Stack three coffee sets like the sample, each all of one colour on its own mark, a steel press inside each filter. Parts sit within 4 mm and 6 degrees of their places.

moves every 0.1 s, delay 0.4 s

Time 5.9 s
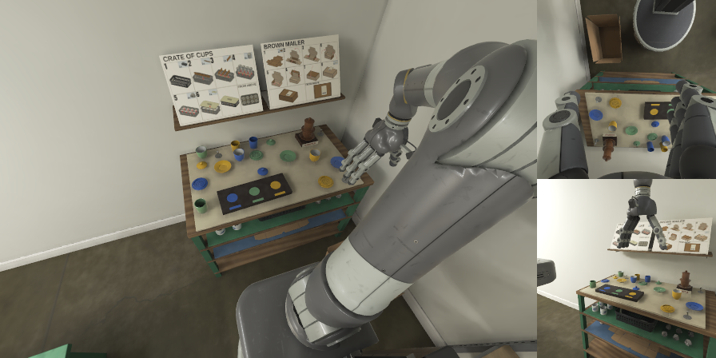C550 R585631372500600500404500472152t500408676i530590678m500590678r470590678e549526287 E483550

hold
B503500496
B510500487
B519500474
B528499461
R501501501 B537498449
B544498441
B549497435
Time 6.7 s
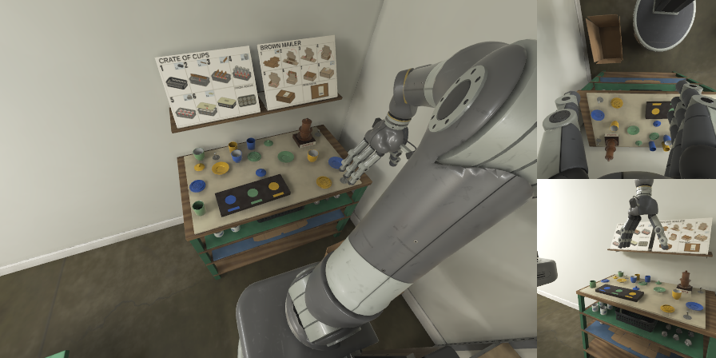C550 R585630372500600500404500472152t500408676i530590678m500590678r470590678e549526288 E483550

R500500501 B552497429
B554496427
R501500500 B554496427
B552496430
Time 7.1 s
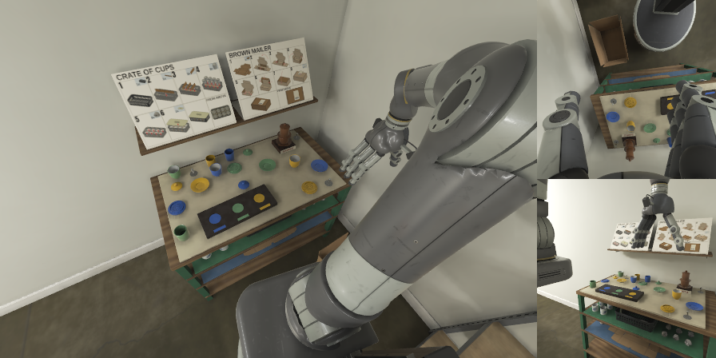C550 R585631372500600500404500472152t500408676i530590678m500590678r470590678e549526287 E483550

B548497436
B543497443
B537498451
B529498462
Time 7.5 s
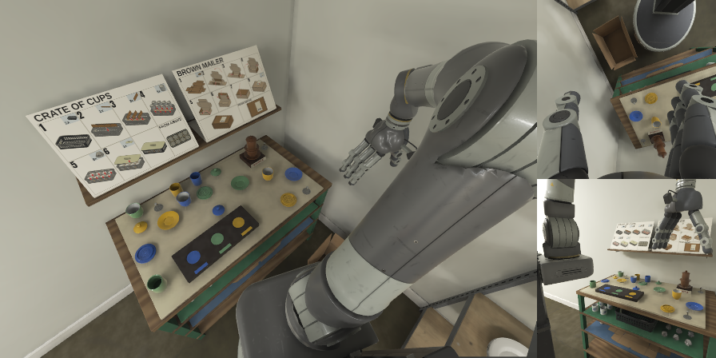C550 R586631371500600500404500472152t500408676i530590678m500590678r470590678e549526284 E483550

B520499474
R499499499 B510499487
hold
hold
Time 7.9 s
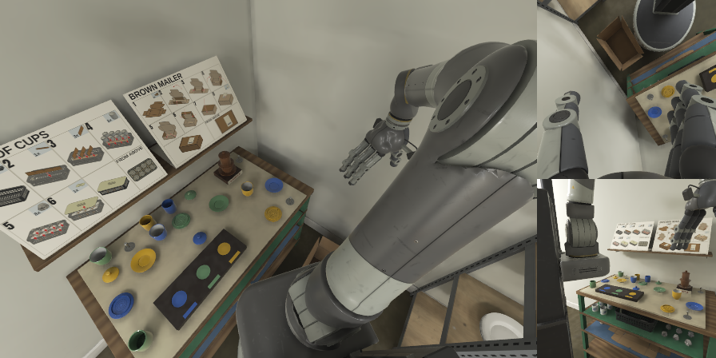C550 R586631371500600500404500472152t500408676i530590678m500590678r470590678e549526286 E483550

hold
hold
hold
hold
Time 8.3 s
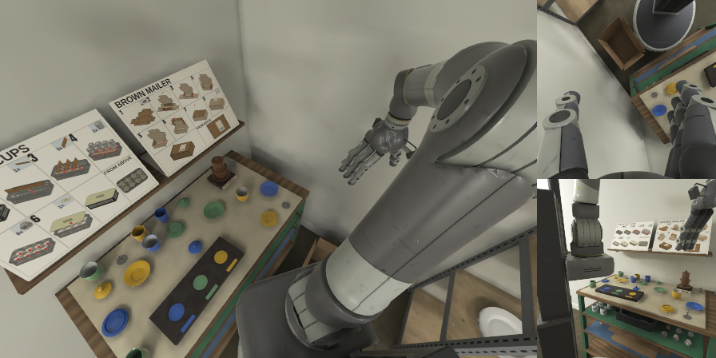C550 R585631372500600500404500472152t500408676i530590678m500590678r470590678e549526287 E483550

E502500
E518500
E547500
E580500
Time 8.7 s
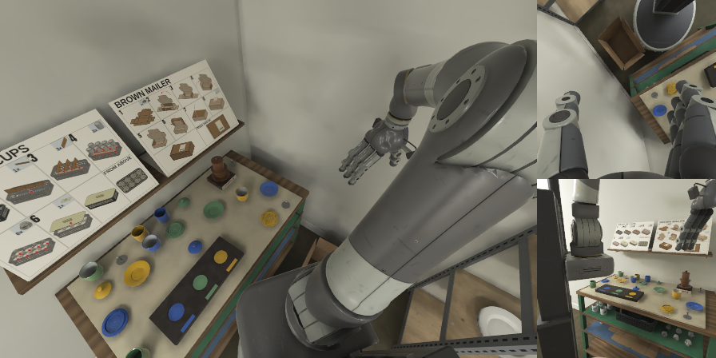C550 R585631372500600500404500472152t500408676i530590678m500590678r470590678e549526287 E483550

E607500
E619499
E616499
E595500
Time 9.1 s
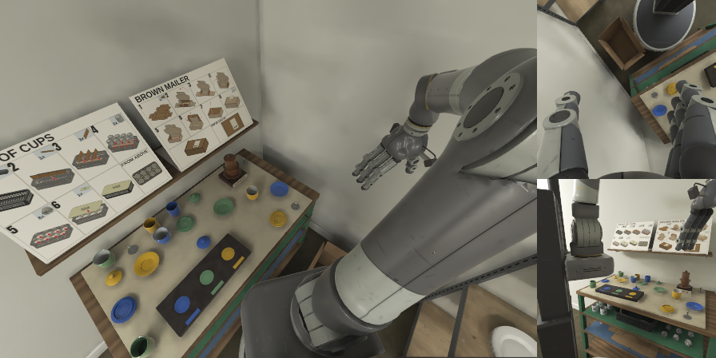C550 R607631355500600500401500488152t500408676i530590678m500590678r470590678e558526277 E492550

E562500
hold
hold
hold
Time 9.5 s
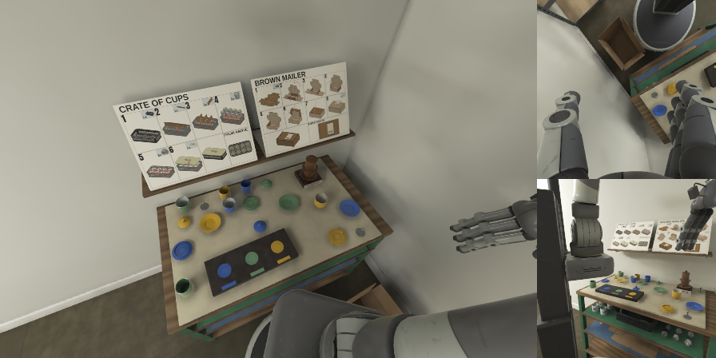C550 R650631294500600500405500532152t500408676i530590678m500590678r470590678e572526246 E518550

hold
hold
hold
R498503508500502500500t500502500i500498500m500498500r500498500
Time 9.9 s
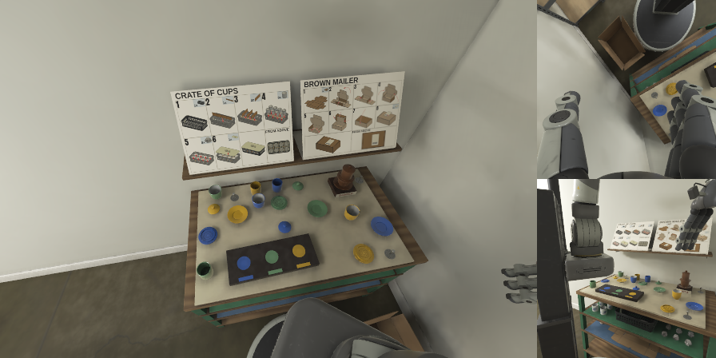C550 R658631269500600500412500547152t500408676i530590678m500590678r470590678e573526234 E527550

R496507516500504500500t500511500i500489500m500489500r500489500
R495516524500505500500t500512500i500488500m500488500r500488500
R493525530500505500500t500510499i500489499m500489499r500489499
R492531536500506500500t500508499i500490499m500490499r500490499
R492533539500507500500t500507500i500490500m500490500r500490500
R491534541500507500500t500506500i500495500m500495500r500495500
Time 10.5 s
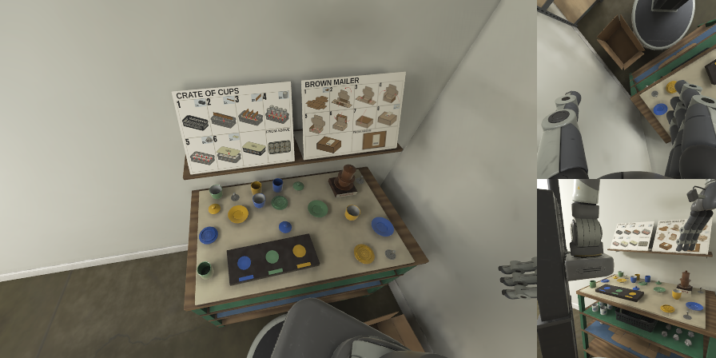C550 R657633274500600500414500551145t500414677i530583679m500583679r470583679e576527235 E527550

R491534541501507499500t500507500i500496500m500496500r500496500
R491534541501507499500t500498500i500498500m500498500r500498500
R491534541501507500500t500506502i500493501m500493501r500493501
R491534541501507500500t500503499i500499500m500499500r500499500
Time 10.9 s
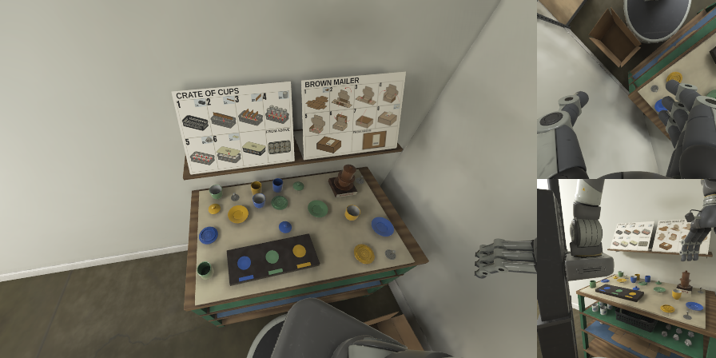C550 R654647290499600499419500559122t500424676i530570678m500570678r470570678e587531239 E527550

R492534540501507499500t500507500i500497500m500497500r500497500
R491535540500507499500t500512500i500495500m500495500r500495500
R491535540500508499500t500500499i500502500m500502500r500502500
R492535540501508499500
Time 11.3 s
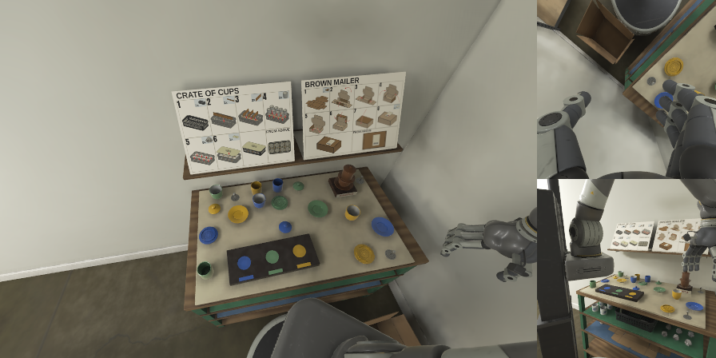C550 R650663308499600500427500568115t500427677i530566678m500566678r470566678e599539249 E527550

R492535540501507500500e516526531
R492535539501507500500e514528532
R492536539501508499500e510528534
R492536539501508499500t500499500
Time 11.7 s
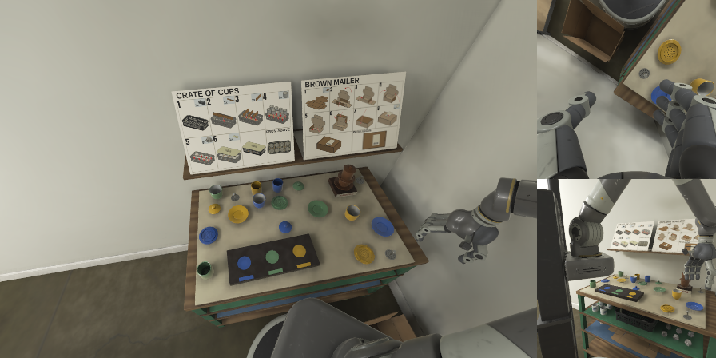C550 R647678326500600499435501576106t500435677i530564678m500564678r470564678e607549263 E527550

R492536539501508499500
R493537538501509499500
R493537537501509499500
R494537535501509499500
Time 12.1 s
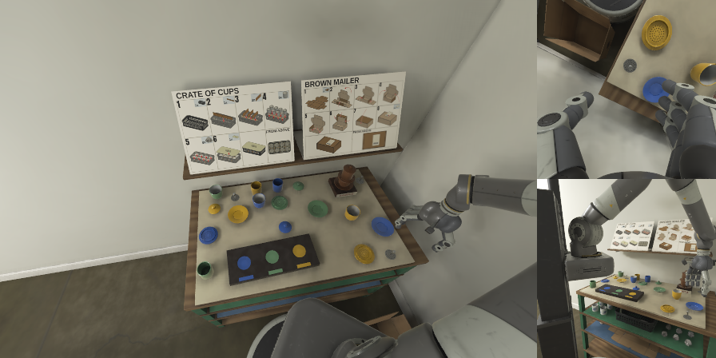C550 R643695344499600499445500583112t500431676i530567678m500567678r470567678e613562279 E527550

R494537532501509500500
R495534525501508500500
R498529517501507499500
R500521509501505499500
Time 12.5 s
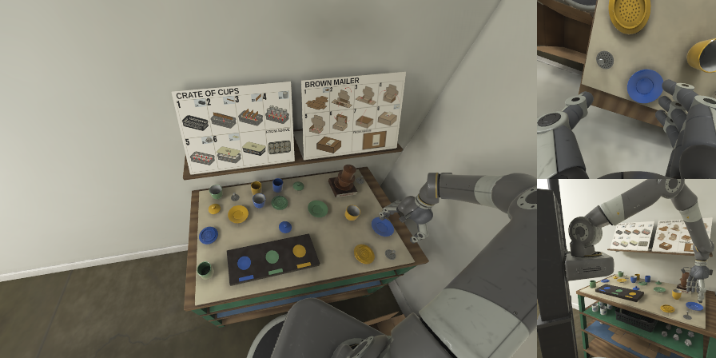C550 R639712361500600499457501590113t500430676i530567678m500567678r470567678e613578295 E527550

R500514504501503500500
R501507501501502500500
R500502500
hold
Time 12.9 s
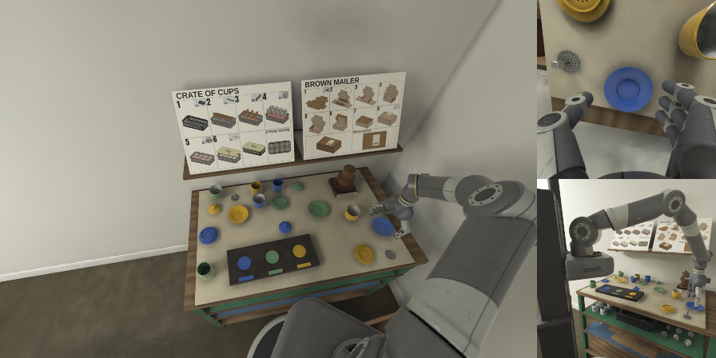C550 R638726371500600499468501595113t500430676i530567678m500567678r470567678e612591303 E527550

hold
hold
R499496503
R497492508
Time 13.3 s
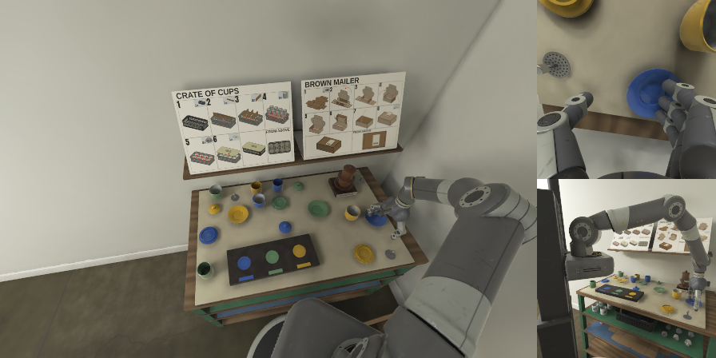C550 R638729371500600500470500595113t500430676i530567678m500567678r470567678e612593304 E527550

R494491515
R492494521
R492497522
R493501518
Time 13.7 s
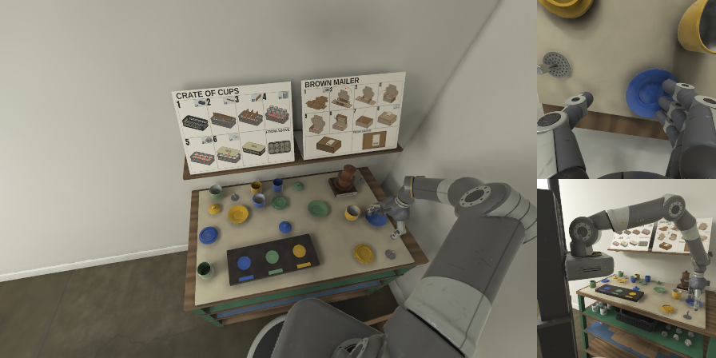C550 R637727373500600500470500595113t500430676i530567678m500567678r470567678e611592304 E527550

R496504511
R498507505
R500510501
R501511500
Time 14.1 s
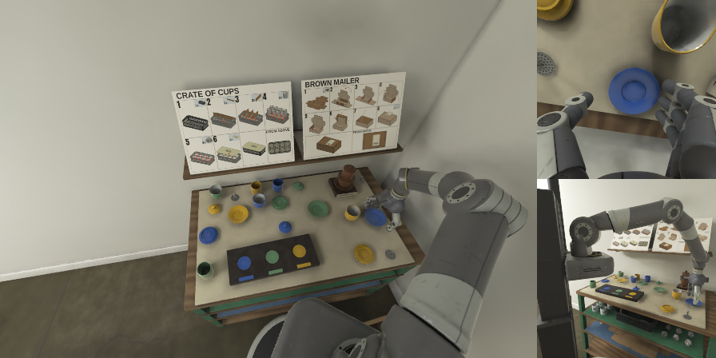C550 R634726381500600500470500595113t500430676i530567678m500567678r470567678e609594308 E527550

R500511500
R500511500t500505500i500497500m500497500r500497500
R500508500t500512500i500489500m500489500r500489500
R500504500t500512500
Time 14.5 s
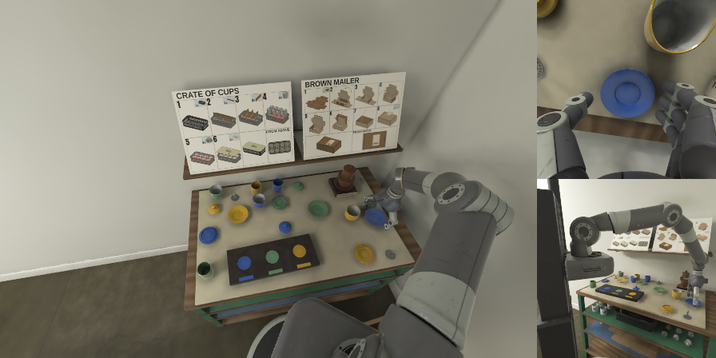C550 R633729383500600500470500595113t500430676i530567678m500567678r470567678e607598310 E527550

Rt500509500i500489500m500489500r500489500
R500501499t500494500i500489500m500503500r500489500
Rt500494500i500495500m500501500r500495500
Rt500500501i500501500m500498500r500501500
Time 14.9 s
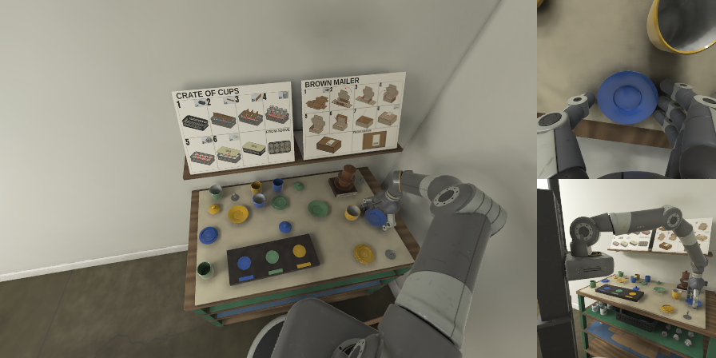C550 R633733383500600500470500595101t500437676i530561678m500562678r470561678e607602311 E527550

Rt500511501i500497500m500490500r500496500
Rt500518500i500494500m500488500r500494500
Ri500493499r500493499
Rt500514499i500493499m500488499r500492499
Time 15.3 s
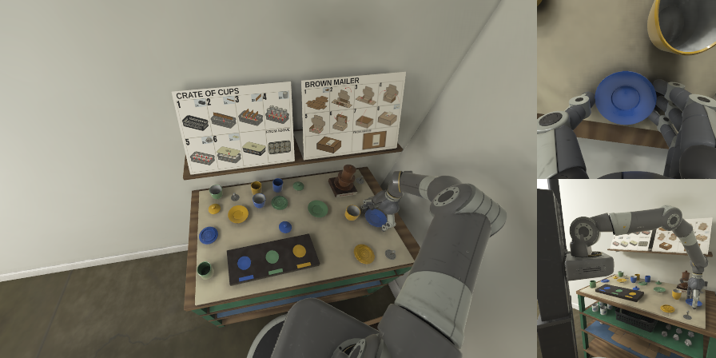C550 R633734383500600500470500595103t500434676i530552678m500561678r470552678e607602311 E527550

hold
hold
Ri500495500m500489500
R500499500
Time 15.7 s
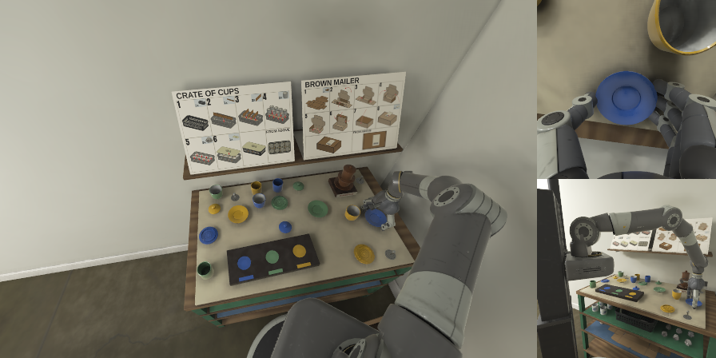C550 R633734383500600500470500595095t500439676i530550678m500558678r470551678e607602311 E527550

R500498500
R500497500
R500496500
R500494500
R500491500
R499488500
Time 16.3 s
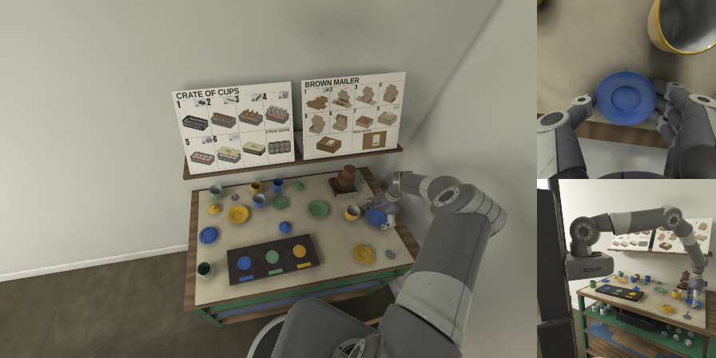C550 R633733383500600500470500595095t500439676i530550678m500558678r470550678e607602311 E527550

R497483499500502500500
R492477498500505500500e499480495
R482472496500506500500
R470471492500507500500
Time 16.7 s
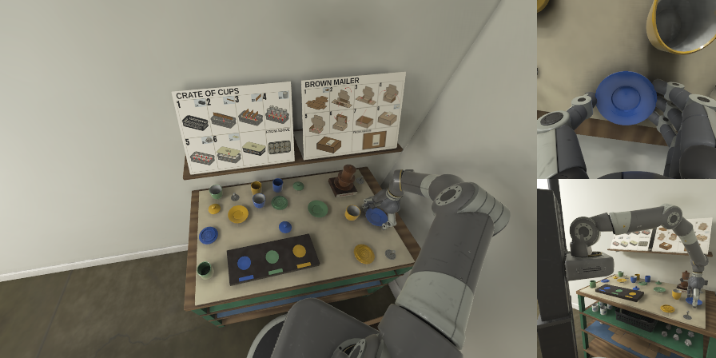C550 R633730383500600500470500595095t500439676i530550678m500558678r470550678e607599310 E527550

R459475489499507500500
R453483487499506500500
R451491485500505500500
R450497483500505500500
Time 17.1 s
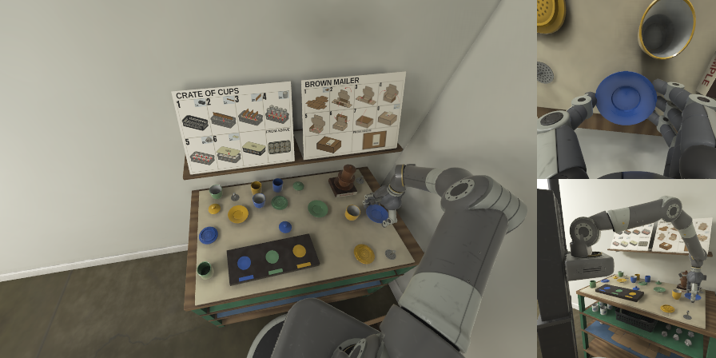C550 R627720382500600501477499597095t500439676i530550678m500558678r470550678e604586308 E527550

R450502483499505501500
R450505483499504501500
R450507483499503500500
R450507483500503500500
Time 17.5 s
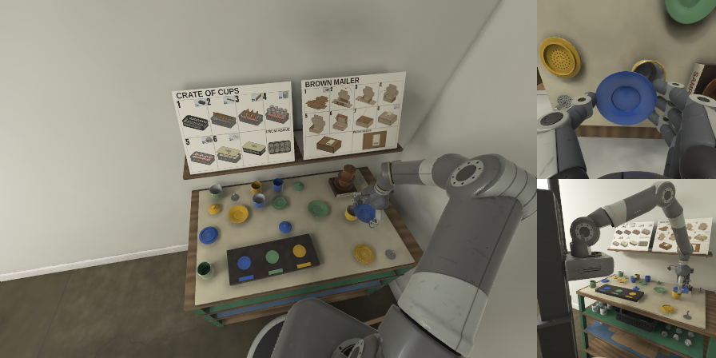C550 R607713376501600501487499599095t500439676i530550678m500558678r470550678e595572308 E527550

R449508482500503501500
R451508482499503501500
R451507482499503500500
R450507483500503500500
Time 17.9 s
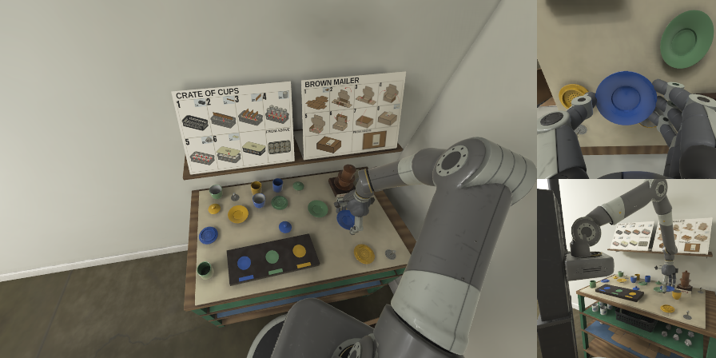C550 R584716369501600500493500600095t500439676i530550678m500558678r470550678e583566311 E527550

R450506483500502500500
R450506482500502500500
R451506482500503500500
R450505482500503500500
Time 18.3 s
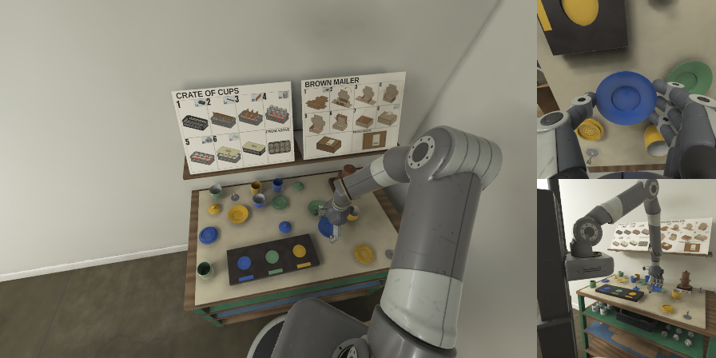C550 R564719362500600500497500600095t500439676i530550678m500558678r470550678e572564314 E527550

R450503482500503501500
R451503482500503500500
R450502482499503500500
R449501482500504500500
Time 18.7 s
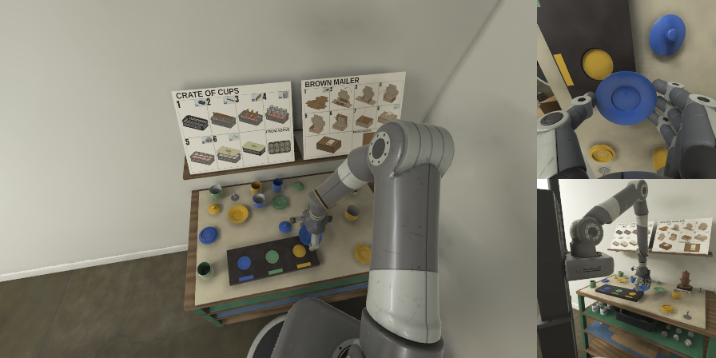C550 R539722353500600500502500600095t500439676i530550678m500558678r470550678e550562318 E527550

R450500482500504500500e462499492
R450499482500503501500
R450498482500503501500
R450498482500504500500
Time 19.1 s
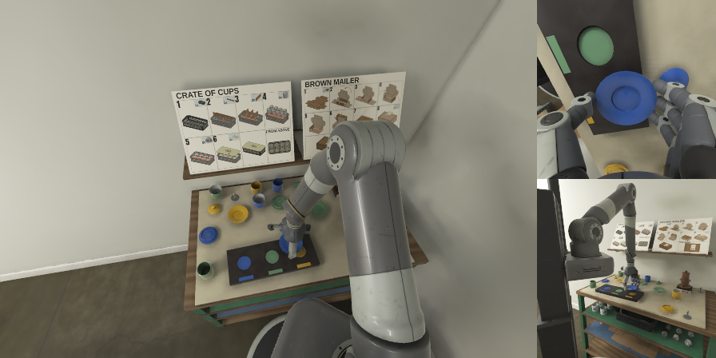C550 R517724346500600500507500600095t500439676i530550678m500558678r470550678e531561316 E527550

R452498483500505500500
R455498484500504500500
R463499486500504501500
R470501489500504501500
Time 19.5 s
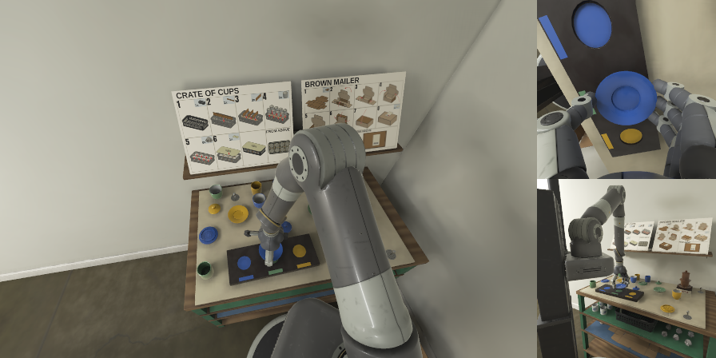C550 R494723338500600500513500599095t500439676i530550678m500558678r470550678e514561311 E527550

R480503493500503500500
R489505496500503500500
R495503498
hold
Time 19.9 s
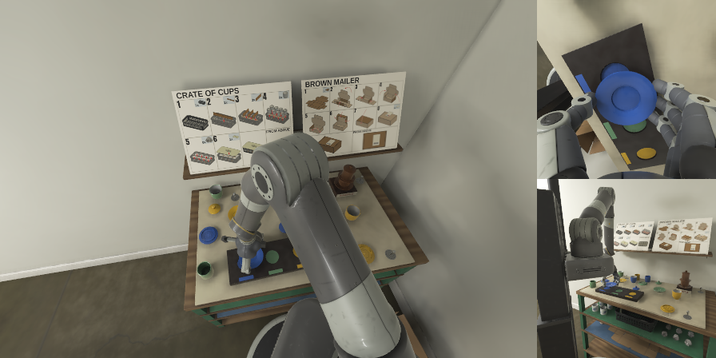C550 R477723332500600500519500598095t500439676i530550678m500558678r470550678e504562307 E527550

hold
hold
hold
R501502498
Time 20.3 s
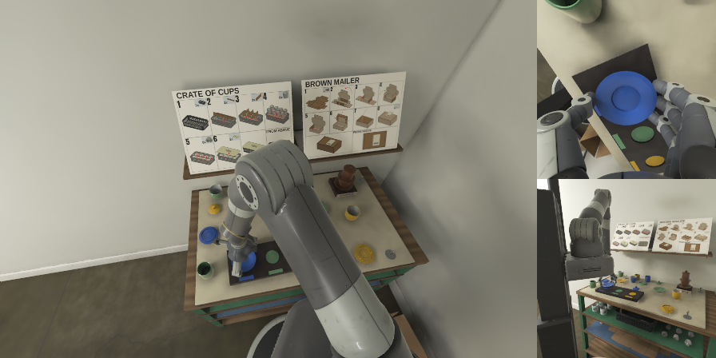C550 R471725330500600500524500597095t500439676i530550678m500558678r470550678e499564305 E527550

R501505496
R501506497
R500506500
R500504500
R501503500t500511500i500496500m500492500r500495500
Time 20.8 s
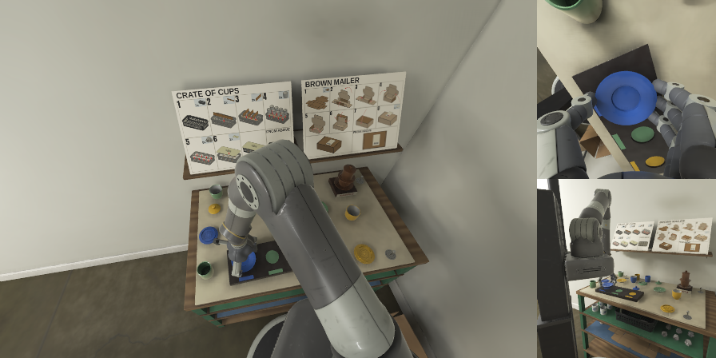C550 R471725330500600500524500597095t500439676i530550678m500558678r470550678e498565305 E527550

R500502499t500504500i500499500m500497500r500498500
R500502499t500499500i500501500m500501500r500501500
Rt500498500i500502500m500502500r500502500
Rt500497500i500504500m500503500r500504500
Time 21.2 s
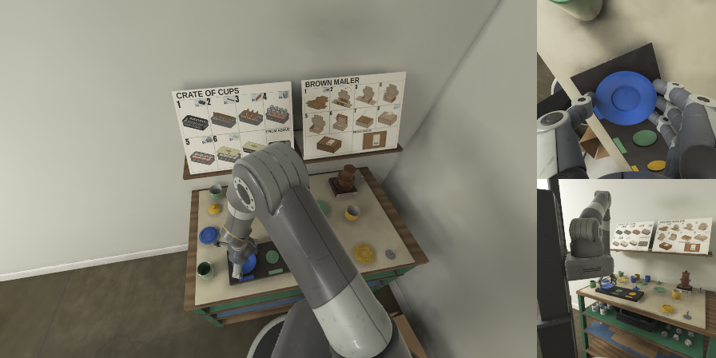C550 R471728329500600500523500597095t500439676i530550678m500558678r470550678e498566306 E527550

R500499500t500496500i500505500m500504500r500505500
R500496500t500489500i500517500m500509500r500517500
R500492500t500494500m500506500r500514500
R501489501500501500500t500502500i500506500m500499500r500505500
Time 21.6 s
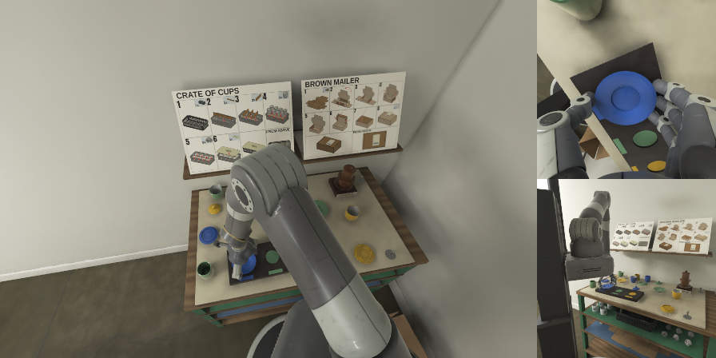C550 R471728329500600501524499597099t500437676i530551678m500559678r470551678e497566305 E527550

R500488505501503502500t500503500i500502500m500499500r500502500
R498489513502506504500
R495491526503510506500m500501500r500501500
R492492539505513508500
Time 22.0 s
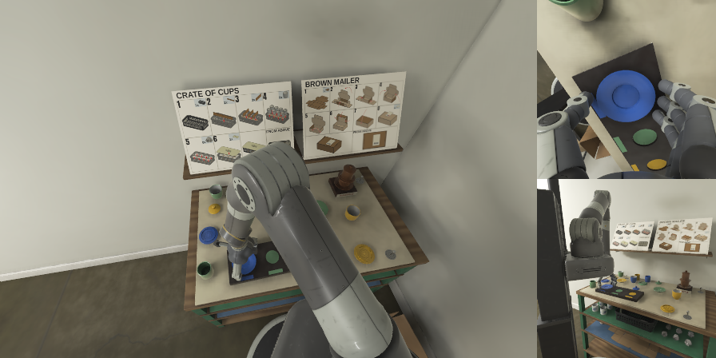C550 R471725329500600500524500597114t500429676i530566678m500566678r470566678e498564304 E527550

R490495547506514509500
R490497549507514509500
R490499550508515508500
R490501551509515507500
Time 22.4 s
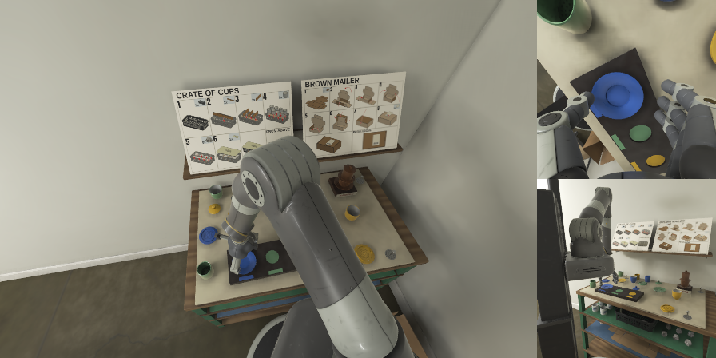C550 R470721336495600504533498594109t500432676i530566678m500565678r470565678e502562305 E527550

R489502551510515507500
R489503551510515507500
R490504549510515506500
R490506545510515506500
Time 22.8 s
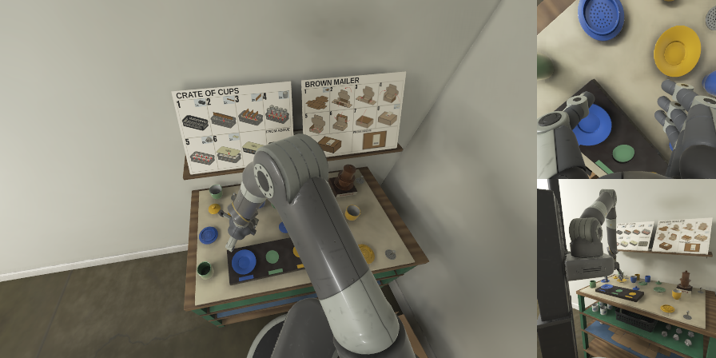C550 R466720358485597516554494584109t500432676i530566678m500565678r470565678e505565310 E527550

R491508536509512505500
R493509525507509503500
R496508514505507502500
R498506505504505501500
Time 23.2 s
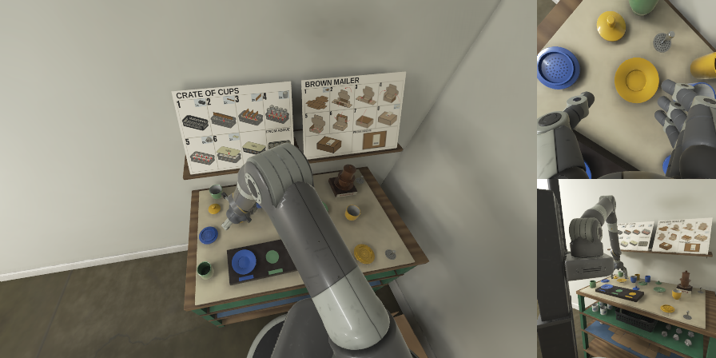C550 R461721383481592536574490566109t500432676i530566678m500565678r470565678e498576312 E527550

R499503501
hold
hold
hold
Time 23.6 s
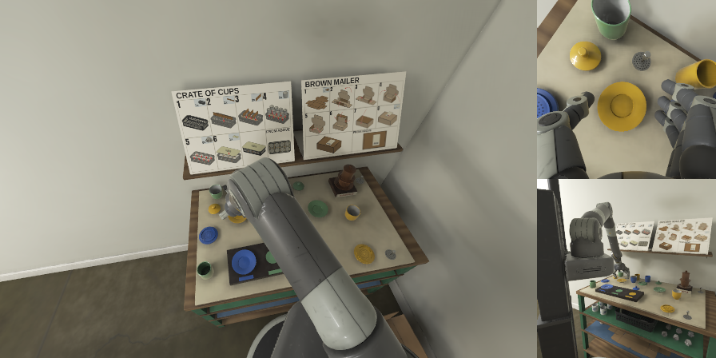C550 R459725393483587545583488554109t500432676i530566678m500565678r470565678e491582311 E527550

R500500500
hold
hold
hold
R500505497
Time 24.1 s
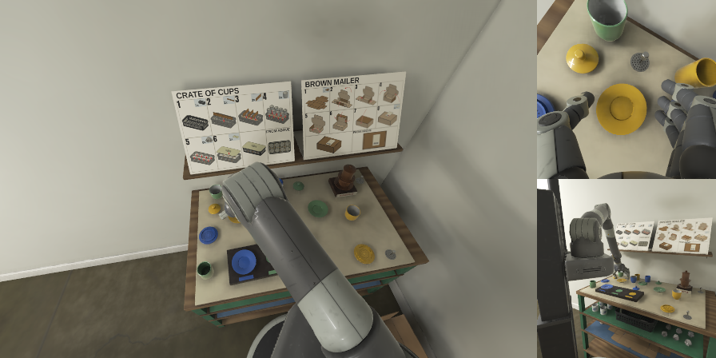C550 R458726394483587547584487553109t500432676i530566678m500565678r470565678e490583311 E527550

R500510495500500501500
R500512497
R500511499t500505500i500496500m500495500r500496500
R500508499t500512500i500488500m500488500r500488500
R500505500t500512500i500488500m500488500r500488500
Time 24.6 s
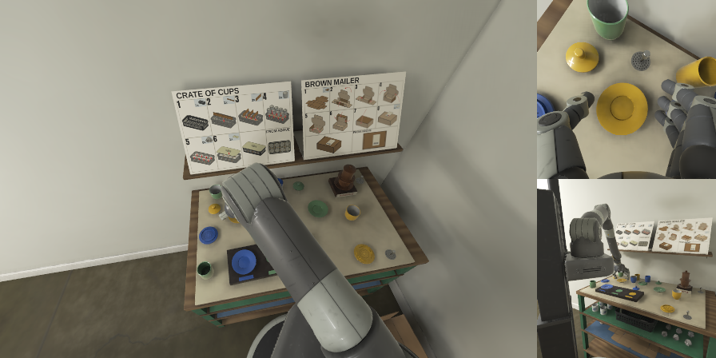C550 R458728393483587547584488553109t500432676i530566678m500565678r470565678e490584311 E527550

Ri500488500m500488500r500488500
Rt500496500i500502500m500501500r500499500
Rt500499500i500503500m500502500r500498500
Rt500502500i500503500m500503500r500497500
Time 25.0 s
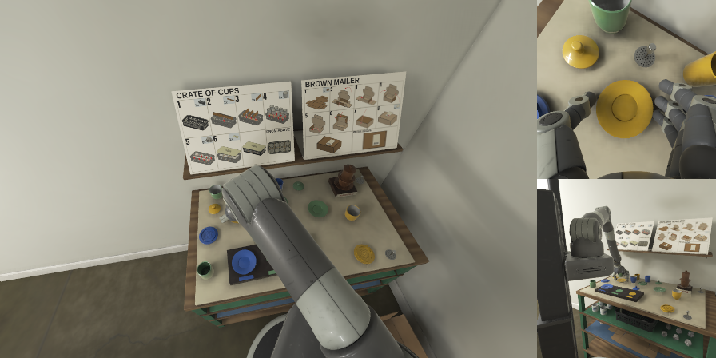C550 R458731393483587547584488553093t500439676i530557678m500556678r470559678e489587312 E527550

Rr500498500
Rt500508500i500495500m500496500r500494500
Rm500495500r500493500
hold
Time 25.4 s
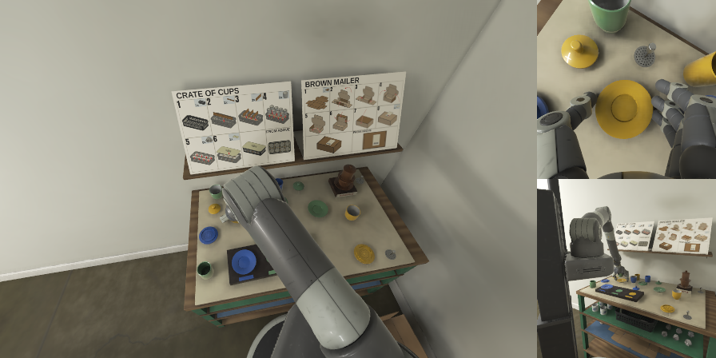C550 R458732392483587547584488553093t500438676i530556678m500555678r470558678e489587312 E527550

Ri500497500m500497500r500492500
hold
hold
hold
R501499500
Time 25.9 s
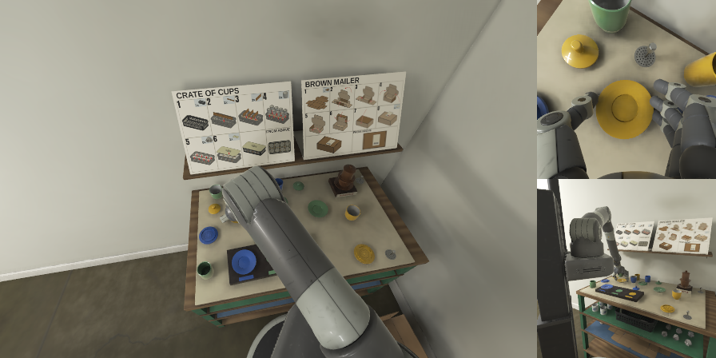C550 R458732392483587547584488553086t500439676i530551678m500550678r470558678e489587312 E527550

R501498500
R500496500
R499494499
R500491499
R501489499
R504490495500503500500
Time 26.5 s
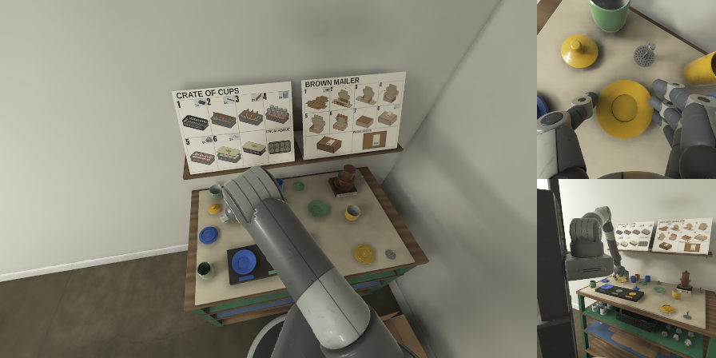C550 R458731392483587547584488553086t500439676i530551678m500549678r470558678e489587312 E527550

R509494488500507500500
R517497478500510500500
R527500471500512499500e482489478
R536499469500513499500e484489478
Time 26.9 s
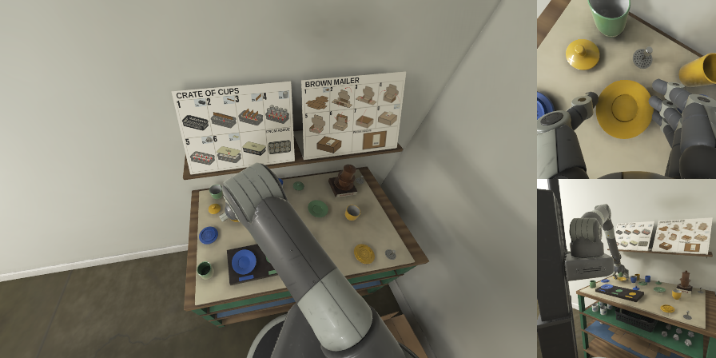C550 R459728392483586547584488553086t500439676i530551678m500549678r470558678e490584311 E527550

R541497469500514500500e490487481
R543495471500514500500e494487485
R544493473500514499500e497487487
R544493473500514499500e500487490
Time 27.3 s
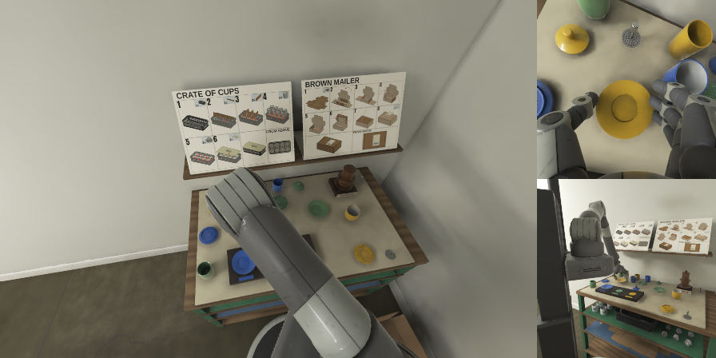C550 R470727380492587549592488536086t500439676i530551678m500549678r470558678e483578302 E527550

R545493475500514499500e502488492
R545493475500514500500e503489494
R546494474499514500500
R545496475499514499500
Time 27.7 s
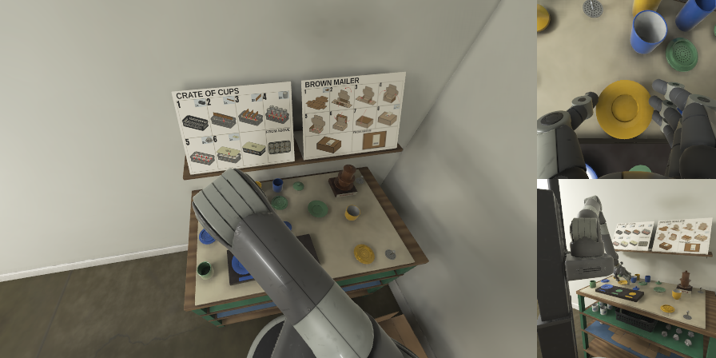C550 R490724367503586550598488516086t500439676i530551678m500549678r470558678e483572297 E527550

R545498476500515499500
R544499476500515500500
R541500477500513500500
R535501481500511499500e504502505
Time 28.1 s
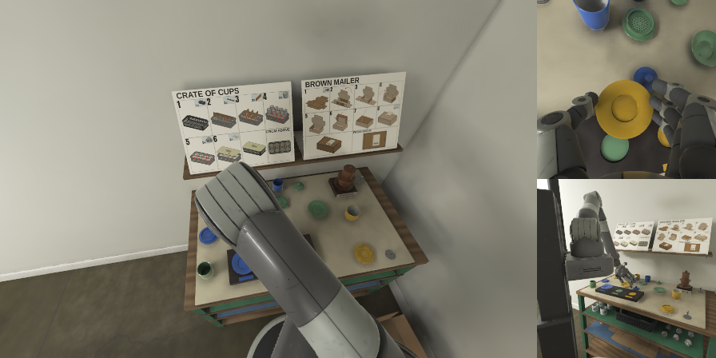C550 R507721357512587549599488497086t500439676i530551678m500549678r470558678e485568296 E527550

R527502485499510499500e501503504
R516504490499507499500e499505504
R508505496500505500500e497506502
R503503499e497504500
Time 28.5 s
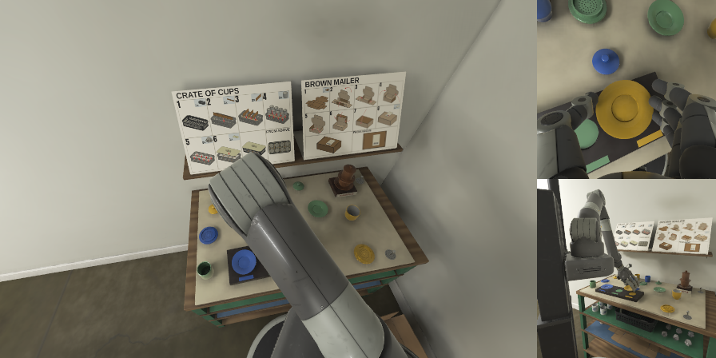C550 R526721346522587545596488476086t500439676i530551678m500549678r470558678e489566299 E527550

Re499501500
hold
hold
hold
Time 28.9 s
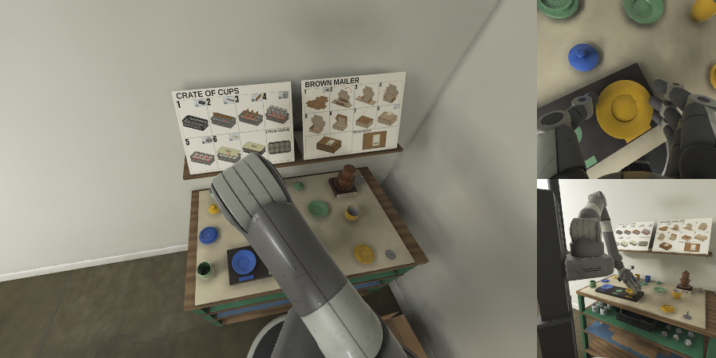C550 R533723342526587543593488467086t500440676i530551678m500549678r470558678e490568301 E527550

R500502501
R500505503
R500506503
R500504501
R500503499
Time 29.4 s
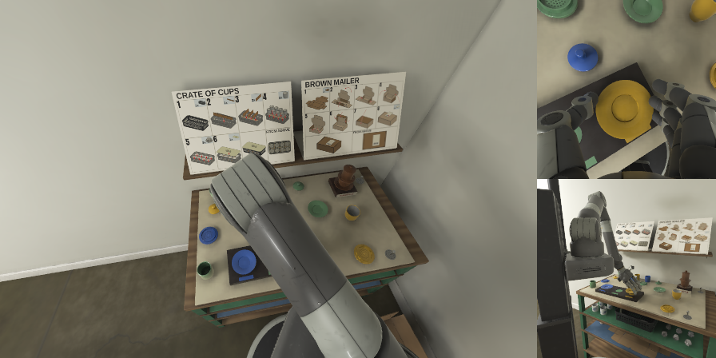C550 R533723342526587542593488467086t500440676i530551678m500549678r470558678e490568301 E527550

R500503499t500505500r500494500
R500502500t500502500r500498500
R500501500t500499500i500501500m500501500r500501500
Rt500497500i500503500m500503500r500502500
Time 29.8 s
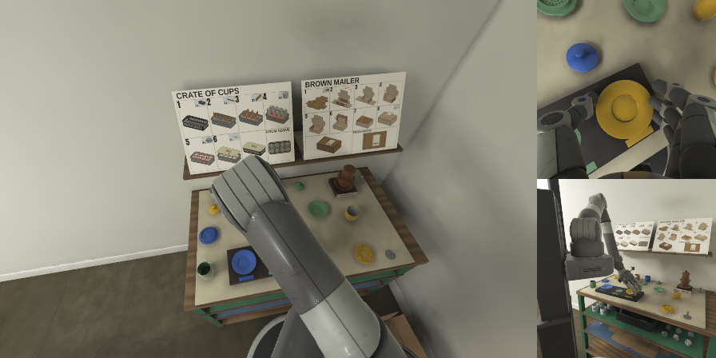C550 R533725343526587542593488467086t500440676i530551678m500549678r470558678e489571303 E527550

R500499500t500496500i500504500m500504500r500503500
R500497500t500495500i500505500m500505500r500504500
R500495500t500494500i500511500m500512500r500506500
R501492500t500497500r500502500
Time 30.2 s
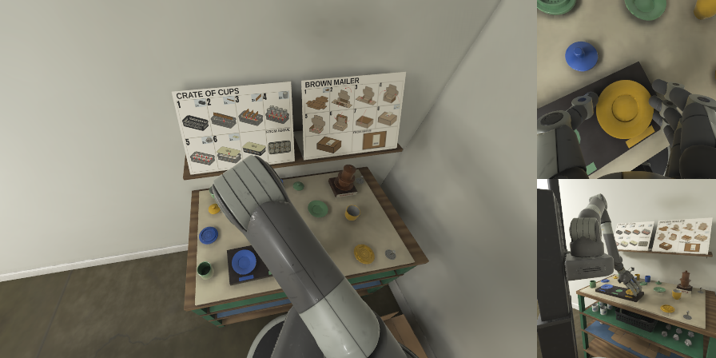C550 R533726343526587543594488467087t500439676i530551678m500550678r470560678e489571303 E527550

R502489500t500499500
R507488504499500501500
R515489509498501501500t500509500i500496500m500495500r500495500
R525491517498501502500t500514500i500488500m500488500r500487500
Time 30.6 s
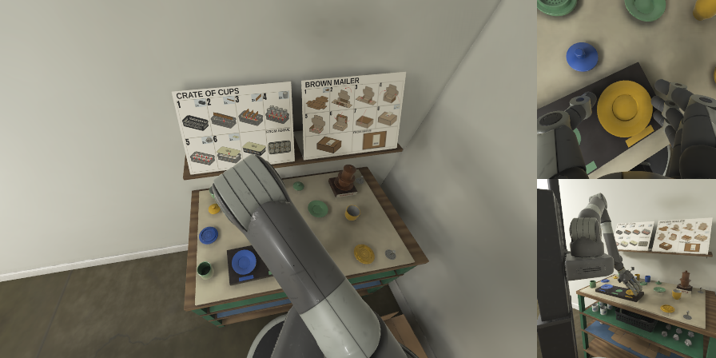C550 R533724343526587543594488467100t500434676i530559678m500558678r470565678e490569302 E527550

R533493522498501502500m500488500r500487500
R541493526498501503500t500498500i500501500m500501500r500499500
R545493528498500503500t500499500i500501500m500501500r500501500
R546493529499500503500t500499500i500496500m500497500r500496500
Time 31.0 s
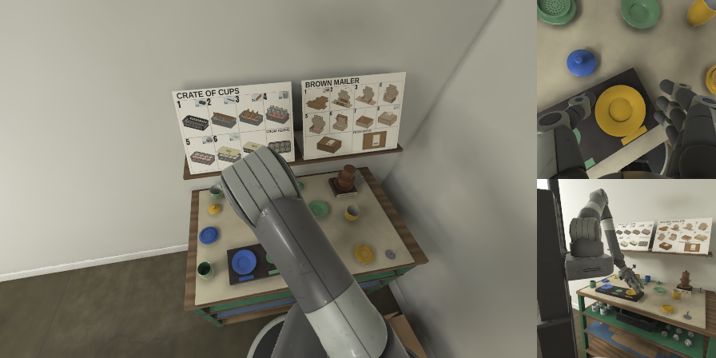C550 R537720346526588541593488466099t500438676i530561678m500561678r470562678e499563305 E527550

R545494528499501503500i500496500m500495500r500495500
R546494528499501503500t500504500i500495500m500495500r500495500
R546494529499500504500t500505500i500497500
R545494529498500504500
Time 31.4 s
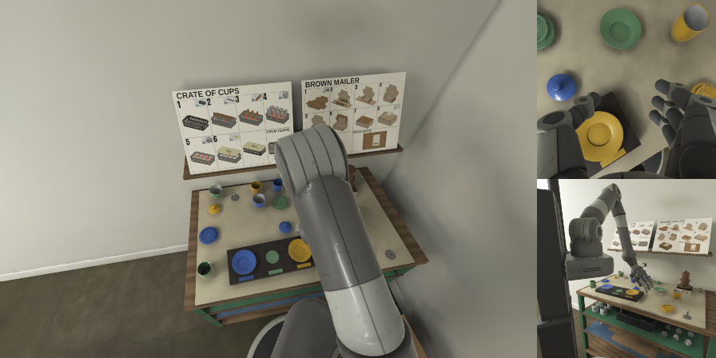C550 R556717357522590538594491466090t500442676i530556678m500555678r470556678e523559313 E527550

R545495529498501503500m500498500r500498500
R544496527499501503500m500499500r500499500
R542496526499501503500t500503500i500498500m500498500r500498500
R536497522499501503500t500501500i500500499m500501500r500500501
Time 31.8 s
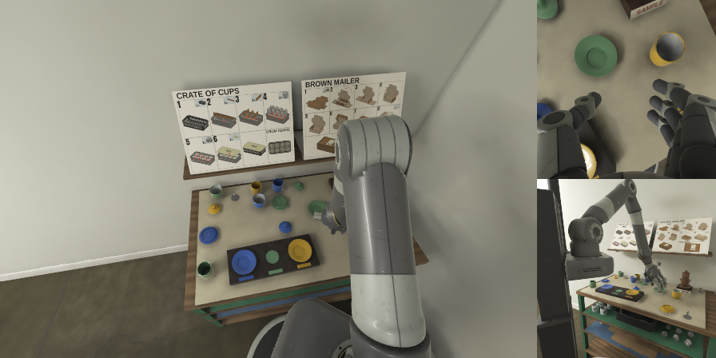C550 R576714370518591536594495465081t500446676i530550678m500550678r470551678e549558315 E527550

R527500518499500502500i500500499
R516503512499500502500i500501500m500501500
R508506506
R504504502500501501500
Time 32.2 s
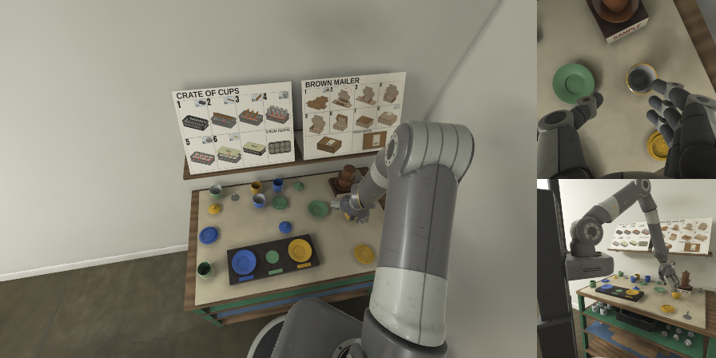C550 R593713380515593534593498464078t500448676i530549678m500549678r470549678e565561314 E527550

Rr500500499
R500500500
hold
hold
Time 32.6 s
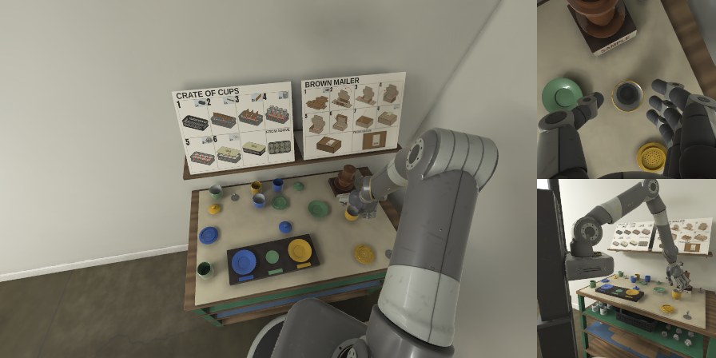C550 R602714386512594532593500464077t500449676i530550678m500550678r470550679e575566314 E527550

R499505500
R499511501
R500516501
R501517500
R500517499
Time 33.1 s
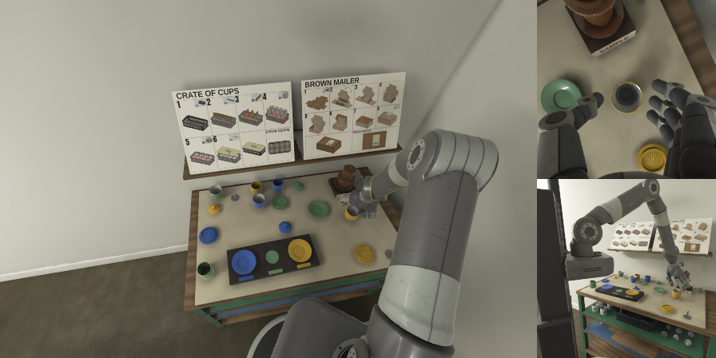C550 R602715386512594532593500463077t500449676i530550678m500550678r470550678e576566315 E527550

R500514500t500504500i500496500m500496500r500496500
R500510500t500512500i500488500m500488500r500488500
R500505500i500488500m500488500r500488500
R500502500t500502500i500499500m500499500r500499500
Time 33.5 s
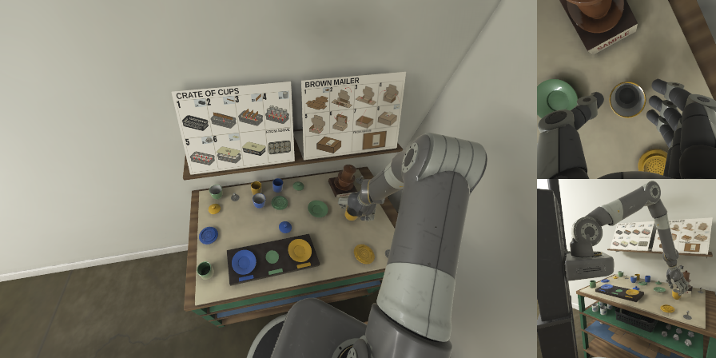C550 R602721386512594532593500463077t500449676i530550678m500550678r470550678e576571317 E527550

R499501500t500500499i500502500m500501500r500502500
Rt500504499i500502500m500499500r500502500
Rt500508498i500498499m500496499r500498499
Rt500507499r500498500
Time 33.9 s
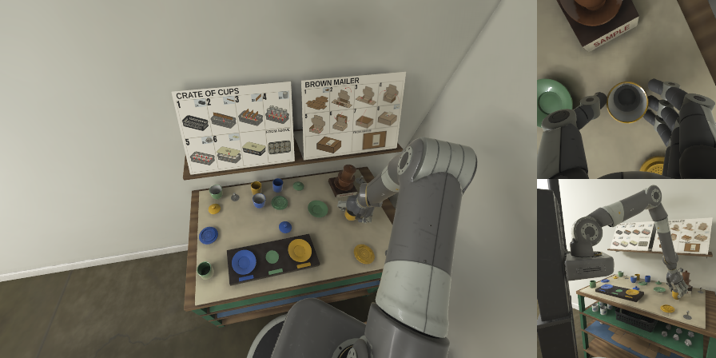C550 R602725386512594532593500463063t500456676i530541678m500542678r470541678e577574319 E527550

Rt500509499i500494499m500492499r500494500
Rm500491499
Ri500495500m500490499r500495500
Rt500508499i500496500m500489499r500497500
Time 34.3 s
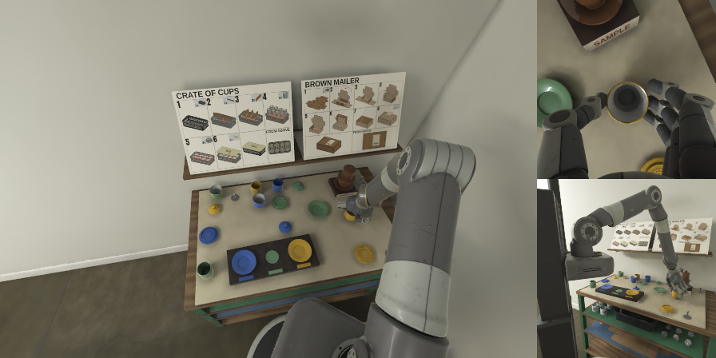C550 R602726386512594532593500463062t500458675i530542678m500544678r470541677e576574319 E527550

Rm500488499r500497500
R501498500t500509499
R500495500i500498500m500487499
R500492500
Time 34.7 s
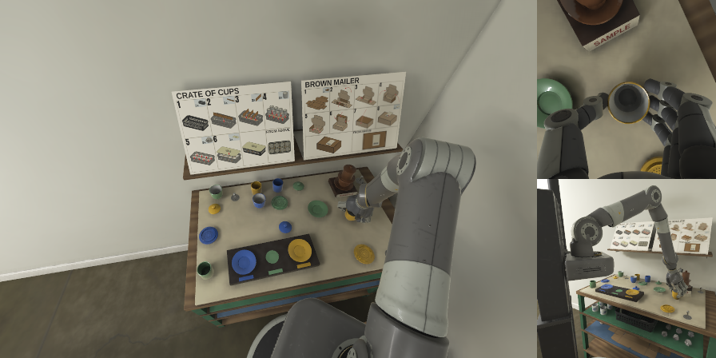C550 R602726386512594532593500463061t500460675i530536677m500544678r470536678e576574319 E527550

R499490499
R494490496
R487493491
R478497485
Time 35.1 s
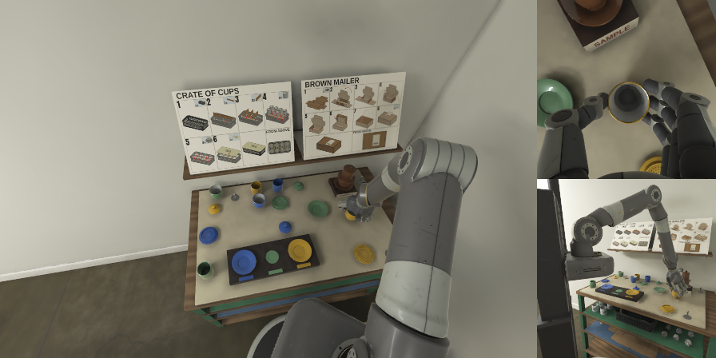C550 R602724386512594532593500463060t500460676i530535677m500544679r470535678e576574319 E527550

R471499481
R465500476500501499500
R460499473
R459496473e461487498
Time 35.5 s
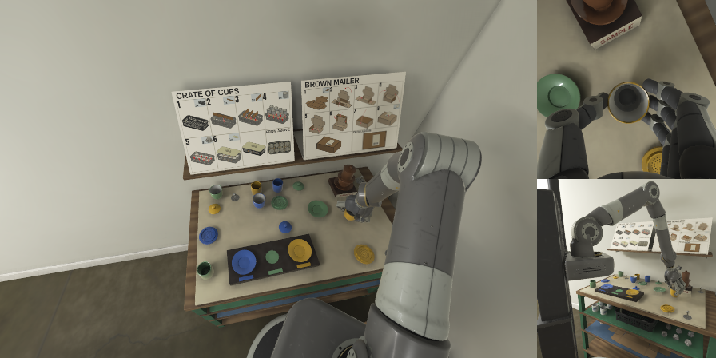C550 R598721383512594532593500463060t500460676i530535677m500544679r470535678e574570317 E527550

R460493472e460486495
R459491472e460486492
R459490473e461486489
R459489473499501500500e461486487
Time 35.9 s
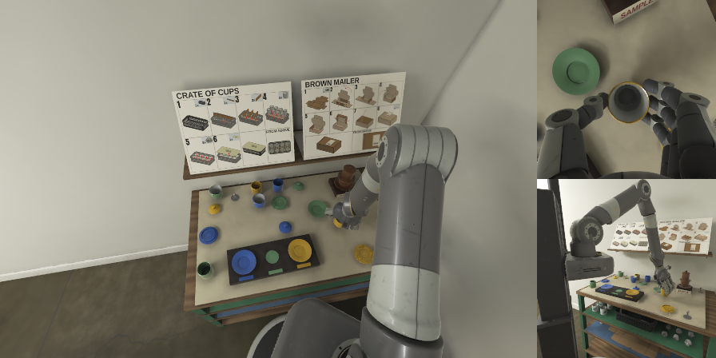C550 R579720371513594532593500462060t500460676i530535677m500544679r470534678e557563317 E527550

R460489473e461486485
R460490473e461488483
R460491473e462490481
R461493474e463492481
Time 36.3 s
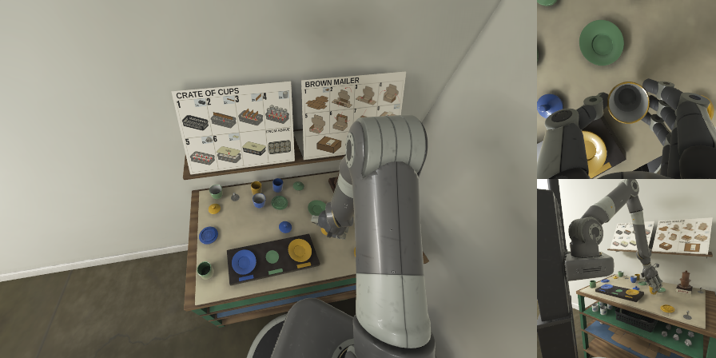C550 R561716359513594532592500462060t500460676i530535677m500544679r470534678e539556313 E527550

R464496476500501500500e465495482
R470500480e471499486
R477503485e477502491
R486506490e485505497
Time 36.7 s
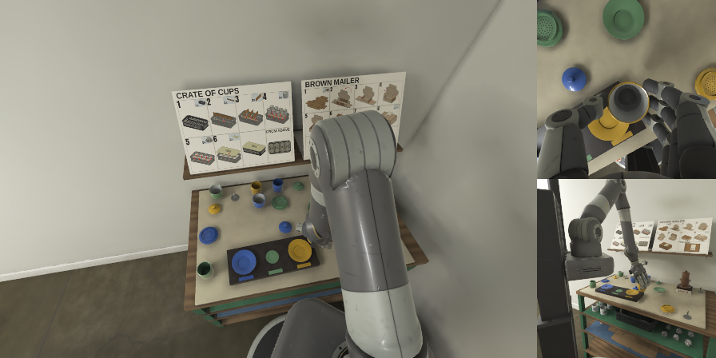C550 R545712349513594532592500461060t500460676i530535677m500544679r470534678e526552307 E527550

R493507495e493506502
R497504498e498504503
Re500501501
hold
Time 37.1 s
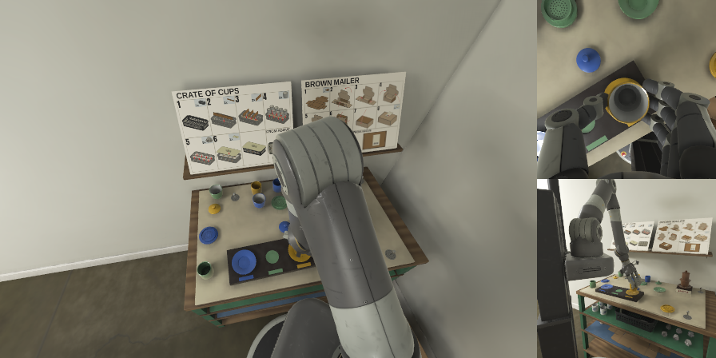C550 R533713341514594532592500461060t500460676i530535677m500544679r470534678e513551301 E527550

hold
hold
R500505500
R499509500
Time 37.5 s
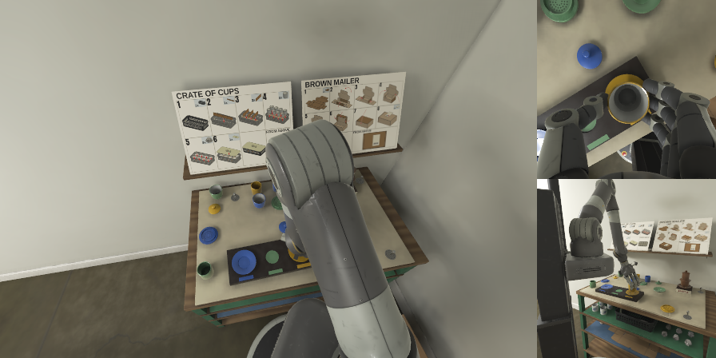C550 R532714340514594531592500461060t500460676i530535677m500544679r470534678e511553302 E527550

R500510500
R500509500t500507499i500499500m500491499
R500505499t500502500m500497500
R500502499t500499500i500501500m500501500r500501500
Rt500498500i500502500m500502500r500503500
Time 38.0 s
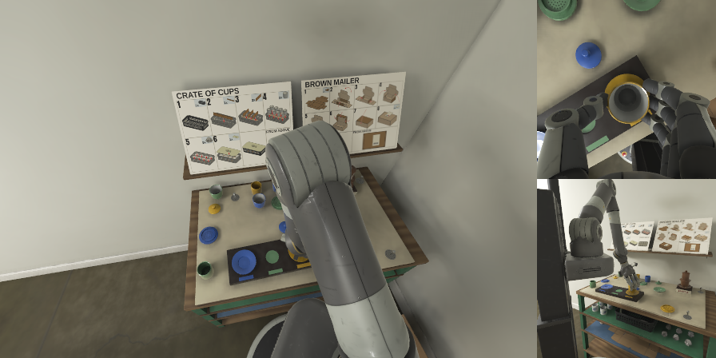C550 R531717340514594531592500461060t500460676i530535677m500544679r470534678e510554303 E527550

Rt500497500i500504500m500503500r500504500
R500498500t500496500i500505500m500504500r500505500
R500495500t500488499i500514500m500511499r500515500
R500491500t500488499i500514500m500509499r500515500
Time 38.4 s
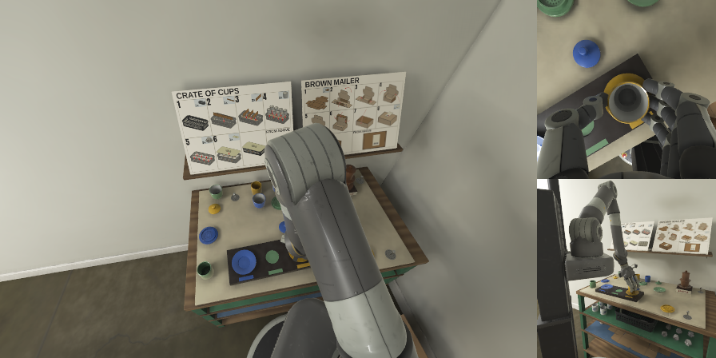C550 R531719340514594531592500461063t500459676i530535677m500545679r470535678e510557306 E527550

R501489501t500490500i500512500m500505499
R504491506501499499500m500499500
R507494514501497498500m500498500
R512498525501496498500t500499500
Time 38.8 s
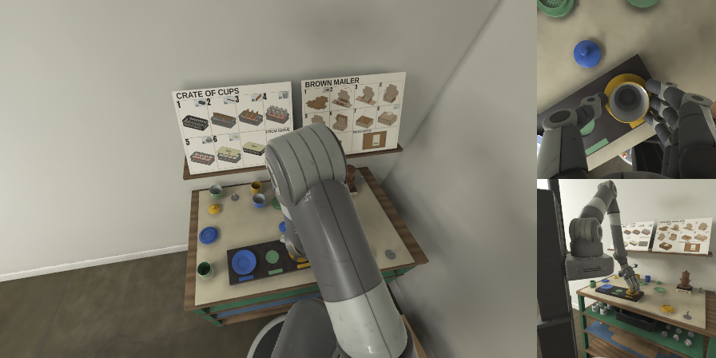C550 R531718340514594531592500461072t500454676i530541678m500550679r470541678e510556305 E527550

R518502533502497498500
R521505540502496497500
R522506545502495496500
R524507546502496496500
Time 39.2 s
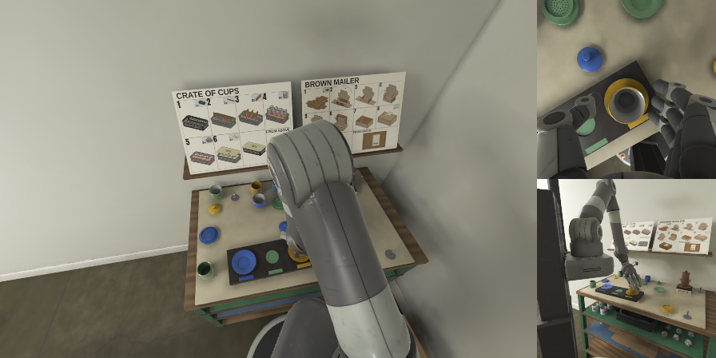C550 R533714344514593533593499463085t500445676i530553678m500554678r470552678e511553303 E527550

R525507546503496497500t500496500i500504500m500504500r500504500e510519519
R524507547503496497500t500488500i500513500m500512500r500513500e511520518
R523508546503496496500t500488500
R523508544503496497500i500509500r500509500
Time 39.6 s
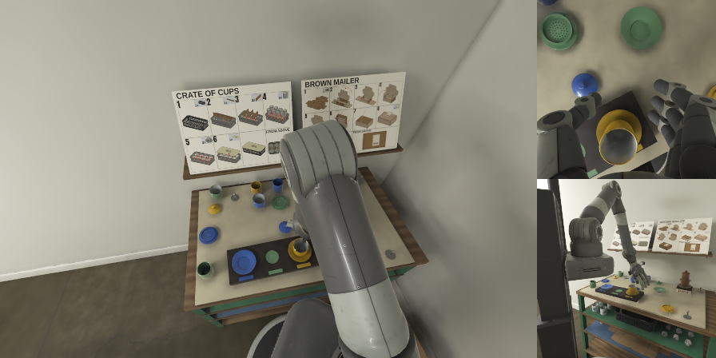C550 R543717363517592536595494470085t500445676i530553678m500553678r470553678e518560312 E527550

R522508541503496497500
R519508534503496498500
R513509526503496498500
R508509517503497499500
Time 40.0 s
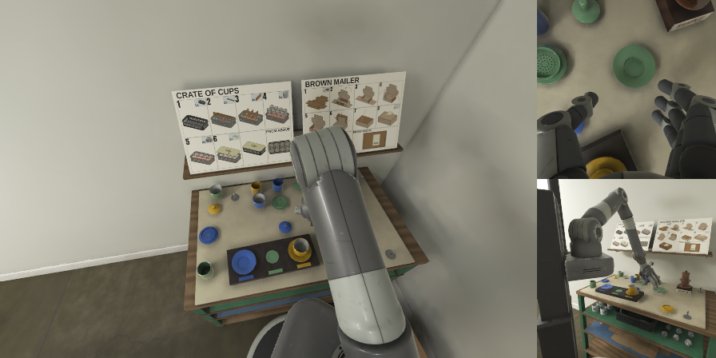C550 R553719382519590540596491474102t500437676i530562678m500562678r470562678e521567318 E527550

R504508509502498499500
R502504503
R500501500
R499500499
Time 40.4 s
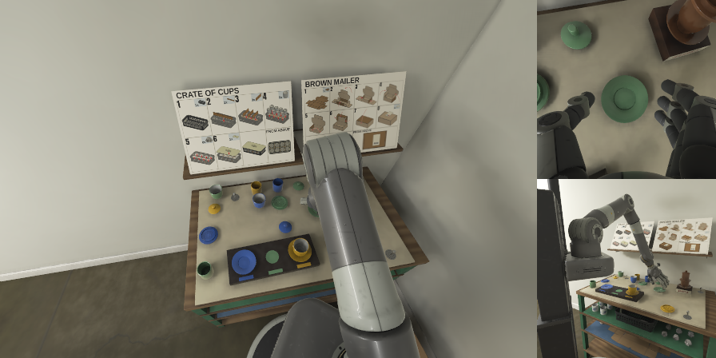C550 R562723397520588544597488480108t500433676i530566678m500565678r470565678e528575324 E527550

hold
hold
hold
R500505500
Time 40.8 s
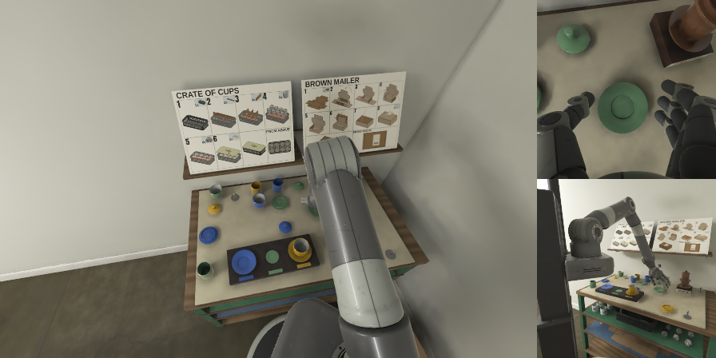C550 R563726400520587546597487482109t500433676i530566678m500565678r470565678e529578326 E527550

R499510500
R499511500
R500510500t500507500i500495500m500496500r500495500
R501508500t500515500i500487500m500488500r500488500
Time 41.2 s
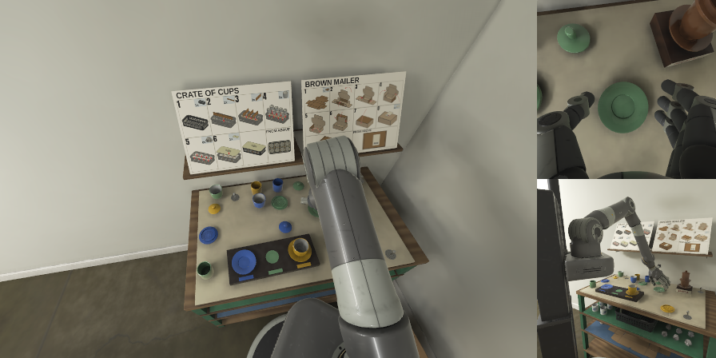C550 R563726400520587546597487481109t500433676i530566678m500565678r470565678e529579326 E527550

R500505499t500513500m500488500r500488500
R500502500t500508500i500488500m500488500r500488500
Rt500495500i500502500m500502500r500499500
Rt500498500i500503500m500503500r500497500
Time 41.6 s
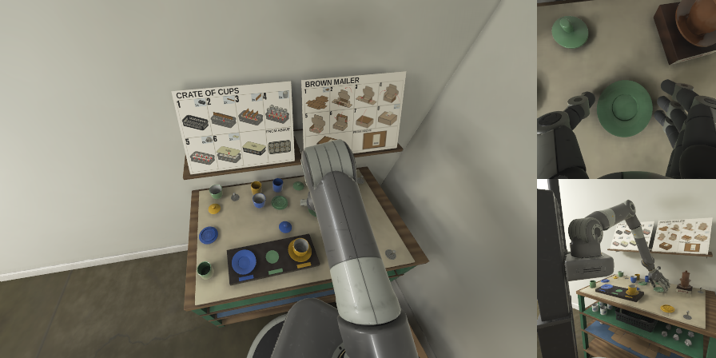C550 R563731399520587546597487481104t500435676i530563678m500563678r470563678e529582328 E527550

Rt500501500i500503500
Rt500507500i500496500m500497500r500494500
hold
Rt500507500m500496500r500493500
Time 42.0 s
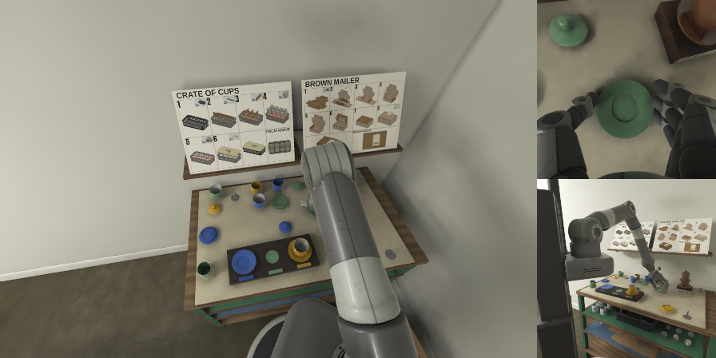C550 R563732399520587546597487481093t500439676i530555678m500555678r470558678e529583328 E527550

Ri500497500m500497500
Rt500507500r500492500
Rm500498500
hold
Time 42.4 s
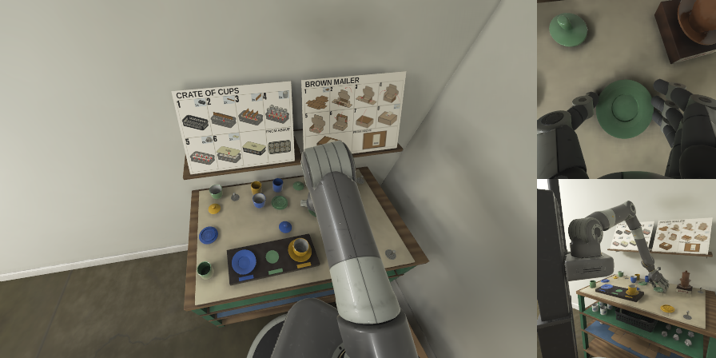C550 R563732399520587546597487481088t500441676i530551678m500552678r470558678e529583328 E527550

hold
R500499500
R500498500
R500496500
R500494499
R500491499
R499489499
R492489497
R484491492500499500500
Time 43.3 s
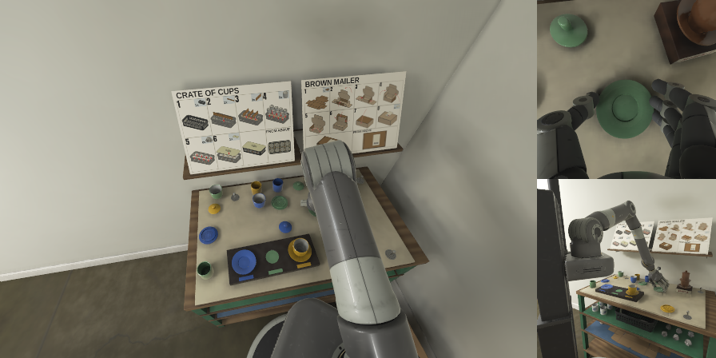C550 R563731399520587546597487481086t500441676i530550678m500550678r470558678e529583328 E527550

R473493485
R464493481
R458492477
R456492473
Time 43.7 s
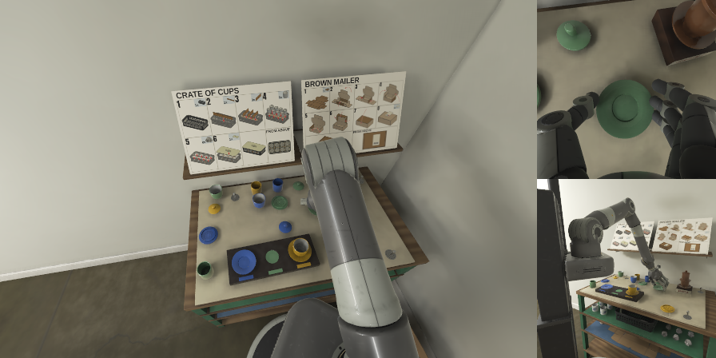C550 R560726398520587546598488482086t500441676i530550678m500550678r470558678e526578325 E527550

R455491472e453492473
R456492472e453494470
R454495471
R455497470
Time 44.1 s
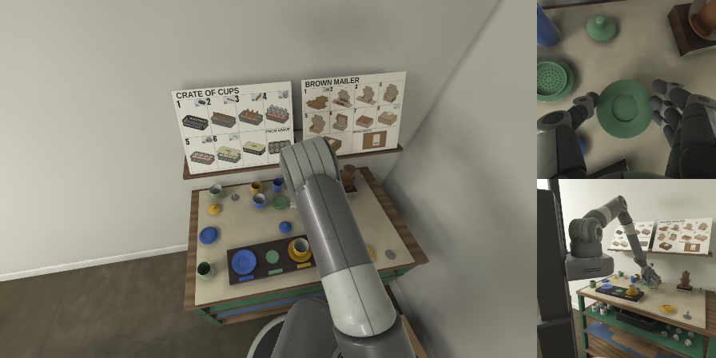C550 R544723389519587546598488482086t500441676i530550678m500550678r470558678e510573317 E527550

R457498468
R459500465
R463501461
R469501458
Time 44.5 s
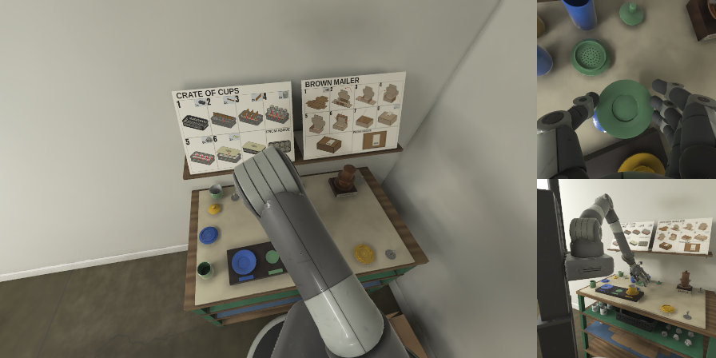C550 R526720378519587546598488482085t500441676i530550678m500550678r470558678e494571307 E527550

R478501455
R488501454
R497501460e490496476
R503502468e494498485
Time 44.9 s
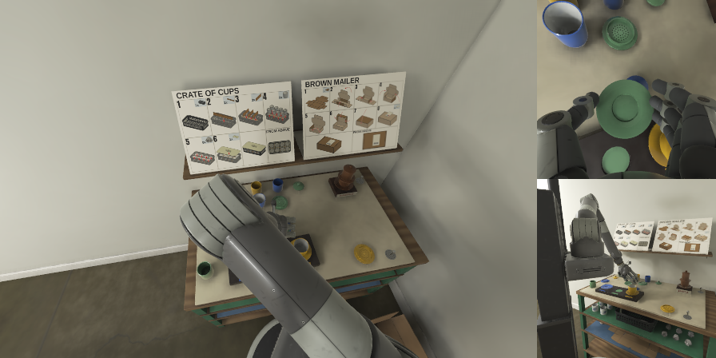C550 R506720361519587546598488482085t500441676i530550678m500550678r470558678e474571286 E527550

R504505479e496501494
R502507488e498504500
R501505495e499503501
Re500501501
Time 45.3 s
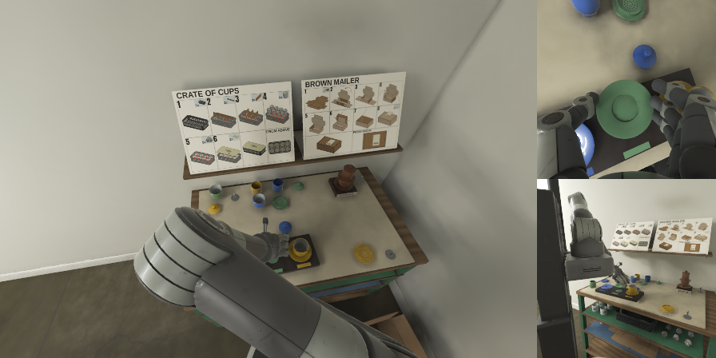C550 R501721342520586546598487482085t500441676i530550678m500550678r470558678e469570275 E527550

hold
hold
hold
R500503499
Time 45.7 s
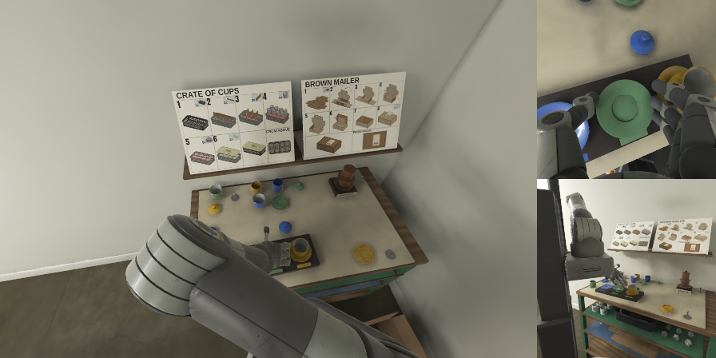C550 R502723337520586546598487482085t500441676i530550678m500550678r470558678e468571275 E527550

R501506499
R501506500
R500505500t500505500r500494500
R500504500t500502500r500498500e498504501
Rt500499500i500501500m500501500r500501500e499503500
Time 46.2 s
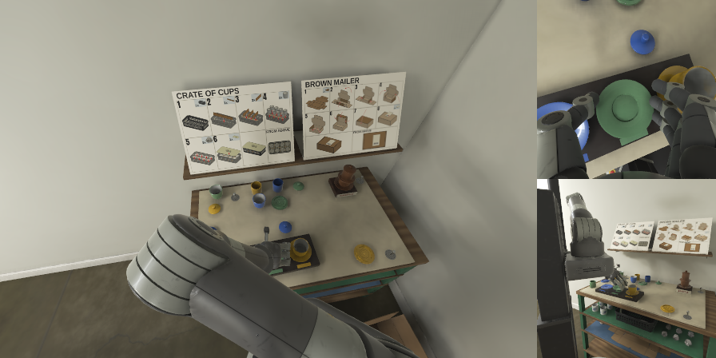C550 R502723337520587546598487482085t500441676i530550678m500550678r470558678e468571276 E527550

Rt500497500i500503500m500503500r500502500
R499499500500499500500t500496500i500504500m500504500r500503500
R499497500t500495500i500505500m500505500r500504500
R500495500500500500500t500494500i500512500m500511500r500506500
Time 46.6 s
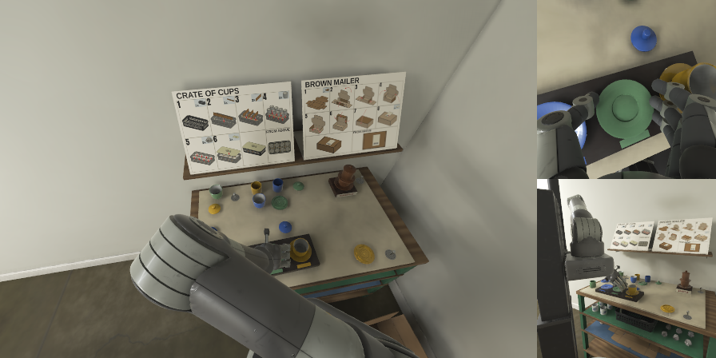C550 R502726337520587546598487482085t500441676i530550678m500550678r470559678e467574277 E527550

R501492500t500496500i500510500r500503500
R501489501r500500501
R498488507500497501500r500499500
R496490516500495501500t500508500i500495500m500496500r500495500
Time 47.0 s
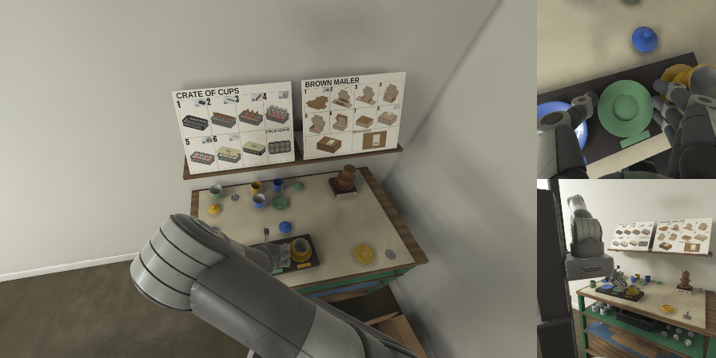C550 R501725337519587546598488483094t500437676i530554678m500555678r470563678e468572276 E527550

R494493529501493501500t500513500i500488500m500488500r500488500
R491496539501491502500i500488500r500488500
R490496546501491503500i500495500m500495500r500490500e522498532
R490495551501490503500t500504500i500496500m500496500
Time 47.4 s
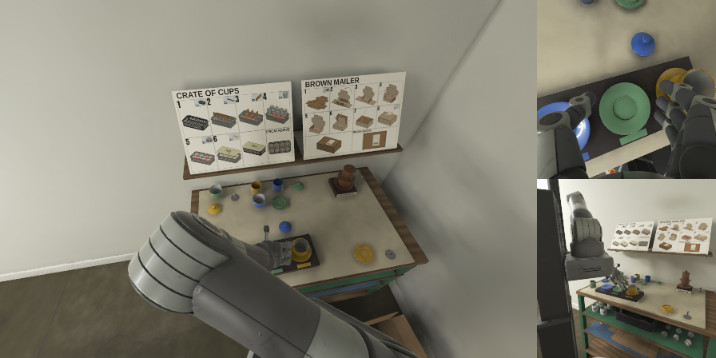C550 R501721339518587547598488485104t500435676i530563678m500563678r470564678e470569277 E527550

R488495552501489503500t500494500i500498500m500499500r500499500
R488496553501490503500t500501500i500495500m500494500r500496500
R488497553500490503500t500501500i500499500m500499500r500499500
R489497552500489504500t500506500i500499500m500499500r500498500
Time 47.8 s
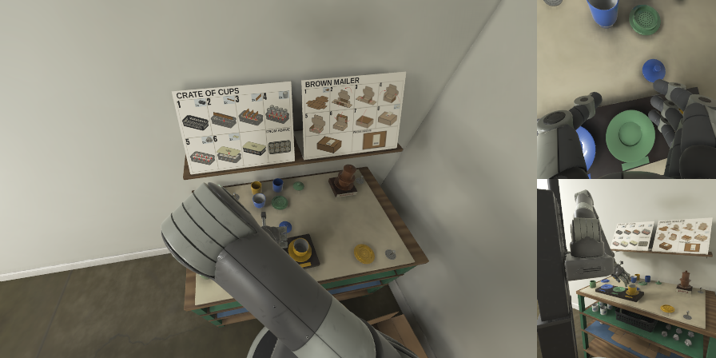C550 R497718358508586550600491499082t500446676i530552678m500553678r470552678e481567290 E527550

R490496551500490504500t500502500i500501500r500501500
R490495548499491503500t500501500
R491492539499492502500
R493489530499493502500
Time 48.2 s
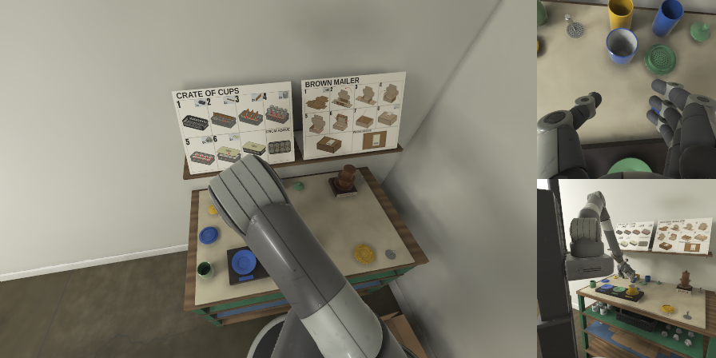C550 R492717381497586551599495515079t500446676i530549678m500549678r470549678e496568306 E527550

R496493519499494502500
R498498511499496502500
R499501505500498501500
hold
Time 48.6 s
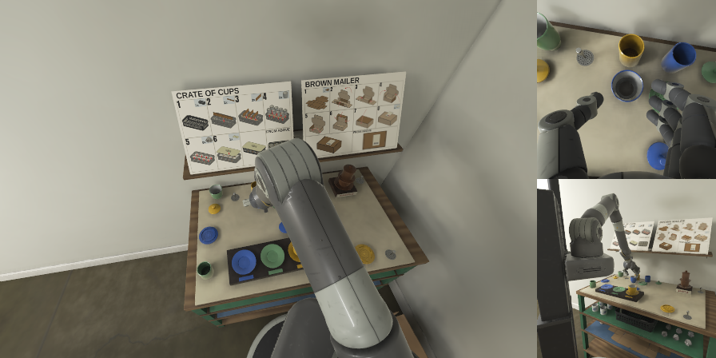C550 R488714401488586549596498528078t500448676i530549678m500550678r470550678e511571316 E527550

R499500499
hold
hold
R499506499
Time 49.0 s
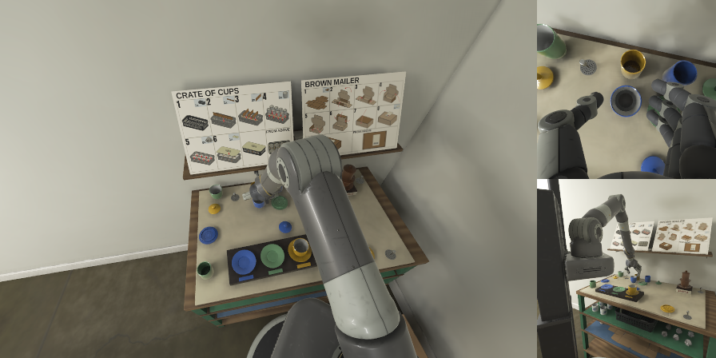C550 R487713405484587547595500532078t500448676i530549678m500550678r470550678e516572319 E527550

R499512498
R499517499
R500519500
R500518500
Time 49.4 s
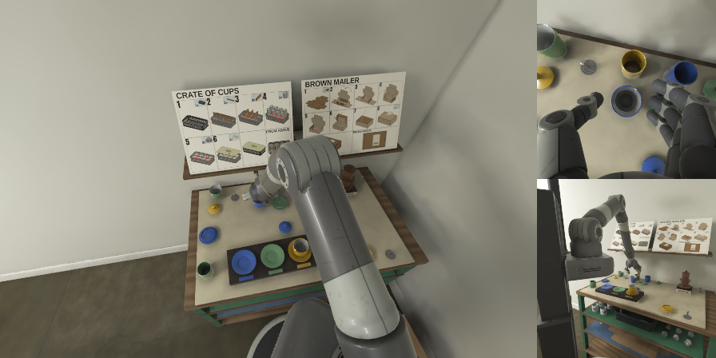C550 R486713405484587548595500532078t500448676i530549678m500550678r470550678e516572319 E527550

R500516499t500504500i500496500m500496500r500496500
R500511499t500512500i500488500m500488500r500488500
R500506500i500488500m500488500r500488500
R500502500t500507500i500495500m500495500r500494500
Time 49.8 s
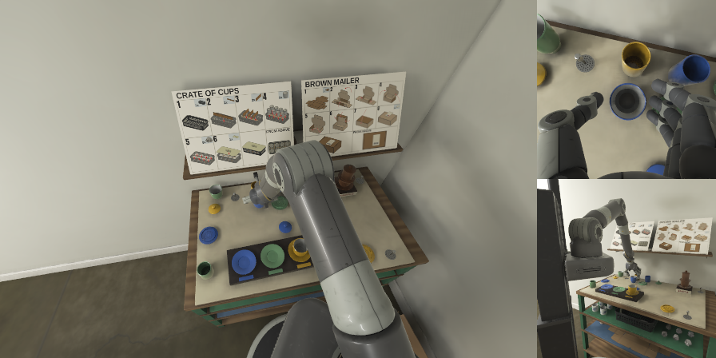C550 R486721405484587547595500532078t500448676i530549678m500550678r470550678e514577321 E527550

Rt500499499i500503500m500502499r500503500
Rt500501499i500503500m500500499r500503500
Rt500505498i500500499m500497499r500500499
Rt500506499
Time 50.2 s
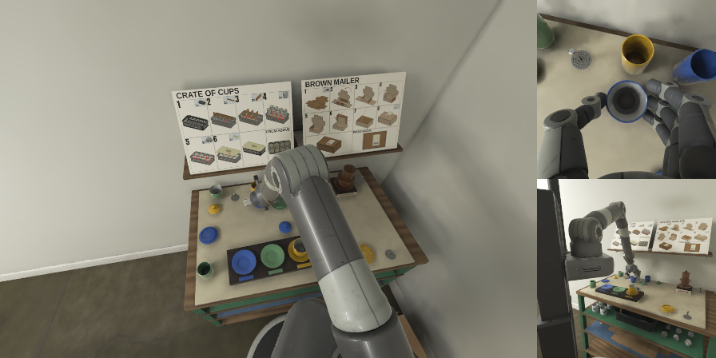C550 R486726405484586548595500532062t500457676i530539678m500542679r470539678e513581323 E527550

Rt500509499i500494500m500493500r500494500
Ri500495500m500492499r500495500
Rt500508499i500495500m500491499
Rt500508499i500496500m500489499r500496500
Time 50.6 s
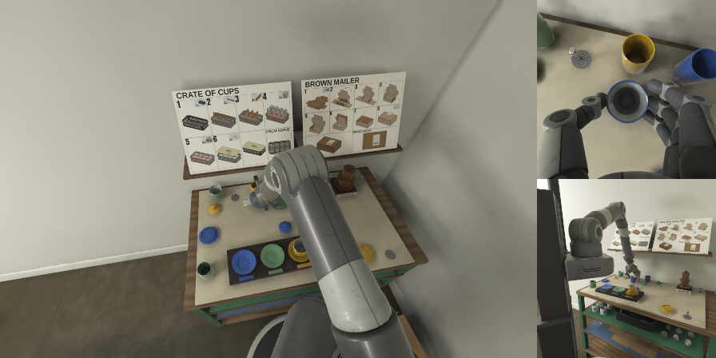C550 R486726405484587547595500532062t500458675i530541678m500543678r470541678e513581323 E527550

R501499500m500488499
R501498500t500509499
R500496500
R500492500
R499489499500499500500
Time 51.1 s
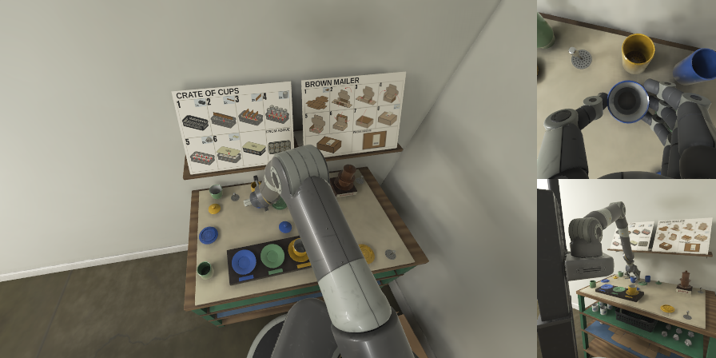C550 R486726405484587547595500532060t500460675i530536678m500543678r470536677e513581323 E527550

R498490492500498500500
R498493483500496500500
R496497472500495500500
R494499463500495500500e492486489
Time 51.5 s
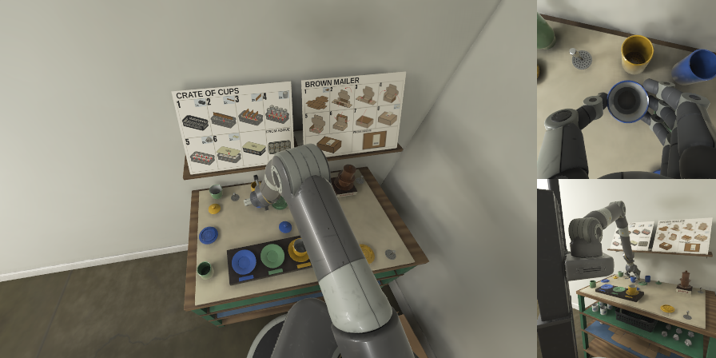C550 R486723405484587547595500532060t500460676i530536678m500543678r470535678e514579322 E527550

R492498455500495500500e487484485
R491496450499494500500e487482483
R492493448499494500500
R492491449500495500500
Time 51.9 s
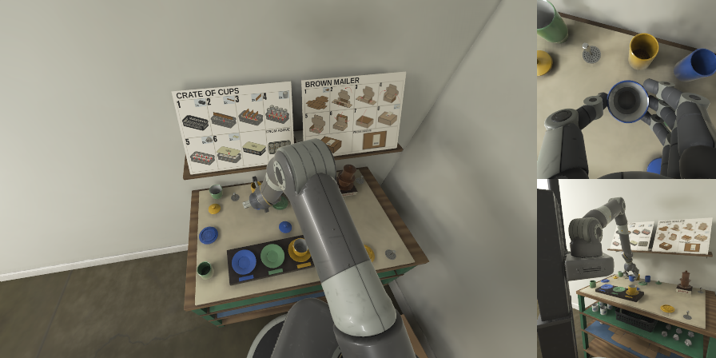C550 R484721395481587546592500538060t500460676i530536678m500543678r470535678e513573319 E527550

R492489450500495500500
R491488449499494500500
R492488449499494500500
R492489450500494500500e487484476
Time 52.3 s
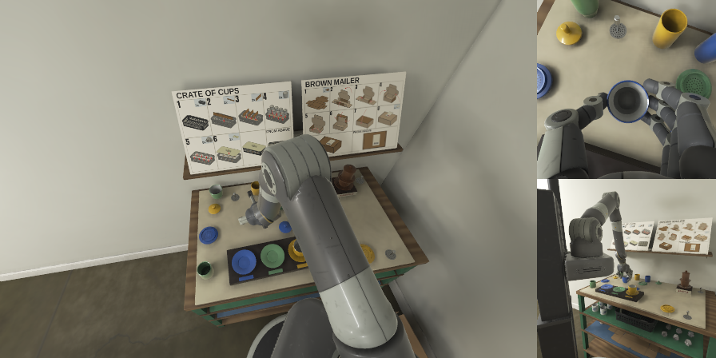C550 R481719376477587545589500545060t500460676i530536678m500543678r470535678e508567312 E527550

R491492451500494500500
R491495454500495500500
R494499461499495500500
R495502470499495500500
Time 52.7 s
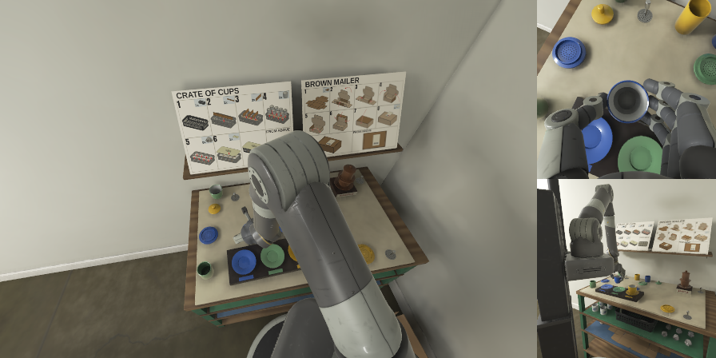C550 R476713351473586542584500554060t500460676i530536678m500543678r470535678e501556300 E527550

R496506481500496500500
R498508489500497500500
hold
hold
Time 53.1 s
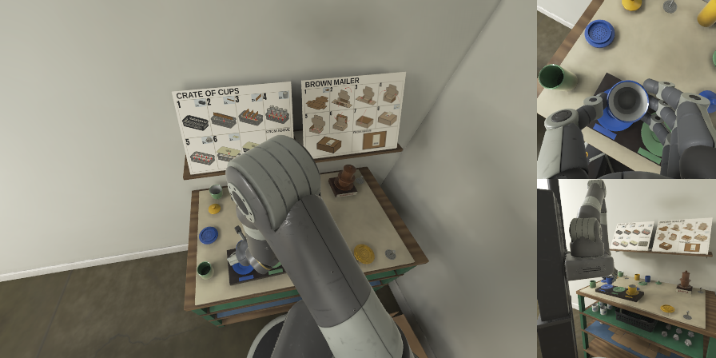C550 R472712332470586540580500560060t500460676i530536678m500543678r470535678e497554294 E527550

R501500500
hold
hold
hold
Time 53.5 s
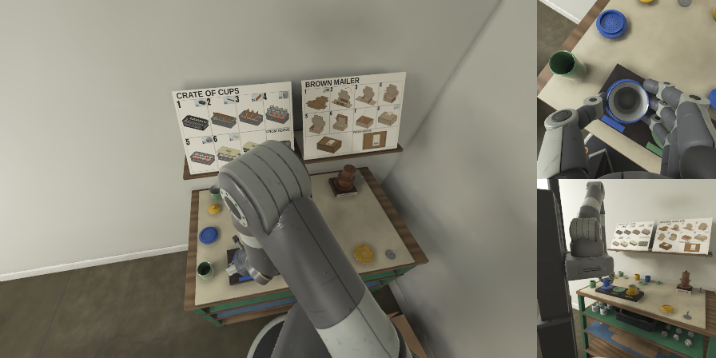C550 R472714328468586539578500563060t500460676i530536678m500543678r470535678e496556294 E527550

R501504499e495504500
R501508500
R500509500
R500508500t500507499m500491499
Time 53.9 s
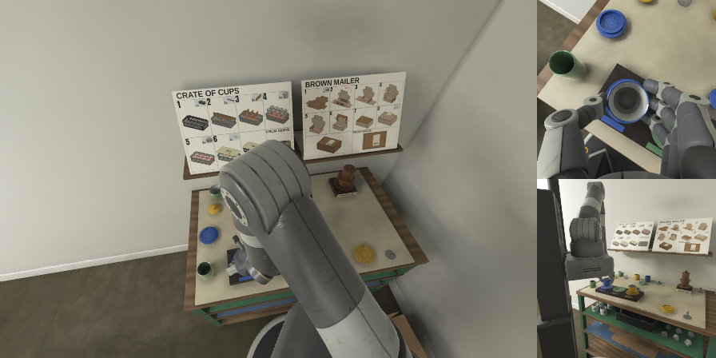C550 R472714328468586539578500563060t500460676i530536678m500543678r470535678e496556295 E527550

R500506499t500502500i500499500m500497500r500499500
Rt500499500i500501500m500501500r500501500
Rt500498500i500502500m500502500r500503500
Rt500497500i500504500m500503500r500504500
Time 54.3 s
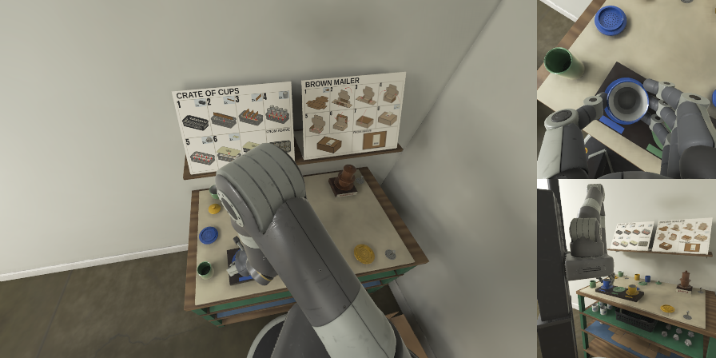C550 R472717328468587539578500563060t500460676i530536678m500543678r470535678e494559296 E527550

R500498500t500496500i500505500m500504500r500505500
R500495500t500488500i500514500m500511500r500515500
R501492499t500488500i500514500m500509499r500515500
R500489501m500504499
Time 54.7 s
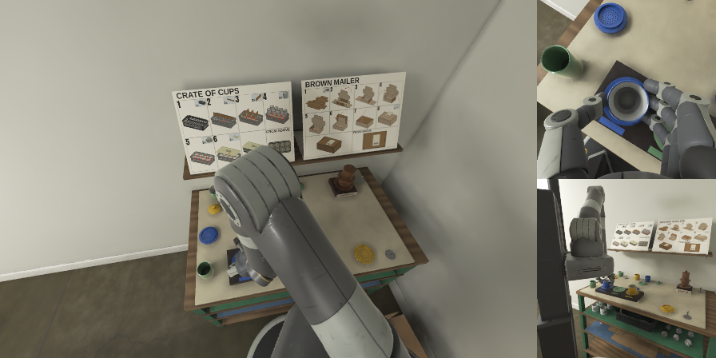C550 R472719328468586539578500563064t500458676i530537678m500545679r470536678e493560297 E527550

R497489507501501501500
R493491515503502502500t500498500m500499500
R488495525504503503500
R483497534504503503500e497506503
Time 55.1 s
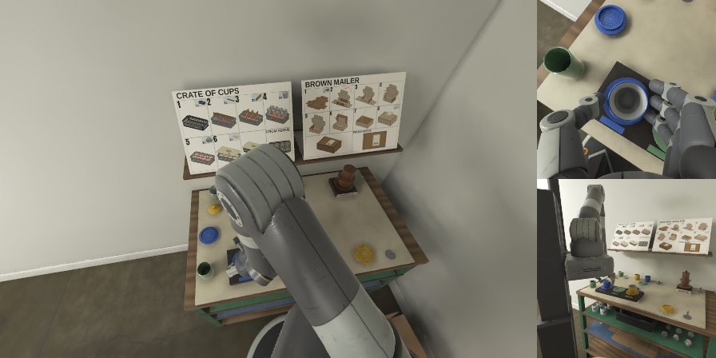C550 R472717328468587539578500563080t500449676i530548678m500553679r470548678e494558296 E527550

R480497541504504504500e495508504
R478497544505504504500e495510507
R478498546505504503500e495513509
R478498546505503503500t500503500i500497500m500496500r500497500e494514508
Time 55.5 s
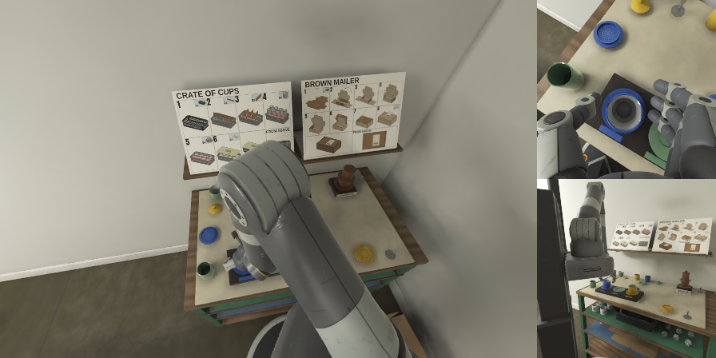C550 R468713336467584544580500560084t500445676i530553678m500553678r470553678e495557296 E527550

R478498546505503503500i500498500m500498500r500498500
R478497546505504503500i500497500m500497500r500497500
R478498546505504503500t500503500
R478499546505503503500t500500499i500499500m500499500r500499500
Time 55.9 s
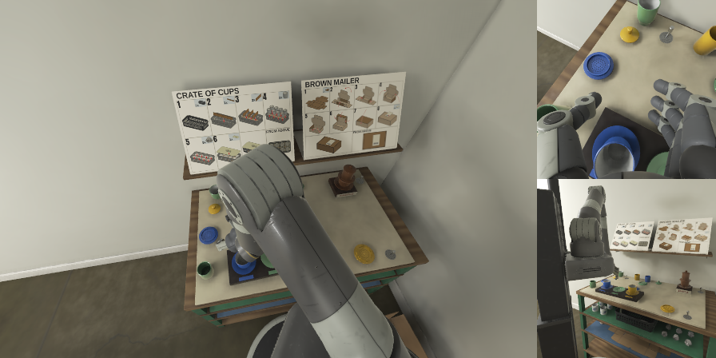C550 R458712357465579551583500556084t500445676i530553678m500553678r470553678e493563299 E527550

R478499545505503503500t500504500i500498500m500498500r500498500
R478499546505504503500t500501500i500499500m500499500r500499500e488524506
R478499546505504503500t500500501e486527505
R477499545505503503500t500499500
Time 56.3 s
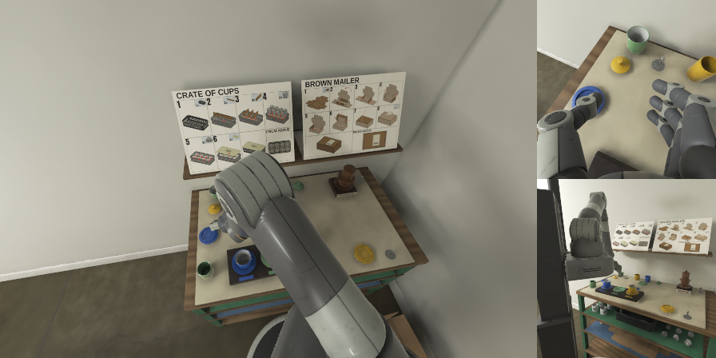C550 R449711375465574557586500552079t500448676i530550678m500550678r470550678e491568302 E527550

R479499543505503502500
R480499541504503502500
R482499534503502501500
R487500527502502501500
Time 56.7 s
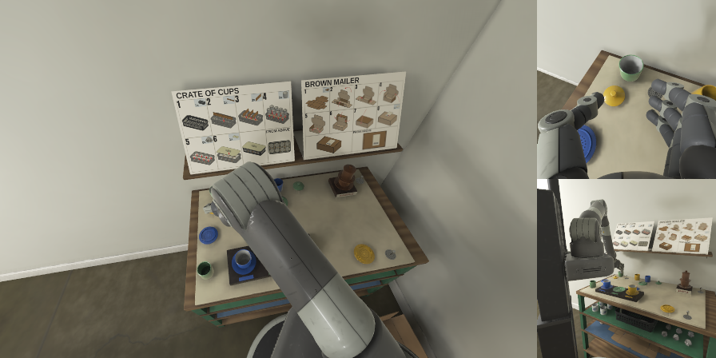C550 R439711399465568565588500547077t500449676i530549678m500549678r470549678e486582307 E527550

R492503517
R496505509501501500500
R498503504
hold
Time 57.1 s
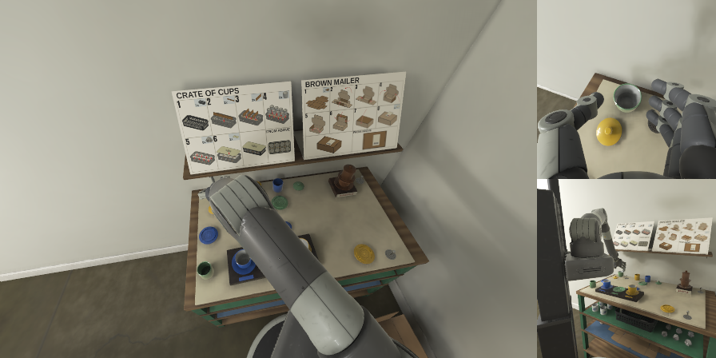C550 R431710415466564569590500544077t500449676i530549678m500549678r470549678e483591309 E527550

hold
hold
hold
R502507500
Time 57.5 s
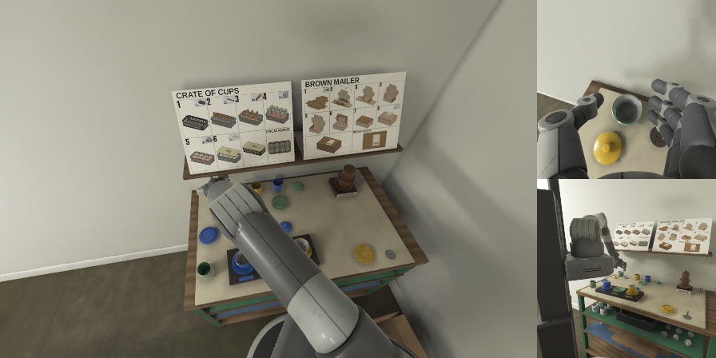C550 R428712420467563570591500542077t500449676i530549678m500549678r470549678e481597309 E527550

R503514500
R502519500
R500520499
R500520499
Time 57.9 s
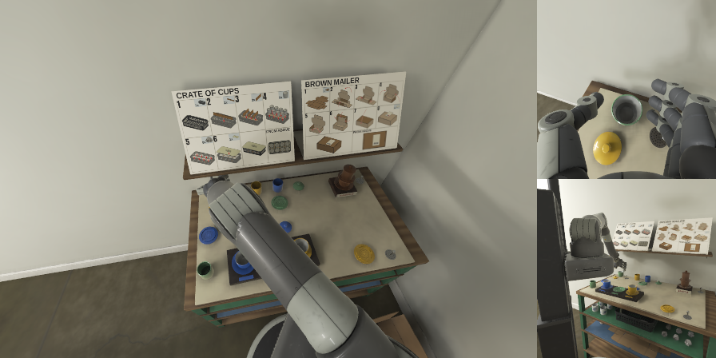C550 R429712420467563570591500542077t500449676i530549678m500549678r470549678e481598310 E527550

R500517500t500504500i500496500m500496500r500496500
R501512500t500512500i500488500m500488500r500488500
R500507499t500512500i500488500m500488500r500488500
R500503499t500501500i500499500m500499500r500499500
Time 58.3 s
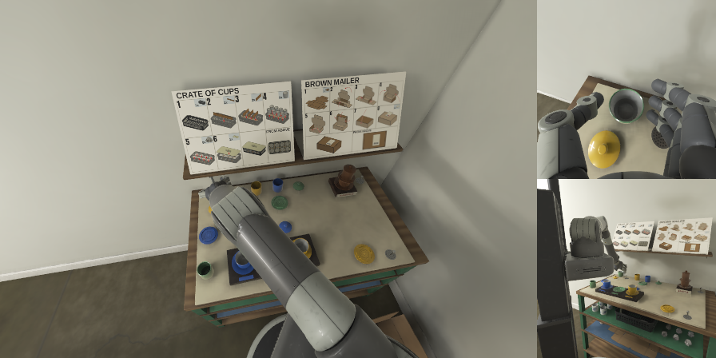C550 R429721420467563570591500542077t500449676i530549678m500549678r470549678e481605311 E527550

Rt500502500i500501500m500500499r500501500
Rt500505499i500501500m500497500r500501500
Rt500511498i500495499m500493499r500495499
hold
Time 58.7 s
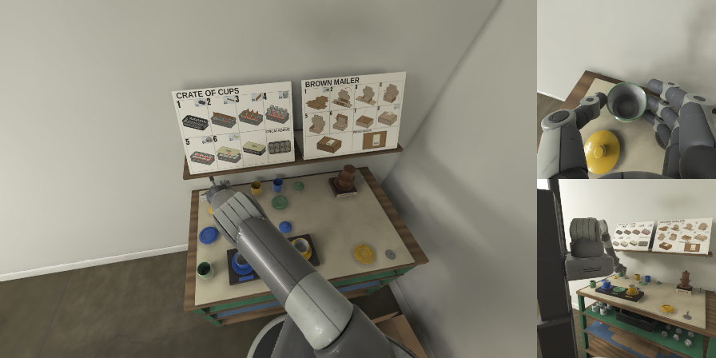C550 R429725420467563570591500542062t500456676i530541678m500542678r470541678e481608312 E527550

Rt500509498i500495499m500492499r500495499
Rt500509499i500496500m500490499r500496500
hold
Rr500496500
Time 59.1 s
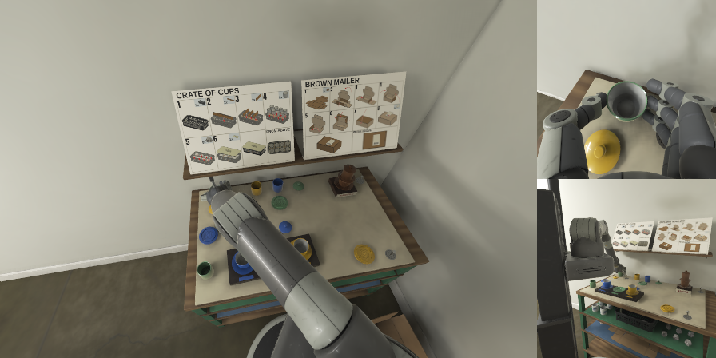C550 R429726420467563570591500542061t500458676i530539678m500543678r470539677e481608312 E527550

R500499500
R500498500
R500495500e497497497
R500491500
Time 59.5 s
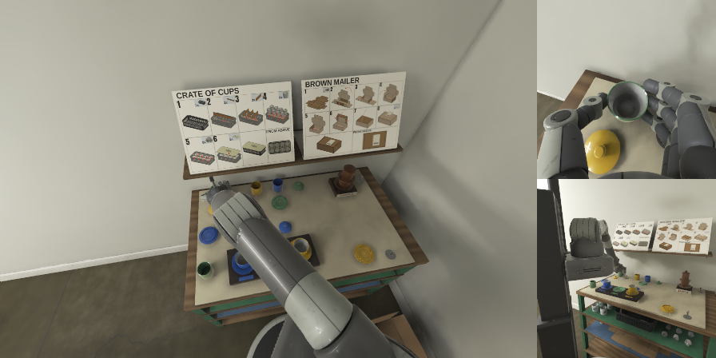C550 R429726420467563570591500542060t500459676i530534677m500543678r470538678e481608312 E527550

R501489499
R506489495500497500500
R512489489500493500500
R522491480500490500500
R529493470500488500500
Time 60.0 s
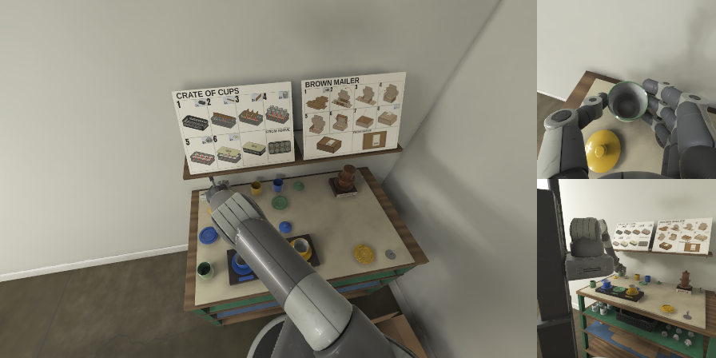C550 R429724420467563570591500542060t500459676i530534677m500543678r470538678e480607311 E527550

R532497464500486501500e544472520
R534500462499485501500e545477518
R536503461499485500500e545483517
R536503461500484500500e543487515
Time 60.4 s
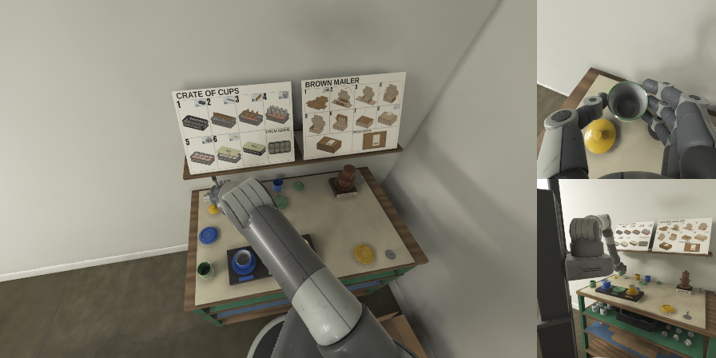C550 R436719413460563567586499552060t500459676i530534677m500543678r470538678e493593317 E527550

R536502460499484501500e541489512
R536501460499484501500e539489509
R537499461499485501500e536490507
R537497461499485500500e535491505
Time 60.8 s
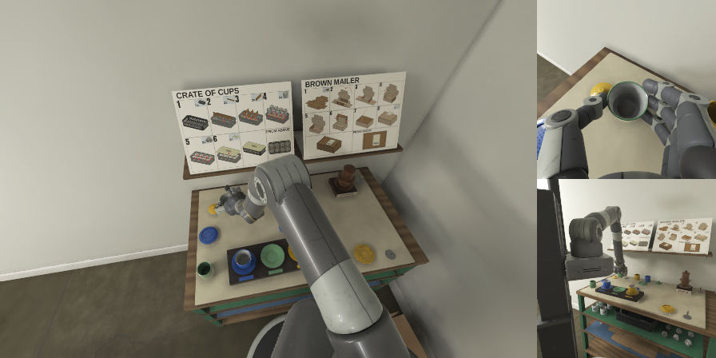C550 R449719398449563558574499567060t500459676i530534677m500543678r470538678e507586322 E527550

R536495461499485500500e531490502
R536493461500484500500e527489500
R536491461500484500500e525489498
R535490462499485501500e523488497
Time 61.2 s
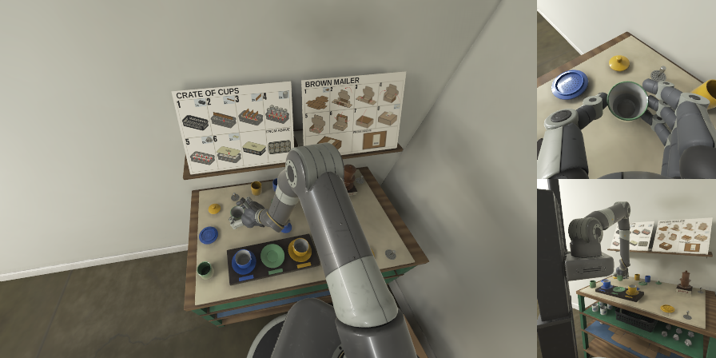C550 R464720380436563545557500582060t500459676i530534677m500543678r470538678e523581326 E527550

R535489462499485500500e520487495
R535489463499484500500e518489495
R534492463499484500500e515493497
R533495466499486500500e513495498
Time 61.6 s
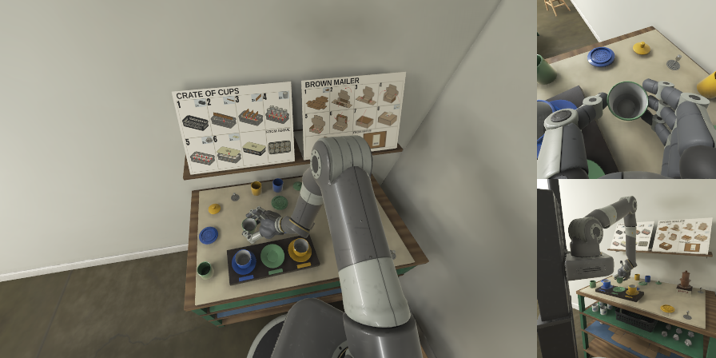C550 R479716362428563530537499593060t500459676i530534677m500543678r470538678e535576325 E527550

R527500471499488500500e510502501
R521505478500489500500e506506503
R513507487500491500500e502509505
R506506494499494500500
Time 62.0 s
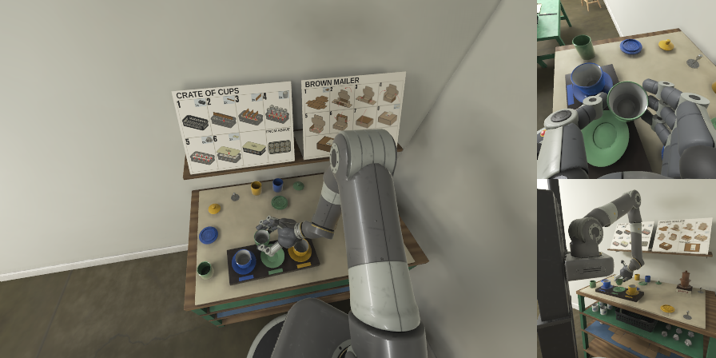C550 R496712343423563510513500599060t500459676i530534677m500543678r470538678e544570323 E527550

R503504498
hold
hold
hold
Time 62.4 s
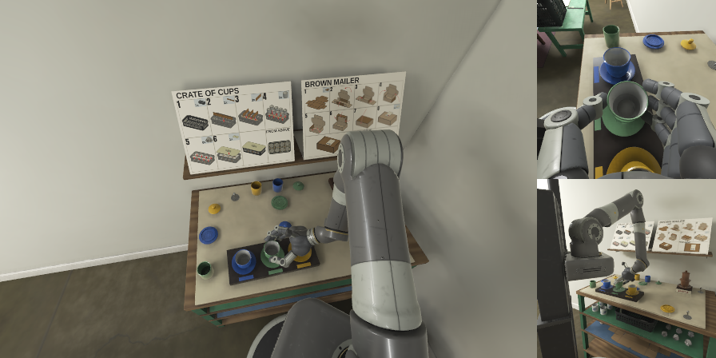C550 R503713335422563500500499600060t500459676i530534677m500543678r470538678e546572324 E527550

hold
R500504501
R500509501
R500510501
R500508501t500506499m500492499r500497500
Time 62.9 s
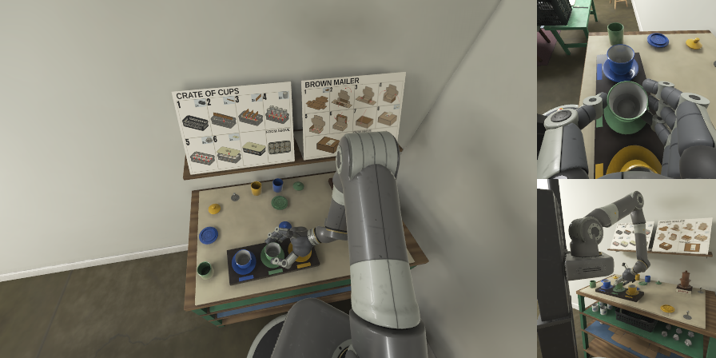C550 R504715334422563498497500600060t500459676i530534677m500543678r470538678e546573325 E527550

R501505500t500502500m500497500r500499500
R501503500t500499500i500501500m500501500r500501500
Rt500498500i500503500m500502500r500502500
R500499500t500497500i500504500m500504500r500504500
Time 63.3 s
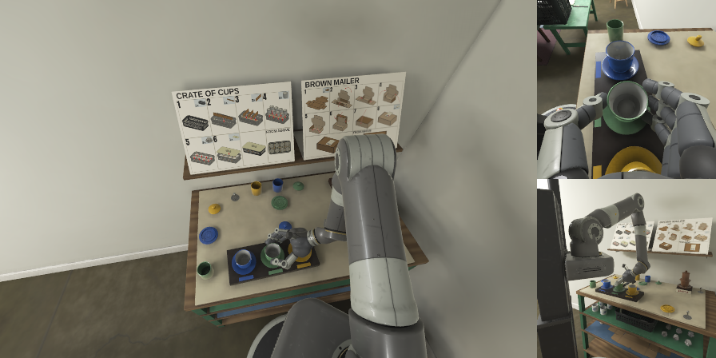C550 R504718335422563498497500600060t500459676i530534677m500543678r470538678e546576326 E527550

R500494500t500496500i500505500m500504500r500505500
R500487500t500488500i500515501m500511500r500512500
R500479499i500515501m500508500r500511500
R500474500m500504500r500509500
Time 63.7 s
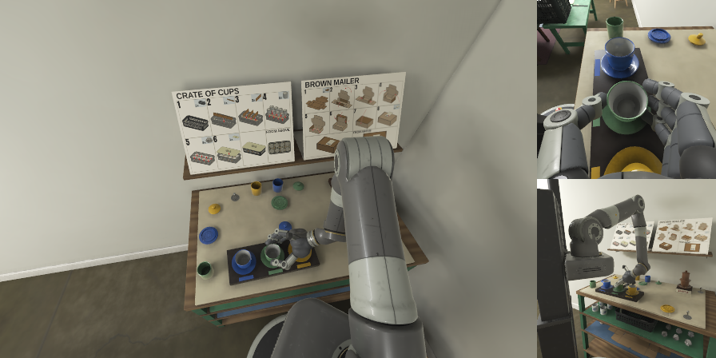C550 R504719335422563498497500600063t500457676i530535677m500544678r470539678e546578327 E527550

R500473500
R500474500e496478485
R500478499
R499484499
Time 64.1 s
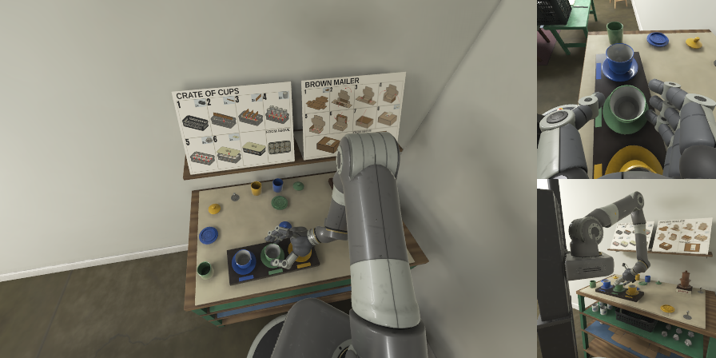C550 R504712335422563498498500600082t500447676i530550678m500553678r470550678e546570323 E527550

R500492500
hold
hold
hold
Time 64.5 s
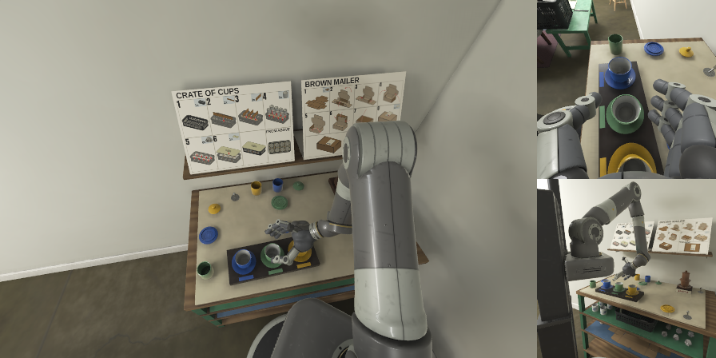C550 R504702335423563498498500600084t500445676i530552678m500553678r470553678e545562318 E527550

hold
Rt500498501i500505500m500502500r500504501
Rt500490503i500517500m500511502r500517501
Rt500479503i500543496m500524502r500543496
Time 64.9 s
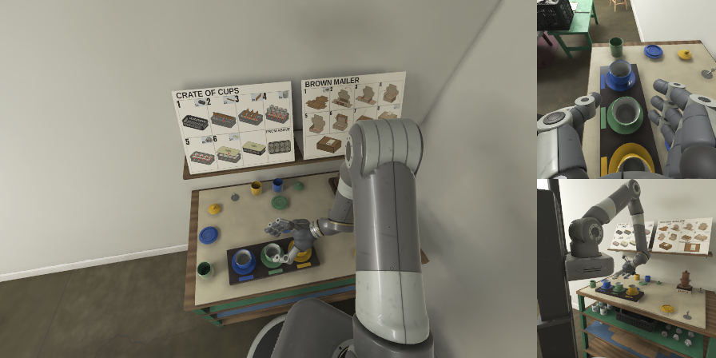C550 R504700335422563498497500600084t500445676i530552678m500553678r470553678e545560317 E527550

Rt500470501i500551490m500530500r500555487
Rt500471497i500552480m500523498r500548482
Ri500531484m500516497r500526486
Rt500491497i500517488r500513491
Rt500495498i500507494m500504499r500508494
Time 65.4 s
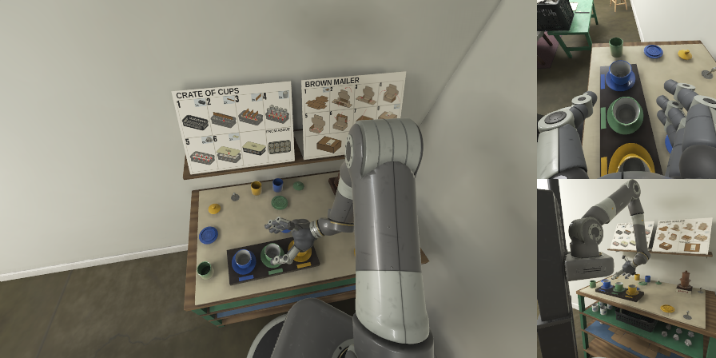C550 R504700335422563498497500600124t500427679i530591676m500575681r470592676e545561317 E527550

hold
R504499500500501500500t500508500m500491500r500505496
R512498500500503498500t500513500m500488500
R523499501500505497500t500512500m500489500
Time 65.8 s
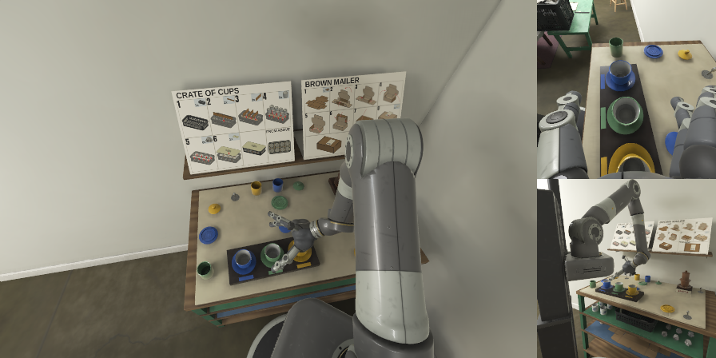C550 R504700335422563498497500600152t500409676i530621660m500590678r470620661e545561317 E527550

R534503501500506496500t500510500m500489500
R543508501500506496500t500508500m500489500
R549510502500507496500t500507500m500489500
R552511502500508495500t500506500m500489500e517507504
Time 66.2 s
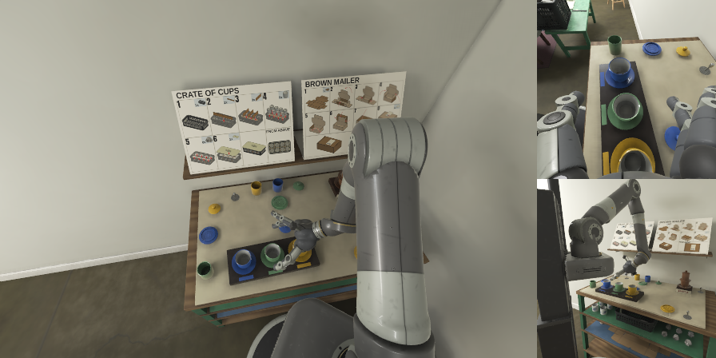C550 R508700335424565500501500600139t500417676i530623659m500580678r470624657e546560316 E527550

R552512502499508495500t500506500m500489500
R551512502499507495500t500507500m500489500
R552512502499507495500t500508500m500489500
R553513502499508494500t500509500m500489500
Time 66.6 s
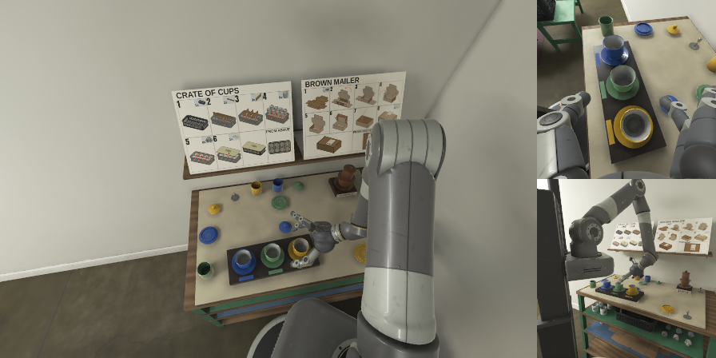C550 R530704336429570509513500599115t500427676i530623659m500566678r470624657e555561316 E527550

R552513502499508494500t500509500m500488500
R551513502498508495500t500509500m500488500e518513503
R552513502498508495500t500509500m500489500e517515504
R552513502498507495500t500509500m500495500
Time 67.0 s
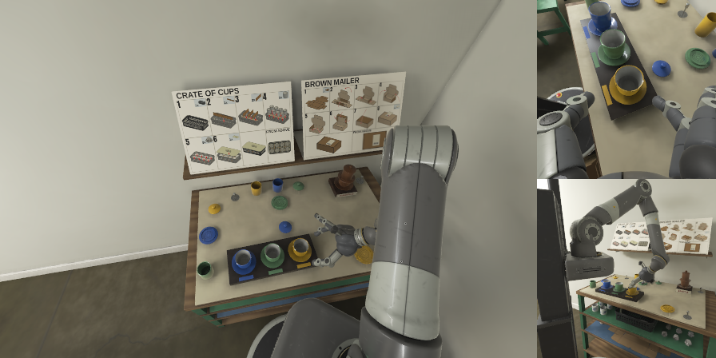C550 R554710336436575516524500597094t500435676i530623659m500553678r470624657e565565318 E527550

R551513503499507495500t500509500m500496500
R551513502499508495500t500510499
R549513502498508495500t500511499
R543513502498507495500t500501499m500497499
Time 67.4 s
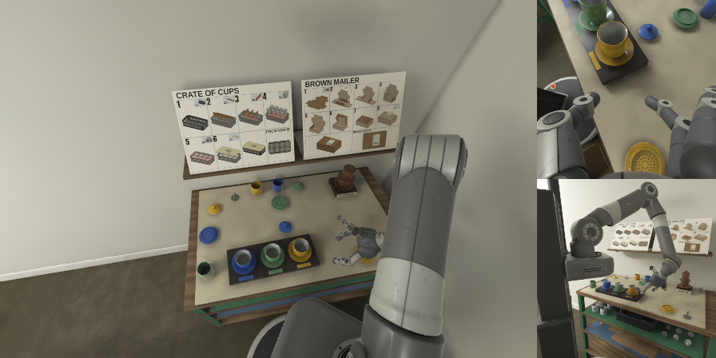C550 R577716337443580521535501593072t500445677i530623659m500540678r470624657e574572319 E527550

R535512502498506495500t500503499i500500499m500492498r500497503
R525511501498506496500t500501500i500502498m500499500r500501500
R514509501499505497500t500505500i500501499m500496500r500499501
R507507500t500503501i500504496m500504501r500501499
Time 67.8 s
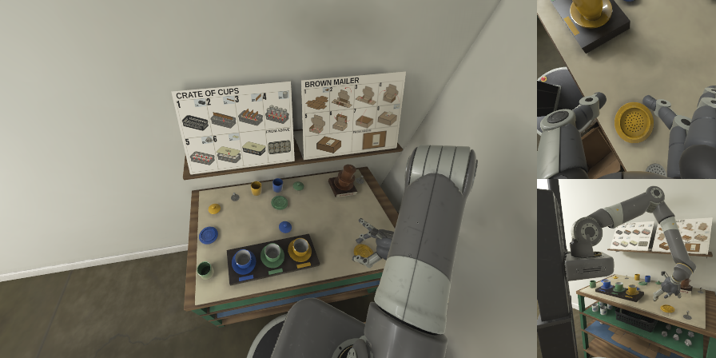C550 R597721338450583524545501589061t500454676i530623659m500539678r470624657e581577319 E527550

R502503500500501499500t500504500i500505496
Rr500503497
Rt500502500m500502500
Ri500501499
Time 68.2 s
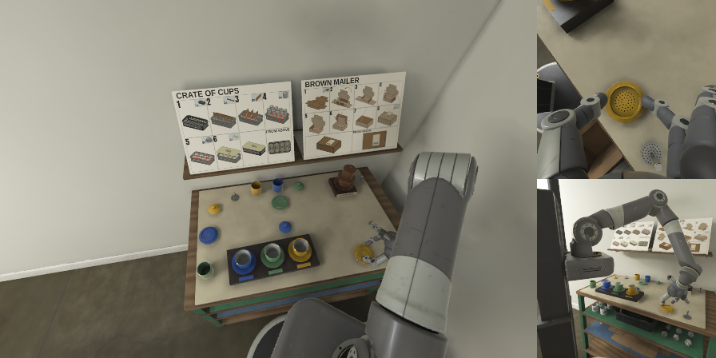C550 R607726338456586525552501586055t500456676i530621661m500535678r470623658e585582319 E527550

hold
hold
R500503500
R500506500
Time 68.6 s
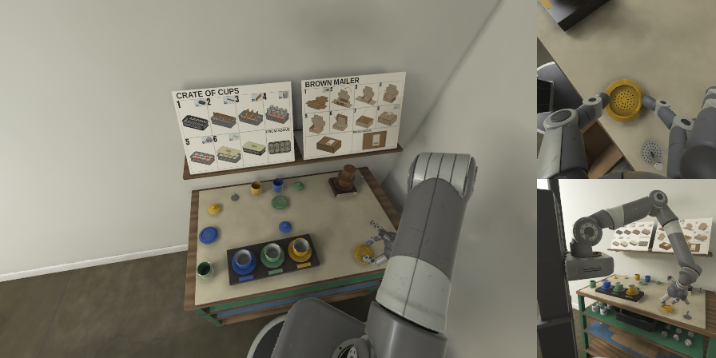C550 R607726338457586526552501585055t500459676i530625657m500538678r470622659e585582319 E527550

R500508500
R500507500t500504500m500496500r500502498
R500505500t500512500m500488500
R500503500t500512500m500488500
Rt500512500m500488500r500503497
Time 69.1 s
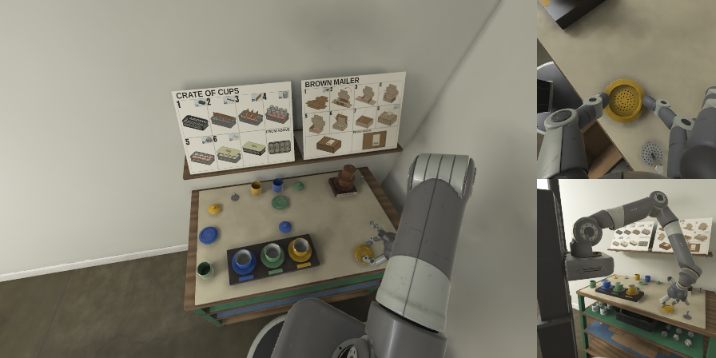C550 R607728338457586526552501585055t500459676i530625657m500538678r470622659e586583319 E527550

R500501500t500503499m500495498
Rt500509497i500496504m500484495r500501499
Rt500516495i500493506m500475491r500497503
Rt500519494i500493506m500471490r500493505
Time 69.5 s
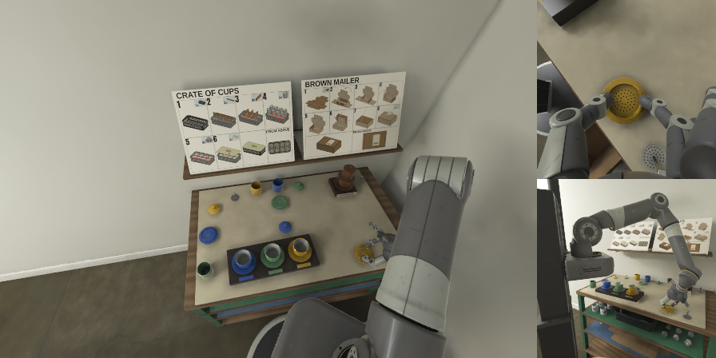C550 R607730338457586526552501585042t500466677i530625657m500532680r470621660e587585320 E527550

Ri500492506r500492506
Ri500492506r500492506
Ri500492506r500492505
R500500500i500492505r500493505
R500499500i500492505
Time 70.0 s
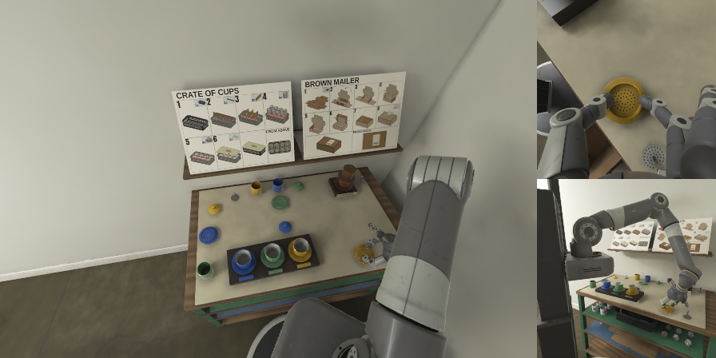C550 R607730338457586526552501585043t500466676i530618663m500532679r470615665e587585320 E527550

R500496500i500493504r500495503
R500494500i500493504r500500499
R500491500
R499490500i500495503r500499501
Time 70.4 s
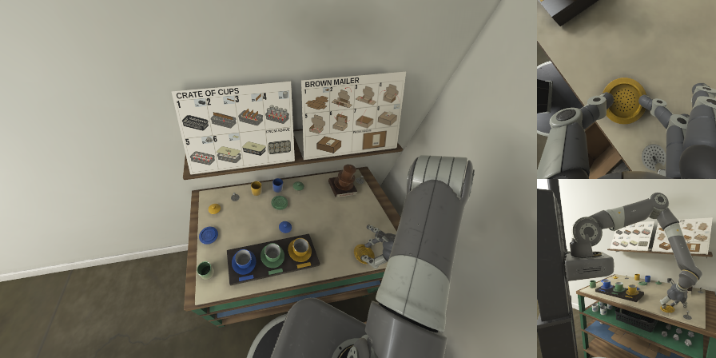C550 R607730338457586526552501585043t500466676i530610669m500532679r470607670e587585320 E527550

R492490500i500496502r500493503e490492501
R483491500r500494503
R472492500i500499500r500499500
R462492499500499500500i500499500r500497501
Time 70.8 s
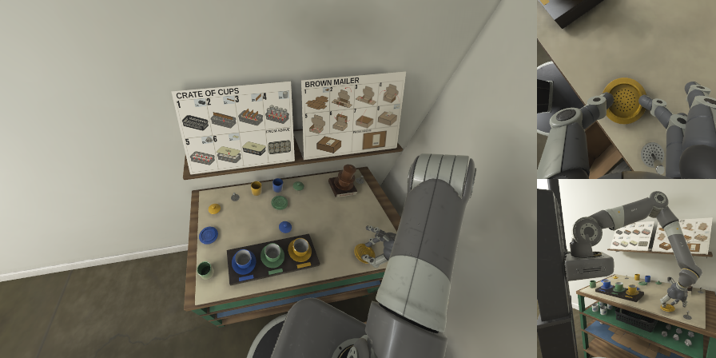C550 R607727338457586526552501585043t500466676i530601674m500532679r470606671e585582319 E527550

R455488499
R451484500i500497501r500495502
R450480500
R451478499e466472491
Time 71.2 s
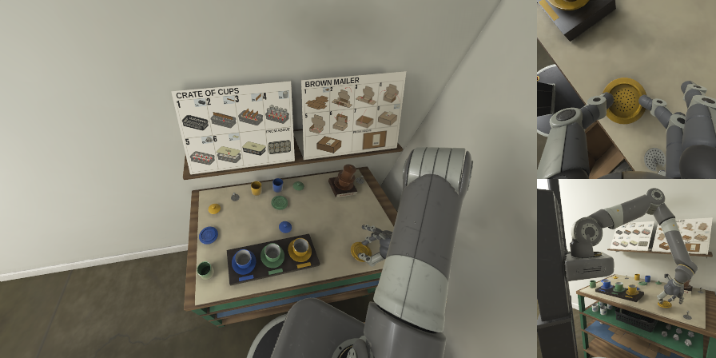C550 R597723338457586526552500585043t500466676i530598675m500532679r470601674e578576320 E527550

R452477499
R452477500
R452479501500499501500
R454484500
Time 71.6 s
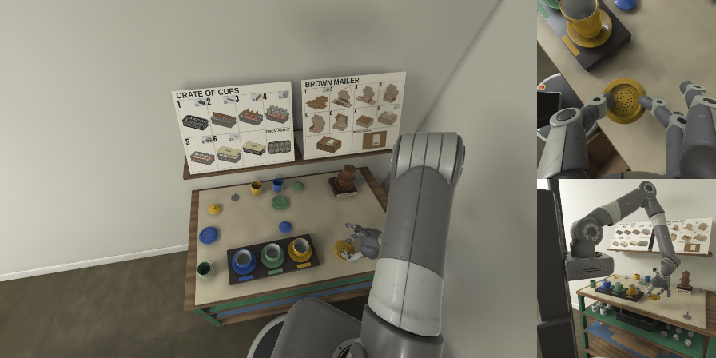C550 R576716338457587526552500586043t500466676i530595676m500532679r470596676e563564317 E527550

R460492501e476488491
R468498502
R477502503500499501500
R486504501
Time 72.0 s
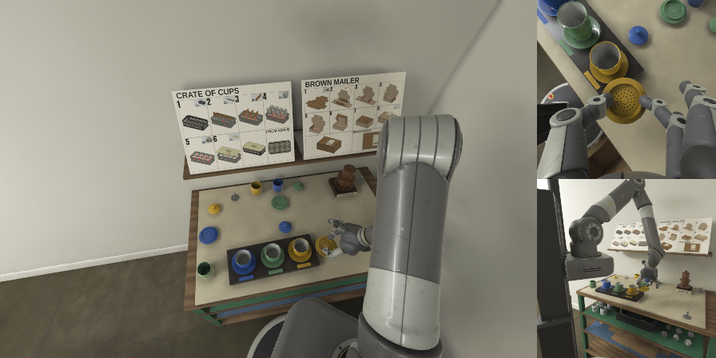C550 R554706339457587525551500586043t500466676i530595676m500532679r470596676e551553310 E527550

R494503500
hold
R500499500500500500500
hold
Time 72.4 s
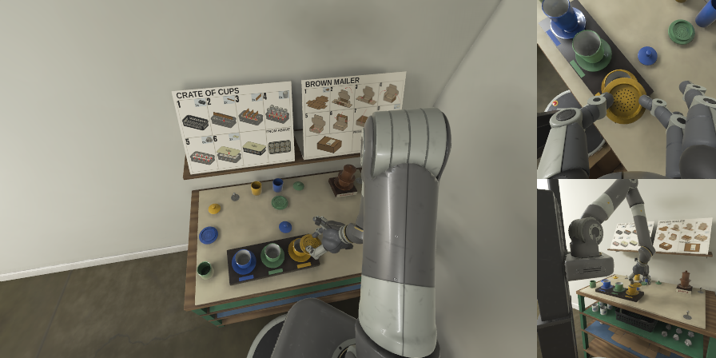C550 R542705340456586525551501586043t500466676i530595676m500532679r470596676e546551309 E527550

hold
hold
R491500502
R482501504
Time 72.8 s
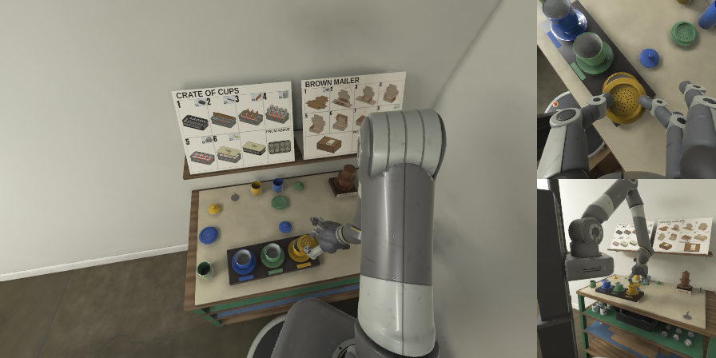C550 R541706340456586525550501586043t500466676i530595676m500532679r470596676e545552310 E527550

R483501504
R490502502
R497504501
R500506500
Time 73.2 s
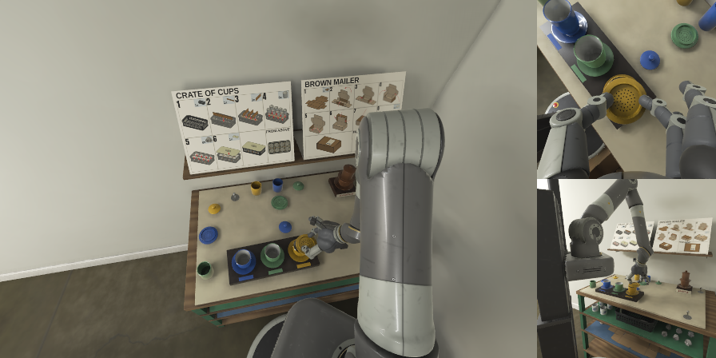C550 R537706341456586525550501586043t500466676i530595676m500532679r470596676e543552309 E527550

R500506500
R500506500t500518494m500472490r500499501
R500505500t500513496i500508496m500479493r500506497
Rt500503498i500517491m500493497r500517491
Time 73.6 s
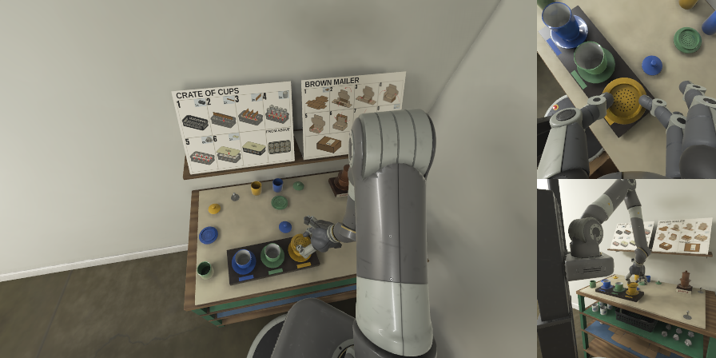C550 R534708341456586525550501586043t500466676i530595676m500532679r470596676e542552310 E527550

Rt500496499i500522487m500503499r500517490
Rt500496500i500522485m500505500r500519487
R500498499t500496500i500515489m500506500r500514489
R500495499t500496500m500505500r500512491
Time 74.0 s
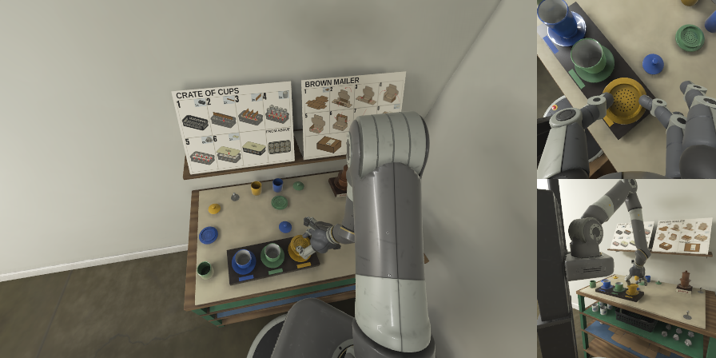C550 R534710341456586525550501586043t500465676i530598675m500532679r470598675e542555312 E527550

R500491500t500497500i500503497m500503500
R500489501i500502498e495491492
R498491506500502500500e494494494
R495495513500504500500i500504497
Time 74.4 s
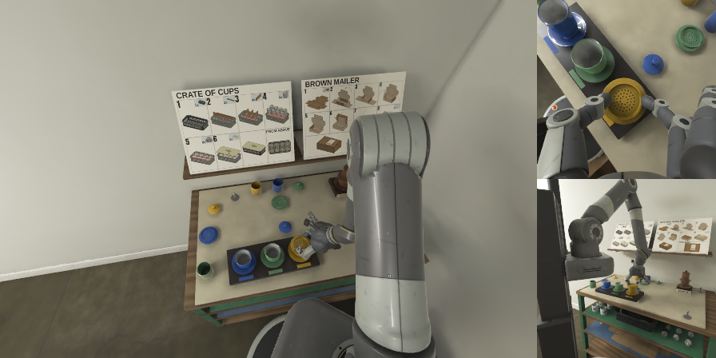C550 R534709341456586525550501586052t500461676i530623659m500537678r470622659e542554311 E527550

R492501523500504501500
R490505531501504501500i500502498
R488508538501505501500
R487510543501506501500
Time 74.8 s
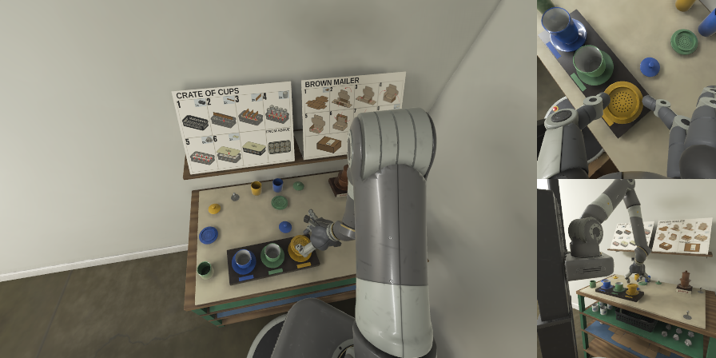C550 R533706343457586526552501585055t500460676i530622659m500538678r470625657e541551309 E527550

R487511545501506501500e491518514
R487512545501506500500
R486513545501506500500
R487514545502506501500
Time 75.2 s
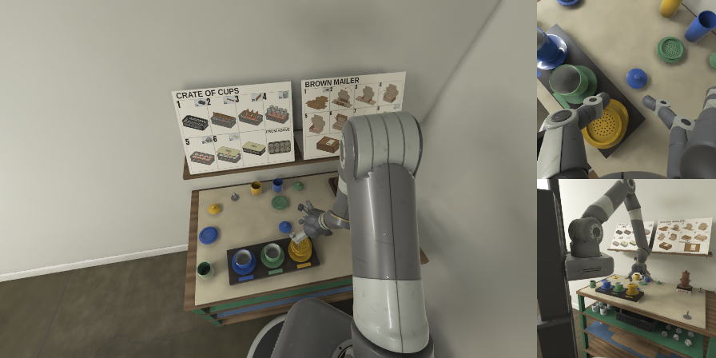C550 R528709361457585530559501581055t500460676i530625657m500538678r470625657e539557314 E527550

R488514546502506501500
R488514545502506501500e492525514
R488514542502506500500e491525513
R489513539502505500500e493525512
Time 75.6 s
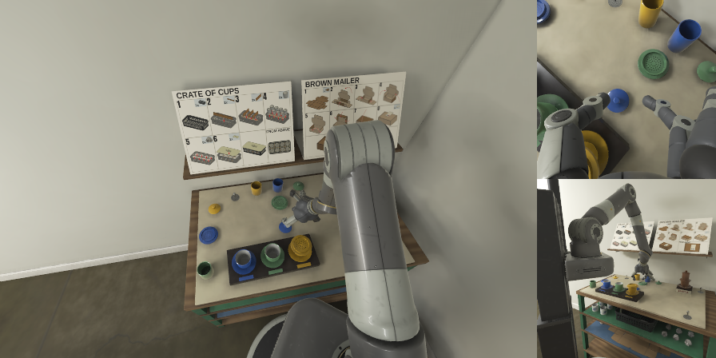C550 R523714379459585533565501576055t500460676i530625657m500538678r470625657e536563318 E527550

R492512532501505501500e495521509
R495512524501505501500e496518507
R497510515502504500500
R498508508502503500500
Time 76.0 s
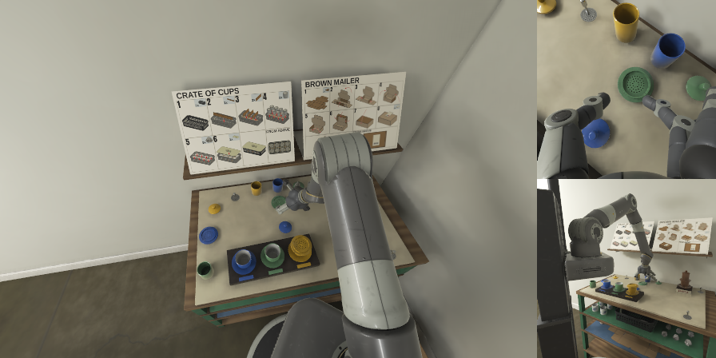C550 R518721398461584538571501570055t500460676i530625657m500538678r470625657e534575325 E527550

hold
R500501501
R500500500500500500500
hold
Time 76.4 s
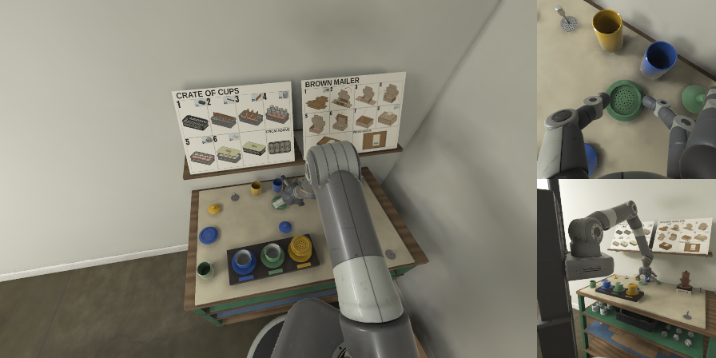C550 R515726408463583542576501565055t500460676i530625657m500538678r470625657e532584329 E527550

hold
R500503499
R500506498
R500508499
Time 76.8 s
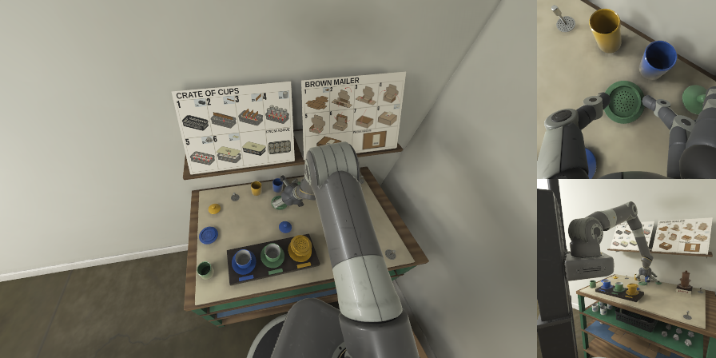C550 R515726408463583542576501565055t500460676i530625657m500538678r470625657e532584329 E527550

R500507500t500504500m500496500
R500505500t500512500m500488500
R501503500m500488500
Rt500512500m500488500
Rt500503499i500499501m500495498r500499501
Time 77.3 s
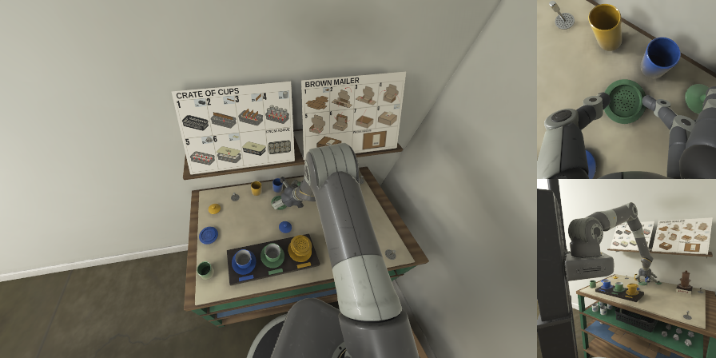C550 R515729408463583542576501565055t500460676i530625657m500538678r470625657e532586329 E527550

Rt500509497i500495505m500484495r500496504
Rt500516495i500493506m500475491r500493506
Rt500518494i500493506m500472490r500492507
Ri500492506r500490508
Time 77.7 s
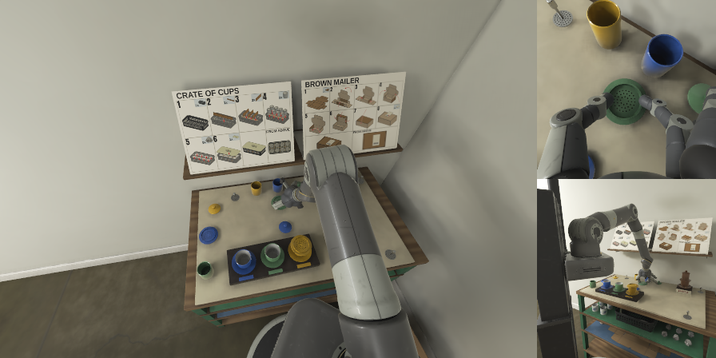C550 R515730408463583542576501565043t500466677i530625657m500532679r470625657e532587330 E527550

Ri500492506r500492506
Ri500492506
R500500499i500492505r500496503
R500499499i500492505r500497502
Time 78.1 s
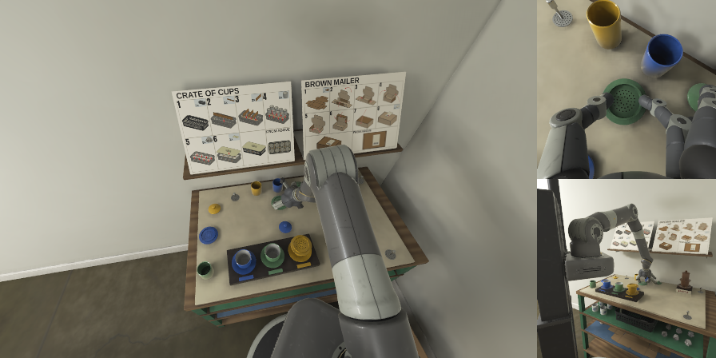C550 R515730408463583542576501565043t500465676i530617663m500532679r470616665e532587330 E527550

R500497500
R500494500i500493504
R500491500
R500489499
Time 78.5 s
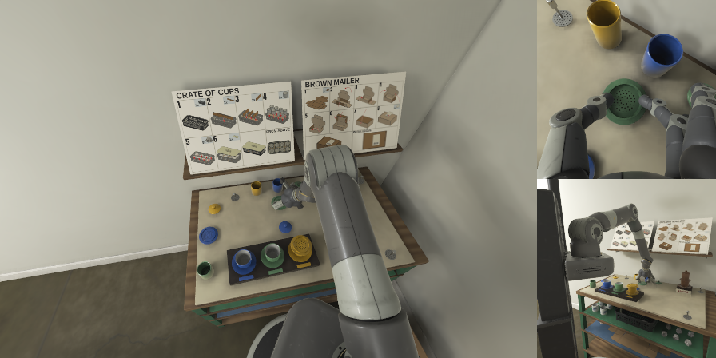C550 R515730408463583542576501565043t500466676i530607670m500532679r470609669e532587330 E527550

R499489493500498500500i500497501r500499500
R497491484500495500500
R495492472500493500500i500497501r500498501e497485493
R494492462500492500500i500496502r500495503e496482491
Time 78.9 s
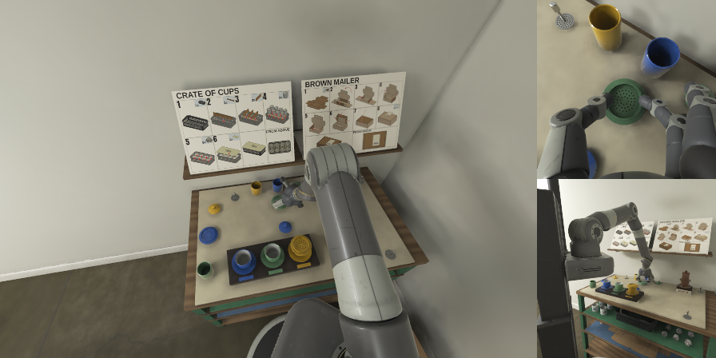C550 R515727407463583542576501565043t500466676i530601674m500532679r470608670e532585329 E527550

R492488456500491500500e497478489
R491484452499490500500e498474486
R491481451499490500500e498473484
R491479452499490500500e498472482
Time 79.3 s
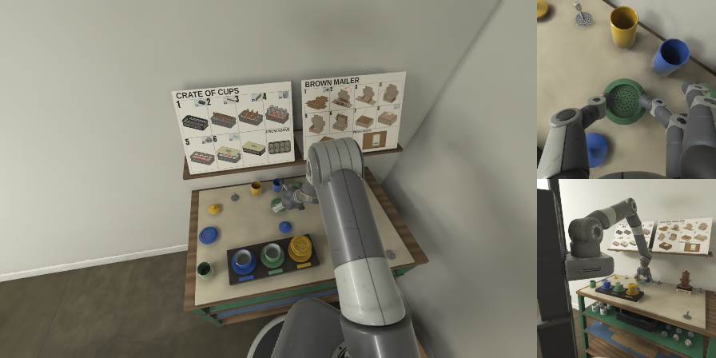C550 R513723396460583539569500572043t500466676i530597675m500532679r470605672e531577326 E527550

R491477453499489501500e499472481
R492476454499489501500e500473480
R493479454499489500500e500475480
R493484455499489500500e500480482
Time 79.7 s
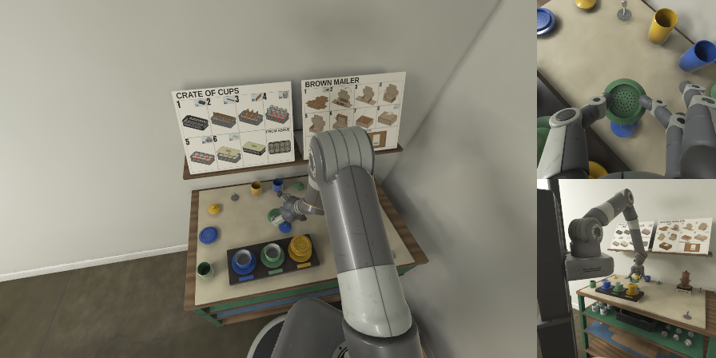C550 R509716377455583533560500580043t500466676i530595677m500532679r470602674e530568321 E527550

R494492461499490500500e499488489
R496499468499492500500e499495495
R498503477499494501500e499500500
R499504485500496501500e499502502
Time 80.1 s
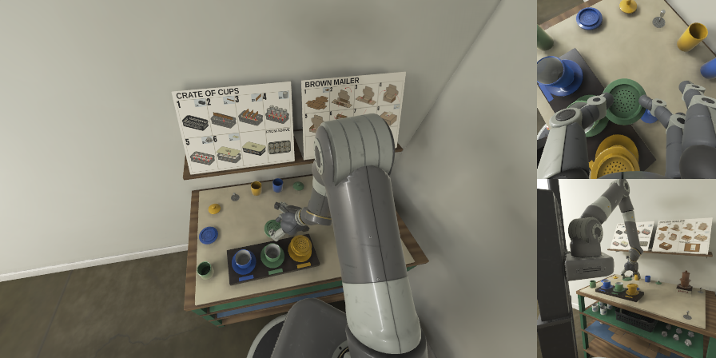C550 R505706354450583525544500590043t500466676i530595677m500532679r470602674e529554310 E527550

R500502493e500501501
hold
R500500500499500500500
hold
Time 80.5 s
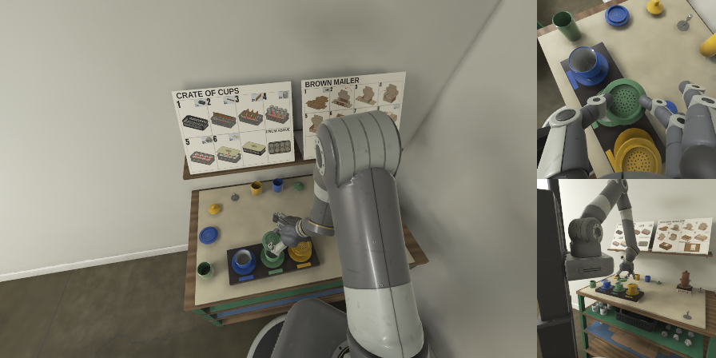C550 R504706343448583520536500593043t500466676i530595677m500532679r470602674e529553309 E527550

hold
hold
R500500489
R500500479
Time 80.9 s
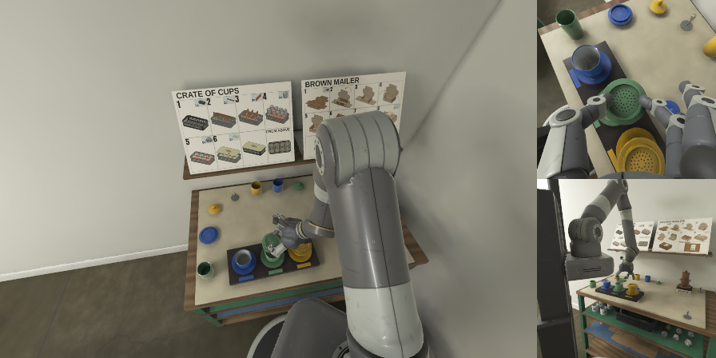C550 R504706343447583519535501594043t500466676i530595677m500532679r470602674e529553309 E527550

R500501482
R500502489
R500504495
R500506499
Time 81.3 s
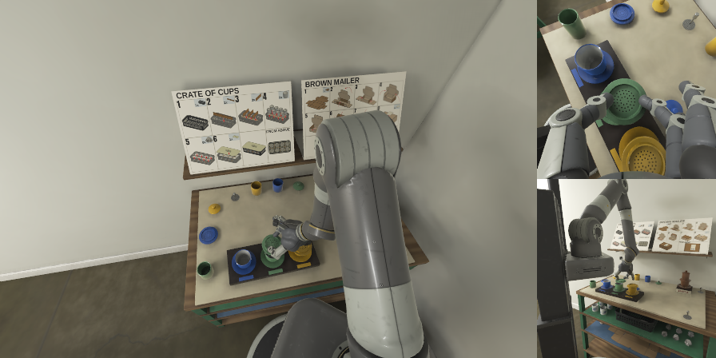C550 R504706338447583519536501593043t500466676i530595677m500532679r470602674e529552308 E527550

R500507500
R500506500r500499500
R500504500t500513496i500508496m500479493r500505497
R500502500t500503498i500520488m500494497r500513491
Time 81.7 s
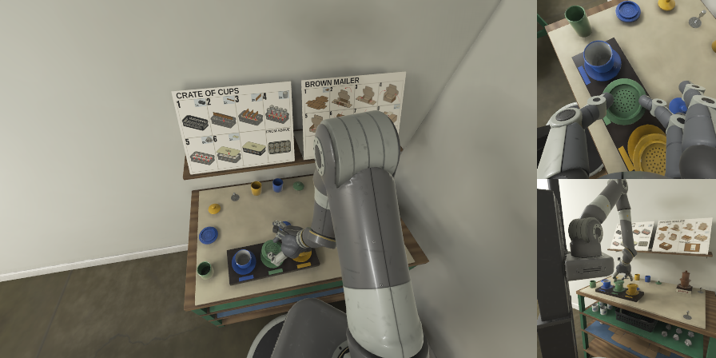C550 R503708335447583519535501594043t500466676i530595677m500532679r470602674e528553309 E527550

Rt500497500i500521487m500503499r500516489
Rt500496500i500516489m500505500r500515489
R500498499t500495500i500513490m500506500r500513490
R500495499i500510492m500505500
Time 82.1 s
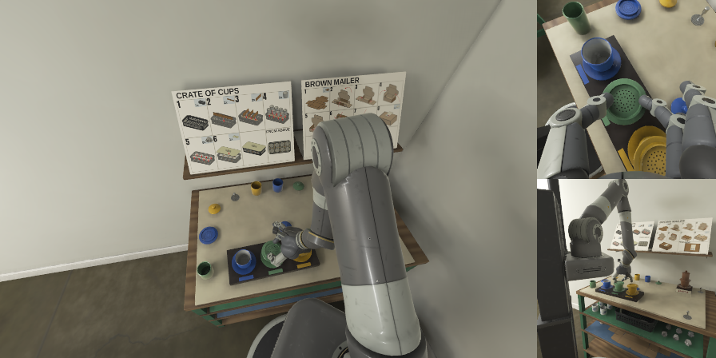C550 R503710335447583519535501593043t500465676i530602673m500532679r470606671e528555311 E527550

R501491500t500497500m500503500
R500489501
R494490502500501499500e494491490
R486493505500502499500e489494491
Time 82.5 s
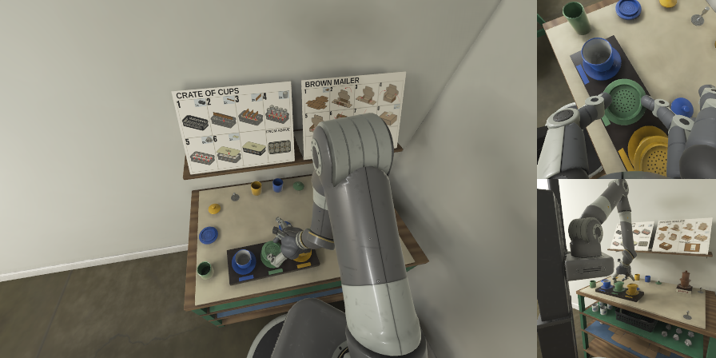C550 R503710335447583519535501594051t500462676i530620661m500536678r470622659e528555311 E527550

R476498509500503499500e487498494
R468502513500503499500e484502497
R461504515500502499500e479505498
R456506517500502499500e477508499
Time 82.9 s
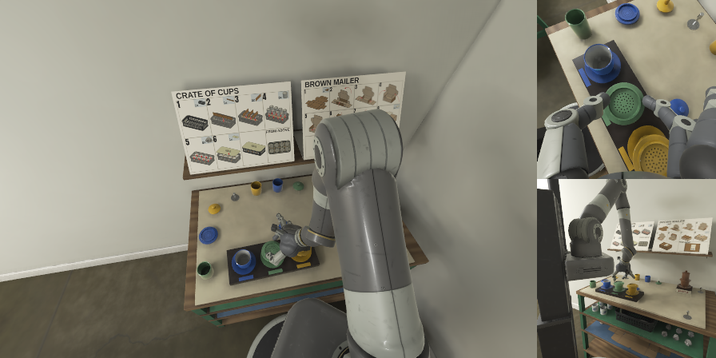C550 R500705336448583520537501593054t500460676i530624657m500538678r470624657e526551306 E527550

R454507517500503499500e477510499
R455508517500503500500e477511500
R455509516500502500500e477514502
R455510516500502499500e477515502
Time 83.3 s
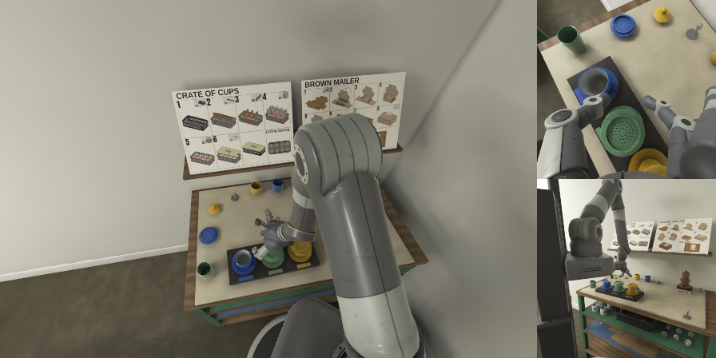C550 R484707343450584521540501591055t500460676i530624657m500538678r470624657e518553306 E527550

R455512515500503499500e477517502
R455513515500503499500e478520503
R456514515500502499500e478521504
R457515515500502499500e480523505
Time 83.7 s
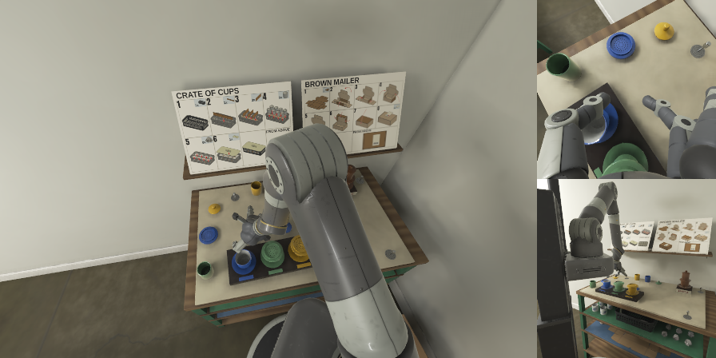C550 R464712351452585522544501590055t500460676i530624657m500538678r470624657e508559306 E527550

R459515514501503500500e482523505
R463513512501503500500e485523505
R469512510500502499500e488520504
R476511508500502499500
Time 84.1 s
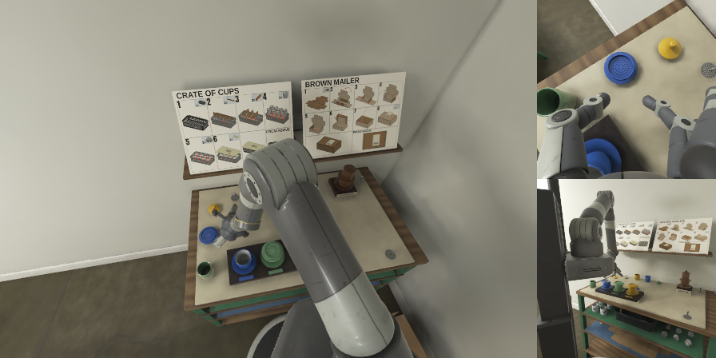C550 R444718358454586523547501588055t500460676i530624657m500538678r470624657e500569309 E527550

R485510505500502500500
R493508502500502500500
R498504501
hold
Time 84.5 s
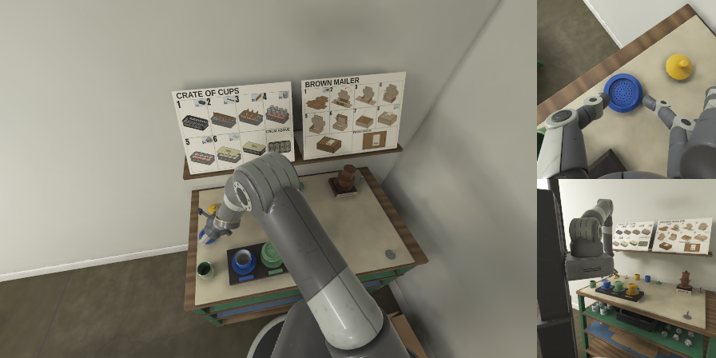C550 R431724363456587525550501587055t500460676i530624657m500538678r470624657e496576312 E527550

hold
hold
hold
R501503500
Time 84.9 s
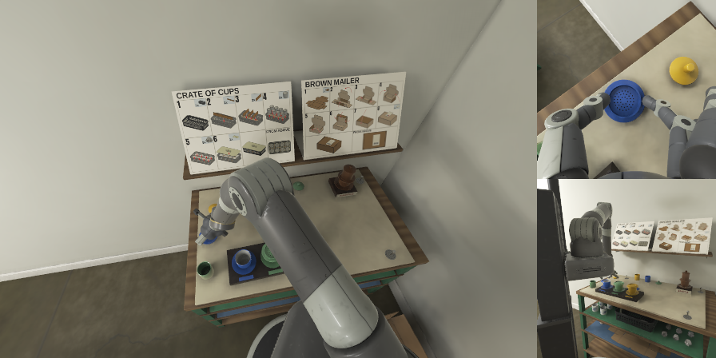C550 R428727364457587525552501585055t500460676i530624657m500538678r470624657e493581312 E527550

R501506499
R500508499
R500507500t500504500m500496500
R501505500t500512500m500488500
R500503500m500488500
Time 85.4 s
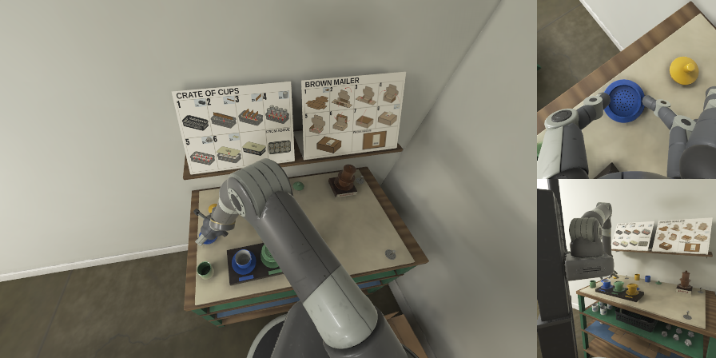C550 R428727363457587525552501585055t500460676i530624657m500538678r470624657e493581312 E527550

R500501500t500512500m500488500
Rt500503499m500494498
Rt500509497i500495505m500484495r500496504
Rt500516494i500493506m500474490r500493506
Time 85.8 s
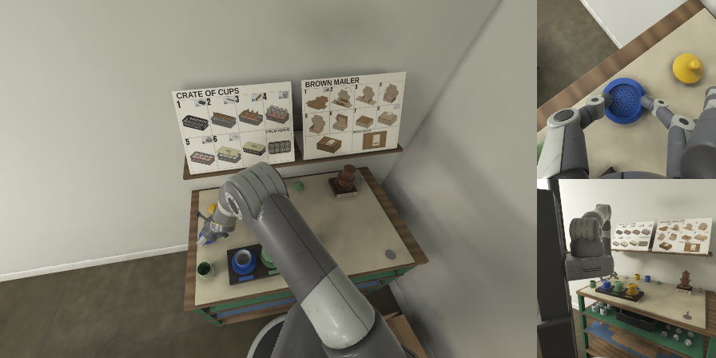C550 R428730363457587525552501585043t500465676i530624657m500532678r470624657e491583312 E527550

Rt500518494i500493506m500472490r500493506
Ri500490508r500492506
Ri500493505r500492506
Ri500495503r500492506
R500499500i500497502r500492505
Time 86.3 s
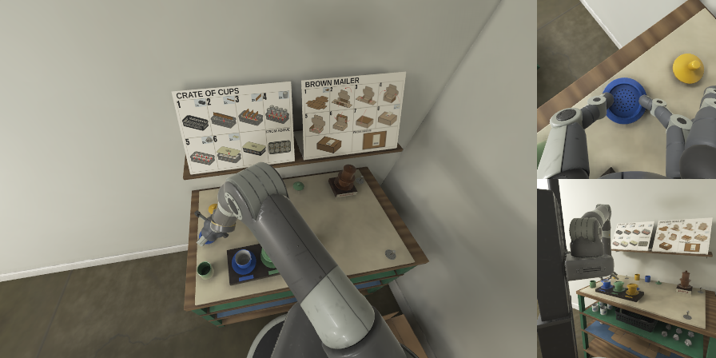C550 R428730363457587526552501585043t500466676i530619662m500532679r470620661e491583312 E527550

R500498500r500492505
R500496500
R500494500r500494503
R500491500
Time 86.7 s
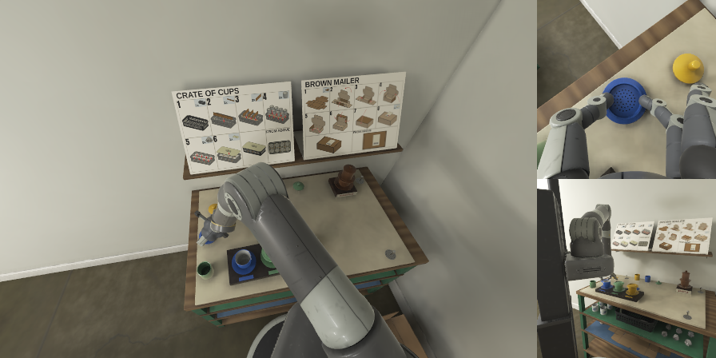C550 R428730363457587526552501585043t500466676i530606671m500532679r470611668e491583312 E527550

R501489499r500495502
R505487496500499500500r500495502
R511485491r500495502
R519482485500499500500
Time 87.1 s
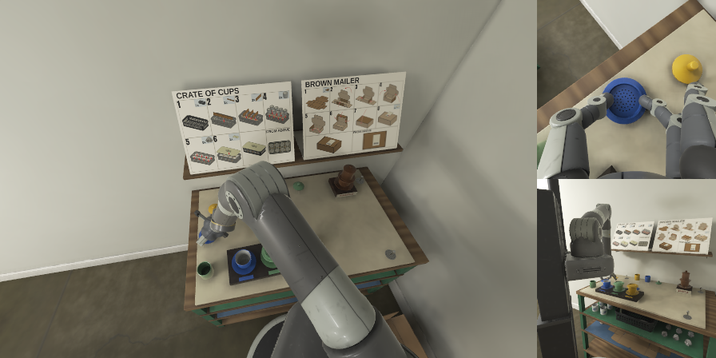C550 R428728363457587526552501585043t500466676i530605672m500532679r470603673e492582312 E527550

R525480479500498500500e501472482
R530478475
R533477473
R535477473500499500500
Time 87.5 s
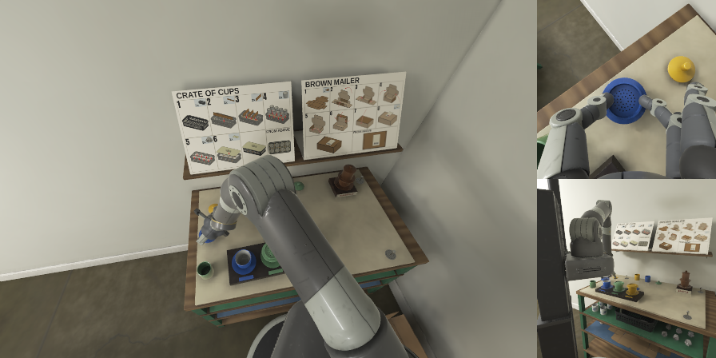C550 R431722361457586525551501586043t500466676i530605672m500532679r470597675e494574308 E527550

R535478472499498500500e514471483
R535482473499498499500e514475484
R534487474
R530494478500499500500
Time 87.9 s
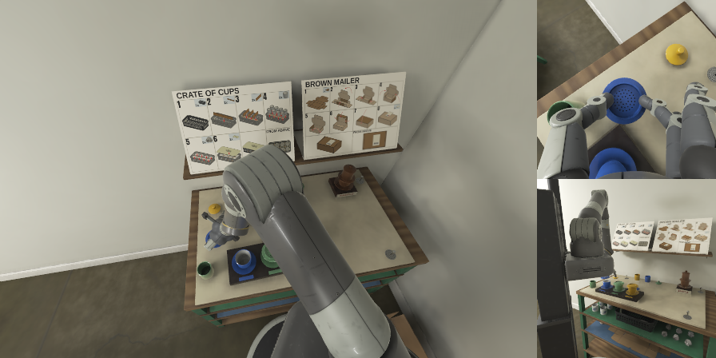C550 R445712349456586525550500587043t500466676i530606672m500532679r470596676e496559299 E527550

R524500484500499500500
R517504489
R511504494499499500500
R506503497
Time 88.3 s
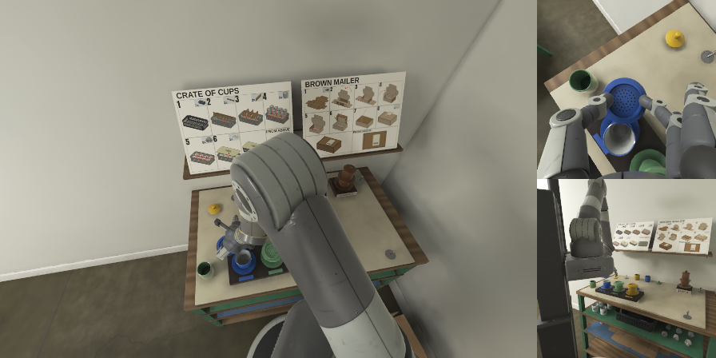C550 R458705339456587524548500588043t500466676i530606672m500532679r470596676e500551294 E527550

hold
hold
hold
R500499500
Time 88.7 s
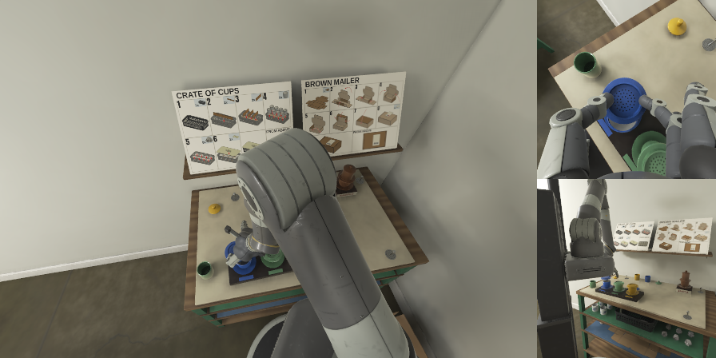C550 R466706333455586523547501588043t500466676i530606672m500532679r470596676e503550294 E527550

hold
hold
hold
R509500494e497499497
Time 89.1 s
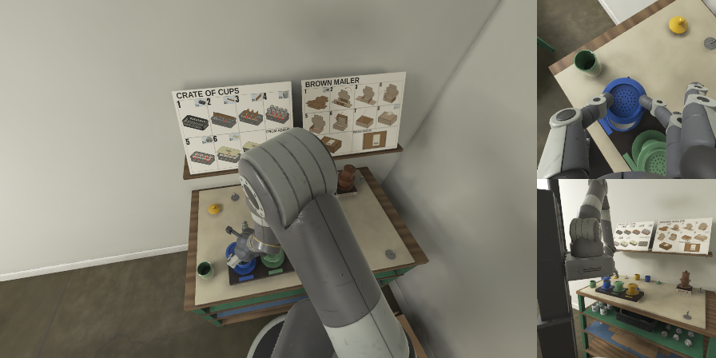C550 R467706333455587523547501588043t500466676i530606672m500532679r470596676e503550294 E527550

R518500489
R516501490
R510502495
R504505498
R501507499
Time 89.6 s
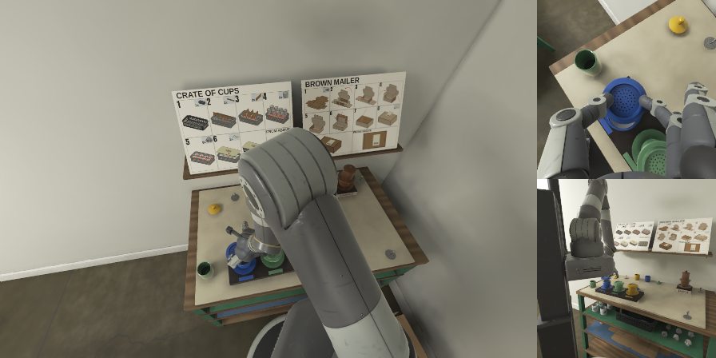C550 R469706331455587523547501588043t500466676i530606672m500532679r470596676e502550293 E527550

R500507500
R500506500i500503498
R500504500t500513496i500505496m500479493r500507497
R500502500t500503498i500510493m500493497r500520489
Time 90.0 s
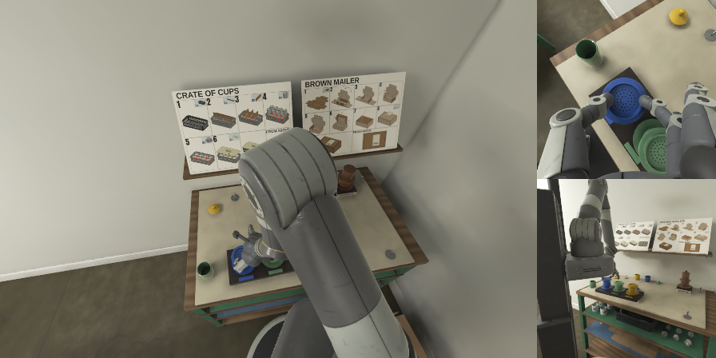C550 R473708329455587523547501588043t500466676i530606672m500532679r470596676e502551295 E527550

Rt500496499i500517487m500503499r500518489
Rt500496500m500505500r500518488
R500498500t500496500i500509492m500506500r500513490
R500495499t500496500i500505496m500505500r500510492
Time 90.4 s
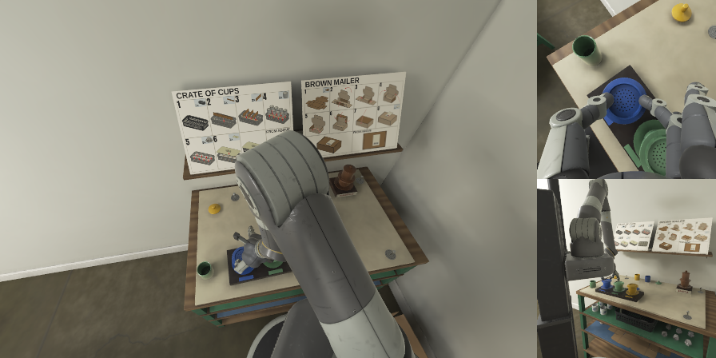C550 R473710329455587523547501588043t500466676i530606671m500532679r470599674e501553296 E527550

R500491499t500491500i500505496m500509500
R499488500i500505496
R494490499500499498500
R486494498499498497500i500501499e497493488
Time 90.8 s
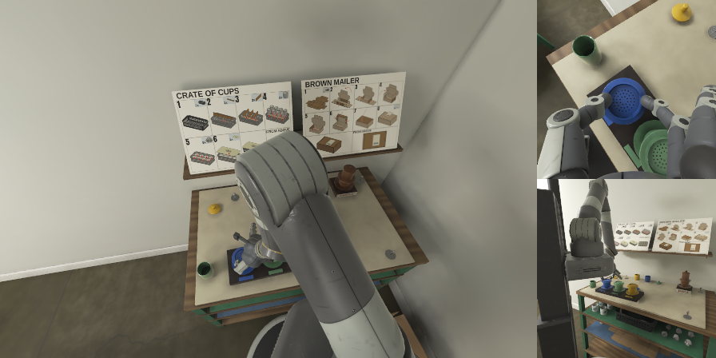C550 R473710329455587523547501588051t500462676i530620661m500536678r470622660e501552295 E527550

R474499495498497497500i500501499e491498490
R464503494498497496500
R456507492498497495500
R451510490499497495500
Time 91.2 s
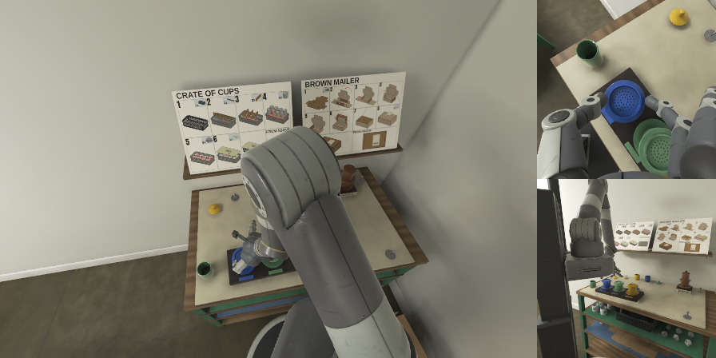C550 R470706329457587522546500589065t500455676i530624658m500544678r470624658e502549291 E527550

R452512490499497496500
R455513489498497496500
R463513491499497496500
R472512493499497497500
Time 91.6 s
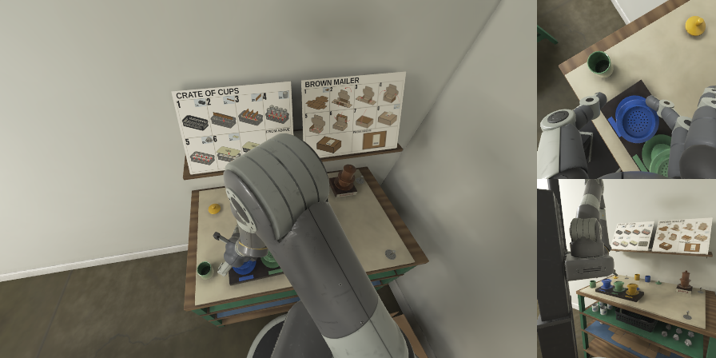C550 R456707327461590518542501591066t500454676i530623659m500544678r470624658e498550290 E527550

R482511494499498498500
R492509498500499499500
R497505499500499500500
hold
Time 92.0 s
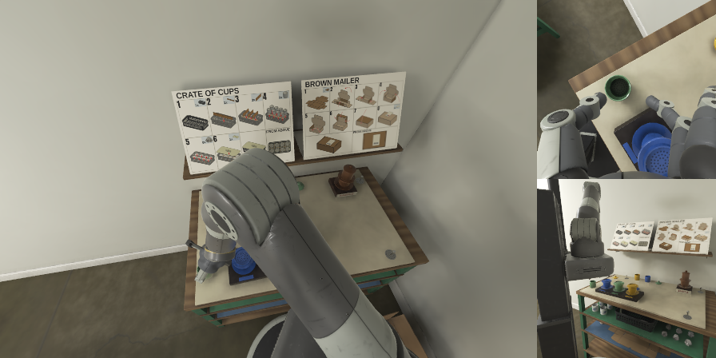C550 R437713322466593514538500592067t500454676i530623659m500544678r470624658e490557290 E527550

R501500501
hold
hold
hold
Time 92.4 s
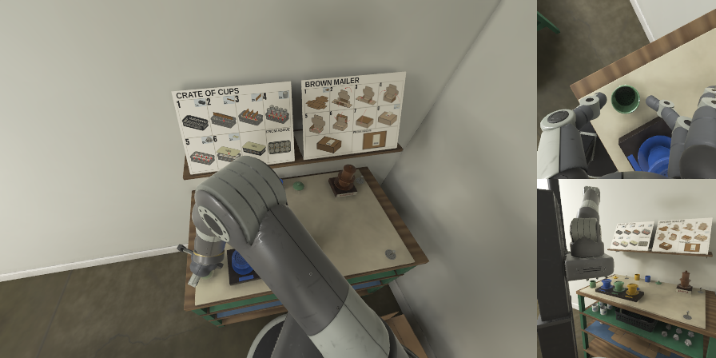C550 R432717321468594513536500593067t500454676i530623659m500544678r470624658e488561293 E527550

hold
R501507499
R501514498
R501516499
R500515500t500504500m500496500e487512497
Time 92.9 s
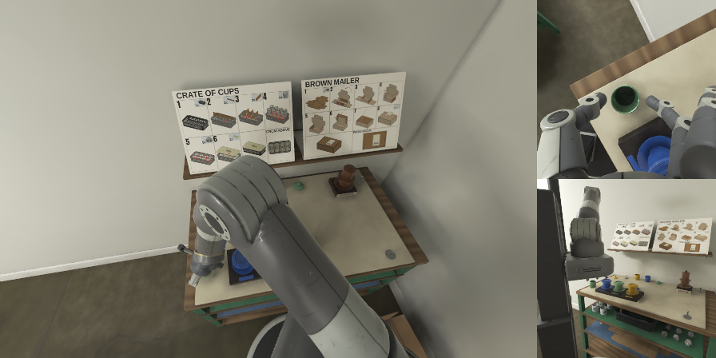C550 R432717321468594513536500593067t500454676i530623659m500544678r470624658e488561293 E527550

R500511500t500507500m500493500e489509496
R500507499t500503500i500501499m500495499r500500499e493506497
R501503500t500502500i500502498m500497500r500501499e497503499
Rt500505500m500495500e499501500
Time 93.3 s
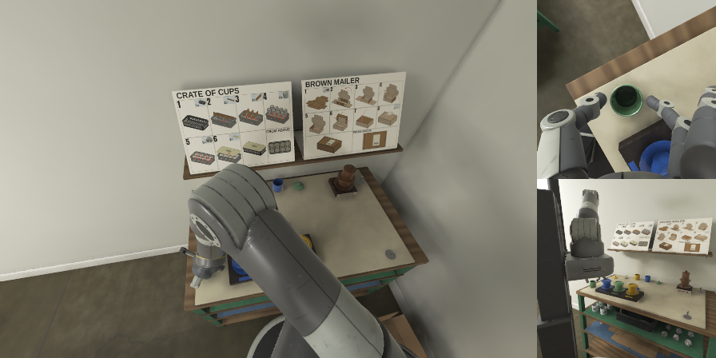C550 R432723320468594512536500593067t500454676i530623659m500544678r470624658e484565292 E527550

Ri500502498
Rt500501500m500495500
Rt500501500m500496499r500502498
Rt500504499i500499500m500492498r500499501
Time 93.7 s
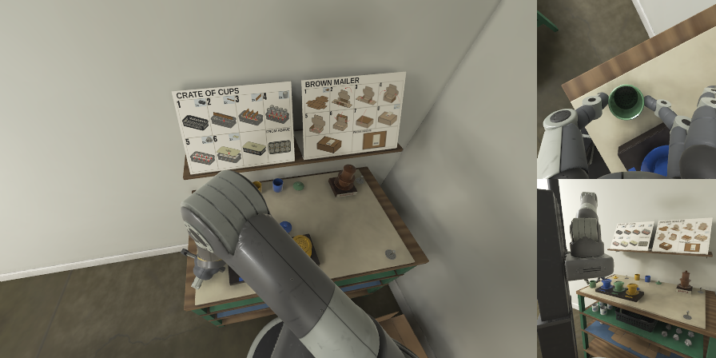C550 R432726321468594513536500593057t500458676i530623659m500539678r470621660e481568292 E527550

R500498500t500508498i500495504m500488497r500494505
R500496500i500492506r500492507
R500492500t500509499i500493505m500488498r500491507
R501488500t500508499i500496503r500492506
R505483501i500499500r500495504
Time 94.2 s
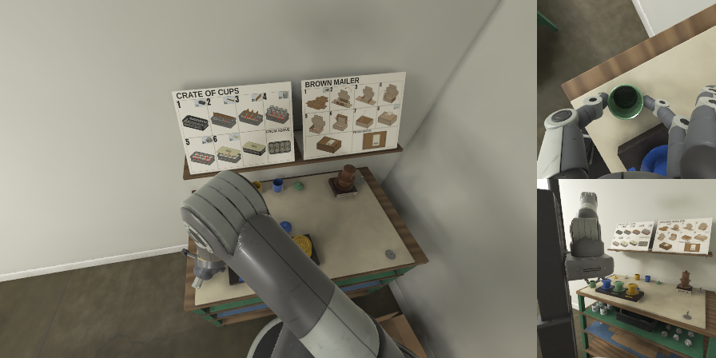C550 R432726320468594513536500593052t500460676i530618663m500536678r470620661e481568292 E527550

R511479502500501499500i500501499r500497502
R519472504500502500500
R526466505499503500500
R533464506
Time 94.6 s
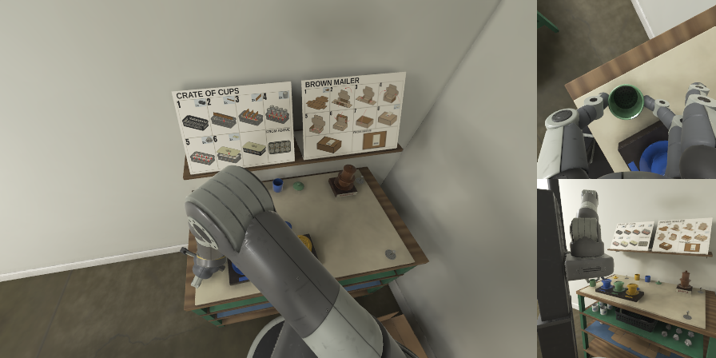C550 R433722321468594513536500593052t500461676i530607671m500536678r470610669e483565292 E527550

R538465508500501500500i500504497m500488497r500499501
R543472509500502500500
R546480509
R550488510499502500500
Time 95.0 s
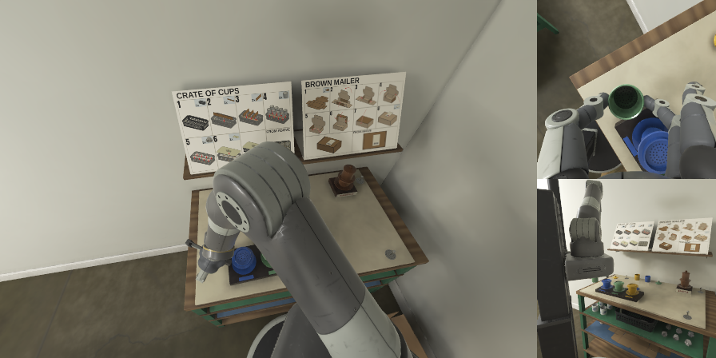C550 R442709322469594514539500592052t500461676i530604673m500536678r470608670e495555292 E527550

R552494511
R552498511500502500500
R551500512500502500500
R549502510499502499500
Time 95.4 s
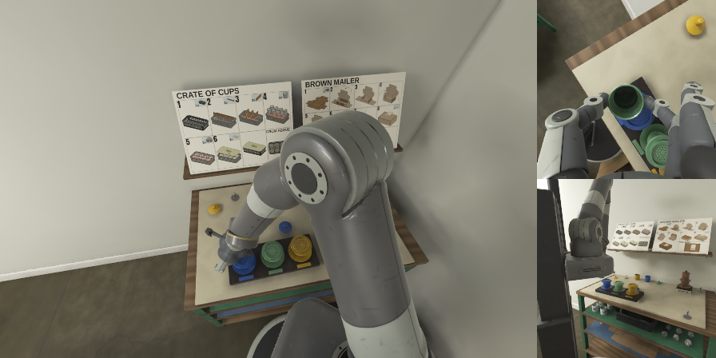C550 R464697327469594515542500591052t500460676i530602674m500536678r470606672e521542294 E527550

R547503510499502499500
R539503509500502500500
R530504506500502500500
R520505504500502500500e507502502
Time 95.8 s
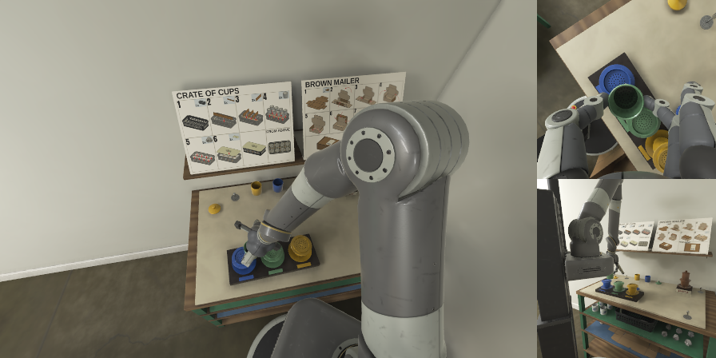C550 R485696331469594516544500590052t500460676i530602674m500536678r470606672e535541296 E527550

R511506503e493501501
R504504501500501499500e492501501
Re497500500
R501499500
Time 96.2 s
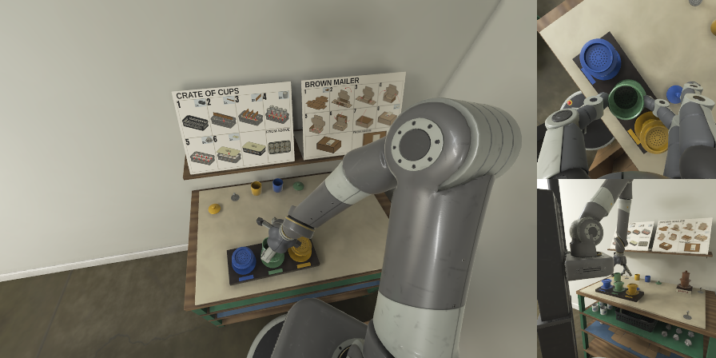C550 R501698334470594516547500588052t500460676i530602674m500536678r470606672e550542298 E527550

hold
hold
hold
R500504500e492502502
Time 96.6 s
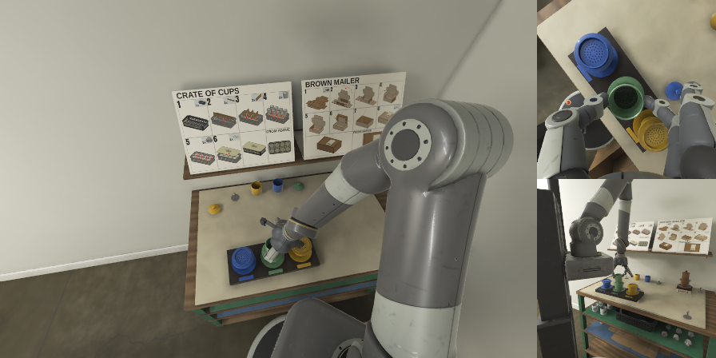C550 R502699334470594516548500588052t500460676i530602674m500536678r470606672e548542299 E527550

R500507501e486503504
R499508501e485504504
R500507500t500506499i500505497m500491498e487503504
R501504499t500502500i500502499m500497500r500501500e492502502
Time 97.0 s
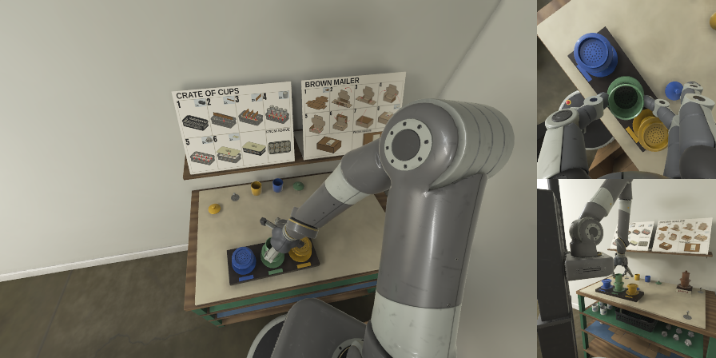C550 R502700335471594517548500588052t500460676i530602674m500536678r470606672e548542299 E527550

R501502500t500499500i500501500m500501500e495501501
Rt500498500i500499500m500502500e498500500
Rt500496500m500503500r500500501
R500498500t500495500i500498501m500504500r500500501
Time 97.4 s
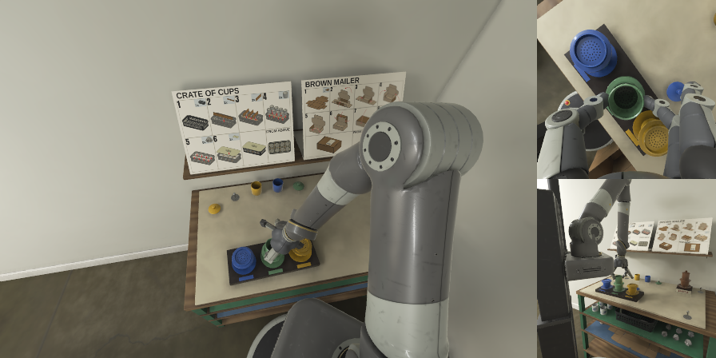C550 R502703335470594516548500588052t500460676i530603674m500536678r470606672e542544301 E527550

R500495500t500494500i500510494m500506500r500509494
R500491499t500496500i500516489r500514490
R500489500i500517488r500514489
R499489504501503502500i500513489r500510491
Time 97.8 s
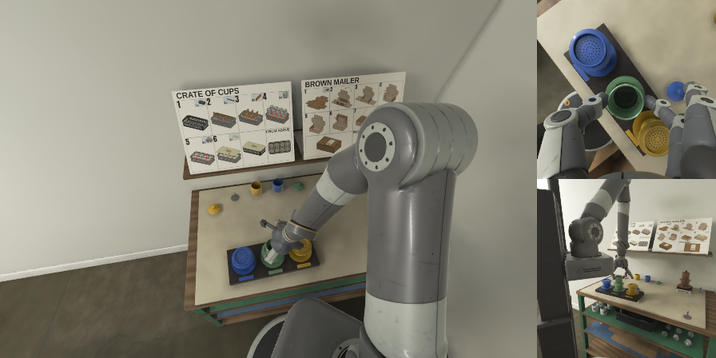C550 R503703335471594516548500588058t500457676i530601674m500539678r470606672e542544301 E527550

R498490510501508503500i500510492m500501500r500508493
R496492522502512504500r500509492
R496494535503514505500i500504497e484501501
R497499544504515505500r500505496e480506507
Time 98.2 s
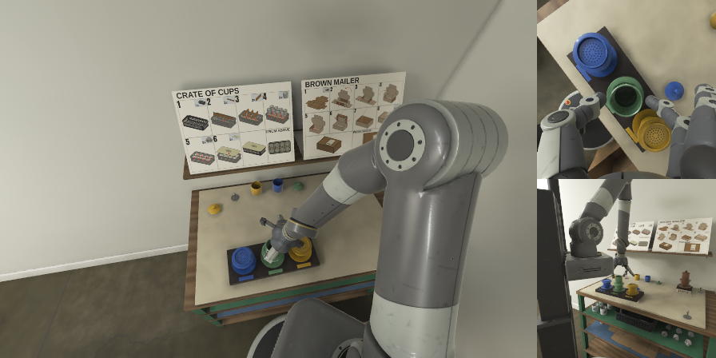C550 R502699335470594517548499587066t500454676i530616664m500544678r470617664e547542299 E527550

R500505549505516505500r500504496
R503510551506517505500r500503497
R506514551506517505500r500501499
R506517550506516504500
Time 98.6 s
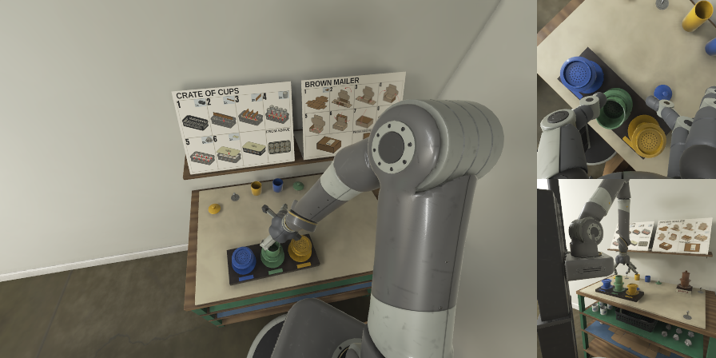C550 R501696350468591528566500575067t500453676i530625657m500544678r470622659e542542299 E527550

R507518550506516503500e471526520
R507517550507516503500
R506517550507516502500
R507516550507517502500
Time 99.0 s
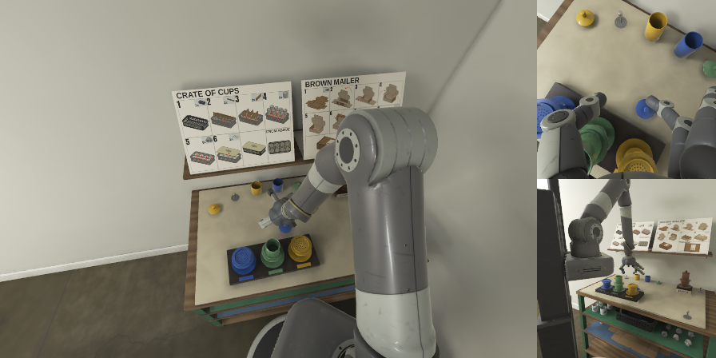C550 R503702373471586542583501556067t500453676i530625657m500544678r470625657e534551308 E527550

R507514551507517502500
R506511551507516501500e468532510
R506509551506516500500
R505507550506516500500
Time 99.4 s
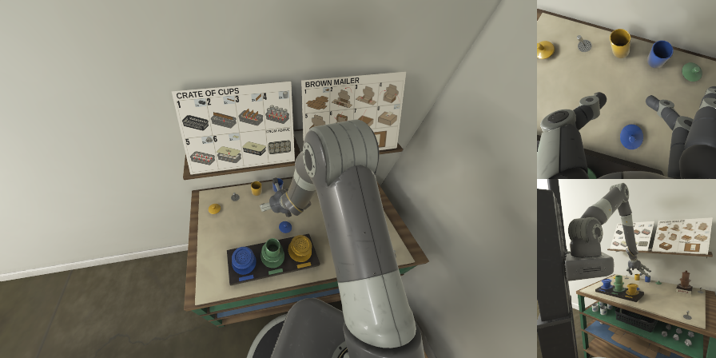C550 R506710395479581556594501534067t500453676i530625657m500544678r470625657e524564316 E527550

R506507548506516500500
R504507539505514499500
R502506528504511499500
R500506516504508500500
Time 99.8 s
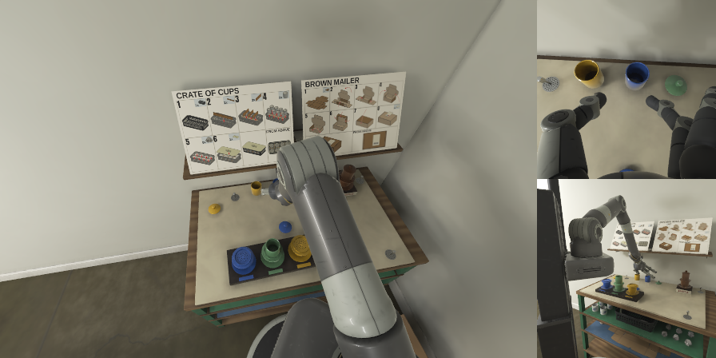C550 R510714416491576564599500513067t500453676i530625657m500544678r470625657e516574320 E527550

R500505507503505500500
R501503502501503499500
hold
hold
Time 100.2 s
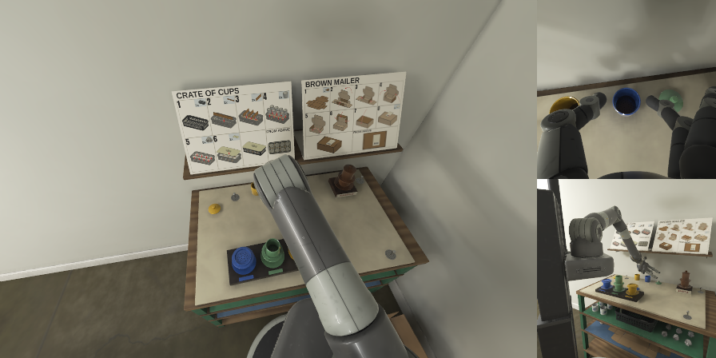C550 R512717431504572569600500494067t500453676i530625657m500544678r470625657e504588322 E527550

hold
hold
R500507499
R501514498
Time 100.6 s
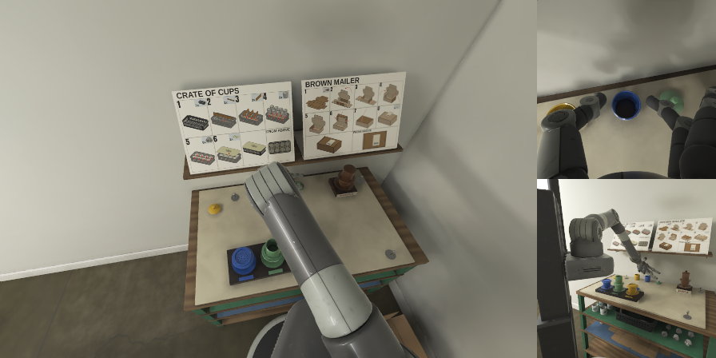C550 R512718432507571570600500490067t500453676i530625657m500544678r470625657e499593321 E527550

R501517499
R500515500t500504500m500496500
R500512499t500511500m500489500
R500506500t500503500i500499500m500495500r500499501
R500503500t500502500i500500499r500499500
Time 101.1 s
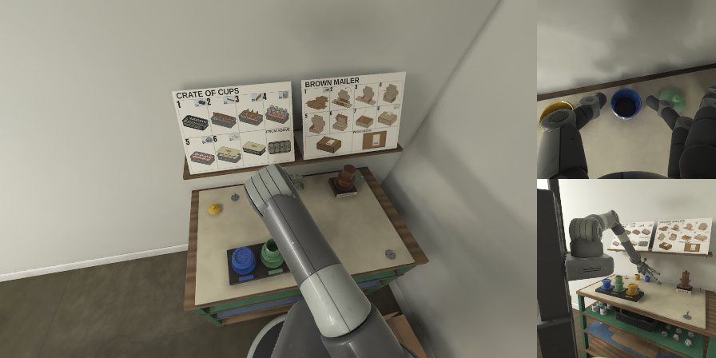C550 R512722432507571570600500490067t500453676i530625657m500544678r470625657e499597322 E527550

Rt500501500m500498500
Rt500505499i500502498m500493499r500498501
Rt500508499i500499500m500488498r500496504
Rt500509498i500495504m500487497r500494505
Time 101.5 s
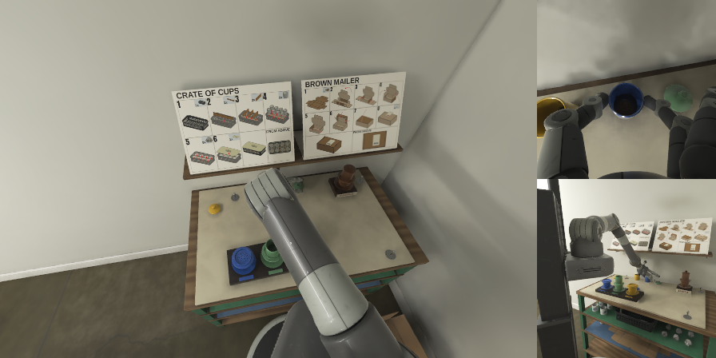C550 R512726432507571570600500490055t500459676i530624658m500538678r470625657e499600322 E527550

R500499500i500493505r500492506
R500497500t500509498i500495504m500488497r500492506
R500495500i500497502r500492505
R500492500r500492505
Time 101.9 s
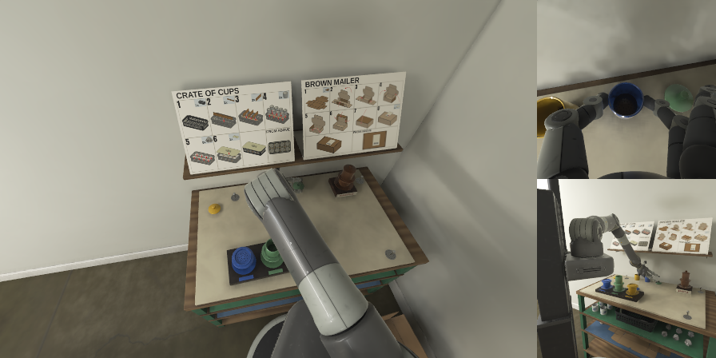C550 R512727432507571570600500490052t500460676i530617663m500536678r470622659e498600322 E527550

R501490499m500487497r500492505
R500491497500497500500i500501499r500492505e505489500
R498494492500493500500e512486503
R494498481500489500500r500493504e517482504
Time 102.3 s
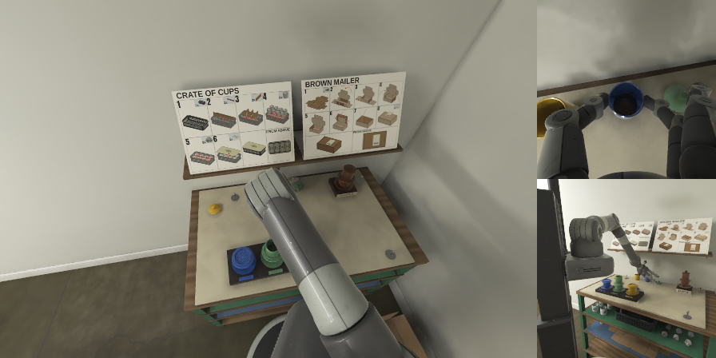C550 R512725432507571570600500490051t500461676i530608670m500536678r470612667e499598322 E527550

R489500470500486500500r500493504e518479502
R484500461500484500500r500493504e516478500
R482500456500483501500e514479499
R482499454500483501500
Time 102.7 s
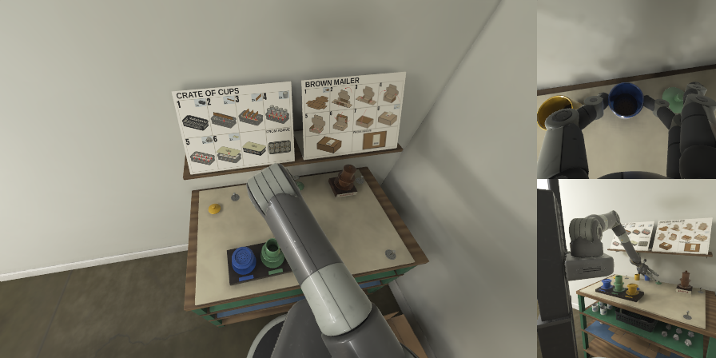C550 R511722429502571571600500498051t500461676i530604673m500536678r470603672e503592322 E527550

R482497453500483500500
R482494454499482500500e511481496
R483491455499482501500e510481495
R483488455499483501500
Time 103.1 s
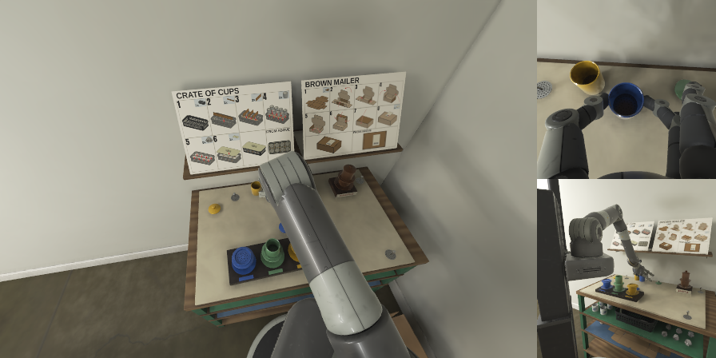C550 R504722414487570570598499519051t500461676i530603673m500536678r470596676e507585322 E527550

R484486455499483500500
R484484456500483500500e507479490
R485482457500484501500e505479489
R485481457499483500500e506478488
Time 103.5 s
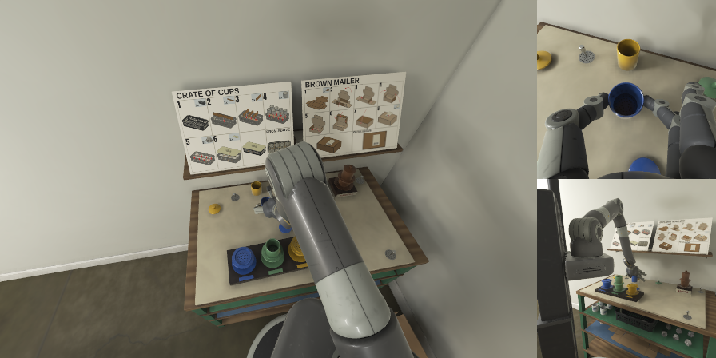C550 R495719391467571563588500547051t500461676i530603673m500536678r470596676e511574319 E527550

R486480457499483500500e507477486
R486479457499484500500e506478484
R486479457500483500500e506479484
R487481456500482500500e505481485
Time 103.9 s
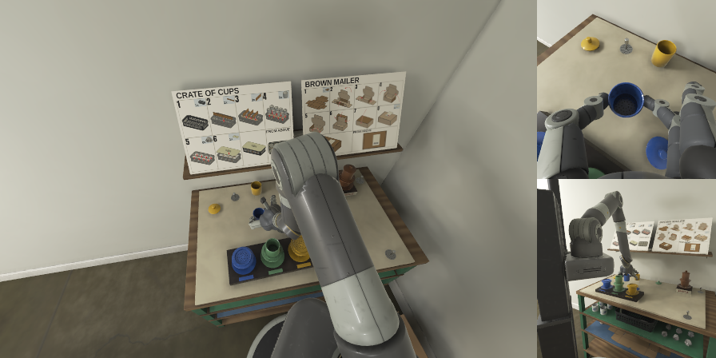C550 R487711371453571553574499567051t500461676i530603673m500536678r470596676e514565313 E527550

R487484456499483500500e503483486
R487488457499484501500e501488489
R488494460499484501500e499494492
R491501469499487500500e497500498
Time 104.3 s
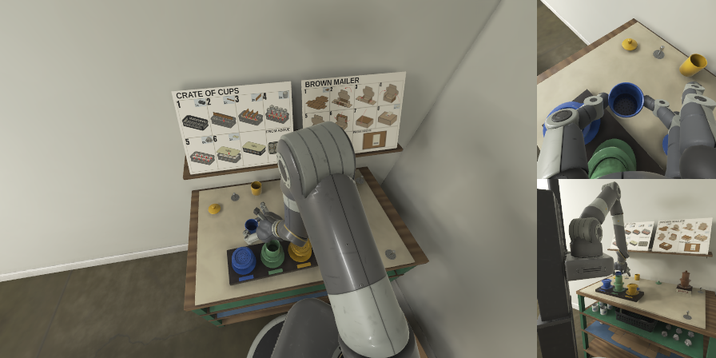C550 R480702352441571539555499584051t500461676i530603673m500536678r470596676e515555306 E527550

R494505479500489500500
R497506489500492500500
R500505496499495500500
hold
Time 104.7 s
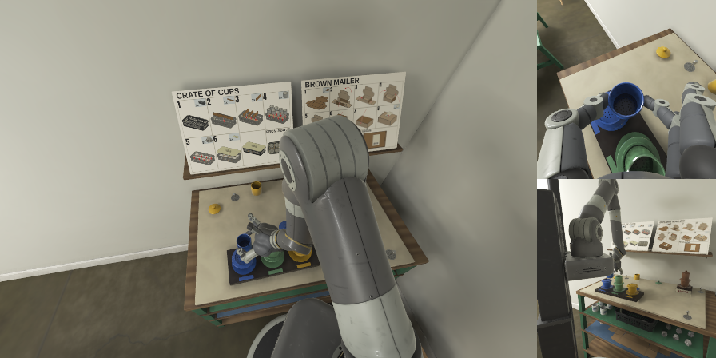C550 R474698335434571525535500594051t500461676i530603673m500536678r470595676e515551303 E527550

R500500500500499500500
hold
R500500500
hold
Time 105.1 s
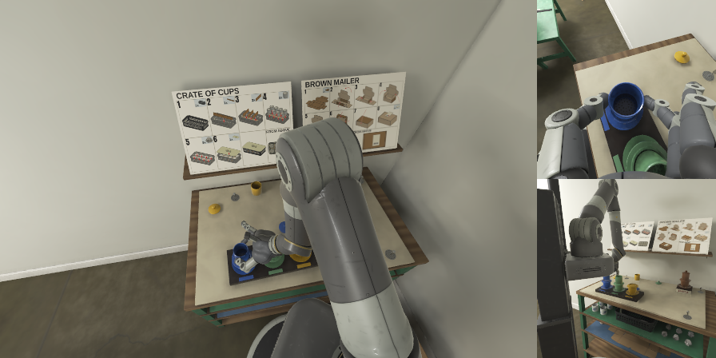C550 R473700329431571516523500597051t500461676i530603673m500536678r470595676e514553304 E527550

hold
hold
R501504500
R501507500
R501508500
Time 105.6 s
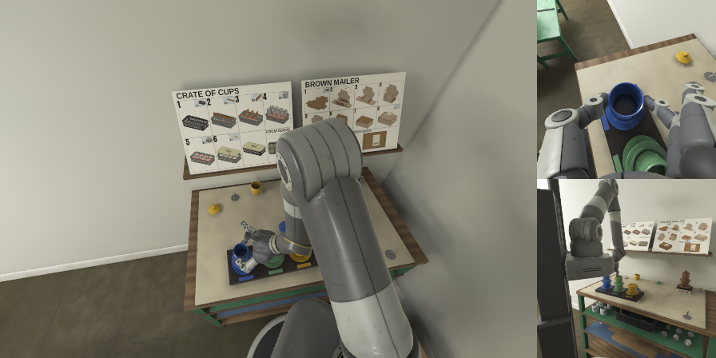C550 R472700329431571516523500597051t500461676i530603673m500536678r470595676e514554304 E527550

R500507500t500506499i500504498m500490498r500499500
R500505499t500502500i500501499m500497500
R500502500t500499500i500499500m500501500r500501500
Rt500498500i500499501m500502500r500501500
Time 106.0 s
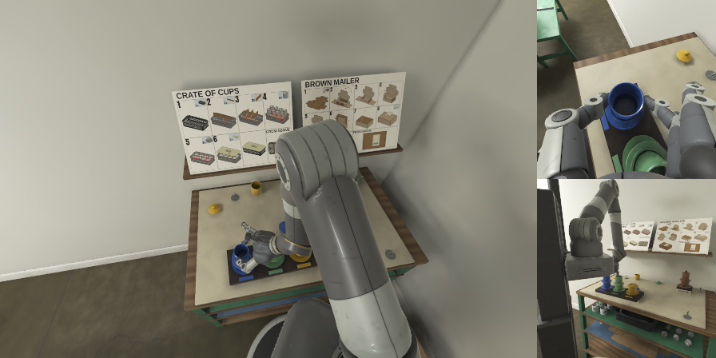C550 R473703329431571516523500597051t500461676i530603673m500536678r470595676e514556306 E527550

Rt500497500m500503500
R500498500t500496500m500504500
R500495500t500493500i500510493m500507500r500514492
R500491500t500495500i500511492r500517490
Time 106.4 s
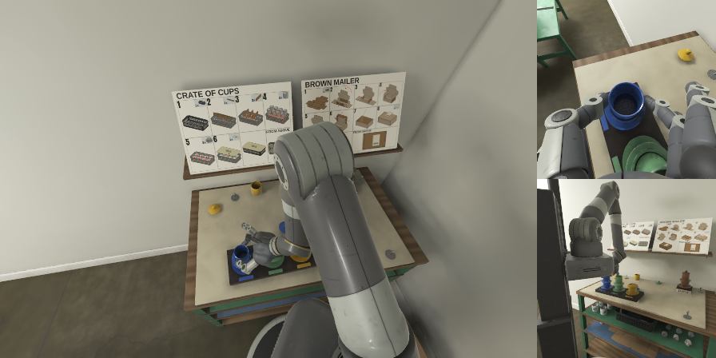C550 R473704329431571516523500597055t500459676i530604673m500538678r470596676e514557308 E527550

R501488501500501500500t500497500i500516488m500504500r500519489
R501486505500504500500i500512491m500501500r500516489e502488488
R500484513500507501500i500510492r500512491e502487487
R500485526500510501500
R502489540500513500500i500503497r500505496
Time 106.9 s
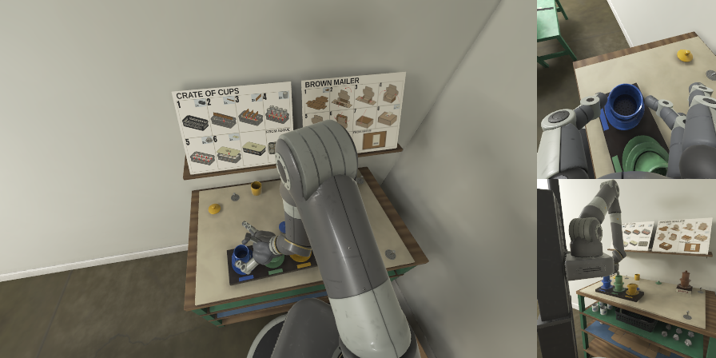C550 R473702329431571516523500597066t500454676i530610669m500543678r470606671e514555306 E527550

R504496548501515500500
R504504549501515501500e497509509
R504509550501514501500i500503497r500502498e494515513
R504512550501514500500e494517515
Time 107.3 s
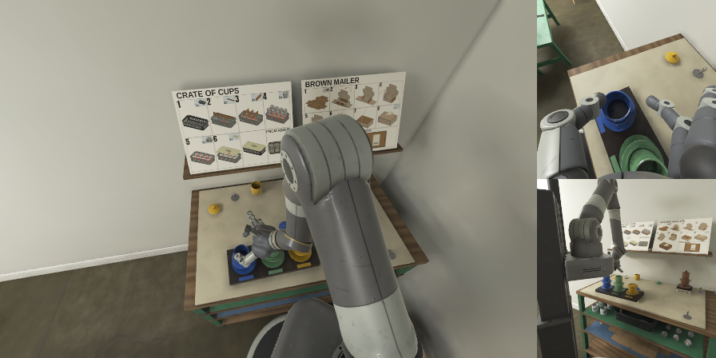C550 R473695336433570523533500594067t500453676i530623659m500544678r470622659e516550301 E527550

R506515549500515500500e493520516
R505517548500514500500e492522516
R505517549501514500500e491523515
R505517549501514500500i500504496e490524514
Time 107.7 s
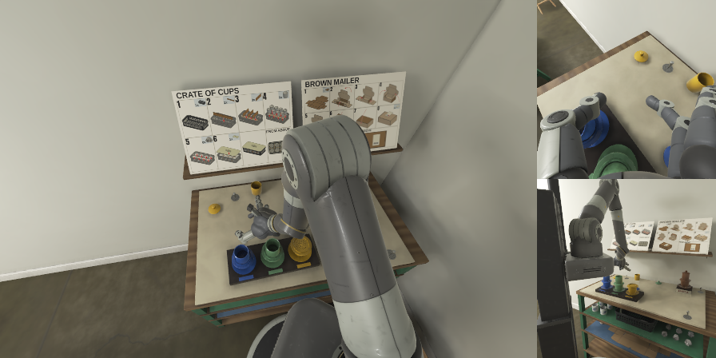C550 R475696357439570538552500585067t500453676i530621660m500544678r470623659e516553305 E527550

R505517548501514500500e490525513
R504516549501514499500e489525511
R504514550500514499500e488525510
R504513549500514499500
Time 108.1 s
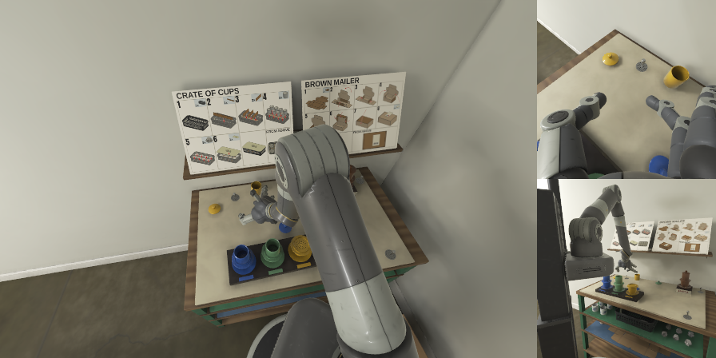C550 R478703380448569550569501572067t500453676i530622660m500544678r470623659e514562312 E527550

R504512548500514499500
R503510545500513499500
R503509538500512499500
R502509530500510499500
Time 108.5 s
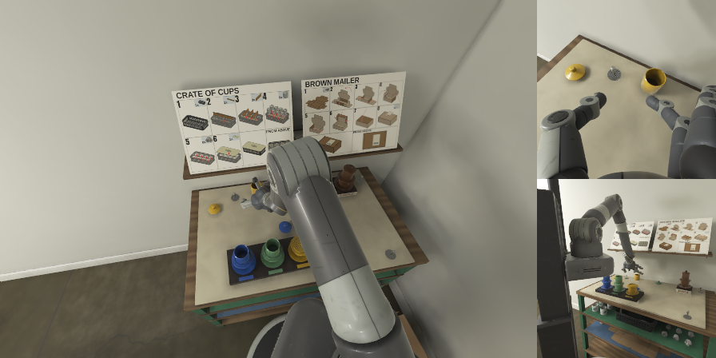C550 R480710402459570559583501556067t500453676i530622660m500544678r470623659e510573318 E527550

R501508518501507499500
R500506508501505500500
R500503502500503500500
R500501500
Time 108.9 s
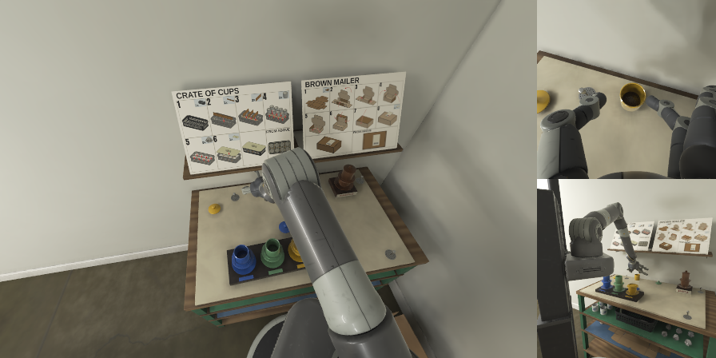C550 R482716423473571565593501537067t500453676i530622660m500544678r470623659e507586323 E527550

hold
hold
hold
hold
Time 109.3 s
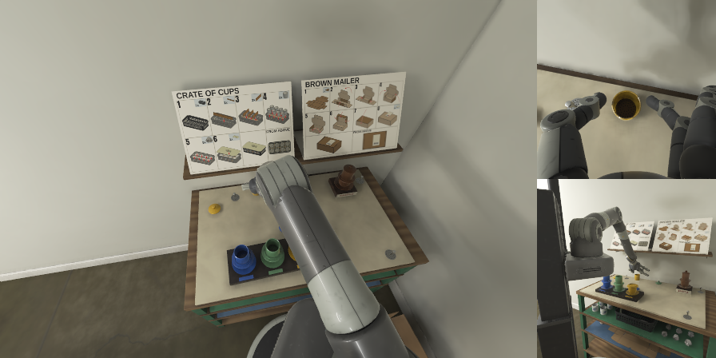C550 R483718427478571567595500531067t500453676i530622660m500544678r470623659e505589322 E527550

hold
hold
R501507500
R502514500e493513501
R502517500e493515501
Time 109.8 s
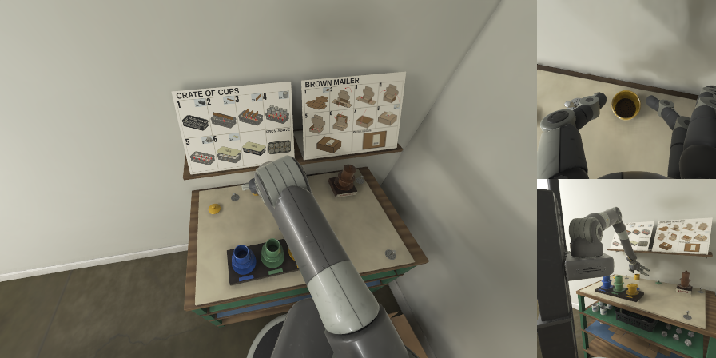C550 R483718427478571567595500531067t500453676i530622660m500544678r470623659e504589322 E527550

R500515499t500504500i500503497m500496500r500502498e495513501
R500511499t500511500m500489500e497510501
R500506500t500503500i500502498m500495499r500501499e499506501
Rt500502500i500504497m500498500r500502498e498503500
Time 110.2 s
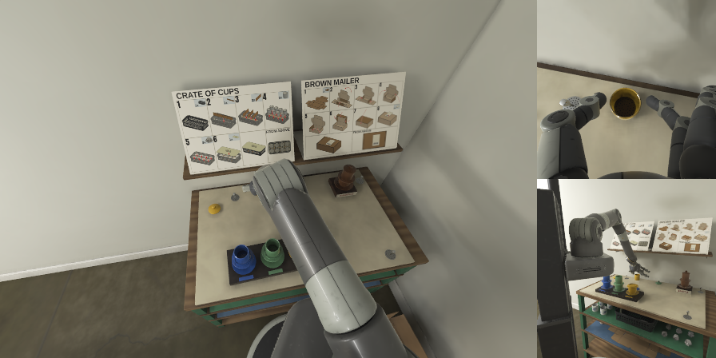C550 R483723427478571567595500531067t500453676i530622660m500544678r470623659e503594323 E527550

Rt500501500m500499500
R500500500t500504499i500503497m500493499r500502498
Rt500507499i500497502m500489498r500499501
Rt500509498i500493506m500487497r500494505
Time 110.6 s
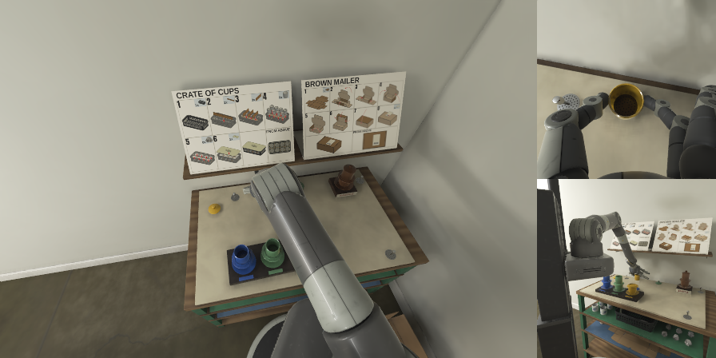C550 R483726427478571567595500531056t500458676i530621660m500538678r470622660e502597323 E527550

Rt500508499i500492506r500492506
R500498500t500508499i500492506r500491507
R500495500t500508499i500492506r500493505
R501492500i500492505r500493505
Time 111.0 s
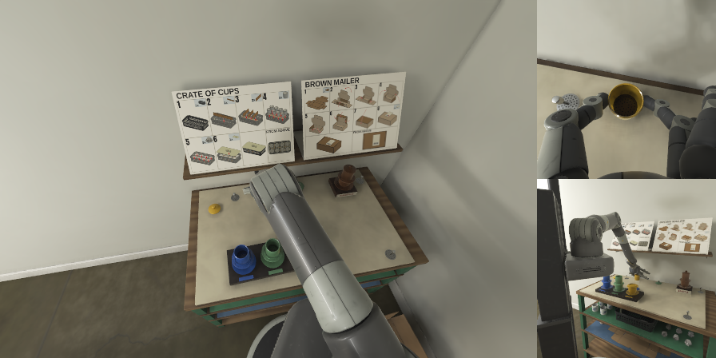C550 R483726427478571567595500531052t500460676i530621660m500536678r470619662e502597323 E527550

R501490498i500492505r500496502
R504491493500498500500i500492505r500497502
R509493486500495500500i500492505r500498501
R516497475500493500500i500492505r500496502
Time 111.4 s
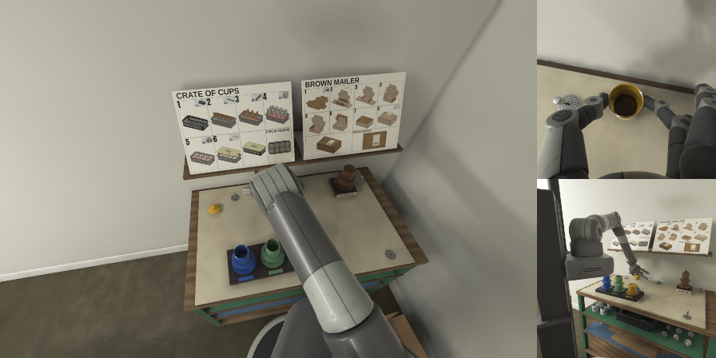C550 R483725427478571567595500531052t500460676i530612667m500536678r470611668e502596323 E527550

R520498466500492500500
R525498460500491500500i500496502r500496502
R527497456500491500500r500496502e520480500
R528494454500490500500e520479499
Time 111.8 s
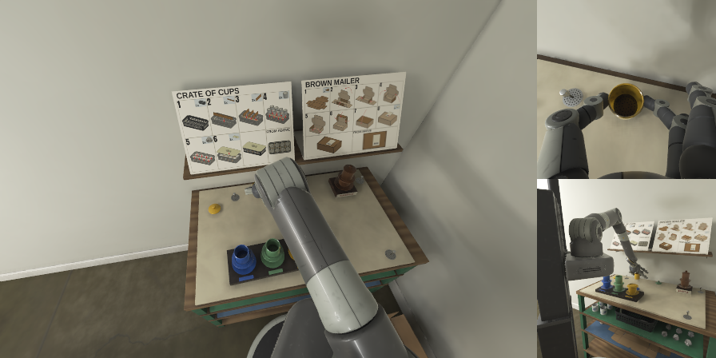C550 R487722420474571566593500537052t500460676i530601674m500536678r470606671e506589323 E527550

R527490454499490501500i500499500r500496502e522479498
R527487456499490501500
R528485456499490500500i500498500r500497501
R527481457500490500500e523477494
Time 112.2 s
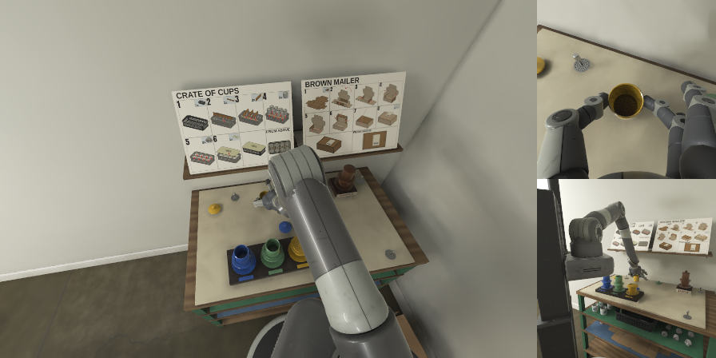C550 R498720401466570562587499549052t500460676i530597676m500536678r470601674e514580322 E527550

R526479457500490500500r500497501e521477492
R525479458499490500500e522476490
R526478459499490501500e523478489
R526477459499489501500e523479488
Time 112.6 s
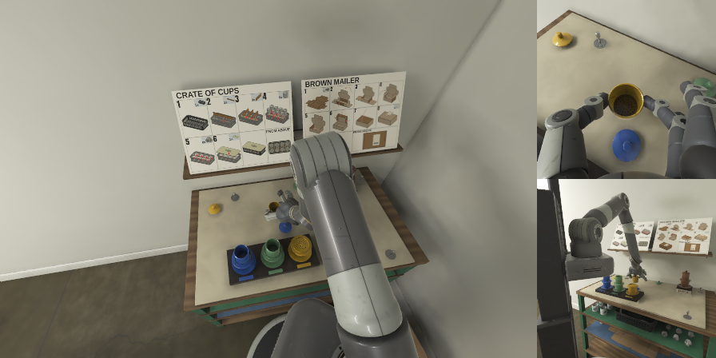C550 R509713381457570556579499561052t500460676i530595676m500536678r470597675e523569320 E527550

R526478459499489500500e522480488
R526482460499489500500e521484490
R526487461500489500500e520490494
R523495466500491500500e517498499
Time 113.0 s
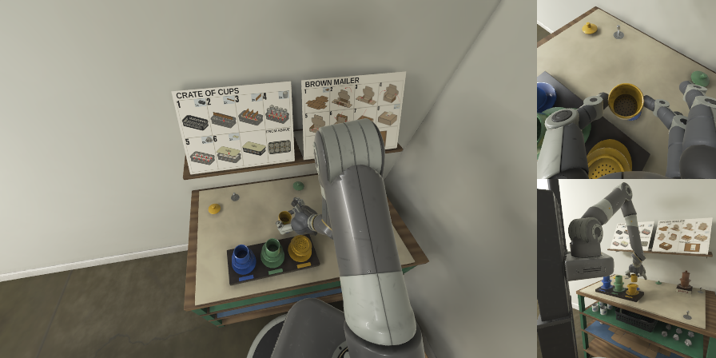C550 R519704365450571550570499571052t500460676i530595676m500536678r470596676e530561316 E527550

R518502473499492500500e514505504
R512507483499493500500e509509508
R507508491499495500500
R503505496
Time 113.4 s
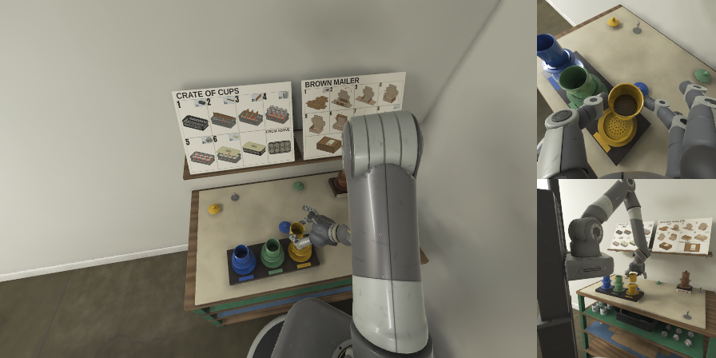C550 R529697347443571542558499581052t500460676i530595676m500536678r470595676e539554312 E527550

hold
R500500500
hold
hold
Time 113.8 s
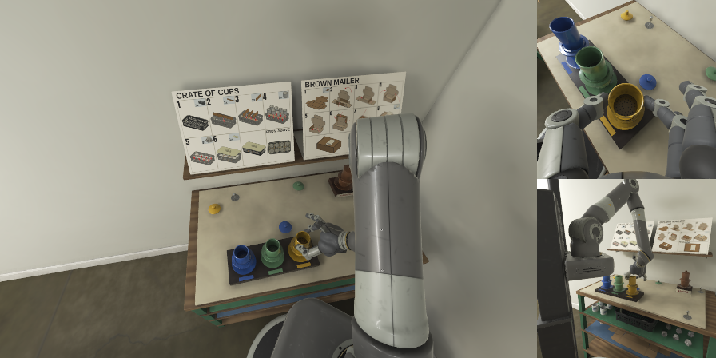C550 R534700340439571536551500586052t500460676i530595676m500536678r470595676e544557314 E527550

hold
R500503501
R500507502
R500508502
R500506501t500506499m500491499
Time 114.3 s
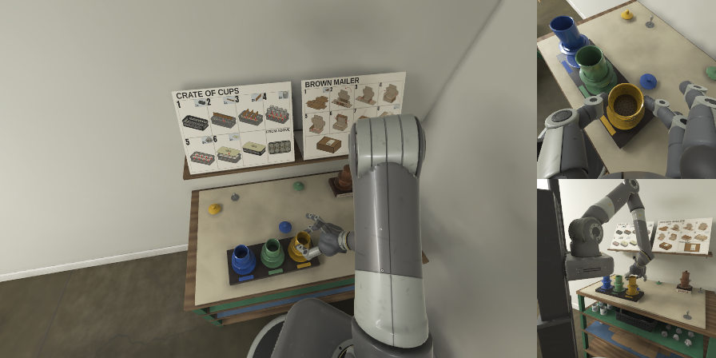C550 R534700340439571536551500586052t500460676i530595676m500536678r470595676e544557314 E527550

R500504499t500502500m500497500
R500503499t500499500m500501500
Rt500498500m500502500
R500499500t500496500m500503500
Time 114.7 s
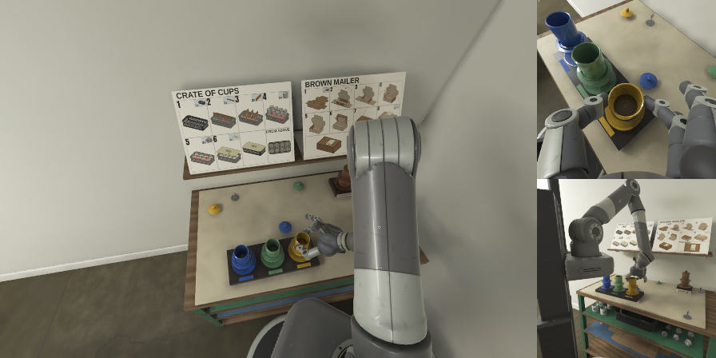C550 R534703341439571536551500586052t500460676i530595676m500536678r470595676e544560317 E527550

R500494500t500495500m500504500
R500488500t500494500i500514493m500506500r500514492
R500480499t500496500i500520489r500520489
R500473500r500522486e495477480
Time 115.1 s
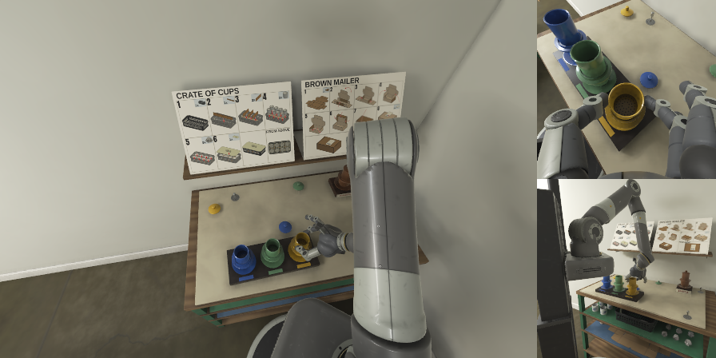C550 R534704340439571536551500586056t500459676i530595676m500538678r470595676e545561317 E527550

R500471500i500515490r500515489e494476477
R499473500i500512491r500510492e496478477
R500479500i500509493r500507494e499483481
R500485500e500489486
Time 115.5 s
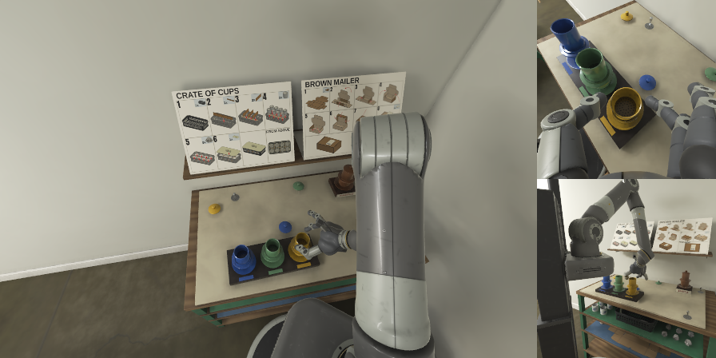C550 R534697340439571536551500586066t500454676i530609668m500543678r470611668e544556313 E527550

R501492500i500502498e500495493
R500498500i500501499r500501499
hold
Ri500503497
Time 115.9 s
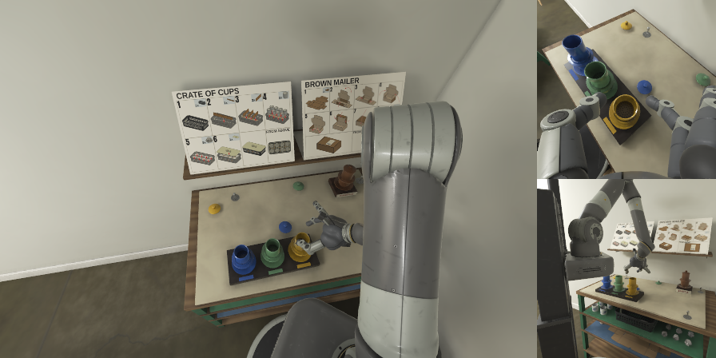C550 R533686340440571536551500586067t500454676i530624658m500544678r470623658e542545302 E527550

hold
hold
Rt500497501m500503501
Rt500486504m500514503
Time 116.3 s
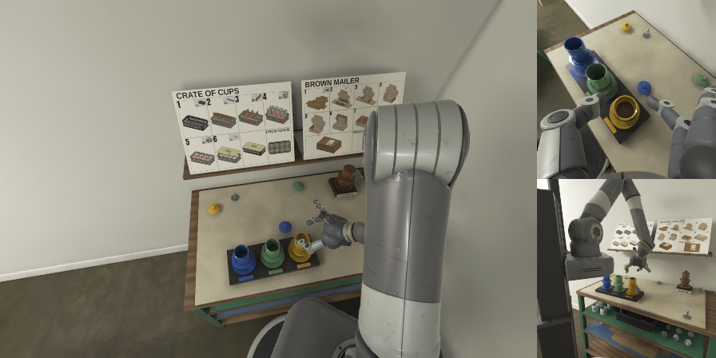C550 R534685340439571536551500586067t500454676i530623659m500544678r470624657e542544301 E527550

Rt500470504m500530503
Rt500460500m500534501
Rt500467497m500532497
Rm500520496
Rt500491497
Rt500495498
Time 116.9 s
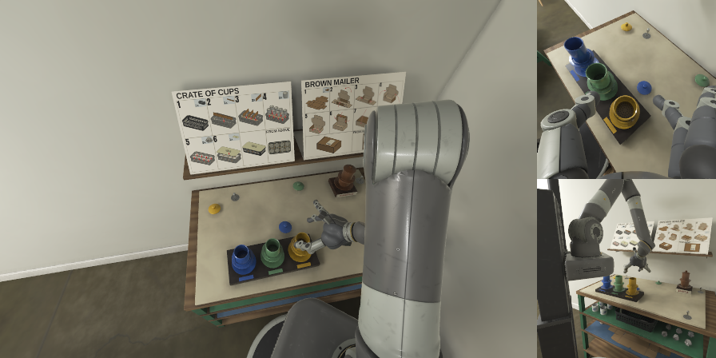C550 R534685340439571536551500586119t500428680i530623659m500571682r470624657e542544301 E527550

Rt500497499
R503499503500501501500t500506499i500502498m500492500
R508498507501503501500t500512500m500488500
R515500513501505500500m500488500
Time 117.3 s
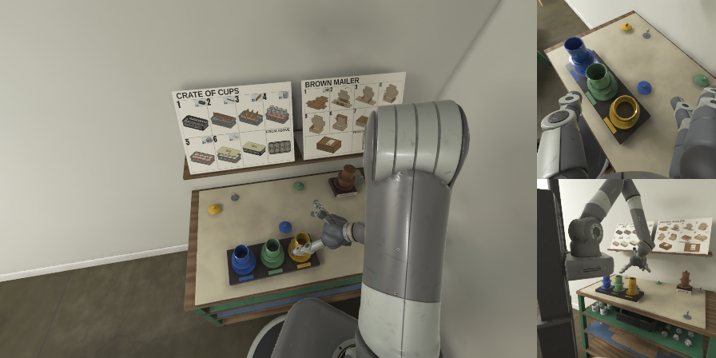C550 R534685340439571536551500586152t500410677i530623659m500590678r470624657e542544301 E527550

R522505520500507501500t500510499m500489499
R529509526500508501500t500508500m500489500
R534512530501508501500t500507500m500489500e514519519
R536513532501508501500t500506500m500488500e514521520
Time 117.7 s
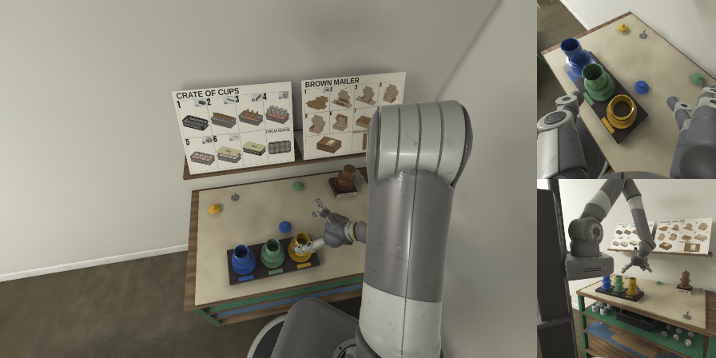C550 R536685343440570538554500584140t500417676i530622660m500580679r470624657e543545302 E527550

R537513533501509501500t500507500m500488500e517520517
R537513533501510500500t500507499m500488500e518520515
R537513533501510500500t500508499m500488500e517520514
R536513533502509500500t500508499m500488499e517521514
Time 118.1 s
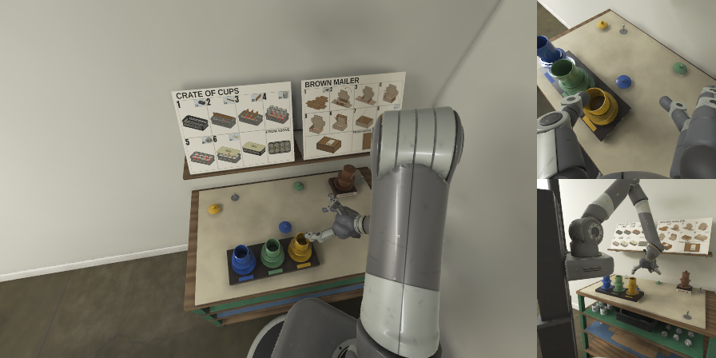C550 R550689354444569545563501578118t500426676i530622660m500567678r470624657e549550308 E527550

R536514533502509500500t500509500m500488494e517522513
R537514533501510500500t500510500m500488488e517521511
R537513533501510500500t500510500m500487483e517522510
R536513533502510500500t500510500m500489488e516523510
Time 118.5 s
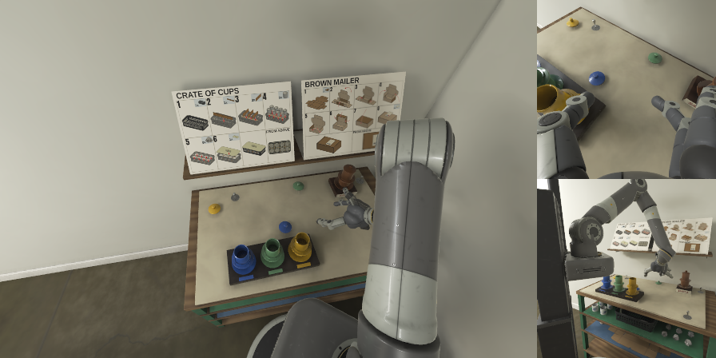C550 R568696371450568554574500567092t500435676i530622660m500551678r470624657e559562317 E527550

R534514533501509500500t500510499m500489494e515524509
R535514534501509500500t500512491m500490498e514524508
R536513534502510500500t500512487m500488499e514525508
R536514533502510500500t500512484m500494500e514526507
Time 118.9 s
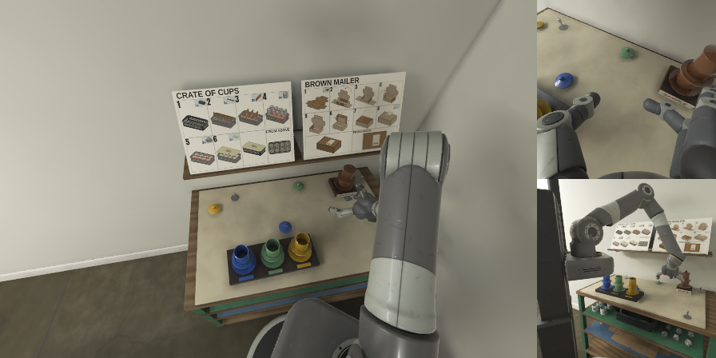C550 R585702386458567562583500556065t500445676i530622660m500534662r470624657e567572322 E527550

R535514533501510500500t500511489m500495500e513527507
R535514534501510500500t500509494m500497500e512528506
R535514534502510499500t500507498e511529505
R534515534502510499500t500506500e511531504
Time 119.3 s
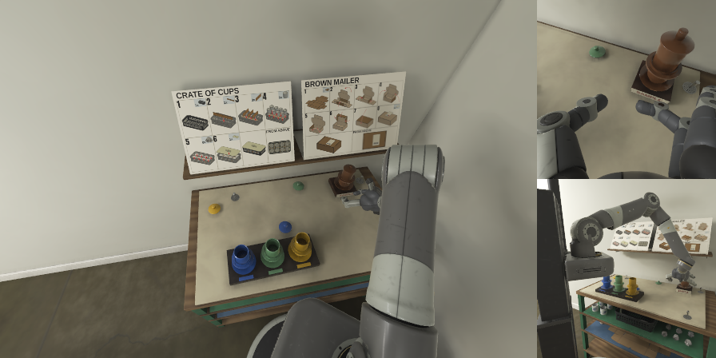C550 R599708399465565567589501546041t500459667i530622660m500523660r470624657e572581324 E527550

R533514535502511500500t500505500e509533504
R531514536501511500500t500507500
R529514536501511499500
R524513532501510499500t500505500
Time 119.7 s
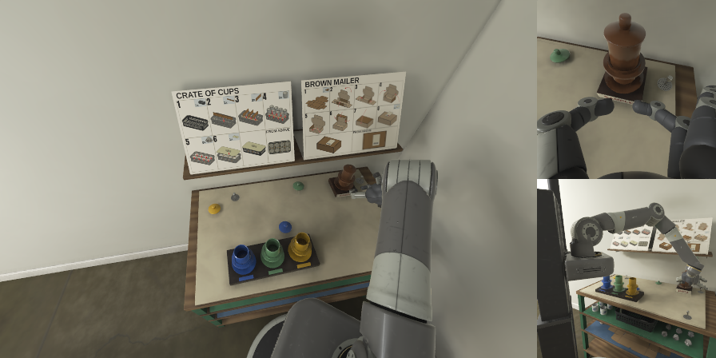C550 R615715414474564572594501533026t500469657i530622660m500519660r470624657e578594327 E527550

R518512527501509499500t500499500m500499500
R512510520501509499500t500501499i500501499m500496498r500498502
R505508511501507499500t500500499i500503497m500499500r500501500
R501505504501504499500t500503499i500501499m500497499r500498502
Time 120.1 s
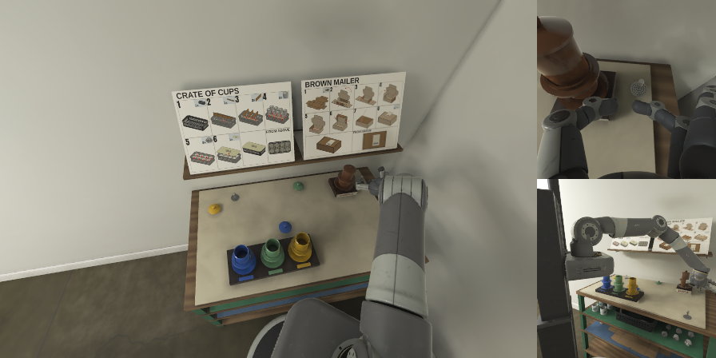C550 R630722431486564576598501517019t500476658i530622660m500519660r470624657e584614327 E527550

R500502501t500502501i500505496m500502501r500501499
Rt500502501
Ri500504496r500504496
Ri500501499
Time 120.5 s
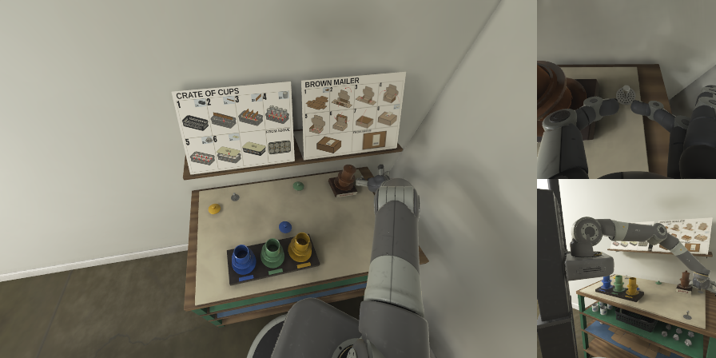C550 R634726436493563577600501508017t500477657i530621660m500517659r470624657e584621328 E527550

hold
Rr500504496
hold
hold
R500500500503500500500
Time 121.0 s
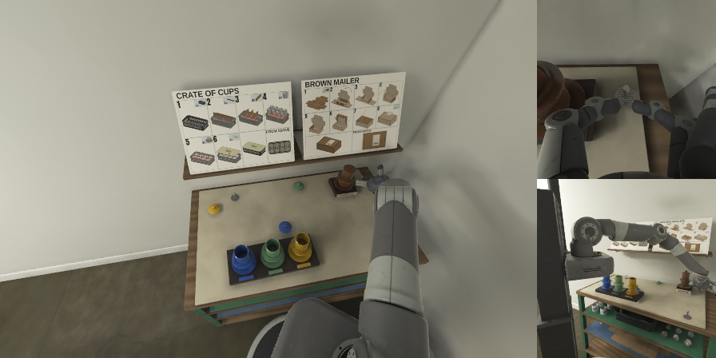C550 R634726437494563578600500508016t500478658i530625657m500519660r470622660e584621328 E527550

R500501502505500501500
R500504507
R499506513502500500500
R498508516
R499508516t500504500m500496500r500503497
R499506512t500505500m500495500
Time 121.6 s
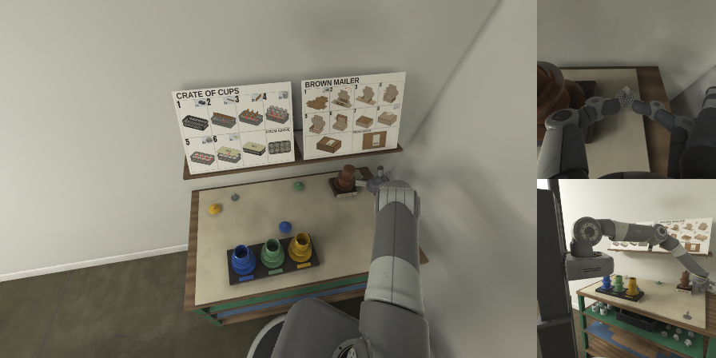C550 R634726438493559580600501508016t500479658i530625657m500519660r470622660e585622327 E527550

R499503507t500505500m500495500e504510496
Rt500504500m500495500e505502498
R501500500t500504500m500495500
Rt500504500m500495500
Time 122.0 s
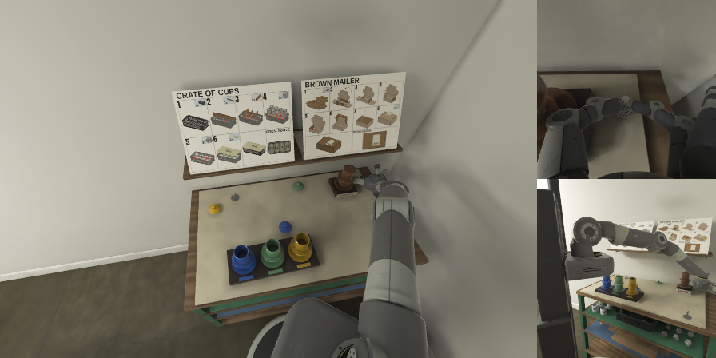C550 R634729444493559581600500508013t500480658i530625657m500517660r470621660e586632326 E527550

Rt500500499i500499501m500498499r500503497
Rt500502497i500496504m500495496r500501499
Rt500504496i500493506m500492494r500497503
R500499500i500492506r500494505
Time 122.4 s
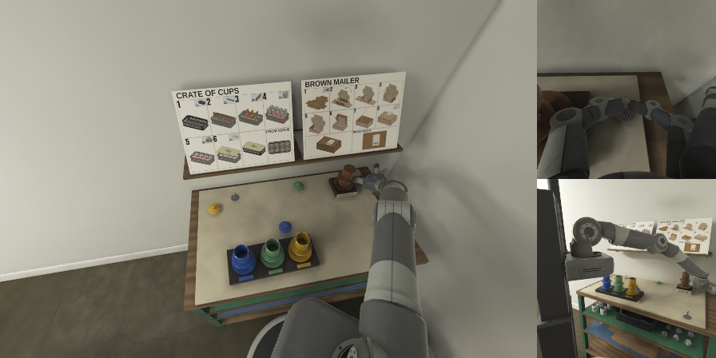C550 R634729445494558581600500508005t500484659i530625657m500513661r470621660e587634325 E527550

R500496498t500505497i500490508m500492496r500492506
R501492490i500493505r500492506
R502489483i500496503r500494504
R501490485500496500500
R500492489500492500500i500498502r500498502
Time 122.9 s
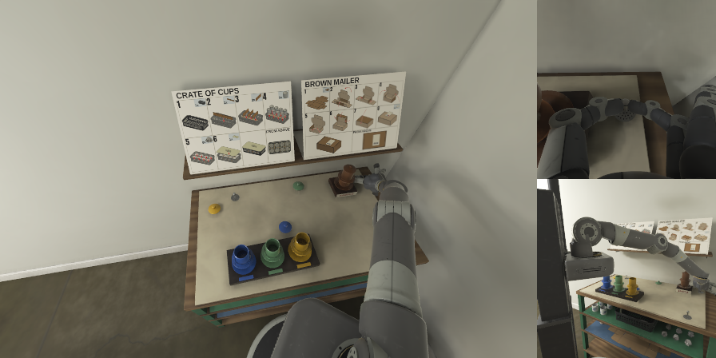C550 R634730445494558581600500508005t500483658i530617664m500512660r470617663e587634325 E527550

R499491483499488500500i500498501r500496503
R495487472499486500500
R489486461500486500500i500498501r500499500
R482488455500486501500i500496502
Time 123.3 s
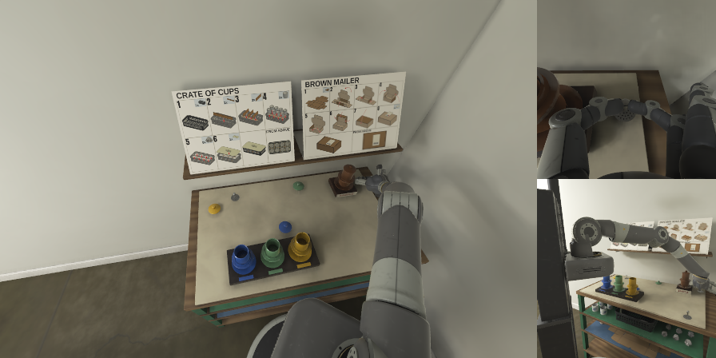C550 R634725440491558581599500511005t500483658i530609669m500512660r470609670e589624325 E527550

R474491455500487501500
R468494457500488501500i500496502r500496502e496470498
R463497460499489501500i500496502r500494504e493475500
R460498463499489500500i500496502r500493504
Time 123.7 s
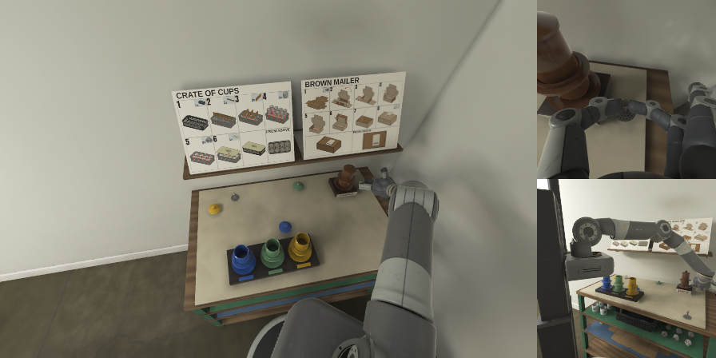C550 R630720426476558577595499531005t500483658i530606671m500512660r470605672e592611323 E527550

R459497465500490500500i500496502
R458496465500491501500i500496502r500499500
R457494466499491501500r500499500e489479499
R458492466499491501500i500497501r500498501e485479500
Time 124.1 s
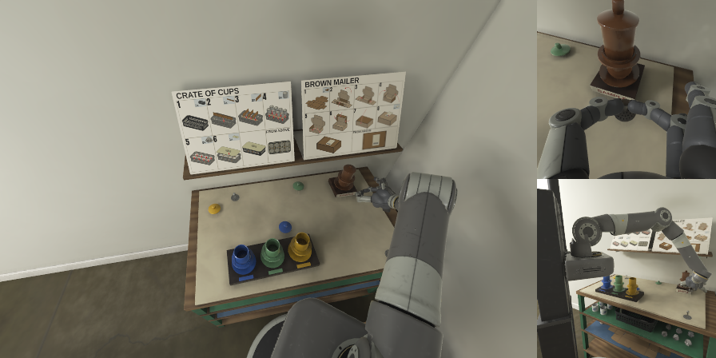C550 R615718407463558572589499546005t500483658i530601674m500512660r470603673e590598322 E527550

R459490466499491501500
R460487466499492500500i500498500r500497501
R461484466500492500500
R460482466500492501500e484476495
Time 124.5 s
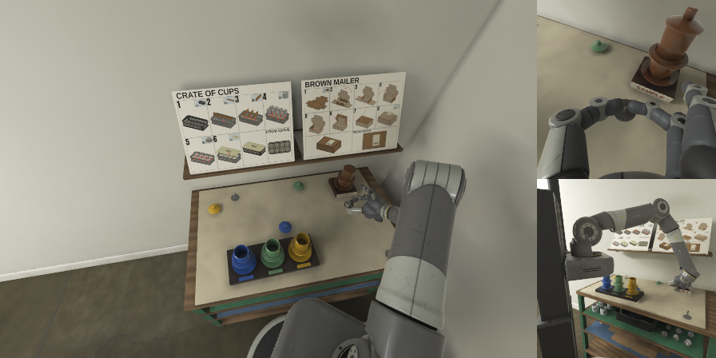C550 R596715392454558567582499557005t500483658i530597676m500512660r470599674e585587322 E527550

R461481467499492501500r500498501
R462479468499492500500
R463477468500492500500
R462475469500492501500e481473488
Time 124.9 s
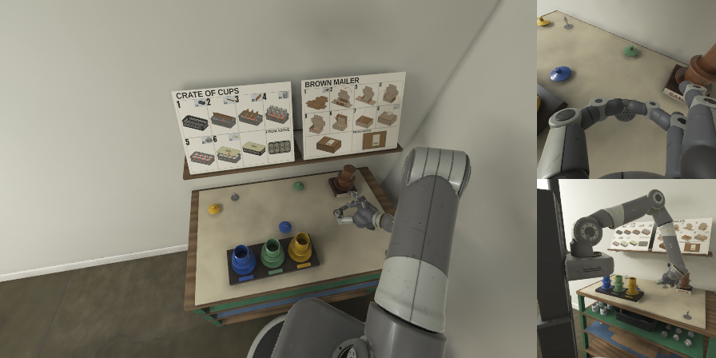C550 R578709377447558562576499566005t500483658i530595676m500512660r470596676e578576320 E527550

R462475470499492501500e479474487
R462476470499491501500e479474486
R462479470500492501500
R463485471500492500500
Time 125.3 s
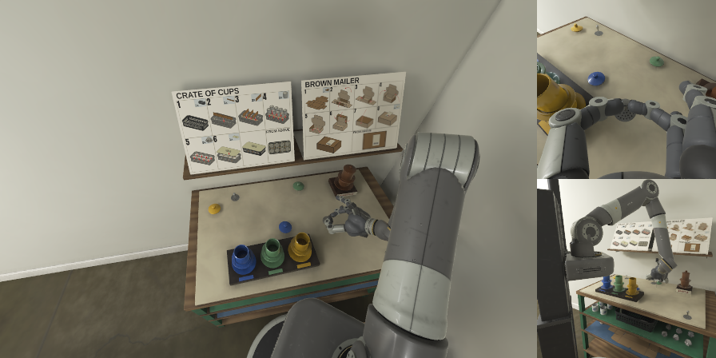C550 R563701364442559556569499572005t500483658i530595676m500512660r470595677e572567316 E527550

R468493475500493500500
R474499480500494501500
R483504487499495501500
R491506493499496500500
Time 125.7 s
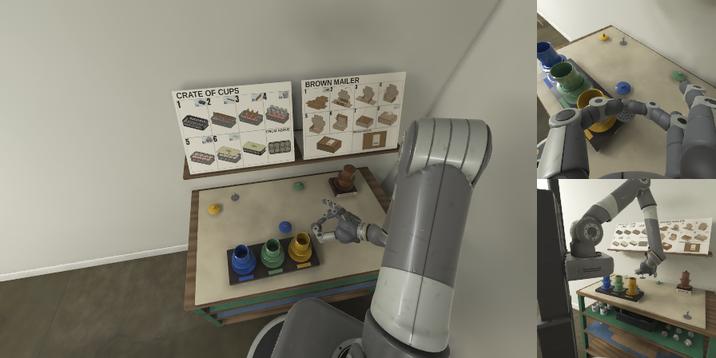C550 R544689349435558548559500581005t500483658i530595676m500512660r470594677e561553309 E527550

R496504497500497500500e496505506
hold
R500501500
hold
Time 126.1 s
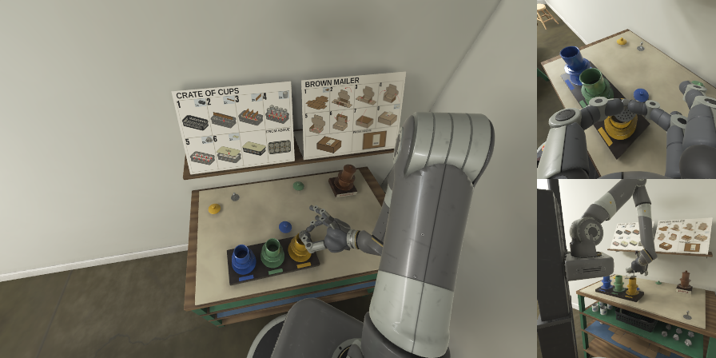C550 R534689342431558543553500585005t500483658i530595676m500512660r470594677e559552309 E527550

hold
hold
R500503500
R500507499
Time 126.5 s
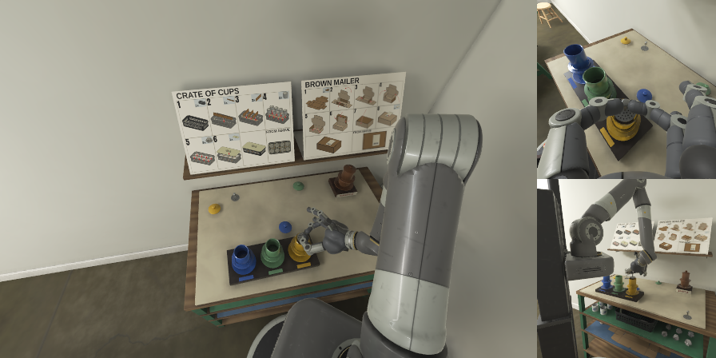C550 R533691341430558541551500586005t500483658i530595676m500512660r470594677e558554310 E527550

R500513499
R500518500
R501518500
R501515500t500504498m500494497
R500509500t500501499m500498499
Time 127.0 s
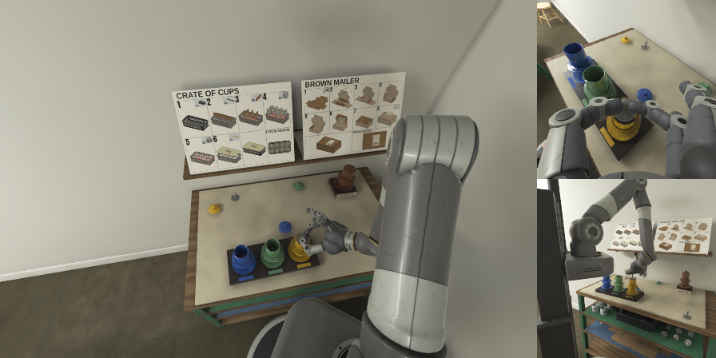C550 R533693341430558541551500586005t500483658i530595676m500512660r470594677e559557313 E527550

Rt500499500m500501500
R500501499t500498500m500502500
R500500499t500496500m500504500
R500498500t500498500i500512494m500504500r500513493
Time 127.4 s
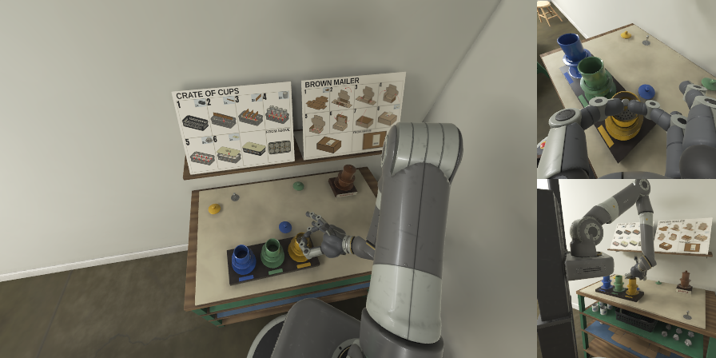C550 R533700341430558541551500586005t500483658i530595676m500512660r470594677e561563316 E527550

R500495500i500520489r500519490
R500491499r500523486
R501489500t500498500i500515490m500503500e494490493
R508491500499501498500i500512491r500508494
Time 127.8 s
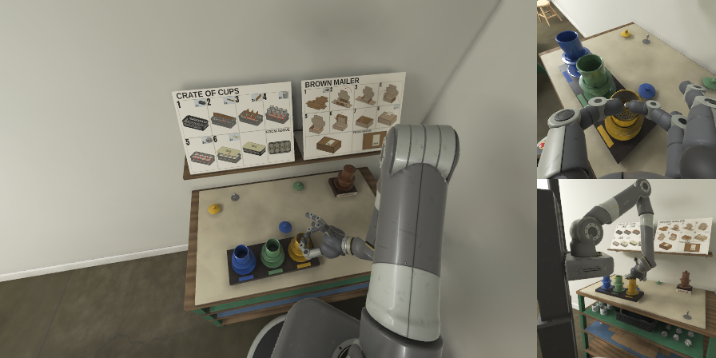C550 R533700341430558541551500586010t500481658i530595676m500515660r470595677e561563317 E527550

R517496500498502496500i500510492r500505496
R530502499497502495500r500505495
R540508499496502495500r500505496
R547511500496503494500r500504496e510506503
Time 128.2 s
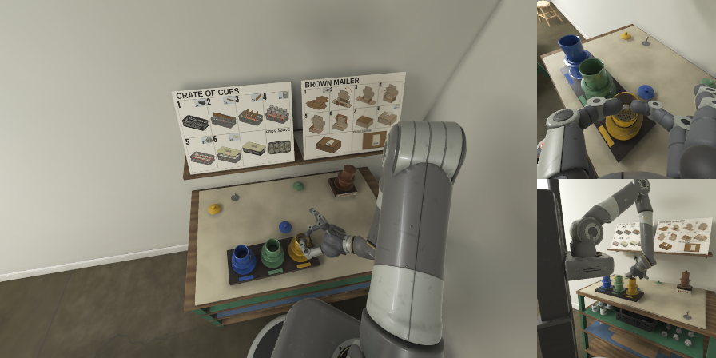C550 R533696341431559541551500586014t500480658i530616664m500518660r470618663e559559314 E527550

R550513499496503493500e509508505
R552513499495503493500r500505496e511510505
R552513499495503493500r500503497e511511505
R552514499496503493500r500504496e512512505
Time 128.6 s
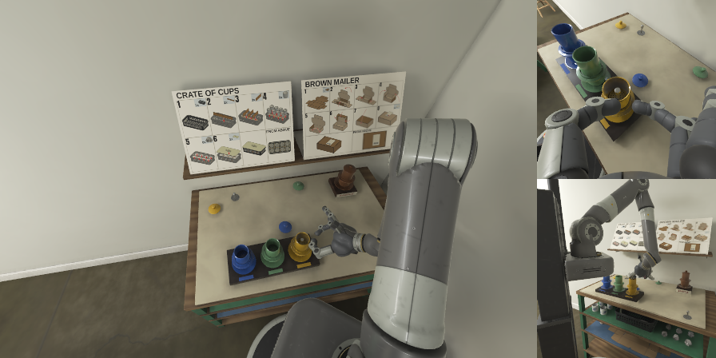C550 R548698341437566541554500584017t500479658i530624658m500519660r470621661e563559313 E527550

R552514499496503493500r500501499e512513506
R552513499495503493500
R551514499495503493500
R551514499495503493500
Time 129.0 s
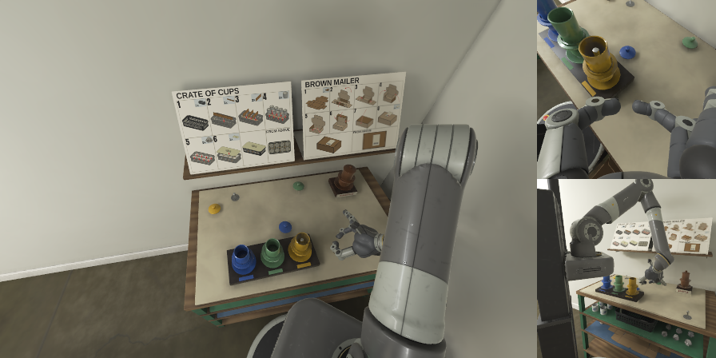C550 R568704340444574539557500582017t500479658i530624657m500519660r470623658e567562315 E527550

R552514499495503493500
R551515499495503493500e512521507
R551515499495503493500e511522507
R549515500495503493500e512520505
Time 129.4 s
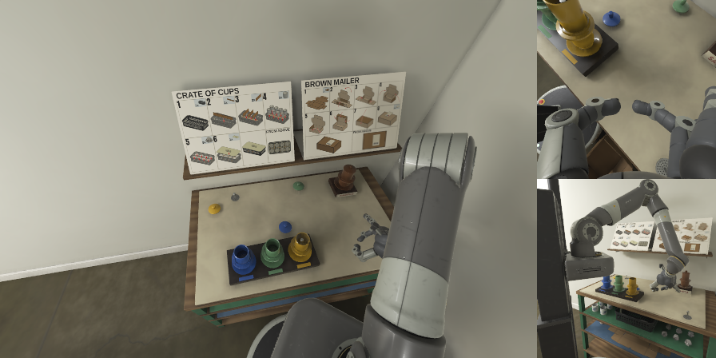C550 R595711339455582535561501579017t500479658i530624657m500519660r470625657e576571318 E527550

R546514499496503493500e513521504
R539513499496503494500e509519504
R530512500496502494500e504517505
R519511500497502495500
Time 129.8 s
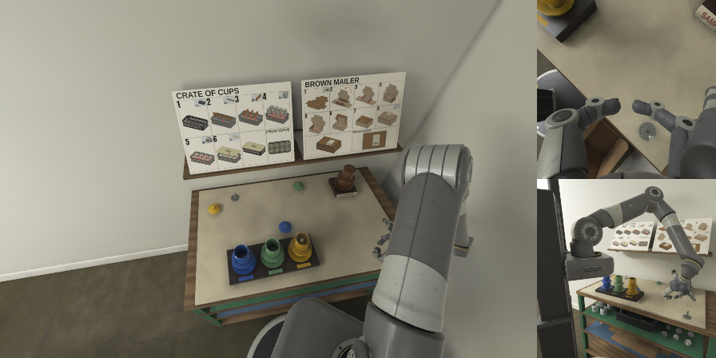C550 R618718338464589529565501576017t500479658i530624657m500519660r470625657e582580320 E527550

R510509500498502496500
R504505500
hold
hold
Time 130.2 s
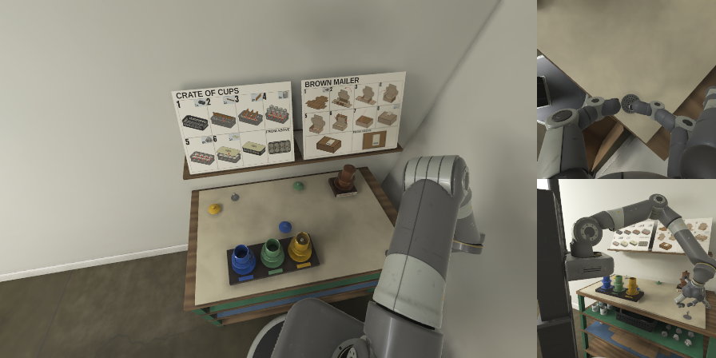C550 R634724337472593525567501574017t500479658i530624657m500519660r470625657e585588322 E527550

hold
hold
R501503501
R502506502
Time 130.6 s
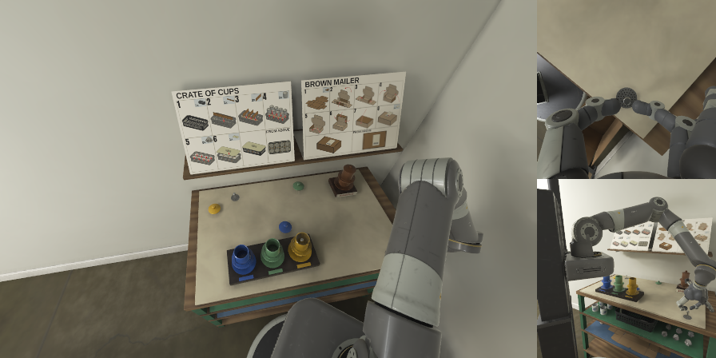C550 R636726337475594524568500573017t500479658i530624657m500519660r470625657e585589322 E527550

R501508501
R500507500t500504500m500496500
R500505500t500505500m500495500
R500503500m500495500
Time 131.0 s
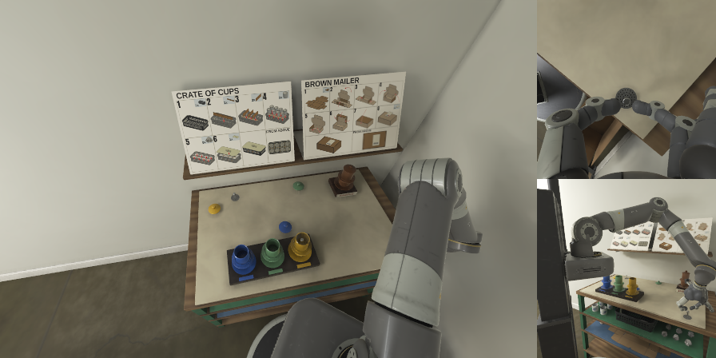C550 R636727337475594524568500573017t500479658i530624657m500519660r470625657e586590322 E527550

Rt500504500m500495500
Rt500503500m500495500
Rt500504500m500495500
Rt500500499m500498498
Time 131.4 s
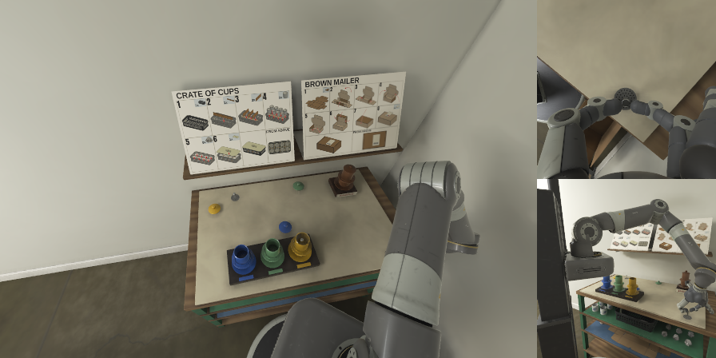C550 R636730337475594524568500573009t500482658i530624657m500515660r470625657e586592322 E527550

Rt500502498i500496504m500495497r500496504
Ri500493506r500493506
R500499500t500504498m500494497r500493506
R500496500i500492506m500493497r500492506
R500492500t500505497i500492506m500492496r500492506
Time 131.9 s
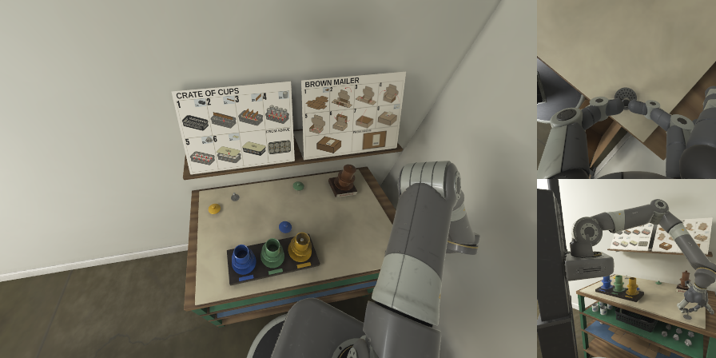C550 R636729337475594524568500573005t500484659i530624657m500513660r470624657e586592323 E527550

R498490500t500506497i500492506r500492506
R491491499499499500500i500492505r500492505
R482493498i500492505r500492505
R470495497500499500500i500493504r500494504
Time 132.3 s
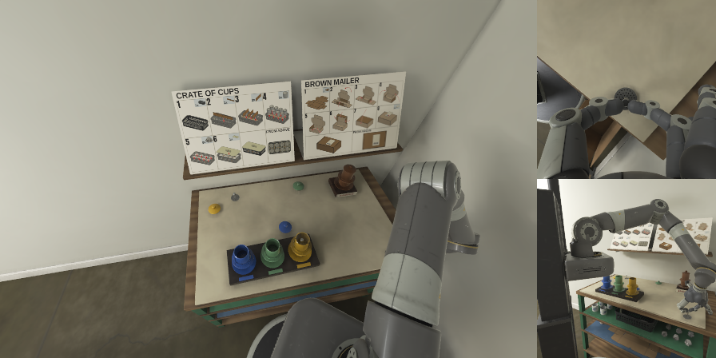C550 R636729337475594524568500573005t500483658i530617663m500512660r470617663e586592322 E527550

R459496496500498500500i500492504r500493504
R452494495500498500500e468482504
R449491495i500494503r500497501e465479502
R448487495500499501500i500494503r500497501e465476498
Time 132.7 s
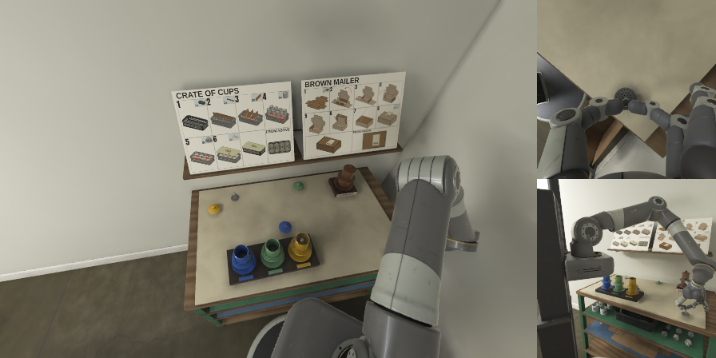C550 R632725337475594523568500574005t500484658i530607670m500512660r470607670e582587323 E527550

R448484495500498501500
R449482496r500496502
R451479496499498500500r500496502
R452476496
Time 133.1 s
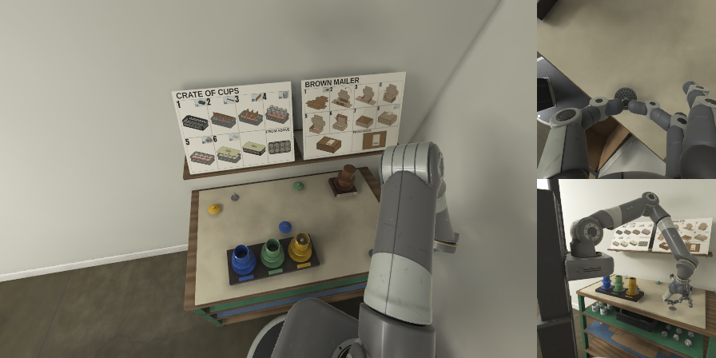C550 R609721335475594523566499575005t500484658i530598675m500512660r470600674e565576324 E527550

R453475496500499501500e465469480
R453473496500498501500e466470476
R454472497
R454473498
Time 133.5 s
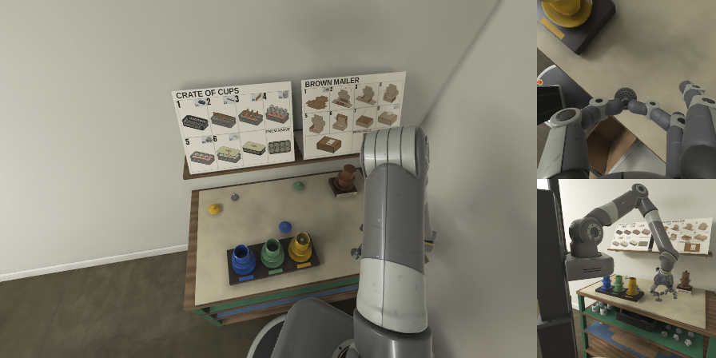C550 R586712333474594522564499577005t500484658i530595676m500512660r470596676e549562318 E527550

R453474498499498501500
R453476499
R452478500e479476461
R450481501500499500500e481481464
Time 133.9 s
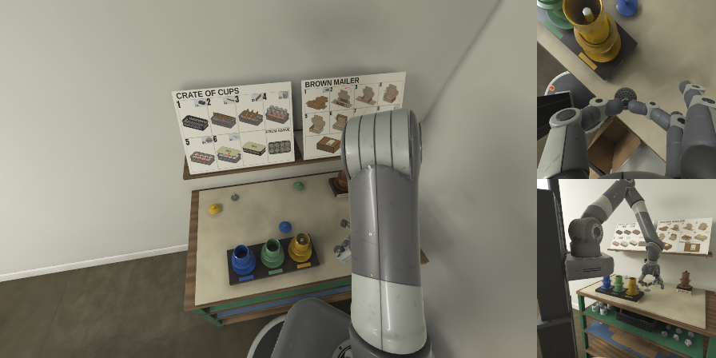C550 R568702332474594522563499578005t500484658i530595676m500512660r470595676e538551308 E527550

R448485502500498500500e485484468
R447489503500498501500e487489474
R447493503e486494479
R449497504500499501500
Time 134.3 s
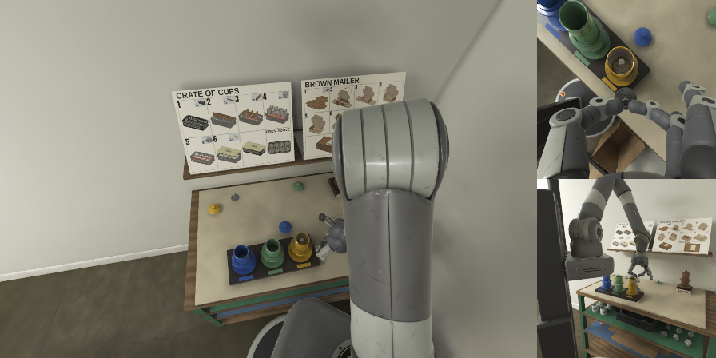C550 R544690332473594521562500579005t500484658i530595676m500512660r470595676e525536287 E527550

R451501503500498501500
R459505502
R468507502
R480507501
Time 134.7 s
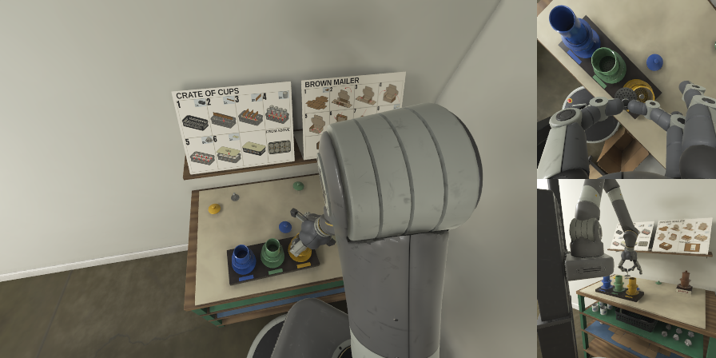C550 R520686334473594520560500580005t500484658i530595676m500512660r470595676e519533278 E527550

R489507501
R496504500
R500501500
hold
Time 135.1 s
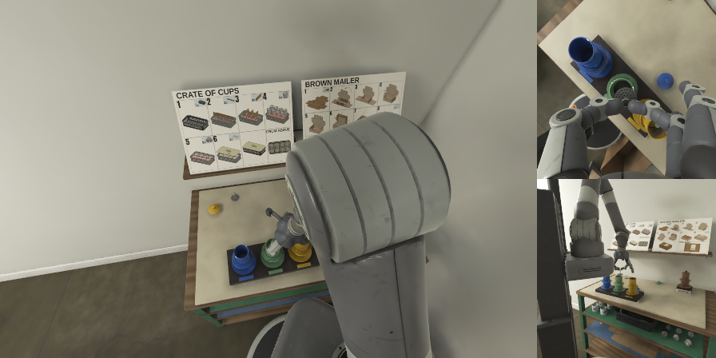C550 R505688335472594520559501581005t500484658i530595676m500512660r470595676e514535278 E527550

hold
hold
hold
R501503500
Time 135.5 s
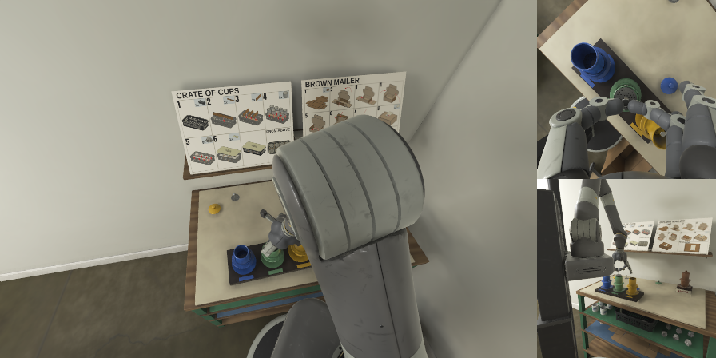C550 R502690335472594520559501581005t500484658i530595676m500512660r470595676e512536279 E527550

R501508500
R501515501e487511511
R500521500e483516515
R499521500e486516516
R500517500t500504497m500494497
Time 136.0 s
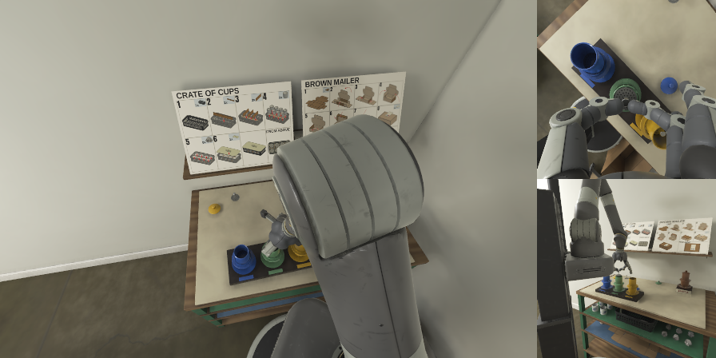C550 R502691335472594520559501581005t500484658i530595676m500512660r470595676e511537281 E527550

R501510499t500502499m500498499
R501504499501500499500t500499500m500501500
Rt500498500m500502500
R500499500500500500500t500496500m500504500
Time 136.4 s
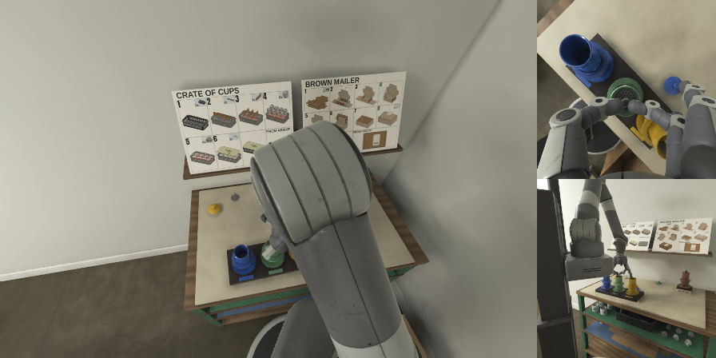C550 R502698335472594520559501581005t500484658i530595676m500512660r470595676e506543286 E527550

R500497500t500497500i500511494m500504500r500511494
R500495500i500517491r500517491
R500491500i500520488r500520487
R501489501t500498500i500516489m500503500r500515489
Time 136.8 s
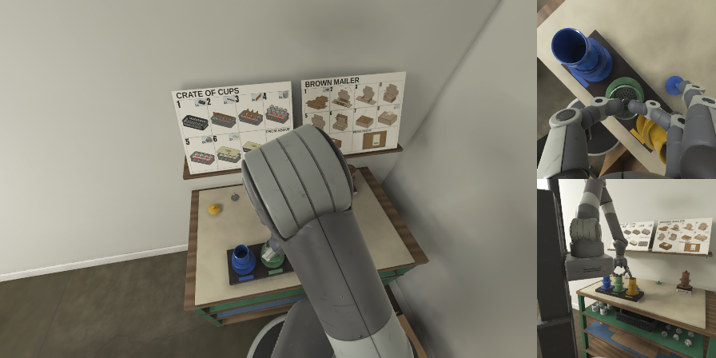C550 R502701335472594521559500581006t500483658i530595676m500513660r470595676e504545288 E527550

R503491507501501501500i500513490r500511491
R507495515502502503500t500498500i500510492r500510493
R510500526502502504500e504507515
R514504535503503504500r500504497e502513523
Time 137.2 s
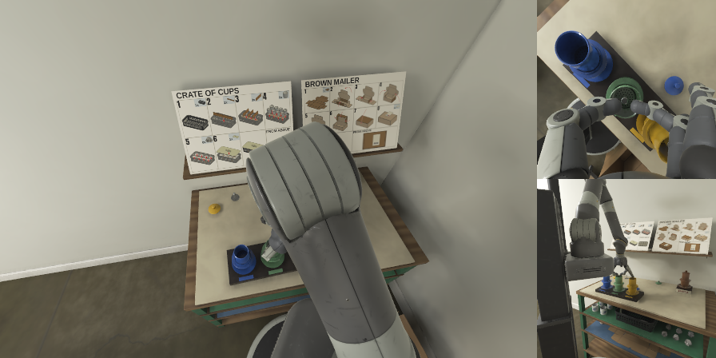C550 R502699335472594520559500581012t500480658i530610669m500517660r470611668e506543286 E527550

R516508541503503504500e504518528
R518510545503503504500i500501499e507521531
R519511546504504504500e509523532
R519512547504504505500e510524532
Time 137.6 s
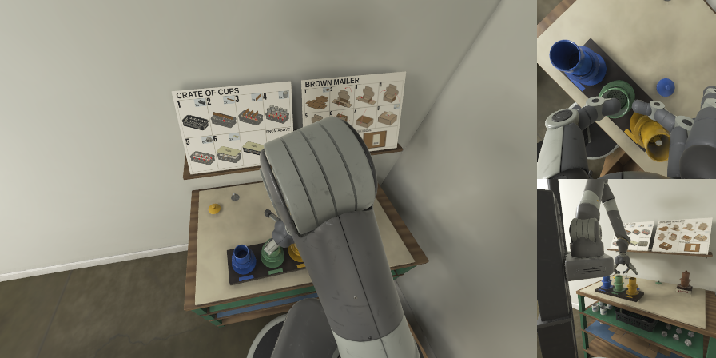C550 R505697342469592523561500579017t500479658i530623658m500519660r470623658e509543289 E527550

R519513546504504505500e512526531
R519514546505503504500e514526528
R519514546505504504500e516527527
R519514546504504504500e517528526
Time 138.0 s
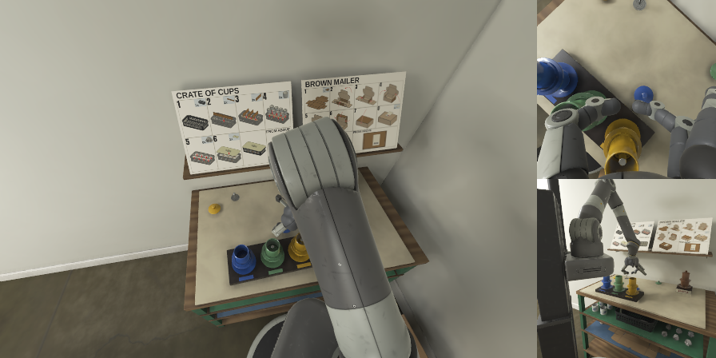C550 R514702364465589530565500576017t500478658i530625657m500519660r470625657e513555306 E527550

R518515546504504504500e517530525
R518516546505504504500e518530523
R518516546505504504500e519531521
R517515545505504504500e520532519
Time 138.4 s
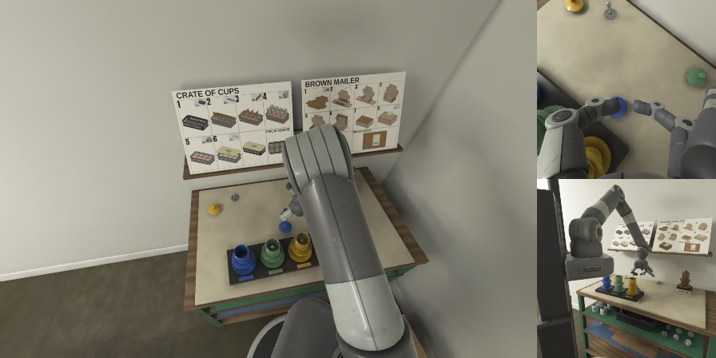C550 R522708385461584537569501572017t500478658i530625657m500519660r470625657e520567318 E527550

R517515545505504503500e520533517
R517516545505504503500e521536516
R517516544505504504500e521537514
R516514541505504504500e520537512
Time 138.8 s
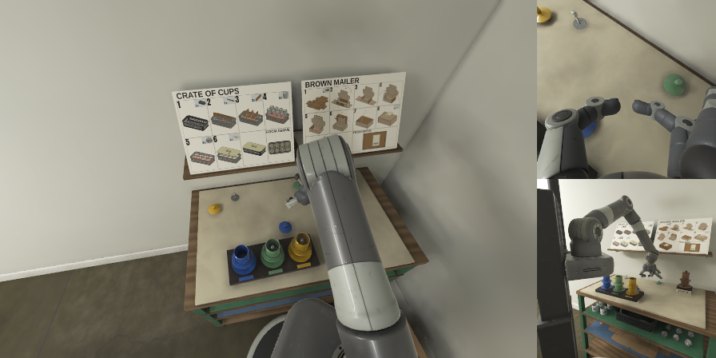C550 R530714403458580542572501569017t500478658i530625657m500519660r470625657e527578326 E527550

R512512535505503503500
R509511527504503502500
R506510517504503502500
R503508509
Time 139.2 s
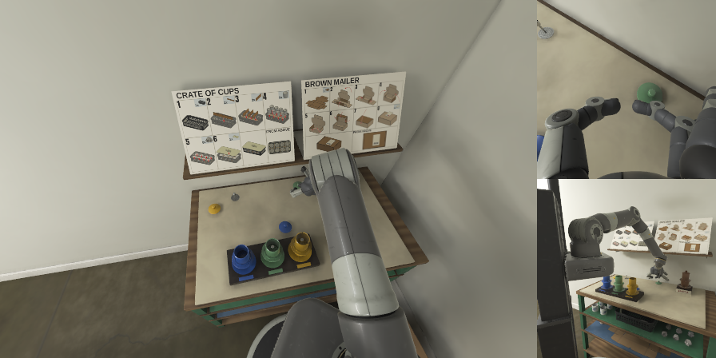C550 R539722425456574550576501565017t500478658i530625657m500519660r470625657e539598334 E527550

R501504504502502501500
hold
hold
hold
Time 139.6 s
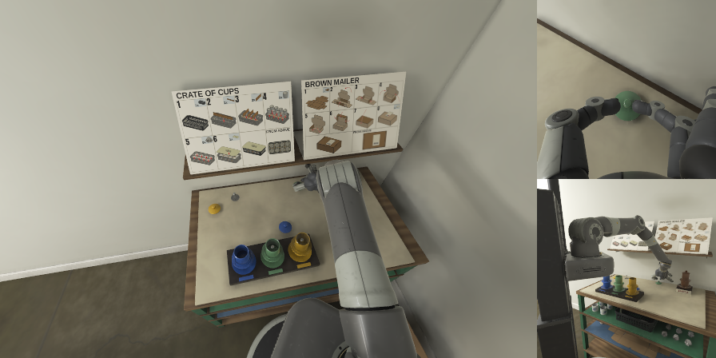C550 R542727435455570555578501563017t500478658i530625657m500519660r470625657e544608335 E527550

hold
R500504500
R500507499
R500509499
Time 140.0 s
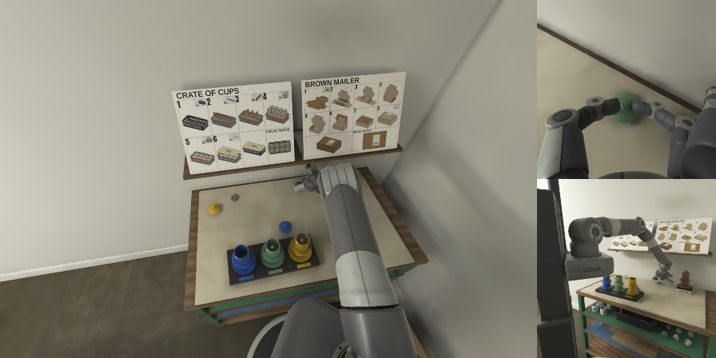C550 R543728436455569557579500562017t500478658i530625657m500519660r470625657e544608335 E527550

R500508500t500504500m500495500
R500506500t500505500
R500503500t500505500m500494500
R500501500t500504500m500494500
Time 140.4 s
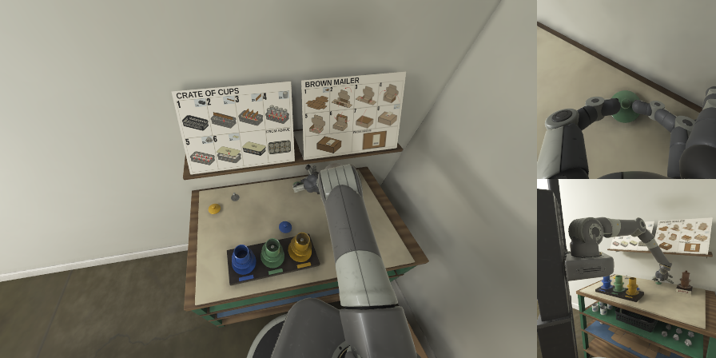C550 R543730436455569557579500562017t500478658i530625657m500519660r470625657e544610336 E527550

Rt500499500m500494500
Rt500501498i500499501m500496497r500499501
Rt500503497i500494505m500493495r500496503
Rt500506496i500493506m500491494r500492507
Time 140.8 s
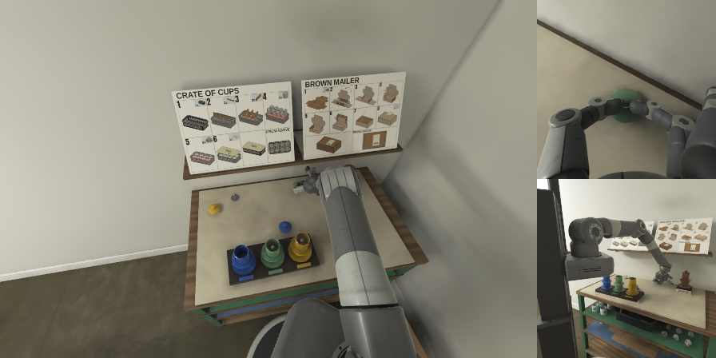C550 R543732436455569557579500562008t500482659i530625657m500514661r470625657e545612336 E527550

Ri500493506
R500498500t500507497i500492506r500492506
R500496500i500492506m500490495r500492506
R500492500i500492506r500492506
R500490499500499499500i500492505m500490494r500492505
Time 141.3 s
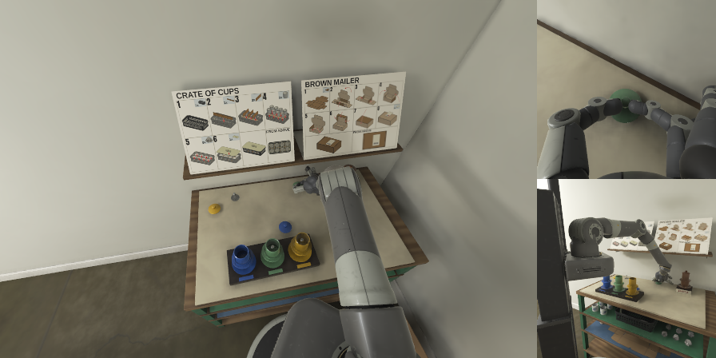C550 R542732436455569557579500562008t500482658i530619661m500513661r470620661e545612336 E527550

R497490493500497499500i500492505
R494492485500495500500
R491494475500494501500i500493504r500495503e495485498
R488495466500494500500r500494503
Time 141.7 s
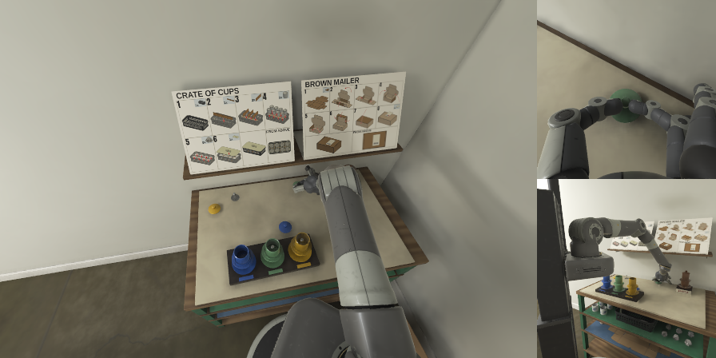C550 R542730436456569557579500562008t500482658i530611668m500513661r470611668e544609336 E527550

R485494459500493500500
R484491455500492500500
R484488454499491500500i500498501r500496502e492473493
R482486455499491501500e491474492
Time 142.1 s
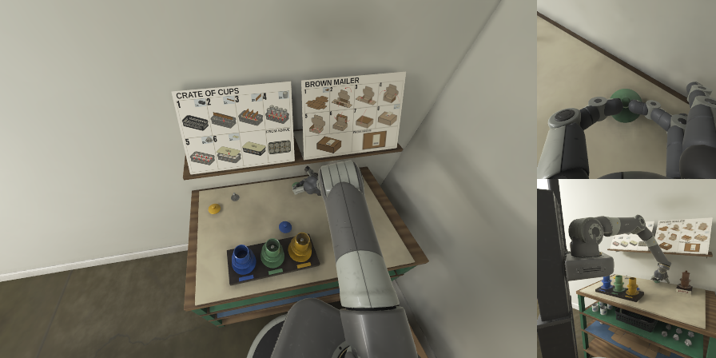C550 R539727427452569554574500567008t500482658i530602673m500513661r470604672e542601334 E527550

R482484455499491501500e492473490
R483481456499491500500e492470488
R484478457499492500500i500499500r500498501e493470487
R484477457499492501500e493471486
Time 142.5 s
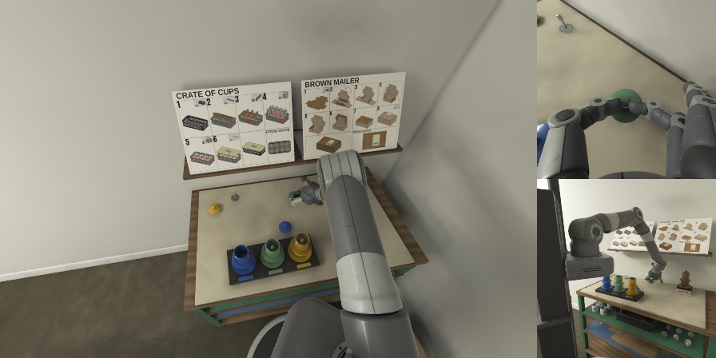C550 R531723408446569548566499575008t500482658i530599675m500513661r470599675e538589331 E527550

R484477458499491500500e493472485
R485475459500491500500i500497501r500499500e493472484
R485474459500491501500e493472482
R485474459499491501500
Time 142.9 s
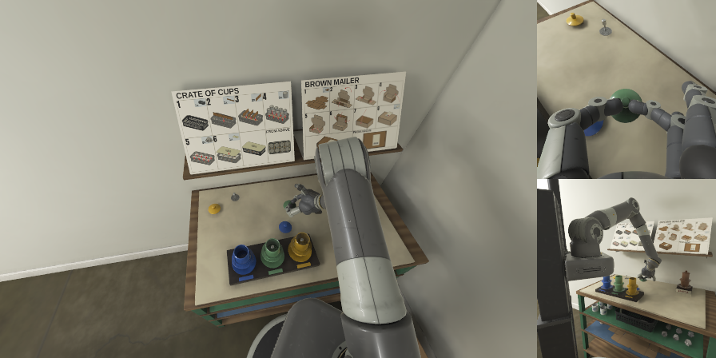C550 R524714388441570541556499583008t500482658i530598675m500513661r470596676e535576325 E527550

R484475459499491500500
R484476459499491500500
R484479460499491500500e493478480
R485484461499491500500e492483483
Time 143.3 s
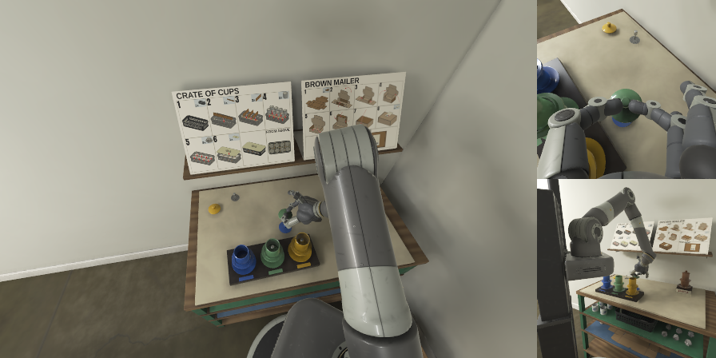C550 R516703369436569533546499589008t500482658i530595676m500513661r470595676e531563317 E527550

R487492466499491500500e494490489
R490498473500492501500e496496494
R493502482500495501500
R496505488499496500500
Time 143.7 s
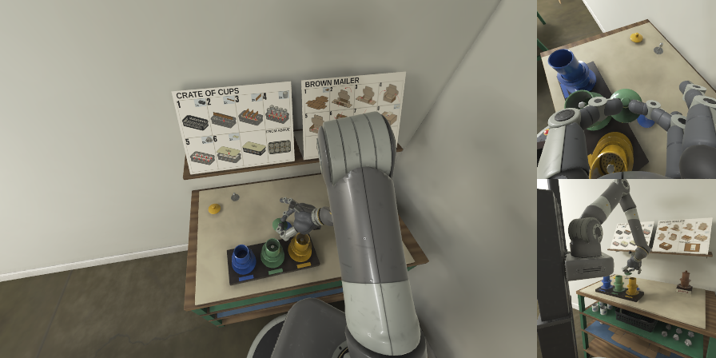C550 R509693351433570525534499594008t500482658i530595676m500513661r470595676e528552308 E527550

R498503494
hold
R500500500
hold
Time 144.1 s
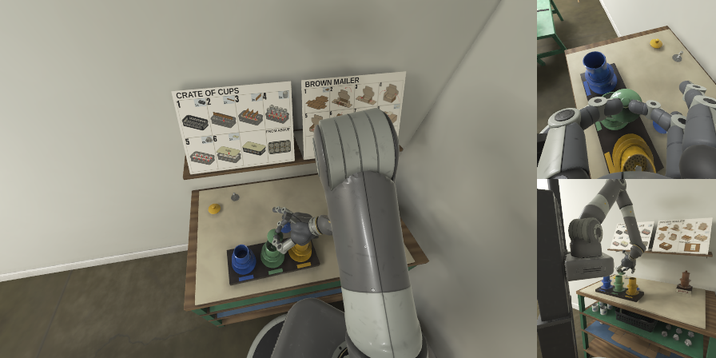C550 R505692341430569519525499597008t500482658i530595676m500513661r470595676e527551306 E527550

hold
hold
R498500494
R496500488
R496501489
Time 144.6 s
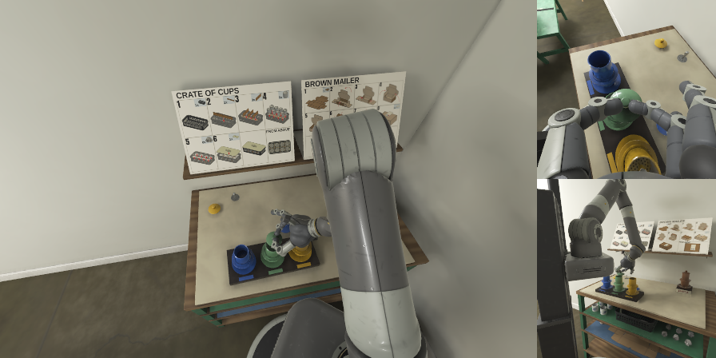C550 R504693339430570517523500597008t500482658i530595676m500513661r470595676e526551307 E527550

R498502494
R499505497
R500506499
R500506500
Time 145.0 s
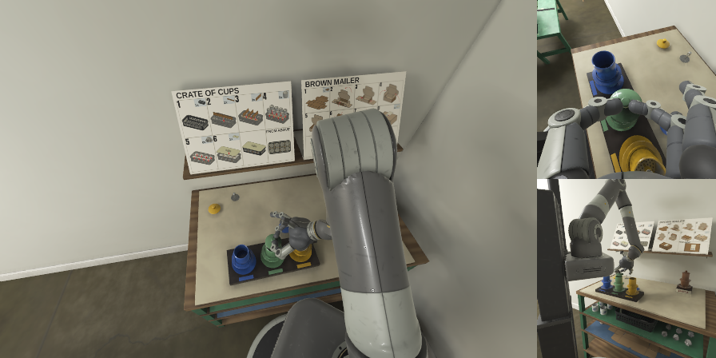C550 R503693336430570517523500597008t500482658i530595676m500513661r470595676e526551306 E527550

R500506500t500505497m500492496
R500505500t500502499m500497499
Rt500499500m500501500
R501501500t500497500m500502500
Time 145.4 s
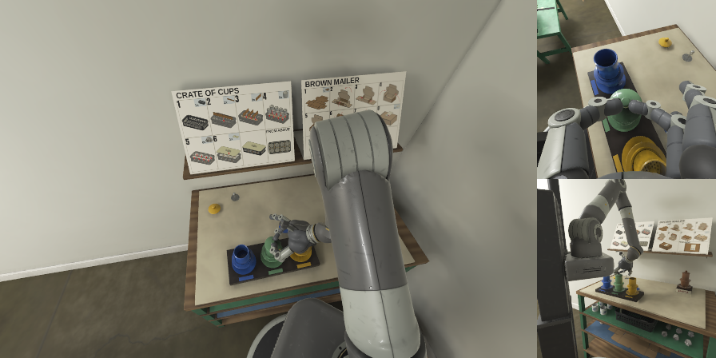C550 R503695335430570517523500597008t500482658i530595676m500513661r470595676e526552307 E527550

R501500499t500496500m500504500
R500498500t500496500m500505500
R500495500t500498500i500511494r500511494
R500491500i500519489r500517491
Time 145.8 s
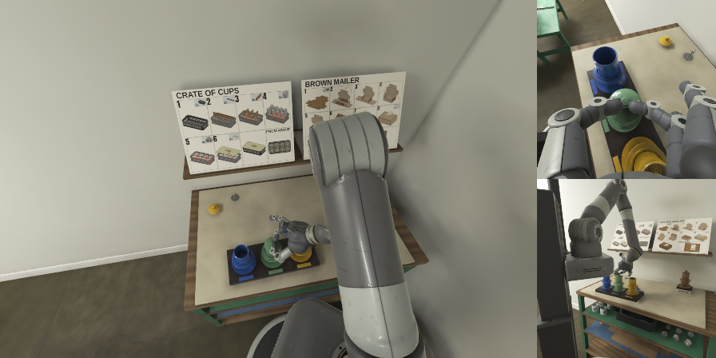C550 R502697335430570516523500597008t500482658i530595676m500514661r470595676e526554309 E527550

R500489501i500520488r500517490e498491492
R496492506500502500500i500518488r500516489
R490497512500505501500i500513491m500500499r500514489
R485504522500506501500i500508493
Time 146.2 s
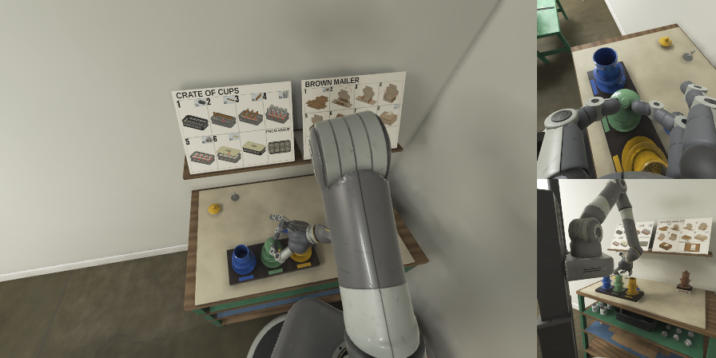C550 R503695335430570517523500597017t500478658i530604672m500519661r470603672e526552307 E527550

R481509529500506500500t500501500i500504496r500507495
R477512536501508500500i500502498e485513507
R474514541501509500500e483516509
R473515542501509500500e484518510
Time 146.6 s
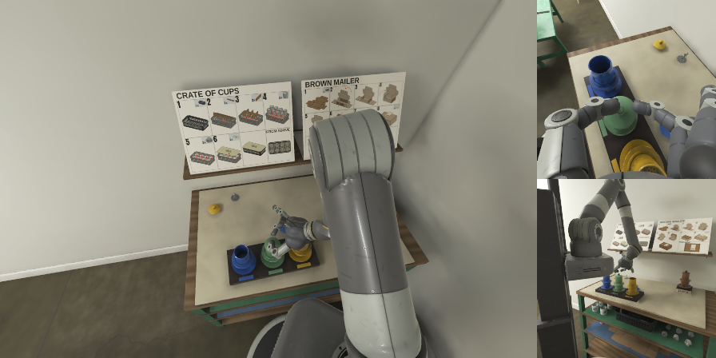C550 R500693339431569520528500596017t500478658i530621660m500519660r470620661e525551306 E527550

R475515543501509500500e485519510
R475515542501508500500e484520509
R475516542500509500500e484521509
R474516542500509500500e484522509
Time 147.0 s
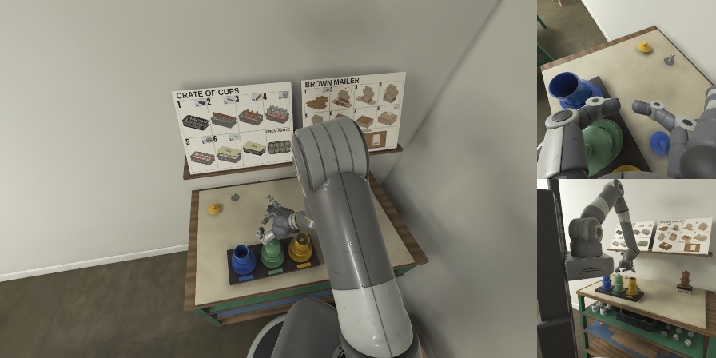C550 R488700359434569529540500591016t500479658i530624657m500519660r470625657e518558311 E527550

R474516543501508500500e484523508
R475517543501509499500e484525508
R475517542501509499500e484526507
R474517541501509500500e484528507
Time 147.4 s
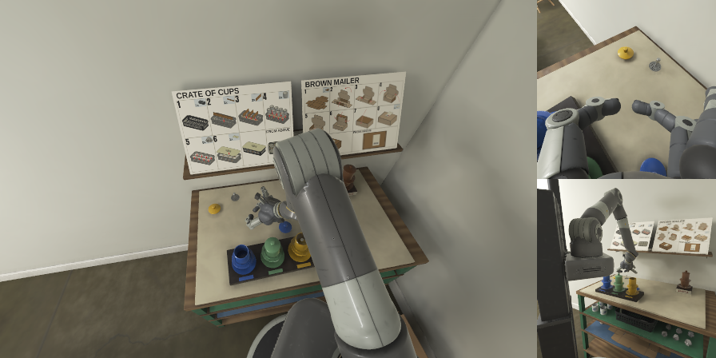C550 R478706376437569536550501587016t500479658i530624657m500519660r470624657e513565314 E527550

R475517542501509500500e486530507
R476516541501509499500e487530506
R478515537500508499500e487529504
R481513531500507499500
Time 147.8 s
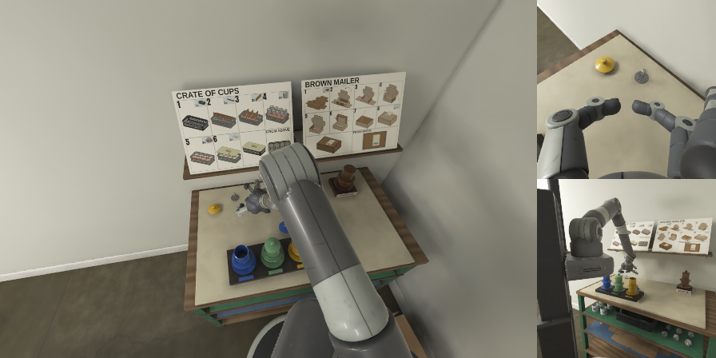C550 R466715397443569544562501579016t500479658i530624657m500519660r470624657e506580319 E527550

R485512525501506499500
R491510516501505499500
R496508509500504499500
R498505504
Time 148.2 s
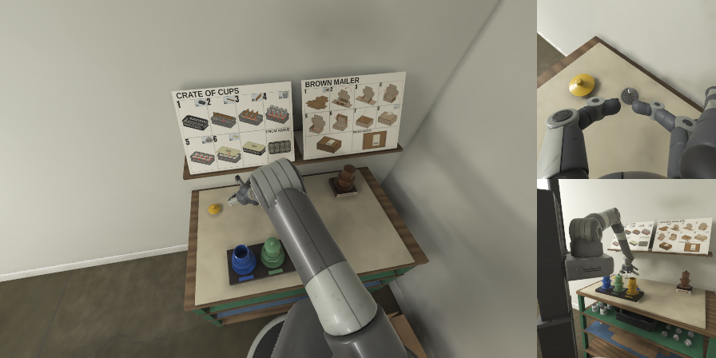C550 R457722414449570550570501571016t500479658i530624657m500519660r470624657e501593322 E527550

hold
hold
hold
hold
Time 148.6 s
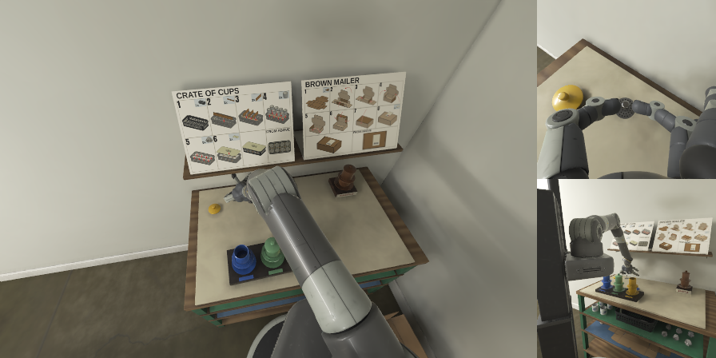C550 R454726419452571552574500567016t500479658i530624657m500519660r470624657e500599323 E527550

R501503500
R502506499
R501508499
R500507500t500504499m500496500
R500505500t500505499m500495500
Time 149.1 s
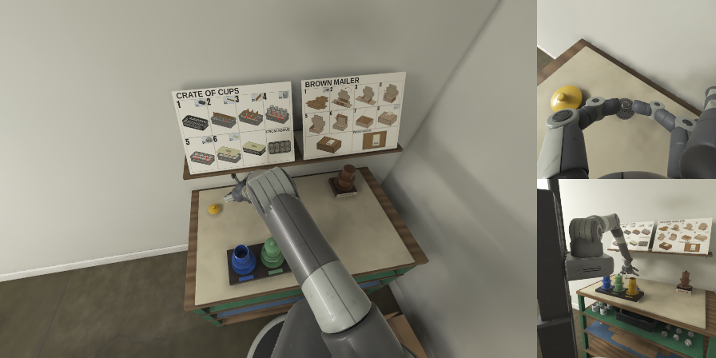C550 R454726419453571553574500567016t500479658i530624657m500519660r470624657e500599323 E527550

R501503500t500505500
Rt500504500m500495500
R500500500t500503500m500495500
Rt500504500m500495500
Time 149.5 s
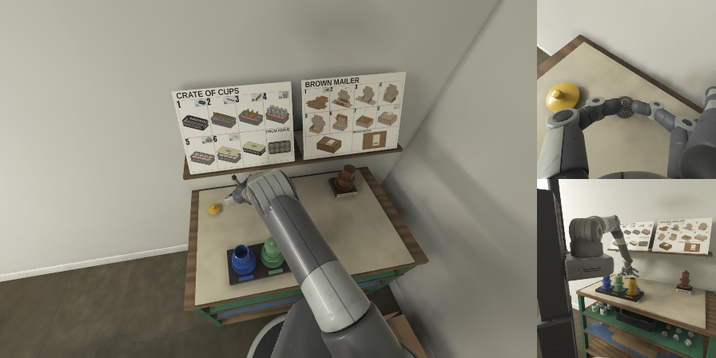C550 R454729419453571552574500567013t500480658i530624657m500517660r470624657e500601323 E527550

Rt500500499m500498499
Rt500502498i500496504m500496497r500498502
Rt500503497i500493506m500493495r500493506
R500498500t500504497i500493506r500492507
R500496500t500505497i500492506m500492495r500492507
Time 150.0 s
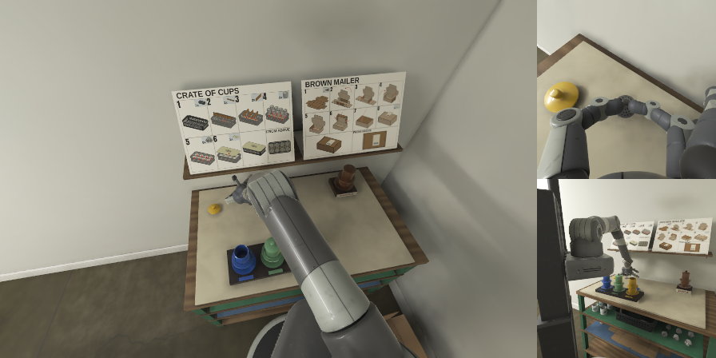C550 R454729419453571553574500567005t500484659i530624657m500513661r470624657e500602324 E527550

R500492500i500492506m500492496r500492506e497494497
R501489499i500492506r500492506
R502489493500498500500i500492505r500493505
R504490485500495500500i500492505r500494504
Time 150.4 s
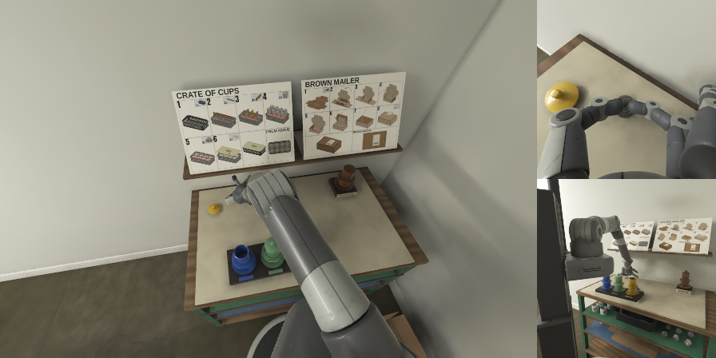C550 R454729419453571552574500567005t500484658i530618663m500513660r470618663e500602323 E527550

R506491475500493500500i500492505r500498502
R507490465500492500500i500492505r500498501
R509487458500491500500e501472491
R510484454499490500500i500497501r500499500e502470489
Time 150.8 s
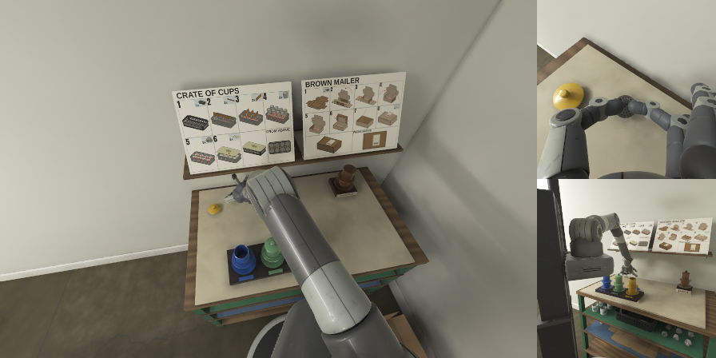C550 R455724415451571551572500570005t500484658i530607670m500513660r470609670e500596322 E527550

R510481454499490500500e505469489
R510479455499490500500i500499500e508469489
R510477455499490500500i500497501r500506496e510468488
R510476456500490500500i500496502e510469486
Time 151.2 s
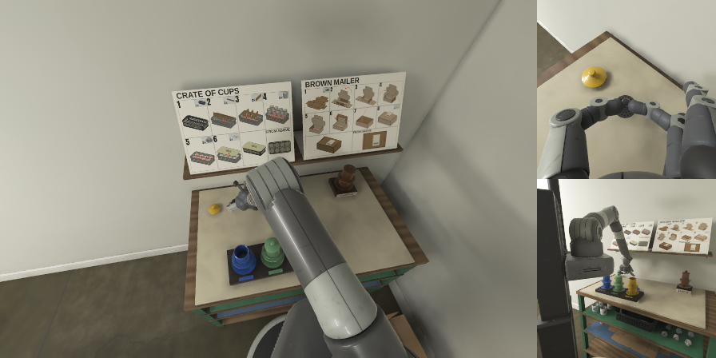C550 R458719397445571544562499579005t500484658i530599675m500513660r470602674e500584318 E527550

R510474457500489500500e510469485
R509474457499489500500e511470484
R509473457499489500500e512470482
R509473457499489500500e512471481
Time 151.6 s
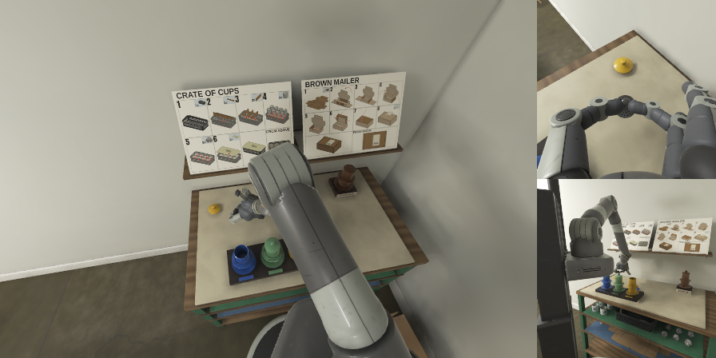C550 R462710380440571537552499586005t500484658i530598675m500513660r470602674e503573314 E527550

R509474457499489500500e512473480
R509477457499489500500e512475480
R509481457499489500500e512479482
R509486458499489500500e510484486
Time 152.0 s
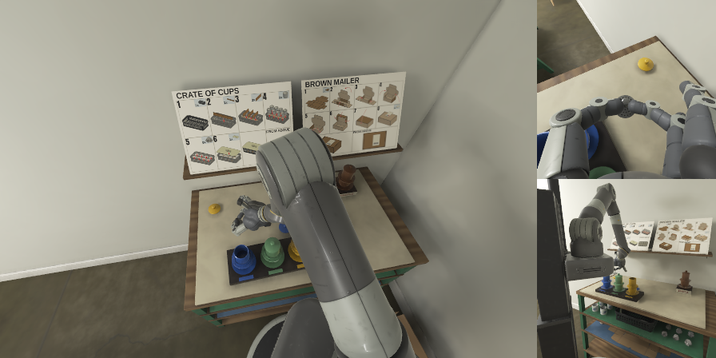C550 R466697358434571526536499593005t500484658i530595676m500513660r470602674e508556304 E527550

R508494464499490500500e506491492
R506502472499492500500e502498499
R504506482499493500500e499504504
R503508491499495500500
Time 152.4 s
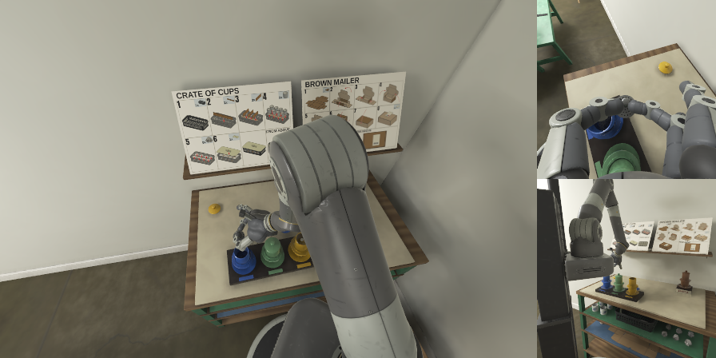C550 R469689341431571517523499597005t500484658i530595676m500513660r470602674e512548297 E527550

R501505497
hold
hold
hold
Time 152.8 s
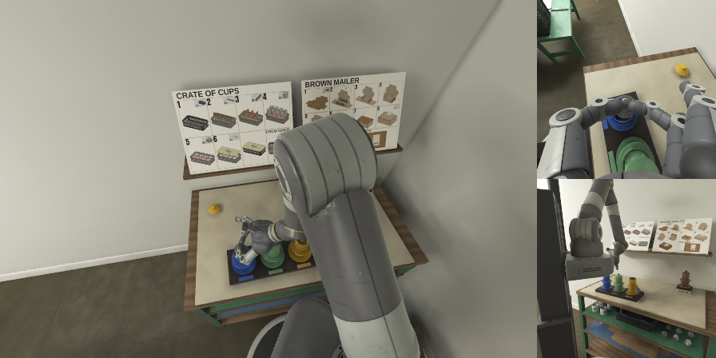C550 R471690330430571508511500599005t500484658i530595676m500513660r470602674e513547296 E527550

hold
R501503499
R502508498
R501515499
R500519500
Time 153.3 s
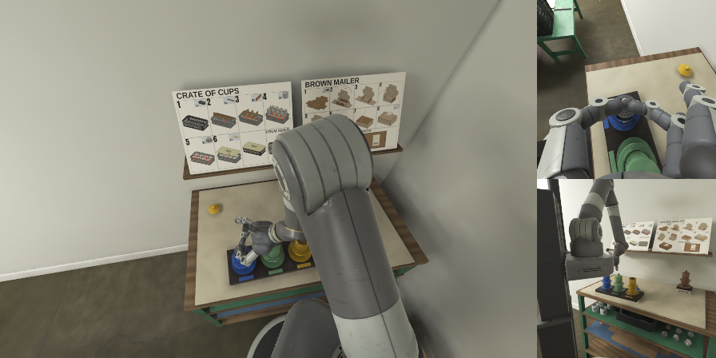C550 R471690330430571507510500599005t500484658i530595676m500513660r470602674e513547296 E527550

R500518500
R500515500t500504498m500494497r500505497
R501509500t500501499m500498499r500502499e494509506
R501504500t500499500m500501500r500501500e496505501
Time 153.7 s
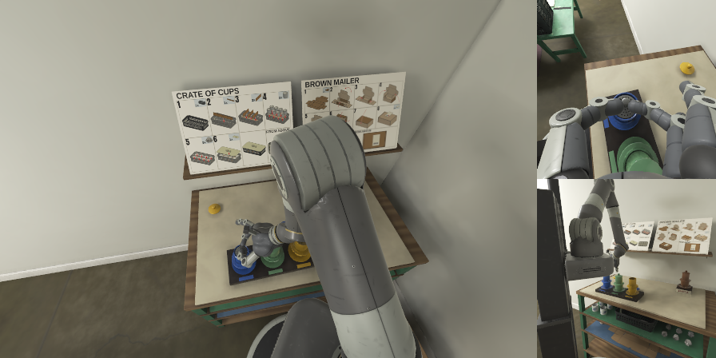C550 R472694329430571507510500599005t500484658i530595676m500513660r470602674e512550299 E527550

Rt500498500m500502500
Rt500496500m500504500r500499501
R500497500t500498500i500512494m500504500r500509494
R500495500i500517491r500512492
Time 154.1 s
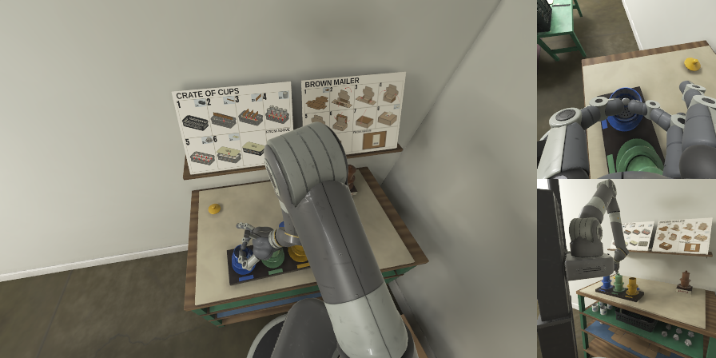C550 R472701329430571507510500599005t500484658i530595676m500513660r470604673e509556304 E527550

R500491499i500518489r500516488
R499489501t500497500i500513491m500503500r500513490
R496490506500502500500i500510492r500507495
R491494513500504500500i500510492r500505496
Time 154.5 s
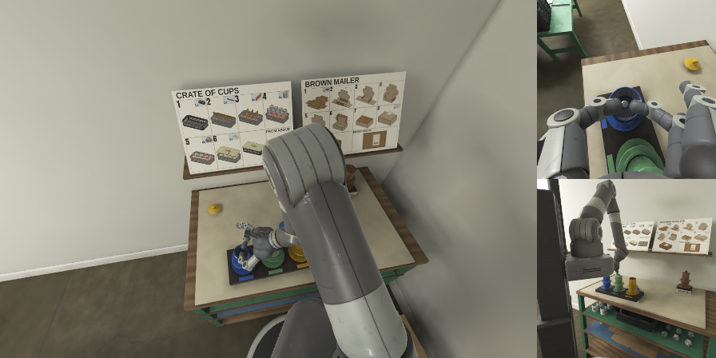C550 R472700329430571507510500599012t500481658i530601674m500516660r470606672e510555303 E527550

R484499522500505500500t500499500i500508493r500505496
R479505530501505500500r500506495e489509504
R475509536501506500500e486515508
R473512540500507500500e486518510
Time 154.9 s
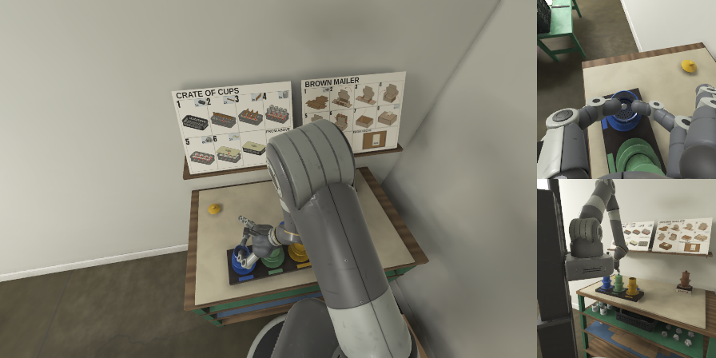C550 R471696330430571508512500599015t500479658i530617664m500518660r470618663e511552301 E527550

R474515541500507501500e487522512
R475517541501507501500e487524513
R475518541501507500500e487525512
R474519540501507500500e487527512
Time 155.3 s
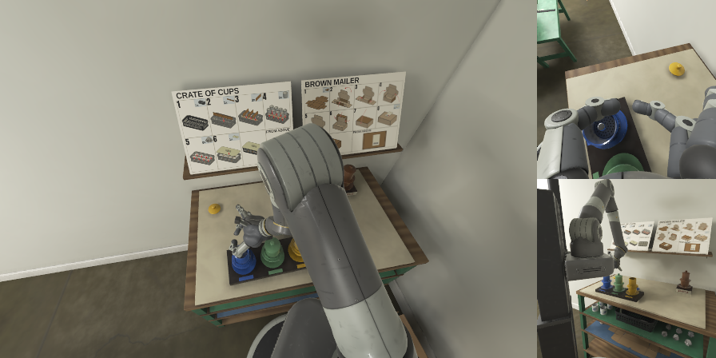C550 R461699346431571515521500598017t500478658i530624657m500519660r470624658e506558304 E527550

R475520540501507500500e487529512
R476520540501508500500e487531511
R476521540501508501500e488533511
R476521540501507501500e489535511
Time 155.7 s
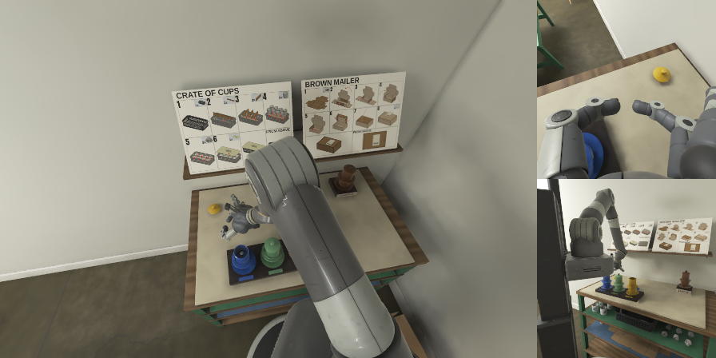C550 R450707364432571521531500595017t500478658i530624657m500519660r470625657e500569310 E527550

R477521538501507500500e490534509
R479520535501507500500e490534507
R482518530501507500500
R487515524501506500500
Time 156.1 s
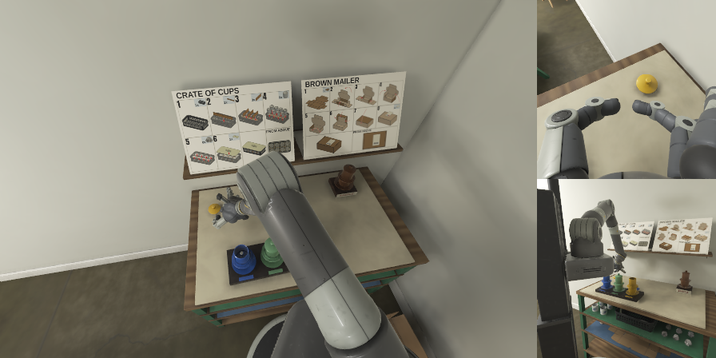C550 R439716382435570528540501591017t500478658i530624657m500519660r470625657e495584315 E527550

R492513514501505501500
R497510507501504501500
R499505503501502500500
hold
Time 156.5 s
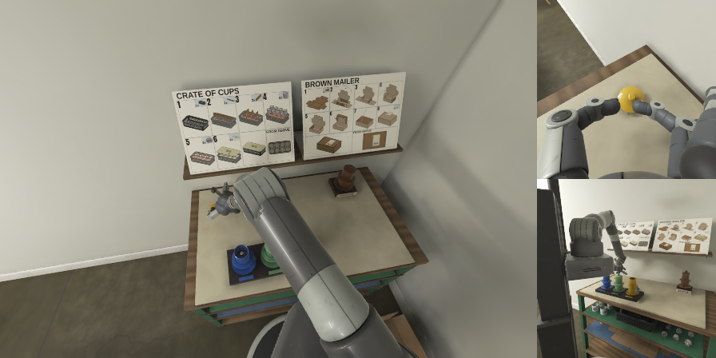C550 R431724396437570534548500588017t500478658i530624657m500519660r470625657e493595318 E527550

hold
hold
hold
R500504499
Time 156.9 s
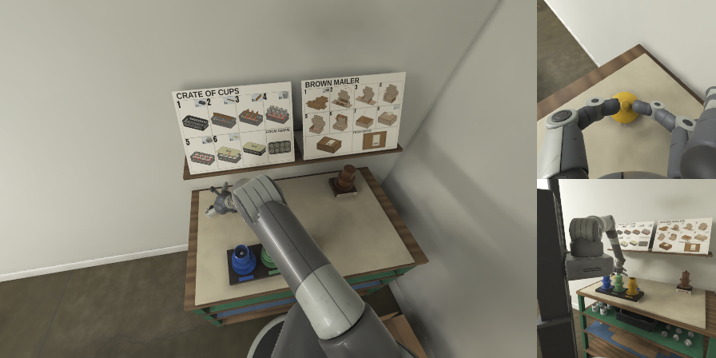C550 R429728400439569538552500585017t500478658i530624657m500519660r470625657e492601319 E527550

R501507499
R501509499
R500508499t500504500m500495500
R500506499t500505500
R500503500t500505500m500495500
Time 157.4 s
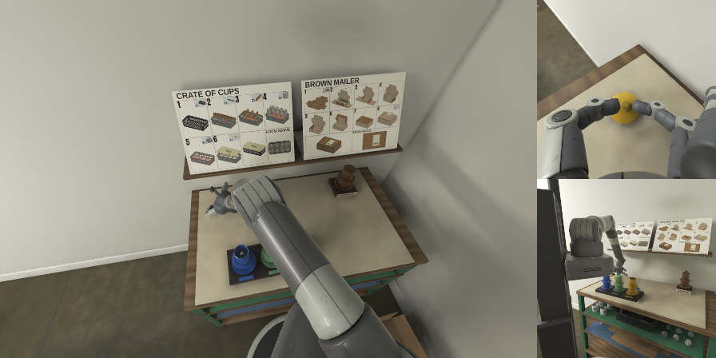C550 R428729400439569538552500585017t500478658i530624657m500519660r470625657e492602319 E527550

Rt500504500m500495500
Rt500503500m500495500
Rt500500499i500499501m500497498
Rt500502497i500495505m500494495r500497503
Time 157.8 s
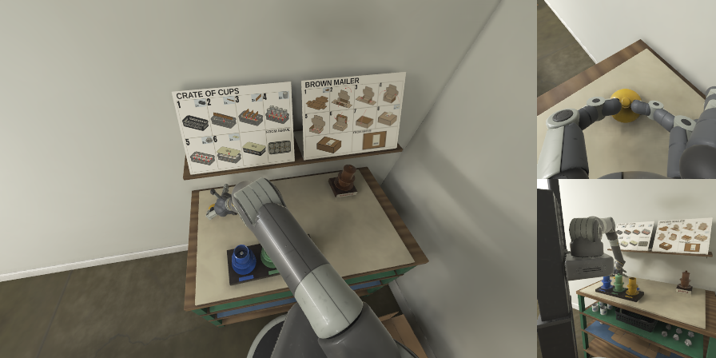C550 R429732400439569538552500585012t500481658i530624657m500516660r470625657e492604319 E527550

Rt500504496i500493506m500490493r500492506
Rt500505497i500493506m500491495r500492507
R500498500t500506497i500492506m500490495r500492506
R500496500i500492506r500492506
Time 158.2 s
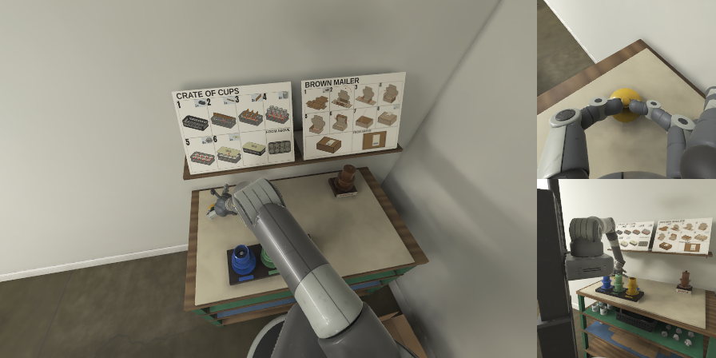C550 R429733400439569538552500585008t500482658i530624657m500514661r470625657e492605319 E527550

R500492500i500492506r500492506e497493496
R502489499i500492505r500492505
R507490497500499500500i500492505r500492505
R516493493
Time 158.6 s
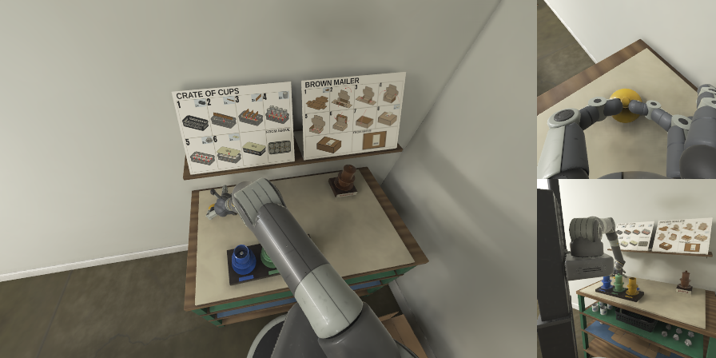C550 R429732400439569538552500585008t500482658i530614665m500514660r470614666e492604319 E527550

R526494488500499500500i500493504r500494503
R534495484500498500500e510483502
R540495481500498500500r500495502e512481502
R544494479500498500500i500497501r500495502e516479503
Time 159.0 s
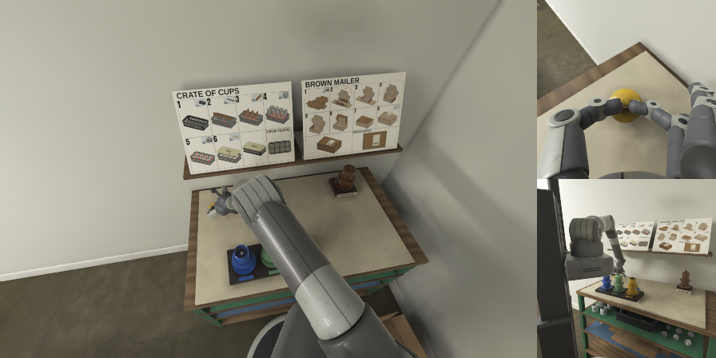C550 R431728399439569537552500586008t500482658i530606671m500513660r470606671e492601318 E527550

R545491478i500497501r500495502e518478503
R545489478499498500500e519478502
R544486479i500496501r500497501e520478501
R544484480499498500500e521477500
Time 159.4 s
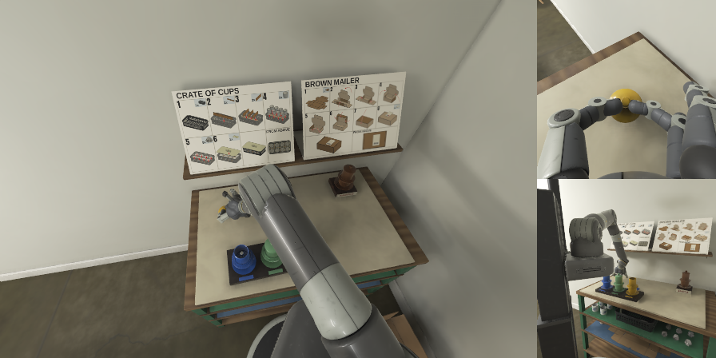C550 R446726391438569537550499587008t500482658i530600674m500513660r470600674e496592319 E527550

R543481480e521477499
R543479480500498500500e521475497
R542478479500498500500e522476496
R540477480499498500500e522475494
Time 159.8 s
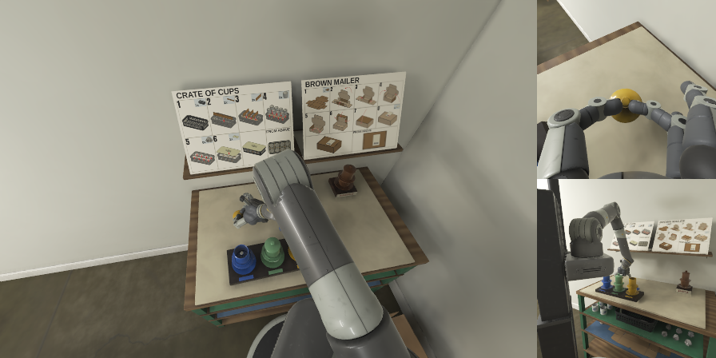C550 R466720381437569535549499587008t500482658i530596676m500513660r470595676e504582319 E527550

R540476480499498500500e522477493
R540476479499498500500e522477492
R540476478499498500500e522478491
R539477477499498501500e522480491
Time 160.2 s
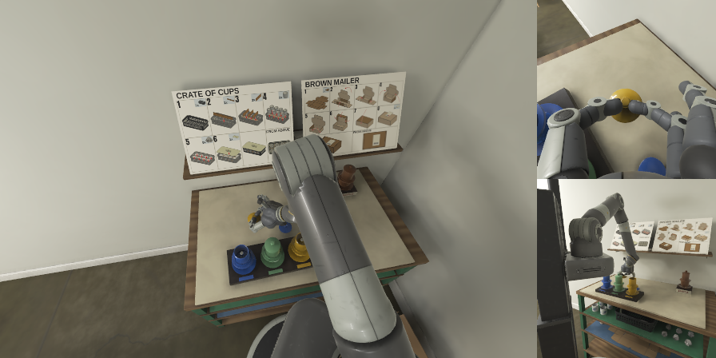C550 R487709371437569534546499589008t500482658i530594676m500513660r470594676e515568317 E527550

R539479475500497501500e522482491
R539481475500497500500e522483491
R538484475e521486493
R536488475499498500500e519491495
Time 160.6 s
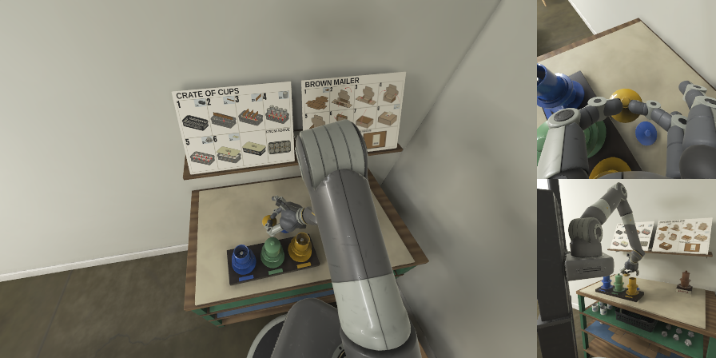C550 R502700362436570532545499589008t500482658i530594676m500513660r470594676e522561314 E527550

R531495479499497500500e516497499
R525500483e514502503
R518503489499498500500
R511505493
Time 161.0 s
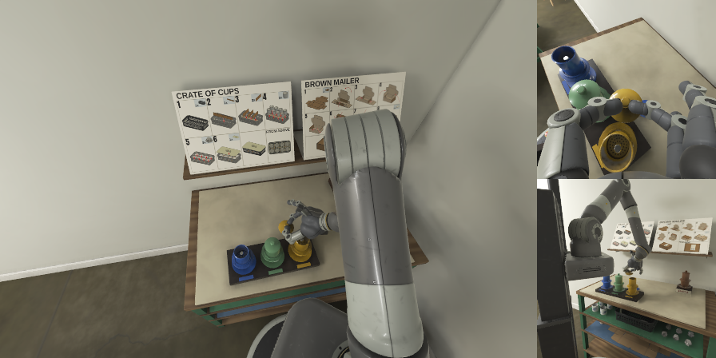C550 R520692349435569531542499591008t500482658i530594676m500513660r470594676e534552309 E527550

R505504497
R502501499
hold
hold
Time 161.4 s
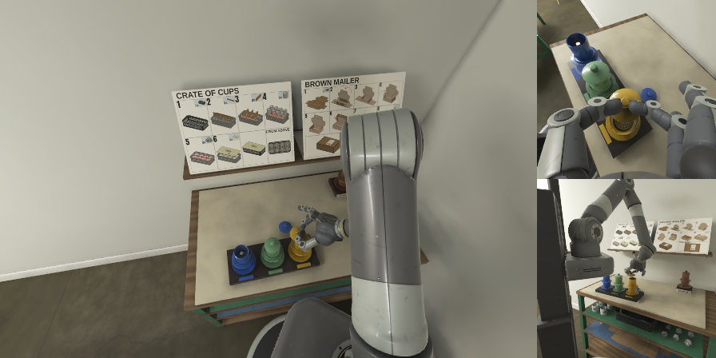C550 R528692344434569529540500592008t500482658i530594676m500513660r470594676e538553310 E527550

hold
R506500498
R511500495
R511501495
R506503497
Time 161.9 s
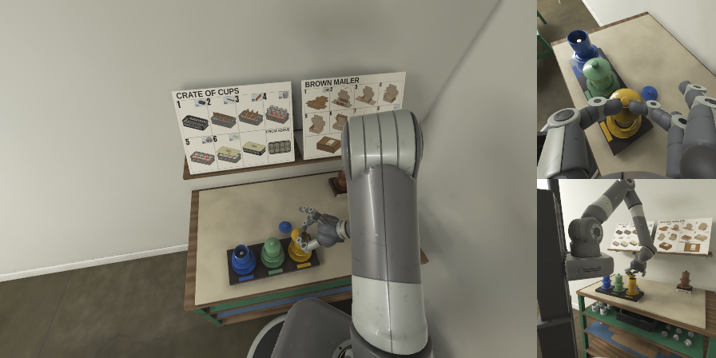C550 R529693343434570528539500592008t500482658i530594676m500513660r470594676e539553311 E527550

R502505498
R500506499
R500507500
R500507500t500505497m500493497
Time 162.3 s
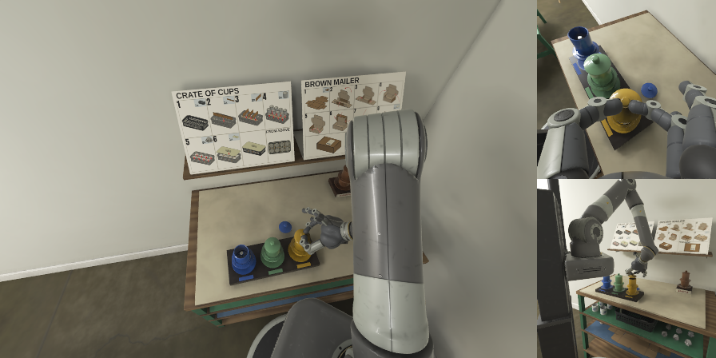C550 R533693341434570528540500592008t500482658i530594676m500513660r470594676e541554312 E527550

R500505500t500502499m500498499
Rt500499500m500501500
Rt500497500m500502500
Rt500496500m500504500
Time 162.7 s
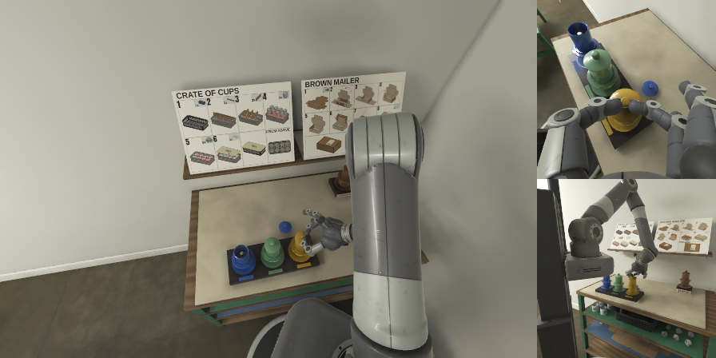C550 R533696341434570528539500592008t500482658i530594676m500513660r470594676e542557314 E527550

R500498500m500504500
R500495500i500514493m500504500r500514493
R500491500t500499500i500517491r500520489e496494495
R500489501i500521488m500502500r500517490e495492493
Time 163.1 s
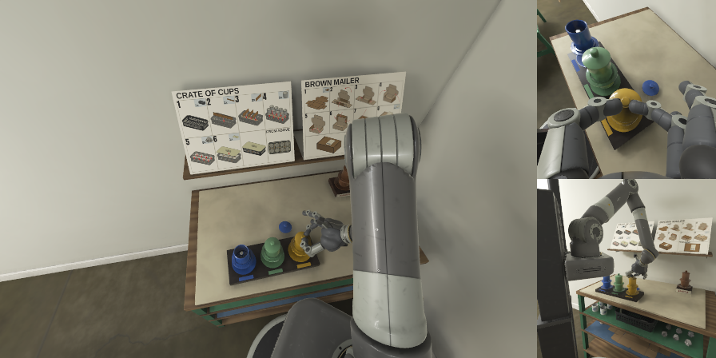C550 R533697341434570528539500592010t500481658i530594676m500515660r470594676e542557314 E527550

R497490505500498499500i500515490r500515490
R494493511500495499500i500512491r500511492
R490497521500493499500i500509493r500509493
R486503529499491499500r500506495
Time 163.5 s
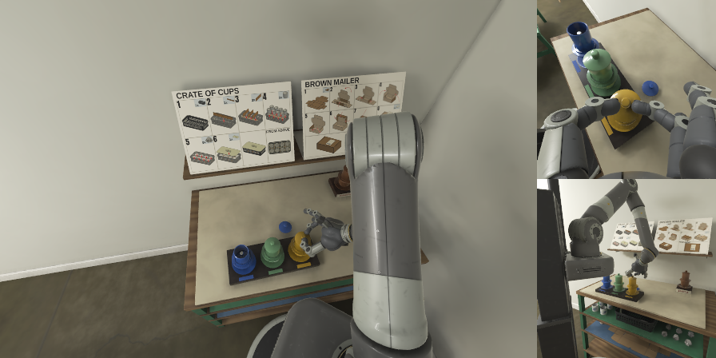C550 R533694341434570528539500592017t500478658i530607669m500519660r470609669e541555312 E527550

R484508536499489498500
R483513541500488497500e485523516
R484519541500487498500r500501499e486531521
R485525539500486498500
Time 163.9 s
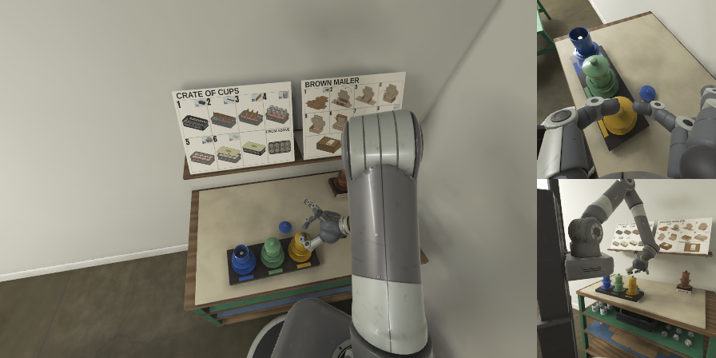C550 R531692346433570524533500594018t500478658i530621660m500520660r470621660e539554311 E527550

R489532532501486498500
R492537523501487498500
R495540512501488499500
R497540504501490500500
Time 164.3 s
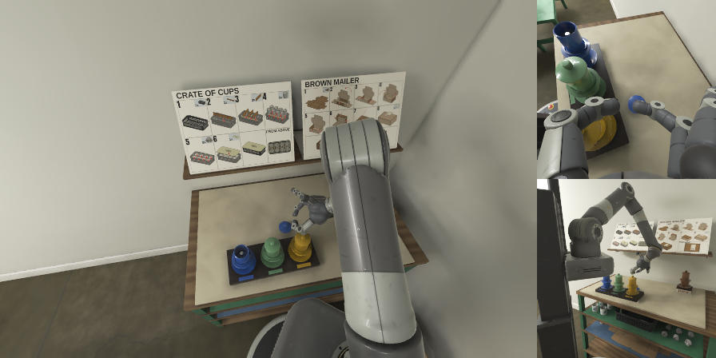C550 R524698363432573510515500599018t500478658i530625657m500520660r470624657e533564319 E527550

R500534499501492500500
R501527498501494500500
R501519499501496500500
R501513499500497499500
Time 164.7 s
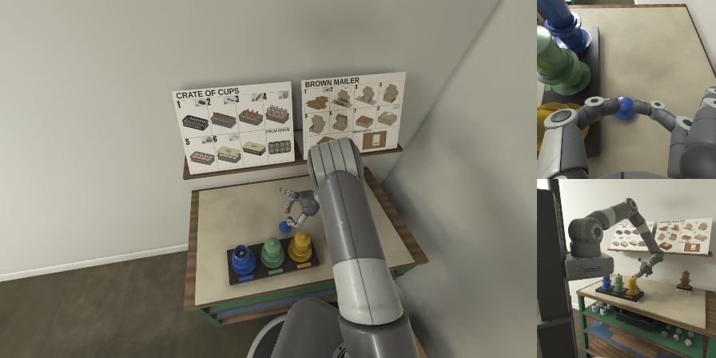C550 R520714374433574495493500600018t500478658i530625657m500520660r470624657e532583328 E527550

R500506500
hold
hold
hold
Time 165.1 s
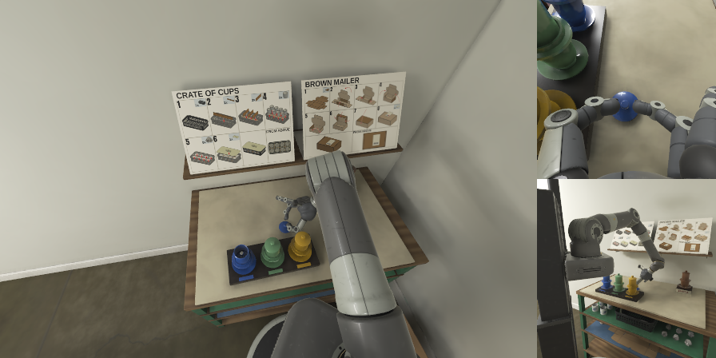C550 R519726373434574488482500598018t500478658i530624657m500520660r470624657e534595333 E527550

hold
R500503499e497505501
R499507499
R499509499
R500508500t500504500m500495500
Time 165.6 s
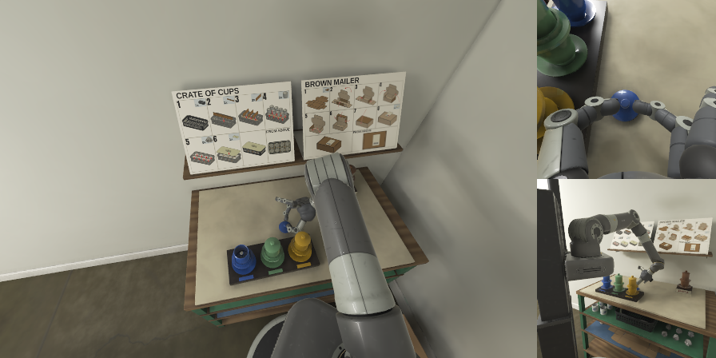C550 R519728373435575487481500598018t500478658i530624657m500520660r470624657e533596333 E527550

R501506500t500505500
R500503500t500505500m500495500
Rt500504500m500495500
R500500500t500503500m500495500
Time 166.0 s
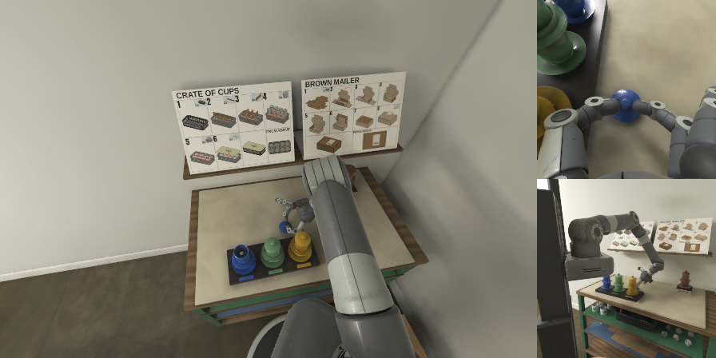C550 R519731373435575487481500598018t500478658i530624657m500520660r470624657e533600333 E527550

Rt500499499m500498498
Rt500502498i500498502m500495496r500496504
Rt500504496i500493506m500491494r500493506
Rt500505497i500491508r500493506
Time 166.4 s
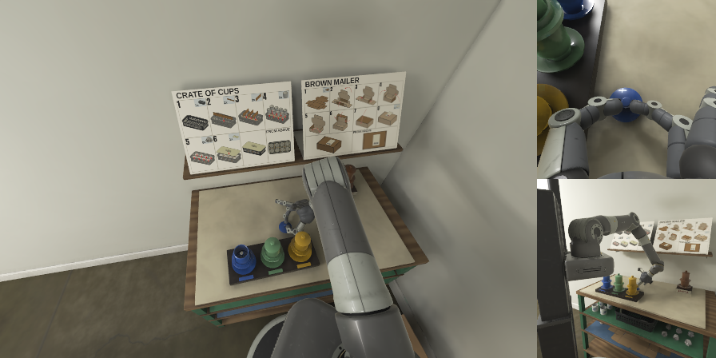C550 R519732373434574487481500598009t500482658i530624657m500514661r470624657e533600334 E527550

R500498500t500506497i500491507m500490496r500492506
R500495500i500491506r500492506
R500492500i500493505r500492506
R500489500m500491495r500492505
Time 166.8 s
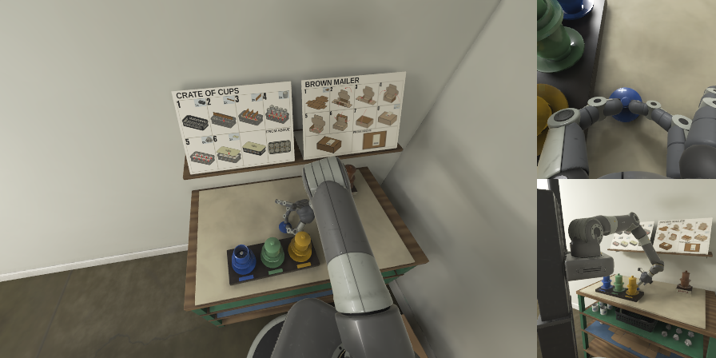C550 R519732373435575487481500598008t500482658i530621661m500514660r470620661e533600334 E527550

R498484500500499500500i500501499r500492505
R494478500r500492505
R486473498r500492505
R478469496
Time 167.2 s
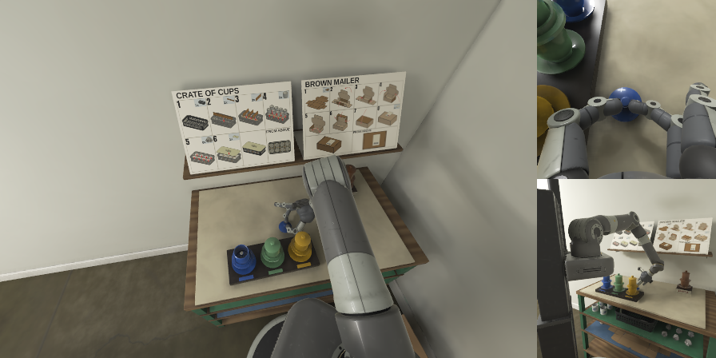C550 R519730373435575488481500598008t500481658i530606671m500513660r470611668e533597333 E527550

R472468488
R470468480
R471470475e479467479
R471471473e480468478
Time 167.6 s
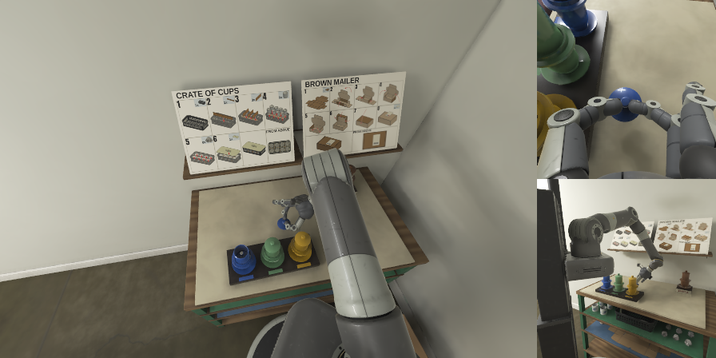C550 R515720372435575487481500598008t500481658i530603673m500513660r470602674e528587329 E527550

R470473471e483468476
R470474469500500501500e485469474
R471477467
R472480466
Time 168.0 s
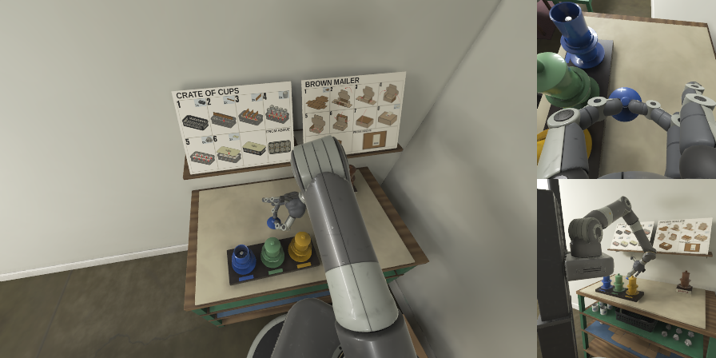C550 R503707365435575488481500598008t500481658i530603674m500513660r470599675e521575323 E527550

R473485466499501500500
R474490467
R478495471e490488483
R484500477500501500500e491494488
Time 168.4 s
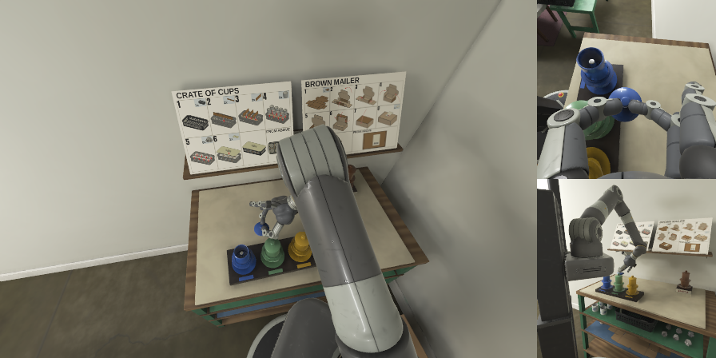C550 R488695350434574488481499598008t500481658i530603674m500513660r470599675e513558308 E527550

R489504485e494498494
R493504491e496501499
R497502496499500501500e498501501
hold
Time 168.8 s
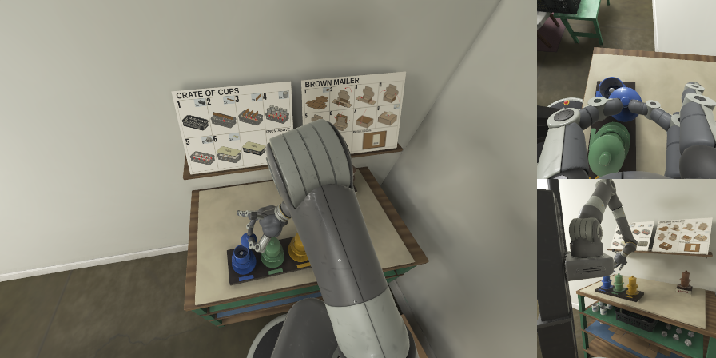C550 R478691338434575489483500598008t500481658i530603674m500513660r470599675e510552301 E527550

R500500500
hold
hold
R496500496
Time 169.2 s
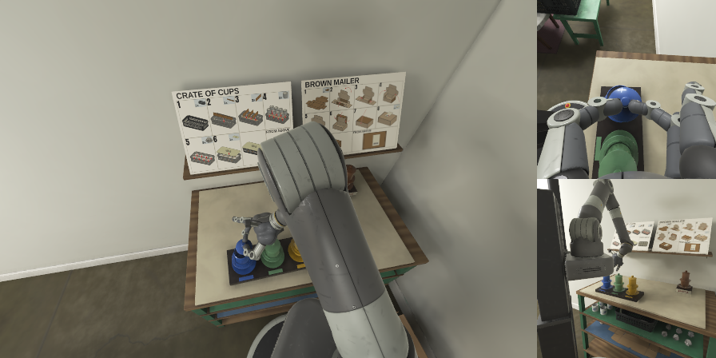C550 R475693333434574489484500599008t500481658i530603674m500513660r470599675e508552300 E527550

R492500492
R493501492
R497502495
R499505498
R500507499
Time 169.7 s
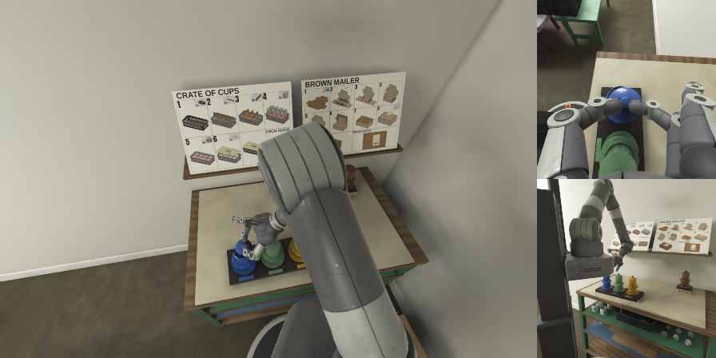C550 R474693332434574489484500599008t500481658i530603674m500513660r470599675e507552299 E527550

R500507500
R500506500t500505497i500504498m500493496
R500504500t500502499i500502499m500498499
R500502500t500499500i500499500m500501500
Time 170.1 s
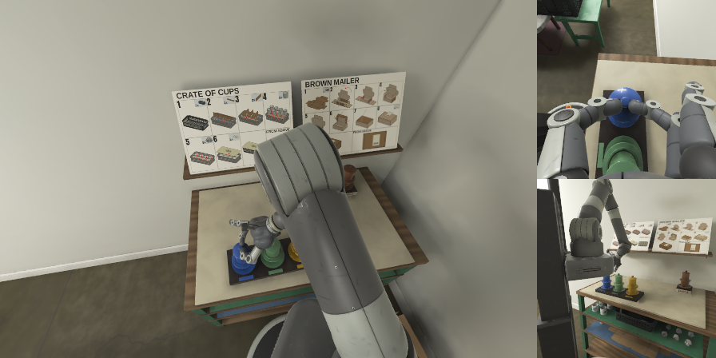C550 R472695330434574489484500599008t500481658i530603674m500513660r470599675e506553300 E527550

R500501499t500498500i500498501m500502500
Rt500496500m500504500
R500498500t500496500m500504500
R500495500t500498500i500505497m500505500r500506497
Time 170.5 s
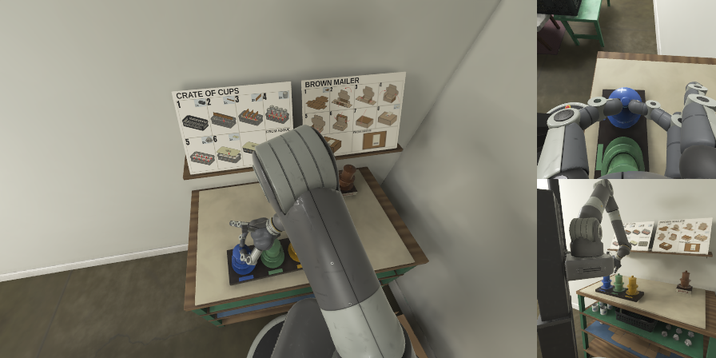C550 R472697330434574489484500599008t500481658i530605672m500513660r470599675e506555301 E527550

R501491500i500513491m500503500r500514491
R501487500t500498500i500517488m500504500r500518488
R500482500t500490501i500515489m500511500r500515489
R499477499t500485501i500510492m500516501r500511491
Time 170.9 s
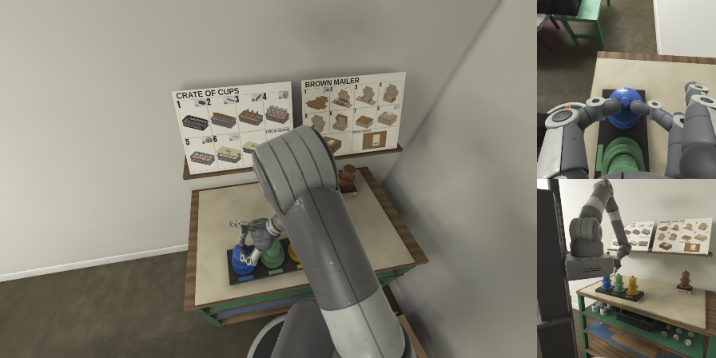C550 R471697330434574489484500599014t500479658i530603673m500516660r470599675e506554301 E527550

R500469499i500505495r500508493e507479477
R501464500t500491501i500504496
R500466500500500500500
R500473500i500505496
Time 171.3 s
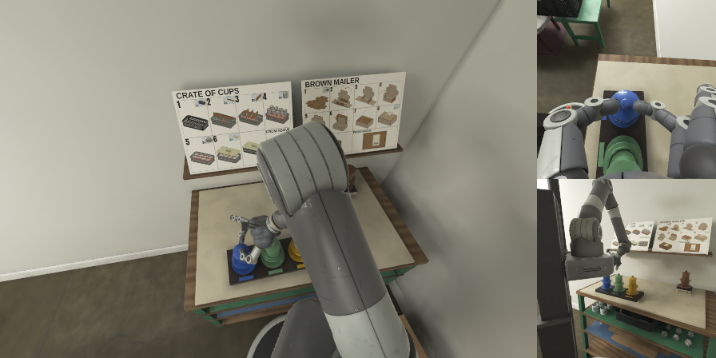C550 R472690330434574489484500599027t500474658i530620661m500524661r470617663e509548295 E527550

R500486500r500501499
R500498500
hold
hold
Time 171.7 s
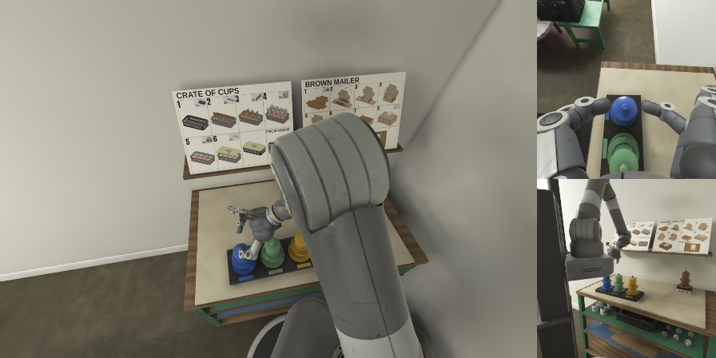C550 R472675330434574490484500599048t500463659i530620661m500535661r470624658e514539285 E527550

hold
hold
hold
hold
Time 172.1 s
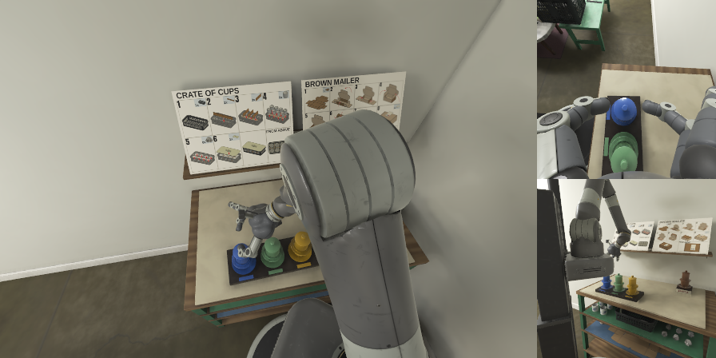C550 R472673330434574489484500599049t500462659i530625657m500535661r470624657e514538284 E527550

hold
hold
hold
hold
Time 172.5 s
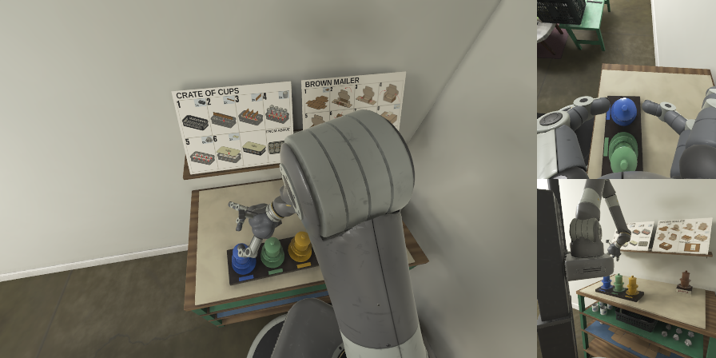C550 R472673330434574489484500599049t500462659i530625657m500535661r470624657e514538284 E527550

hold
hold
hold
hold
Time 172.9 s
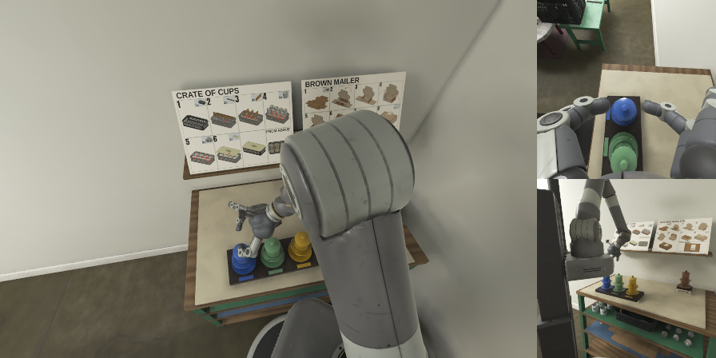C550 R472673330434574489484500599049t500462659i530625657m500535661r470624657e514538285 E527550

done
